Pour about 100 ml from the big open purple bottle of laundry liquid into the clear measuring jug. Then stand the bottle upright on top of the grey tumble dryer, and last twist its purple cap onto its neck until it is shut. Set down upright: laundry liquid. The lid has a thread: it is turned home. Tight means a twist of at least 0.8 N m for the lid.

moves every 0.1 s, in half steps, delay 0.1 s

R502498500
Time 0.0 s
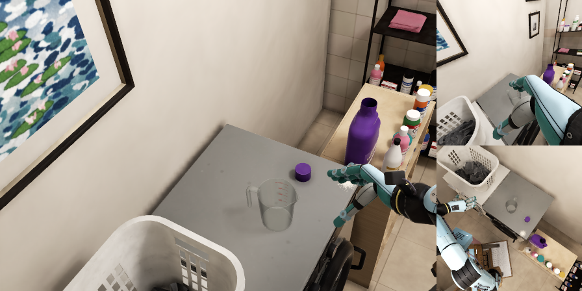C546 R539690391426566509509497600096t515488623i521606624m504606625r487607622l472604602e644647424

Rt500499499i500502499
Rt500492497i500509496m500505498r500503499
Rt498485492i500516491m500513492r500510495l499505497
Rt499480487i500522485m500518487r500513492l499511492
Rt499483487i500515488m500518486r500520485l498518484
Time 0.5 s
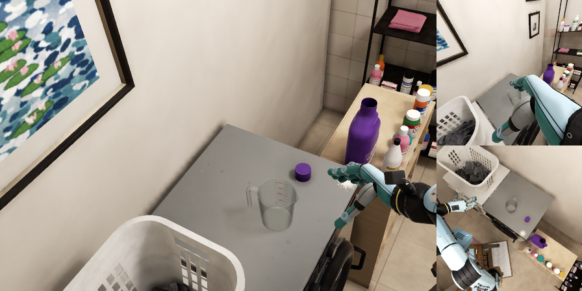C546 R539690392426566509509497600096t515481620i521612622m504612623r487610620l472605602e644647424

Ri500510490r500514488l499513487
Rt501496495i500505494m500506495r500509492
Rr500504497l499504495
Rt501500499i500500499m500500501r500501500l499503497
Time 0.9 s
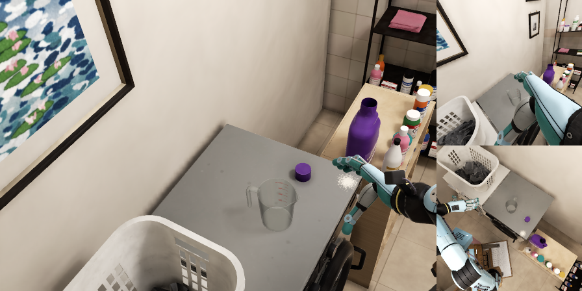C546 R539690392426566509509497600096t514464607i521629608m504629609r487629606l470622587e644647424

R491502511t500501501i500499501m500499501l500501500
R476506535500496500500t501500500i500501500r500499501l500500499
R454510561500494500500t500502501i500500501r500497502l501498502
R441512584500492500500t500505503i500497501m500498501r500496503l501497503
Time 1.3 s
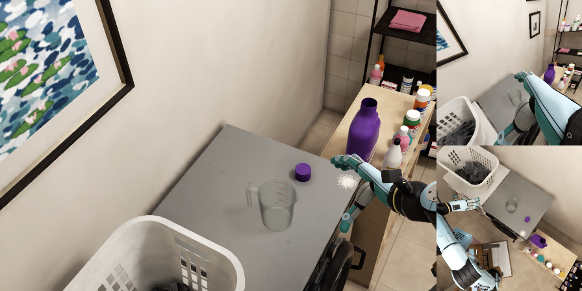C546 R537691394426566508509497600096t515464607i521629608m504629609r487630606l470624585e644647425

R432514598500492500500t500501502i500497502r500497502l500501500
R431514608500492500500t500502503i500498502r500498502l501499502
R437516614500490500500t500505504i500497503m500498501r500497503l501497503
R443516617500490500500t499500500i500500501m500499501r500498501l500500501
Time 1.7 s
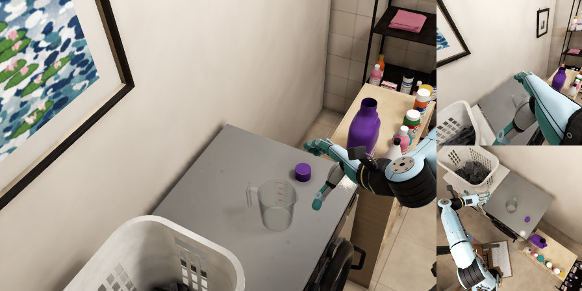C546 R525693410425566505504497600096t515467610i521627609m504627610r487626608l470623586e644647430

R448516621500490500500t500502502i500497502m500496504r500496503l500499501
R454518623500490500500t500502502i500495504r500497502l501498502
R462520626500490500500m500496504r500496504l501498503
R470520628500490500500t500503502i500496504m500495504r500496503l501498503
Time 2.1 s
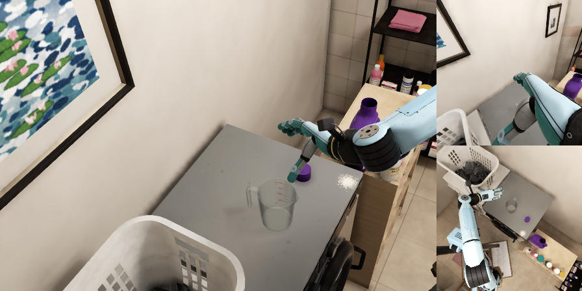C546 R515697432426567500497497600096t515470612i521623612m504624614r487622612l471621589e643646437

R478518629500490500500t500503502i500495504m500495504r500496503l501498503
R484520629500490500500m500495504r500497502l501496504
R492520632500490500500t500502501i500494503m500495503r500496502l500495505e508500529
R500522632500490500500t500503502m500496503r500497502l500495504
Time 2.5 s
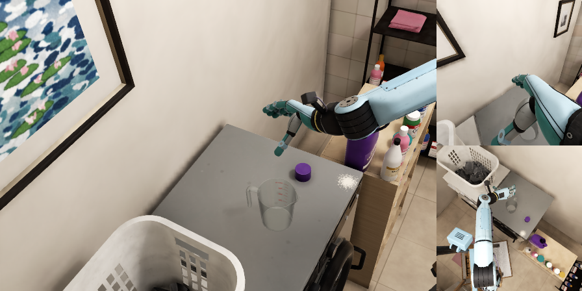C546 R510701455426567495491497600096t515474615i521617618m504618618r488618615l472617592e644646443

R508522629500490500500t500503502i500496503m500495503r500496503l500495504
R516524629500490500500t500504502i500497502r500497502l500496503
R524524628500490500500t500504502i500496503m500496502r500496502l500496503
R532526626500490500500t500504502i500496502m500497502r500497502
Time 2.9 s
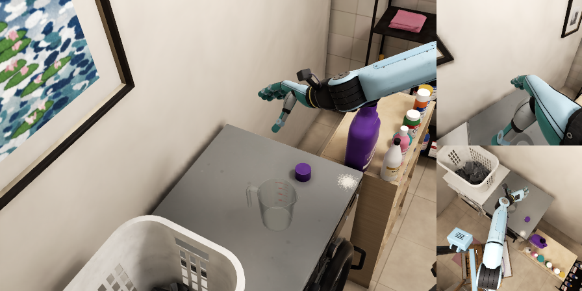C546 R510705479427567490484497599096t515478618i521613621m504613622r488613618l472611598e646647449

R540526623498490500500t500503502i500496502m500496502r500496502l500496503
R547528621498490500500t500503502i500496502r500496502
R555528618500490500500t500504503i500496502m500496502r500495502l500496503
R561530614500490500500t500505503m500497501
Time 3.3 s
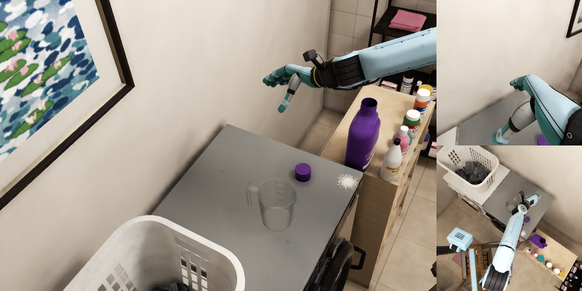C546 R517711502428567484478498597096t515482620i521608623m504608624r488609621l472606601e648647457

R564528604500492500500t500506502i500496501m500496500r500496500l500497502
R562524592500492500500t500507502m500498500e536506560
R561524578500492500500t500517504i500492502m500494500r500497500l500497501e544510567
R563524574500492500500t500504501i500498500m500497500l500499501e555514576
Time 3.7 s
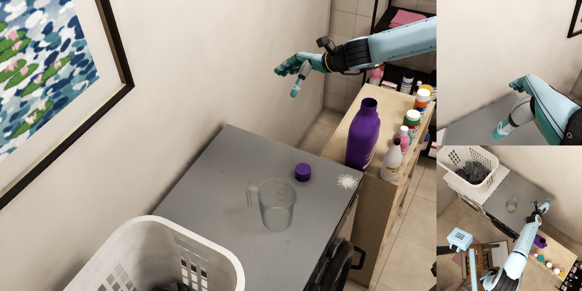C546 R528716522429568480472498596096t515488623i521603625m504604625r488604621l472603603e654648467

R570524572500492500500t500507502i500495501m500498500r500498500l500499501e569520586
R576526573498492500500t501512502i500492501m500497500r500497500l500498501e582528593
R584528573498492500500t500498499i501500500m500498500l500502499e598538602
R594532574498490500500t500496498i500500499m500496500r500496500l500502499e614550607
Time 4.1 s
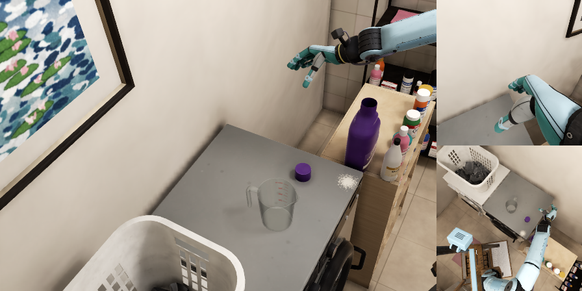C546 R540721535430568477467499594083t515501626i521596626m504600625r488601622l472600605e665651482

R602532570500490502500t500495499i500501499m500498500l500501500e628564606
R608534567500490502500t500512501i500492500m500495500r500496500l500495502e638576601
R612534561500490502500t500500499i500499500m500498500r500498500l500499501e644590593
R615532555500490500500t500499499i500499500m500496500r500496500l500499501e647600581
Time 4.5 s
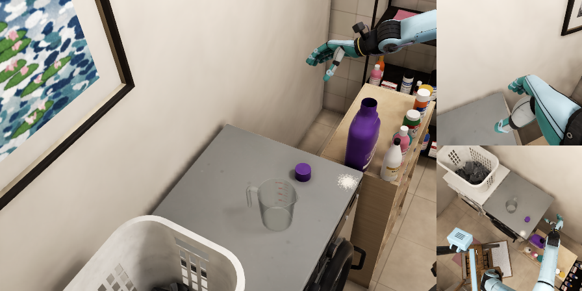C546 R558728548432568472462499592080t515500626i521594626m504596625r488597622l472599605e687661500

R617534547498490500500t500494499i500501500m500499500l500499501e646610569
R620536540498490500500t500508501i500493500m500496500r500496500l500495502e643616553
R622536534498490500500t500501500i500499500m500498500r500498500l500499500e638620539
R623536528500490500500t500502499i500497499m500495500r500496500l500499501e633624524
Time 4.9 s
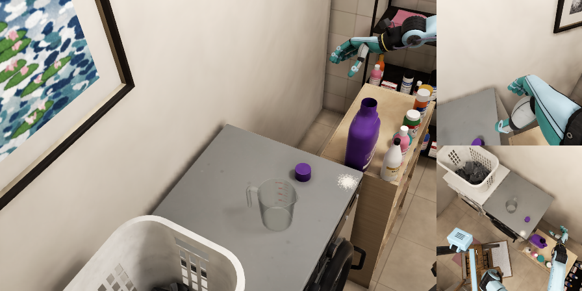C546 R580734557433567468456500590076t515501625i521591626m504593625r488593621l472596607e713680513

R623536522500490500500t500499499i500499500m500497500l500497502e626622510
R623538516500490502500t500502499i500496500m500496500r500496500l500493503e619620495
R622542508498490500500t500501500i500498500m500499500e609614483
R610554499498490500500t500512500i500493500m500497500r500497500l500496501e594606478
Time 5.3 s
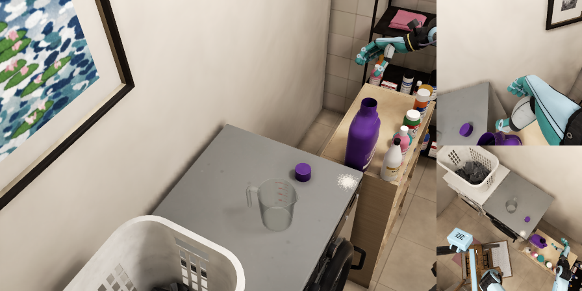C546 R602741562435567464451499587070t515503624i521588625m504588625r488589621l472592608e736701515

R583578491500490500500t500503500i500499500l500499500e571596482
R547600485t500507500i500497500e543576493
R507614480t500498500i500502500e514554507
R483610479e491532517
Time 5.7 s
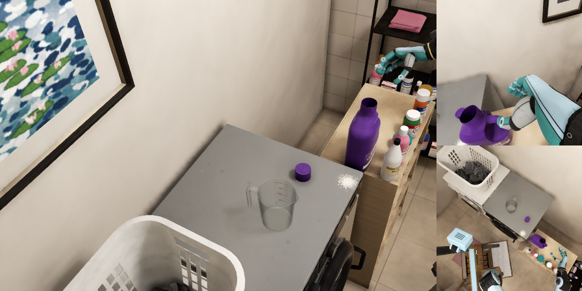C546 R619755561437567461447499585060t515510624i521584625m504586625r488586621l473585610e750719511

R473594478e483520521
R479570485e483506517
R489538489e489500509
Re494496504
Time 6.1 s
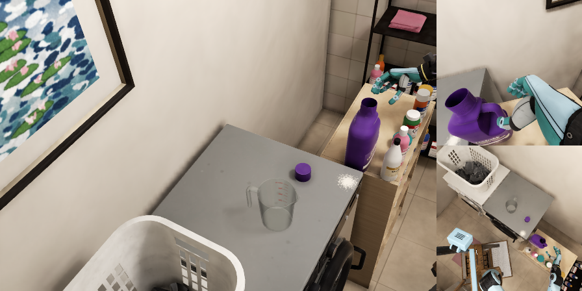C546 R616773558437567460446500584062t515509624i521585625m504586625r488586621l473585610e749724514

hold
hold
hold
hold
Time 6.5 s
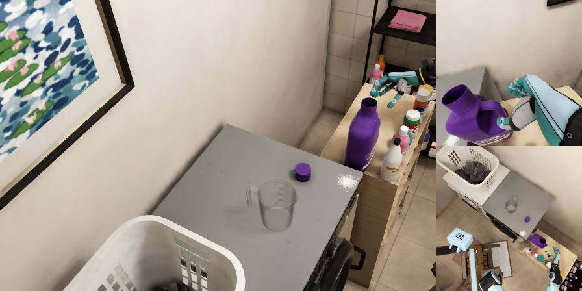C546 R615775558437567460446500584062t515509624i521585625m504586625r488586621l473585610e748723515

hold
R498498498
R498496496
hold
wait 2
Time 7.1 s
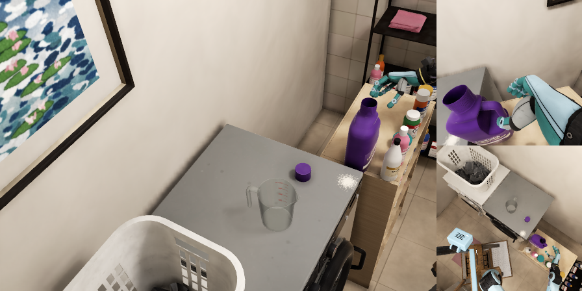C546 R615774557437567460446500584062t515509624i521585625m504586625r488586621l473585610e748723515

hold
Re502516502
Re506540504
Re510556505
Re512560503
hold
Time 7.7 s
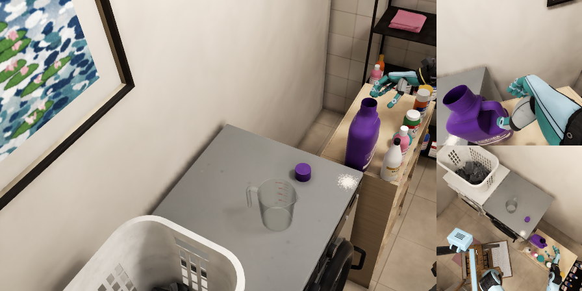C546 R615774557437567460446500584062t515509624i521585625m504586625r488586621l473585610e749728515

hold
hold
R498498498
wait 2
R481506485500496500500t500501500r499498500
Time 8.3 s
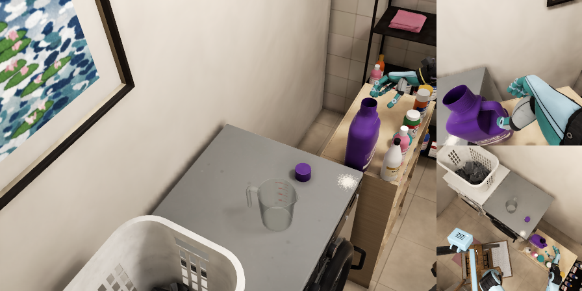C546 R615774557437567460446500584062t515509624i521585625m504586625r488586621l473585610e750733515

R462516472t500508500i500496500m500498500r499496500l499500499
R448526463498494500500t500501500i500499500m500499500r500499500l499504499
R450532463t500503500i500496500m500496500r500497500l499502499
R456536467t500502500i500499500m500499500r500497500l500502498
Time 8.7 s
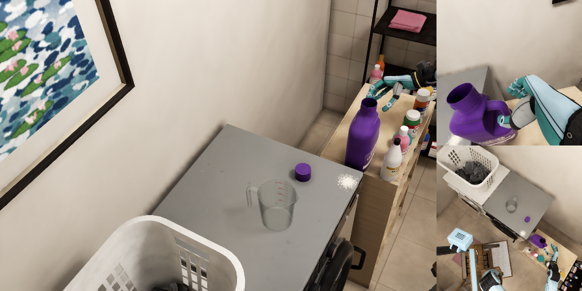C546 R610777554438567459444500583056t515513625i521583625m504584625r487583621l473583611e747732518

R464534472t501514499i500493500m500497500l500496499
R477522481t500501500i500499500m500499500r500499500l500504499
R489510489t500502500i500498500m500498500r500499500l499503498
Rt502492501i500501500m500498500l499501499
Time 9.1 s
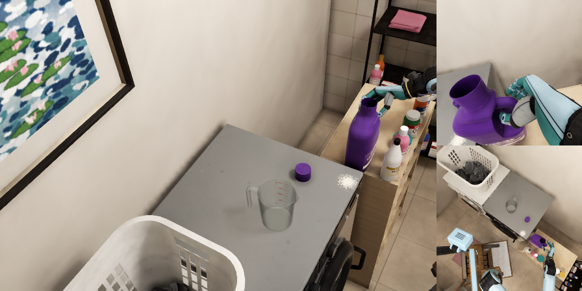C546 R603783549438566458444501583044t513521624i521579626m504582625r487580621l473583610e741728522

Rt503492501
Rt503492500l500497500
Rt504493500
Rt503501500i500498500m500498500r500498500l500499500
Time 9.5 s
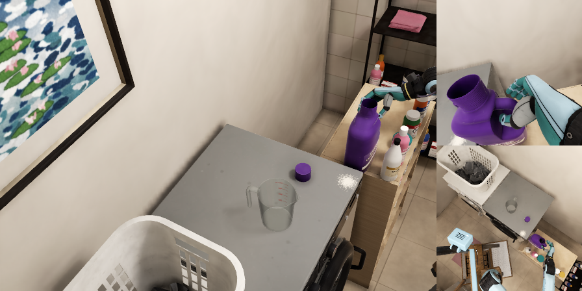C546 R603784549439567458444500583049t513515624i521579626m504580625r487580622l472584609e740728522

Rt502504500i500495500m500495500r500495500l500497500
Ri500495500r500495500l500496500
Rt502505500i500495500m500495500r500495500l500496500
Rt502504500i500494500m500495500r500495500l500496500
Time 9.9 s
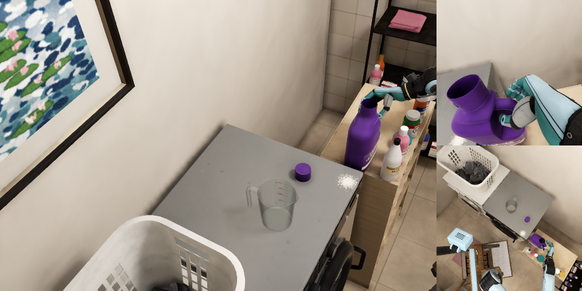C546 R603784549439567458443500582044t513517624i521575626m504576625r487576622l472580609e740728522

Rt502504500i500494500m500495500r500495500l500496500
Rt501503500i500494500m500495500r500495500l500496500
Rt501503500i500494500m500495500r500495500l500496500
Rt501503500i500494500m500495500r500495500l500496500
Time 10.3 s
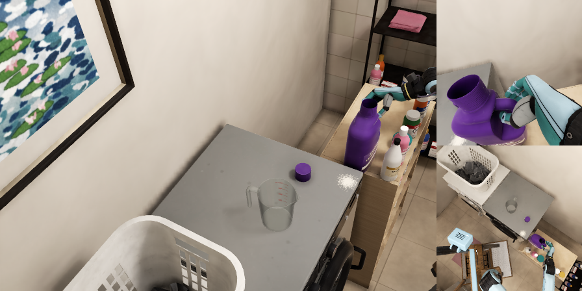C546 R603784549438566458444500583033t514521624i521568626m504570625r487570622l472575609e740727522

Rt500504500i500494500m500495500r500495500l500495500
Ri500494500m500495500r500495500l500495500
Rt500504500i500494500m500495500r500495500l500495500
Rt500504500i500494500m500495500r500495500l500494500
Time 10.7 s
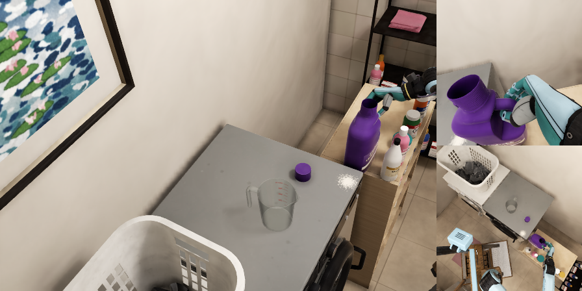C546 R603784549438566458444500583022t515525624i521561626m504564625r487563622l472569609e740727522

Rt500504501i500494500m500495500r500495500l500494500
Rt500504501i500493500m500495500r500497500l500494500
Rt500499500m500495500r500500499l500494500
R498498498t500500499m500495500l501494500
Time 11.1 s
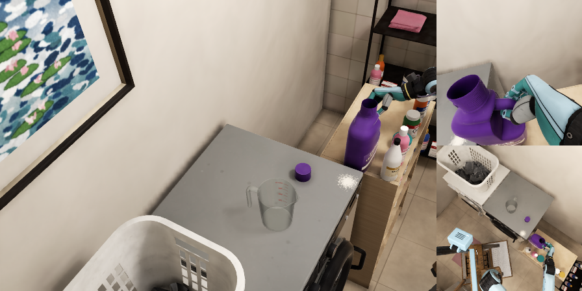C546 R603784549438566458444500583012t515528625i521554626m504557625r487560622l472562610e740727522

Rm500495500l501494500
Rt501514497i500493497m500499498l500493500
Rt503529490i499485493m500496496r501497499l500493500
Rt505541481i498479489m500493495r501495498
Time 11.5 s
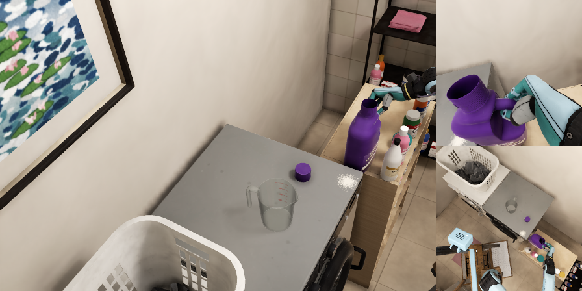C546 R603784549438566458444500583007t515529624i521549625m504552625r487560621l472554610e740727522

Rt506539480i496481490m500491495r501493497
Rt506535482m501491495r501492497l501498499
Rt507534483i497480489
Ri497478489l503497499
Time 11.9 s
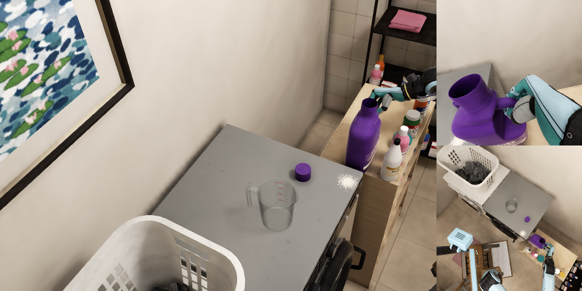C546 R603784549438567458444500583000t513537622i521548624m504551623r488562621l471551610e740727522

Ri497478488m499494496l504496498
hold
Rt508534483i497475486m499495497
R500490498i497478488
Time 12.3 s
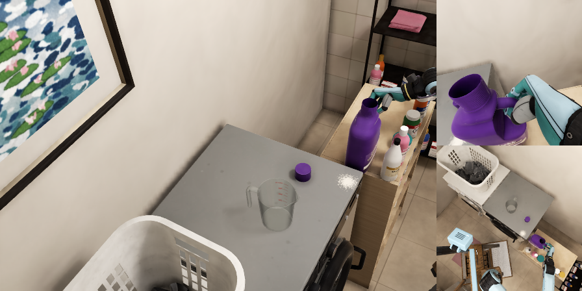C546 R603784549438566458444499583000t513536622i521548625m504550623r488562621l470550610e740727522

R500470496
R498444494
R496416494t509534483m501494497l507497498
R495402492
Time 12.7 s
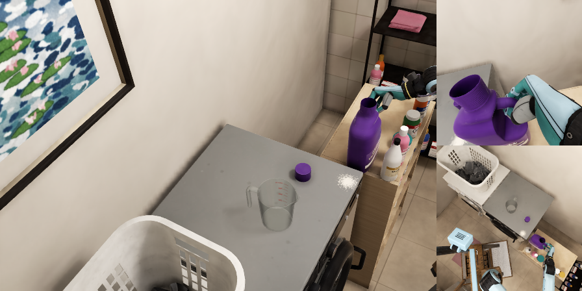C546 R603781549438567459444499583000t513536622i521548625m504550623r488561621l468551610e740725521

R496396494t507536481i497478488r500496499l506498499
R498410496
R500440496
R500470496t509535482r500494498
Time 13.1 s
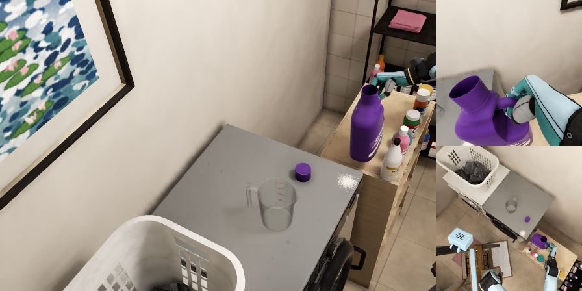C546 R602765548439568459444499583000t512537622i521548625m504549622r488561622l468553610e741718519

R500486498496500500500
hold
hold
R500464498
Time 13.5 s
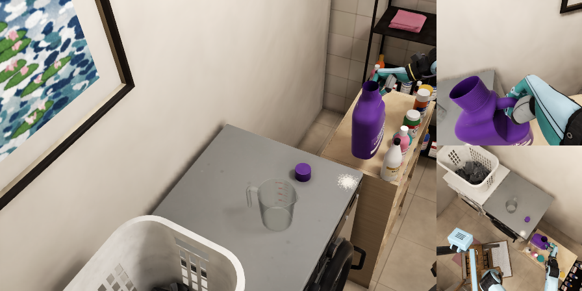C546 R602762548439568459444499583000t512537622i521548625m504549622r487561622l467553610e741718519

R494438502496502500500
R471428516496508502500e466450504
R440440532494516500500e431416512
R413464545494524500500e393388513
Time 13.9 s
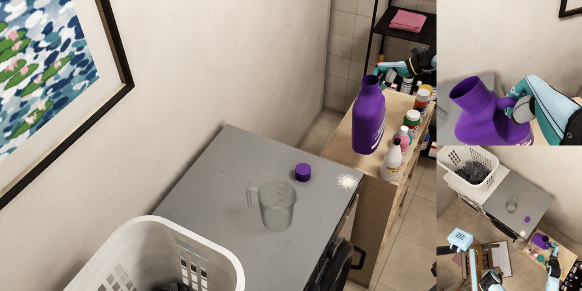C546 R600755549438568460445499584000t512537622i521548625m504548622r487561622l467553609e739713518

R399482550496528500500e369386512
R391492545498530502500e370428522
R389494541498532502500e385488541
R386496535496534502500e394534556
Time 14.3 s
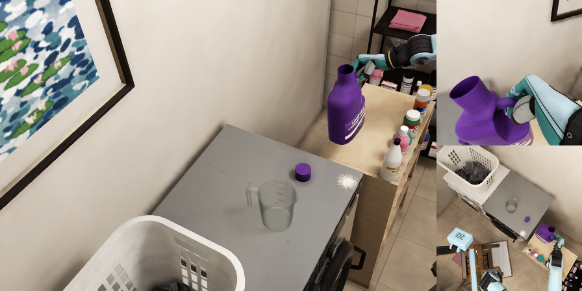C546 R583752558433568469458500591000t512537622i521548625m504549622r487561622l467553610e718695521

R384496531496534502500
R382494523498536502500
R381494515498536502500e370532536
R380494502498538500500
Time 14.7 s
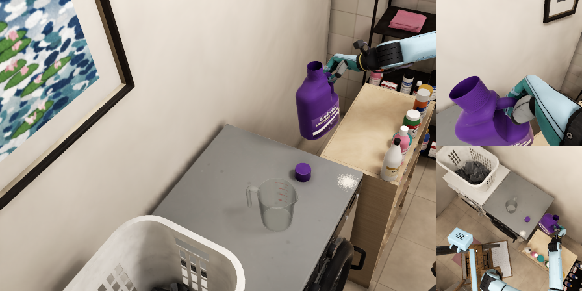C546 R561753565428568483478500597000t512537622i521548625m504548622r487561622l467553610e698701530

R378496492496538500500
R379494478498540502500e344516500
R382494469498540502500e344514488
R387494453498542502500e339516476
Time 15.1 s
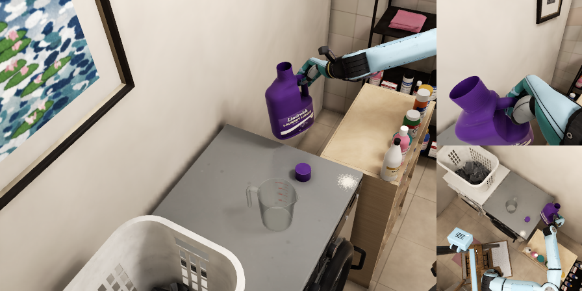C546 R539754566427568500501500600000t512537622i521548625m504548622r487561622l467553610e672704533

R392492439498542502500e340508460
R399492424498540502500
R409494418498538502500
R432514428498530502500
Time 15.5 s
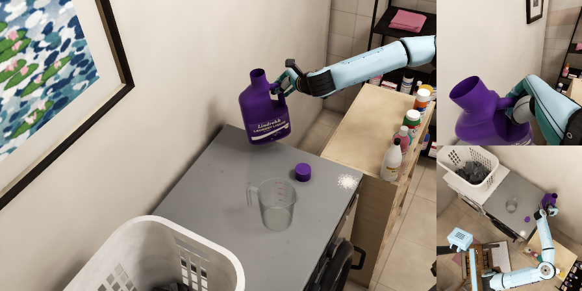C546 R518755557430569518525500597000t512537622i521548625m504548622r487561622l467553610e643706527

R457536445500522504500
R484556471500512504500
R501560486500506506500e480544507
R516554493498502508500e501534516
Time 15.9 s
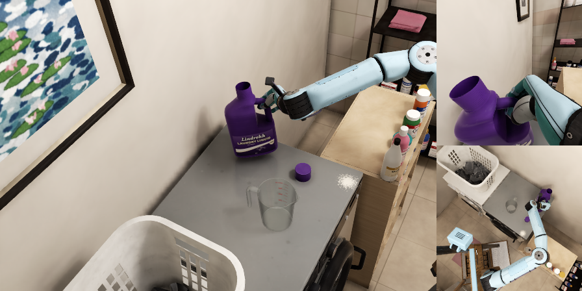C546 R508762547433569529540500592000t512537622i521548625m504548622r487561622l467552609e625710520

R527542492498500508500e515526521
R524520494498500508500e513512515
hold
hold
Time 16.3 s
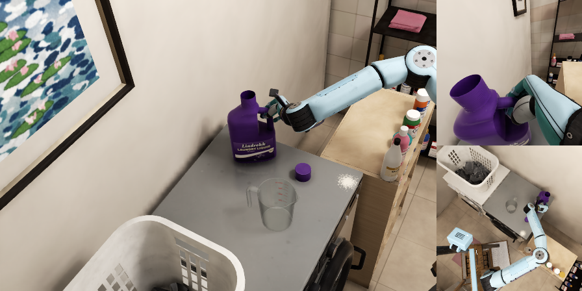C546 R511770546431566530541501591000t512538621i521548625m504548622r487561622l468552609e627715523

R502502496t508534483l504498499
hold
R504490498498500502500
hold
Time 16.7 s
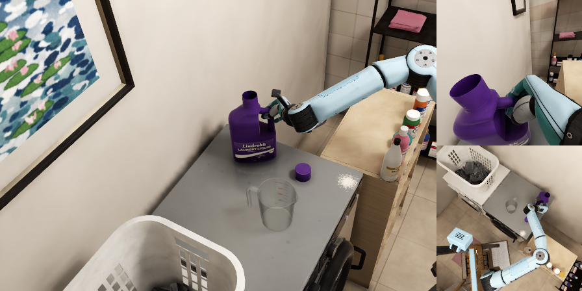C546 R511771546431566530541502591000t512538621i521548625m504548622r487561622l468552609e627715523

hold
hold
hold
R504490496498500502500
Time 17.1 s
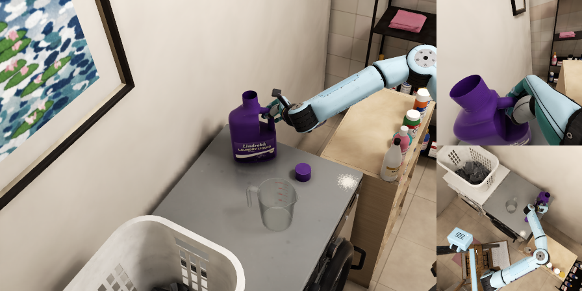C546 R511771546430565530541502591000t512538621i521548625m504548622r487562622l468552609e628715523

hold
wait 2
R504490496498500502500
hold
hold
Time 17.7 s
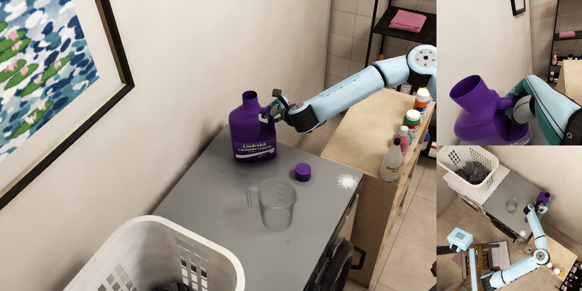C546 R511770546430565530541502591000t512538621i521548625m504548622r487562622l468553609e628715523

hold
R502498498500500500500t507529487i498482491r501494498l503498500
Rt503513496i499492497m500498499r500498499l501499500
Rt500499500i500499500m500501500r500501500l500501500
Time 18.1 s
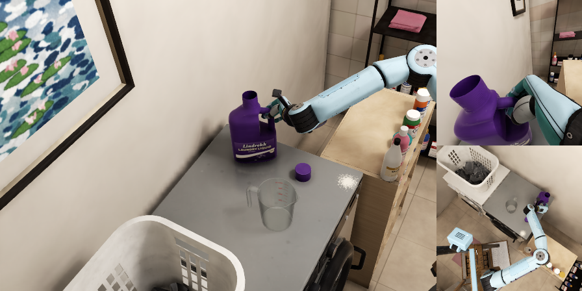C546 R511770546430565530541501591000t512538621i521549625m504548622r488562622l467552610e628715523

Ri500500499
Rt501500500i500499499m500501500r500501500l500501500
Rm500501500l501501500
Rt502500500i500503500m500503500r500501500l501502500
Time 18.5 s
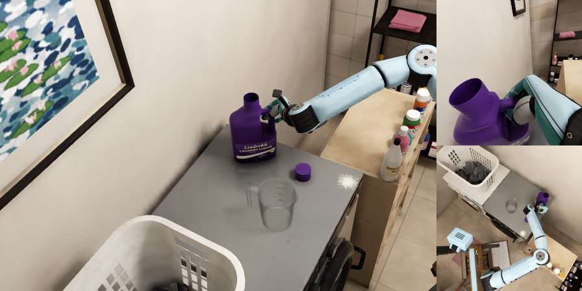C546 R511770546430565530541502591001t510534622i521549625m504550623r487564622l465554610e628715523

Rt503495500i500508500m500509500r500505499l504505499
Rt504488502i500515501m500515502r501507499l506513499
Rt505482502i500518501m500516502r500511499l510516499
Rt506478502i500517501m500515502r500511500l504517500
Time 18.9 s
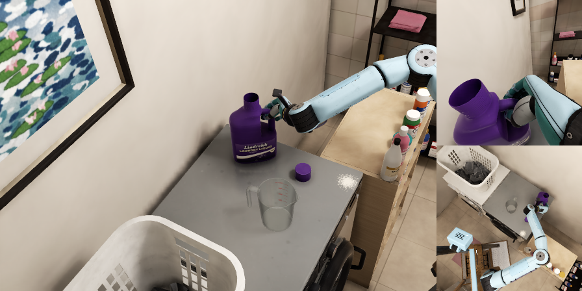C546 R512770546430565530541502591017t512529622i521560625m504562624r488570621l470564609e628715523

Rt506477501i500512500m500511501r500507500l501511500
Rt505482500r500502500
R500498498r500499500
Rr500498500
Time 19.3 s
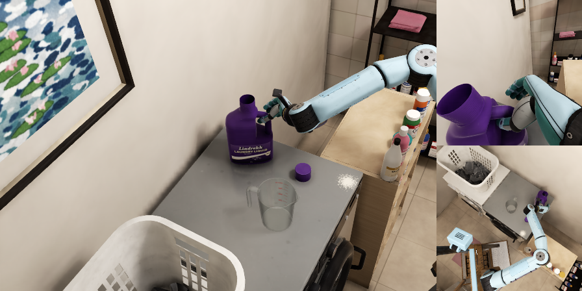C546 R511770546430565530541502591053t516506624i521575625m504575625r488578621l472578609e628715523

Rt503498500r500498500
Rt502500500
Rt502502501
Rt502504501
Rt501505501
Rt501506500
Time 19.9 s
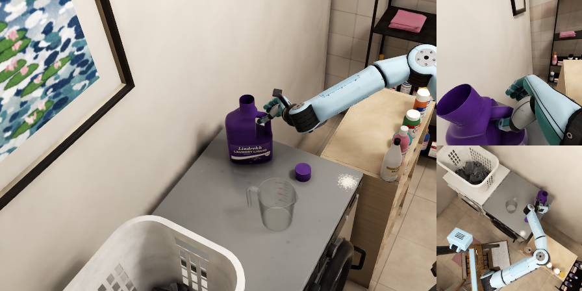C546 R511770546430565529540502591054t516506624i521575625m504575625r488576621l472578609e628715523

Rt501506500
Rt501506500
Rt500505500
Rt500505500
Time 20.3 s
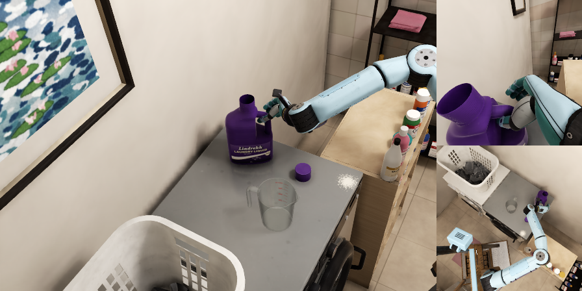C546 R511770546430565530540502591049t517511624i521575625m504575625r488576621l472578609e628715523

hold
Rt499505500
hold
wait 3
Rt499503500
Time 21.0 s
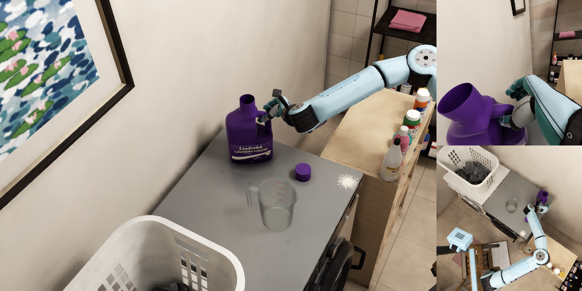C546 R511770546430565530541502591046t515514625i521575625m504575625r488576621l472578609e628715523

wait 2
R502496498500500498500t499502499e496488494
R500496498500500494500e488458475
R500496498e484434461
Re481420449
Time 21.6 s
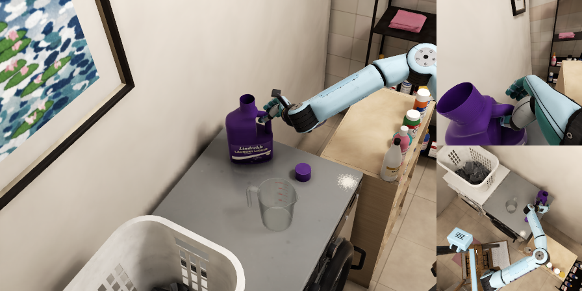C546 R511771546431566530541501591046t514515624i521575625m504575625r487576621l472578609e627713522

Re479422445
Rt500500501e478426440
R502496498e476434438
Rt501500501e474438434
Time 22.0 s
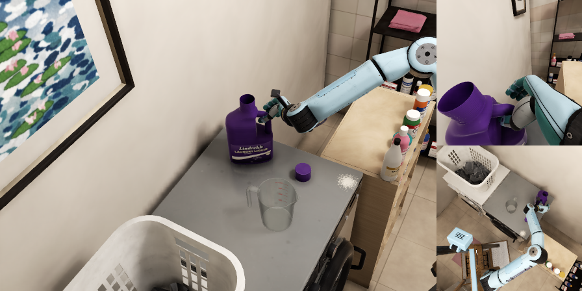C546 R511771546431566530541501591046t514514624i521575625m504575625r487576621l472578609e623699512

Rt501500500e474446434
Re472452432
Re472458432
Re470462430
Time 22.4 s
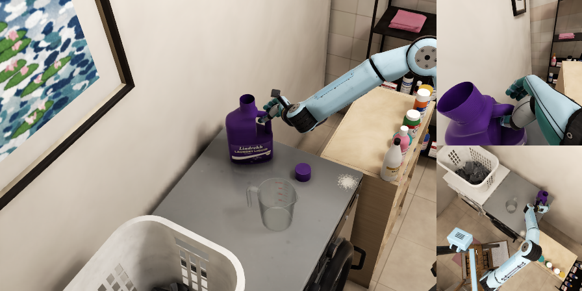C546 R511771546431566530541501591047t515514624i521575625m504575625r487576621l472578609e618689500

Rt501500500e470468430
Re470474430
Re470480432
Re477486446
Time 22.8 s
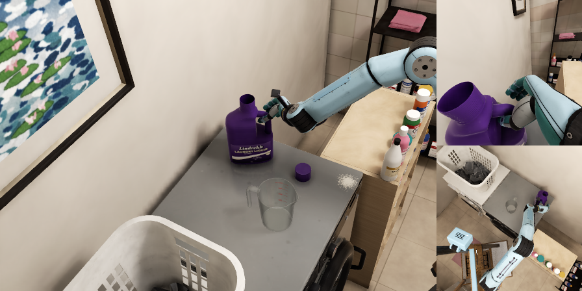C546 R511771546431566530541501591047t515514624i521575625m504575625r487576621l472578609e612683488

R502496498
hold
hold
R519486489t500497500i500503500m500503500r500503500l500503500
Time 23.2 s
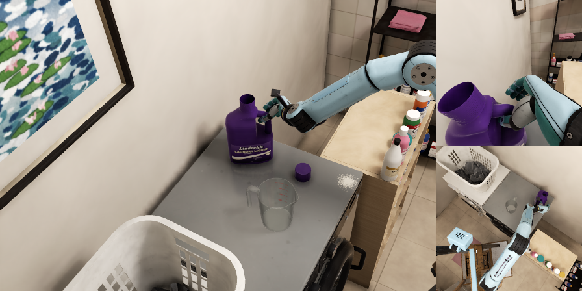C546 R511770546431566530541501591047t515513624i521575625m504575625r487576621l472578609e609681481

R537476478500498502500t500496500m500504500l500504500
R560474474501494510500t500491500i500506500m500507500r500506500l500506500
R571486478505486520500t500495500i500503500m500503500r500503500l500503500
R571508486506482528500t500495500i500505500m500504500r500505500l500504500
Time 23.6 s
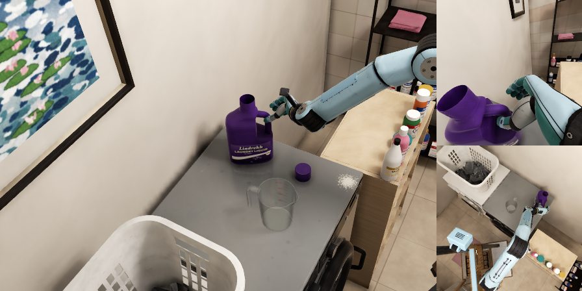C546 R518767543428564529539502592058t515507624i521580625m504581625r487581621l472583609e613676479

R564528494508478535500i500504500m500503500r500504500l501502500
R556540498508476539500t500495500i500507500m500507500r500507500l501504500
R550544497506474538500t500497500i500504500m500504500r500503500l500503500
R534548496505472540500t500495500i500505500m500505500r500505500l500505499
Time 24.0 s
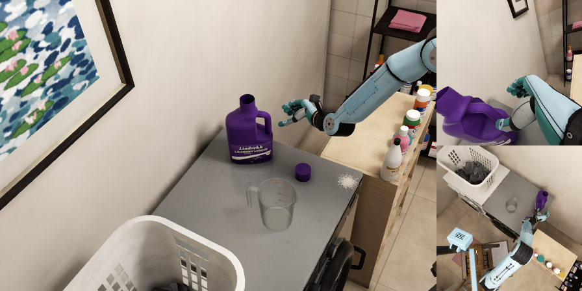C546 R529772542414546521525503597068t515503625i521586625m504586625r487587621l473587609e621673485

R516554497507474541500t500496500m500504500l500504499
R494562498507474541500t500493500i500506500m500507500r500507500l500506498
R476566497508474539500t500496500i500504500m500504500r500504500
R468566498508476537500t500495500i500506500m500505500r500506500l500505498
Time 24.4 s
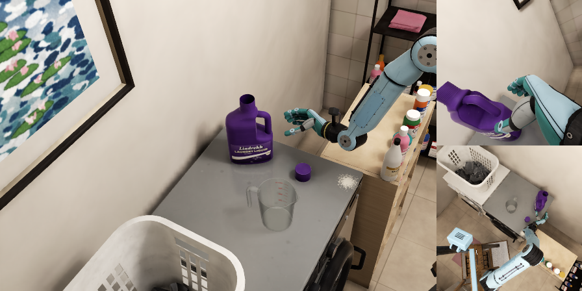C546 R530781541403523507508503600081t515496625i521592625m504592625r487593622l473593607e623685501

R468558498506480530500t500494499i500507500m500507500r500507500l500505498
R480538499505488520500t500491498m500510500r500510500l500507497
Rt500489495i500509498m500511499r500510500l499508496
Rt500488494i500511496m500511497r500511498l500506496
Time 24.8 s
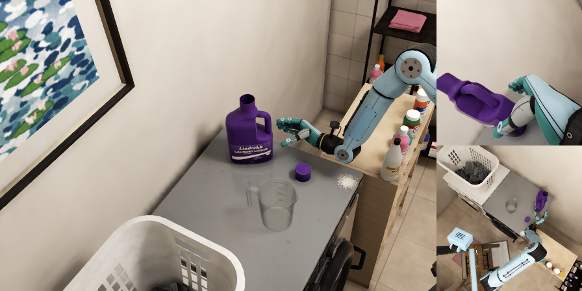C546 R525790540400506497497501600096t515488623i521600625m504602626r487602622l472601604e619704512

Rt501489493i500513494m500511495r500510495l500510494
Rt499489494i500512494m500511494r500511493
Rt498489493i500511493m500511493r500511493l499512491
Rt499489491i500511492m500511492r500511492l498512489
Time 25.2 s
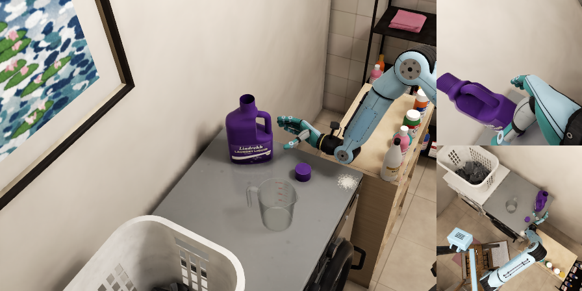C546 R525790540400506497497500600096t515474615i521615619m504616620r487616616l473609599e619705512

Rt501494494m500507495r500507495
Rt501498497i500504497l499505496
R488498497t500503502i500500501m500500501r501500500
R468498496500502500500t500504503i500499501m500499501r500499501
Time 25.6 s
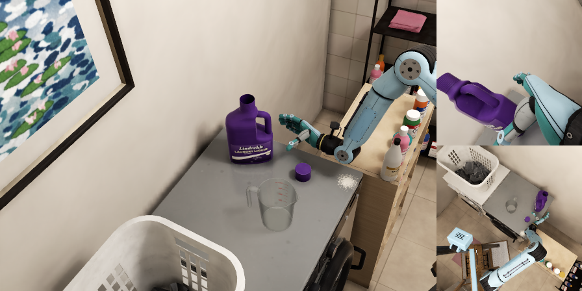C546 R525790540400506497497500600096t515466608i521624612m504624614r487624610l471619591e619705512

R444500497t500503503i500497502m500496503r500497503l501497503
R430500496500502500500t500504504i500496503m500496503r500496503l501497503
R428498496t500507505i500495504m500494504r500494504l501496503
R436498496500502498500t500509506i500495504m500494504r500494504l500495504
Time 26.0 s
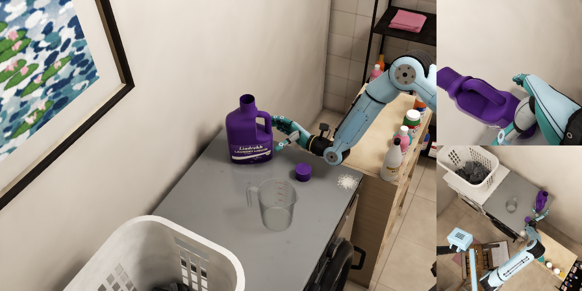C546 R515791540400505498498500600096t515471613i521620615m504620617r488621613l472616593e615708511

R446496497t500510506i500494504m500494504r500495503
R452496497t500508504i500493504m500495503r500495503l500497503
R462498498t500505503i500495503r500495503l500496504
Rt500504500i500493502m500496501r500496503
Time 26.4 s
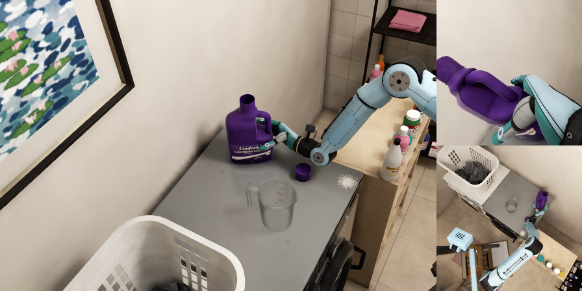C546 R505791540400506499499500600096t515482620i521613620m504613622r488614617l472612597e610712508

Rt500494497i500499501m500499501r500500501l500499501
R500496498t500498499i500499501m500498502r500499501l500499501
Rt500501501i500502499m500501500
Rt500520506i500492502m500495501
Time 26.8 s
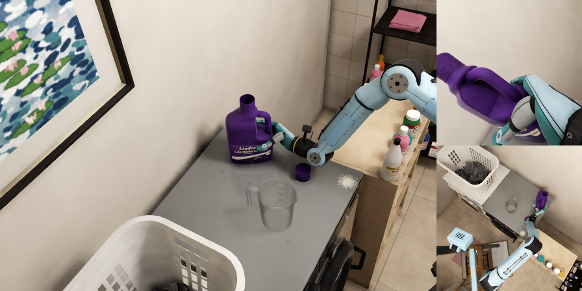C546 R503791540400506499499500600096t515480619i521610622m504611623r488612619l472609599e609713507

Rt500502501i499500500m500499500
Ri500501500
R504496498m500502500
hold
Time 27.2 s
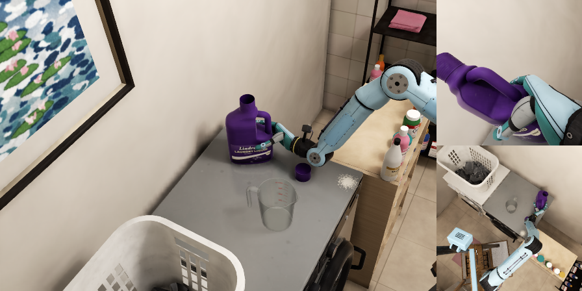C546 R503791540400506499499500600096t515485621i521609622m504610623r488611620l472609599e609713507

hold
hold
Rt501501501m500498501r500497501l500495503
Rt500504502i500496502m500495502r500494502l501493504
Rt500505502
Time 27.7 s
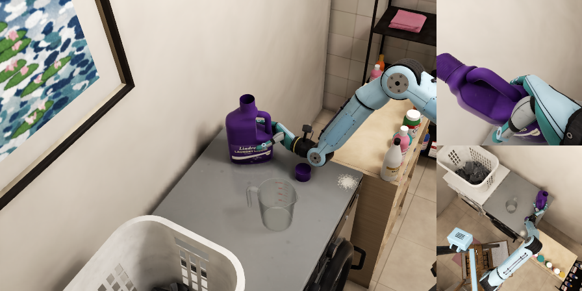C546 R503791540400506499499500600096t515484621i521609622m504609624r488609620l472606601e609713507

Rt500505502m500495501r500496501l500499501
Ri500497501m500495500r500495500
Rt500502501i500498501m500495500r500495500
Rt500502501m500495500r500495500l500502499
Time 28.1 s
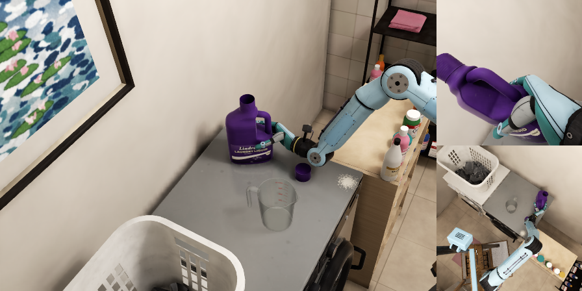C546 R503791540400506499499500600096t515489623i521605624m504602625r488602622l472604603e609713507

R502496498t500502501i500498501m500495500r500495500
Rt500503501i500503499m500495500r500495500
Rt500504501m500500501r500499500
Rt500518504i500494502m500497501l500499501
Rt501535503i499484503m500491500r500498501l500498501
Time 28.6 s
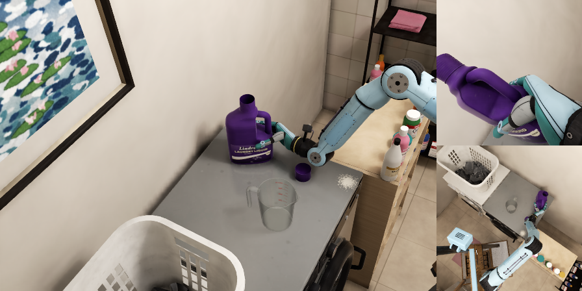C546 R503790540400506499499500600096t515490624i521607624m504600625r488599621l472605602e609713508

Rt501548500i499476504m500485500r500493501
Rm500484499r500491501
Rm500482499r500489501l500501500
Rt501540498
hold
Rr501489501l500497502
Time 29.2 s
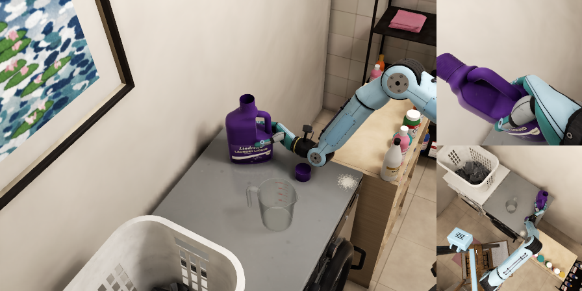C546 R503790540400506499499500600086t515499626i521601625m504600625r487599621l472604602e609713507

R502498502498500502500
R503496510488500503500e506496504
R505492520478500505500
R508490533466500506500
R510490539459500507500
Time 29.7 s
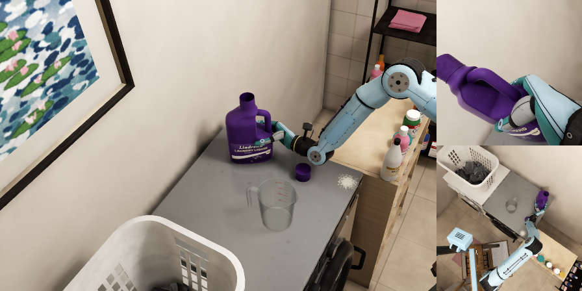C546 R503790541400505498498505600086t515499626i521600625m504600625r488599621l472603603e610712508

R511490541457500509500
R512492539457500509500
R512494539457500509500t500541499i500483503m501483500l500497502
R512496539457500511500
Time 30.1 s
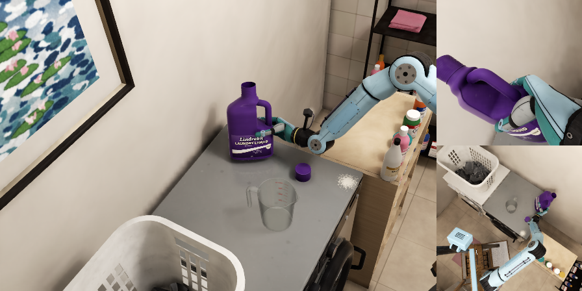C546 R505789548400500498498530595086t515499626i520600625m503600625r487599621l472604603e617711514

R512500537455500511500
R512502535455500511500l499498501
R512504533457500511500
R512504531457500511500
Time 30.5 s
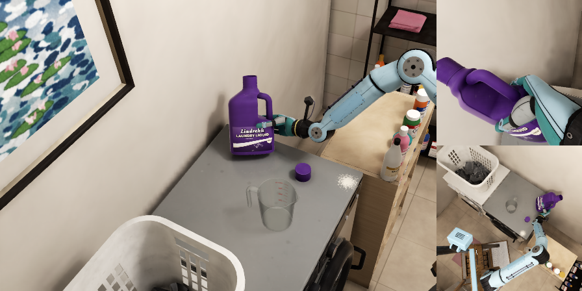C546 R506789556400495498496554584086t514499626i521600625m503599625r487599621l473603603e624712520

R510498531457500511500t502540499l498500500
R508490529457500511500
R506470526461500512500
R507454522467500512500t507539499i499483503m502482500r501487502l498498501
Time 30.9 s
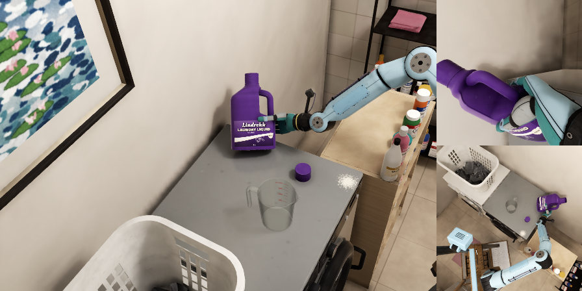C546 R508791561400490501493574567086t511500625i521601625m503600625r487601621l472605602e632716526

R505454516477500511500t507542498i499481503m502485500r501491502l500499501
R502466506
hold
Rt505540498i499479503r501491502l500494504
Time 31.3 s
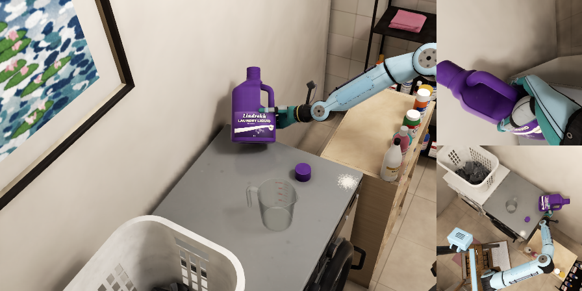C546 R508786565401487503490582556086t510501626i521603625m503602625r487602621l472609599e638716529

hold
R500486496496500504500
R501468486t503540498m501483500r501491502l501493504
R502442472494500506500e503452484
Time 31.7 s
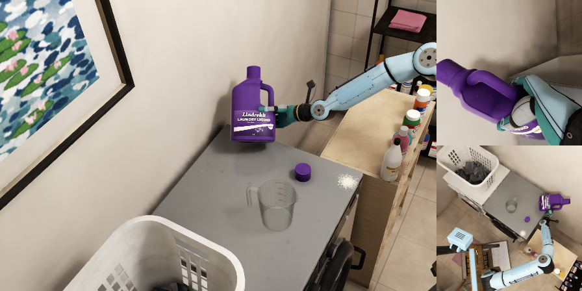C546 R508785565401486503490582556086t511502626i521603624m503603625r487603621l471609599e638716529

R503414456496498506500t505541498r501492502l501496502e506424472
R503394444496496504500m502483501l500499501e510410465
R504382438496496504500e517404459
R504380434496496504500e519406455
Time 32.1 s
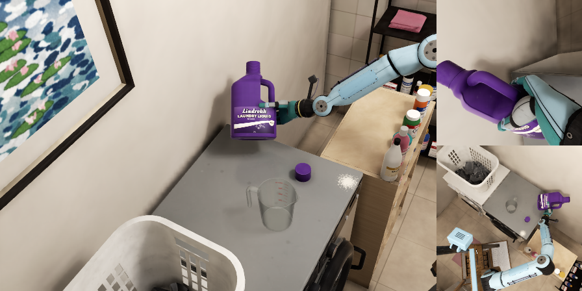C546 R509773559401486502489583555086t509502626i521603624m502604625r487604621l472608600e638703524

R505388422496496504500t506539498i499479504r501492502l500492505e517410451
R508400410496496504500e517414447
R511420394494494504500e515424447
R515440387494494504500t504540498i499477504r501493501l500497502e513434449
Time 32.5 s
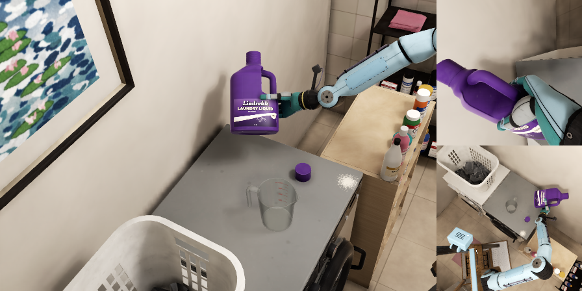C546 R510754545401486500488583554086t511502626i521604624m502604625r487604621l472607600e641685514

R518458379496494504500e509444452
R516464375496494504500e505450452
R516470371496494504500t503539498r501492502l501494503e501456452
R516478371496494504500e499462454
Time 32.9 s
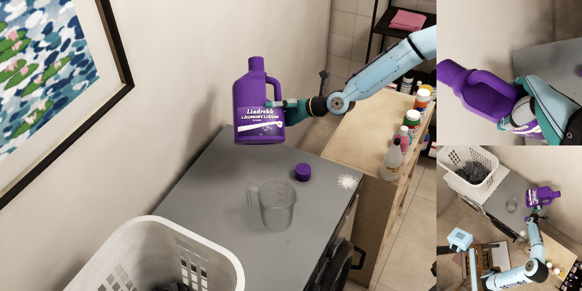C546 R512746524401485496486584552086t511503626i521604624m502604625r487604621l472609599e642673503

R516484371496492504500e493468455
R514490371496492504500l500497502e489472455
R514492371496494504500e485476455
R514494369496494502500t507539498l499497503e483480455
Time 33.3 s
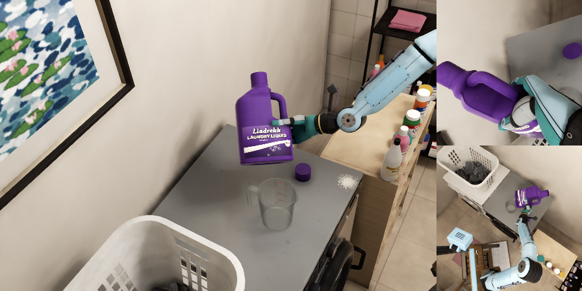C546 R515744500401485492483585551086t508503626i521604624m502604625r487605621l473607600e640666494

R516494371496494502500
R516494371494494504500
R516502371494494504500r500493502l500492505
R514512373494494504500
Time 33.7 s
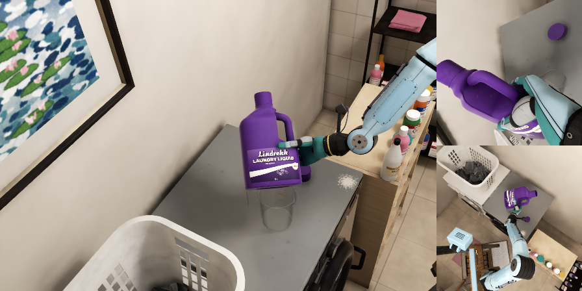C546 R518745477402485489482585549086t510503626i521604624m502604625r487604621l472609599e637662485

R514526375492496503500
R513540381490498501500
R513548383488498501500t504539498i500477504r501494501l501495503e430534472
R513554385486498501500e422544473
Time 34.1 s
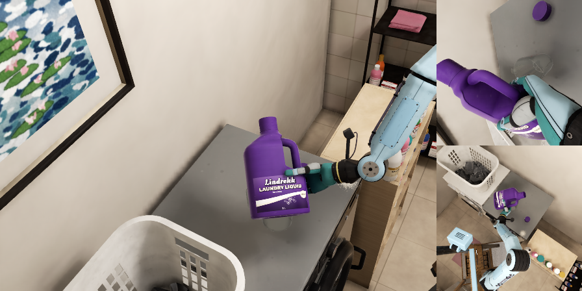C546 R520750454402485487481586547086t511503626i521604624m502604625r487604622l472607600e628664479

R513556387486500503500e416552473
R513558389486500503500e414560471
R513558395484500503500e418566471
R512558407480500501500e425568479
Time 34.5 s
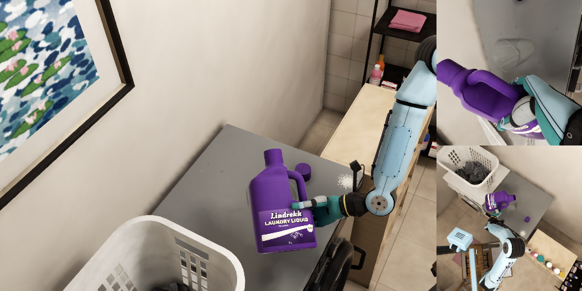C546 R522762433402484488481589541086t511503626i521604624m503604625r487604621l472608600e613672473

R508552438472500500500t503539498r500493501
R506542472468498500500
R502524496
hold
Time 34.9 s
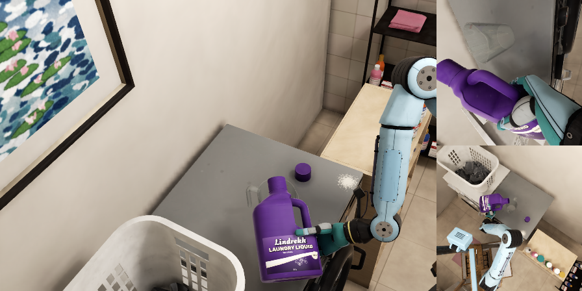C546 R523773421402484490482594528086t511503626i521604624m503604625r487604621l472608600e602684472

R502494498494500504500t501538498l500494504
hold
hold
R506494504492500501500l502491505
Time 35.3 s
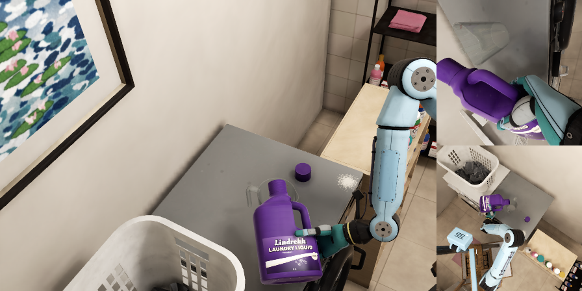C546 R523775421402483491482595524086t512503626i521604624m503604625r487604621l472608600e601686474

R511494509488500501500
R511494509488500501500t499539497l502493504
Rt498539497r501493501l502496502
hold
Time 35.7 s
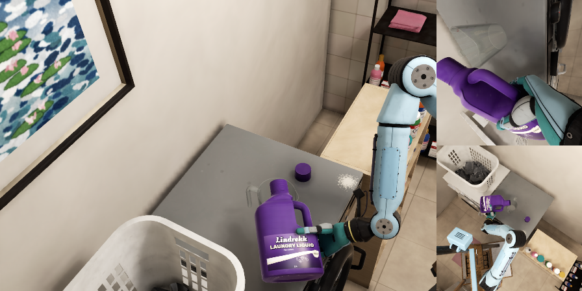C546 R525775423402484492482596520086t512503626i521604624m503604625r487604621l472606601e602686477

hold
hold
R500490498496500504500
R500488498
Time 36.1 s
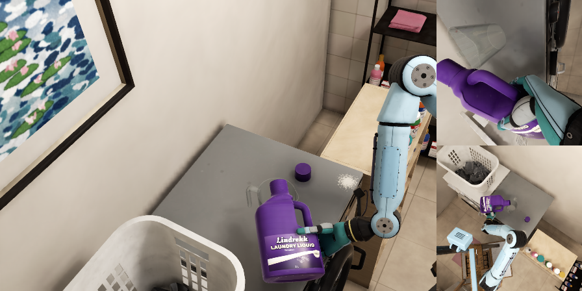C546 R525775423402484491482597519086t510503626i522604624m503604625r488604621l473607600e603686477

hold
hold
hold
R502488498496500502500
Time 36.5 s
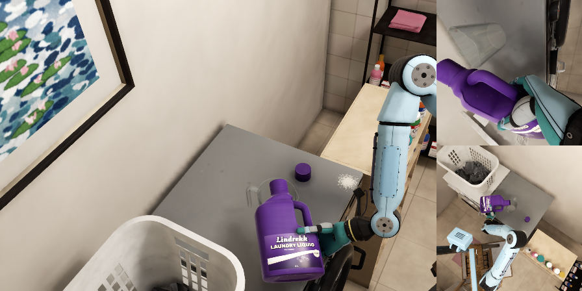C546 R525774423402483492482597518086t510503626i522604624m503604625r488604621l473607600e603686478

R502486498494500502500
hold
hold
hold
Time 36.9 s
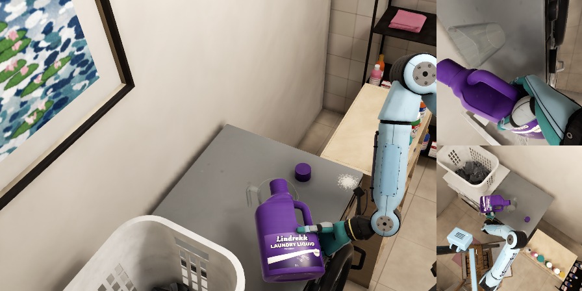C546 R525774423402484492482597516086t510503626i522604624m503604625r488604621l473607600e604686478

R502490498m502482500r500492502l500495503
R502488498496500504500
hold
hold
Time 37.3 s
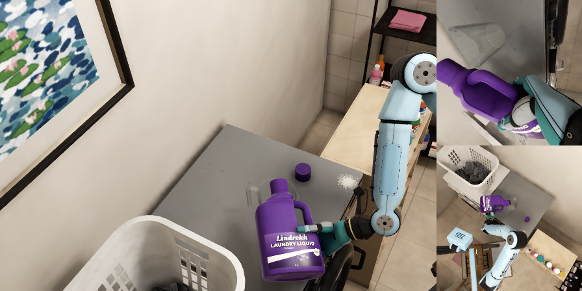C546 R525773423402483492482597515086t510503626i522604624m503604625r487604621l473607600e604685478

hold
R502490498496500502500
R502488498
R502486498496500504500
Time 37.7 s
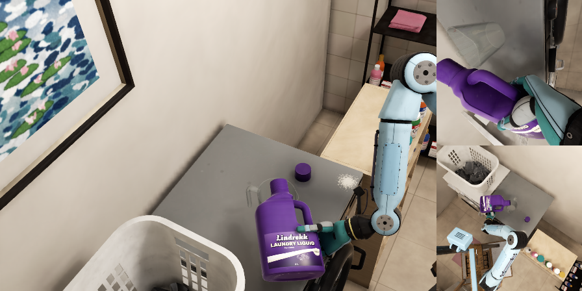C546 R525773423402483492482597514086t510503626i522604624m503604625r487605621l473607600e604685479

Rt506541495i499475505m501480500l499499501
hold
hold
R500492498498500502500l500496503
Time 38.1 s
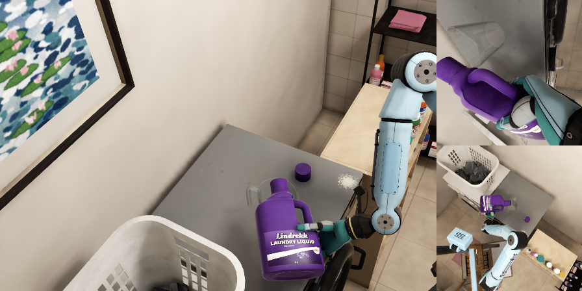C546 R525772422402483492482597514087t513504626i522607624m503604625r487604621l472608600e604685479

hold
hold
Rl501495503
hold
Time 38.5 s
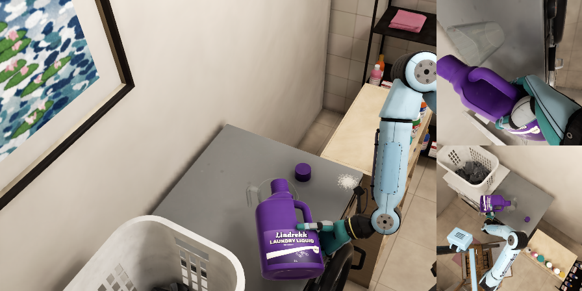C546 R525772422402483492482597513087t516503626i521607624m503604624r487603621l471607600e604685479

hold
R502490498t501541495
R502488498496500504500
hold
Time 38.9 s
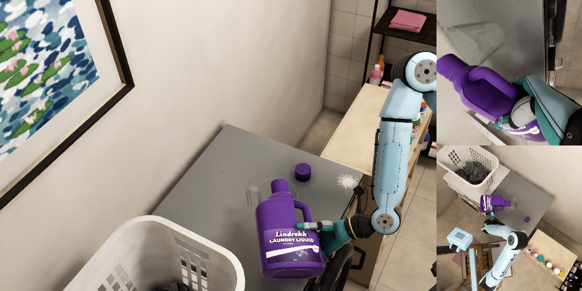C546 R525772422402483493482598513087t518503626i521607623m503603625r487603622l471606601e604685479

hold
R502492500500500502500
hold
hold
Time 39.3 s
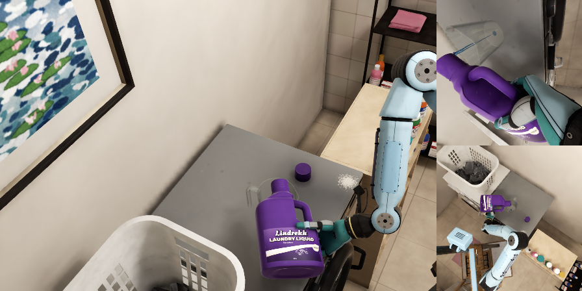C546 R525772422402483493482598512086t518503626i521606624m503603625r487602622l472605602e605685480

hold
hold
hold
hold
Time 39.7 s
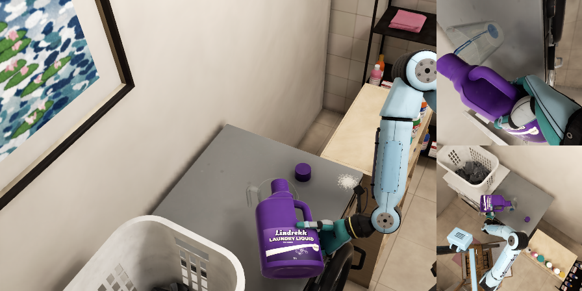C546 R525772422402483493482598512086t519503626i521607624m503603625r487602622l472605602e605685480

R500490498
hold
hold
R502492498
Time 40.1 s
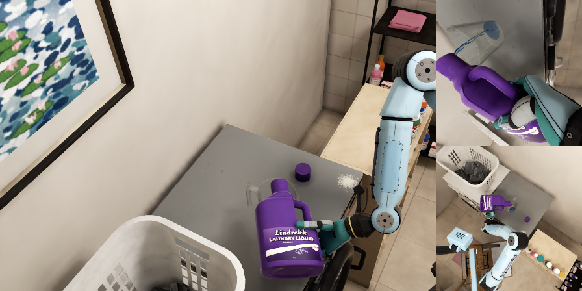C546 R525772422402483493482598512086t519503626i521607624m503603625r487602622l472605602e605685480

hold
hold
hold
hold
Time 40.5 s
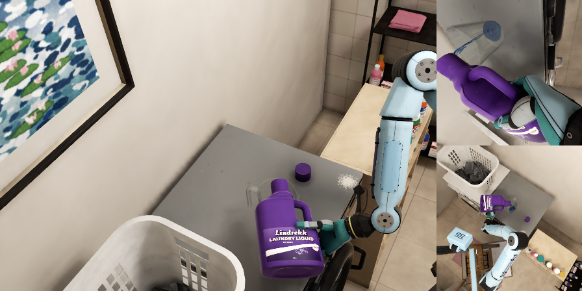C546 R525772422402483493482598512086t519503626i521607624m503603625r487602622l472605602e605685480

hold
hold
hold
hold
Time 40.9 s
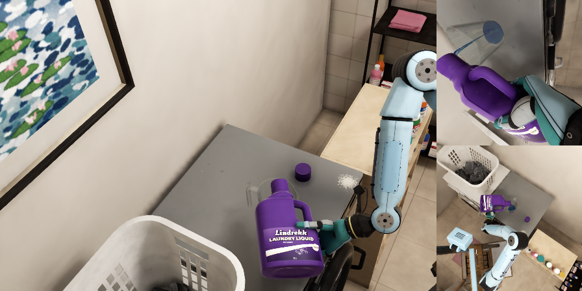C546 R525772422402483493482598512086t519503626i521607624m503603625r487602622l472605602e605685480

hold
hold
hold
hold
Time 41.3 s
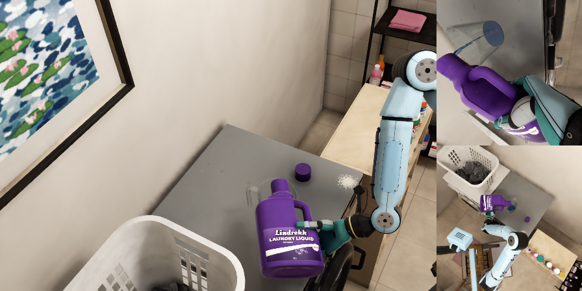C546 R525772422402483493482598512086t519503626i521607624m503603625r487602622l472605602e605685480

hold
hold
hold
hold
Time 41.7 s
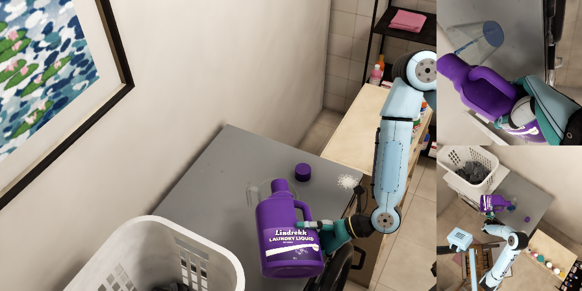C546 R525772422402483493482598512086t519503626i521607624m503603625r487602622l472605602e605685480

hold
hold
hold
hold
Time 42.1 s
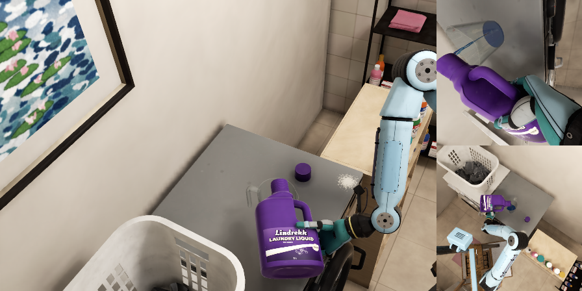C546 R525772422402483493482598512086t519503626i521607624m503603625r487602622l472605602e605685480

hold
hold
hold
hold
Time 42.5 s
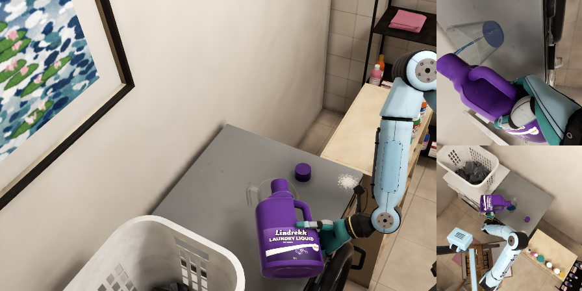C546 R525772422402483493482598512086t519503626i521607624m503603625r487602622l472605602e605685480

hold
hold
hold
hold
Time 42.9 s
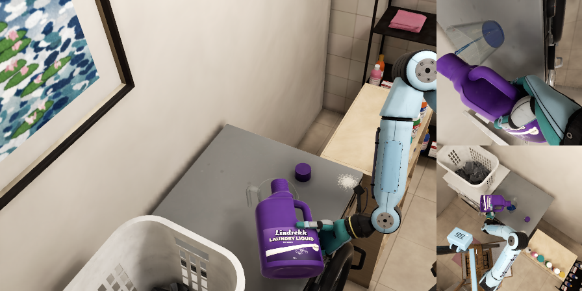C546 R525772422402483493482598512086t519503626i521607624m503603625r487602622l472605602e605685480

hold
hold
hold
hold
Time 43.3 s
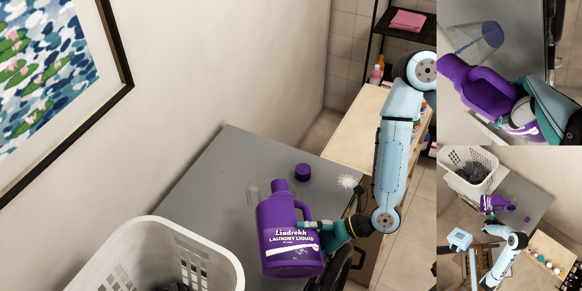C546 R525772422402483493482598512086t519503626i521607624m503603625r487602622l472605602e605685480

hold
hold
hold
hold
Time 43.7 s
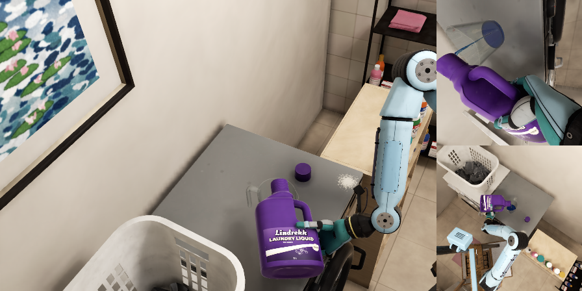C546 R525772422402483493482598512086t519503626i521607624m503603625r487602622l472605602e605685480

hold
hold
hold
hold
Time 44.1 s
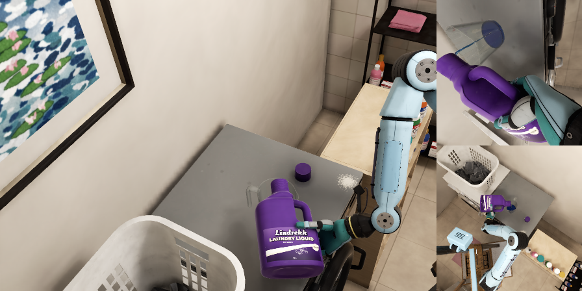C546 R525772422402483493482598512086t519503626i521607624m503603625r487602622l472605602e605685480

hold
hold
hold
hold
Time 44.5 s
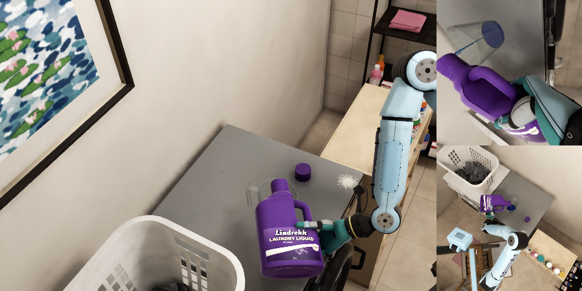C546 R525772422402483493482598512086t519503626i521607624m503603625r487602622l472605602e605685480

hold
hold
hold
hold
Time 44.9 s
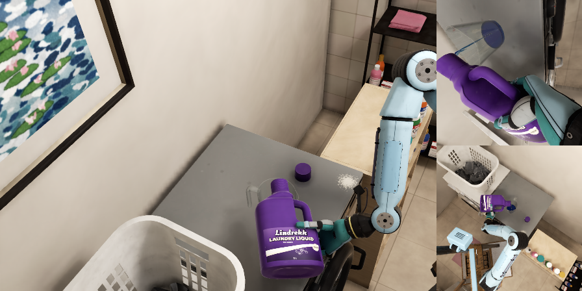C546 R525772422402483493482598512086t519503626i521607624m503603625r487602622l472605602e605685480

hold
hold
hold
hold
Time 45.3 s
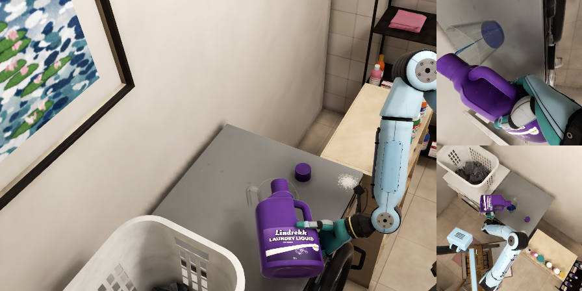C546 R525772422402483493482598512086t519503626i521607624m503603625r487602622l472605602e605685480

hold
hold
R502494498
R502508500510500503500
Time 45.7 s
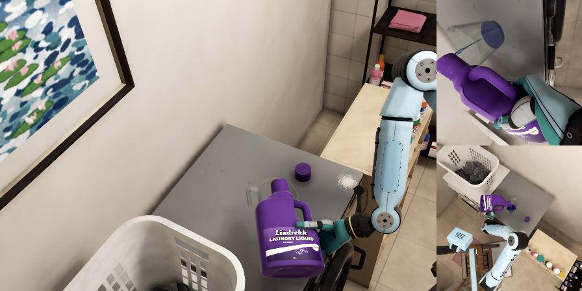C546 R525772422402483493482598512086t519503626i521607624m503603625r487602622l472605602e605685480

R502520502522500503500
R502524502526500504500
R500514502524500503500
R500506502518500503500
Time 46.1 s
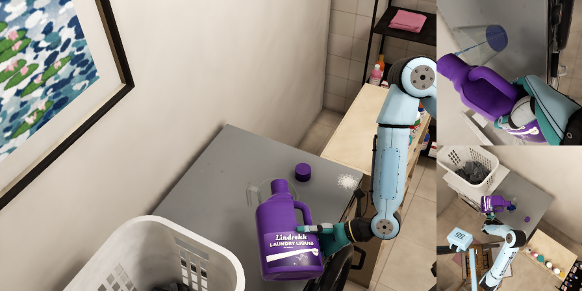C546 R525776423402484490482595524086t518503626i521607624m503603625r487602622l472605602e602687477

R502500502514500503500
R502498502510500505500
hold
hold
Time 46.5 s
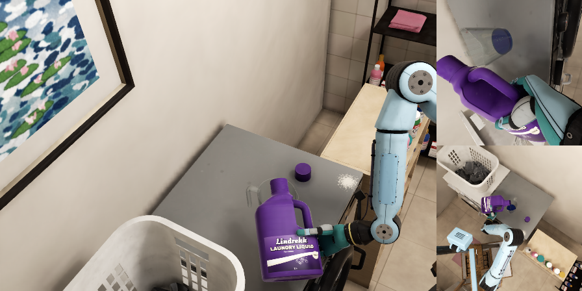C546 R525777423402484489481592533086t515502626i521605624m503602625r487602622l472606601e600687473

hold
Rt503543495i499474505m501481500
hold
hold
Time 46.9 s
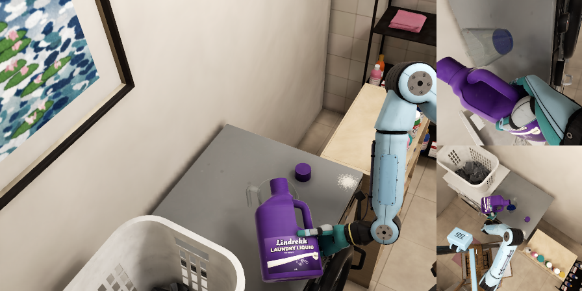C546 R525778424402484489481592534087t514501626i522606624m503602625r487602622l472606601e599687473

hold
R502492498496500502500
hold
hold
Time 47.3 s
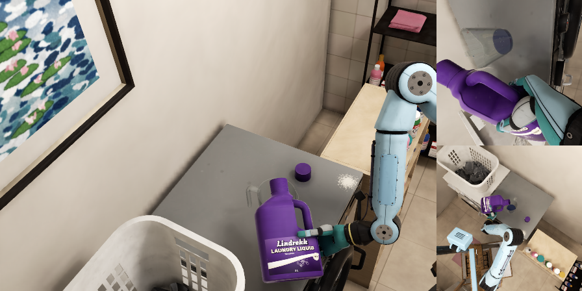C546 R525778424402484489481592533087t512500625i522604625m503600625r487601622l472606601e599687473

R500488498498500502500
R498466496508500502500
R496438498518500503500
R493418524522500505500e552428477
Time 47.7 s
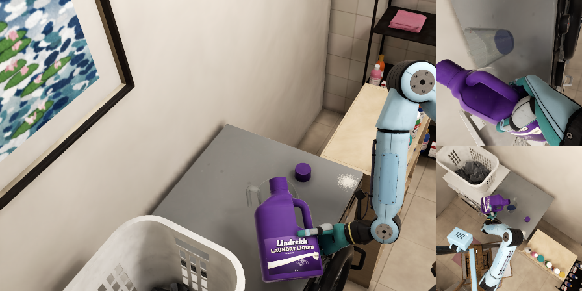C546 R524775423402485488481591537087t512500625i522605625m503600625r487601622l472606601e600686472

R490414562516500505500
R490418596510502503500
R491424610506502502500
R491426612504502502500
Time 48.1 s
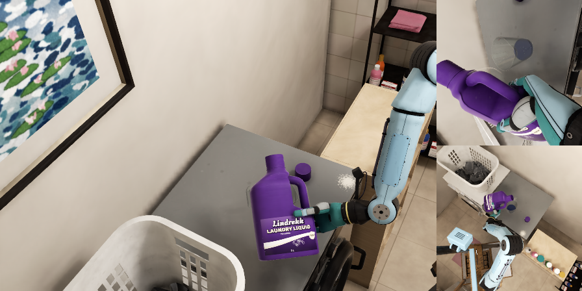C546 R522761435402486487481586547087t511500625i522604625m503600625r487601622l472606601e612673471

R491428614502502504500
R489432618502502504500
R487440619t507545495l499496502
R484454621500502502500
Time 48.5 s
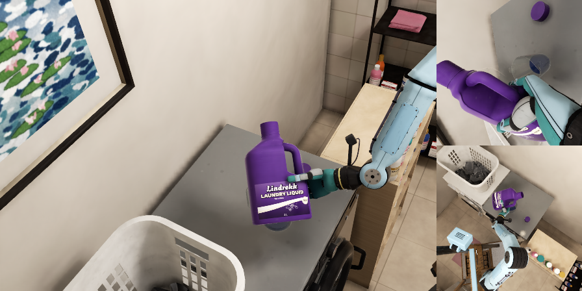C546 R520750456402485487481584551087t511500625i522604625m503600625r487601622l473606601e627664477

R482468625e544498541
R478482627e531510548
R478488629498502502500t508546496i498477504e524522558
R478492629
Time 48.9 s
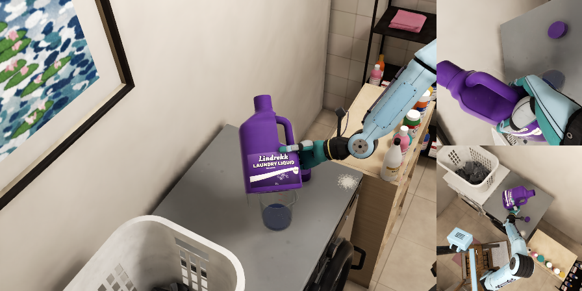C546 R516746479402486487481584552087t511499625i522603625m503599625r487600622l472605602e636662484

R478492629500502504500
R476496629
R476502627
R478514625498502502500
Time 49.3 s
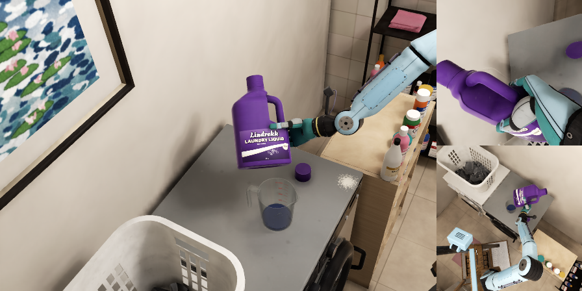C546 R512746503402486488481583553088t512499625i522604625m503599625r487600622l472605602e639669496

R478524623
R478532621
R479534619
R479534619498502504500
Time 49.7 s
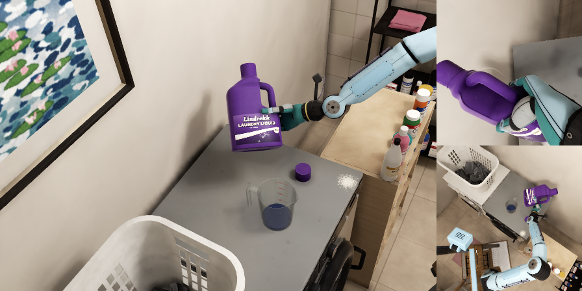C546 R508752527402486488482582554088t512499625i522604625m503599625r487600622l472605602e640680509

R479536617
R479548611e493590554
R482562597498502502500e491596550
R488586563e487602545
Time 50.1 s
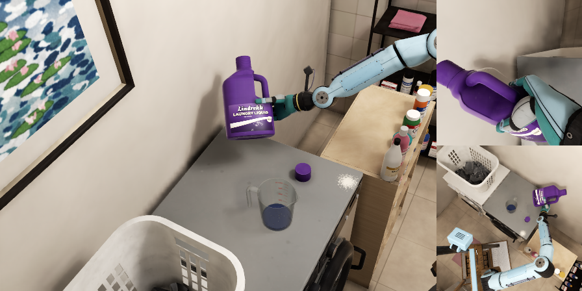C546 R504761548402486489482582555088t512499625i522604625m503599625r487600622l472605602e640696521

R494604532500500502500e489604541
R498608506504500502500e486596531
R500596496510500503500e481582521
R500570494522500503500e478554507
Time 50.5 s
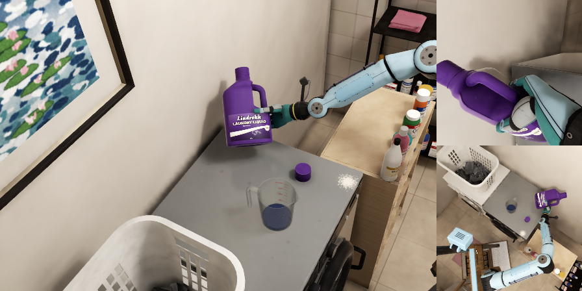C546 R502781555402487488483580558088t512499625i522604625m502599625r487600622l472605602e637714528

R500544494532500504500e474532496
R501516490538500504500e471510488
R501498486540502502500e475494484
R499484482540502502500
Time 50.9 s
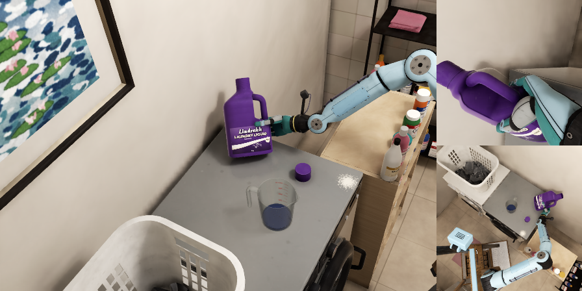C546 R503790554402489485482565574088t511499625i521604625m502599625r487600622l472605602e632720528

R497484478542502503500
R496488474542500503500
R492490473542500505500
R484494473540498504500
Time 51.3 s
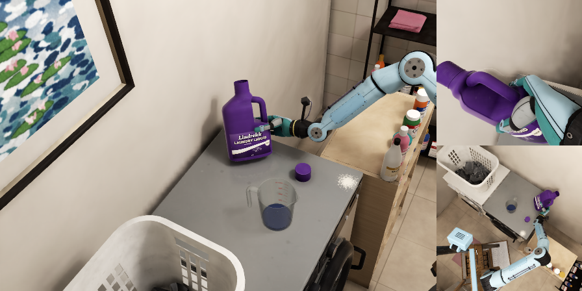C546 R502789550402494483483542589088t512498625i521603625m502599625r487599622l472604602e627718523

R476496472540496504500
R467500476536494504500t505548495i500477504m502486499
R459504481532492504500
R447506489526488506500
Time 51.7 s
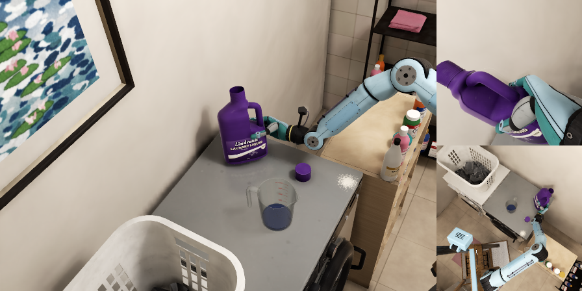C546 R497789546402498480479518596088t513497624i521602625m503597625r487598622l472603603e620720520

R436506494522484503500
R432504504514480503500
R431502512506480502500
R435502518500480502500
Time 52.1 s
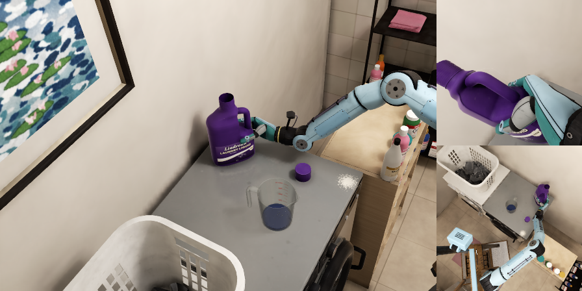C546 R485790545405499469469504595088t512496624i522602626m504597625r488598623l472603603e613729517

R443502518498482500500
R463502514498488498500
hold
hold
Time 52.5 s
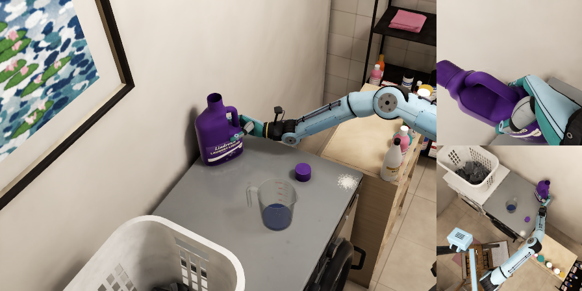C546 R476790548409499459459503591088t513496624i523602626m504597625r488598623l472603603e609741515

hold
hold
R498500500
R494500504
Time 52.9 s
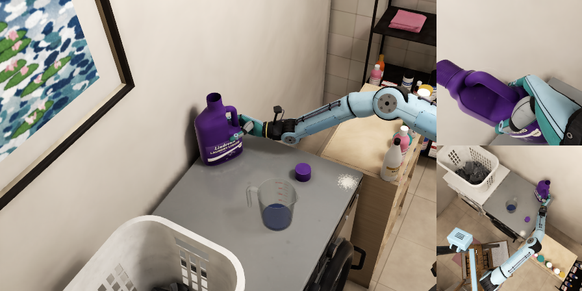C546 R476790548409499459459504591088t513496624i523602626m504597625r488598623l472602603e609742515

R490502505498500500500t503550496i498479504m499488500l500501499
R490502505
R490502505
R490502505
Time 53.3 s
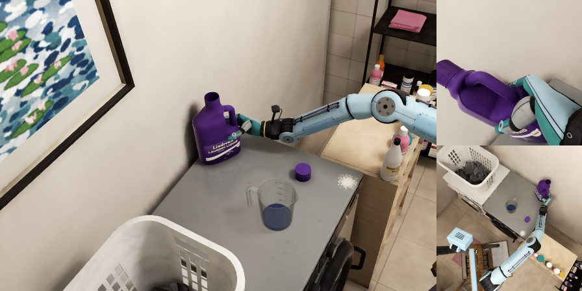C546 R474790550409499459459503591087t513496624i523601626m504597625r488598623l473603603e607744514

R490502505
R490502505
R490502505
R490502505
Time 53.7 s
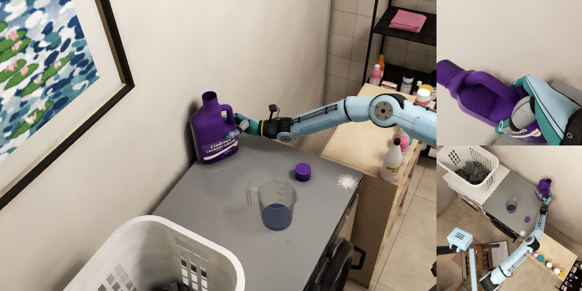C546 R471790551409499459459503591087t513496624i523601626m504597625r488598623l473603603e606747512

R490502505
R490502507
R490502507t502551495i499481503l500502499
R492502505
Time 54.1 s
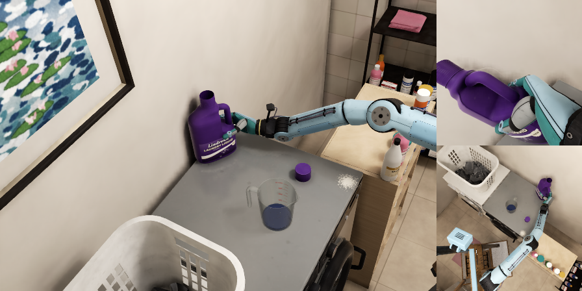C546 R469790552409499459459503591087t513496624i523600626m504596626r488598623l473603603e604750510

R490502507
R502494498496500502500r500498500l499498501
Rt504552496i498482503r500497500l499498501
R502494496t506549497i497478503m501486499
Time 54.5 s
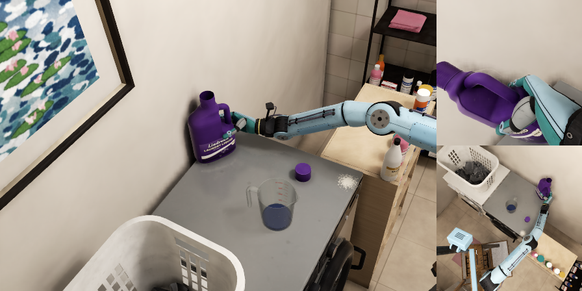C546 R469790553410498457457504590088t511496624i523600626m504596626r488597623l473603603e603752509

Ri497477503r500496500l500502499
hold
hold
R502492498496500502500t507549497m500486499r500495500l500499501
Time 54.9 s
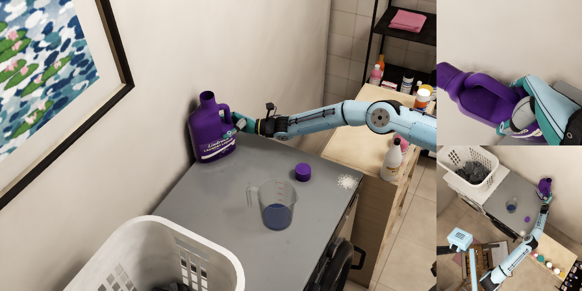C546 R469790553409498458458504591088t511495624i523600626m504596626r487597622l472604602e604751510

hold
R502492498498500502500
Rt509549497i498478503r500494500l499498501
R502498498502500498500t507540500i499482503m500489499r500495500
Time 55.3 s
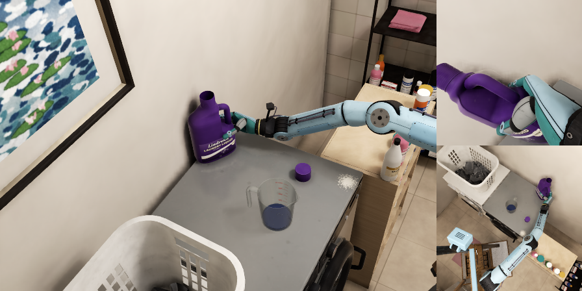C546 R469790553409497458458505591087t510495624i522600626m503596626r487597622l472603603e604751510

Rt502515502i500494502m500496500r500498500l500499500
Rt499500500i500501500m500501500r500501500l500501499
Rr500502500l500502499
Rt499501500i500502499m500501500l500503498
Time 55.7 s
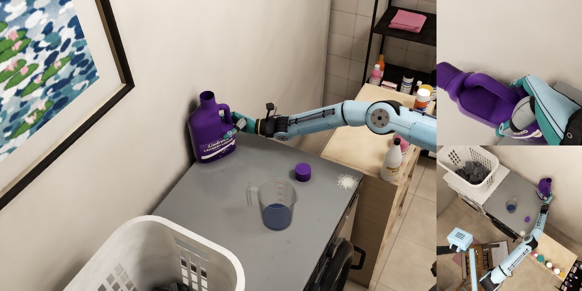C546 R469790553409498458458504591091t511492623i522600626m503596626r487597622l472602604e603751510

Rt499501500i500502499m500501500r500502500
Rt499499500i500503499m500503500r500503500l501501499
Rt501494499i500509496m500508500r500508500l500506496
Rt504490498i499516492m501512498r500512498l500512492
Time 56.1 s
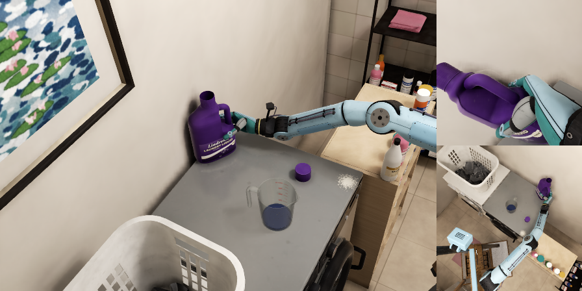C546 R469790553409498458458504591094t510491623i522602626m503599626r487600622l473602603e604751510

Rt505490497i499517491m501511497r500510497l500513491
Rt504496498i499511494l500506496
Ri500504497l499501499
Rt501502500i500501499l499498501
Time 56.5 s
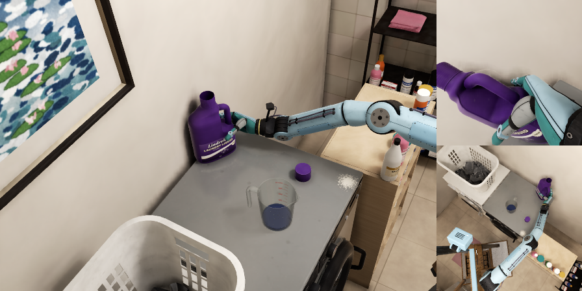C546 R469790553409498458458504591096t515481620i521614620m504611623r487611619l473613596e604751510

Ri500501499l499498502
Ri500501499l500498502
Ri500501499l500497502
Ri500501499
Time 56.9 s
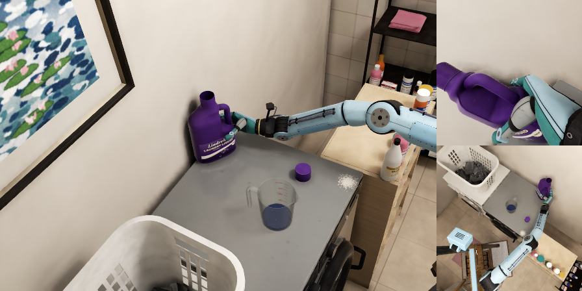C546 R469790553409498458458504591096t515483620i521610622m504611623r487611619l472611598e604751510

hold
hold
R524494507502502498500
R549492519
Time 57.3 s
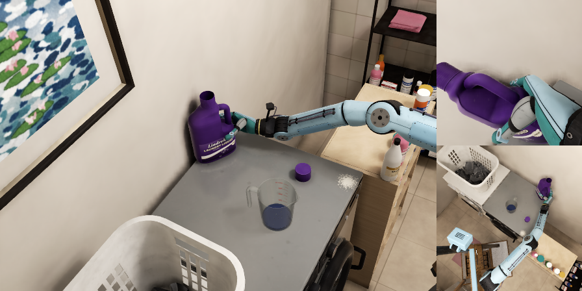C546 R469790553409498458458504591096t515483620i521608623m504611623r487611619l472609599e604751510

R578484533
R596478536502500498500i500503498m500499500
R606464529507502490500
R611450515509506483500t500501501i500502499m500499501r501499501l500499501
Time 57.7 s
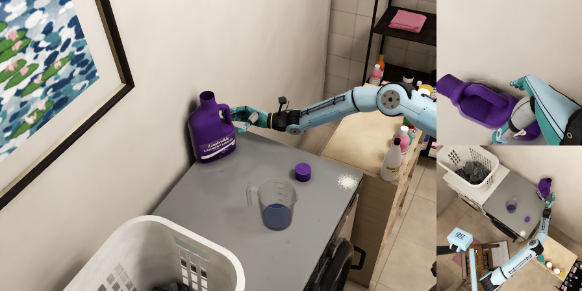C546 R483787559409500459459504591096t515483620i521607623m504611623r487611619l472609599e612741518

R605438495514510475500
R598432478516514469500i501502499m500499501
R593436462516514465500t500502501r500499500l500499501e535322448
R593450450516514463500i500502499m500498501r500499501l500499501
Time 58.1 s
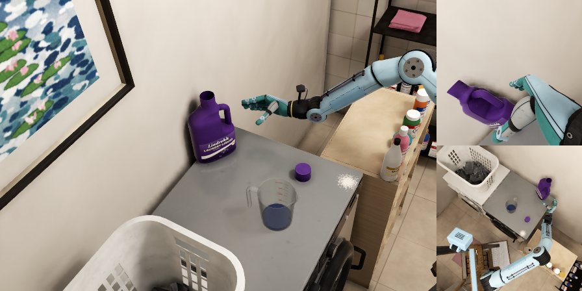C546 R502778558407517467467502594096t515484621i521605624m504610624r488611620l472608600e625714521

R594476436514514465500
R591500426514512469500t500501501i500503499r500499501l500499501
R587522417512510473500
R583532415511510477500t500502501m500499500r500498500l500499501
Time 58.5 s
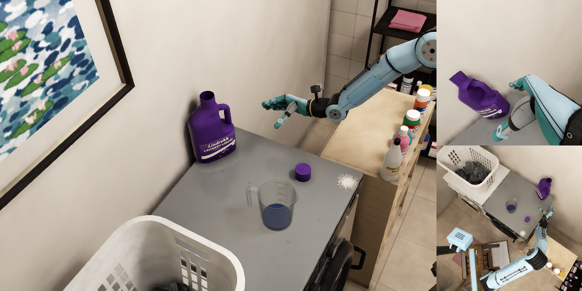C546 R519775547411539477475500597096t515485622i521605624m504608625r488610621l472607601e628687508

R582538411511510479500
R580540411509508479500i500499500l500499501
R580540411509508479500i500499500e478464435
R578540413509508479500t500501500i500499500r500500501l500499501
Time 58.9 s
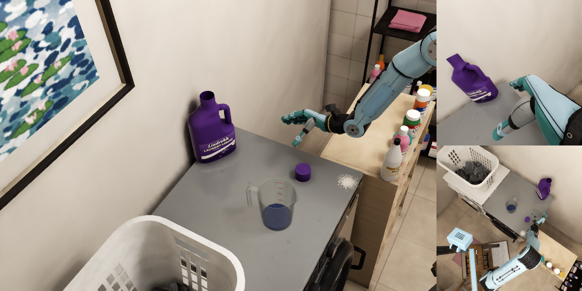C546 R534783532416552486481497598096t515487623i521606624m504608624r488608621l472606601e626677496

R576538413509508479500
R573538418509508479500
R563532430509508483500m500499501
R550526443507506486500
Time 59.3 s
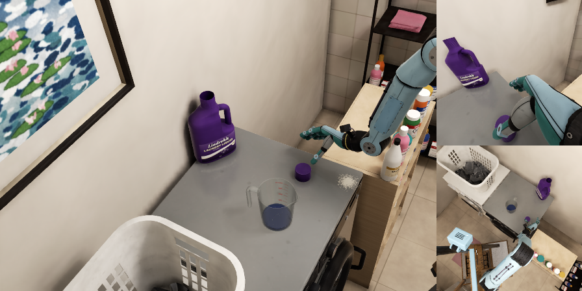C546 R548791517423563493486493599096t515488623i521606624m504608624r488608622l472605602e622673486

R530514464
hold
R502500494500500498500
hold
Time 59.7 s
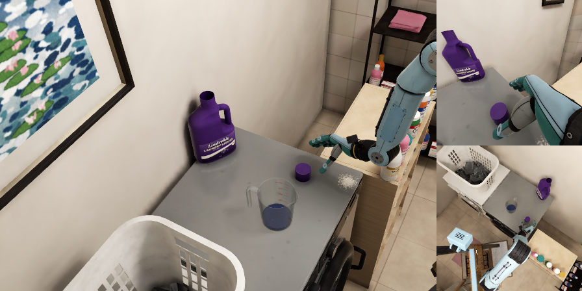C546 R553793512426567497488492599096t515488623i521606624m504607625r488608622l472605602e619672482

hold
hold
Ri501500500r499498500
Rr499478501l501492504
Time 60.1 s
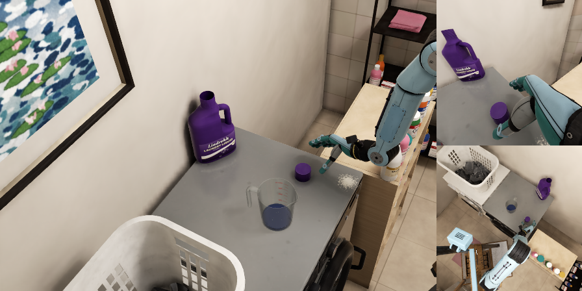C546 R553794512426567496488492599096t515488623i521606624m504607625r488608622l472605602e619672481

Ri502500501m502500500r501447486l504463506
Rr503438456l507439486
Ri502500500r502459447l506445458
Ri501500500r502487461l504474454
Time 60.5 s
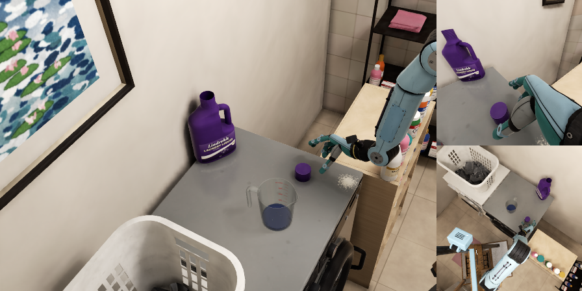C546 R553793512426567496488492599096t515488623i523606624m506607625r489544593l477552600e619672481

Rl501496473
Rr500500495l500501493
Rl500500498
Rl500500498
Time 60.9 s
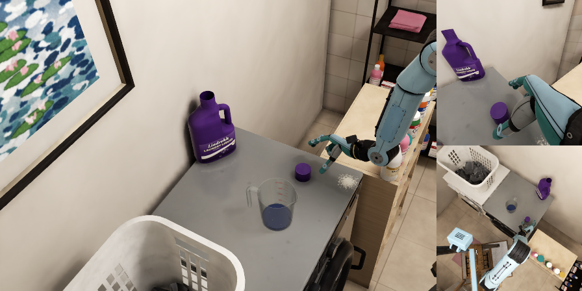C546 R553793512426567496488492599096t515488623i524606624m506607625r490540567l479538562e619672481

hold
hold
hold
hold
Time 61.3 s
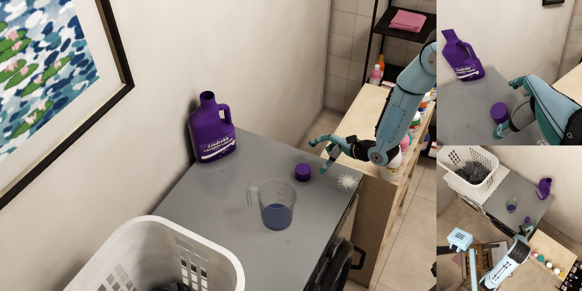C546 R553793512426567496488492599096t515488623i524606624m506607625r490540566l479538560e619672481

hold
hold
hold
hold
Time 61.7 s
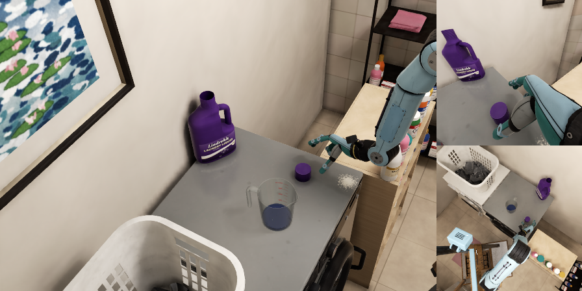C546 R553794512426567496488492599096t515488623i524606624m506607625r490540566l479538560e619672481

hold
hold
hold
hold
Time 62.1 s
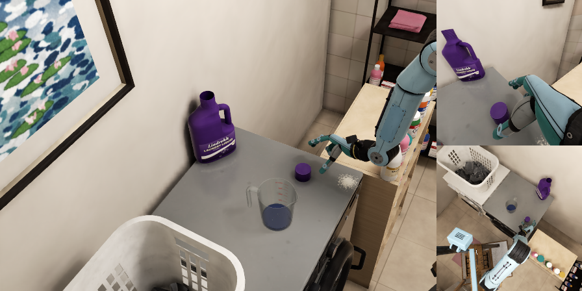C546 R553794512426567496488492599096t515488623i524606624m506607625r490540566l479538560e619672481

hold
hold
hold
hold
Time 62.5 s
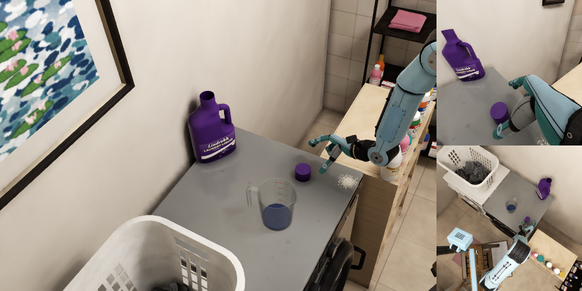C546 R553793512426567496488492599096t515488623i524606624m506607625r490540566l479538560e619672481

hold
hold
hold
hold
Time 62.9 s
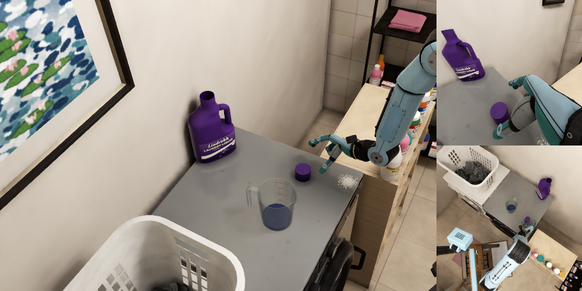C546 R553794512426567496488492599096t515488623i524606624m506607625r490540566l479538560e619672481

hold
hold
hold
hold
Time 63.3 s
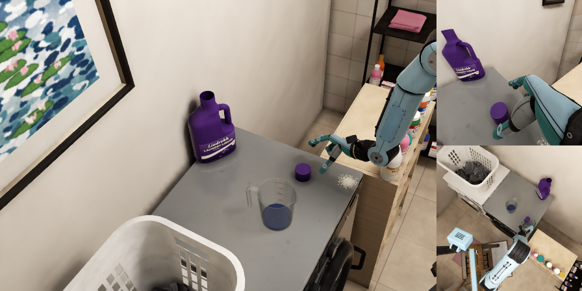C546 R553794512426567496488492599096t515488623i524606624m506607625r490540566l479538560e619672481

hold
hold
hold
hold
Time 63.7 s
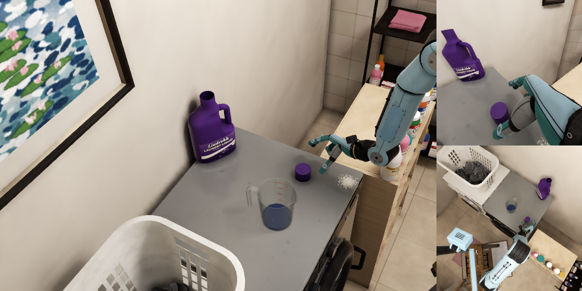C546 R553794512426567496488492599096t515488623i524606624m506607625r490540566l479538560e619672481

hold
hold
hold
hold
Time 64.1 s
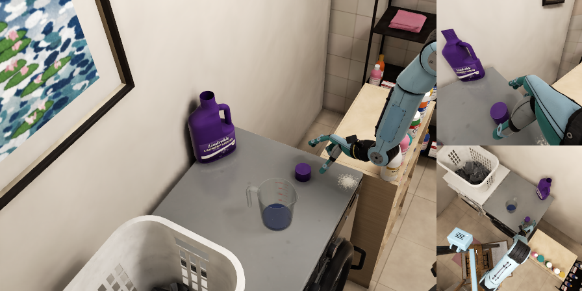C546 R553794512426567496488492599096t515488623i524606624m506607625r490540566l479538560e619672481

hold
hold
hold
hold
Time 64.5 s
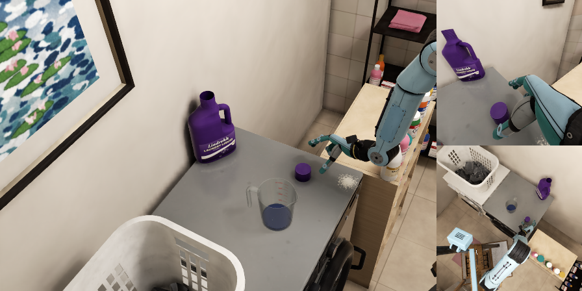C546 R553794512426567496488492599096t515488623i524606624m506607625r490540566l479538560e619672481

hold
hold
hold
hold
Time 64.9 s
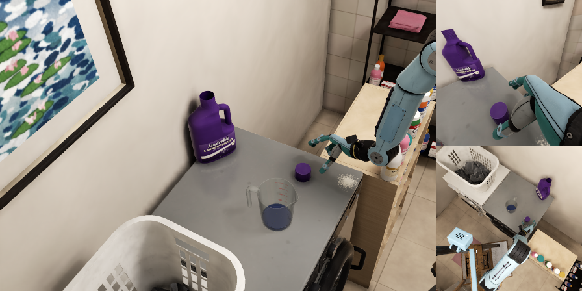C546 R553794512426567496488492599096t515488623i524606624m506607625r490540566l479538560e619672481

hold
hold
hold
hold
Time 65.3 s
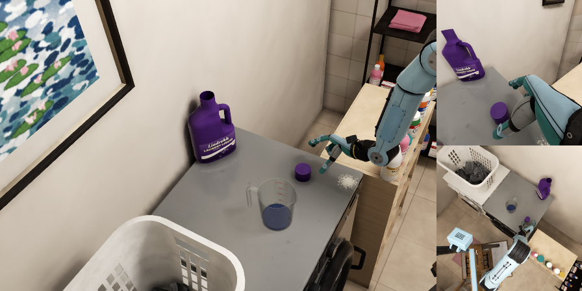C546 R553794512426567496488492599096t515488623i524606624m506607625r490540566l479538560e619672481

hold
hold
hold
hold
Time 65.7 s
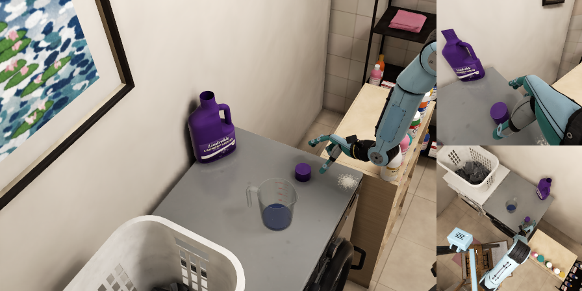C546 R553794512426567496488492599096t515488623i524606624m506607625r490540566l479538560e619672481

hold
hold
hold
hold
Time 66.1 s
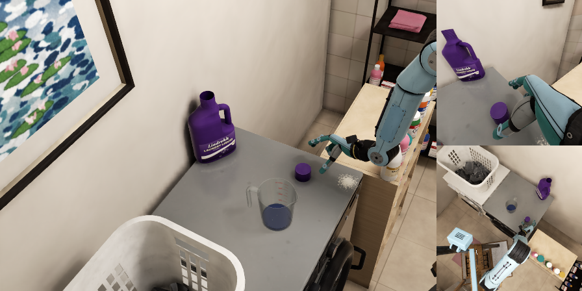C546 R553793512426567496488492599096t515488623i524606624m506607625r490540566l479538560e619672481

hold
hold
hold
hold
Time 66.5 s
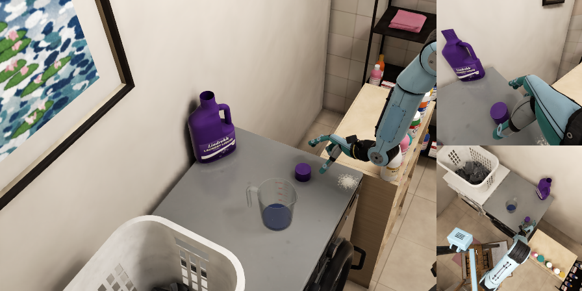C546 R553794512426567496488492599096t515488623i524606624m506607625r490540566l479538560e619672481

hold
hold
hold
hold
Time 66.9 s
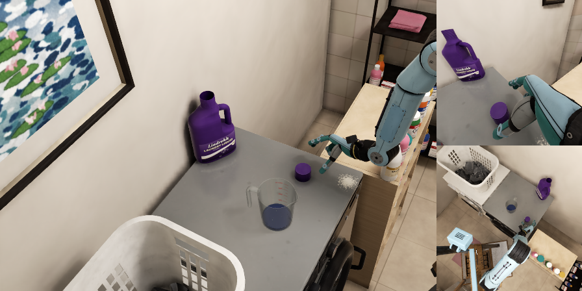C546 R553794512426567496488492599096t515488623i524606624m506607625r490540566l479538560e619672481

hold
hold
hold
hold
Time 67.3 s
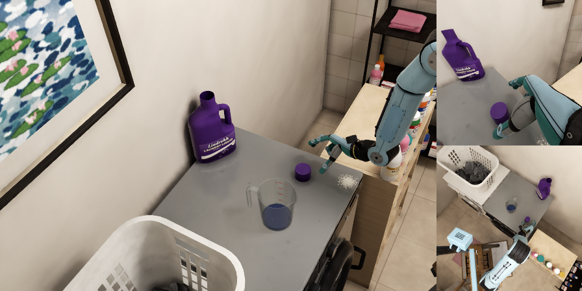C546 R553794512426567496488492599096t515488623i524606624m506607625r490540566l479538560e619672481

hold
hold
hold
hold
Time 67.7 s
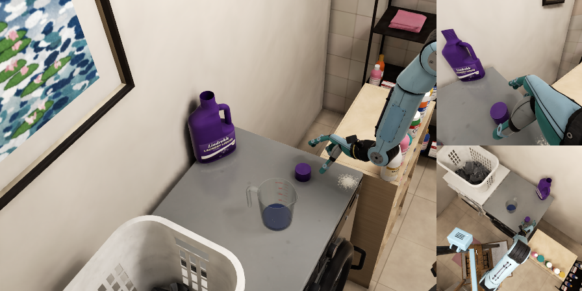C546 R553794512426567496488492599096t515488623i524606624m506607625r490540566l479538560e619672481

hold
hold
hold
hold
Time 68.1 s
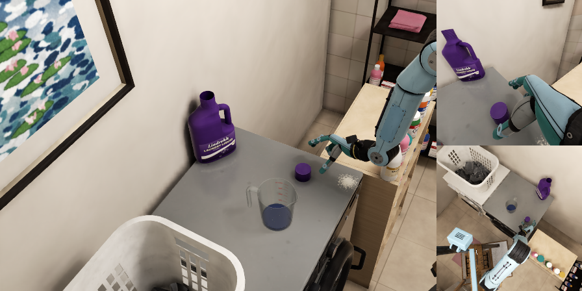C546 R553794512426567496488492599096t515488623i524606624m506607625r490540566l479538560e619672481

hold
hold
hold
Rt500496499i500505498m500502499r500500502
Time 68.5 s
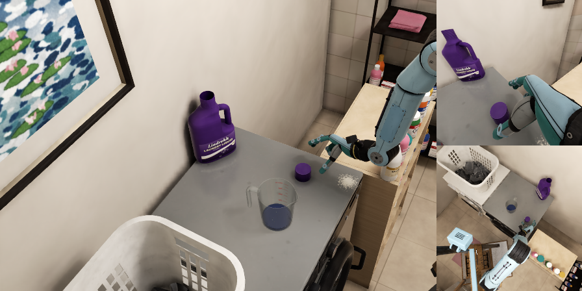C546 R553794512426567496488492599096t515488623i524606624m506607625r490540566l479538560e619672481

Rt500488495i499513493m500509495r500501514l501498506
Rt500482490i498516490m499517489r497527543l499509530
Rt499482487i497515489m498518487r495569544l494545544
Rt501488489i498513489m498511491r498582523l489582520
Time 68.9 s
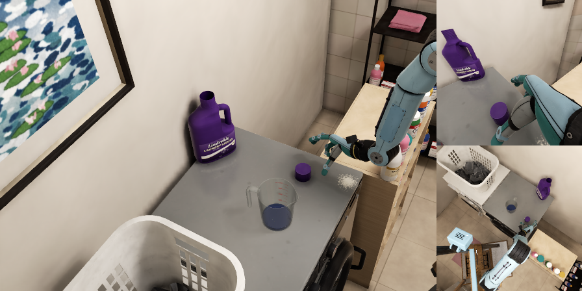C546 R553794512426567496488492599096t515473616i522620616m505619618r488550598l479540581e619672481

Rt499494493m499508492l488575493
Rm500505496l496542478
Rr501512493l501512487
R498494502t501501501i500498501m500499501r500506497l502504496
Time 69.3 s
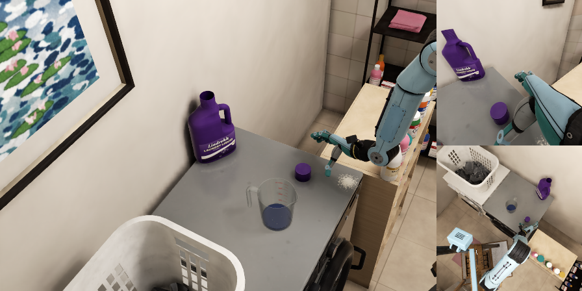C546 R553794512426567496488492599096t514464607i521630607m504630609r487624609l468621588e619672481

R485482513t501503502i500497502m500499501
R468466528498502500500t501501501m500498502r500499501l501499501
R449450543t500503503i500497503m500496503r500497503
R436438554498504500500t500507505i500497502m500497501r500495505l502496504
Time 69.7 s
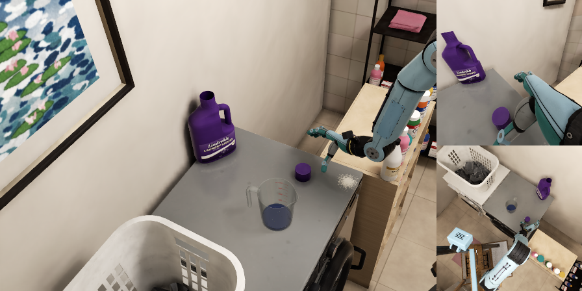C546 R549790515426567496488493599096t515466608i521627609m504629610r487628606l470622587e621671481

R430430560498504500500t500500501i500499501m500499501r500499501l500500501
R426426563498504500500t500502502i500497503m500497503r500497502l501498502
R426426563496504500500t500502502i500496504m500496504r500495504l501497503
R426426563496504500500t500505504i500495504m500494505r500495504l501495505
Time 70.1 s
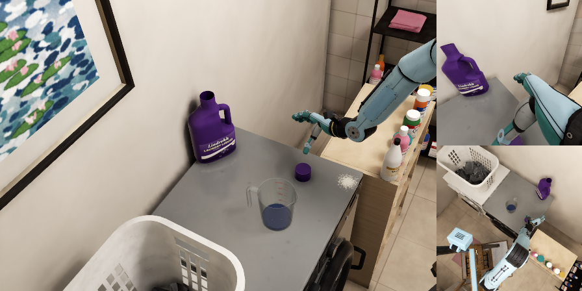C546 R536778526426567497491494599096t515469612i521624612m504625613r487625610l471619591e624667479

R426424563498504500500t500507505i500493505m500495504r500495504l500495504
R426424563498504500500t500509505i500494504m500494504r500494504l500495504
R426426565498504500500t500508505i500494504m500495504l500495504
R426426563498504502500t500506504i500494504m500495504r500495503l499497502
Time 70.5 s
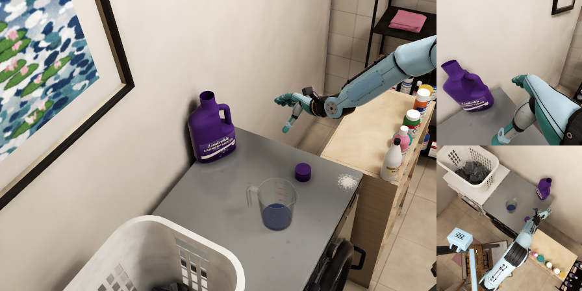C546 R522765538426567497493497600096t515478618i521616618m504618618r488617615l473610598e623667477

R426426563498504502500t500506503i500495503m500495503r500495503l499498502
R424430563496506500500t500506502i500494503m500494503r500494504l500497502
R416442559t500507503i501494503m500494503l500497502
R409464550498504500500t500503502m500493503r500495503l500496502
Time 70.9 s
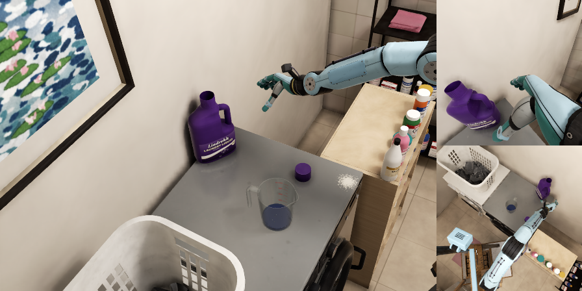C546 R508752551426567497496499600096t515486622i521610622m504611623r488611620l472606601e615671473

R408504532i500496502r500494501l500497502
R411538514t500504501i500496502m500495501r500494501
R428554501m500496500r500495500
R448548499i500497501m500495500r500496500l500499501
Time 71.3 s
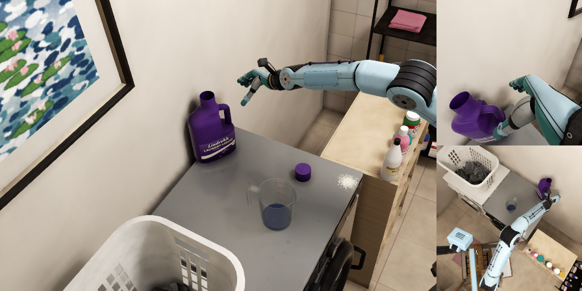C546 R491754557426568497497500600096t515490624i521605625m504604625r488604622l472602603e599686468

R472528496t500502500i500496500l500498501
Rt500506501i500498500
Rt500513502i500495501m500497500
Rt500500501i500499500m500499500
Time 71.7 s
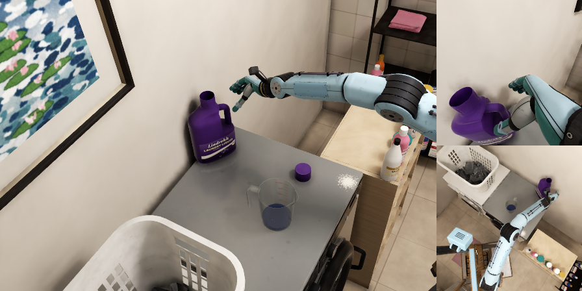C546 R486759556426567498497500600090t515495624i521600625m504600625r488601621l472600605e592695468

hold
R498502498t500497498i500500499m500498500r500497500l500504498
R482516497500498502500t500505499i500496500m500494500r500494500l500501499
R466532496t500509499i500492500m500491500r500491500l500498501
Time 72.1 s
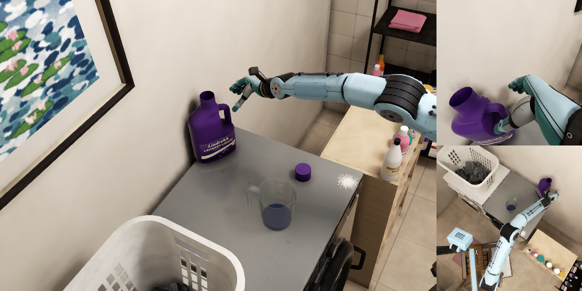C546 R485760556426567498497500600086t515497625i521598625m504598625r488599621l472602604e592695468

R456540497500498502500t500510500i500490500m500489500r500490500l500494503
R454540495t500510500i500490500m500489500r500489500l500497502
R456538495t500511500i500490500m500489500r500489500l500498501
R462532494t500504500i500494500m500495500r500495500l500497501
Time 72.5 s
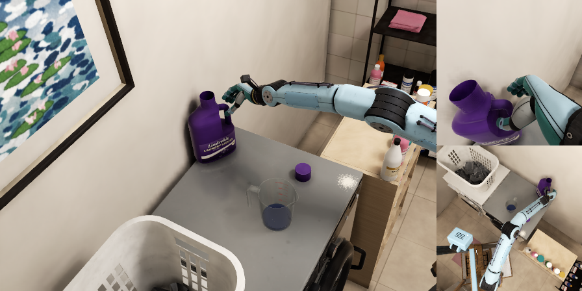C546 R477767556426567497496500600062t515508624i521586625m504585625r488586621l472598606e588705469

R478520497t500504500i500495500m500495500r500495500l500494503
Rt500503500i500496500l500493503
Rt503510500i500494500l501492502
Rt504524496i500487499m500494499l501490501
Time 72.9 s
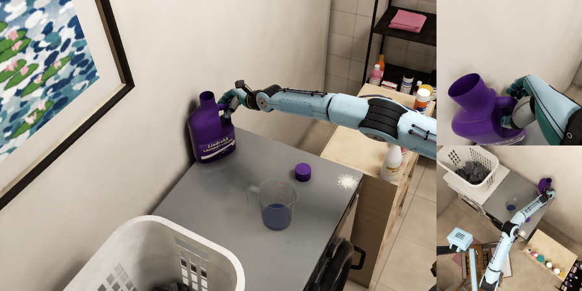C546 R474771556426567497495500600050t512514624i521579625m504578625r488580621l472591609e584714469

Rt505533492i499483497m500491498l500492500
R502496498500500500500t501495500i500501500m500499500r500498500l500501500
Rt499487503i500504501m499499501r500495500l499500500
Ri501502501m499497501l500496500
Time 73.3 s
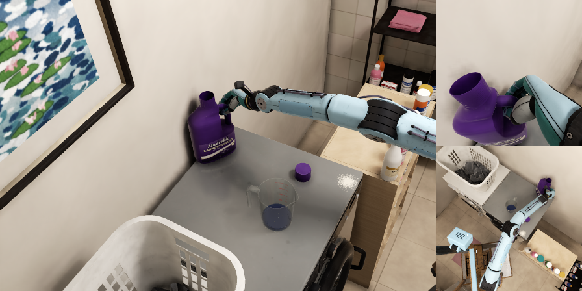C546 R473771555426567497495500600025t515531622i521569624m504573624r488578621l472585609e584714469

Ri500497501m500496501r500495500l500496500
Ri500496500m500495500r500495500l500496500
Ri500496500m500495500r500495500l500496500
Ri500495500m500495500r500495500
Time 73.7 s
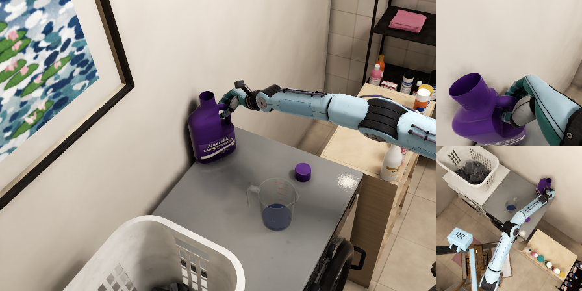C546 R473771556426567497495500600030t514523624i521568625m504569625r488572621l472579609e584714469

Ri500495500m500495500r500495500l500496500
Ri500495500m500495500r500495500l500496500
Ri500495500m500495500r500495500l500495500
Ri500495500m500495500r499500500l500495500
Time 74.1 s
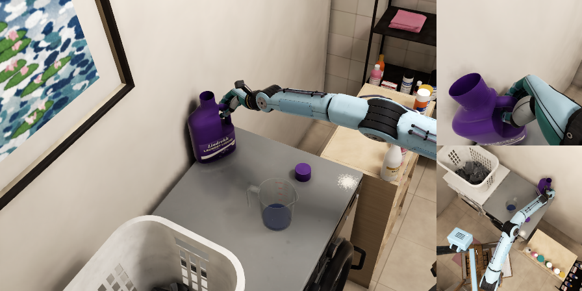C546 R473771556426567497495500600024t514523624i521562625m504562625r488566622l472574609e584714469

Ri500495500m500495500r500501500l500495500
Ri500495500m500495500l500495500
Ri500495500m500500499l500495500
Ri500494500l500494500
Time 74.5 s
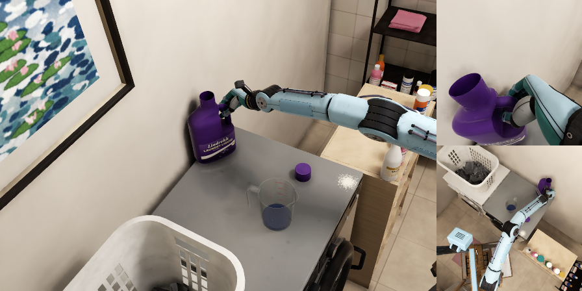C546 R473771556426567497495500600019t514523624i521556626m504558626r488567622l472567609e584714469

Rt502508499i500496498m500496498r500499500l501493500
Rt503524493i499489494m501490497r500496499l501492500
Rt505536486i499483490m501488495r500495498l500490500
Rt504531486i499485492m501489495r500495498
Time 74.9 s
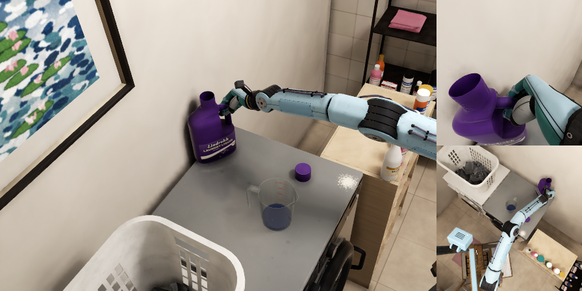C546 R473771555426567496495500600000t516536621i520548622m504554624r488565621l473559610e584714469

Rt503520491i500489494m500493496r500496499
Rt504523489i501486493m500494497l502496499
Rt505525488i500485492
Rt505528486i499482491m500491496r501495499
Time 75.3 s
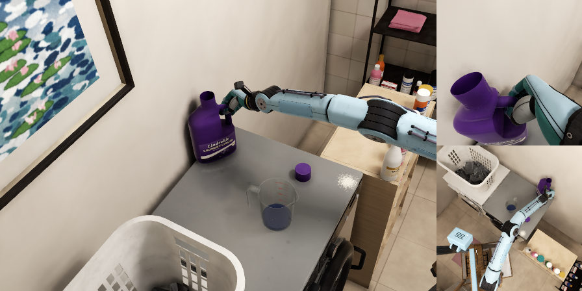C546 R473771555426567497495500600000t515538620i520547622m504551623r487564621l471554610e584714468

Ri499481491m500490496
Rt505529486
Ri498481490m502490496l503497499
R508492500i498480490
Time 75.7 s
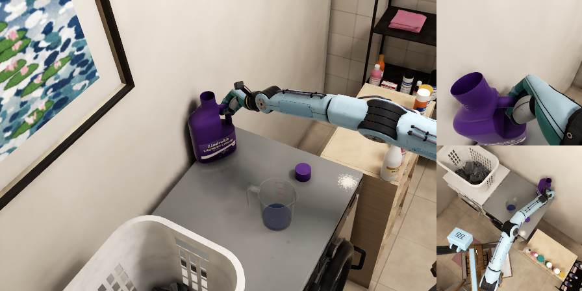C546 R473771555426567497495499600000t514538621i520547623m503550624r488563621l471553610e584714468

R516478495t507530485i498480489
R527462490i498479489
R539450480
R548446475i498478488m499494497r500495499l504497499
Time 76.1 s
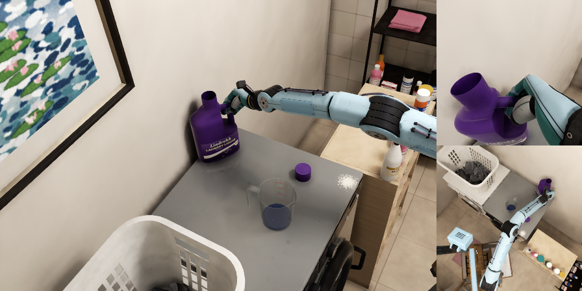C546 R476770554426567497496499600000t514537621i521548624m505547623r488563621l470553610e585711468

R558450470
R562462466i498477487m500496498l507497498
R566470464
R564478464i498477487r500496499l508498499
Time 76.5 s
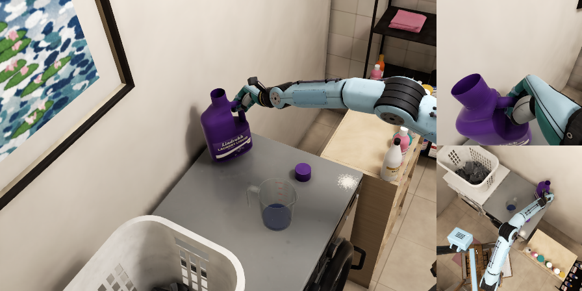C546 R486764549426568498496499600000t514537621i520548624m504547624r488562621l469554609e592695465

R560480466l508499499
R554482471
R535484480
Rt508531485l508500499
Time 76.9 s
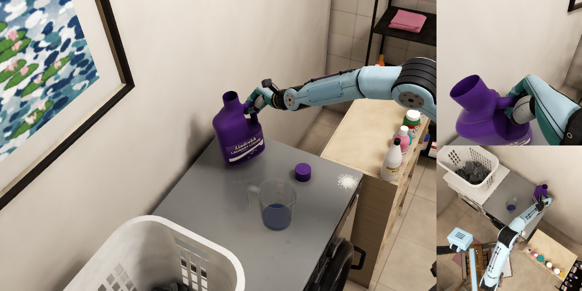C546 R496762544426568498496499600000t514537621i521548624m505547624r488562621l470555609e600683465

hold
Rl508501499
Rl507502499
hold
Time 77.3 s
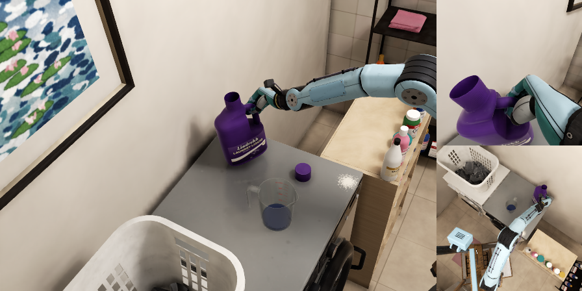C546 R497762543426568497495499600000t514537621i521548624m505547624r488562622l471557609e602681466

R504490498496500504500t509531485i498477487m500497498l507503500
R504488498l507504500
R506486498
R506486498498500504500t509530485m501493496l503502499
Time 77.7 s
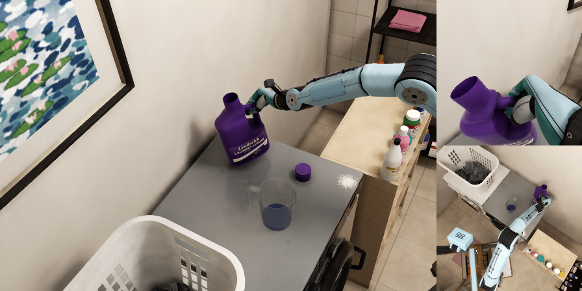C546 R496762543426567497495500600000t514538621i520548624m504546623r488561621l475563609e602681466

Rl500501500
hold
Rt511529485m498494496r500499500l498498500
hold
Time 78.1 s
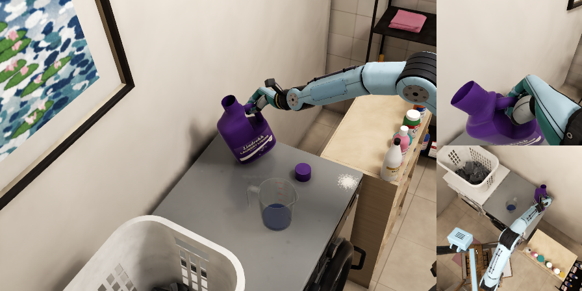C546 R496762543425566496495500600000t513538621i520548624m507546623r488559621l476566609e603680467

R500494496498500500500i498476486l498496499
R490498493
R496504494t512529486l498495500
R518506501
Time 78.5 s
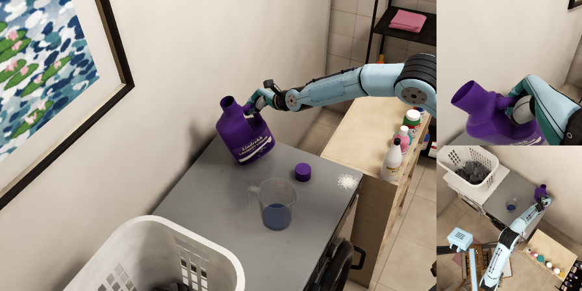C546 R495763543425566496495500600000t513538621i520548624m504545622r488559621l474565608e602681467

R541506511
R553506513r500498500l499495499
R551508513
R549514511e524488532
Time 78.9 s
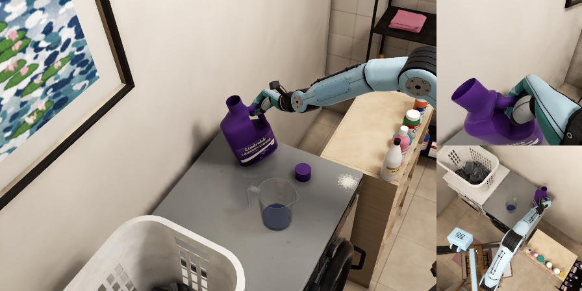C546 R501766545425566497496500600000t515538621i521548624m504544622r488559621l473563609e605680472

R547518511e520492527
R546520509i498475485r500497499e520494529
R536516508e518498527
R520510501e507502514
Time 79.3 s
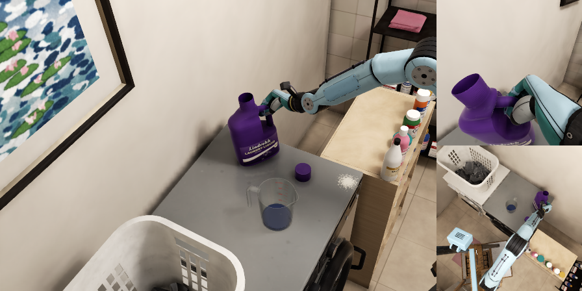C546 R509769547424565496495500600000t516538621i520547624m504544622r488559622l472560608e610677478

Rt510530485r500495498l500500501e498504504
hold
hold
R506500496r500494498l501498500
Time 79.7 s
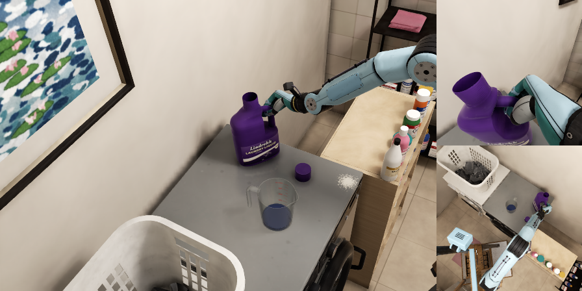C546 R510770547424565496495501600000t516538621i520547624m504544622r487559622l472560609e612677480

R512502493
R517502491
R515508491502500496500t507523490i498481489m501497498r501496498l500499500
Rt503508497i499493497m500499499r500499499l499500500
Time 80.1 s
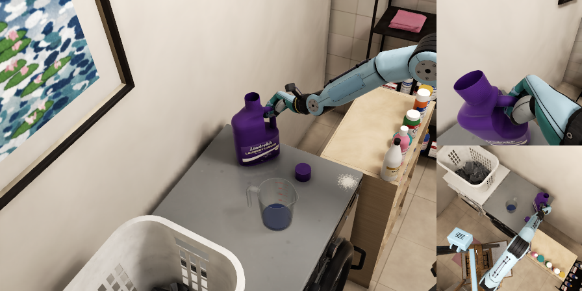C546 R512771546424565496495501600000t516538621i520547624m504544622r487559622l473559609e613677480

Rt500499500i500501500m500501500r500501500l500501500
Rl500502500
Ri500501500m500501500r500501500
Rt501500500i500501500m500502500r500501500l500502500
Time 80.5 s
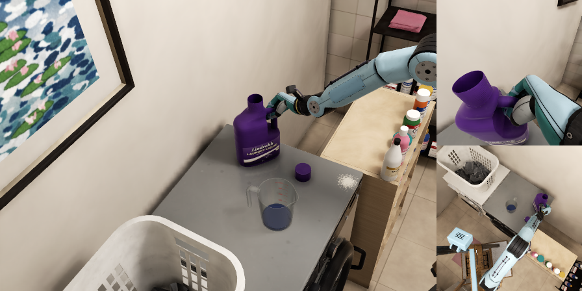C546 R513772546425567497495499600000t515536621i520548624m505545622r487561622l472560609e613676480

Rt501498500i500503500m499504500r500503500l500504500
Rt501491501i500510500m499511501r500506499l500507500
Rt500484502i501517501m499518502r500508499l500509500
Rt501477503i501519502m500520503r500509499l500510500
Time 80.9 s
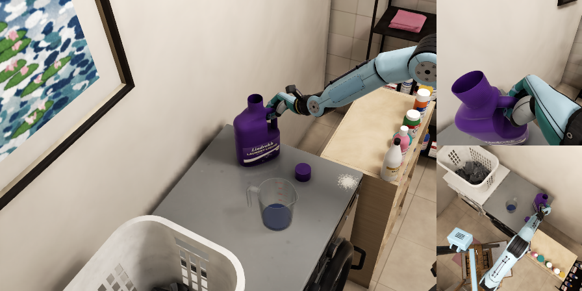C546 R513772546426567497495500600006t515532621i520554624m504553622r487565622l472566609e613676479

Rt502474502i500517501m500518502r500510500l500511500
Rt503477501m501512502r500506500
Rt502484500m500506501
Ri500502500
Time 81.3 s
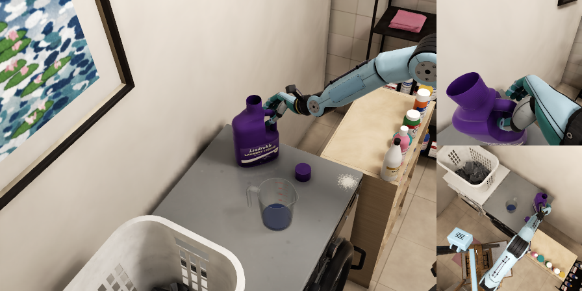C546 R513772546426567496495500600054t515505624i521574625m504574625r487575621l472577609e613676480

Rt502498500
Rt502502500
Rt502505500
Rt502507501
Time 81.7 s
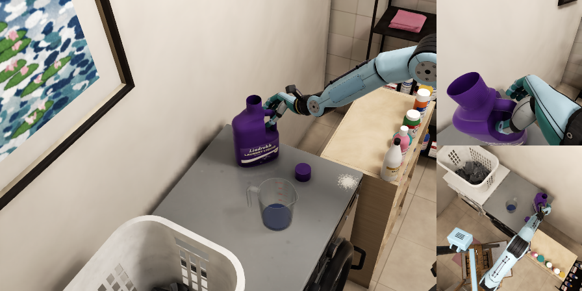C546 R513772546426567496495500600059t515501624i521575625m504575626r487576621l472578609e613676480

Rt502508501
Rt502508501
Rt502508500
Rt502507500
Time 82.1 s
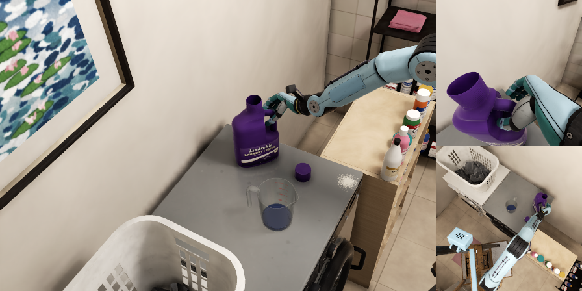C546 R513772546426567496495500600051t515508625i521575625m504575626r487576621l472578609e613676480

Rt502506500
Rt502505500
hold
hold
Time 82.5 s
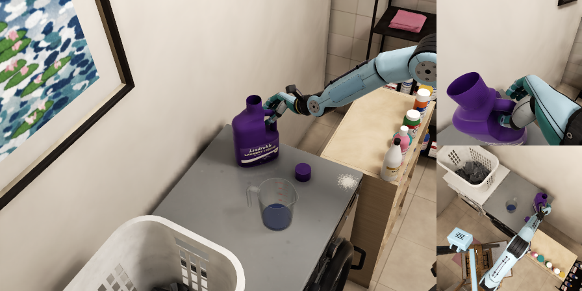C546 R513772546426567496495500600046t515514624i521575625m504575626r487576621l472578609e613676480

Rt502501500
hold
hold
R520480497t502495500i500505500m500505499r501505500l500505500
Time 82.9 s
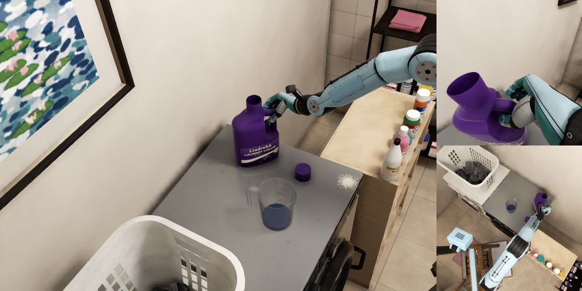C546 R513772546426567496495500600045t515514624i521575625m504575626r487576621l472578609e613676480

R542462495500500502500i500503500m500504499r501503500l500503500
R571450482498494506500t500492500i500506500m500506500r500506500l500505500
R586454465495486510500t499496500i500503500m500503500r500502500l500502500
R588470443493476514500t498494500i500505500m500505500r500505500l501504500
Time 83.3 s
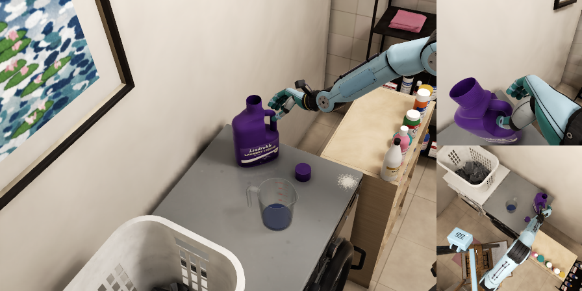C546 R521766544424565494493500600057t516508624i521580625m504580625r488581621l472583609e620671480

R581486425491468519500t499497500m500503500r500503500
R571500414491462521500t499494500i500506500m500505500r500506500l501504500
R562508410489460523500t500496500i500504500r500504500l500502500
R542518402488460525500t500494500i500506500m500506500r500506500l500503500
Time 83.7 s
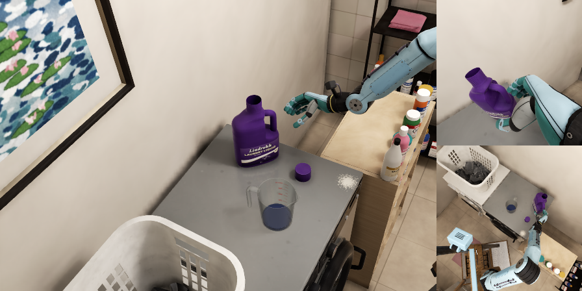C546 R535764530420556477474503597067t515503624i521586625m504585625r488586622l473588609e641665492

R524528397488462525500i500503500l500503499
R505538390488462525500t500494500i500506500m500506500r500506500l500506498
R493548385488462525500l500505498
R485554385488460525500t500494500i500506500m500506500r500506500l499506497
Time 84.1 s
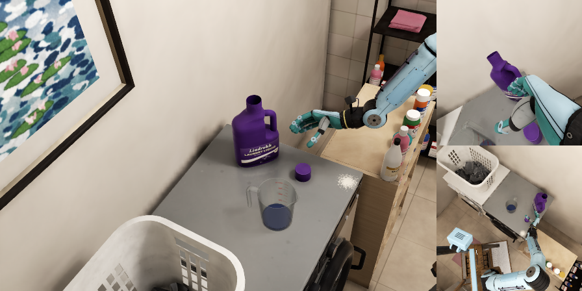C546 R538769511421542455452503588080t515496624i521592625m504591625r488592622l473592608e650671505

R481556387489462523500e471600574
R475560394491468519500t500494499i500506500m500506500r500506500l500505498
R468566406493476514500t500493497i500508500m501508500r500508500l500504498
R464566430t500490496i500509499m501510500r500508500l500506497
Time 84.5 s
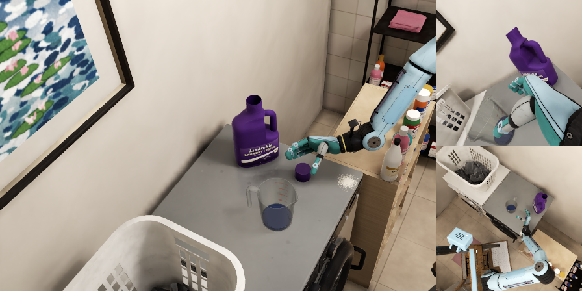C546 R535779490428528436434501575094t515489623i521599625m504598625r488599622l472599605e645688518

R465556450498494504500t500488494i500509497m500511498r500511498l500507496
R478534473t498489494i500509495m500511496r500511496l500510494
Rt499489493i500511493m500511493r500510495l500511492
Rt498490493i500509494m500511493r500508495l500510492
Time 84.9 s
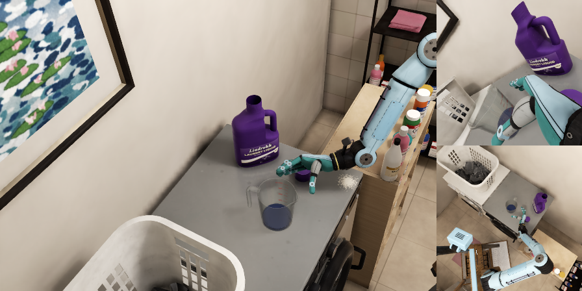C546 R529788482430525433431500572096t514476617i521608623m504612622r487612619l472608600e636701522

Rt499490491i500508493m500511492r500507494l499510491
Ri500513490m500511492r500510492
Rt502496495r500510492
R500498498t502498498l499504495
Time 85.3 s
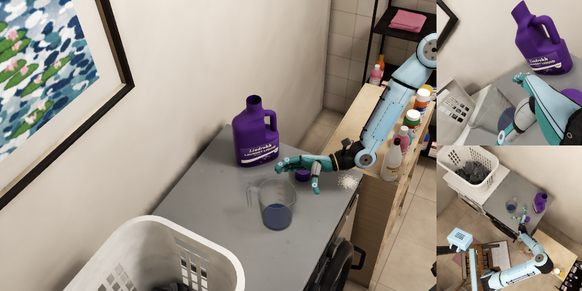C546 R529788482430525433431500572096t513465608i521623613m504626612r487623611l471619590e635702522

R500500498m500501499
R498502498t501500500
Rt500501501
Rt500502502
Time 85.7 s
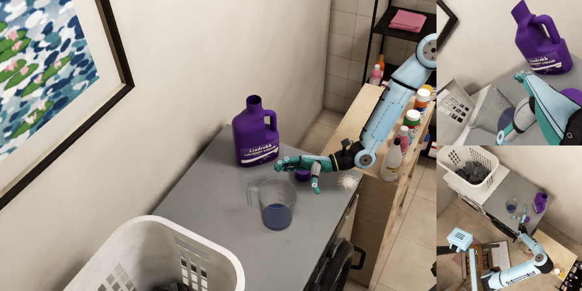C546 R529788482430525433431500572096t515464607i521627609m504628611r487628607l471620589e635702522

Rt500502502
hold
hold
R489512487
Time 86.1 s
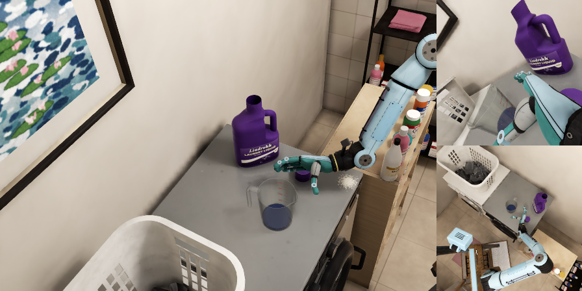C546 R529788482430525433431500572096t515466609i521627609m504628611r487628607l471620589e635702522

R476526474502498500500t500501501i500499501m500499501r500499501
R462538460
R457540453t500501501l499502498
R459532453t500501501i500499501
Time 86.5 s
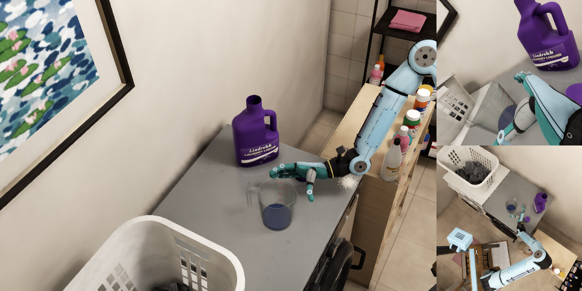C546 R524793477431526433430500572096t515467609i521626610m504627611r487627608l471620589e630706521

R463522458t500502502i500499501m500499501r500499501l500501499
R466514464500500500500t500503502i500498502
R468512466t500501501i500499501m500499501
R479508477
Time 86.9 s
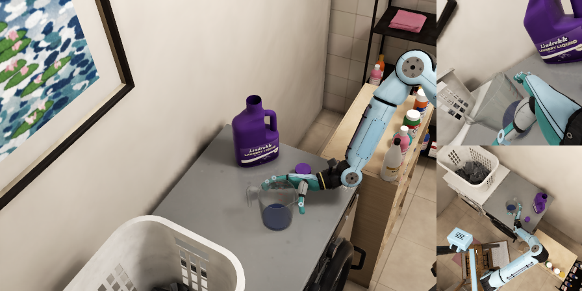C546 R517798470431526432430500571096t515469611i521625612m504626612r487626609l470622588e621712518

Ri500500499
hold
hold
Rt500501501i500499501m500498501r500498502l501498502
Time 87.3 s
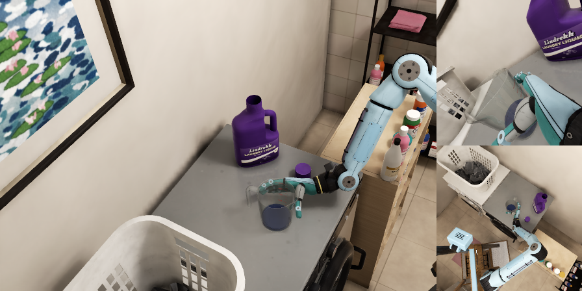C546 R515799468431526432430500571096t515469611i521624611m504626613r487626609l471622588e618714516

Rt500505503i500496503m500494504r500495504l501495505
Ri500496503r500494504
Rt500501501i500496504m500495504r500494504l501496504
Rt500497498i500497503m500496503r500495504l500496503
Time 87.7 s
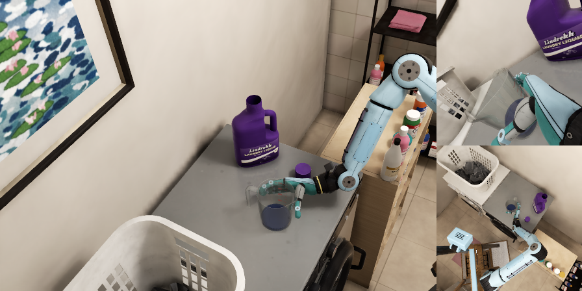C546 R515799468431526432430500571096t515472613i521621614m504620616r488621613l472617592e618714516

Ri500496503m500495503r500496503l500496504
Ri500494504m500495503r500495503l500496504
Ri500494504m500496503r500494503l500496504
Ri500494503m500496503r500495503l500495503
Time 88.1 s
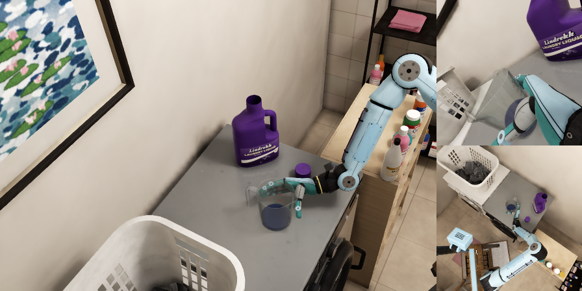C546 R515799468431526432430500571096t515469611i521616618m504615620r488615617l472612597e618714516

Ri500494504m500496503r500496503l500495504
Ri501495503m500495503r500496503l500496503
Ri501499500m500495503r500495502l500496503
Ri500501499m500494502r500494501l500496503
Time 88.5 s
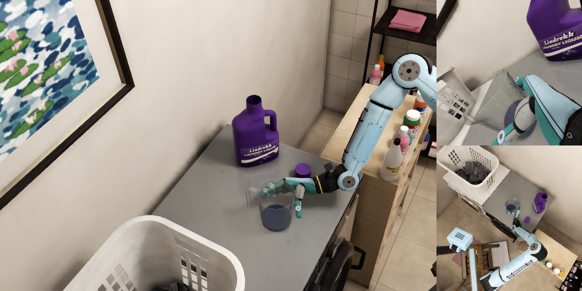C546 R515799468431526432430500571096t515469611i521610622m504609624r488609621l472606601e618714516

Rm500494501r500494501l500496502
Rm500495500r500495500
Ri500499500m500501500r500498500
Rt500510506i500493503m500497501
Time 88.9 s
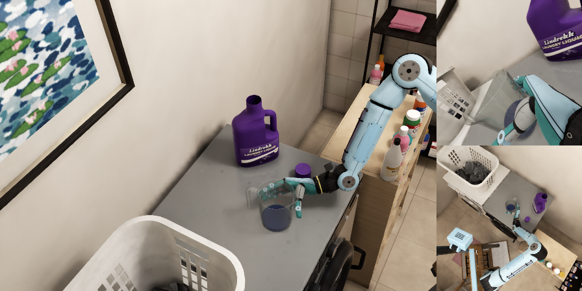C546 R515799468431526432430500571096t515468611i521611621m504604625r488602622l472601604e618714516

Rt501520510i500486504m500493501
Rt501529512i500482505m500489501
Rt501523508
Rt500526506i499480505m500484500r500498500l500499501
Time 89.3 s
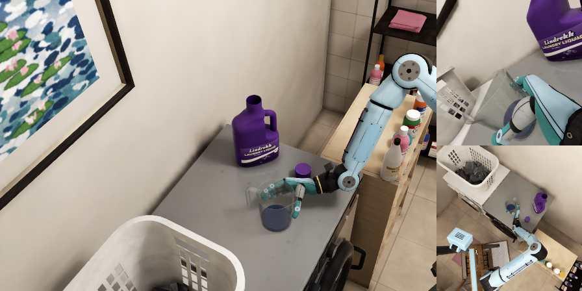C546 R515799468431526432430500571096t516480619i521605624m504603626r488602621l472601604e618714516

Rt499528505i499477505m500482499r500495500l501496502
Ri499475506m500480500r500492501l501495503
Rm500480499r500493501
Rt497525504i500472506
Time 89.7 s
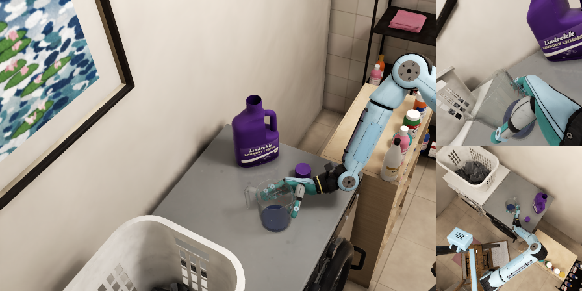C546 R515799468431526432430499571096t517482620i521609623m504604625r488601621l472597606e618714516

Rt496525504i500475506
hold
R502498498t495525504i499473506m501481500
hold
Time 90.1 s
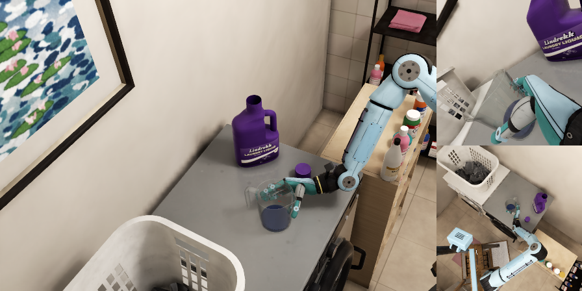C546 R515799468431526433430499571096t517481620i521608623m504603625r488601621l473596606e618714516

hold
R502476498t496524504i500475506
R502454498e509454487
R500436498
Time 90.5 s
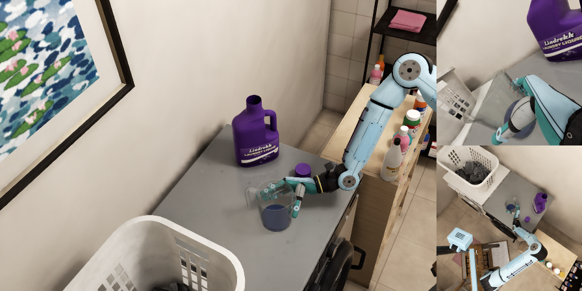C546 R515797468431526433430500572096t515481620i521608623m504603625r487601621l473596606e618713516

R500438498
R500456498t497523504r501494501
hold
hold
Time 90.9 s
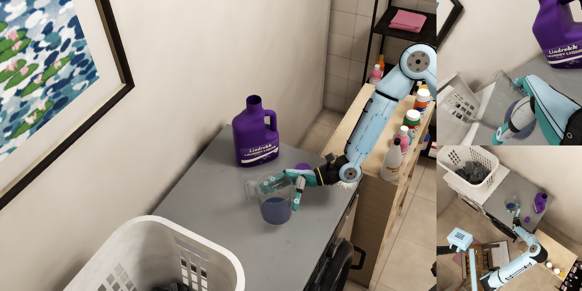C546 R515788468431526432430500571096t514480620i522608623m504603625r487600621l473596606e621704514

hold
R514472507500504502500t497522504i498474506
R525448514500508504500
R539418522498514506500
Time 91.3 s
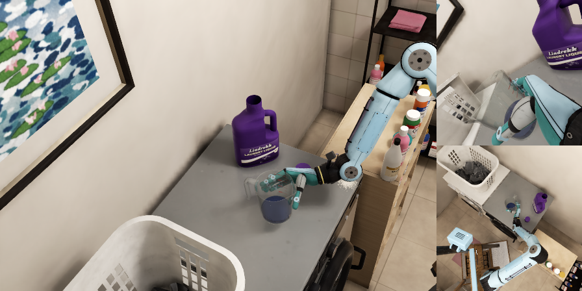C546 R516785469430525433431500572096t514480620i521608623m504603625r488601621l473596606e622703513

R544402527498518506500t498521504
R550390535498522506500
R551392545498524506500
R550400561500528506500
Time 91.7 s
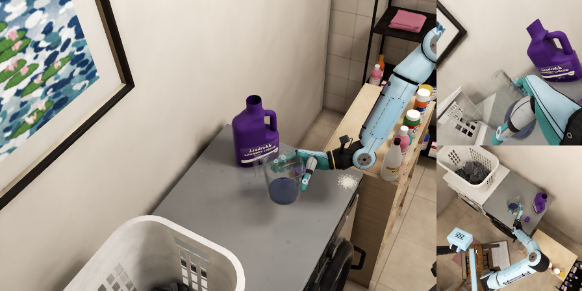C546 R524768475422522442440498580096t515480620i521608623m503603625r487600621l473596606e631688511

R549412575500532504500e565414456
R547420585500536502500e559420450
R546428591500536502500e557428449
R544430595500538502500
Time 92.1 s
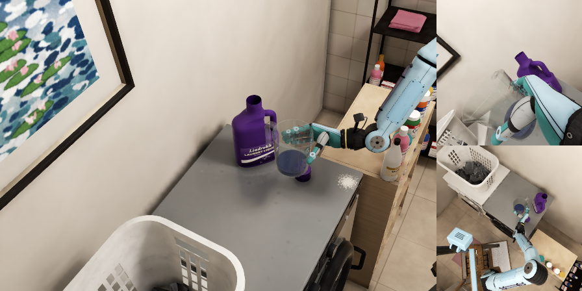C546 R532752490411521459458498591096t515480620i521608623m503603625r487600621l473596606e644672503

R544432599500538500500
R540434599500538500500
R536438602500540500500
R525448606500542502500
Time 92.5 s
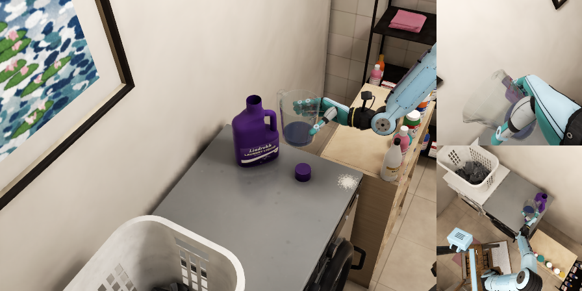C546 R540741509404521481480498598096t515480620i521608623m503603625r487600621l473596606e653661493

R513458611500544500500
R499472612500544500500
R487480613500546500500
R481488613502546500500i499473506m502480501r501493501
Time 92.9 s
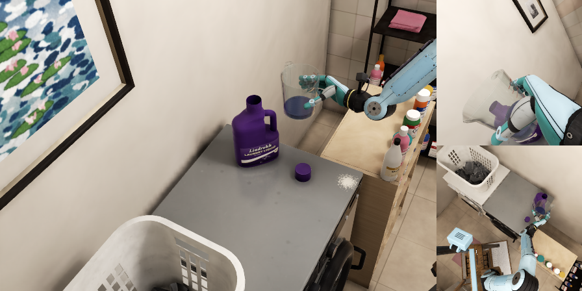C546 R542734530402520508508498600096t515480620i521608623m503603625r487600621l473596606e654657488

R475492611502546500500
R461500606510542501500
R446506597518540499500
R431516582526534498500
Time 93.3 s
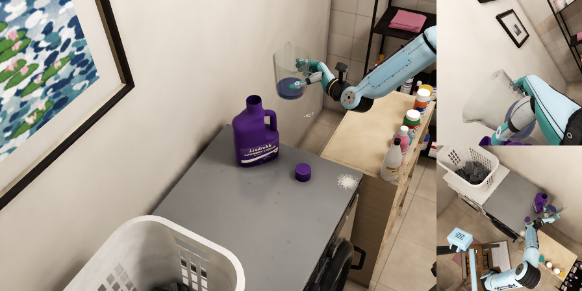C546 R537733552408519535534494594096t515480620i521608623m504603626r488600621l473596606e645663492

R420522565532530498500
R415526551538524496500
R417526541540520497500
R428522528542516497500
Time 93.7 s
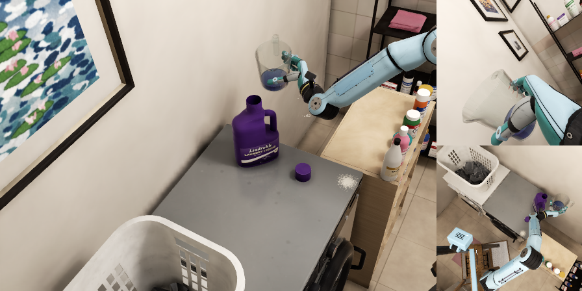C546 R523736565417512554550475583096t516480620i521608623m504603626r488600621l473596606e627678498

R443516514544512495500
R462508498544508495500
R479500487545504493500
R489496479545502493500
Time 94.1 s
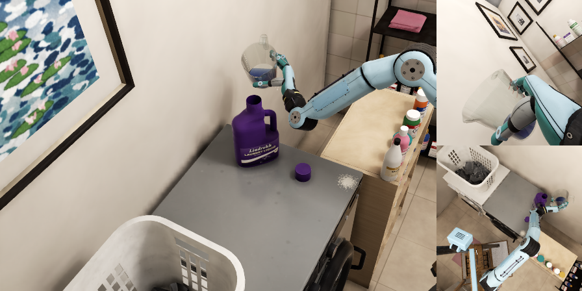C546 R513739568421500561554453570096t516480620i521608623m504603626r488600622l473596606e612695499

R493494478545502493500
R495490478545500493500
R497488480545500491500
R499488480541500493500
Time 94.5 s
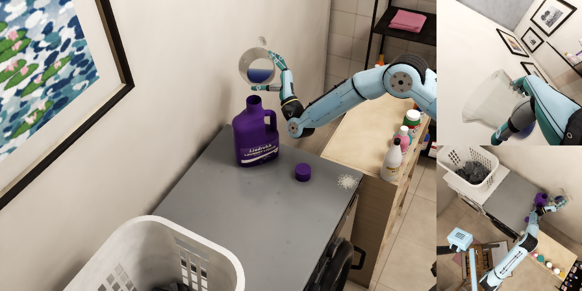C546 R512738565421487560551432553096t516480620i521608623m504603626r488600622l473596606e606701497

R499490484534500494500
R499490488522500497500
hold
hold
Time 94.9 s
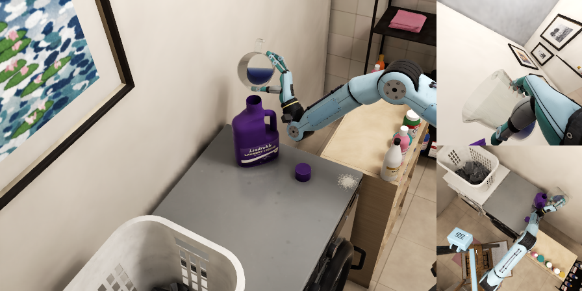C546 R511736562420479557548422539096t516480620i521608623m504603626r488600622l473596606e602705496

hold
hold
hold
hold
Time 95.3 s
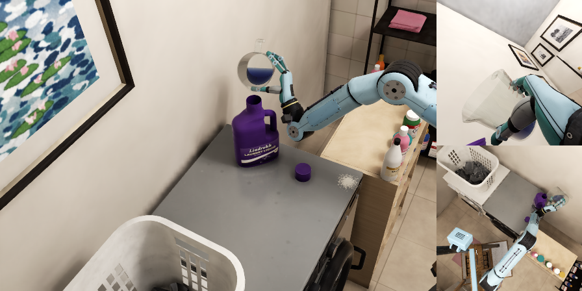C546 R511736562420479557549422539096t516480620i521608623m504603626r488600622l473596606e602706496

R504494498
Rt495522504m502481500r501494501
R504494498502500500500
hold
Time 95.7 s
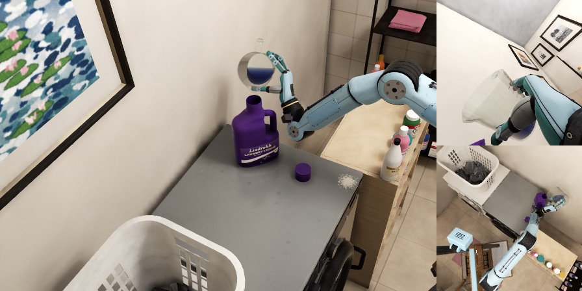C546 R511736562421479557549422539096t516480620i521608623m504603626r488600622l473596606e602706496

hold
R500496496504498496500i499473505
R500494494508498495500
R498494494512498493500
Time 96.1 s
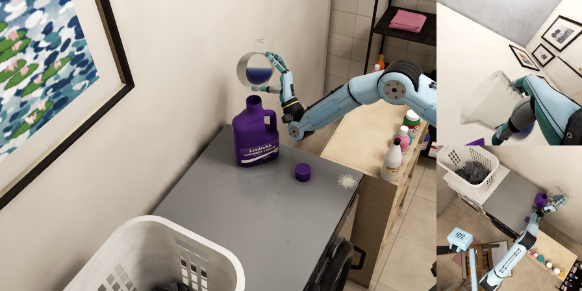C546 R511736562420479556547420538096t514480620i521604625m504601626r488598622l473596606e602706496

R499494492512498493500t498521504i499477504m501483500r500496501
R499496492512498493500
R500494492512498493500
R500496492513498491500
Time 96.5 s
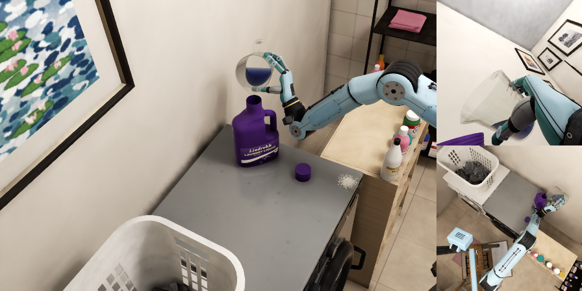C546 R511736561418479554543416532096t515480620i521604625m504601626r488598622l473596606e602706496

R499496492512498493500
R500496494508498495500
hold
hold
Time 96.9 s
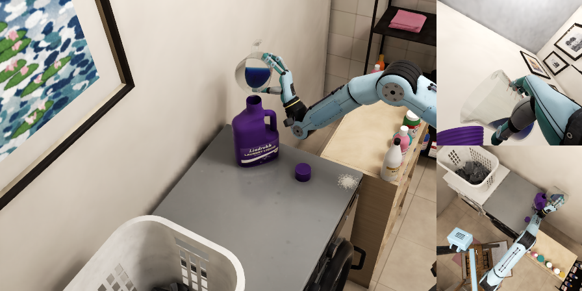C546 R510736560417479551539412527096t515480620i521604625m504601626r488598622l473596606e602706495

hold
hold
hold
hold
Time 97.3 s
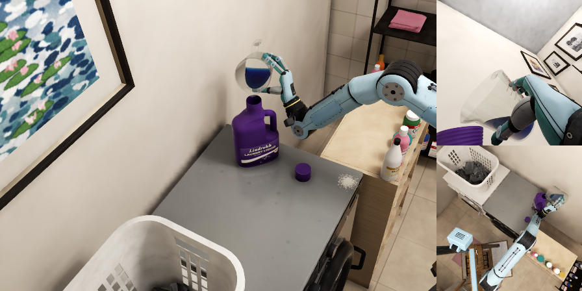C546 R510736560416479551538412527096t515480620i521604625m504601626r488598622l473596606e602705495

hold
hold
hold
hold
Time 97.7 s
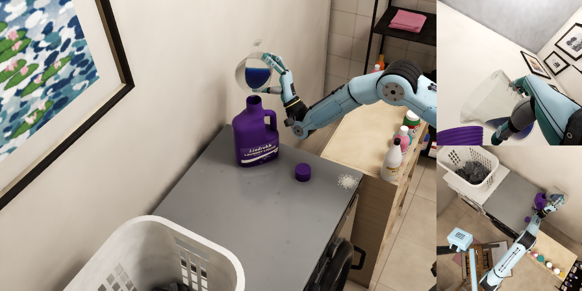C546 R510736560417479551538412527096t515480620i521604625m504601626r488598622l473596606e602705495

hold
hold
Rt498521504i498476504
hold
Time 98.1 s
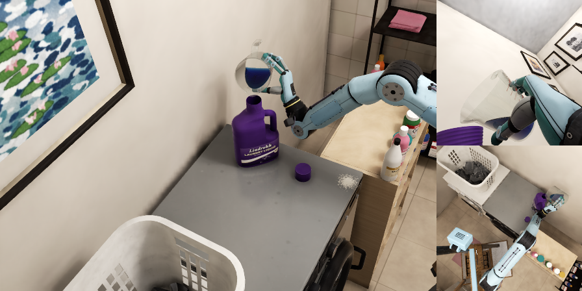C546 R510736560417479551538412527096t515480620i521604625m504601626r488598622l473596606e602705495

hold
hold
hold
hold
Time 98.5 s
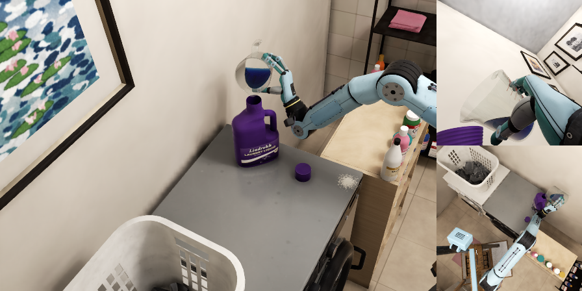C546 R510736560417479551538412527096t516480620i521604625m504601626r488598622l473596606e602705495

hold
hold
hold
hold
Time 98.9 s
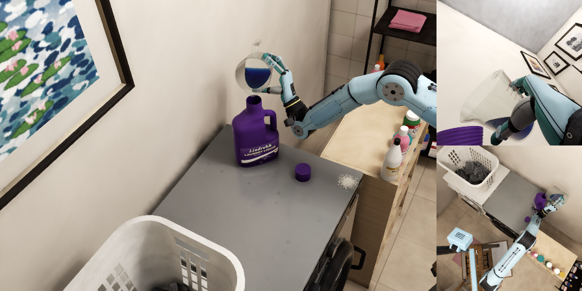C546 R510736560417479551538412527096t516480620i521604625m504601626r488598622l473596606e602705495

Rt496521504i500477504m501483500
hold
hold
hold
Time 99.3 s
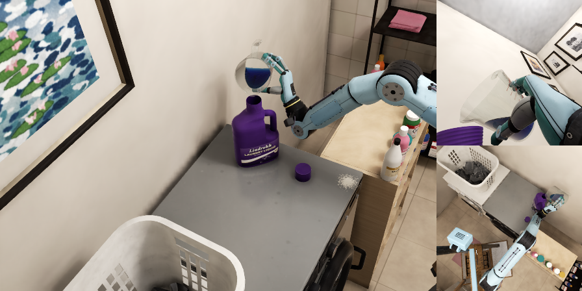C546 R510736560417479551538412527096t516480620i521603625m504601626r488598622l473596606e602705495

hold
hold
hold
hold
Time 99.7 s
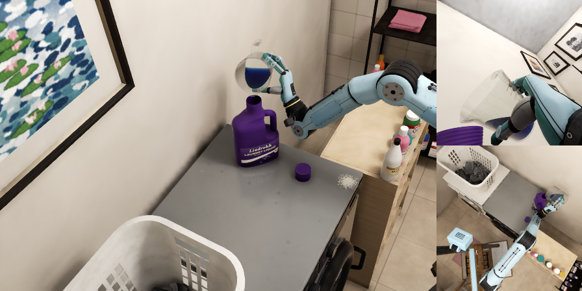C546 R510736560417479551538412527096t516480620i521603625m504601626r488598622l473596606e602705495

hold
R502492498504500500500
R500490496508500499500
R500488496510500499500
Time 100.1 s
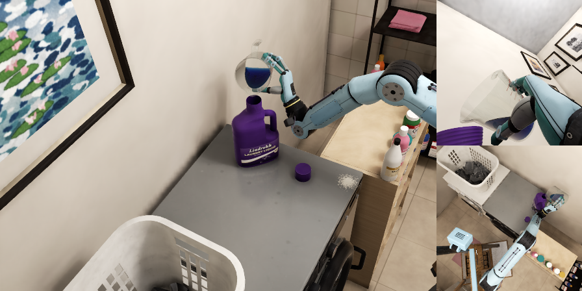C546 R510735560416479551538411526096t516480620i521603625m504601626r488598622l473596606e602705495

R500490494510500499500
R502492496
hold
hold
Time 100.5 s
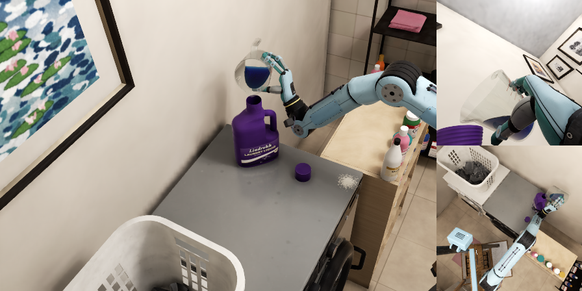C546 R510734559416478550537410522096t516480620i521603625m504601626r488598622l473596606e601706495

hold
hold
hold
R502494498502500500500
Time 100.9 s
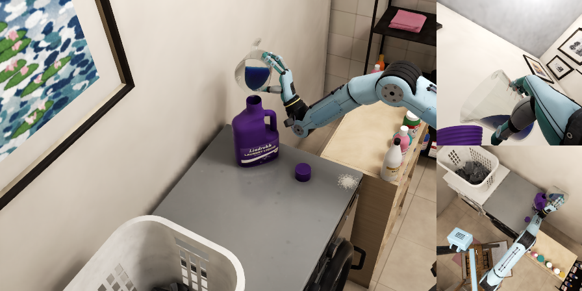C546 R510734560416477550537410522096t516480620i521603625m504601626r488598622l473596606e601706495

R502492496
hold
R502494498502500500500
hold
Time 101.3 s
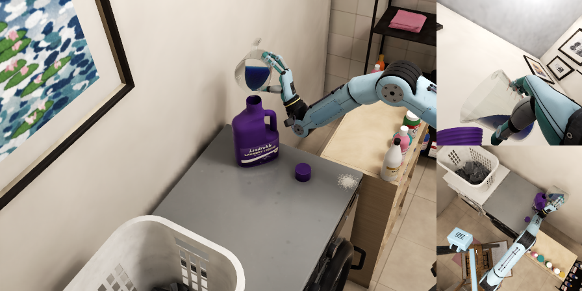C546 R510734559416477550537410521096t516480620i521603625m504601626r488598622l473596606e601706495

Rt495521504
hold
hold
hold
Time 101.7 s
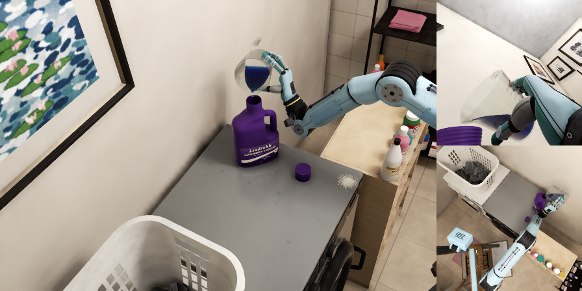C546 R510734559416477549537409521096t515480620i521603625m504601626r488598622l473596606e601706495

hold
R502494496502500500500
hold
hold
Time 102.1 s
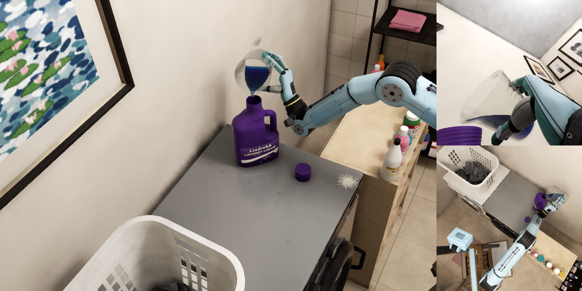C546 R510734559416477549537409520096t515480620i521603625m504601626r488598622l473596606e601706495

hold
hold
hold
hold
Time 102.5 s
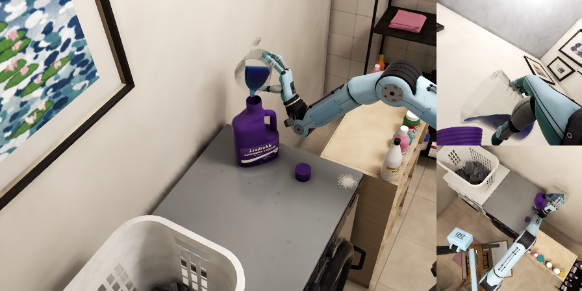C546 R510734559416477549537409520096t515480620i521603625m504601626r488598622l473596606e601706495

R502496498502500500500
R502494498
hold
R502494498502500500500t497521504i499477504
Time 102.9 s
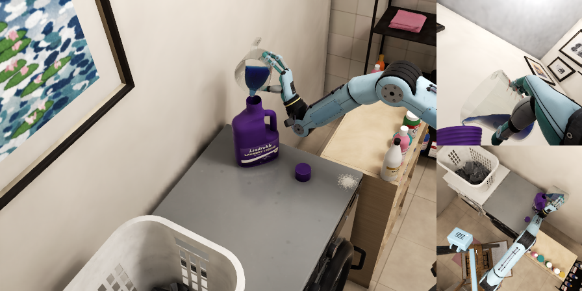C546 R510734559416477549537409520096t515480620i521603625m504601626r488598622l473596606e601706495

hold
hold
hold
hold
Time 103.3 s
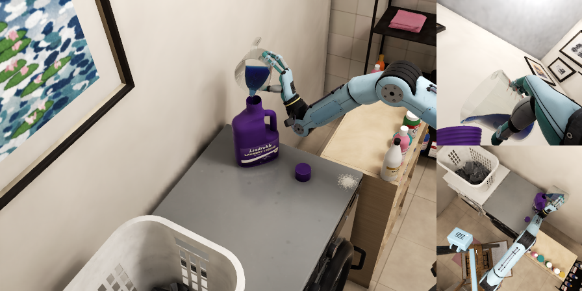C546 R510733559416477549536409519096t515480620i521603625m504601626r488598622l473596606e601706495

hold
hold
hold
hold
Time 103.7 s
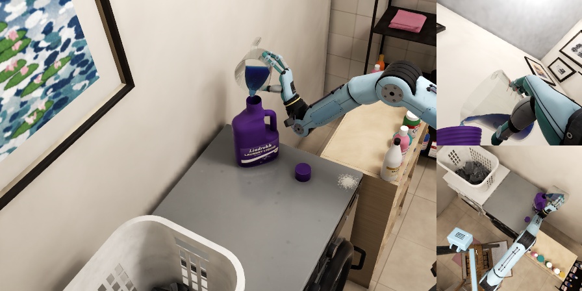C546 R510733559416477549536409519096t515480620i521603625m504601626r488598622l473596606e601706495

hold
hold
hold
hold
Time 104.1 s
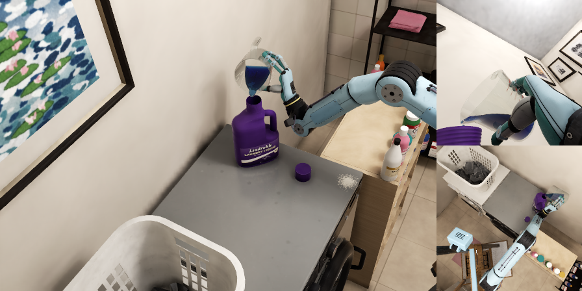C546 R510733559416477549536409519096t515480620i521603625m504601626r488598622l473596606e601706495

R502494496502500500500
hold
hold
hold
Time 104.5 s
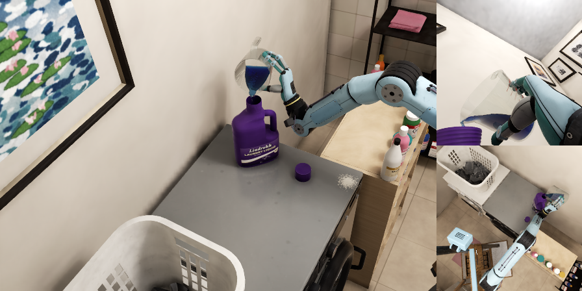C546 R510733559416476549536409519096t515480620i521603625m504601626r488598622l473596606e601706495

hold
hold
hold
hold
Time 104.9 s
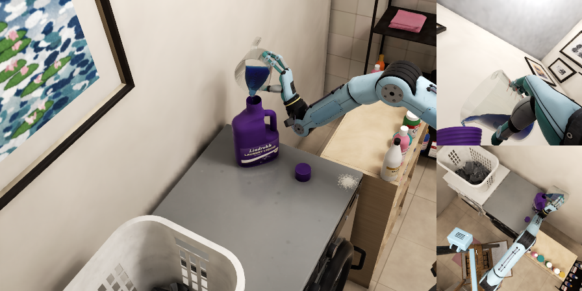C546 R510733559416476549536409519096t515480620i521603625m504601626r488598622l473596606e601706495

hold
hold
Rt498521504
hold
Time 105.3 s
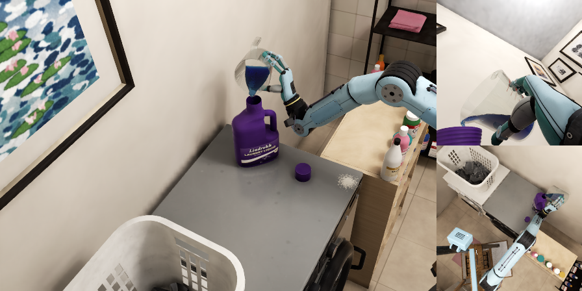C546 R510733559416476549536409519096t515480620i521603625m504601626r488598622l473596606e601706495

hold
hold
hold
hold
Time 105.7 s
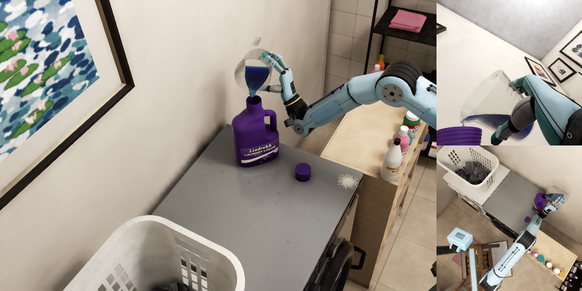C546 R510733559416476549536409519096t516480620i521604625m504601626r488598622l473596606e601706495

hold
hold
hold
R502496498502500500500
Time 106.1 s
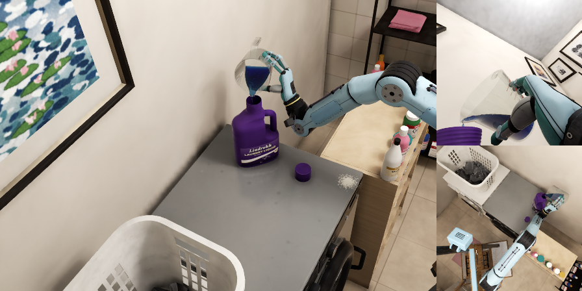C546 R510733559416476549536409519096t516480620i521604625m504601626r488598622l473596606e601706495

hold
hold
hold
hold
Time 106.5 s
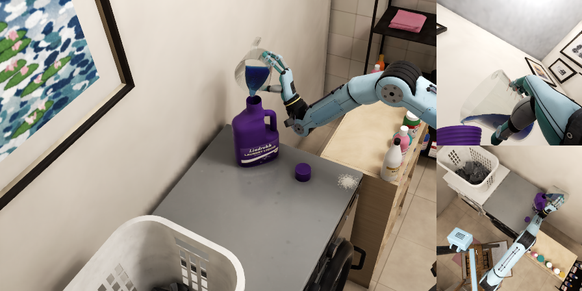C546 R510733559416476549536409518096t516480620i521604625m504601626r488598622l473596606e601706495

hold
R500494498502500500500
hold
R502494496
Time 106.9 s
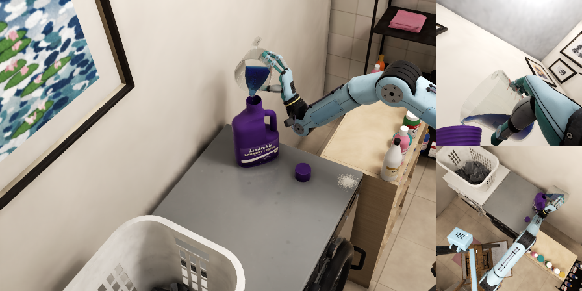C546 R510733559416476549536408517096t516480620i521604625m504601626r488598622l473596606e601706495

R502494496502500500500
hold
R502496498
hold
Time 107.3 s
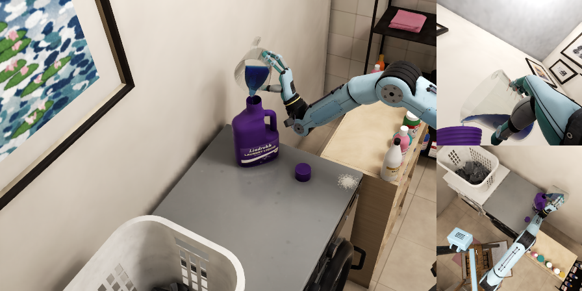C546 R510733559416476549536408517096t516480620i521604625m504601626r488598622l473596606e601706495

hold
hold
Rt496521504
hold
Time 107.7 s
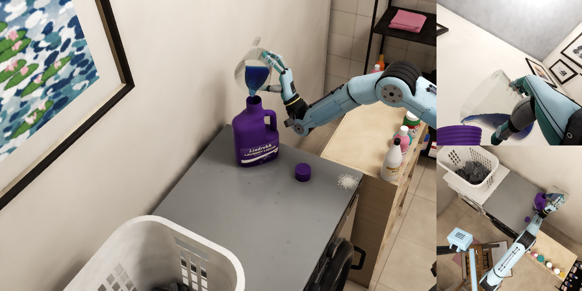C546 R510733559416476549536408517096t516480620i521604625m504601626r488598622l473596606e601706495

hold
R502494498502500500500
hold
hold
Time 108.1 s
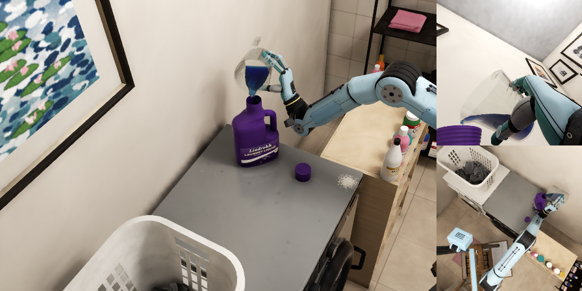C546 R510733559416476548536408516096t516480620i521603625m504601626r488598622l473596606e601706495

hold
hold
hold
hold
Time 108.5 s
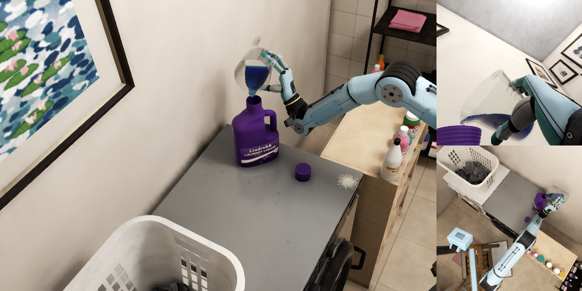C546 R510733559416476548536408516096t516480620i521603625m504601626r488598622l473596606e601706495

R502494496502500500500
hold
hold
hold
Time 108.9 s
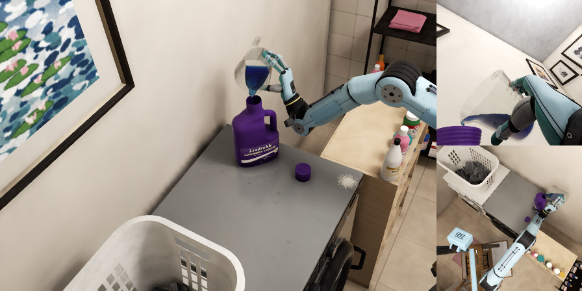C546 R510732559416476548536408516096t516480620i521603625m504601626r488598622l473596606e601706495

hold
hold
hold
hold
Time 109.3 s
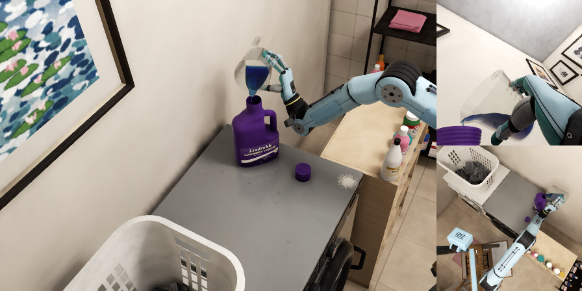C546 R510732559416476548536408516096t516480620i521603625m504601626r488598622l473596606e601706495

hold
hold
hold
hold
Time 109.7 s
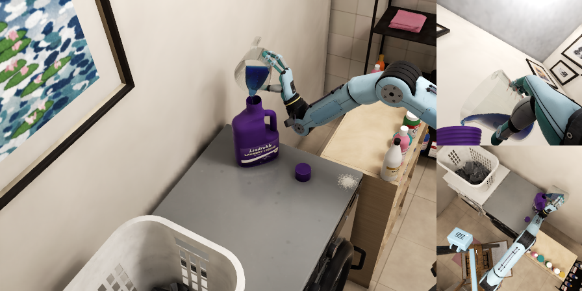C546 R510732559416476548536408516096t516480620i521603625m504601626r488598622l473596606e601706495

hold
R502496498502500500500
R502494498504500500500
hold
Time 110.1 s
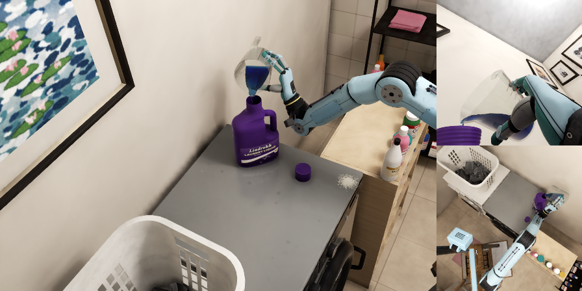C546 R510732559416475548536408515096t516480620i521603625m504601626r488598622l473596606e601706495

hold
hold
hold
hold
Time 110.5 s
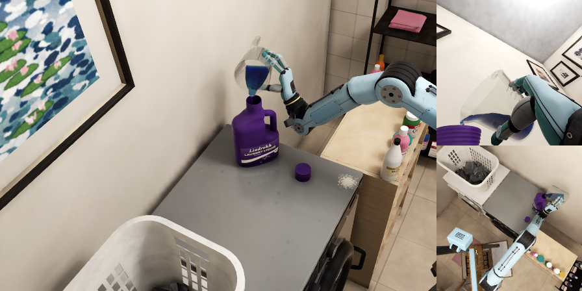C546 R510732559416475548536408514096t516480620i521603625m504601626r488598622l473596606e601706495

hold
hold
hold
hold
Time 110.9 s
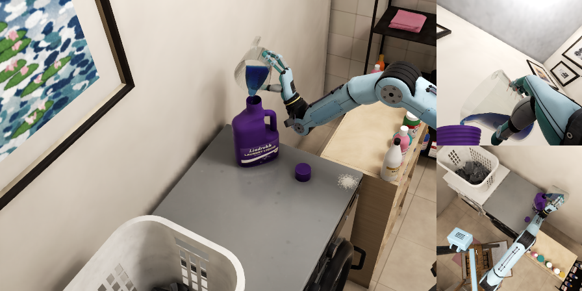C546 R510732559416475548536408514096t516480620i521603625m504601626r488598622l473596606e601706495

hold
hold
hold
hold
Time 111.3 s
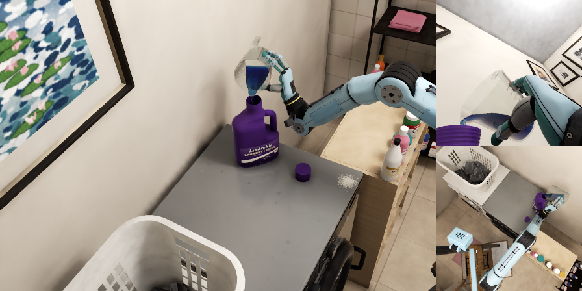C546 R510732559416475548536408514096t516480620i521603625m504601626r488598622l473596606e601706495

hold
hold
hold
hold
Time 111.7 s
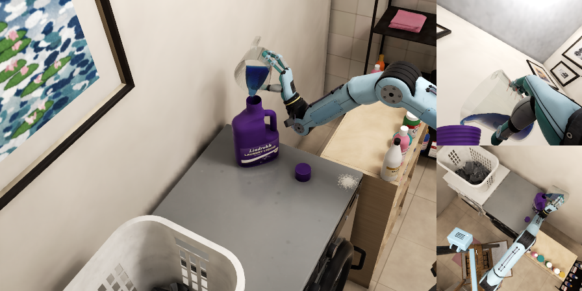C546 R510732559416475548536408514096t516480620i521603625m504601626r488598622l473596606e601706495

hold
R502500500494500502500
R502506502488500503500
R504510504482500505500
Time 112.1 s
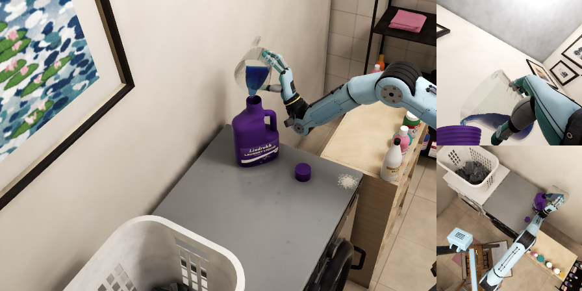C546 R510733559416476548536408516096t516480620i521603625m504601626r488598622l473596606e601706495

R504514504478500505500
R504514504476500506500
R504516504474500506500
R504514504476500504500
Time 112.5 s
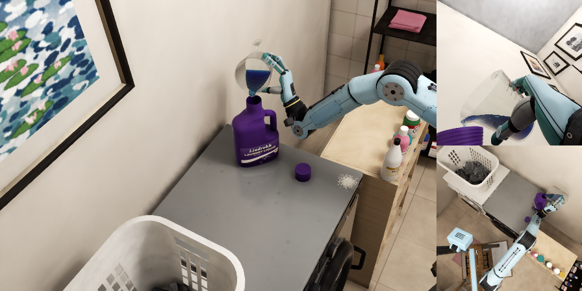C546 R510736560417480551539413529096t515480620i521603625m504601626r488598622l473596606e602706495

R502512502480500505500
R502508500486500503500
R502506498490502503500
R504500498494502502500
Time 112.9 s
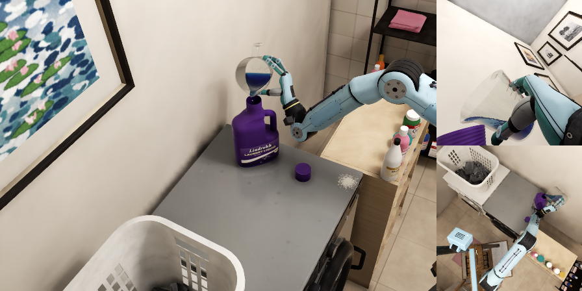C546 R510739561417484554541418540096t515480620i521603625m504601626r488598622l473596606e603705496

hold
hold
hold
hold
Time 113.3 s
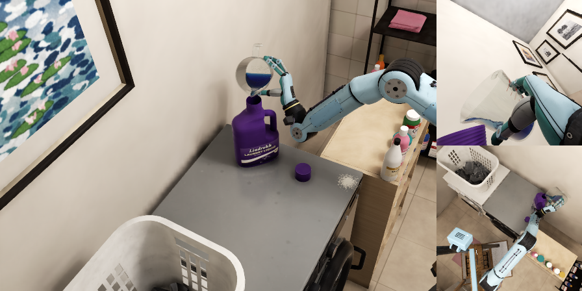C546 R510739561418485555542419541096t515480620i521603625m504601626r488598622l473596606e603704496

hold
hold
hold
hold
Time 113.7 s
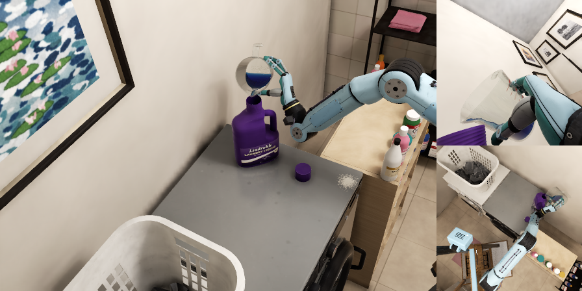C546 R510739561418485555542419541096t515480620i521603625m504601626r488598622l473596606e603704496

hold
hold
hold
hold
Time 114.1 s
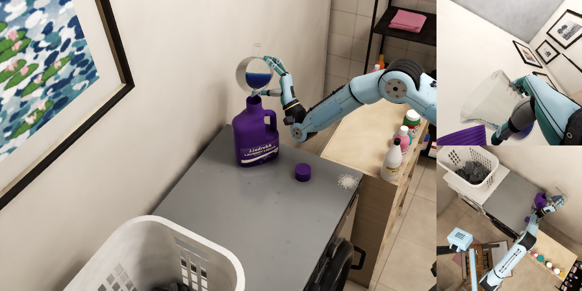C546 R510739561418485555542419541096t515480620i521603625m504601626r488598622l473596606e603704496

hold
hold
hold
hold
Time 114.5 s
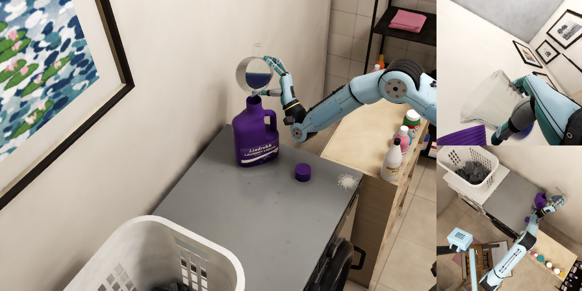C546 R510739561418485555542419541096t515480620i521603625m504601626r488598622l473596606e603704496

hold
hold
R503494508488500503500
R505492516476500506500
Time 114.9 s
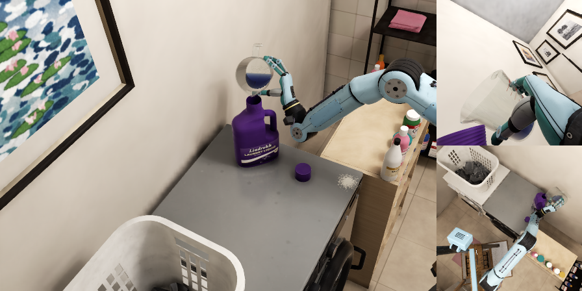C546 R510740561418485555542419541096t515480620i521603625m504601626r488598622l473596606e603704496

R509490523465500508500
R509490523461500510500
R508492525457500509500
R509494523457500509500
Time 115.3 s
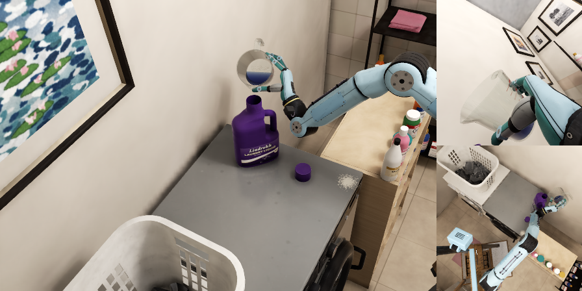C546 R512739566418493557546432558096t515480620i521603625m504601626r488598622l473596606e606700498

R511494517457498509500
R519492511457496509500
R532486502457494507500
R547482491458492505500
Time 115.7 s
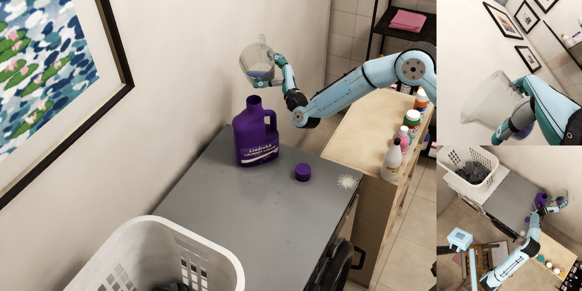C546 R514739569417504556548454574096t515480620i521603625m504601626r488598622l473596606e613694499

R564476474458486505500
R577472461460482505500
R585470449462478504500
R586470439464476502500
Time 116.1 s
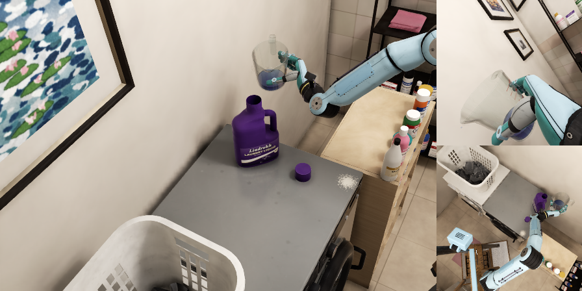C546 R525736564412514546542477588096t515480620i521603625m504601626r488598622l473596606e626679499

R579476423470470500500t499521504m500483500
R568484408478464501500
R549494395486460499500
R533500388494456500500
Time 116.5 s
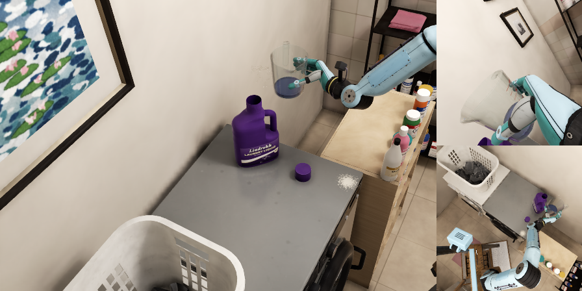C546 R538733549405520525524494597096t515480620i521604625m503601626r488598622l473596606e645663492

R521504383498454500500
R515508383500454500500
R507518382500454500500
R497530386500454500500
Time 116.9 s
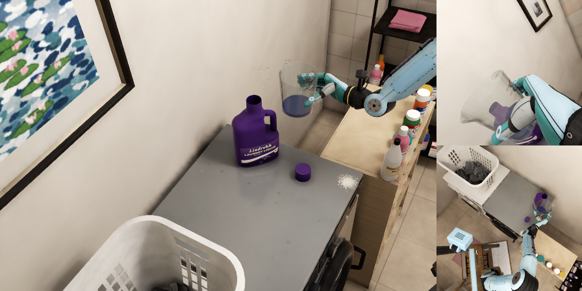C546 R542734527402521498497496600096t515480620i521604625m503601626r488598622l473596606e654657488

R483548391500456500500
R468560398502458502500
R460568401500460502500
R458572403500462502500
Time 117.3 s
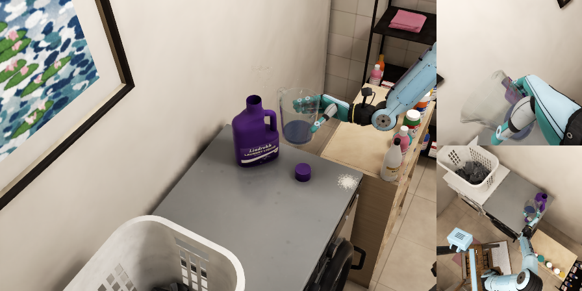C546 R538744507406521472471496596096t515480620i521604625m503601626r488598622l473596606e654660493

R458572405500462500500
R456576407500462500500
R455578411500464500500
R453582415500466500500e429586542
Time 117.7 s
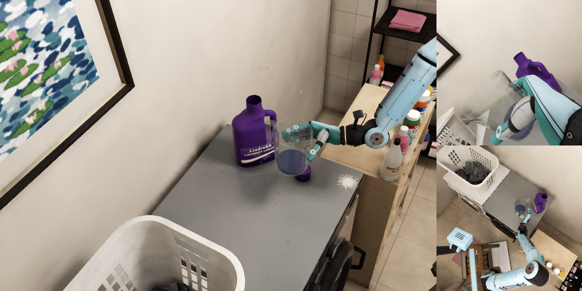C546 R531757489415521451449497586096t515480620i521604625m503601626r488598622l473596606e645673505

R453590423502470500500
R452598433502476500500
R451604445500482498500
R453602453500484498500t497521504i499476504m502483500
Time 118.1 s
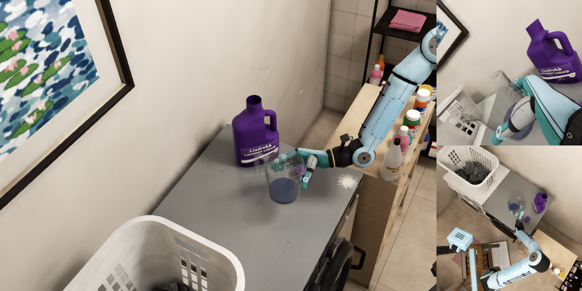C546 R522774475426522437435496576096t515480620i521604625m503601626r488598622l473596606e632689512

R462592464500488498500
R476578474500492498500
R487556485
R494540494
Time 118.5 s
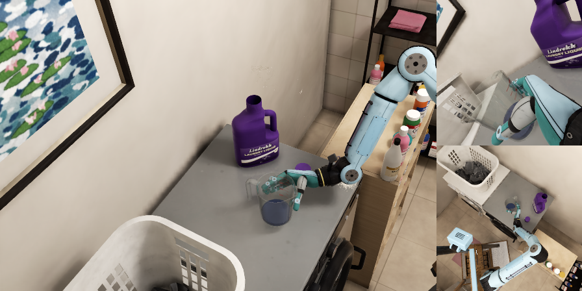C546 R516791469431523431429497571096t515480620i521603625m504601626r488598622l473596606e621707515

R500532496
R502528498
R502518498
hold
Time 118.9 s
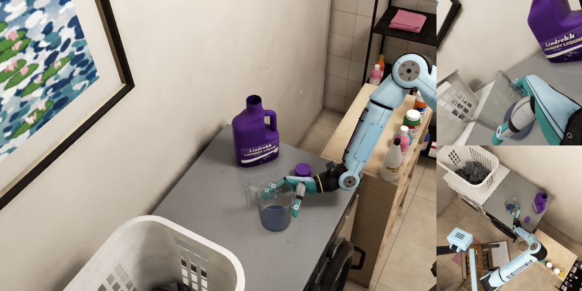C546 R515798469431523431429498571096t515480620i521603625m504601626r488598622l473596606e618713516

hold
hold
hold
hold
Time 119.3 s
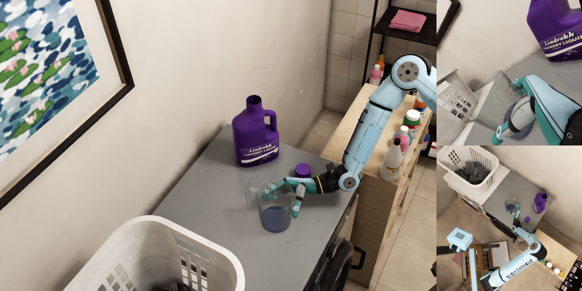C546 R515798468431523431429498571096t515480620i521603625m504601626r488598622l473596606e618714516

R500500498
hold
R502502498
R502502500
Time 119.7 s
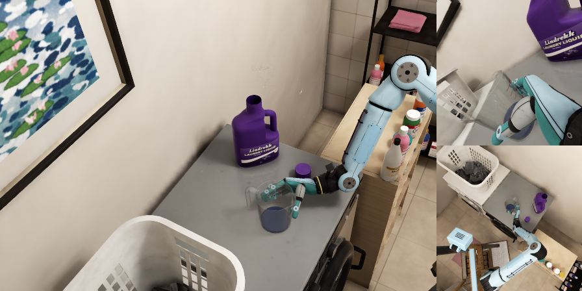C546 R515799468431523431429498571096t515480620i521604625m504601626r488598622l473596606e617715516

R502502500
R502502500
R502496498
hold
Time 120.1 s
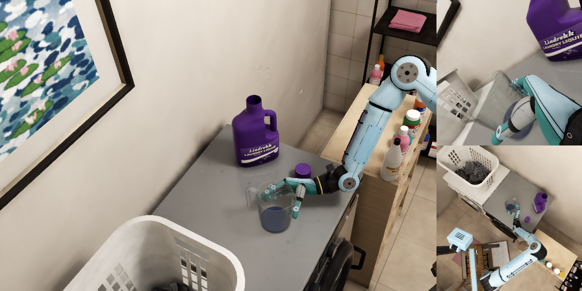C546 R515799468431523431429497571096t515480620i521603625m504601626r488598622l473596606e617715516

hold
hold
hold
hold
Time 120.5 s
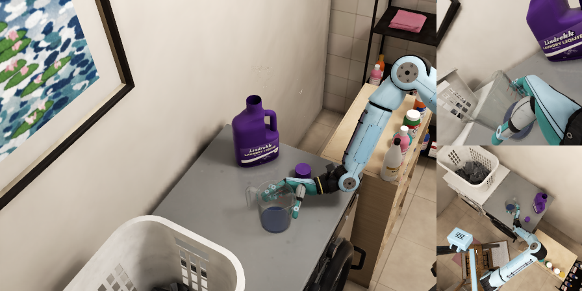C546 R515799468431523432429497571096t515480620i521604625m504601626r488598622l473596606e618715516

R500498498t500512503i500486503m500490500r500498500
Rt500502501i500498501m500498500r500499500
Rt500499500i500501500m500501500r500501500
Rl500501500
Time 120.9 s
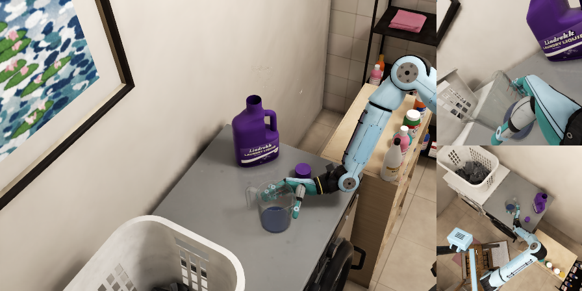C546 R515799468431523432429497571096t515478619i521605624m504602626r488598622l473596606e617715516

Rt500501500m500501500r500502500l500501499
Rt500501500i499500500m500501500l500502499
Rt500498498i500503499m500504499r500504500l500504498
Rt500497497i500509495m500510496r500512497l499510495
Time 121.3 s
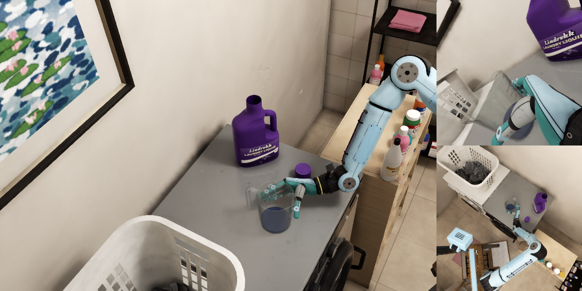C546 R515799468431523431429497571096t515476618i521607624m504603626r488600622l473596607e617715516

Rt500494495i500513491m500513493r500516493l499515491
Rt503492494i500514491m500513492r500517491l499517488
Rt503491492i500511491m500512491r500514490
Rt500496496i500507494m500510493l499510490
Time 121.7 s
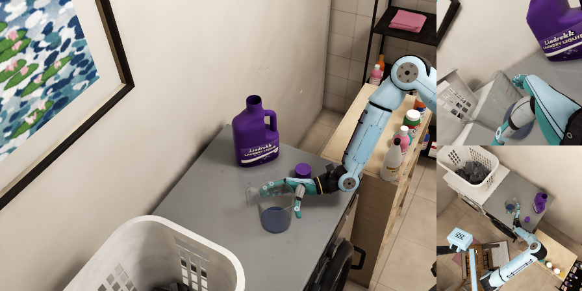C546 R515799468431523431429498571096t516468612i521620616m504617618r488618615l472613596e617715516

Rt501500500r500505496
Rt497503502
Rt498502502
Rt499501501
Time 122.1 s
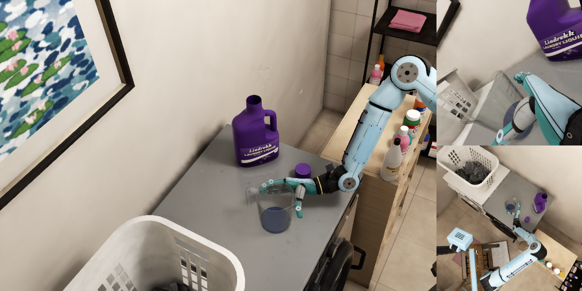C546 R515799468431523431429498571096t516467610i521625611m504625613r488625609l472618591e617715516

Rl499503497
hold
hold
hold
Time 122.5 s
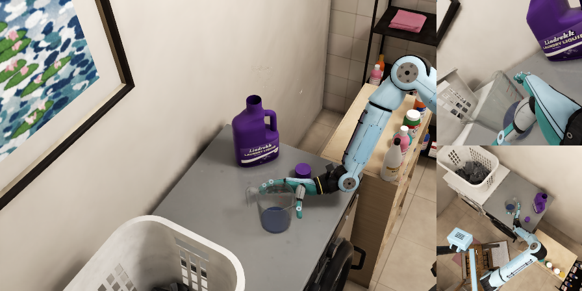C546 R515799468431523431429498571096t515468611i521625611m504625613r488625609l471620589e617715516

hold
hold
hold
R517490515
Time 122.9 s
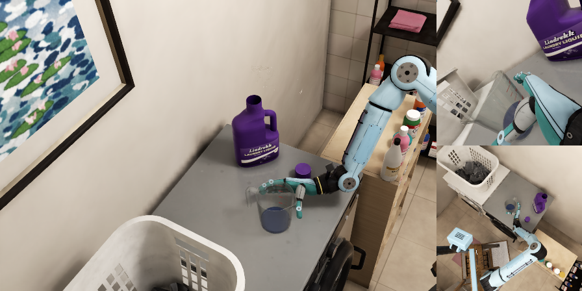C546 R515799468431523431429498571096t515468611i521625611m504625613r488625609l471621588e617715516

R536476534
R555456554500502498500
R562438560502506496500t500501500
R564422564502514492500i500499501m500499501
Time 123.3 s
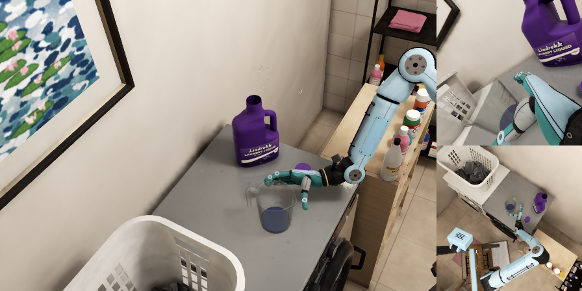C546 R522794475430523432430498571096t515468611i521625611m504625613r487625609l471621588e623711519

R558412564503520490500t500502501i500498501m500498501r500498501l501498502
R548412569503528486500t500502502i500499500m500499500r500497503l501497503
R535416574505532482500t500507504i500496502m500498501r500495504l501496504
R525422580505536480500t499500500i500500501m500499501r500500501l500499501e537382422
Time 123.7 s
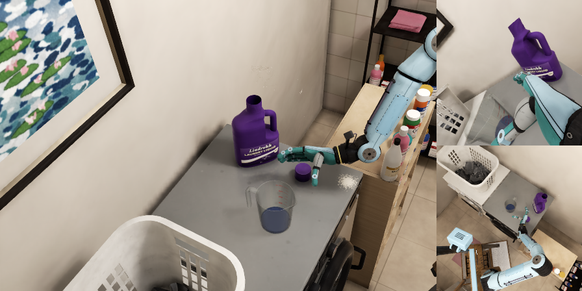C546 R531779488423530443441501580096t515470613i521623612m504624613r488623611l471619591e637692516

R521428581505538480500t500502501i500497503m500496504r500498502l500497502
R517430579507538480500t500504503i500497503m500496504r500495503l500496504
R515430579507538480500t500508505i500494504m500494504r500493504
R513430579507538480500t500509506i500494504m500494504r500494504l500497503
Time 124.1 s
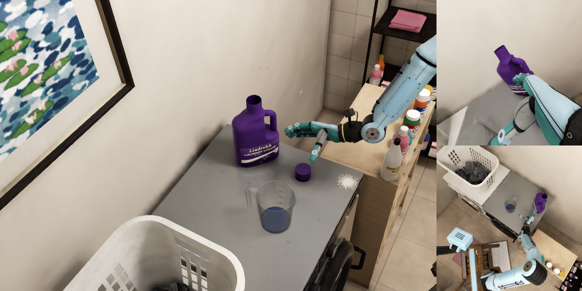C546 R535767504417541463461505592096t515475616i521620615m504620617r488619615l471615594e643671502

R513432581505538480500t500507504i500494504m500493504r500495503l500495504
R513432581505538478500t500506503i500492505m500495503r500495503l500495504
R511434581505540478500t500505502i500495503m500494503r500494504l500495504
R501444578507540478500t500505503i500493504m500493504r500492503l500494504
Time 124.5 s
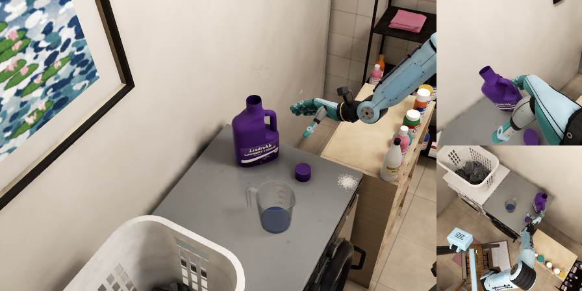C546 R538756520417553484485505599096t515484621i521612621m504612622r488612619l471609599e646659485

R487464577507538480500t500506502i500493503m500491503r500490502l501493505
R462500568505534482500t500508502i500490503m500489502r500489501l501492505
R444532559505530484500t500510502i500489502m500489501r500489500l501492504
R439548544505524486500t500506501m500489500r500489500l500492504
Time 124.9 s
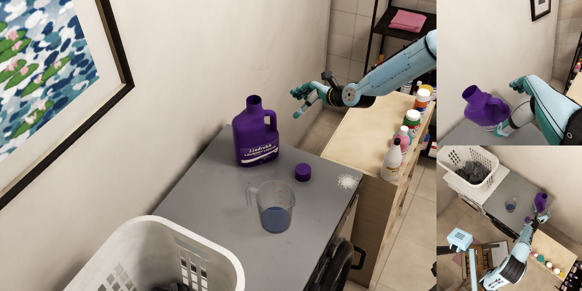C546 R535751535422562505508502600094t515492624i521602625m504601625r488599622l472600605e639655473

R448546533505518490500i500492500m500490500r500490500l500492503
R467530518502512494500t500503500i500492500m500490500r500495500l500493503
Rt500506500i500495500m500495500r500495500l500498501
Rt500508500i500495500m500496500l500497501
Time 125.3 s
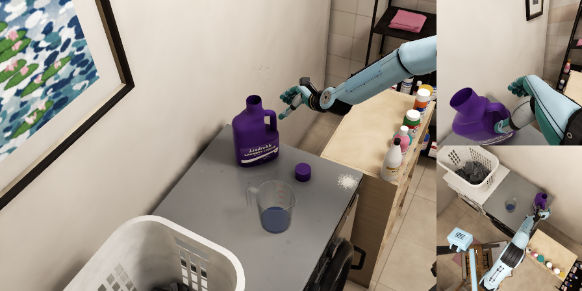C546 R526759541427567513518500598076t515499625i521591625m504588625r488589621l472591609e624663472

Rt500504500
Rt500514500i500490500m500494499
Rt500499500i501499500m500499500l500499500
Rt500501499i501500500m500501500
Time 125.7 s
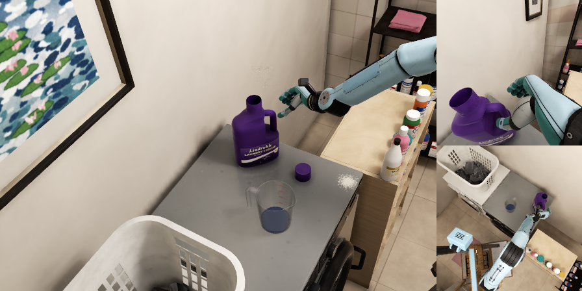C546 R526759541427567514519500598058t515510625i521583625m504583625r488586621l472588609e623664472

R496502500t500500499i500501500m500501500r500498500l500498500
R482518503500498500500t500511500i500493500m500496500
R466534504t500501500i500499500m500499500r500499500
R456542505500498500500t500501500i500499500m500498500r500498500l500498500
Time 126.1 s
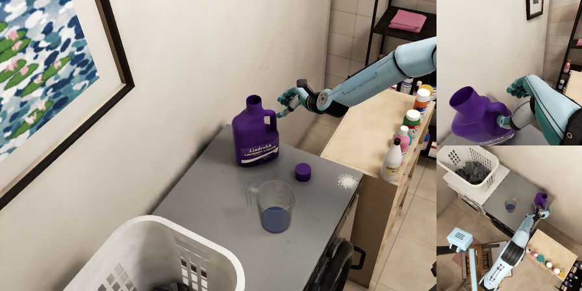C546 R524761541427567514518500598054t515513625i521581625m504582625r488584621l473586609e622665472

R456542505500498500500t500506499i500496500m500498500r500496500l500497500
R457538507t500499500i500499500m500500501r500499500l500499500
R466532506t500502500i500499500m500499500r500498500l500499500
R478518503t500498500m500499500
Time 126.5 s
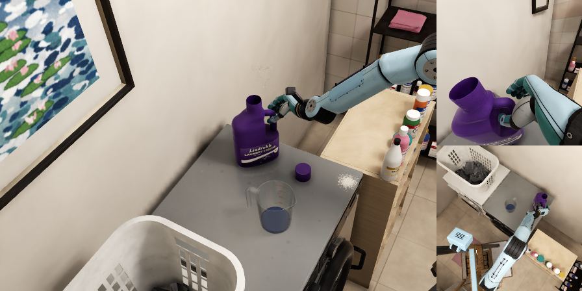C546 R516769543427567513517500599051t515514624i521580625m504582626r488582621l472584609e614672475

hold
hold
hold
Rt502502500i500498500m500498500r500498500l500499500
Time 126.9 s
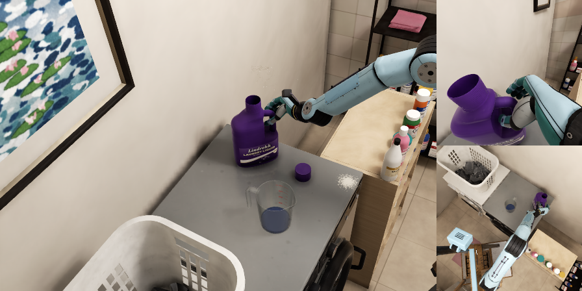C546 R514771543427567513517500599051t514514624i521580625m504580625r488581621l473583609e612675476

Rt501505500i500495500m500495500r500495500l500496500
Ri500495500m500495500
Rt501504500i500495500m500495500r500495500l500496500
Rt501503500i500495500m500495500r500495500l500496500
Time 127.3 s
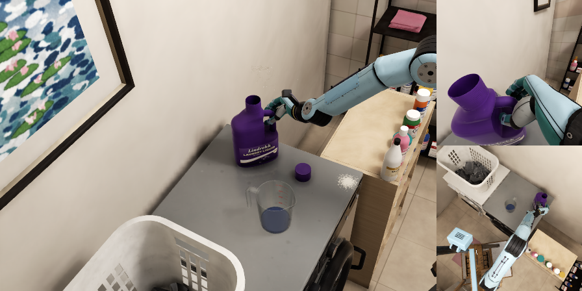C546 R514771543427567513517500599042t514518624i521576625m504576625r488576621l472579609e612675476

Rt501503500i500495500m500495500r500495500l500496500
R502498498t501503500i500495500m500495500r500495500l500496500
Rt501503500i500495500m500495500r500495500l500496500
Rt500503500i500495500m500495500r500495500l500496500
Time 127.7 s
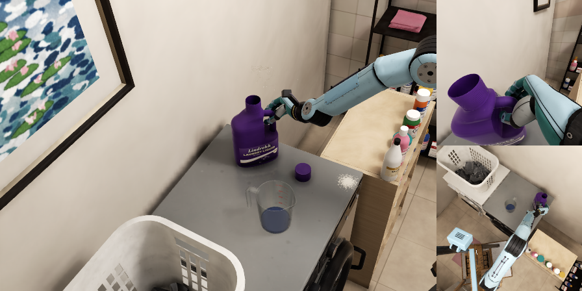C546 R514771543427567513517500599033t515522624i521569625m504569625r488570621l472574609e612675476

Rt500503500i500495500m500495500r500495500l500495500
Rt500503500i500495500m500495500r500495500l500495500
Rt500503500i500495500m500495500r499500500l500495500
Rt500504500i500495500m500495500r500501500l500495500
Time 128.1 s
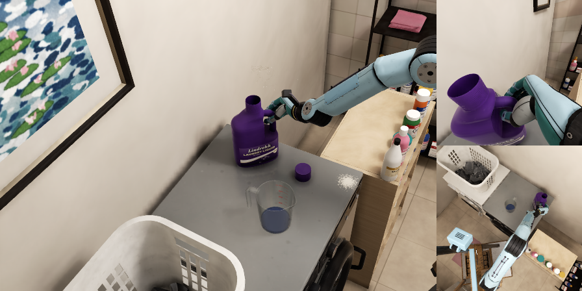C546 R514771543427567513517500599023t515525624i521563626m504563625r488566622l472568609e612675476

Ri500494500m500495500l500494500
Rt500504501i500494500m500500499l500494500
Rt500504500i500494499m500500499l500494500
Rt500505500i500494500l500494500
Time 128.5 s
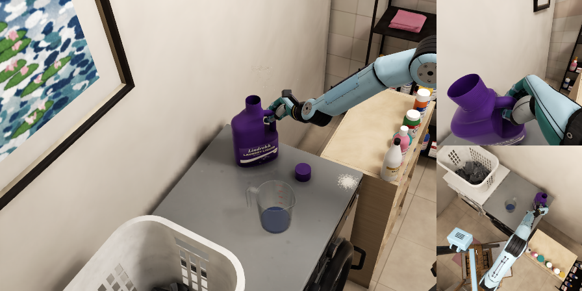C546 R514771543427567513517500599015t515529625i521556626m504561626r488567622l472561610e612675476

Rt500506500i500495500l500494500
Ri500499500l501494500
Rt500502500i500496499r500499500
Rt502518493i499487495m500495498r500497499
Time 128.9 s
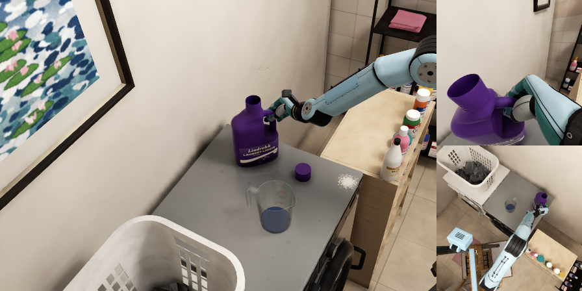C546 R514771543427567513517500599009t515533625i521554626m504561625r488567622l472554610e612675476

Rt504532484i498479490m500491496r500495499
Rt505538479i497475487m500489495r500495498
Rt505533483i497478489r500495499
Rt506533482i498479489r501494498
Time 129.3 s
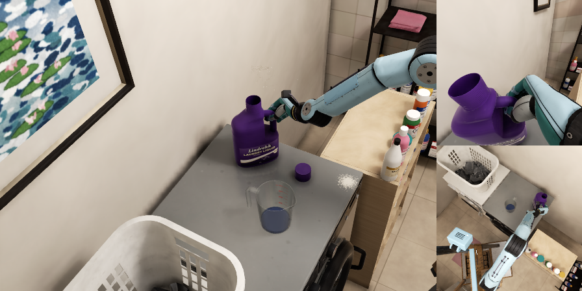C546 R514771543427567513517500599000t514539622i521550625m504558624r487565621l473553610e612676476

Rm501491496
hold
hold
R494482496
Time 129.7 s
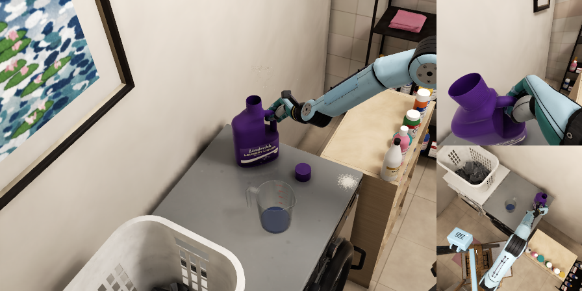C546 R514771543427567513517499599000t514539622i521550625m504558624r488565621l473553610e612676476

R484468493
R477452491
R476442493t508533482r500494498l501498499
R482438493m500494497l504496498
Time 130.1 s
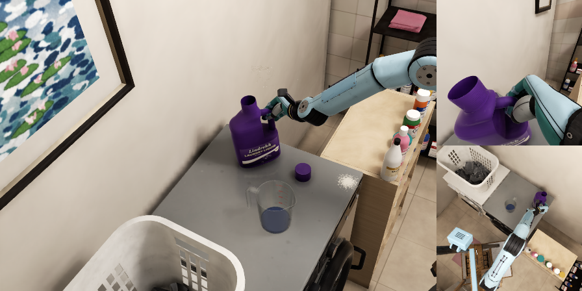C546 R510768542427568513517499599000t512538622i521550625m504556623r488565621l470555610e611675474

R488440493t510534482m500496498l507494497
R498450496
R504466498
Rl508496498
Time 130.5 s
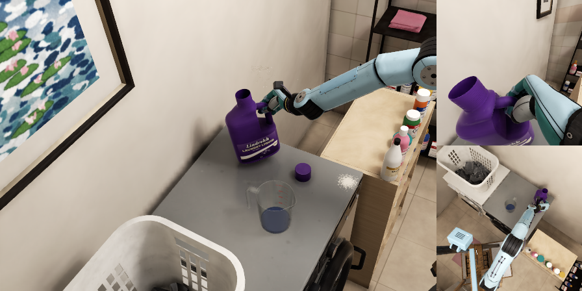C546 R508760542428568513517499599000t513538622i521550625m504555623r488565621l469555609e612673471

hold
R504490498496500504500
R504488498r500495499l509497498
hold
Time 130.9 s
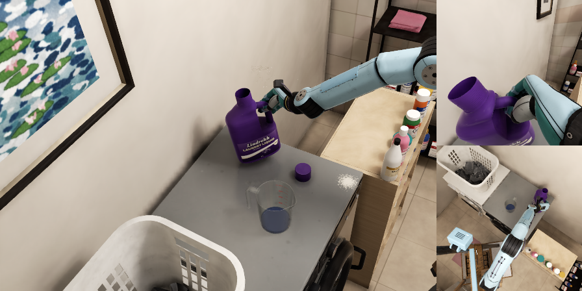C546 R508759542428568513517499599000t513538622i521550625m504555623r488565621l469556609e612672471

R504488496498500504500
Rt509533482m500497498l508499498
hold
R502490500498500504500
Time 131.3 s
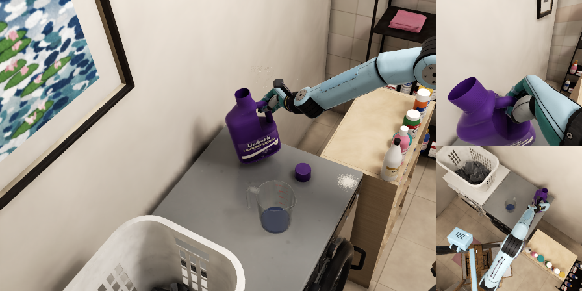C546 R508759542427567513517500599000t513538622i521550625m504555623r487565621l471558609e612672471

R488494507498496506500t510533483l507501499e490510503
R467498516497490510500e481524515
R448502525499484512500m500497499r501494498l506501499e476540533
R436504534499482514500l506502500e477550549
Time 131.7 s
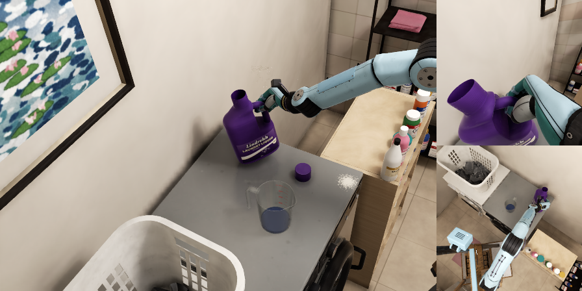C546 R504760543425566510513500599000t513539622i521550625m504555623r487565621l472560608e610674472

R430506536499480516500e476560559
R428504538499480516500e478566565
R428504536497480516500e482572569
R430502538497480516500e485578573
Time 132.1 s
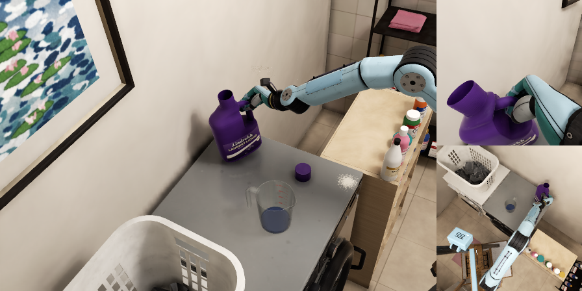C546 R490763550420560500501500600000t512539622i521550625m504555623r488566621l473562608e605685481

R440502534499482516500t512532483m500499499l504499499e488576565
R452498529499486514500e493564552
R473494516t513532483i498480490m501497498r500496499l500498499e496540534
R490490507498496506500e503516516
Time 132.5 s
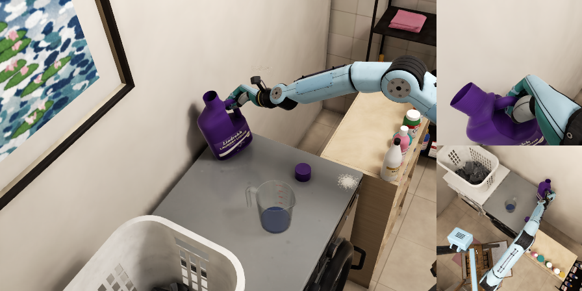C546 R478765556416554492490500600000t512539622i521550625m504553622r488562620l476567608e602699491

Rt513531484l498496500e504504506
Re504500504
Ri498479490l499494500e502498502
Re502496500
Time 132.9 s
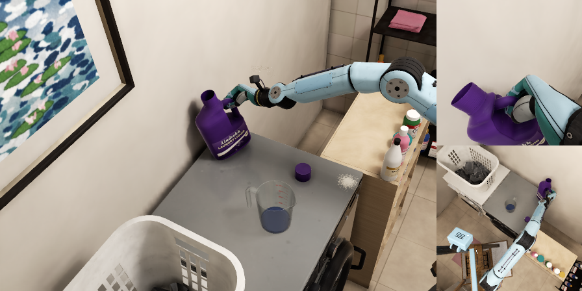C546 R477766556416553491489500599000t513539622i521550625m505551621r488561620l475567609e602701493

Rt514531483l499493499e502496498
R502488498i498477489e498498496
R490484499498498500500e485506483
R474478500498496500500e468518468
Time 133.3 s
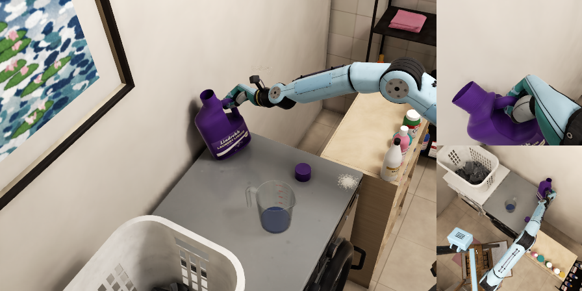C546 R477765556416553491489500599000t514539622i521552626m505551621r488561620l474565608e602701493

R464480498498492500500i498477488r500499500l497495500e458530463
R466488498498492500500
R488498503500494496500
R510504507500498494500i498479489r500499500l499493499e487506485
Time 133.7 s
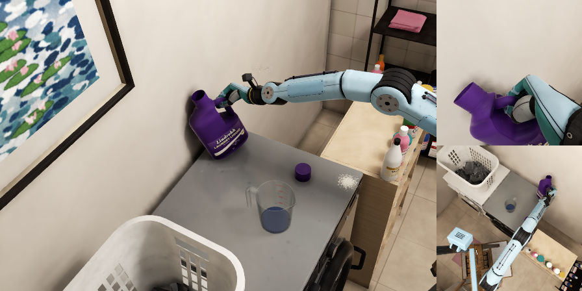C546 R470764556417554487484500599000t514539622i521551625m505551621r488559620l472564609e596707488

R527506510500500492500e493490478
R537508510499502490500e490484469
R545510513499502488500t511530484r500499500l500493499e496478474
R545512511501504488500t510530485i498478489l501493498e501476482
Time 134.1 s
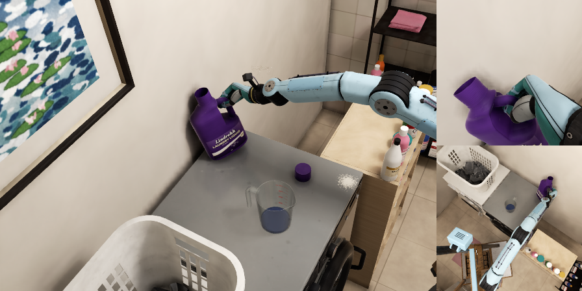C546 R474767558420558487484500599000t517540621i521551625m505550620r488559620l471562609e595707486

R544512509501504488500e505478488
R540518508501504488500t509530485r500496499l503494498e501486490
R530514506e495494490
Rm500498499r500493497l502497500e493498488
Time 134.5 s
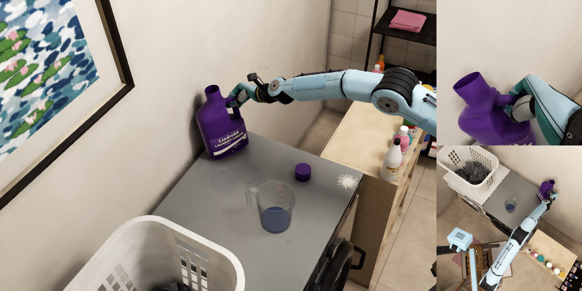C546 R480770561423563490486500599000t517541621i521551625m505551621r488561621l472557608e595704484

Rt508528486r501492497l502499500e493500488
Re493500488
Re493500490
hold
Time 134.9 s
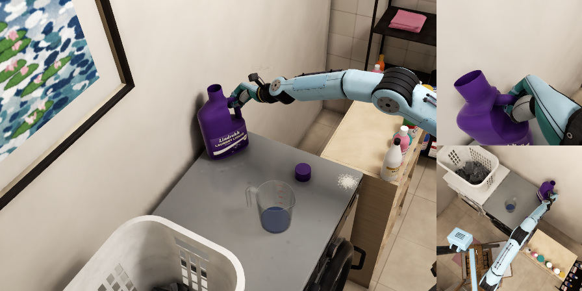C546 R481770561423563490487500599000t517541621i521551625m505551621r488561621l473556608e596704484

hold
R513502485498502498500t507527487m500497498
R520504473498506498500
R516506463m500497497r500491496
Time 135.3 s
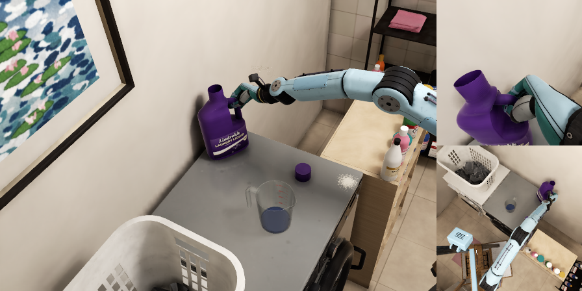C546 R482771560423563490487500599000t517541621i521551625m505551621r488561622l473556608e596703484

R508506462500506496500
R494506470500506496500
R478506473
R467506476t506527487r501491496
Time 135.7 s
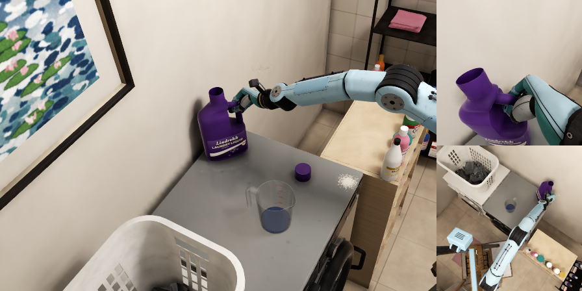C546 R482771555424564493491500600000t518541621i521551625m505551620r487560621l473556608e596699482

R465504476498502498500
R463504476t505526487
R465502476498502498500
R475502482
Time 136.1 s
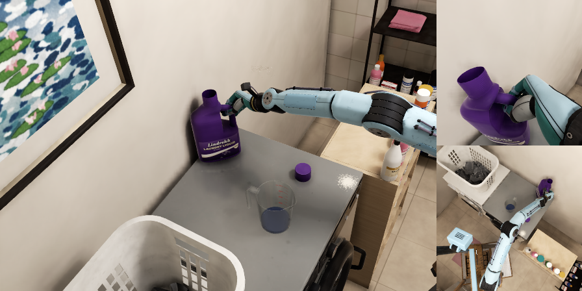C546 R475771552424564494492500600000t517540621i521550625m505551620r487560621l473555608e586708467

R489500489i498481490m500496498
hold
Rt506527487i498482491r501491496
hold
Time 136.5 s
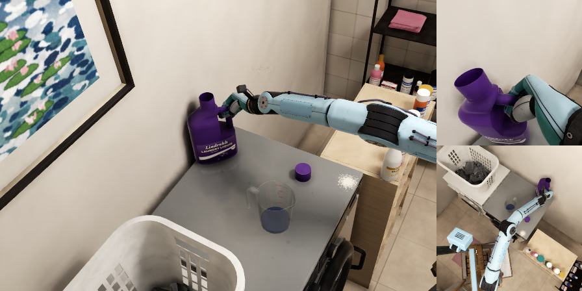C546 R473772551424565495493500600000t516540622i521549624m505550620r487561621l473556608e583713463

hold
R496500496498498500500i498483491
R490502493498496500500
R486502493496492502500
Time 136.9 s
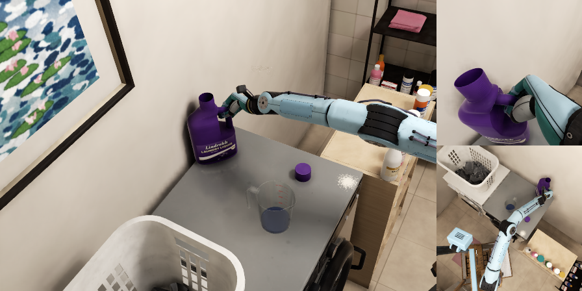C546 R473772550424565494492499600000t516540622i521549624m505550620r488561621l473557608e583713463

R486502493496492502500t506527488i498483492r501490495
R486500493496492502500t506528487
R487500491496492500500
R486498493496492500500r501491496
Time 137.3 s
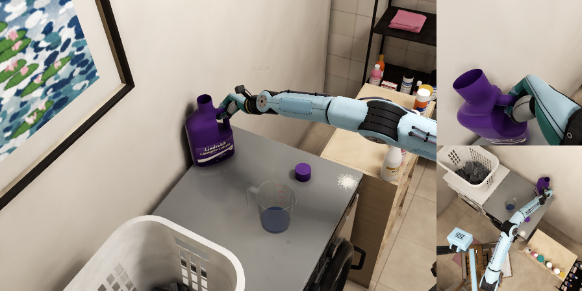C546 R470772550424564490487500599000t516539622i521548624m505550620r488561620l473557608e584714467

R486498493498492502500
R486498493498492502500
R488498493496492502500m500497498
R488498493496492500500
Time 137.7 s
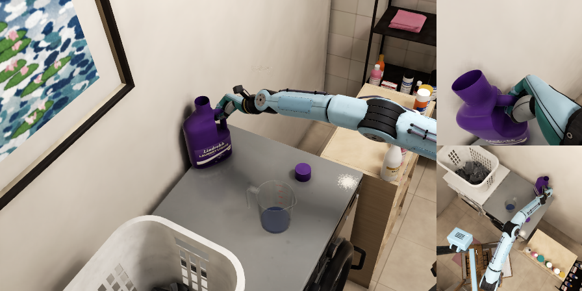C546 R468772549424564486482499598000t515540622i522548624m505549620r489561620l473558608e584715470

R489498491496492502500
R488498493498492502500
R488498493496492502500
R488498493496492500500
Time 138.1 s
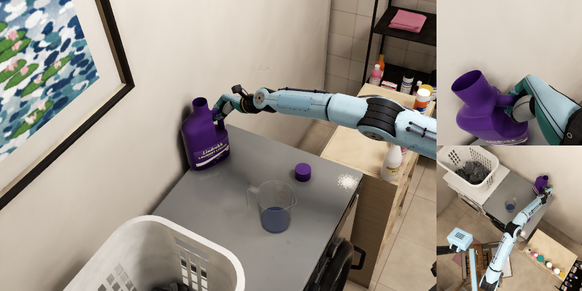C546 R465772548425563482476500597000t515540622i522548624m505549620r489561620l473558608e585717473

R490498493496494500500
Rr500490495
hold
hold
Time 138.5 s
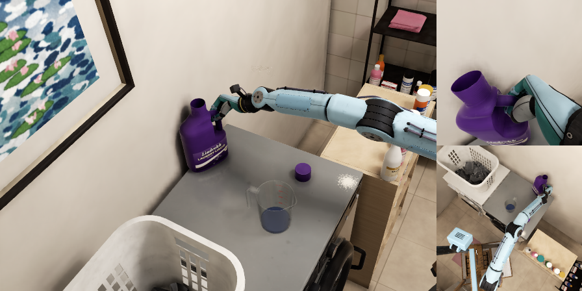C546 R463772548426563479472500596000t515540622i522548624m505549620r489561620l473558608e585720475

R506496500
R508498502500500498500t505522491i498488494r500493497l501498500
Rt502508498i499496499m500499500r500497499l500499500
Rt500499500i500501500m500501500r500501500l500501500
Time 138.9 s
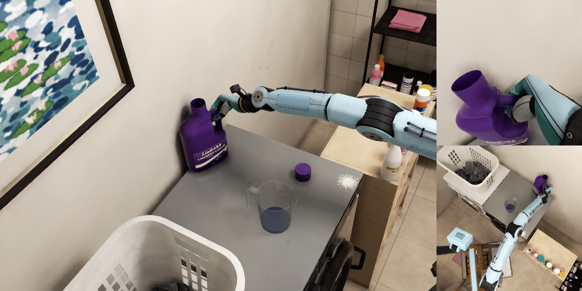C546 R464772548426564479472499596000t515539622i522548624m505549620r488561620l473558608e585720475

R508498500
Rt500500499m500501500r500501500l500502500
Ri500501500m500502500r500501500
Rt500498500i500503500m500503500r500503500l500503500
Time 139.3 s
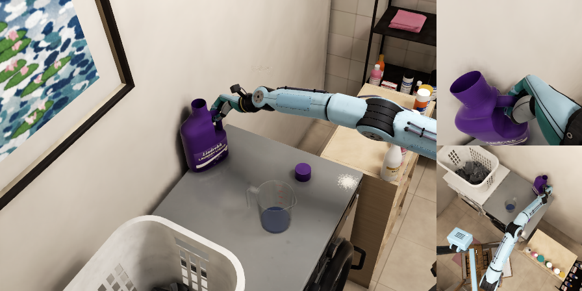C546 R464772548426564479472500596000t514537622i522550625m505551620r488563620l473560608e585719475

Rt501492501i500510500m500511502r500508500l500507500
Rt501488502i500514501m499515504r500509501l500508501
Rt501491502i500513501m499515504r499506501
Rt500496502m499506503r499501501
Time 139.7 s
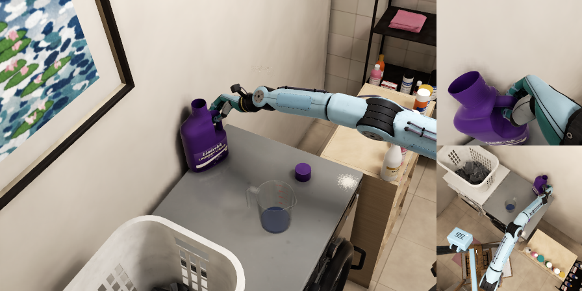C546 R464772548426564479473500596019t515528623i522561625m505564623r488572621l473567609e585719475

Rt500499501i499503500m499500501
Rt500497501i499503500m500500501r500500501l500503500
R504496500t501495500i500504500m500502500r500501500l500504500
R506494502t501496500i500502500m500501500r500499500l500502500
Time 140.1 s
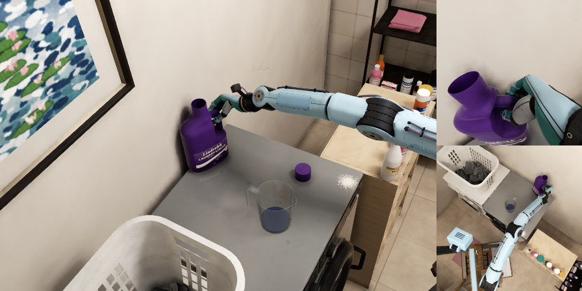C546 R465772548426564479472500596026t514526624i521567625m504567625r488572622l473570609e585719475

Rt501493500i500504500m500504500r500503500l500504500
Rt500493500i500506500m500507500r500506500l500506500
R504496498i500507500m500507500r500507500l500507500
Rm500505500r500503500
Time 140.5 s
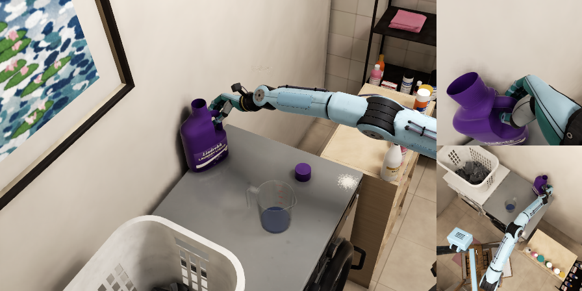C546 R465772549426564479472500596039t515519624i521573625m504573625r488576622l473576610e585719476

hold
R504494500r500499500
R520484503i500501500l500501500
R540470508t500499500m500501500r500501500l500502500
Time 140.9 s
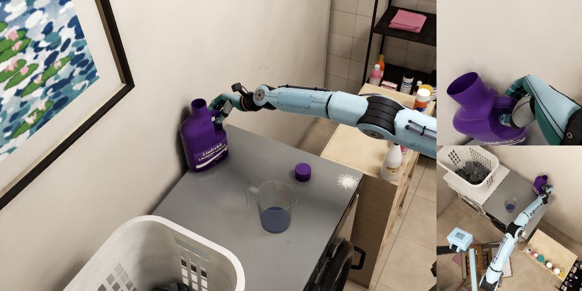C546 R465772549426564479472500596045t515517624i521576625m504576625r488578622l473579609e586718476

R561456512500506500500i500502500m500502500e530414496
R572450508500512500500t500499500
R566456498500522498500t500497500i500503500m500503500r500503500l500503500
R557466492500532498500t500499500i500501500m500501500r500501500l500501500
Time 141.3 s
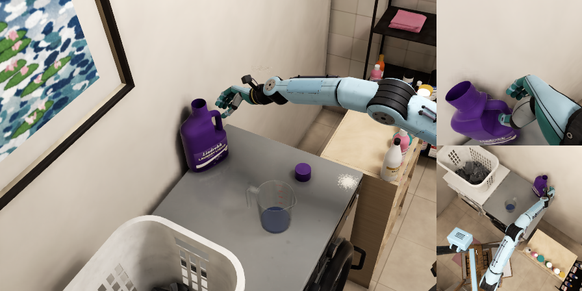C546 R476764551425564482477500597047t515516624i521578625m504578625r488579622l473580610e590705476

R547476483500536496500t500496500i500504500m500504500r500504500l500504500
R541476487500536498500m500503500
R527478490502524498500
R512484495502512500500
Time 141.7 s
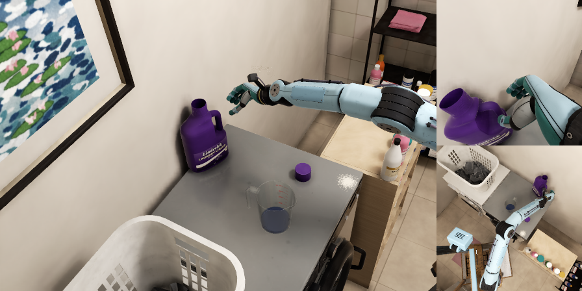C546 R484760550424565498498501600055t515512624i521582625m504582625r487583622l472585610e589697460

hold
R502496498
R502498498
hold
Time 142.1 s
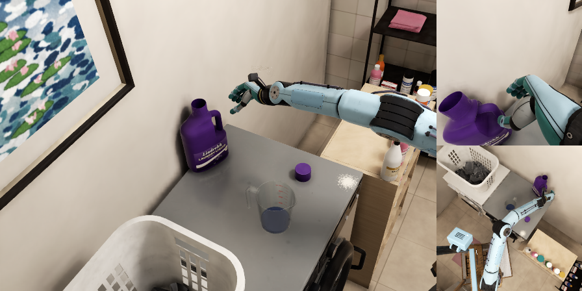C546 R484759549424565501501500600055t515512624i521582625m504582625r487583622l472585610e587699454

R506498496500502500500t500499500i500501500m500501500r500501500l500501500
R523502487500506500500t500498500i500502500m500502500r500502500l500502500
R546508475500510498500i500501500m500501500r500501500l500501500
R572514464500516498500t501496500i500504500m500504500r500504500l500503500
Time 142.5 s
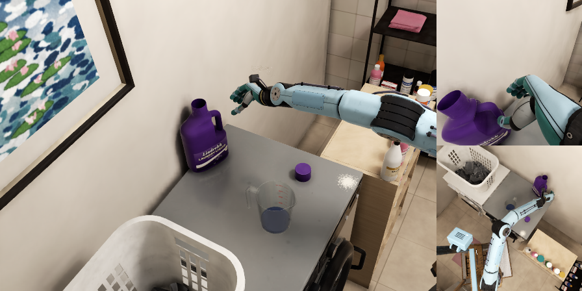C546 R486760548424565502503500600058t514510624i521583625m504583625r487584622l472587609e587698453

R591524454500520498500t501498500i500501500m500501500r500501500l500501500
R603530448498520498500t500496500i500504500m500504500r500504500l500503499
R606534444500516498500t500499500i500501500m500501500r500501500l500501500
R604540442500512498500t500496500i500505500m500505500r500504500l500504499
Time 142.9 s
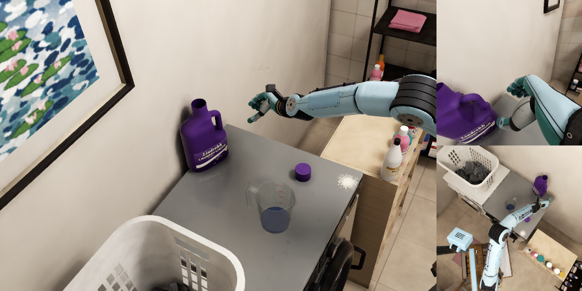C546 R503765541425566511515500599064t515507624i521586625m504587625r487587622l472589609e596684452

R602546442500506500500t500498500i500501500m500501500r500501500l500501500
R598554444500500502500t500495500i500504500m500504500r500504500l500503499
R596558446502494504500t500498500i500501500m500501500r500502500l500501500
R592560446502490506500t500496500i500505500m500505500r500505500l500504498
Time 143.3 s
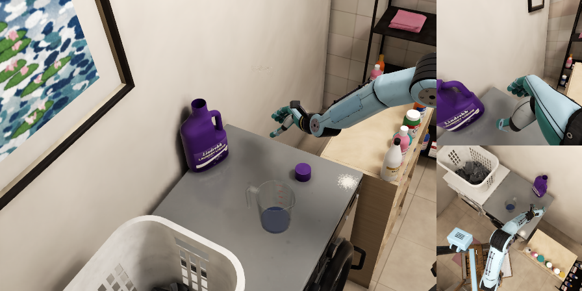C546 R521774531426565514519500598071t515503624i521590626m504590625r487590622l472592608e606673456

R592562446502490506500t500498500i500502500m500502500r500502500l500501499
R592562446500488506500t500495500i500505500m500505500r500504500l500504498
R590564445502488506500t500498500i500501500m500502500r500502500l501500500
R589562449502490506500t500496500i500504500m500505500r500505500l501502500e492520530
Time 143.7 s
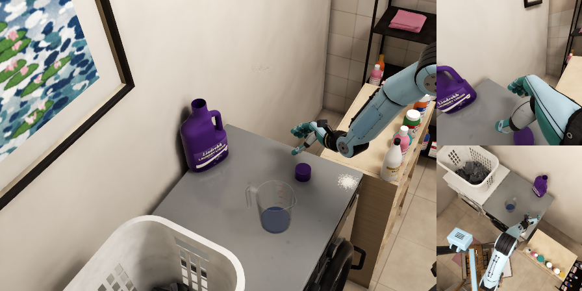C546 R537785521423562510512499599080t515499624i521594626m504594625r487594622l472595607e610671463

R585560451502490506500t500498500i500502500m500502500r500502500e484526527
R573550456500492506500t500495500i500505500m500505500r500505500l499505498e483528523
R558538468500492504500t500495500i500505500m500505500r500505500l499506497e483526521
R533522480e489518513
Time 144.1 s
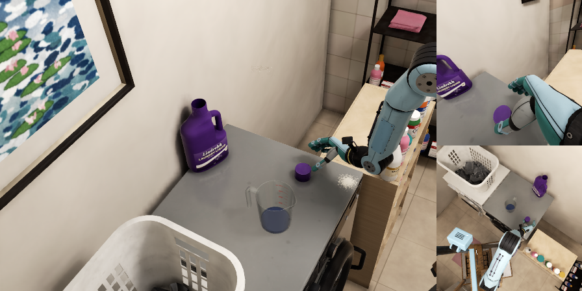C546 R552795512420559506507498600089t515495624i521599626m504599625r487599622l472597606e608675468

hold
R504502496
hold
hold
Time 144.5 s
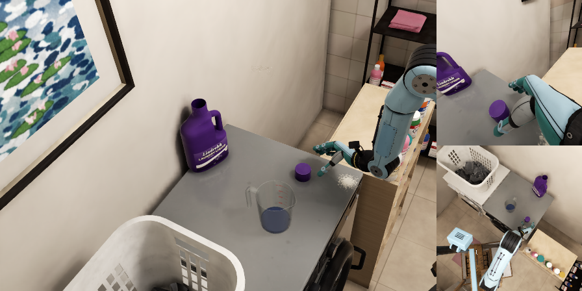C546 R554798510420559505505498600095t515492624i521602626m504602625r487602622l472600605e607677470

hold
Rt500499500i500501500r500499500
Rt500498499i501502499m501502500r500480499l501493503
Rt500497499i502503499m502503500r501453485l503467503
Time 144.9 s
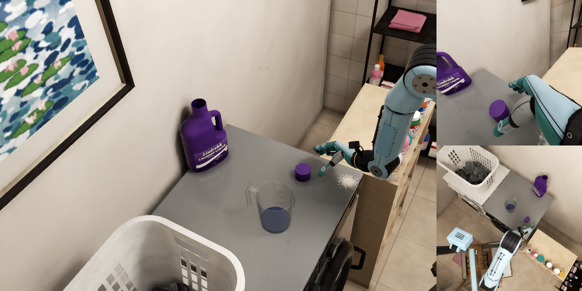C546 R554798510420559505505499600095t515491624i521602625m504602625r487601622l472600605e607677470

Rt500497499i502504499m502504500r502445460l507443483
Rr502462449l506450457
Rm501502500r502485464l504475455
Rl501496474
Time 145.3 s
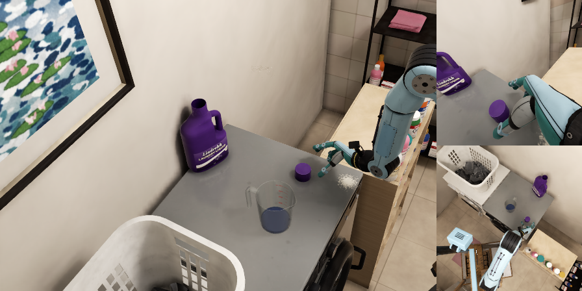C546 R554798510420559505505499600096t515488623i523605625m506606625r489541576l480539578e607677470

Rl500501490
R500500500t500504501i500499500m500498499r500500496l500501496
R488514501500500502500i501500500m500499500
R476528502t500512502i500496501m500496500r500500497l500500498
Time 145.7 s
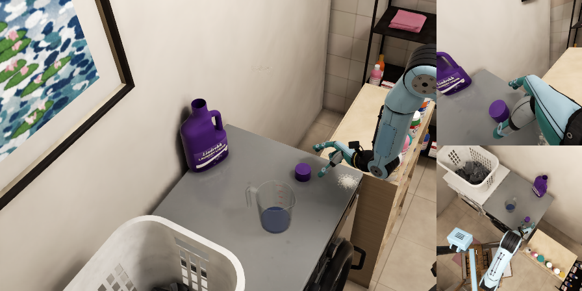C546 R554798511420559505505499600096t515490623i523605625m506605625r490540568l479539560e607677470

R464542502t500504501i500496501m500498500r500500499l500500499
R458544503t500505500i500493501m500495500
R462538502502500500500i500495500m500495500
R468530502t500503500i500496500m500495500
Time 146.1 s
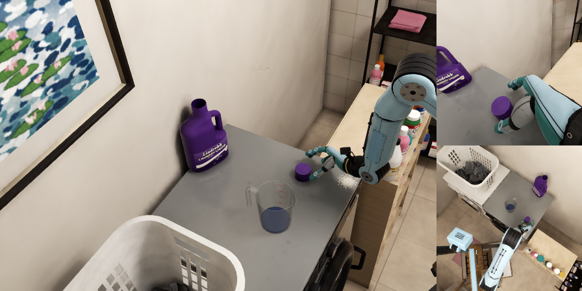C546 R547806511419559505505499600087t515497625i524599626m506601625r490540566l478539559e602684472

R474524500t500503500i500496500m500495500
R476520500i500496500m500495500
R486512499t500503500i500499500m500498500
Rt501516501i500493501m500492500r500501498l501501499
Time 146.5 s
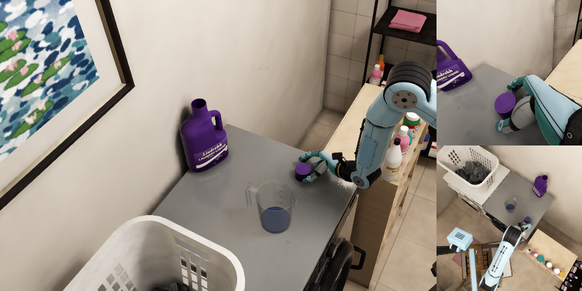C546 R542810512419559505505498600078t515501625i524593626m506595625r490540566l478539559e597690472

Rt500501500i500501500m500499500r500501500l501500500
Rt500509500i500495500m500494500r500500499l500500499
Rt500492499i500502499m500502500r500500501l500500501
Rt500497499m500498500l500500501
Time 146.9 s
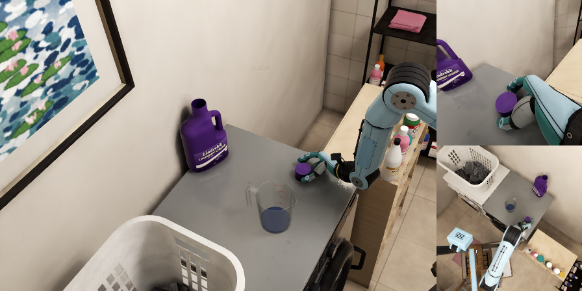C546 R542811512419559505505498600066t515509625i524590626m506590625r490540565l479539559e597690472

Rt500499499i500500499m500496500
Rt500504500i500495500
Rt500505500i500494500m500495500
Rt500505500i500494500m500495500
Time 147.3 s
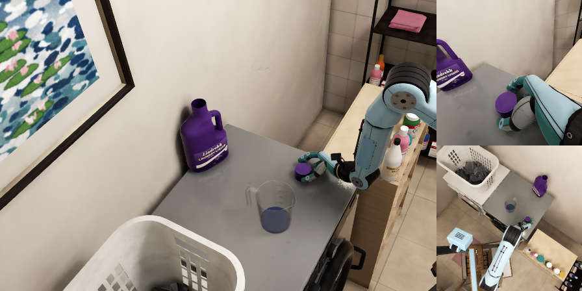C546 R542811512419559505505498600064t515508624i524588625m506586625r490540566l479539560e597690472

Rt500504500i500495500m500495500
Rt500504500i500494500m500495500
Rt500504500i500495500m500495500
Rt500499500i500495500m501500500
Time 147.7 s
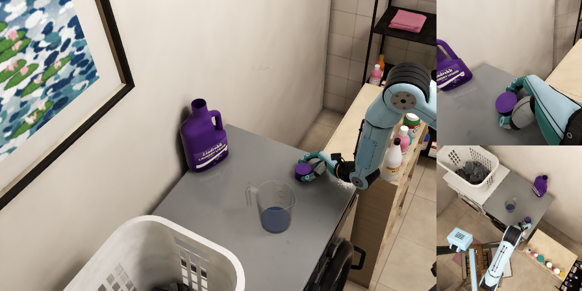C546 R542811512419559505505498600054t515512624i524581625m506581625r490540566l479539560e597690472

Rt500503500i500499500m500499500
Rt500513499i500495500m500495499r500500498l500500498
Rt501523497i499492499m499490498r500500497
Rt501524496i499489499m500489497l501500497
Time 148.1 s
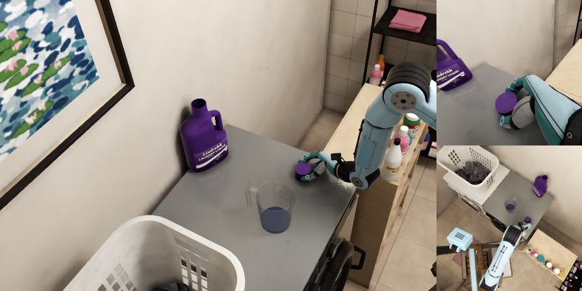C546 R542811512419559505505498600052t515513624i524580625m506580625r490540565l479539559e597690472

Rt502524496i499487498m500487497r500500497
Rr500500497l501501497
Rr500500497
Rr500500497l500500498
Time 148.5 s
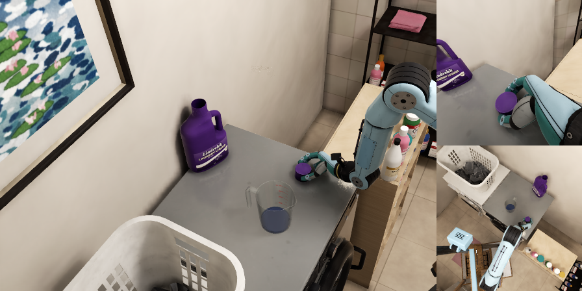C546 R542811512419559505505498600050t515514624i524579625m506579625r490540561l479540555e597690472

Rr500500497l500500498
R500494500
R498474500r500501498l500501498
R494446502e523458481
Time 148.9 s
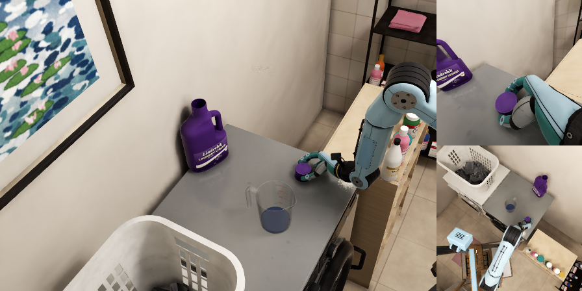C546 R542810512419559505505498600050t515514624i524579625m506579625r491540558l479540553e597690472

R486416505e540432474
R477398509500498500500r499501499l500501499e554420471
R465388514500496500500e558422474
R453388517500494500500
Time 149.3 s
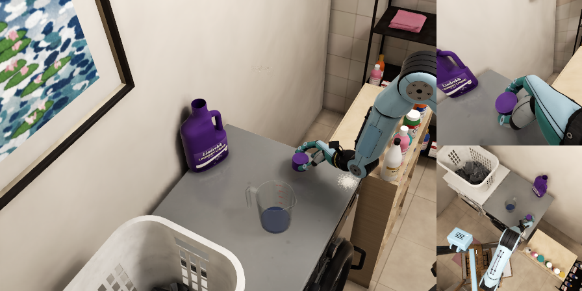C546 R539795513419559505504498600050t515514624i524579625m506579625r490541557l478541551e603680468

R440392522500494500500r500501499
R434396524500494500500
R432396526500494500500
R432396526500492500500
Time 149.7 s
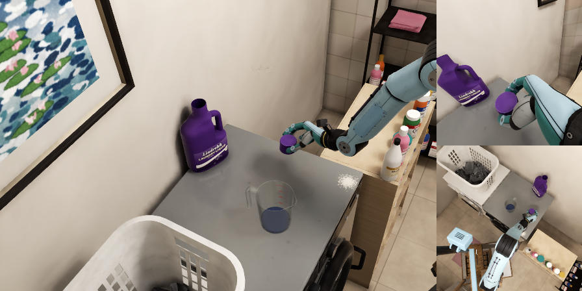C546 R528776517419559502501498600050t515514624i524579625m506579625r490542556l478542551e613669464

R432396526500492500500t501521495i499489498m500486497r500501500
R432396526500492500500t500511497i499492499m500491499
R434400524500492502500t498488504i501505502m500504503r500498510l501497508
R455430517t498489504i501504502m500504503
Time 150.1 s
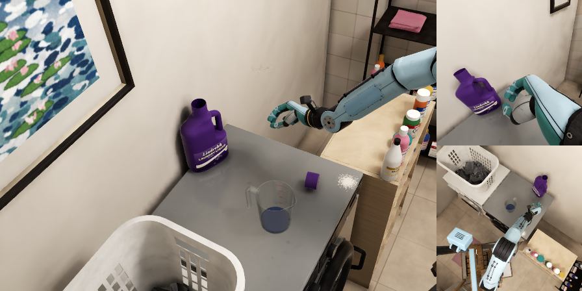C546 R515758522419559497496498600008t517540620i522563623m506563622r490543556l478541551e618664462

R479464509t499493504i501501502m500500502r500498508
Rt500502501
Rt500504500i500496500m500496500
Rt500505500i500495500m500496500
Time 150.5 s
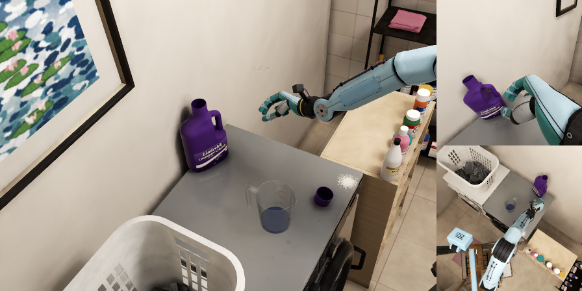C546 R510751524419558496494498600019t515531624i524566625m506564625r490540566l479539559e618663461

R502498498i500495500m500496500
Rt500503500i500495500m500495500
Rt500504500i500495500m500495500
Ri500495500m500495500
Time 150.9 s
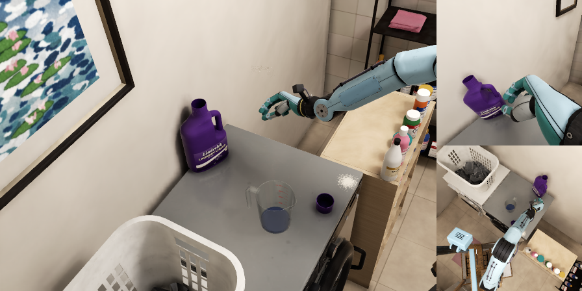C546 R510751524419558496494498600009t515536624i524560625m506559625r490540566l479539559e618663461

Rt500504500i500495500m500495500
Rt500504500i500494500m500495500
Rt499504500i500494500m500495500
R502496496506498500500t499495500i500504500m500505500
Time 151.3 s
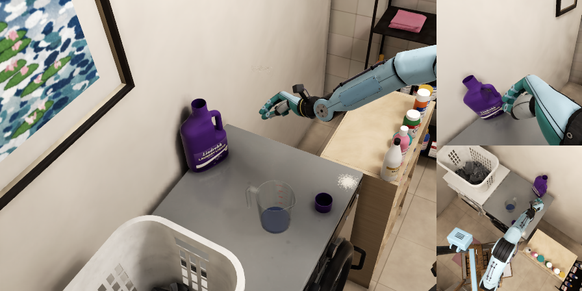C546 R510751524419558496494498600000t516540624i524554626m506553625r490540566l479539559e618663461

R506492492516494503500t500491500i500512500m500510500
R511488487528490506500t500498500i500503499m500503500
R513484483536488508500t500498500i500502500m500501500
R515484477540486506500t500498500i500501500m500501500
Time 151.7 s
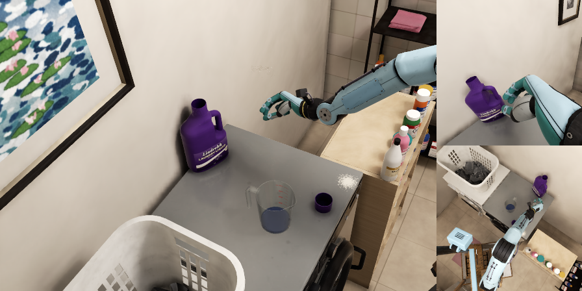C546 R512750523418557499490487599008t515535624i524559626m506558625r490540566l479539559e619663461

R516484475542484507500t500493500i500506500m500507500
R518486473544486507500t500498500i500502500m500502500
R520488471544486507500t500497500i500503500m500504500
R520490467544486505500
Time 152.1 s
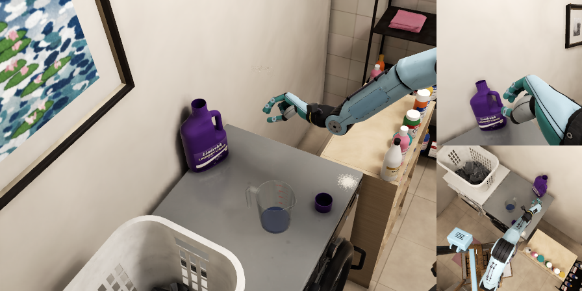C546 R514747519415553507483461590015t515531624i524562626m506562625r490540566l479539559e619662460

R520490467542486503500t500495500i500505500m500505500
R522492465542488503500t500498500i500502500m500501500
R524494463544488501500t500496500i500504500m500504500
R523496459544488501500t500498500i500501500m500502500
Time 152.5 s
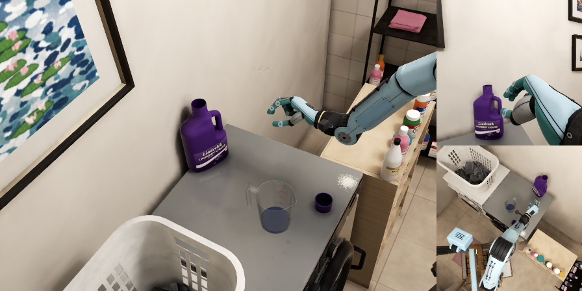C546 R518746513414549514476438575022t515528624i524566626m506566625r490540566l479539559e617663458

R523498459544488499500t500495500i500505500m500505500e481510479
R525502459544490499500t500498500i500501500m500501500
R525504455544490499500t500496500i500504500m500504500
R525506455544490497500t500498500i500501500m500501500
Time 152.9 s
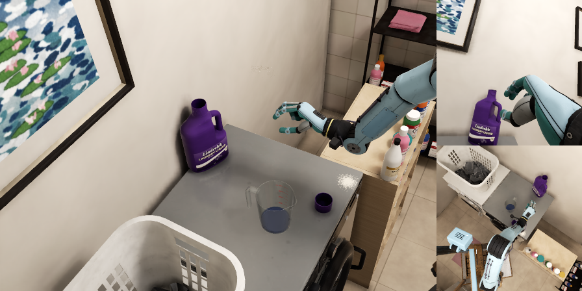C546 R522746506413545521471420552030t515525624i524569626m506569625r490540566l479539559e615664455

R525510455544490497500t500495500i500505500m500505500
R525514455544492495500t500498500i500502500m500501500
R527516456544492495500t500496500i500504500m500504500
R527518454543492493500t500498500i500501500m500501500
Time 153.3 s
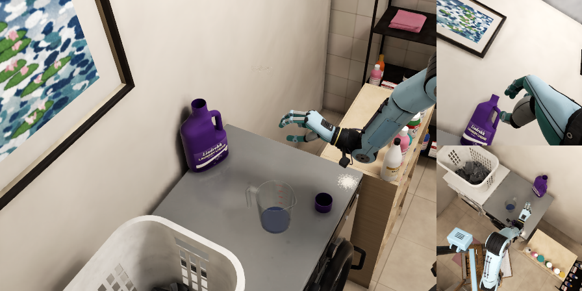C546 R526748498413541528466410526037t515521624i524573626m506573625r490540566l479539559e611667452

R527522456543492493500t500495500i500504500m500505500
R525524455543494491500t501498500i500502500m500502500
R527528458545494491500t501496500i500505500m500504500
R527530458545494489500t500499500i500501500m500501500e472524466
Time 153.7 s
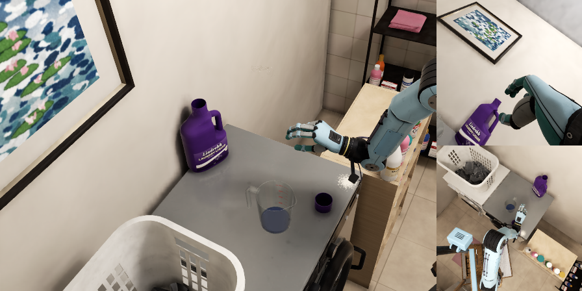C546 R531752491414537536460408500044t515517624i524576626m507577625r490540566l479539559e607670448

R527532460543494489500t500496500i500504500m500504500e470526464
R527536460543496487500t500498500i500501500m500502500
R526538462543496487500t500495500i500505500m500505500
R526540464543496487500t500498500i500501500m500501500
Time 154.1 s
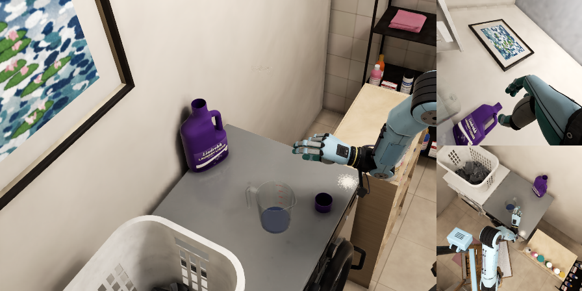C546 R536758483416533543453416473051t515514624i524580626m507580625r490540566l479539559e602674442

R528542468543496485500t500496500i500504500m500504500
R528546470541498485500t500498500i500502500m500501500
R530548472541498483500t500495500i500505500m500505500
R530550472541498483500t500498500i500502500m500502500
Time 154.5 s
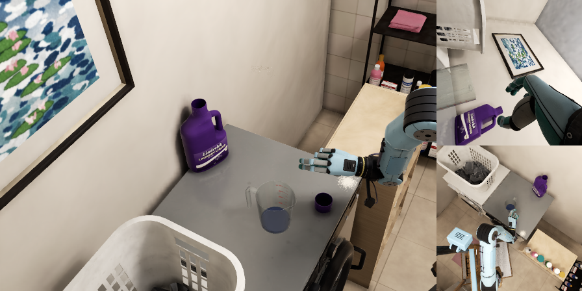C546 R541766478418529549446431452058t515510624i524584626m507583625r490540566l479539559e597680435

R532550476541500481500t500495500i500504500m500505500
R531552478541500481500t500498500i500502500m500502500e475546448
R531554482541500481500t500495500i500505500m500505500e473548446
R533556484539500478500t500498500i500502500m500502500e475550448
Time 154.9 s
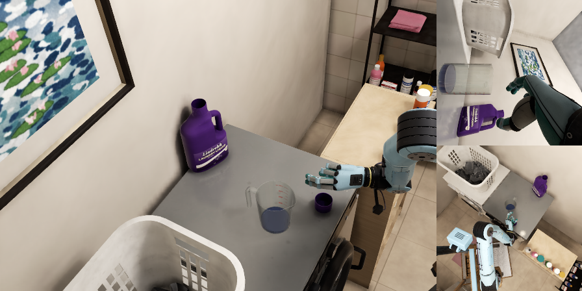C546 R546776474421525556440453436066t515506624i524587626m507588625r490540566l479539559e592687427

R535554486539502478500t500495500i500505500m500505500
R537556490539502478500t500497500i500503500m500502500
R537556492540502476500t500494500i500505500m500505500
R534564496535502478500t500497500i500502500m500503500
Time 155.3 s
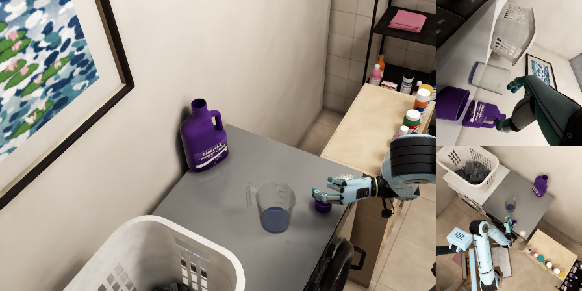C546 R552786472424520562434479427076t515502625i524592626m507592625r490540566l479539559e588696418

R528574498529502482500t500495500i500505500m500505500
R518580501521502487500i500503500
R506578504t500496500i499504500m500504500
R500562504e478566501
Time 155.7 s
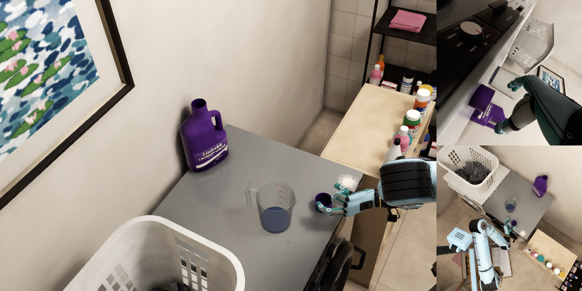C546 R557800472427517566433499426086t515496624i524598626m507597625r490540566l479539559e583709412

hold
hold
R502500500
hold
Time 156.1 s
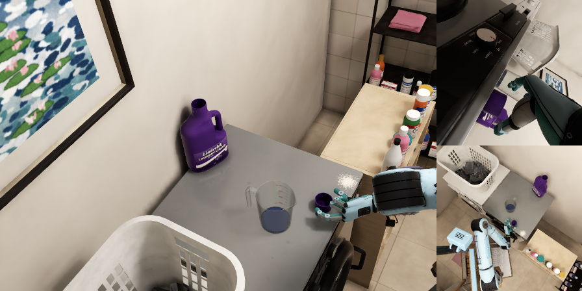C546 R556806473427517567432500426090t515494624i523599626m507599625r490540566l479539559e580718412

hold
R496508504t500503500i500498500m499497500
R489520509t500505500i500497500m499495500
R485528513i500497500
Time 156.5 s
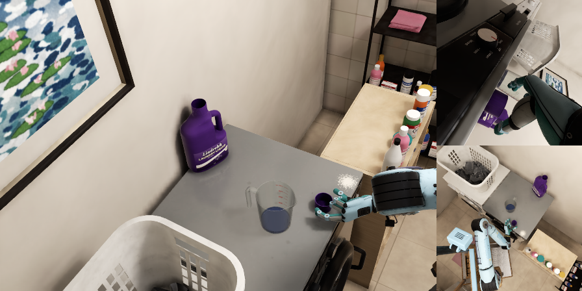C546 R556807473427517567432500426087t515496625i523598626m506598625r490540566l479539559e580719413

R487528513500502498500t500504500i500497500m500496500
R491518509t500503500i500497500
hold
Rt500503500i500501500m500498500
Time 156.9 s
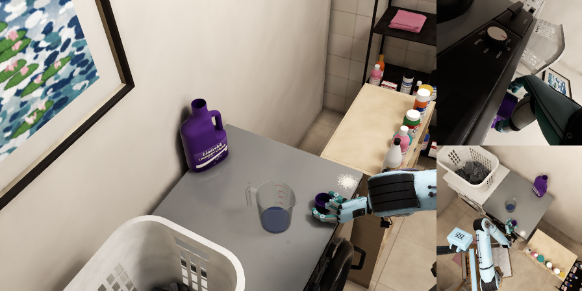C546 R554812475428518567432500427077t515501625i523594626m506593625r490540566l479539559e579723415

Rt500511500i500497500m500494499r500500498l500501499
Rt500499500i501499500m501500500r499500500l500500501
Rt500499500i501501499m500499500r500500501l500500501
Rt500500499i500500499m500497500r500500501
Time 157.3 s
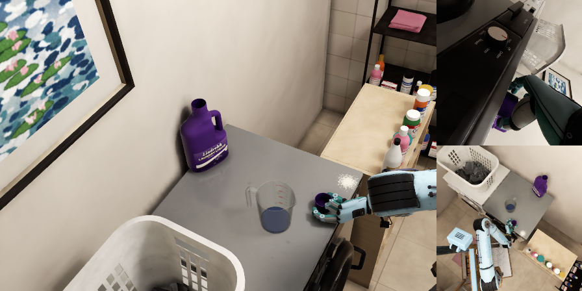C546 R554812475428518567432500427071t515505625i524592626m506590625r490540565l479539559e579723415

Rt500503500i500497500m500495500
Rt500504500i500494500m500495500
Rt500505500i500494500m500495500
Rt500504500m500495500
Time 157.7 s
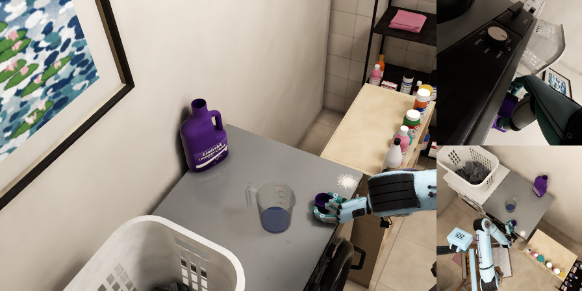C546 R554812475428518567432500427065t515507625i524589625m506585625r490540566l479539560e579723415

Rt500504500i500495500m500495500
Rt500504500i500495500m500495500
Rt500504500i500495500m500495500
Rt500499500i500495500m500501500
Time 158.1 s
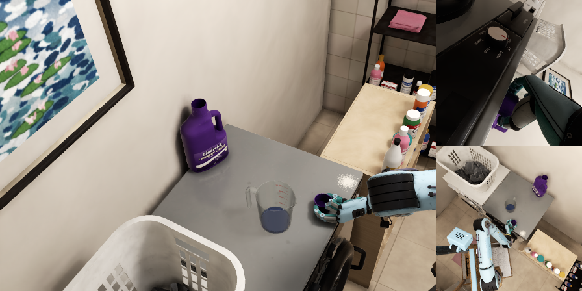C546 R554812475428518567432500427055t515511624i524583625m506580625r490540566l479539560e579723415

Ri500495500m500501500
Rt500501500i500499500m500499500
Rt501508500i500499500m500496500r500500499l500500499
Rt501514499i499497500m500493499r500500497l501500497
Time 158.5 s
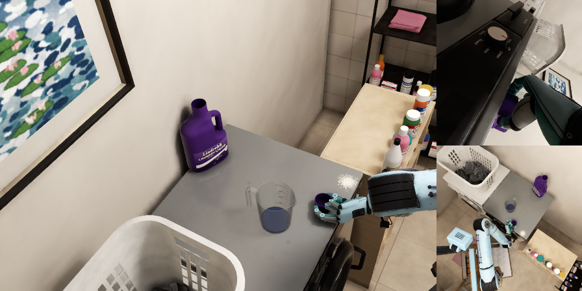C546 R554812475428518567432500427056t515509624i524580625m506580625r490540566l479539560e579723415

Rt501516498i499494499m500493498
Ri499493499m500492498r500500497l501501497
Rt501515498i500492499m500491498r500500497l501500497
Rr500500497l500500498
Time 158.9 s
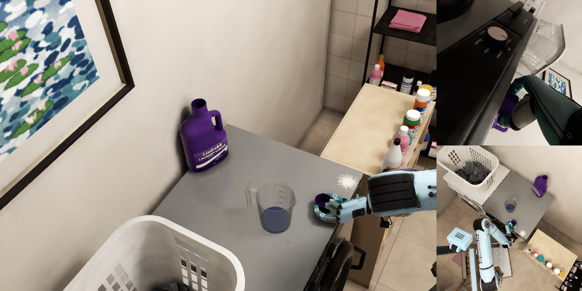C546 R554812475428518567432500427052t515512624i523580625m506579625r490540563l479539556e579723415

Rr500500497l500500498
Rr500500497l500500498
R502496500
R500486500r500501498l500501498
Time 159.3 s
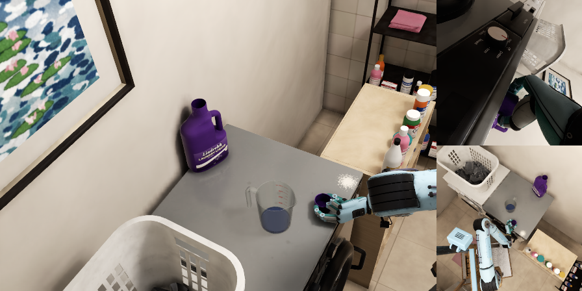C546 R554812475428518567432500427052t515512624i524580625m507579625r490540559l479539553e579723415

R498476502
R498468502
R498468504r500501499l500501499
R500476502
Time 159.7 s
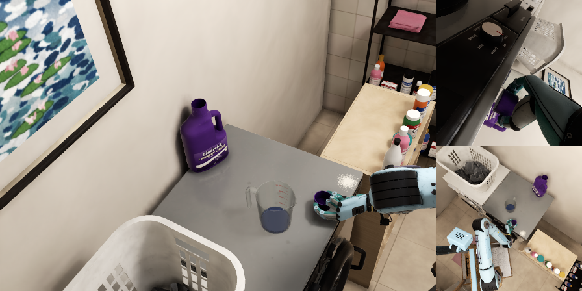C546 R553808476428518567432500427052t515512624i524580625m507579625r490541558l479540552e579719415

hold
Rr499501499l500501500
hold
hold
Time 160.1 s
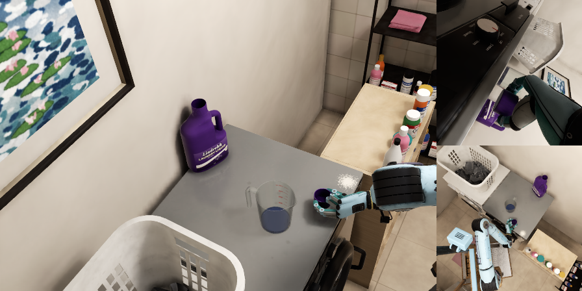C546 R553806476428518567432500427052t515512624i524580625m507579625r490542557l478541551e580716414

R496478500494500506500
R490458499485500511500
R484444499477500519500
R478444499471500522500
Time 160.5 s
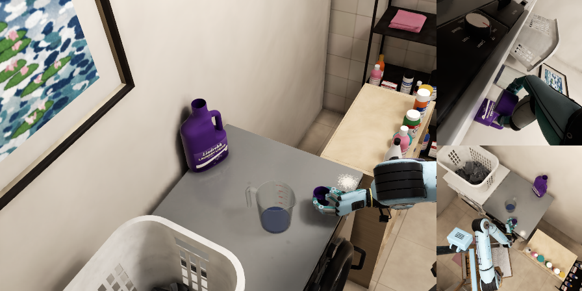C546 R552801476427518566432493427052t515512624i524580625m507579625r490542556l478542551e581713416

R476444499464500526500
R476446502462502526500e510460539
R478446505462502526500e511462541
R480448507462502526500
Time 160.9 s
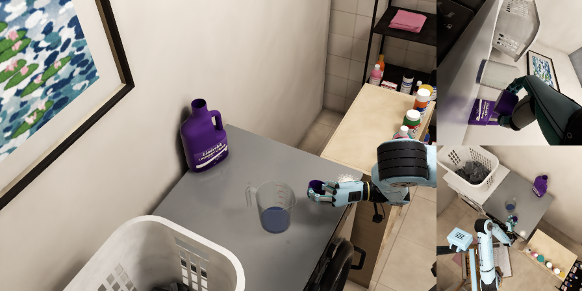C546 R547792476425521563434467432052t515512624i524580625m507579625r490542556l478542551e583705423

R481450511462502526500
R481450513462502524500
R483452515462504524500
R485454517460504524500
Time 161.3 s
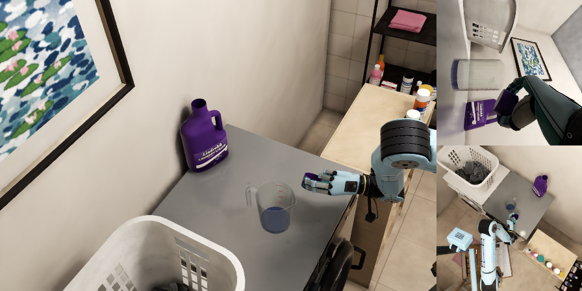C546 R543783478422524558440442444052t515512624i524580625m507579625r490542556l478542551e586698431

R487458519460504524500
R487460521461504522500
R489464523461504522500
R488466525461506520500
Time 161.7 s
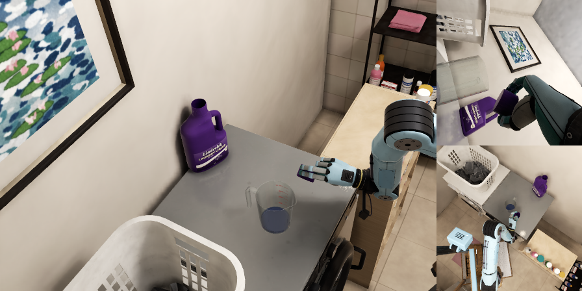C546 R540776482420527554449422463052t515512624i524580625m507579625r490542556l478542551e589691440

R490470529461506520500
R490472529461506520500
R492476532461506520500
R492480532461508520500
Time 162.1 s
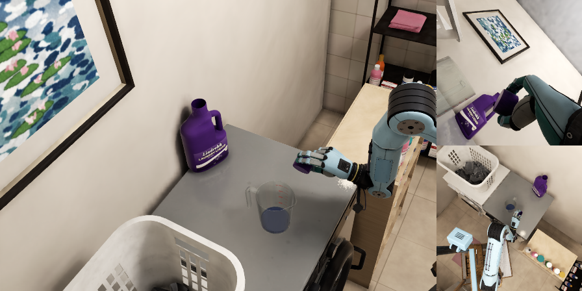C546 R538771487419530550459410486052t515512624i524580625m507579625r490542556l478542551e592687448

R492482534459508517500
R492486534459508517500e516486533
R494492534459508517500
R494496534459508517500
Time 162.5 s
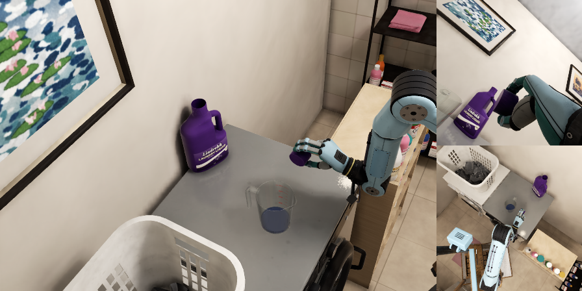C546 R536768493417533546469406512052t515512624i524580625m507579625r490542556l478542551e596684456

R494500534459508515500
R494502534459510515500
R494506534459510513500
R494510534459510513500
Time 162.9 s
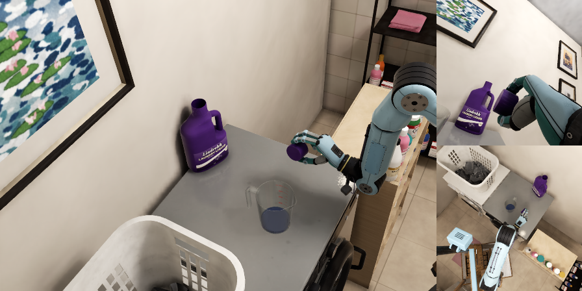C546 R535769499416536541480410538052t515512624i524580625m507579625r490542556l478542551e598683462

R496514532459510513500
R496518532459510513500
R496522530459512513500
R496524528457512511500
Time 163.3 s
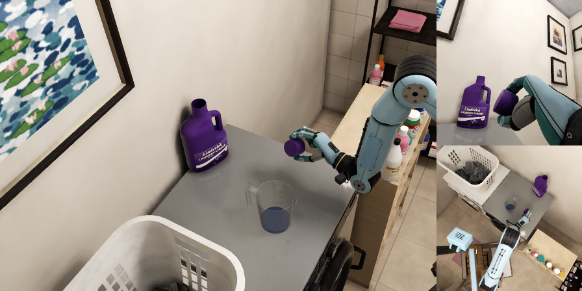C546 R533772505415538537491422561052t515512624i524580625m507579625r490542556l478542551e601683469

R496528526457512511500
R496530526457512511500
R497536522459512509500
R495538520459512509500
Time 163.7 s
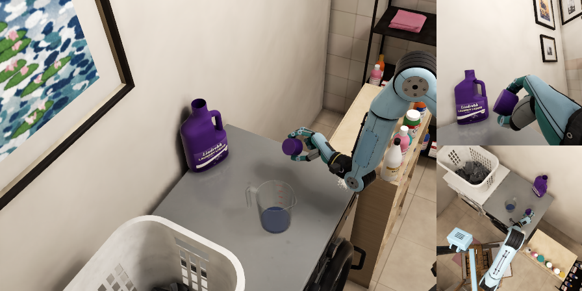C546 R532778510415541533502441581052t515512624i524580625m507579625r490542556l478542551e603684475

R495540518457512509500e507508522
R497540514457514509500e507508522
R497542512457514507500
R497544510457514507500
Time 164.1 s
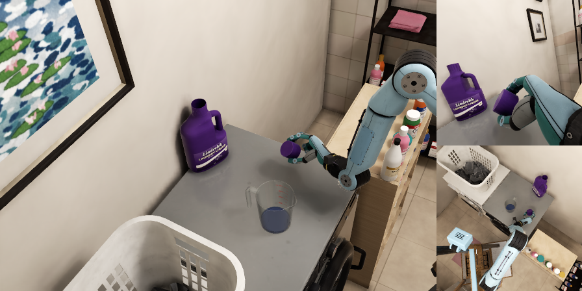C546 R531786513415544528512465593052t515512624i524580625m507579625r490542556l478542551e604686480

R498548508458514505500
R496548504460514505500
R498556502466512504500
R498562500474510504500
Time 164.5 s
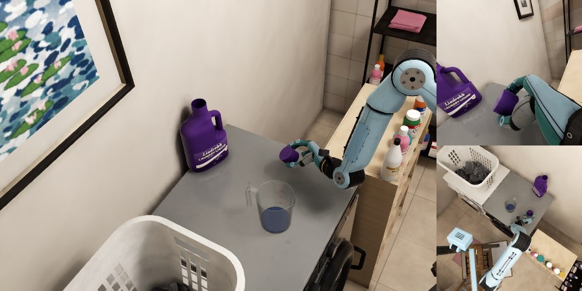C546 R530795515415547524522490597052t515512624i524580625m507579625r490542556l478542551e605689485

R500564500
R500556498494502502500
R502536500498500500500
hold
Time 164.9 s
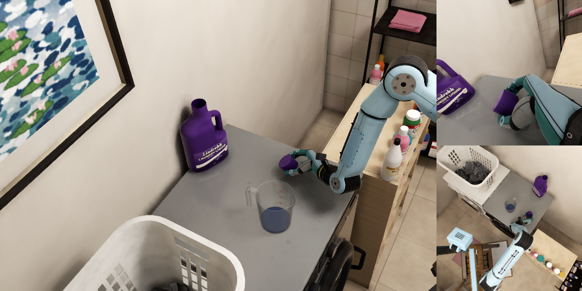C546 R530807515415548522525500597052t515512624i524580625m507579625r490542556l478542551e602697489

hold
hold
R504508498500500498500t500514499r500501499
R506516496498500496500t500513499i499494500m500493499
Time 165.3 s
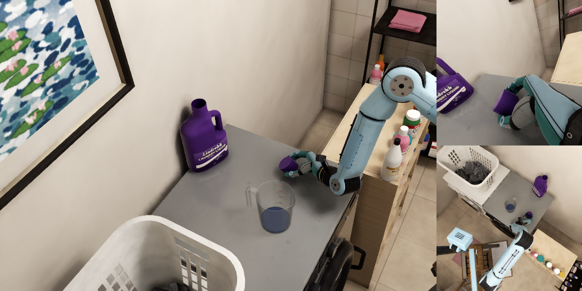C546 R530808515415548522525500597052t515512624i524580625m507579625r490542556l478542551e602699490

R508516497497500492500t500512499
R508508497497500486500t500511499i499495500m500494499
R510502497497500482500
R510504497495500480500
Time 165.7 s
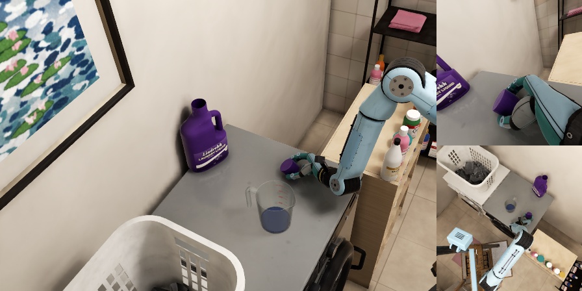C546 R531811514418554521525500597053t516512624i524580625m507579625r490543556l478542551e602699490

R510506497495500480500t499510499i500496500
R508506497495500482500
R506508496495500482500
R506508496495500482500
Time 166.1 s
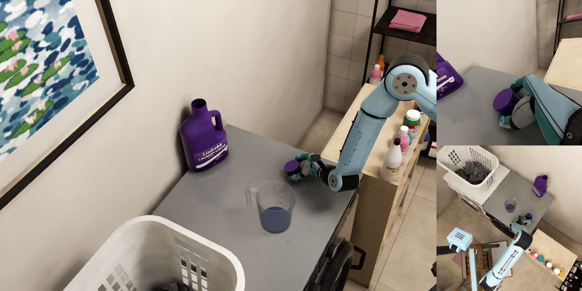C546 R533812514426564519525500597051t516512624i524579626m507579625r490543556l478542551e603696488

R504504498497500486500
hold
Rm499495499
hold
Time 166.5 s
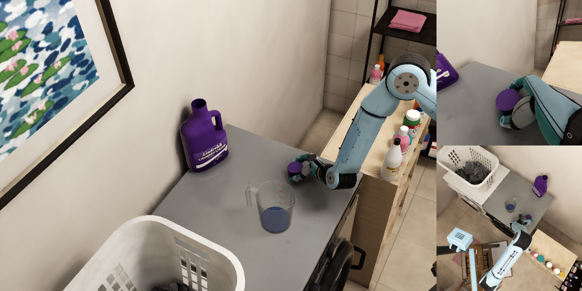C546 R534813514431570518525500597050t515513624i524577626m507579625r490543556l478542551e603694487

hold
hold
hold
Rt499507500
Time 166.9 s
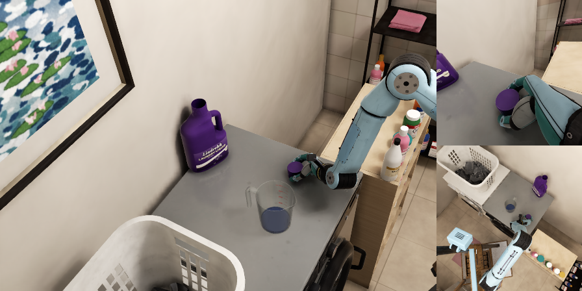C546 R534813514431570518525500597050t515513624i524577626m507579625r490543556l478542551e603694487

Rt500503500i500499500m500498500
Rt501500500i500501500m500500501
Rt500500499m500501500
Rt500499500
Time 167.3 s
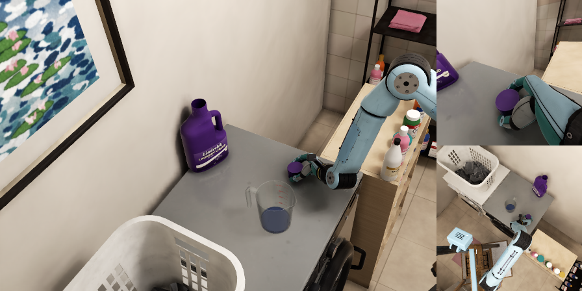C546 R534813514431570518525500597051t516512624i524578626m507579626r490543556l478542551e603694487

Ri500502500m500502500
Rt500499500i500502500m500503500
Rt500495500i500506500m500507500r500500501l500500501
Rt500493500i500510500m499512500r500498504l501498503
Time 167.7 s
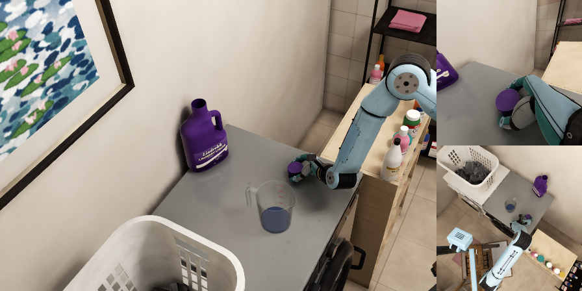C546 R534813514431570518525500597055t515510624i524580626m507581625r490543556l478542551e603694487

Rt500492501i500511500m499514500r500499503l501497504
Rt500495500m499512499r500498506l500499504
Rt500498500m499508500l500500503
Rm499504500r500500504l500500503
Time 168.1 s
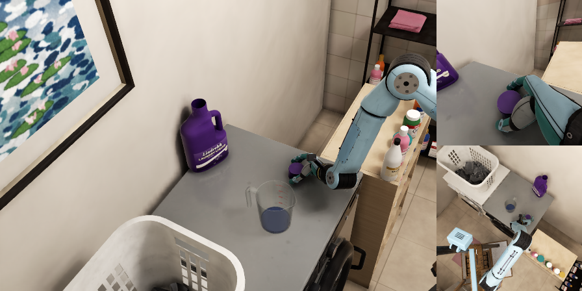C546 R534813514431570518525500597076t515502625i524591626m506595625r490541561l478540556e603694487

Rr500500502
Rm499500500r500500502
Rm499499500r500500502l501500502
Rm499497500r500500502
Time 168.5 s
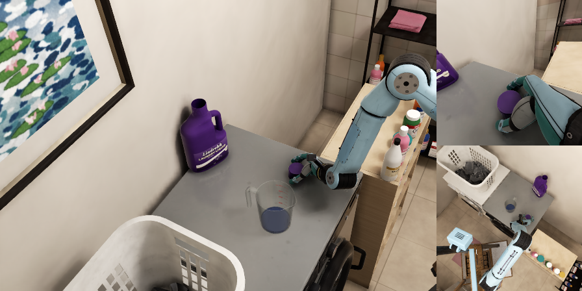C546 R534813514431570518525500597077t515502624i524591626m506597625r490540565l478539558e603694487

hold
Rm499496501
Rm499496501
Rm499495501
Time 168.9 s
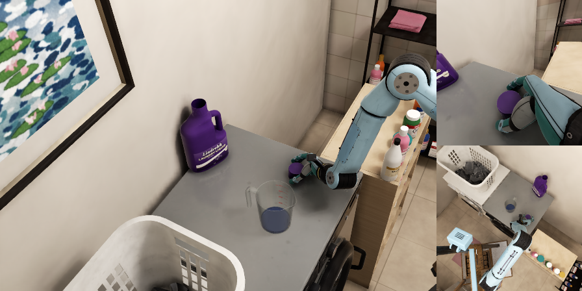C546 R534813514431570519525499597076t515502624i524591626m506595625r490540566l479539560e603694487

Rm500495500
Rm500495500
R504498496500498506500
R506496494501496510500m499497500
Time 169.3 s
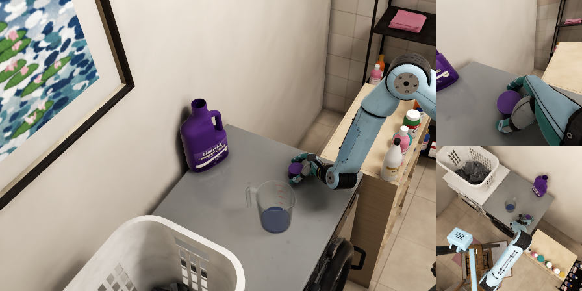C546 R534813514431570518525499597074t515502624i524591626m506591625r490540566l479539560e603694487

R510494495503494514500
R510492495505492514500
R512492495505492514500m500502500
R510492495505492514500m501502500
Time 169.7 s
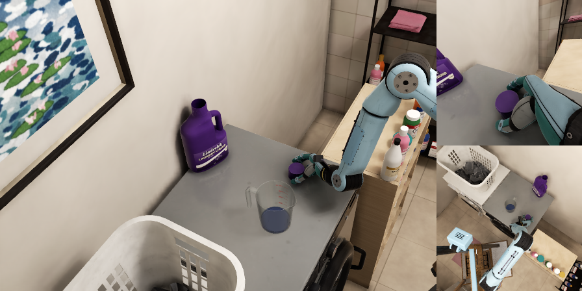C546 R535812513425563517521499598073t515502624i524591626m506589625r490540566l479539560e603695489

Rm501502500
R504496498502498506500
hold
R502498498
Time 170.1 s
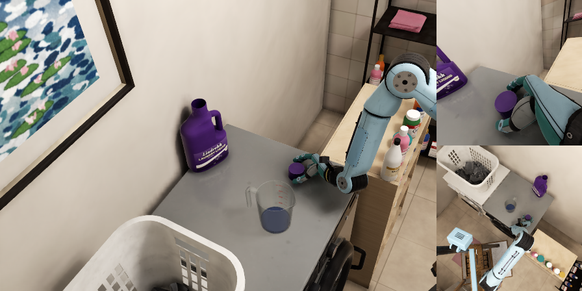C546 R536812513421559516519499598074t515502624i524591626m506591625r490540566l479539560e604696491

hold
hold
Rt500502500i500499500m500498500
Rt500505500i500496500m500495500
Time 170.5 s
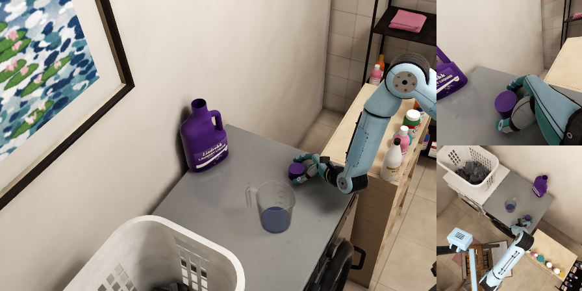C546 R536812513421559516519499598074t515502624i524591626m506591625r490540566l479539560e604696491

hold
Rt500505500i500496500m500495500
Rt500505500i500496500m500495500
Rt500505500i500496500m500495500
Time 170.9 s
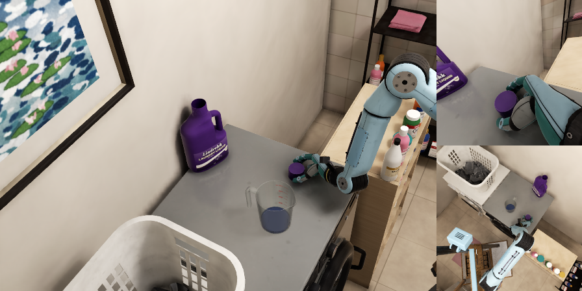C546 R536812512421559516519499598063t515507624i524587626m506585625r490540566l479539560e604696491

Rt500504500i500496500m500495500
Rt500504500i500496500m500495500
Rt499499500i500495500m500498500
Ri500495500m500501500
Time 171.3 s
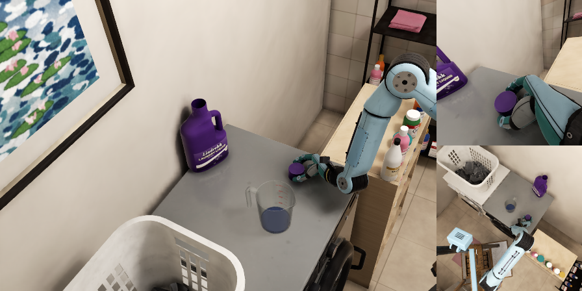C546 R536812512421559516519499598055t516511624i524582626m506580626r490540566l479539560e604696491

Ri500495500m500501500
Rt500501500i500499500m500499500
Rt500507499i500498499m500496499r500500499l500500499
Rt501513499i499496499m500493498r500500497l500500497
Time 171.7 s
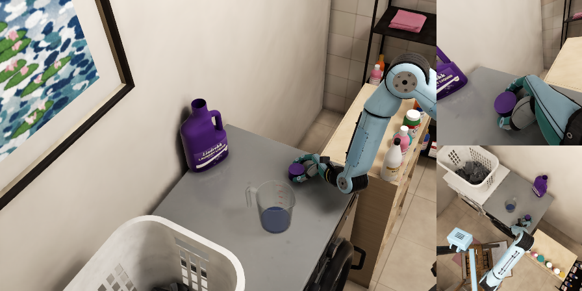C546 R536812512421559516519499598055t515509624i524579626m506580626r490540566l479539560e604696491

Rt501516498i499493499m500493498
Rt501515499r500500497
Rt501515499i500492499m500492499r500500497l501501498
Rl501501498
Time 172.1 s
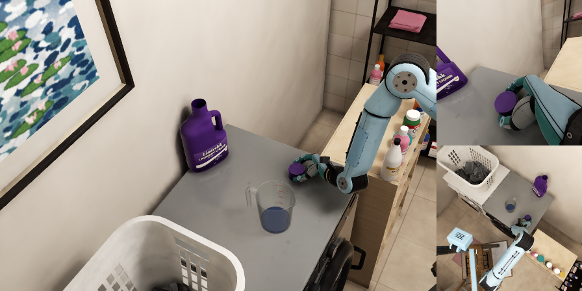C546 R536812512421559516519499598052t515512624i524578625m506579625r490540563l479540557e604696491

Rr500500497l501501498
Rr500500497l500500498
R500494498
R498486500r500501497l500500498
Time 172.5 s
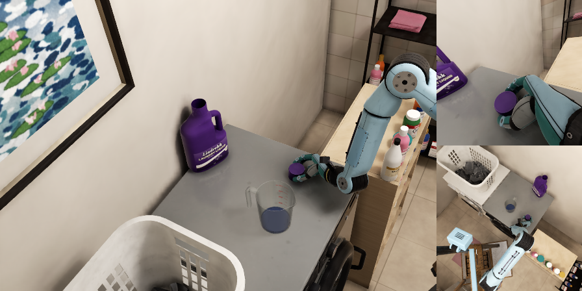C546 R536812512421559516519499598052t515511624i524578625m507578625r490540559l479540554e604696491

R496476500
R496470502
R496470502t501516498r500501499l500501499
R496478502
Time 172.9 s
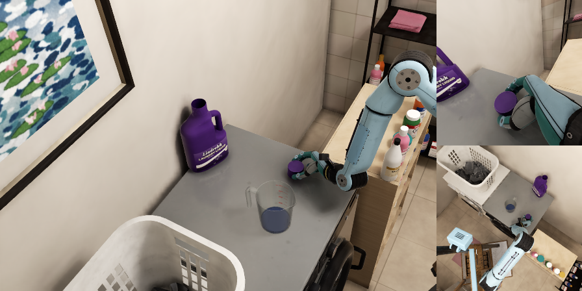C546 R535808513420558516519499598052t515511624i524578625m507578625r490541557l479541552e605693490

hold
R500496498r499501499
hold
R502498498
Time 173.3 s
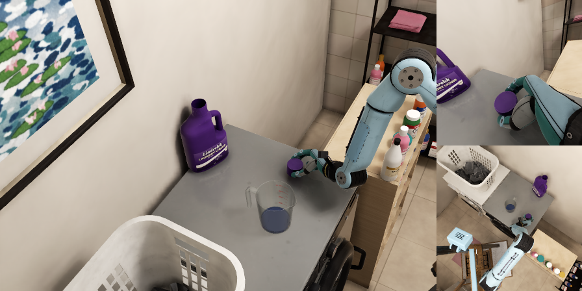C546 R535806513421559516519499598052t515512624i524578625m507579625r490542556l478542551e606691489

R498492500500498500500
R488476503500494500500
R473452508500490500500
R457428513500484500500
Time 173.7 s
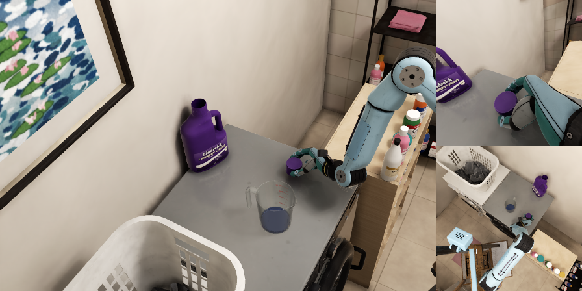C546 R533804513420559514517499599052t515512624i524578625m507579625r489542556l478542551e607691489

R445412517500480500500
R439400520500478500500
R437396520500476500500
R437394520500476500500
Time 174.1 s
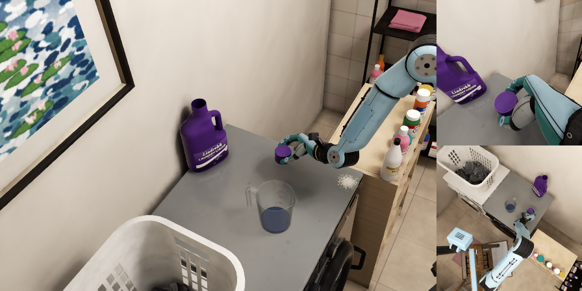C546 R523788516419559504505499600052t515512624i524578625m507579625r489542556l478542551e613681488

R436396522500476500500
R435396522500476502500
R433396522500476502500
R430400526500478500500
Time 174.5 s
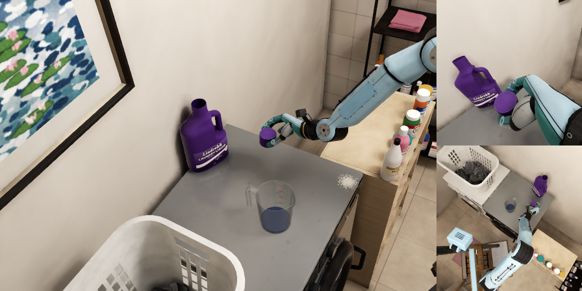C546 R511770520419558492489499599052t515512624i524578625m507579625r489542556l478542551e620674486

R426406529500482500500
R420414533500486500500
R415420539500488500500
R413426545
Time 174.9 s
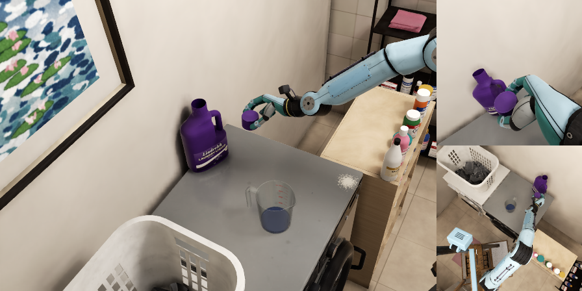C546 R497754526421559483478499598052t515512624i524578625m507579625r489542556l478542551e621672484

R411430547502494502500
R409432546502494502500
R409436544500494502500
R412448537500494502500
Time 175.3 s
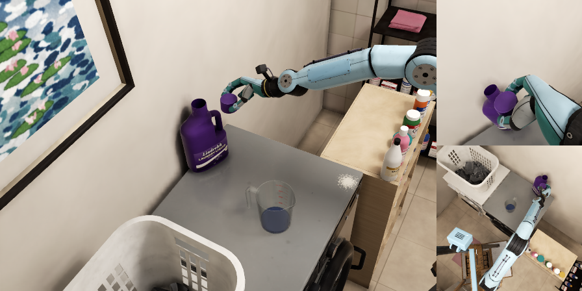C546 R480741535422559479474499596052t515512624i524578625m507579625r489542556l478542551e610678478

R414466527502494500500
R423486519502494500500
R429502510
R437508508500496502500
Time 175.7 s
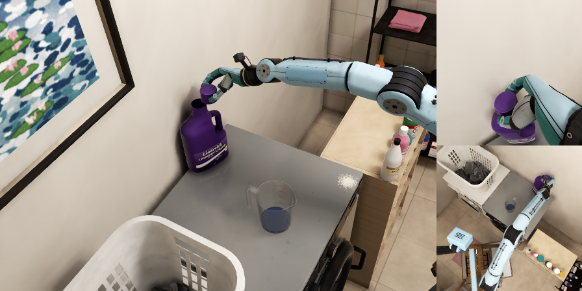C546 R465736540423559476469499595052t515512624i524578625m507579625r489542556l478542551e595695474

R446510503500494502500
R468506502
hold
hold
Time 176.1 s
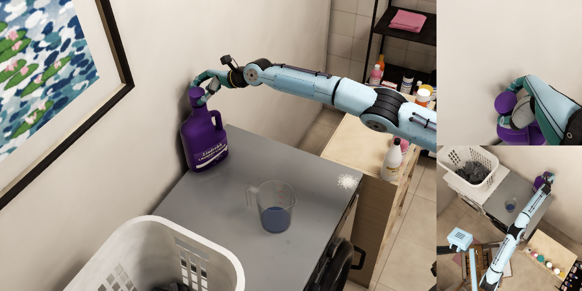C546 R456739540424559474467499594052t515512624i524578625m507579625r489542556l478542551e588714479

hold
hold
R502496498
hold
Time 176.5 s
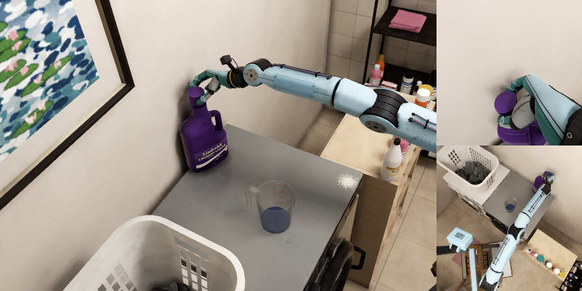C546 R456738540423559474467499594052t515512624i524578625m507579625r489542556l478542551e588715479

R504500498
R506504498
R508506499
R506506498502502500500
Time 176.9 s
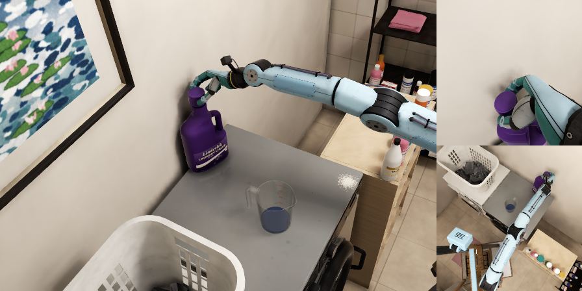C546 R456739540423558474467499594052t515512624i524578625m507579625r489542556l478542551e588714479

R504504498
R502502498
R502502498
R502502498
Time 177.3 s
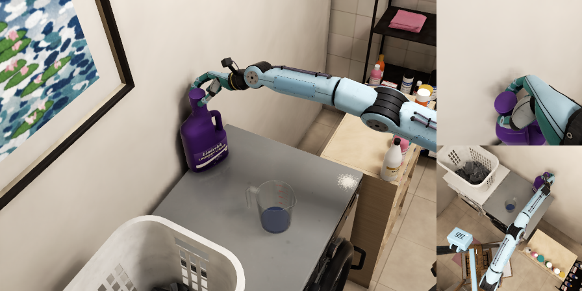C546 R456740541423559475468498595052t515512624i524578625m507579625r489542556l478542551e588713478

R502502498
R502502498
R504504498
R502506498
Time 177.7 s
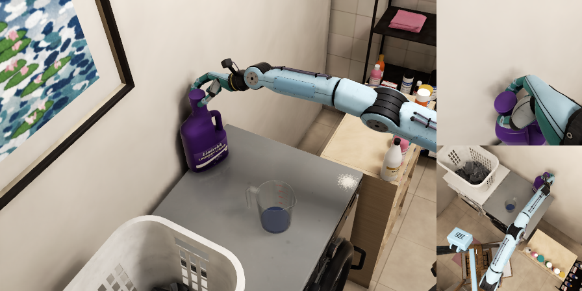C546 R456741541423559475468498595052t516512624i524578625m507578625r489542556l478542551e588713478

R502504498
R502506498
R502508498
R502510498
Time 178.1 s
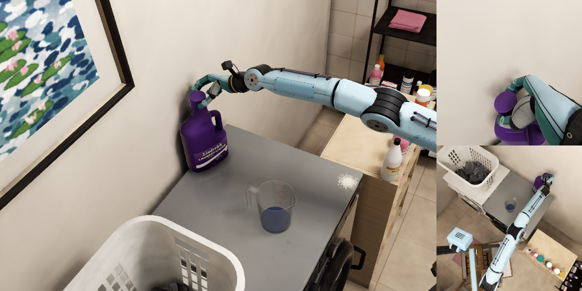C546 R456743540423559475468498595052t516512624i524578625m507579625r489542556l478542551e588713478

R504512498
R504510498
R502510498
R502508498
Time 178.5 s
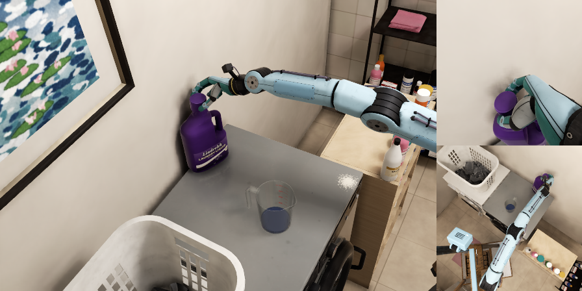C546 R456746540423559475468498595052t516512624i524578625m507579625r489542556l478542551e588713477

R502510498
R504508498
R502508500
R502504500
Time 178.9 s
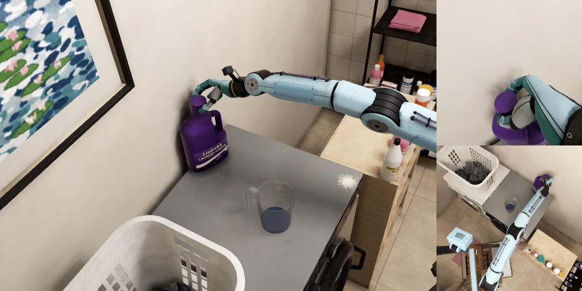C546 R456748540423559475468498595052t516512624i524578625m507579625r489542556l478542551e588714478

R502502498
R504502498
R502502498
R502502500
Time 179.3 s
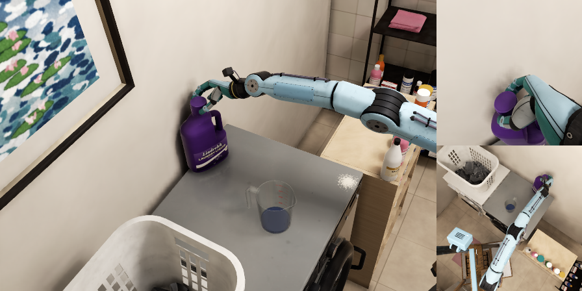C546 R456749540423559475468498595052t516512624i524578625m507578625r489542556l478542551e588714478

R502496498
hold
hold
hold
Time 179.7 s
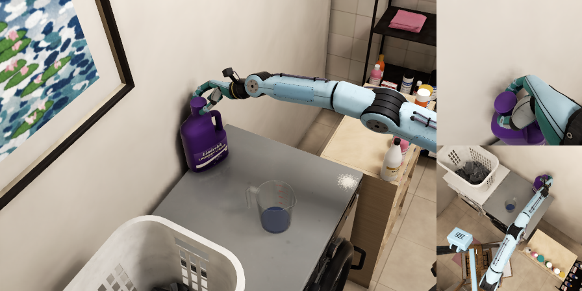C546 R456749540423559475468498595052t516511624i524578625m507578625r489542556l478542551e588714478

hold
hold
R502498498500512500500
R504500496500526500500t500524496i499489499m499489497
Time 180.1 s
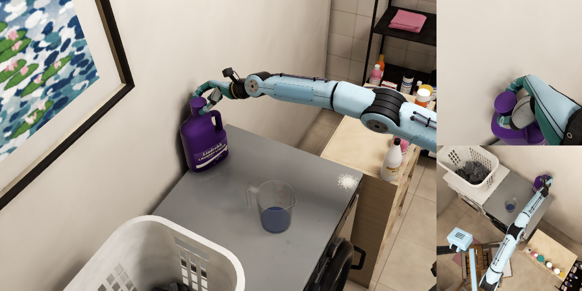C546 R456749540423559475468498595052t516511624i524578625m507578625r489542556l478542551e588714478

R504500492500534500500t500530494i498486498m499486496
R504500492500536500500t501531494
R504500494500538500500t501531494i498484498m499485496
R504498494500538500500
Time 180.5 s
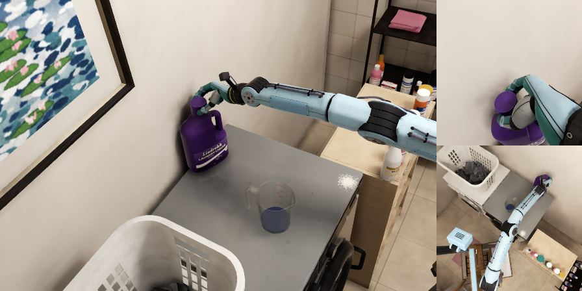C546 R456749540420559490487499599051t516512624i524578625m506578625r489542556l478542551e583714467

R502498494500538500500
R502498492500538500500
R502498492500538500500
R502498492500536500500
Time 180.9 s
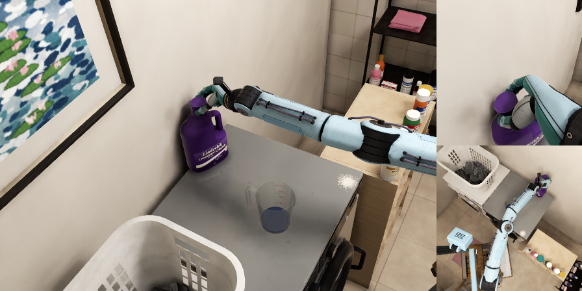C546 R456749540420559509510499599051t515512624i523577626m506578625r489542556l478542551e579723458

R502500494502524500500
R504500494502512500500
hold
hold
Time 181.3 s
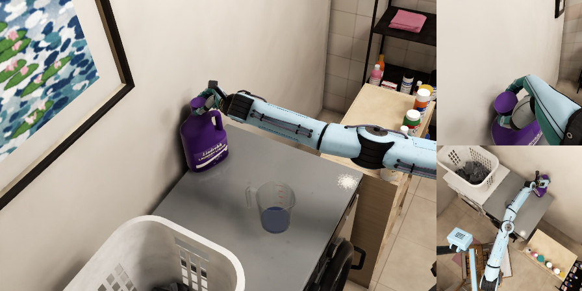C546 R457749540421558520524498597050t515512624i523577626m506578625r489542556l478542551e578730461

R502498498
hold
hold
Rt501524496i499488498m500489497
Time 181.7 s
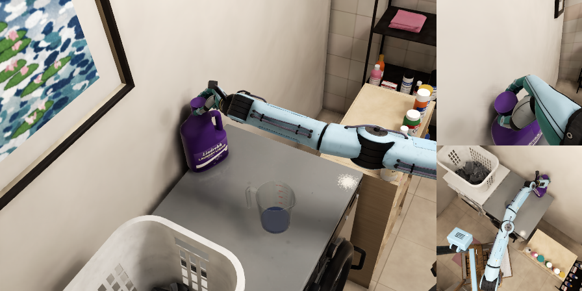C546 R457749540422559521524498597050t515512624i523577626m506578625r489542556l478542551e578730461

Rt500508499i500496499m500496499
Rt500499500i500501500m500501500
hold
R502498498t500499500
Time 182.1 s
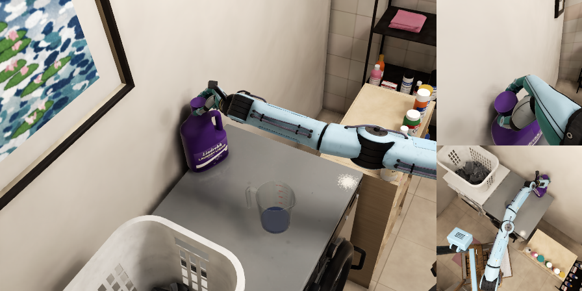C546 R457749540422559520524498597054t515511624i524580626m506580625r489542556l478542551e578730461

Rt500499500i499500500m499500500
Rt500497500i500502500m500502500
Rt500494500i500508500m500506500r500499502l500499502
Rt500496500i500508499m500507499r500499504l501497503
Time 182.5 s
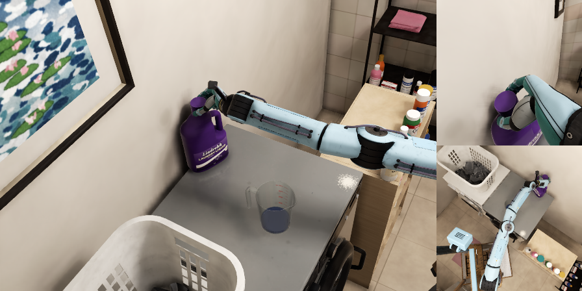C546 R456750540422559520524498597058t515509624i523581626m506582625r490542556l478542551e578730461

Rt500499500i500504500m500504500r501497505l501498505
R504496500500498502500r500499506
R504496502498486502500i500499500
R504496502496474504500t500501500r500501503l500500502
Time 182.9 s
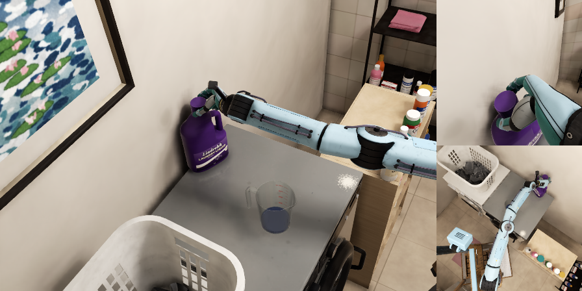C546 R456750540421558520523499597066t515506624i523587626m506587625r490540563l479539556e578730460

R504496504498464506500r500500502
R504500504500460506500r500500502l500500502
R504500506500458506500
R504500504500458506500
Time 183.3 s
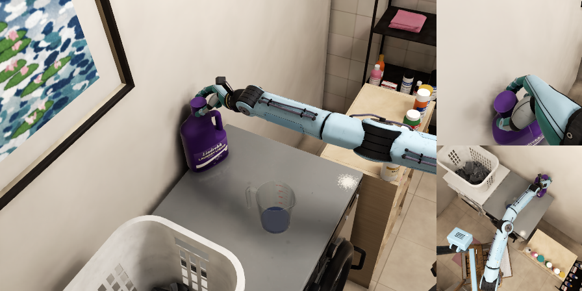C546 R456750540417556501501500600065t515507624i523587625m506587625r490540565l478539559e579721458

R502496502500458506500
R500494502500458506500e546472603
R500490504500456506500
R500488506498456506500t500502500i500498500m500498500
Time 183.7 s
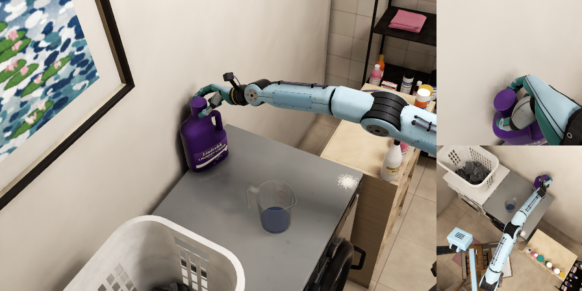C546 R456751540418554479475501597065t515507624i523587625m506587625r490540566l478539559e586712472

R501488508498456508500t500504500
R501490508498460508500t500513500i500494500m500494499r500500498l501500499
R503494510498472506500t500503500i500499500m500499500r500500501l501500500
Rt500498500r500500501
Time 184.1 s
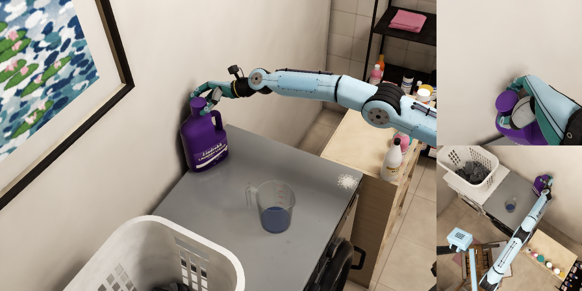C546 R456750540425550458451500587055t515513624i523583625m506583625r490540565l479539559e591719488

R506496502t499495500r500500501l500500501
R506496502500498500500t499499500i500498500m500498500
Ri500495500m500495500
Rt500501500
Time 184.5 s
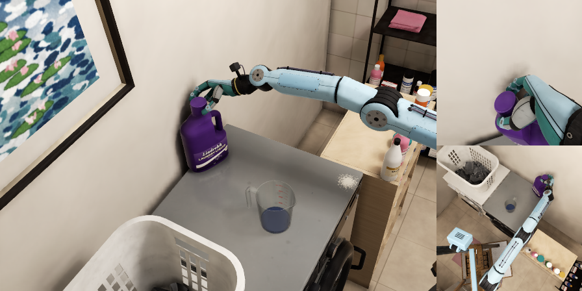C546 R456750540426550455448500586059t515509625i523583625m506583625r490540566l479539559e592725491

R502496498t500501500i500495500m501495500
Ri500495500m501495500
Ri500495500m501500500
Rt500505500i500498500m500498499
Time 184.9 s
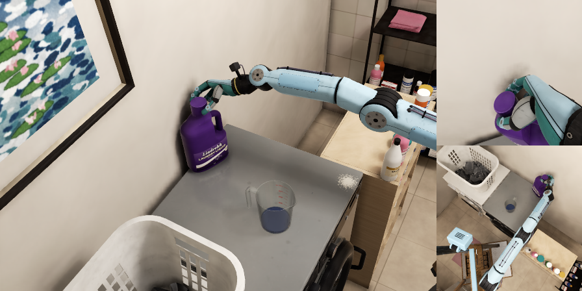C546 R456750541426550455448500585055t515508625i524577626m507579626r490540566l479539559e592726491

Rt501516499i500494499m499493498r500500498l500500498
Rt501525497i499489498m499488497r500500497l501500497
Rt501527496i499487498m499487497r500500497
Rt501528495i499486497m500485496r500500497l501501497
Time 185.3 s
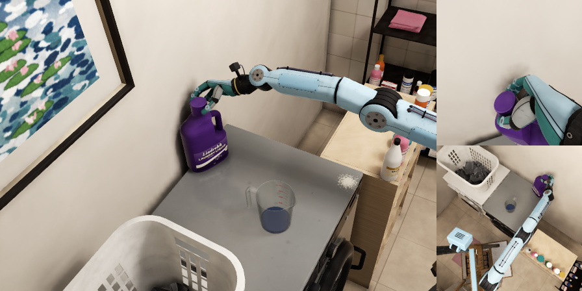C546 R456750540426550455448500585051t515511625i524577625m506578625r490540564l479539557e592726491

R504496498r500500497
Rr500500497l500500498
Rr500500497l500500498
hold
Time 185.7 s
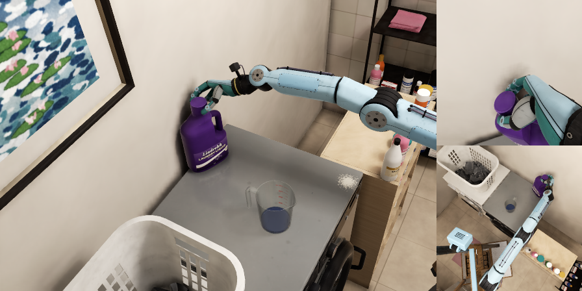C546 R456750540426550455448500585051t515511625i524576625m507578625r490540560l479540554e592725491

Rr500501497l500501498
R502496498500502500500
R504496496500514500500
R504498494500528500500r500501499l500501499
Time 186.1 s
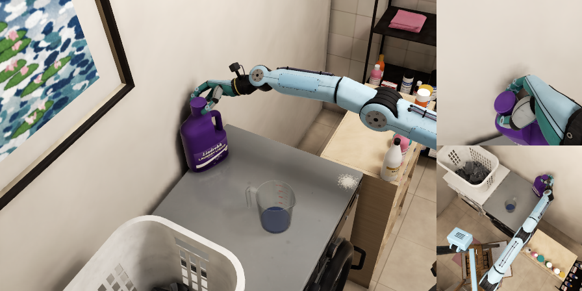C546 R456750540426550455449501586051t515511624i524576625m507578625r490541557l478541552e592725491

R506498492500536500500
R507500490500540500500
R507500490500542500500r499501499
R506502492500542500500
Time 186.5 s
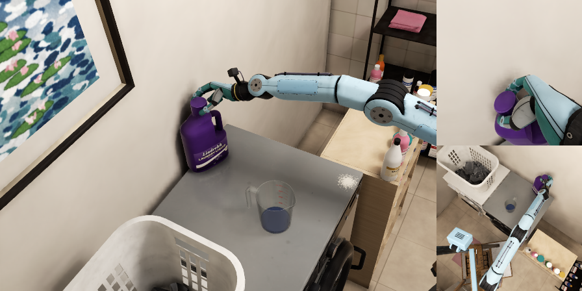C546 R456750540418550472469501595051t515511624i524576625m507578625r490542557l478542551e591712483

R504502492502542498500
R504498492502540498500
R502496492500532500500
R502496494500524500500
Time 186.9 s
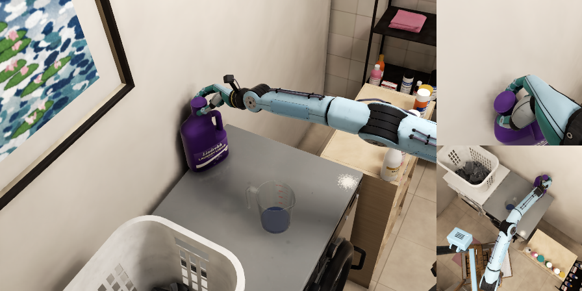C546 R457750540414550494493501600051t516511624i525576625m507578625r490542556l478542551e583713464

R502496494500518500500
R504498494502516500500
R502498494502514500500e491524477
R502498494500514500500
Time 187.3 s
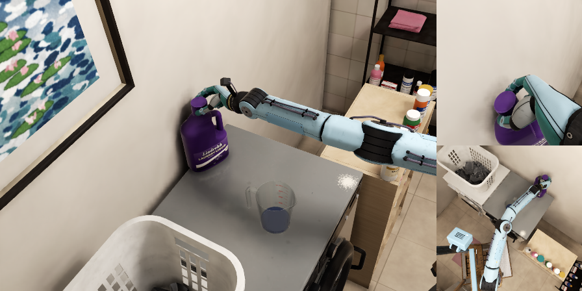C546 R457750540414550503504500600051t515511624i524576625m507578625r490542556l478542551e579720455

R502496494500522500500
R501496490500532500500
R499496488500538502500
R499496488502538502500
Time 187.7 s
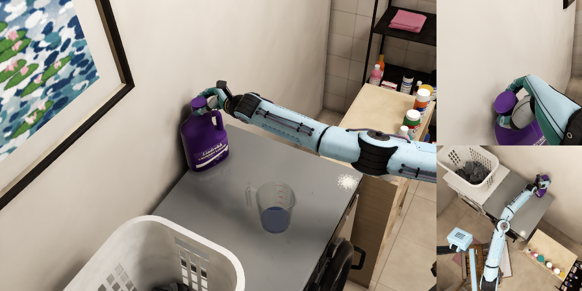C546 R457750540415551516519501598050t515512624i524576625m507578625r490542556l478542551e577727452

R501498490502528500500t503527496r500501499
R502498494502514500500
hold
hold
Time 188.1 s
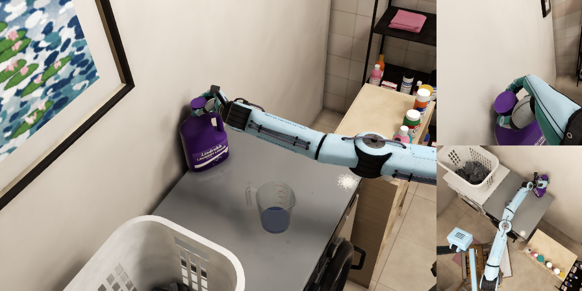C546 R456750540418550529534500594051t516511625i524576625m507578625r490543556l478542551e577735457

Rt502521497i499490499m499489498
Rt500507500i499497500m500496500
Rt500499500i500501500m500501500
hold
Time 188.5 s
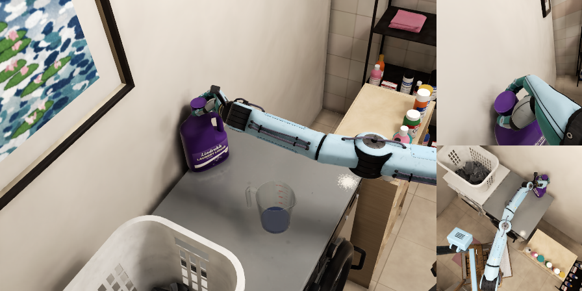C546 R456750539418550529534500594052t515511625i524577625m507579626r490543556l478542551e576735457

Rt500499500
Rt500499500i500501500m500500499
Rt500497500i500502500m500502500
Rt500495500i500508500m500507500r500498502l500499502
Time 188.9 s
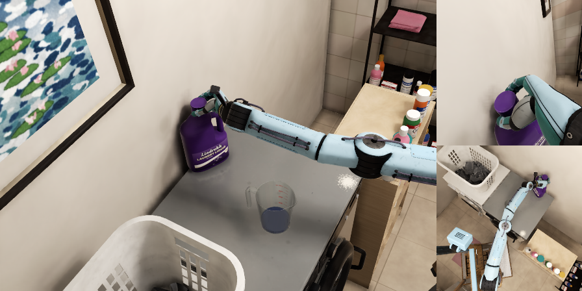C546 R456750539418550529534500594056t516509625i524579625m507581625r490543556l478542551e576735457

Rt500497500m500507500r500499504l501498503
Rt499500500m500504500r500498507l501497504
R504494500500498500500l501499505
R504492502500486500500r500500504
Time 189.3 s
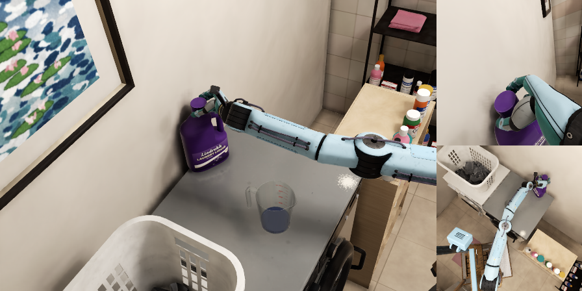C546 R456750539418550529534500594066t515506625i524586625m507587625r490541561l479539555e576735457

R504492504500472500500t500501500r500500502l500500503
R506494504500464500500r500500502
R506498506500460500500l500500502
R506500504500460500500r500500502
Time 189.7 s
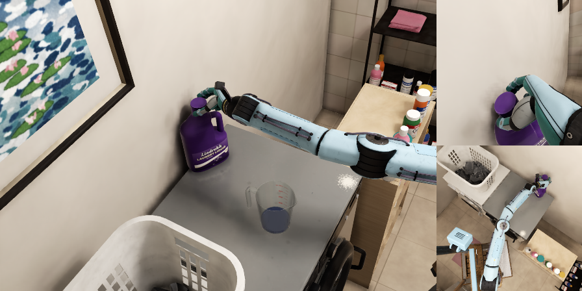C546 R456750540415550515517500598065t515507625i524587625m507587625r490541565l478539559e576729452

R504500506500460500500r500499501
R504498504500460500500
R502496504500460500500e548438599
R502492504500460500500
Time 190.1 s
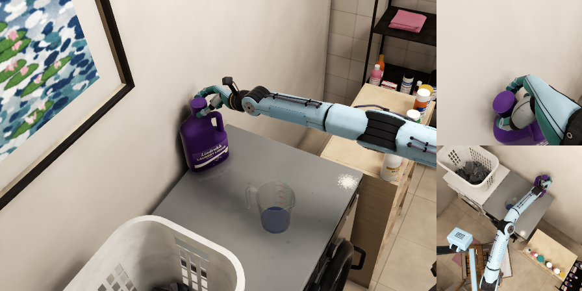C546 R457751540414550493492501600065t515507625i524587625m507587625r490540566l478539560e581715460

R500490504500458502500
R500486506500458502500
R500486508500458502500t500501500i500498500m499498500
R500488508500458502500t500502500m499499500
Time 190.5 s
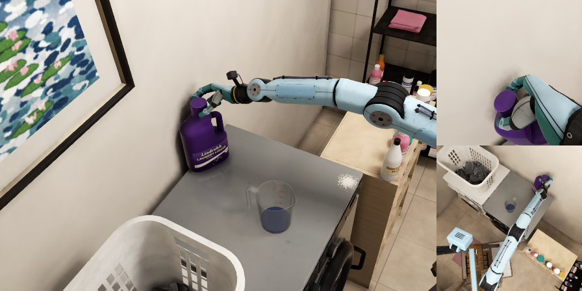C546 R456750539418550472468500595064t515507625i524587625m507587625r490540566l478539560e590711480

R501494510500460502500t500511499i499494500m500495499r500501498l501500498
R505496508500472502500t500502500i500499500m500499500r500501500l501500500
Rr500500501
R506496504500496500500t499498500i500502500l500500501
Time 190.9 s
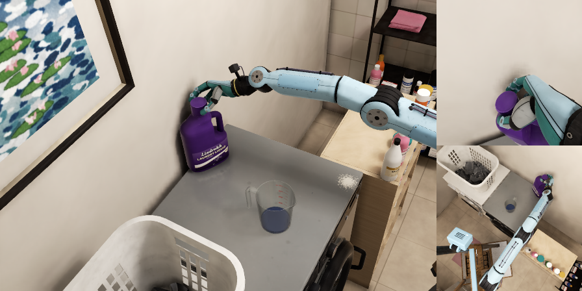C546 R456750540426550456449500586058t516510624i524583625m506584625r490541565l479539559e592723490

Ri500498500m500498500
R504498500t499500500i500495500m500495500
Ri500495500
R504496500i500495500m500495500
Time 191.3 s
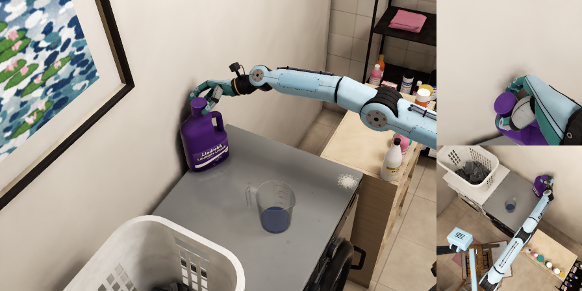C546 R456750540426550455448500585058t516507625i524581625m506581625r490540566l479539560e592725491

Rt499500500i500495500m500495500
Ri500495500m500495500
Ri500495500m500498500
Rt500502500i499500500m500499500
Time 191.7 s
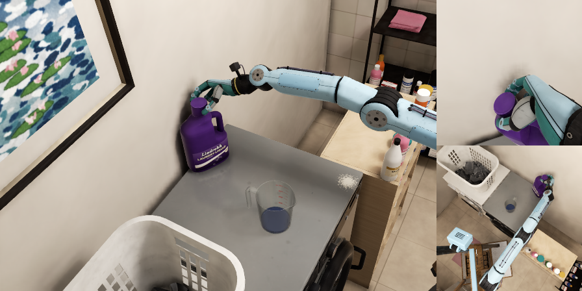C546 R456750541426550455448500585055t516506625i524575625m506577625r490540566l479539560e592725491

Rt500512500i499496500m500495499r500500498l500500499
Rt501522498i499491498m500490497r500500497l500500497
Rt501528496i499487497m500487496l501500497
Rr500500497
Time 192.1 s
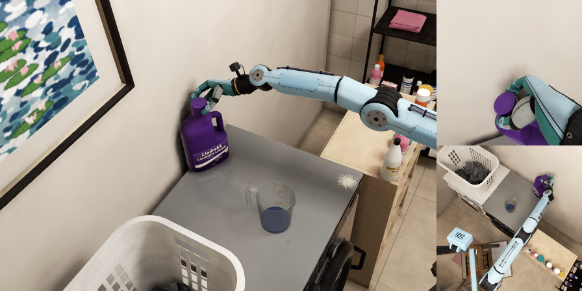C546 R456750540426550455448500585051t516509625i524575625m506576625r490540564l479539558e592725491

Rt500528495i499486497m499485496r500500497l501501497
hold
Rr500500497l500500498
Rt501527496r500501497l500500498
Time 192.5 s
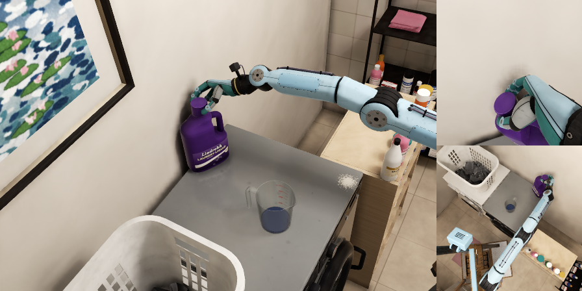C546 R456750540426550455448500585051t516509624i524574625m506576625r490540561l479540555e592725491

R504496498500502500500
R504496496500514500500r500501498l500501498
R504498494500528500500
R506498492500536500500t501528496m500486496r500501498l500501498
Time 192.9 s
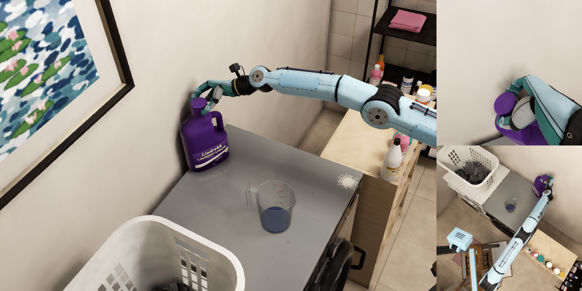C546 R456750540424550459452500588050t515509624i524574625m506576625r490541558l479541552e592722491

R506500492500538500500
R504500492500532500500
R504500494500524500500r499501499l500501500
R504498496500518500500
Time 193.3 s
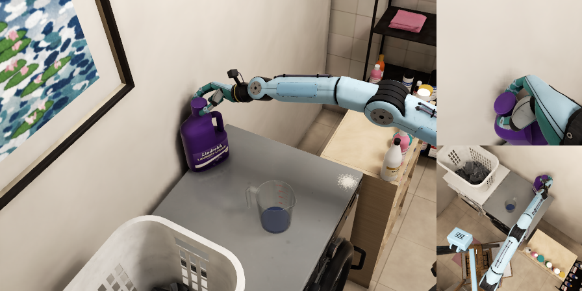C546 R456750540417550475472500596050t515509624i524574625m506576625r490542556l478541551e590711481

R504500496500514498500
R502500496500514498500
R502498496502514500500
R502500496500514500500
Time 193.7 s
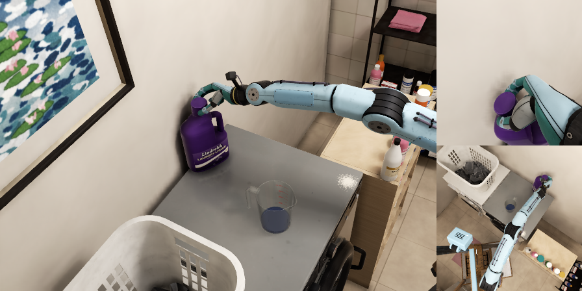C546 R456750540415550483481500598050t516509624i524574625m507576625r490542556l478542551e587710473

R502500496500514500500
R502498494500514500500
R504500496500514500500
R502500496500514500500
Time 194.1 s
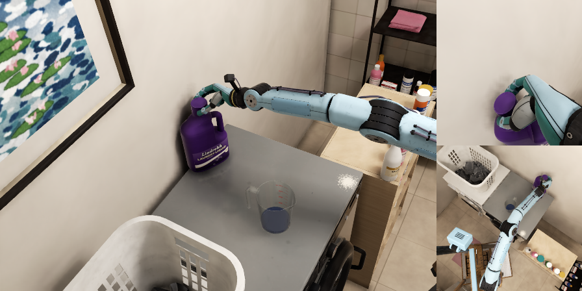C546 R456750540414550490489500599050t516509624i524574625m506576625r490542556l478542551e584712466

R502498494500512500500
R502498494500512500500
R502498496500514500500e488522471
R502498494502514500500
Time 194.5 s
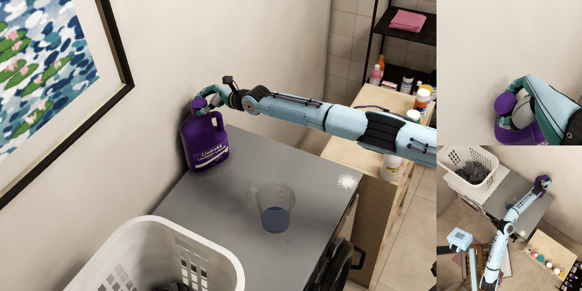C546 R457750540413550497497501600050t515509624i524574625m507576625r490542556l478542551e581715459

R502498496502514500500
R502498496500514500500
R502498494500514500500
R502498494500522500500
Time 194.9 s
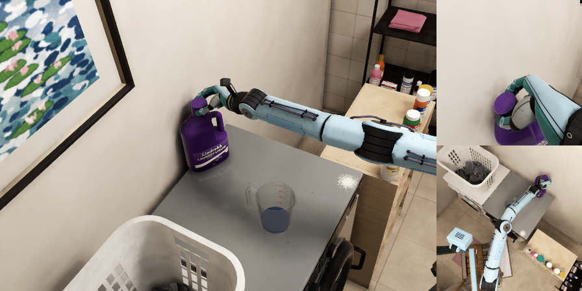C546 R457750540414550505506500600050t515509624i524574625m506576625r490542556l478542551e579720455

R500496492500530500500
R501496490500538502500
R499496490502540502500
R501498490502530502500
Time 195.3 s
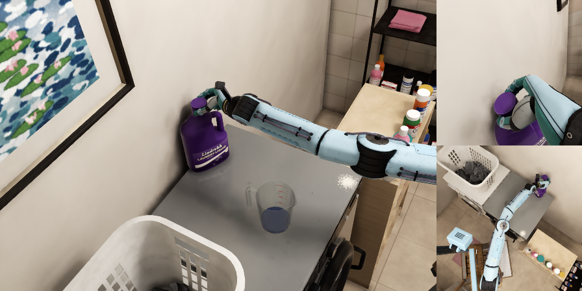C546 R457750540416550521524501597050t515509624i524574625m506576625r490542556l478542551e576729452

R502498494502516500500
hold
hold
R502496498
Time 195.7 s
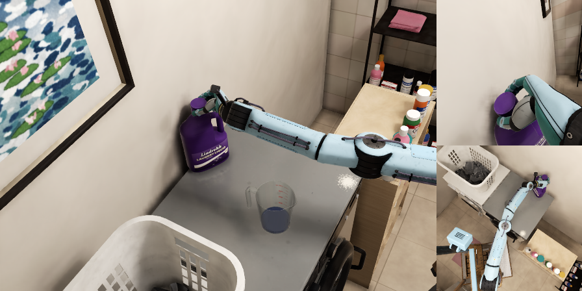C546 R457750540418550529534500594050t515509624i524574625m506576625r490542556l478542551e576734457

hold
hold
Rt502523497i499488498m499488497r500501500
Rt501510499i499495499m500495499
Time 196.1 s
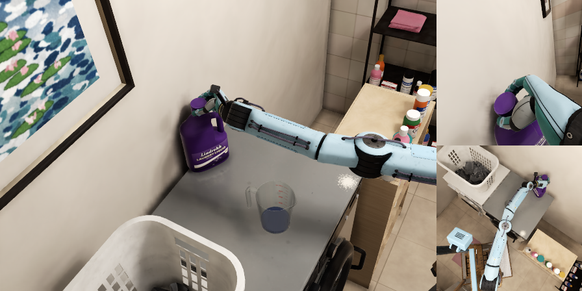C546 R457750540419550529534500594050t515509624i524574625m506576625r490542556l478542551e577734457

Rt500499500i500501500m501500500r500499500
Rm500501500r500499500
hold
Rt500499500i500501500m500501500
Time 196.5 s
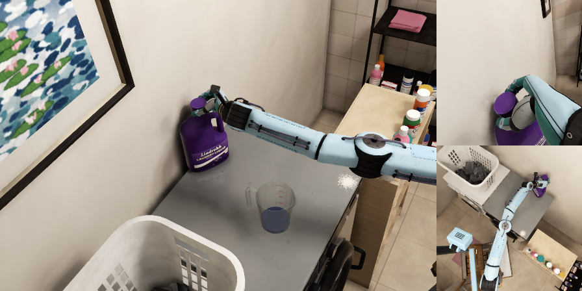C546 R457750540419550529534500594054t515507624i524576625m506578625r490542556l478542551e577734457

Rt500498500i500502500m500502500
Rt500495500i500507500m500507500r500500502l500499501
Rt500496500i500510500m500508500r500500504l501498503
Rt500499500i500508500r500499503l501498506
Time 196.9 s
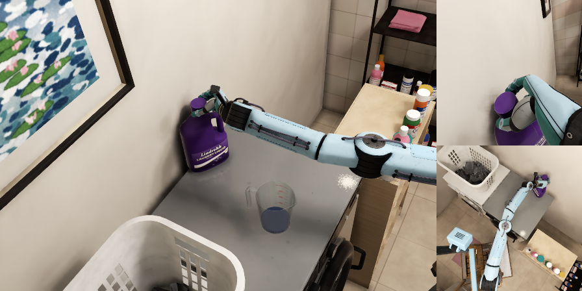C546 R457750540419550529534500594062t515504624i524581625m506583625r490542557l478542552e577734457

Rt500502500m500502500r500499506l500499504
R502496500500488500500t500504500l500500502
R502496502500474500500r500499505l500500502
R504496502500464500500r500500502
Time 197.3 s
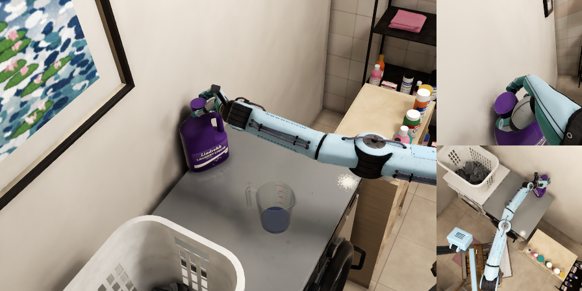C546 R456750540418550526530500595065t515506624i524587625m506586625r490541563l478540556e576734456

R506498504500462500500r500500502
R506498504500460500500l501500501
R506498506500460500500
R504498504500460500500
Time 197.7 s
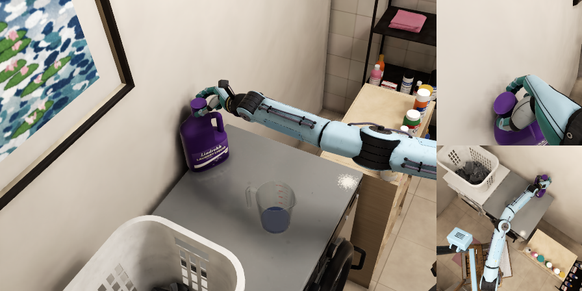C546 R456750540414550505506500600065t515507624i524587625m506586625r490540566l478540558e578723453

R502496504500460500500l500499501e548434597
R502492504500460502500
R500490504500458502500t499501500e547480615
R500486504500458502500e543504609
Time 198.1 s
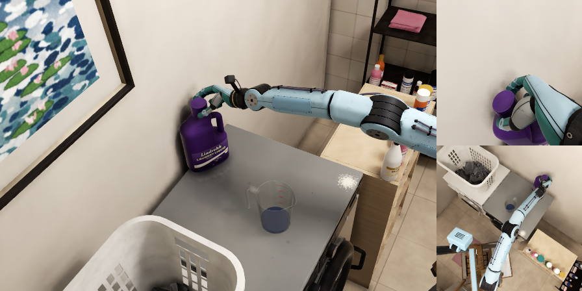C546 R456751540415550484482500598065t515507624i524587625m506586625r490540566l478539559e585711468

R500488506500458500500t500502500i500499500m500499500
R501488510500458502500t500503500
R501492510500458502500t501510500i499495500m500495499r500500498l501500499
R503494508500470502500t500501500i500499500m500499500r500499500l501500500
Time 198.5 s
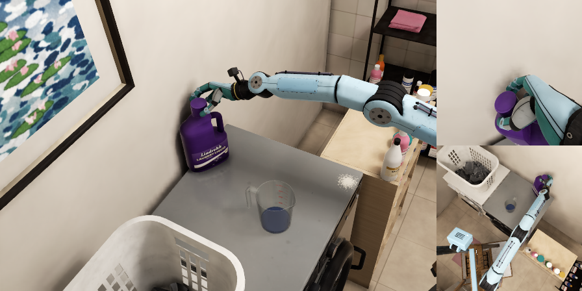C546 R456750540422550463457500590062t515509624i524586625m506585625r490540566l478539559e591715485

Ri500499500r500500501
Ri500501500r500500501l500500501
Rt499500500i500499500m500499500
R504496502i500495500m500495500
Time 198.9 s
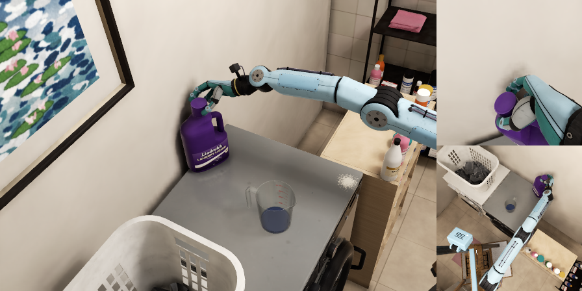C546 R456750540426550456449499586061t515508624i524584625m506584625r490540566l479539560e592723490

hold
Rt500501500i500495500m500495500
R504496500t500501500i500495500m500495500
Ri500495500m500495500
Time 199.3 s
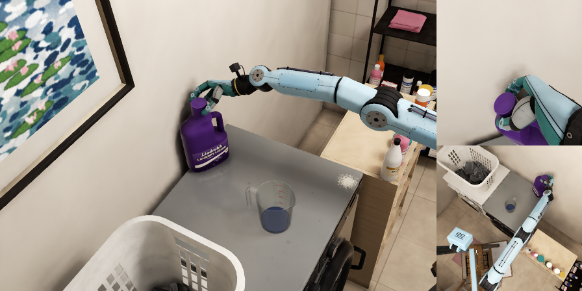C546 R456750540426550456448500586057t515507624i524578625m506579625r490540566l479539560e592724491

Ri500495500m500495500
Ri500495500m500499500
Rt500505500i500499500m500498499
Rt500515499i499495499m500494498r500500498l500501498
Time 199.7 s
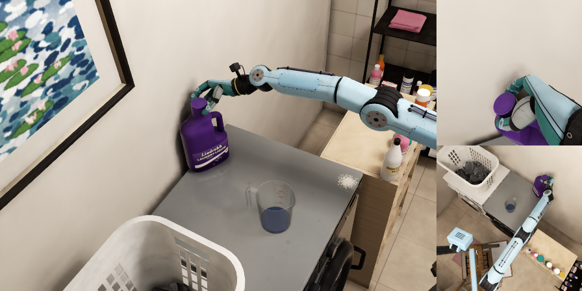C546 R456750541426550456448500586054t515506624i524574626m506576626r490540566l479539560e592724491

Rt501525498i499490498m500489497r500500497l501500497
Rt501528496i499487497m500487496r500500497l501500497
Rt501529496i499486497m499485496r500500497l501501497
Rr500500497l501501497
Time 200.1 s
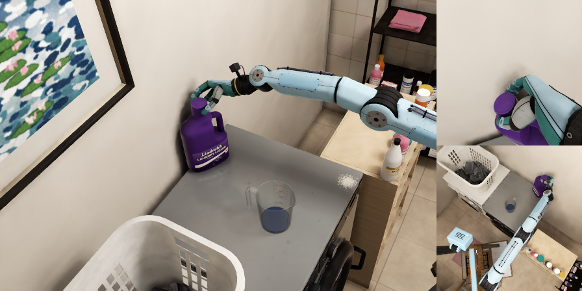C546 R456750540426550455448500586050t516509624i524574625m507575625r490540563l479539557e592724491

Rr500500497
Rr500500497l500500498
hold
Rm500486496r500501497l500500498
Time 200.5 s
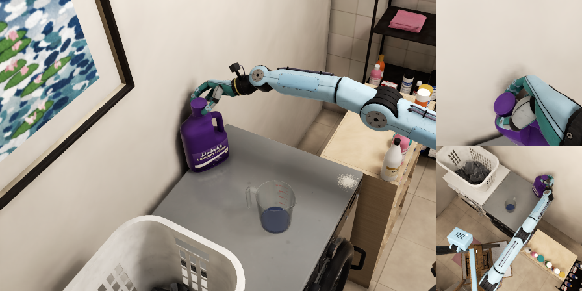C546 R456750540426550456448500586050t516509624i524573625m506575625r490540560l479540554e592724491

hold
R504496498500510500500
R504498494500524500500r500501499l500501499
R506498492500534500500
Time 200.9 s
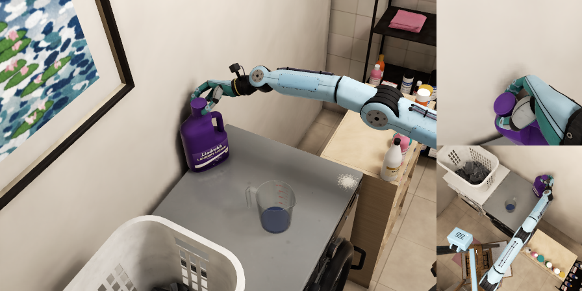C546 R456750540424550458451500587050t516509624i524573625m506575625r490541557l479540552e592723490

R507498490500538500500
R504500492500532500500r499501499l500501499
R504500494500524500500
R504498496500518500500
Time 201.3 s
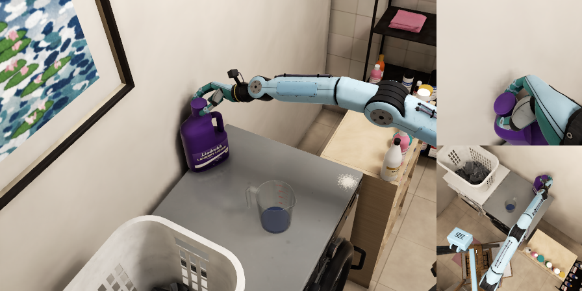C546 R456750540417550475471500596050t515509624i524573625m507575625r490542556l478542551e590711481

R504500496500516498500
R502500496500514498500
R502498494500514500500
R504500494500522500500
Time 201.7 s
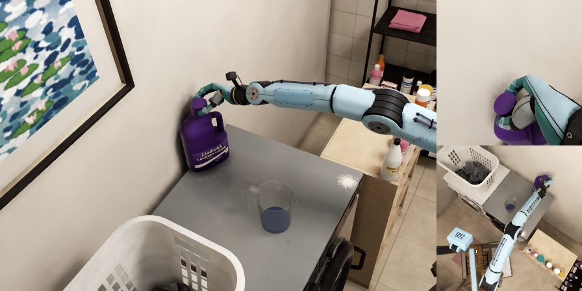C546 R456750540415550483480500598050t516509624i524573625m507575625r490542556l478542551e587710473

R504502494500530500500
R502500492500536500500e456558405
R503498490500540500500e459572415
R501496490502534500500e470568440
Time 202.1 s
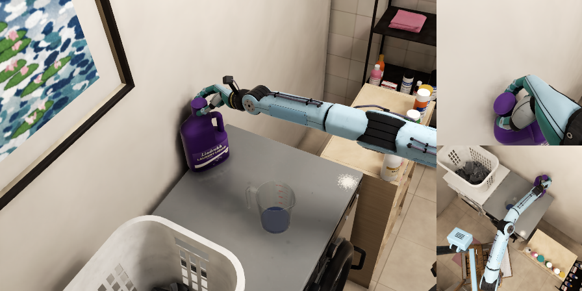C546 R457750540413550498498501600050t516509624i525573625m507575625r490542556l478542551e581715460

R500496492502526500500
R500498494500518500500
R500498494500514500500
R500498494500514500500
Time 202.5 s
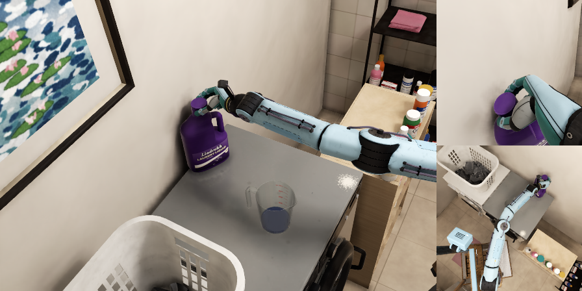C546 R457750540414550512514500599050t515509624i524573625m506575625r490542556l478542551e577725452

R500498494500514500500
R499496492500520500500
R499496492502528500500t504529496r500501499
R500498492502526500500
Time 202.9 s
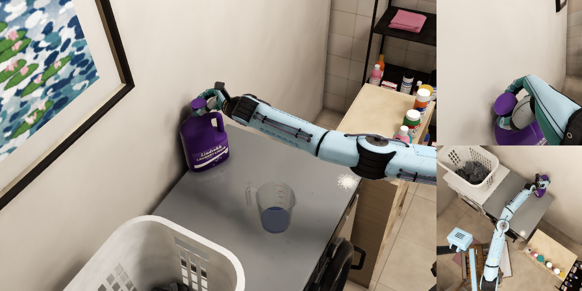C546 R457750540416551520524501597050t514509624i524573625m506575625r490542556l478542551e576730452

hold
hold
hold
hold
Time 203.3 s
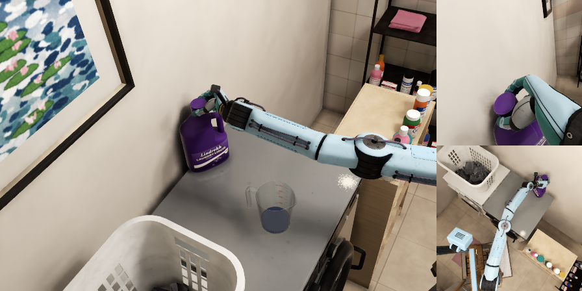C546 R457750540418550529533500594050t515509624i524573625m506575625r490543556l478542550e576734456

Rt502518499i499492499m500491498
Rt500503500i500499500m500498500
Rt500499500i500501500m500501500
hold
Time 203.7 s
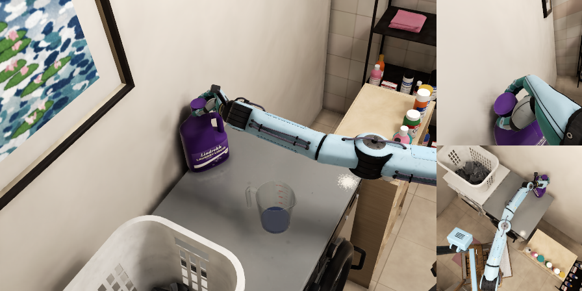C546 R457750540418550529533500594052t515508624i524574626m506576626r490543556l478542550e576734456

Rt500499500i500501500m500501500
hold
Rt500496500i500504500m500504500
Rt500495500i500510500m500510500r500499502l500499501
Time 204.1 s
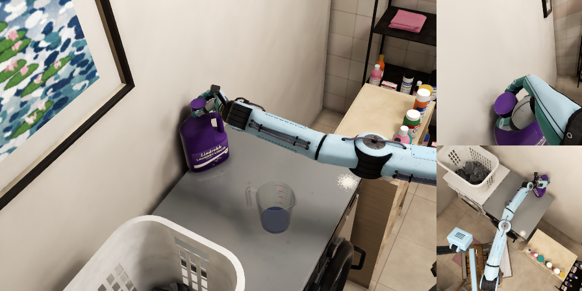C546 R457750540418550529533500594055t515506624i524576626m506577626r490543556l478542550e576734456

Rt500497500i500511500m500511499r500498506l501498505
Rt500501500i500507500m500506500r500499504l500498504
R502496498500496502500t500503500m500501500r500499507l501499506
R504496496500482502500t500504500
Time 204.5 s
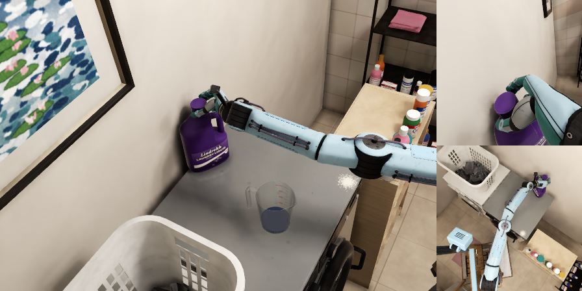C546 R456750540418550528533500595069t515503624i524587626m506588625r490541560l478540555e576734456

R504496494500470500500m500499500r500499505l501499504
R508496499500464500500t500502500r500500502l500500502
R506500502500462500500r500500501
R506500506500460500500
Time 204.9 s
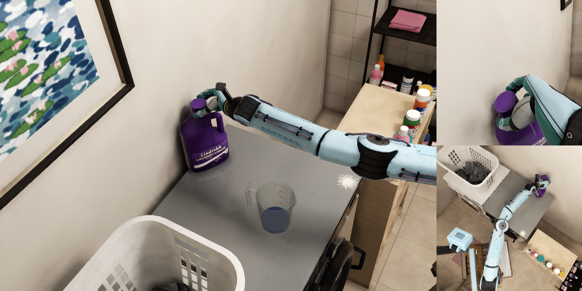C546 R457750539414550513515500599065t515507624i524587626m506587626r490540566l479539559e576728450

R504500506500460500500
R504496504500460500500
R500494500500460500500e548442603
R500490502500460500500
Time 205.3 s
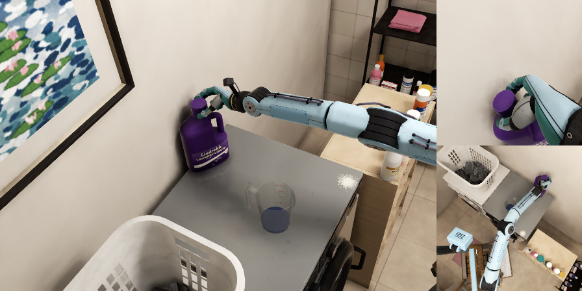C546 R457751539414550492491501600065t515507624i524587626m506587626r490540566l478539559e582713460

R500490502500460500500
R501488508500460502500
R500486508500458502500t500502500i499499500m500498500
R499490510500458502500t500504500
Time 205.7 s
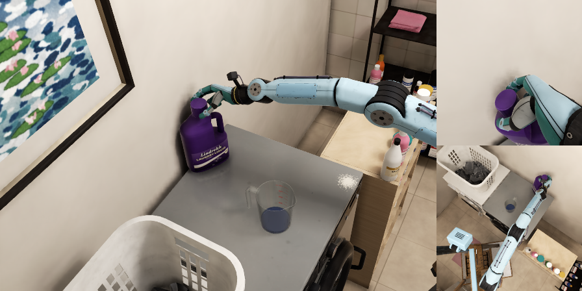C546 R456751538419550471467500594065t515507624i524587626m506587626r490540566l478539559e590710479

R501494508500462502500t501500500i500501500m500499500
Rt500501500i500501500m500499500
R506498504t500509500i500496500m500495499r500500499l501500499
R504496502500496500500t500501500i500499500m500499500r500500501l501500500
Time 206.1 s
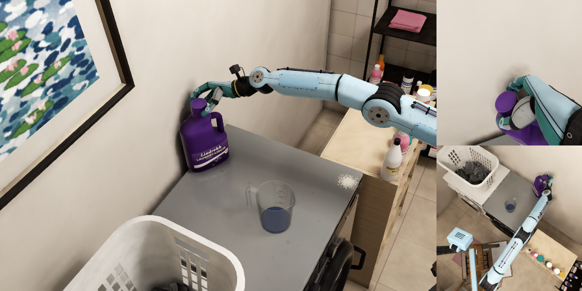C546 R456750539425550456449500586062t515509624i524587626m506585626r490540566l478539559e592720490

R504498500i500496500m500498500
Ri500496500m500496501r500500501
Rm500495500
Ri500496500m500495500
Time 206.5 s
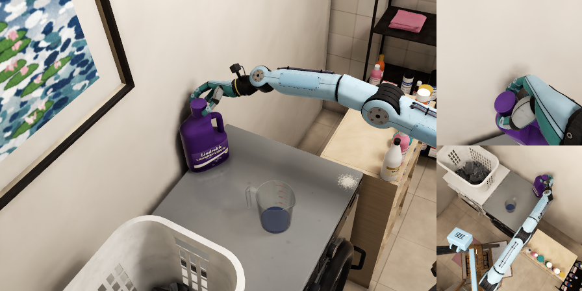C546 R456750539426550455448500585056t516510625i524582626m506580626r490540566l479539559e592722491

R502496498i500495500m500500499
Ri500495500
Ri500499500m500499500
Rt500511499i500495499m500493499r500500498l500500499
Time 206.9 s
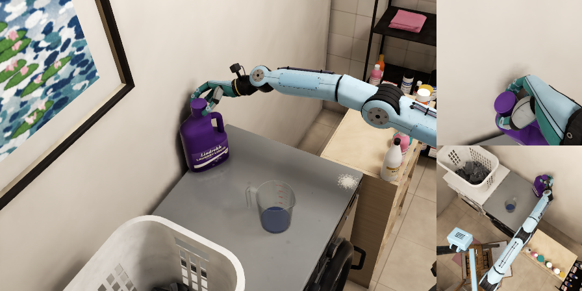C546 R456750539426550455448500585055t515509624i524578626m506580625r490540566l479539559e592722491

Rt501521498i499490498m500489498r500500497l500500497
Rt501527496i499487498m500486497r500500497
Rr500500497l501500497
Rt501527495i499485497m499485496r500500497
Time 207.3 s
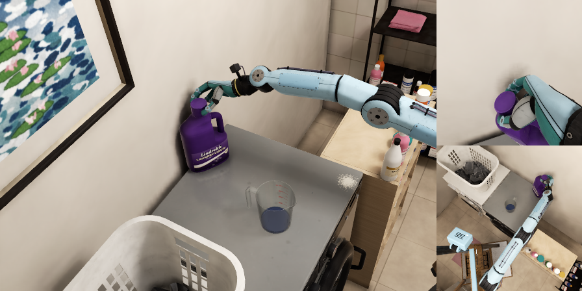C546 R456750539426550455448500585051t515512624i524577625m506578625r490540563l479539557e592722491

Rr500500497l500500498
Rr500500497l500500498
hold
Rr500501497l500501498
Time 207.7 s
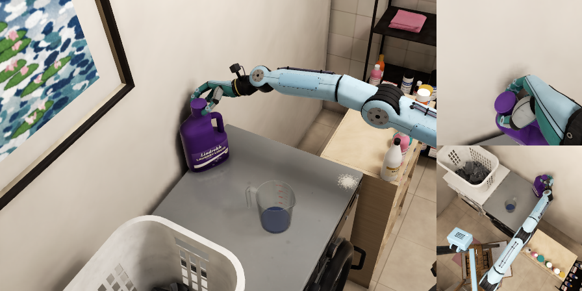C546 R456750539426550455448500585050t515512624i524577625m506578625r490540560l479540554e592722491

R502496498500504500500
R502498496500518500500
R504500494500530500500t502527495r500501498l500501499
R504500492500538500500
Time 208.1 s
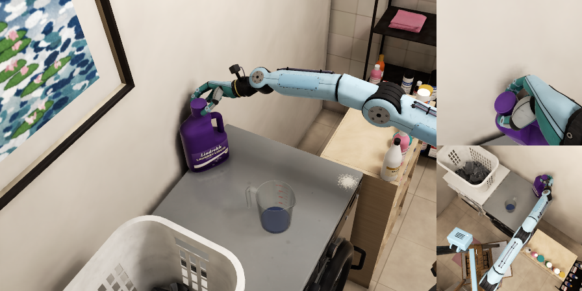C546 R456750539423550459453500588050t515512624i524576625m506578625r490541558l479541552e592719490

R504502492500540500500
R504504492500542500500i498487498r499501499l500501499
R502502492500540500500
R502500494502530500500
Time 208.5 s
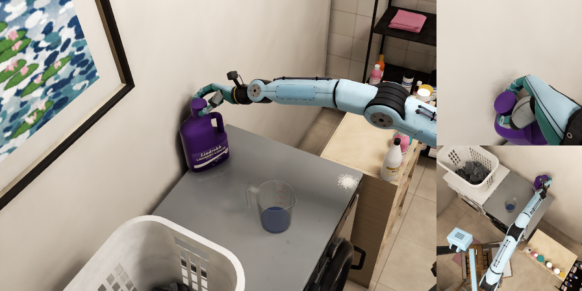C546 R456750539416550479476501597050t516512624i524576625m506578625r490542556l478542551e589710478

R502500494500520500500
R502500496500516500500
R504500498500514500500
R502500496500514500500
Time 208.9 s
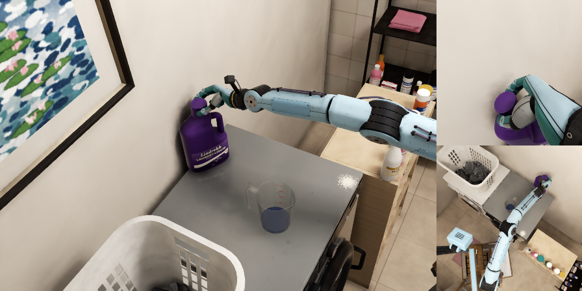C546 R456750539414550490489500599050t516512624i523576625m506577625r490542556l478542551e584711464

R502500496500514500500
R502500496500522500500e477544450
R502500494500530500500
R502498494500530500500
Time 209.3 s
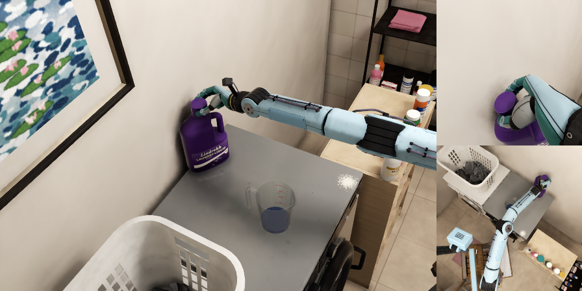C546 R456750539413550500500500600050t516511624i523576625m506577625r490542556l478542551e580716457

R500498494500524500500
R500498494500518500500
R502498496500516500500
R500498496500514500500
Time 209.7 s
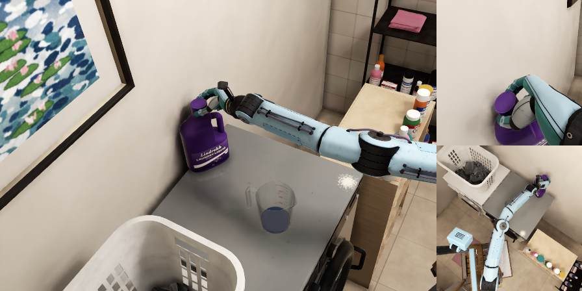C546 R457750539414550512514500599050t515512624i523576625m506577625r490542556l478542551e577726450

R500498496500514500500
R500498494500522500500
R500498492500530500500
R500500492500526502500
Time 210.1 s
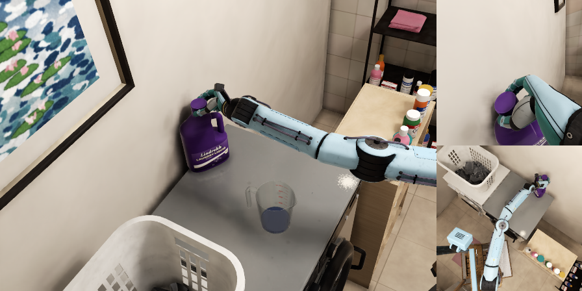C546 R457750539416550522525500597050t515512624i523576625m506578625r490542556l478542551e576731451

hold
hold
R500498498500502500500
hold
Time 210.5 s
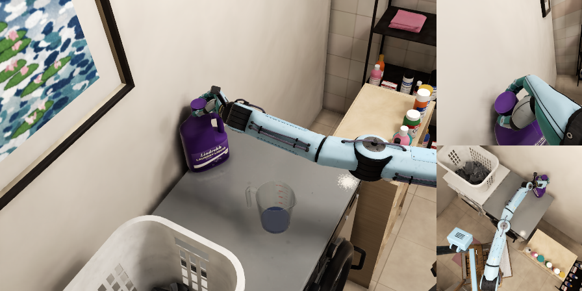C546 R457750539418549529534500594050t515512624i523576625m506578625r490542556l478542551e576735455

hold
hold
R502496498
hold
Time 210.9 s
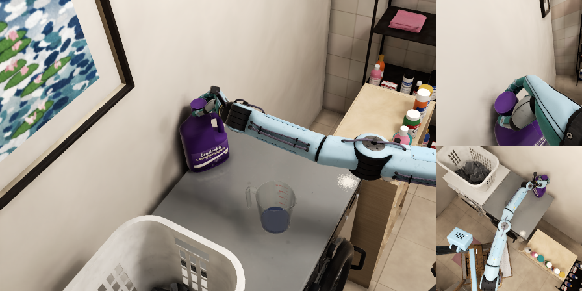C546 R457750539418550530534500594050t515512624i523576625m506578625r490542556l478542551e576735456

hold
hold
hold
hold
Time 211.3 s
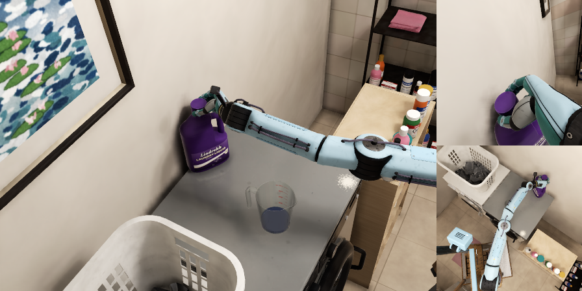C546 R457750539418550530534500594050t515512624i523576625m506578625r490542556l478542551e576735456

hold
hold
hold
Rt501515498i500492499m500492498
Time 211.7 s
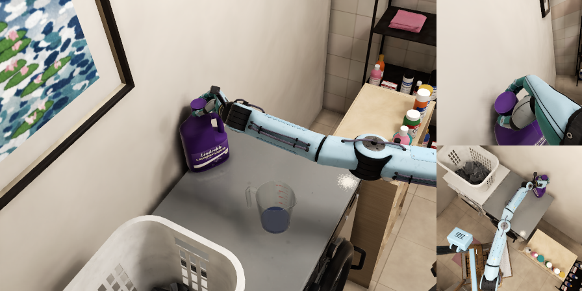C546 R457750539418550530534500594050t515512624i523576625m506578625r490542556l478542551e576735456

Rt500501500i500499500m500499500
Rt500499500i500501500m500501500
R502496498
Rt501500500i500501500m500501500
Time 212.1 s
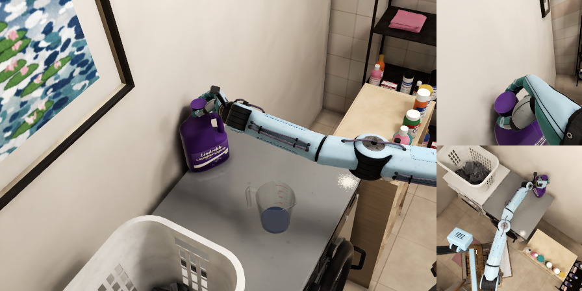C546 R457750539418550530534500594054t514510624i523578626m506579625r490542556l478542551e576735456

Rt500499500i500501500
Rt500496500i500504500m500504500
Rt500495500i500508500m500508500r500500503l501498503
Rt500497500r500499503l501497504
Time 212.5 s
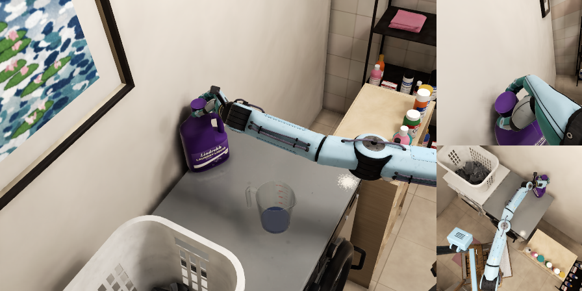C546 R456750539418550530534500594059t515507624i523581626m506582625r490542556l478542551e576735456

Rt501500500i500504500m501503500r500498507l500499504
R504496500500492500500t500502500r500500504l500499502
R504498498500478500500r500500503l500500502
R506498498500468500500t500501500r500500502
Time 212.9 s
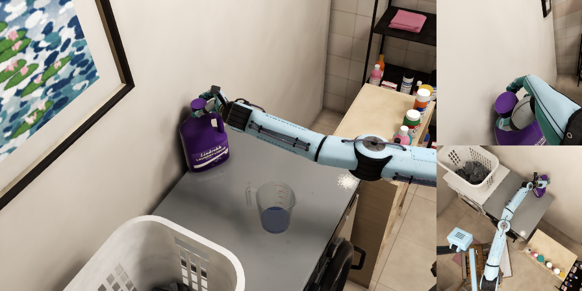C546 R456750539418550527531500595065t515507624i523586626m506587625r490541562l478540555e576735455

R508500502502462500500r500500502l501500502
R508500506502460500500r500500502
R504500504500460500500r500500502l500500502
R504498504500460500500l500500502
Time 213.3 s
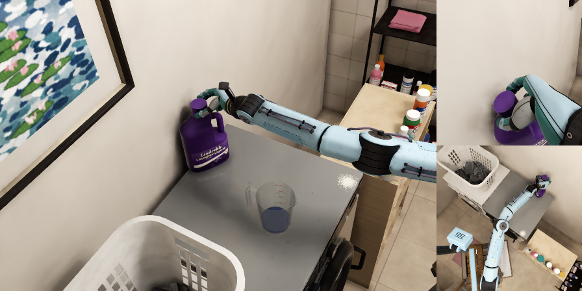C546 R457751539414550507508500600064t515507624i523586626m507587625r490541564l479540557e577724450

R502496504500460498500e542428591
R502494502500460500500r500499501
R500492502500460500500
R500488504500460500500
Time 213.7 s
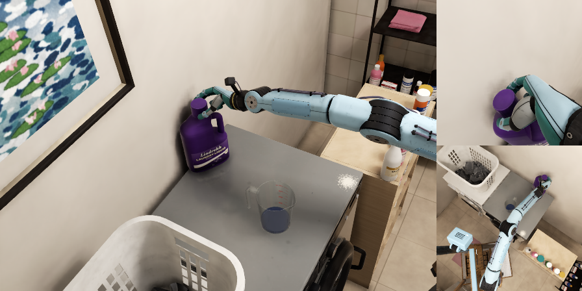C546 R457752539415550486484500599064t515507624i523586626m507587625r490540566l478540559e584711465

R500486506500460500500
R500488508500458502500t500502500i500499500m500498500
R501490510500458502500t500505500
R501492510500462502500t500501500i500501500m500499500
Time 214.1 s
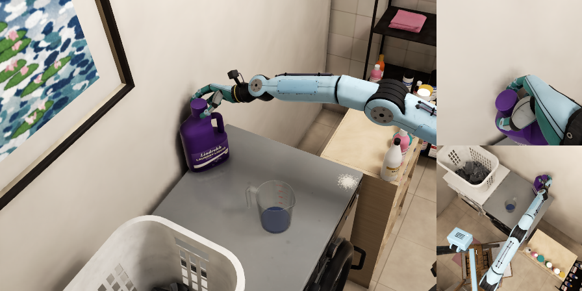C546 R456751538421550465460500592063t515508624i523586626m507586625r490540566l478540559e591712483

R504494506500476500500t500502500i501500500m500499500
Rt500499500i500498500
R504496500
Rt500502500i500499500m500498500
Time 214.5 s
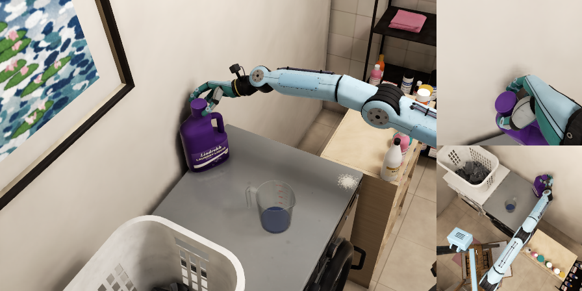C546 R456750539426550455448500585060t515510624i524585626m506585625r490540566l478540559e592721490

Rt500505500i500497500m500495500
Rt500501500i500496500m500495500
R504498498t500499500i500496500m500495500
Rt500499500i500495500m500495500
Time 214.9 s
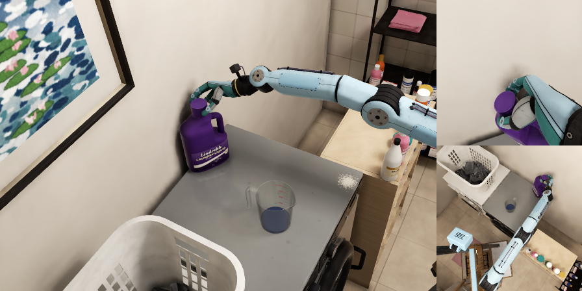C546 R456750539426550455448500585056t515510624i524581626m506580625r490540566l478540559e592722490

Ri500495500m500499500
R502496498i500495500
Rt500512499i500495499m500494498r500500499
Rt502529495i499487497m499486496r500500497l501500498
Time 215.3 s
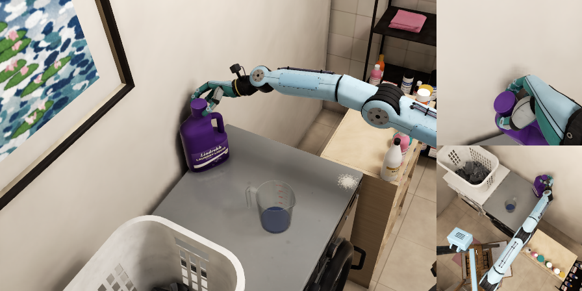C546 R456750539426550455448500585054t515509624i524578626m507580626r490540566l478540559e592721491

Rt503543488i498479495m499479493
Rt503543487i498478495m499478493r500500497l501501497
Rt504544487i498476495m499476493r500500497
Rl501500498
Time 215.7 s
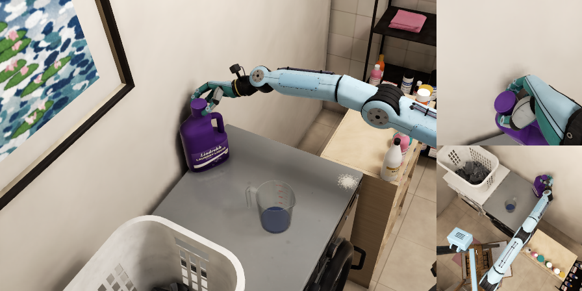C546 R456750539426550455448500585049t515513624i524577625m506578625r490540563l479540556e592722490

Rt504544486r500500497l500500498
Ri497477494l500500498
hold
Rr500501497l500501498
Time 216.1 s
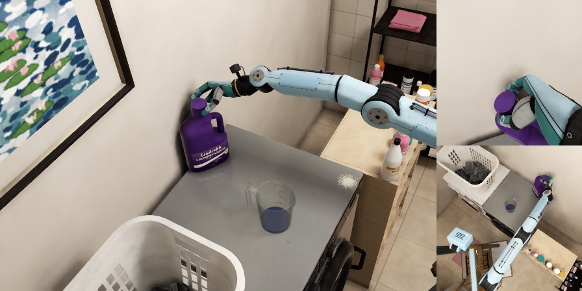C546 R456750539426550455448500585049t515513624i524577626m506578625r490540560l479540554e592722490

hold
R502498498500506500500
R502500498500514500500r500501499l500501498
R502500498500520500500
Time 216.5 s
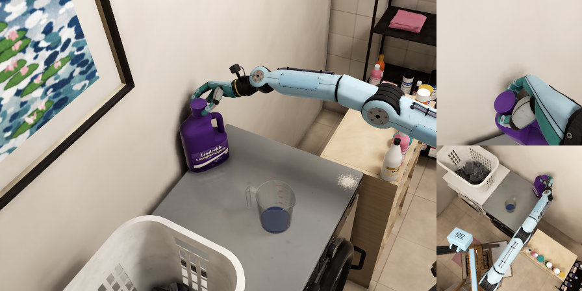C546 R456750539425550457450500586049t515512624i523576625m505577625r490541557l478541552e592721490

R500502498500522500500
R500502496500524500500t503545486m500478493r500501499
R500502496500524500500
R502502494500524500500
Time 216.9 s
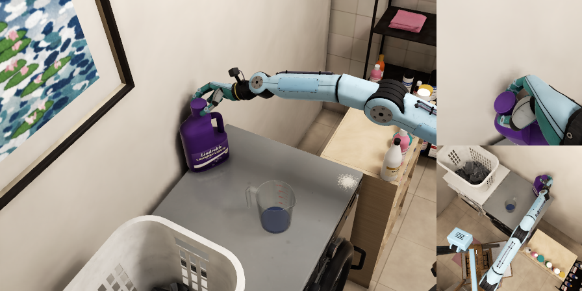C546 R456750540420550467462500592049t515512624i523576625m506577625r490542556l478542551e592714486

R502502494500524500500
R502502494500524500500
R500502494500524500500
R500502496500520500500
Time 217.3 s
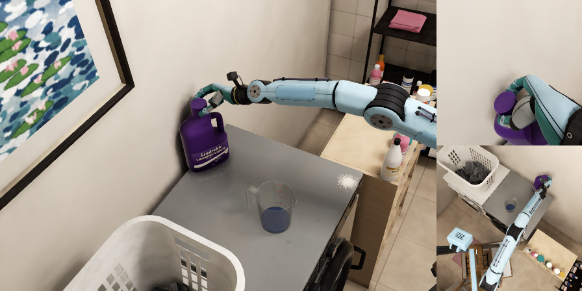C546 R456750539416550479476500597049t515512624i523576625m506577625r490542556l478542551e589710477

R500502496500516500500
R500502496500512500500
R500502496500510500500
R500502496500508500500
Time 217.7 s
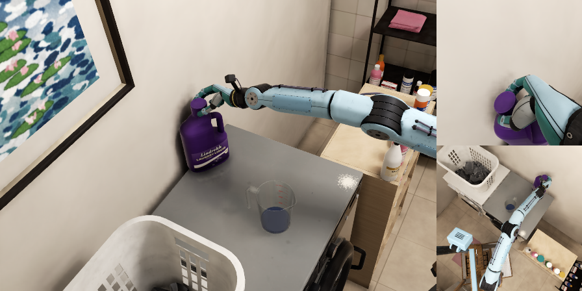C546 R456750539414550487485500599049t515512624i523576625m506577625r490542556l478542551e585711468

R500502498500508500500
R500502498500510500500
R500502498500510500500
R500502496500510500500
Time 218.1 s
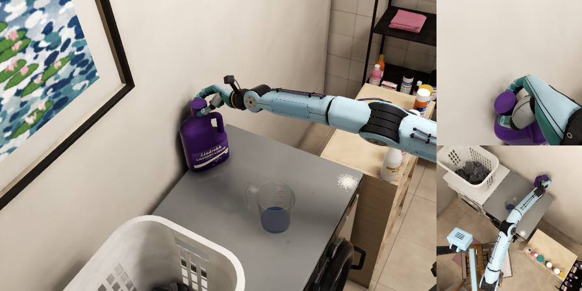C546 R456750539414550491489500599049t514512624i523576625m506577625r490542556l478542551e583713464

R500502498500510500500
R500502498502510500500
R500502498502510500500
R500502498502510500500
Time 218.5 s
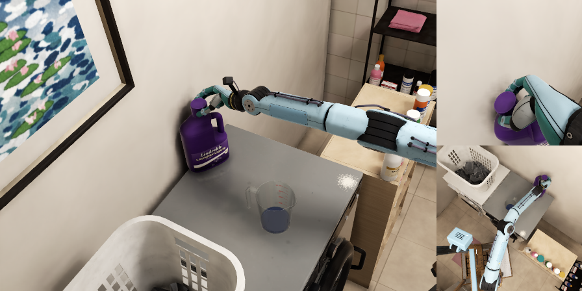C546 R456750539414550495494500600049t514512624i523575625m506577625r490542556l478542551e581715460

R500504498500510500500
R500502498500510500500
R502498500500498500500
R502498500
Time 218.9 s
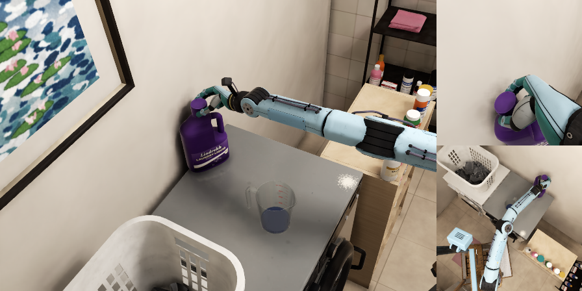C546 R456750539414550498498501600049t513512624i523575625m506577625r490542556l478542551e580718457

hold
hold
hold
R502500500502508500500
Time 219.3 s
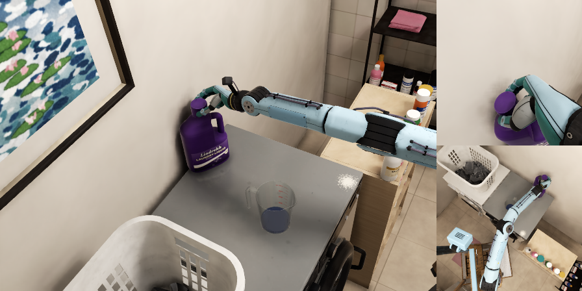C546 R456750539414550496495501600049t514512624i523576625m506577625r490542556l478542551e581716458

R500500498502514500500
R500502498502518500500t506546486r499501500
R498502498500520500500
hold
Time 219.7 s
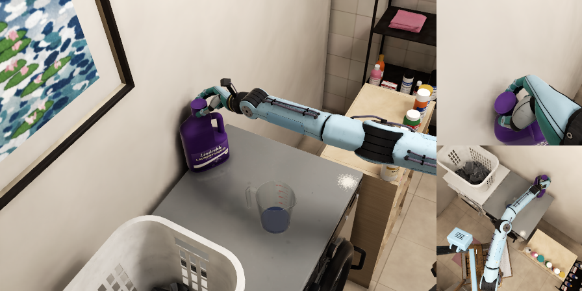C546 R456750539414551502502501600049t513512624i523575625m506577625r490543556l478542551e579719455

R500502500502510502500
hold
hold
hold
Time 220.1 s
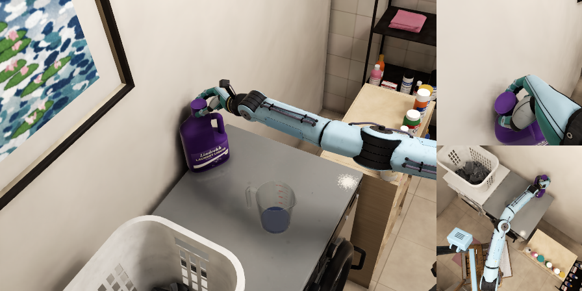C546 R456750539414550505506501600049t513512624i523575625m506577625r489543556l478542551e578723453

R500504502502508500500
R498504502502514500500
R498504500502518500500
R498506500502518500500t508546486
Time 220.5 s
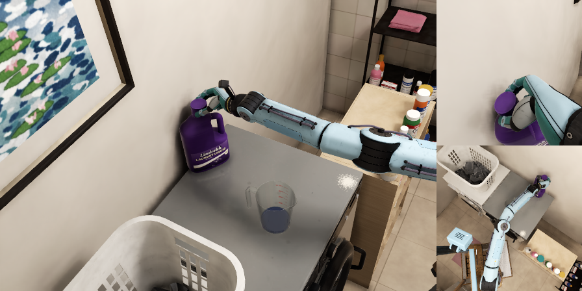C546 R456750539414550508510501600049t513511624i523575625m506576625r489543556l478542551e577724452

hold
hold
hold
hold
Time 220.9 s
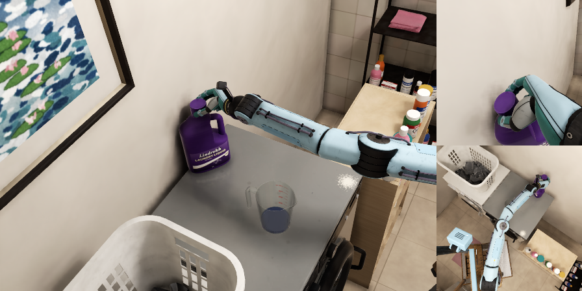C546 R456750539414550512514501599049t514511624i523575625m506576625r489543556l478542551e576728451

R500508504
R500510504
R502512504502506498500
R502514504
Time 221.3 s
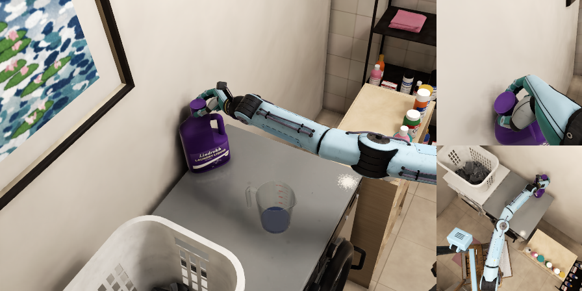C546 R456750539414550512514501599049t515511624i523575625m506576625r489543556l478542551e576728451

R500514504
R500514504
hold
hold
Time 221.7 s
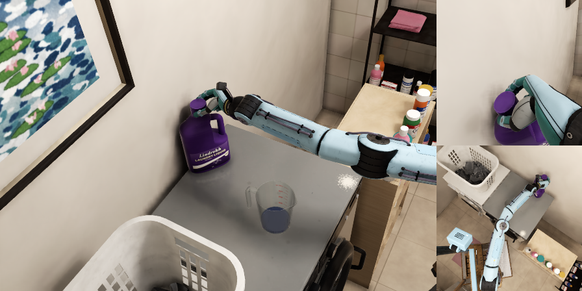C546 R456750539414550512514501599049t515511624i524575625m506576625r489543556l478542551e576728451

R500518504
R500520504
R500520504500508500500t503546486
R500520502500512500500
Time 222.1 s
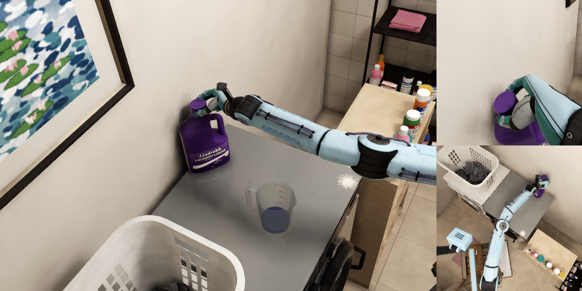C546 R456751539414550512514500599049t516511624i524575625m507576625r489543556l478542551e576729451

R498520502500514498500
R498520504500514498500
hold
hold
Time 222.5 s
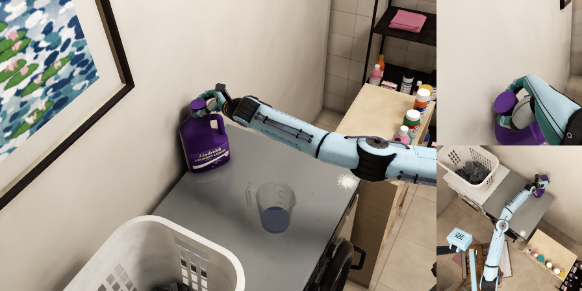C546 R456751539415549516519501598049t515511624i524575625m507576625r489543556l478542551e576731451

hold
R500520504500510498500
R500520504500512498500
R500520504500514498500
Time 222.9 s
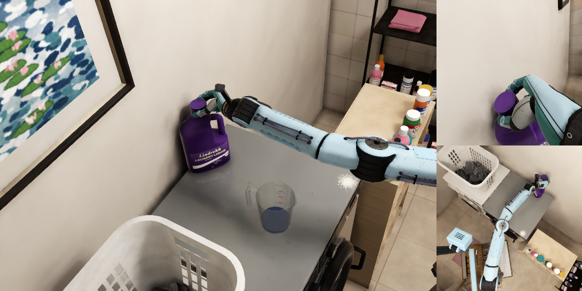C546 R456751539415549518521501598049t515511624i524575625m507576625r489543556l478542551e576732451

R500520504500514498500
R500520504500512498500
hold
hold
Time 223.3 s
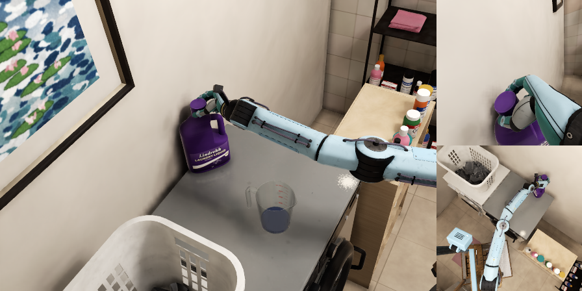C546 R456751539416550521525501597049t514511624i524575625m507576625r489543556l478542551e576734453

hold
R500518504500510498500
R500518502500516498500
R500518502500518498500
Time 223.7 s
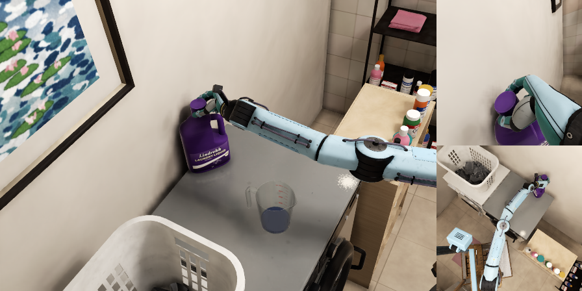C546 R456751539416550522526501596049t513511624i524575625m507576625r489543556l478542551e576734453

R502520502502518498500
hold
hold
R504520504500508500500
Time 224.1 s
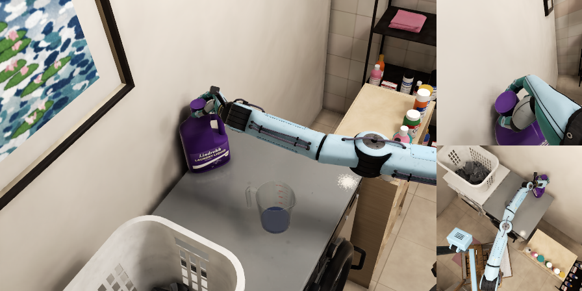C546 R455751539418550528532500595049t512511624i524574625m507576625r489543556l478542551e577736459

hold
hold
hold
R506514500502504498500
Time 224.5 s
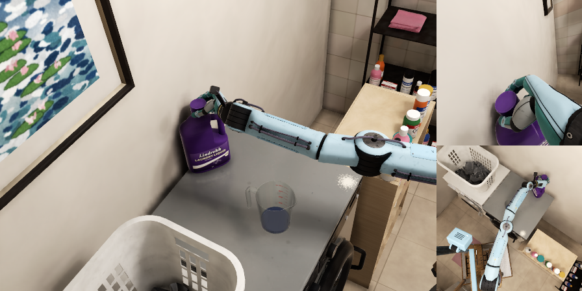C546 R455751539418549528532501595049t512511624i524574625m507576625r489543556l478542551e577736460

R510510501502502498500
R510506497500500498500
R512502499500500498500
R510500499
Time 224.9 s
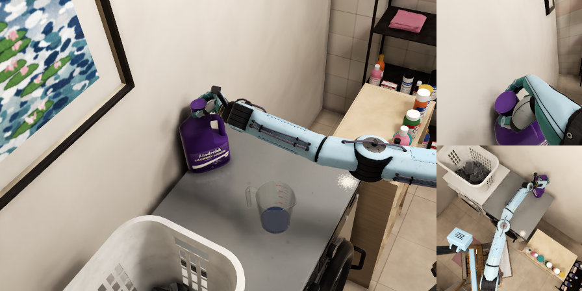C546 R456751538417550526530501595049t513511624i524574625m506576625r489543556l478542551e576735455

R510500499502500500500t504536492i498485496m499484495
Rt501513499i500495499m500494499
Rt499500500i500501500m500501500
Rt499500500
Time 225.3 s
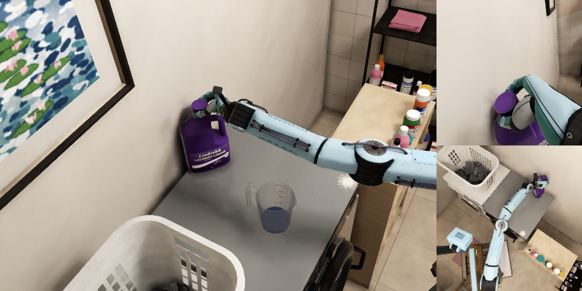C546 R457751538417550526530500595051t514509624i524574625m506576625r489543556l478542551e575734451

R504498500t499501500i500502500m500502500
Rt499502500
Rt499501499i500503500m500503500
Rt500500499i500507500m500506500r500499502l500499502
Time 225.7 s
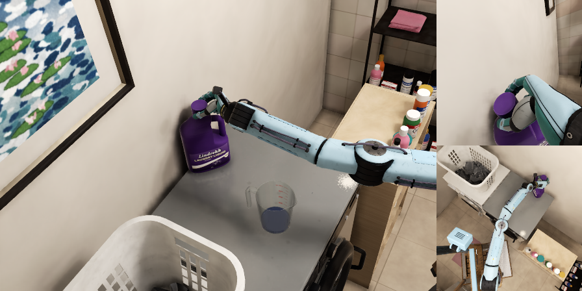C546 R457751538417550526530500595057t514505624i524576625m506578625r489543556l478542551e575734450

Rt501499500i500510500m500509500r501497504l500499503
Rt501497500i500511500m500511500r500498506l501498506
Rt501496501i500510500m500510500r500500504l501499503
Rt501497501m500506500r500500503l501498504
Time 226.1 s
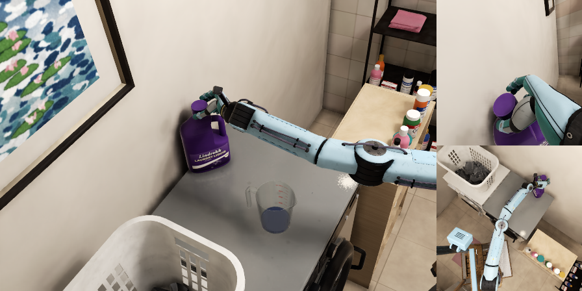C546 R457751539417550526530500595071t514502624i524588625m506589625r490540561l478540555e575734450

Rt501499501m500502500r500500502l501499503
Rt500501500r500500502
R504494496r500500502l500500502
R518482493t500501500r500500502
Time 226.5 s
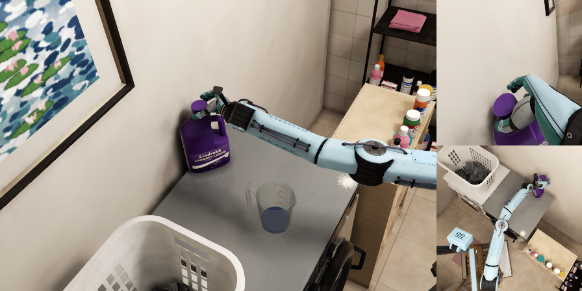C546 R457751539417550526530500595077t515501625i524592625m506592625r490541564l479539558e575734451

R535466488i500501500m500501500
R557450482500498498500
R575444479498498496500t500498500i500502500m500502500
R591446480499494492500t500496500i500503500m500503500e528390412
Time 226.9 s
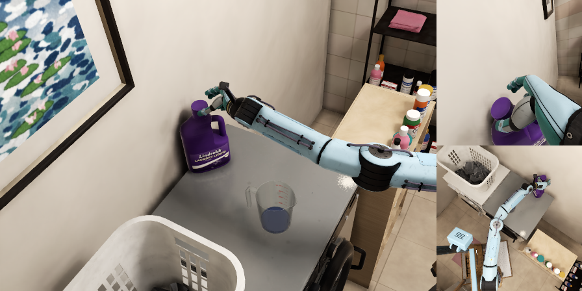C546 R464745537417550525529500596077t515501625i524593625m506593625r490541566l479539559e575728441

R599456480497490486500t500498500i500502500m500502500e540376430
R605464483497486482500t500496500i500504500m500504500e555362453
R607466483497484480500t500498500i500502500m500502500e568354476
R605468485497484480500t500495500i500505500m500505500e575360493
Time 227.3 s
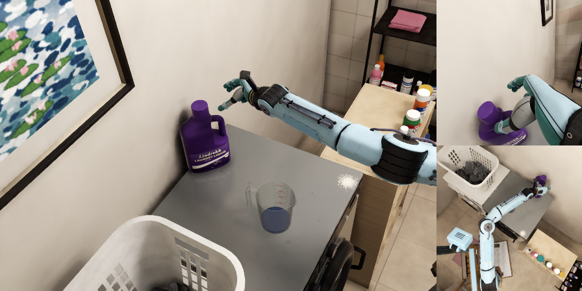C546 R482737533420557519523499597085t515497625i524597625m507597625r490541566l479539559e582706427

R595470484497484482500t500495500i500505500m500505500e576376505
R563480488e557414514
R530488494498494494500e535450518
Re519474521
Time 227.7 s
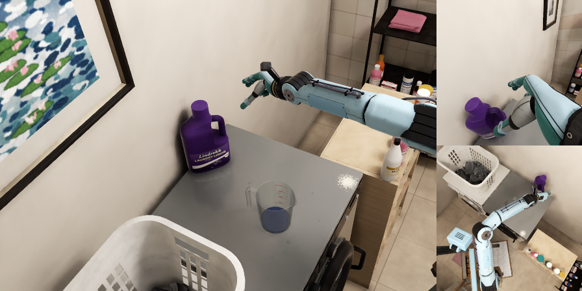C546 R497733530425565512514499599096t515492624i524603625m507602625r490541566l479539559e595683427

R502496500e513480521
Re513482521
Re513484519
Re513486519
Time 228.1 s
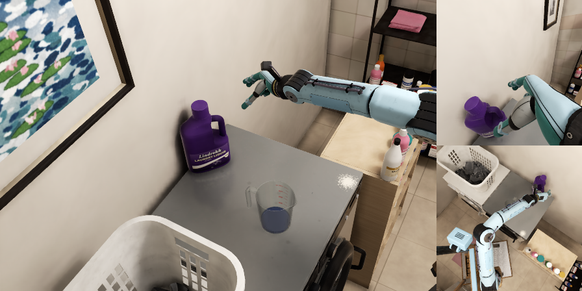C546 R497733530425565511514499599096t515491624i524603625m507602625r490541566l479539559e598678431

R502496498e513484517
R516492497500498498500t500498500i500501500m500502500e521474515
R534488494498494494500
R536486494
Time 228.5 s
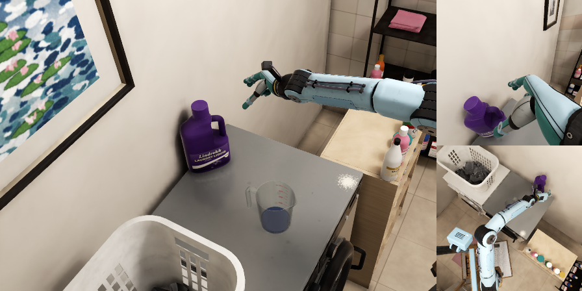C546 R498733530426566511513499599096t515490624i524603625m507603625r490541566l479539559e601675434

R524492496
hold
hold
hold
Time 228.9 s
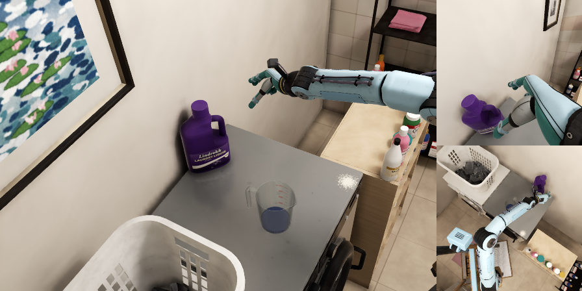C546 R502732529427567509511500599096t515489623i524602625m507604625r490541566l479539559e605671435

hold
hold
R502496500
hold
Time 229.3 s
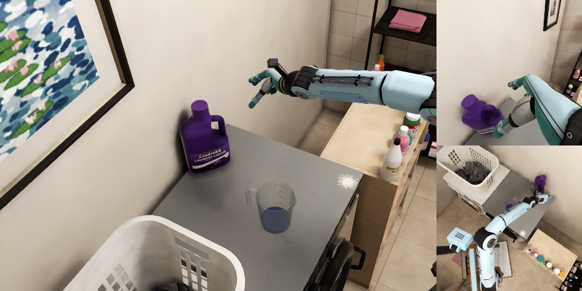C546 R502732529427567509511500599096t515489623i524602625m507604625r490541566l479539559e605671435

R504496500
hold
hold
hold
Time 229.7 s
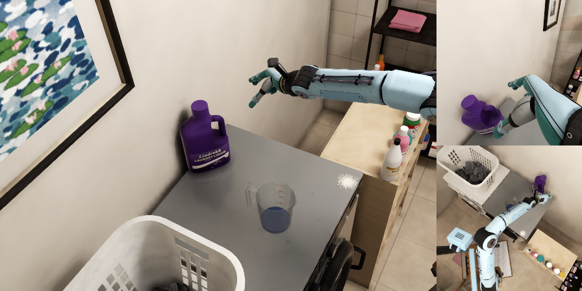C546 R502732530427567509511500599096t515489623i524602625m507604625r490541566l479539559e605670435

hold
hold
hold
hold
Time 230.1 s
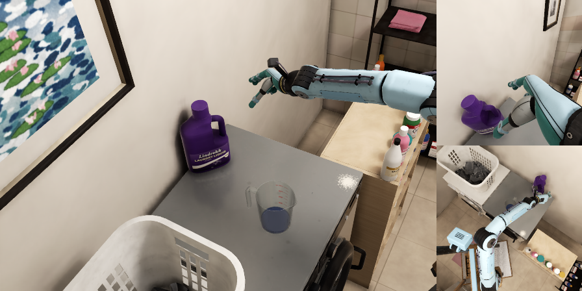C546 R502732530427567509511500599096t515489623i524602625m507604625r490541566l479539559e605670435

hold
hold
hold
hold
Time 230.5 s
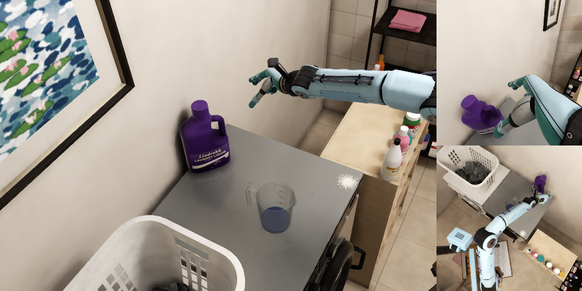C546 R502732530427567509511500599096t515489623i524602625m507604625r490541566l479539559e605670435

hold
hold
hold
hold
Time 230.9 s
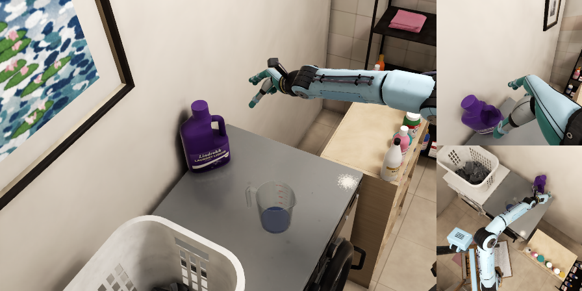C546 R502732530427567509511500599096t515489623i524602625m507604625r490541566l479539559e605670435

done
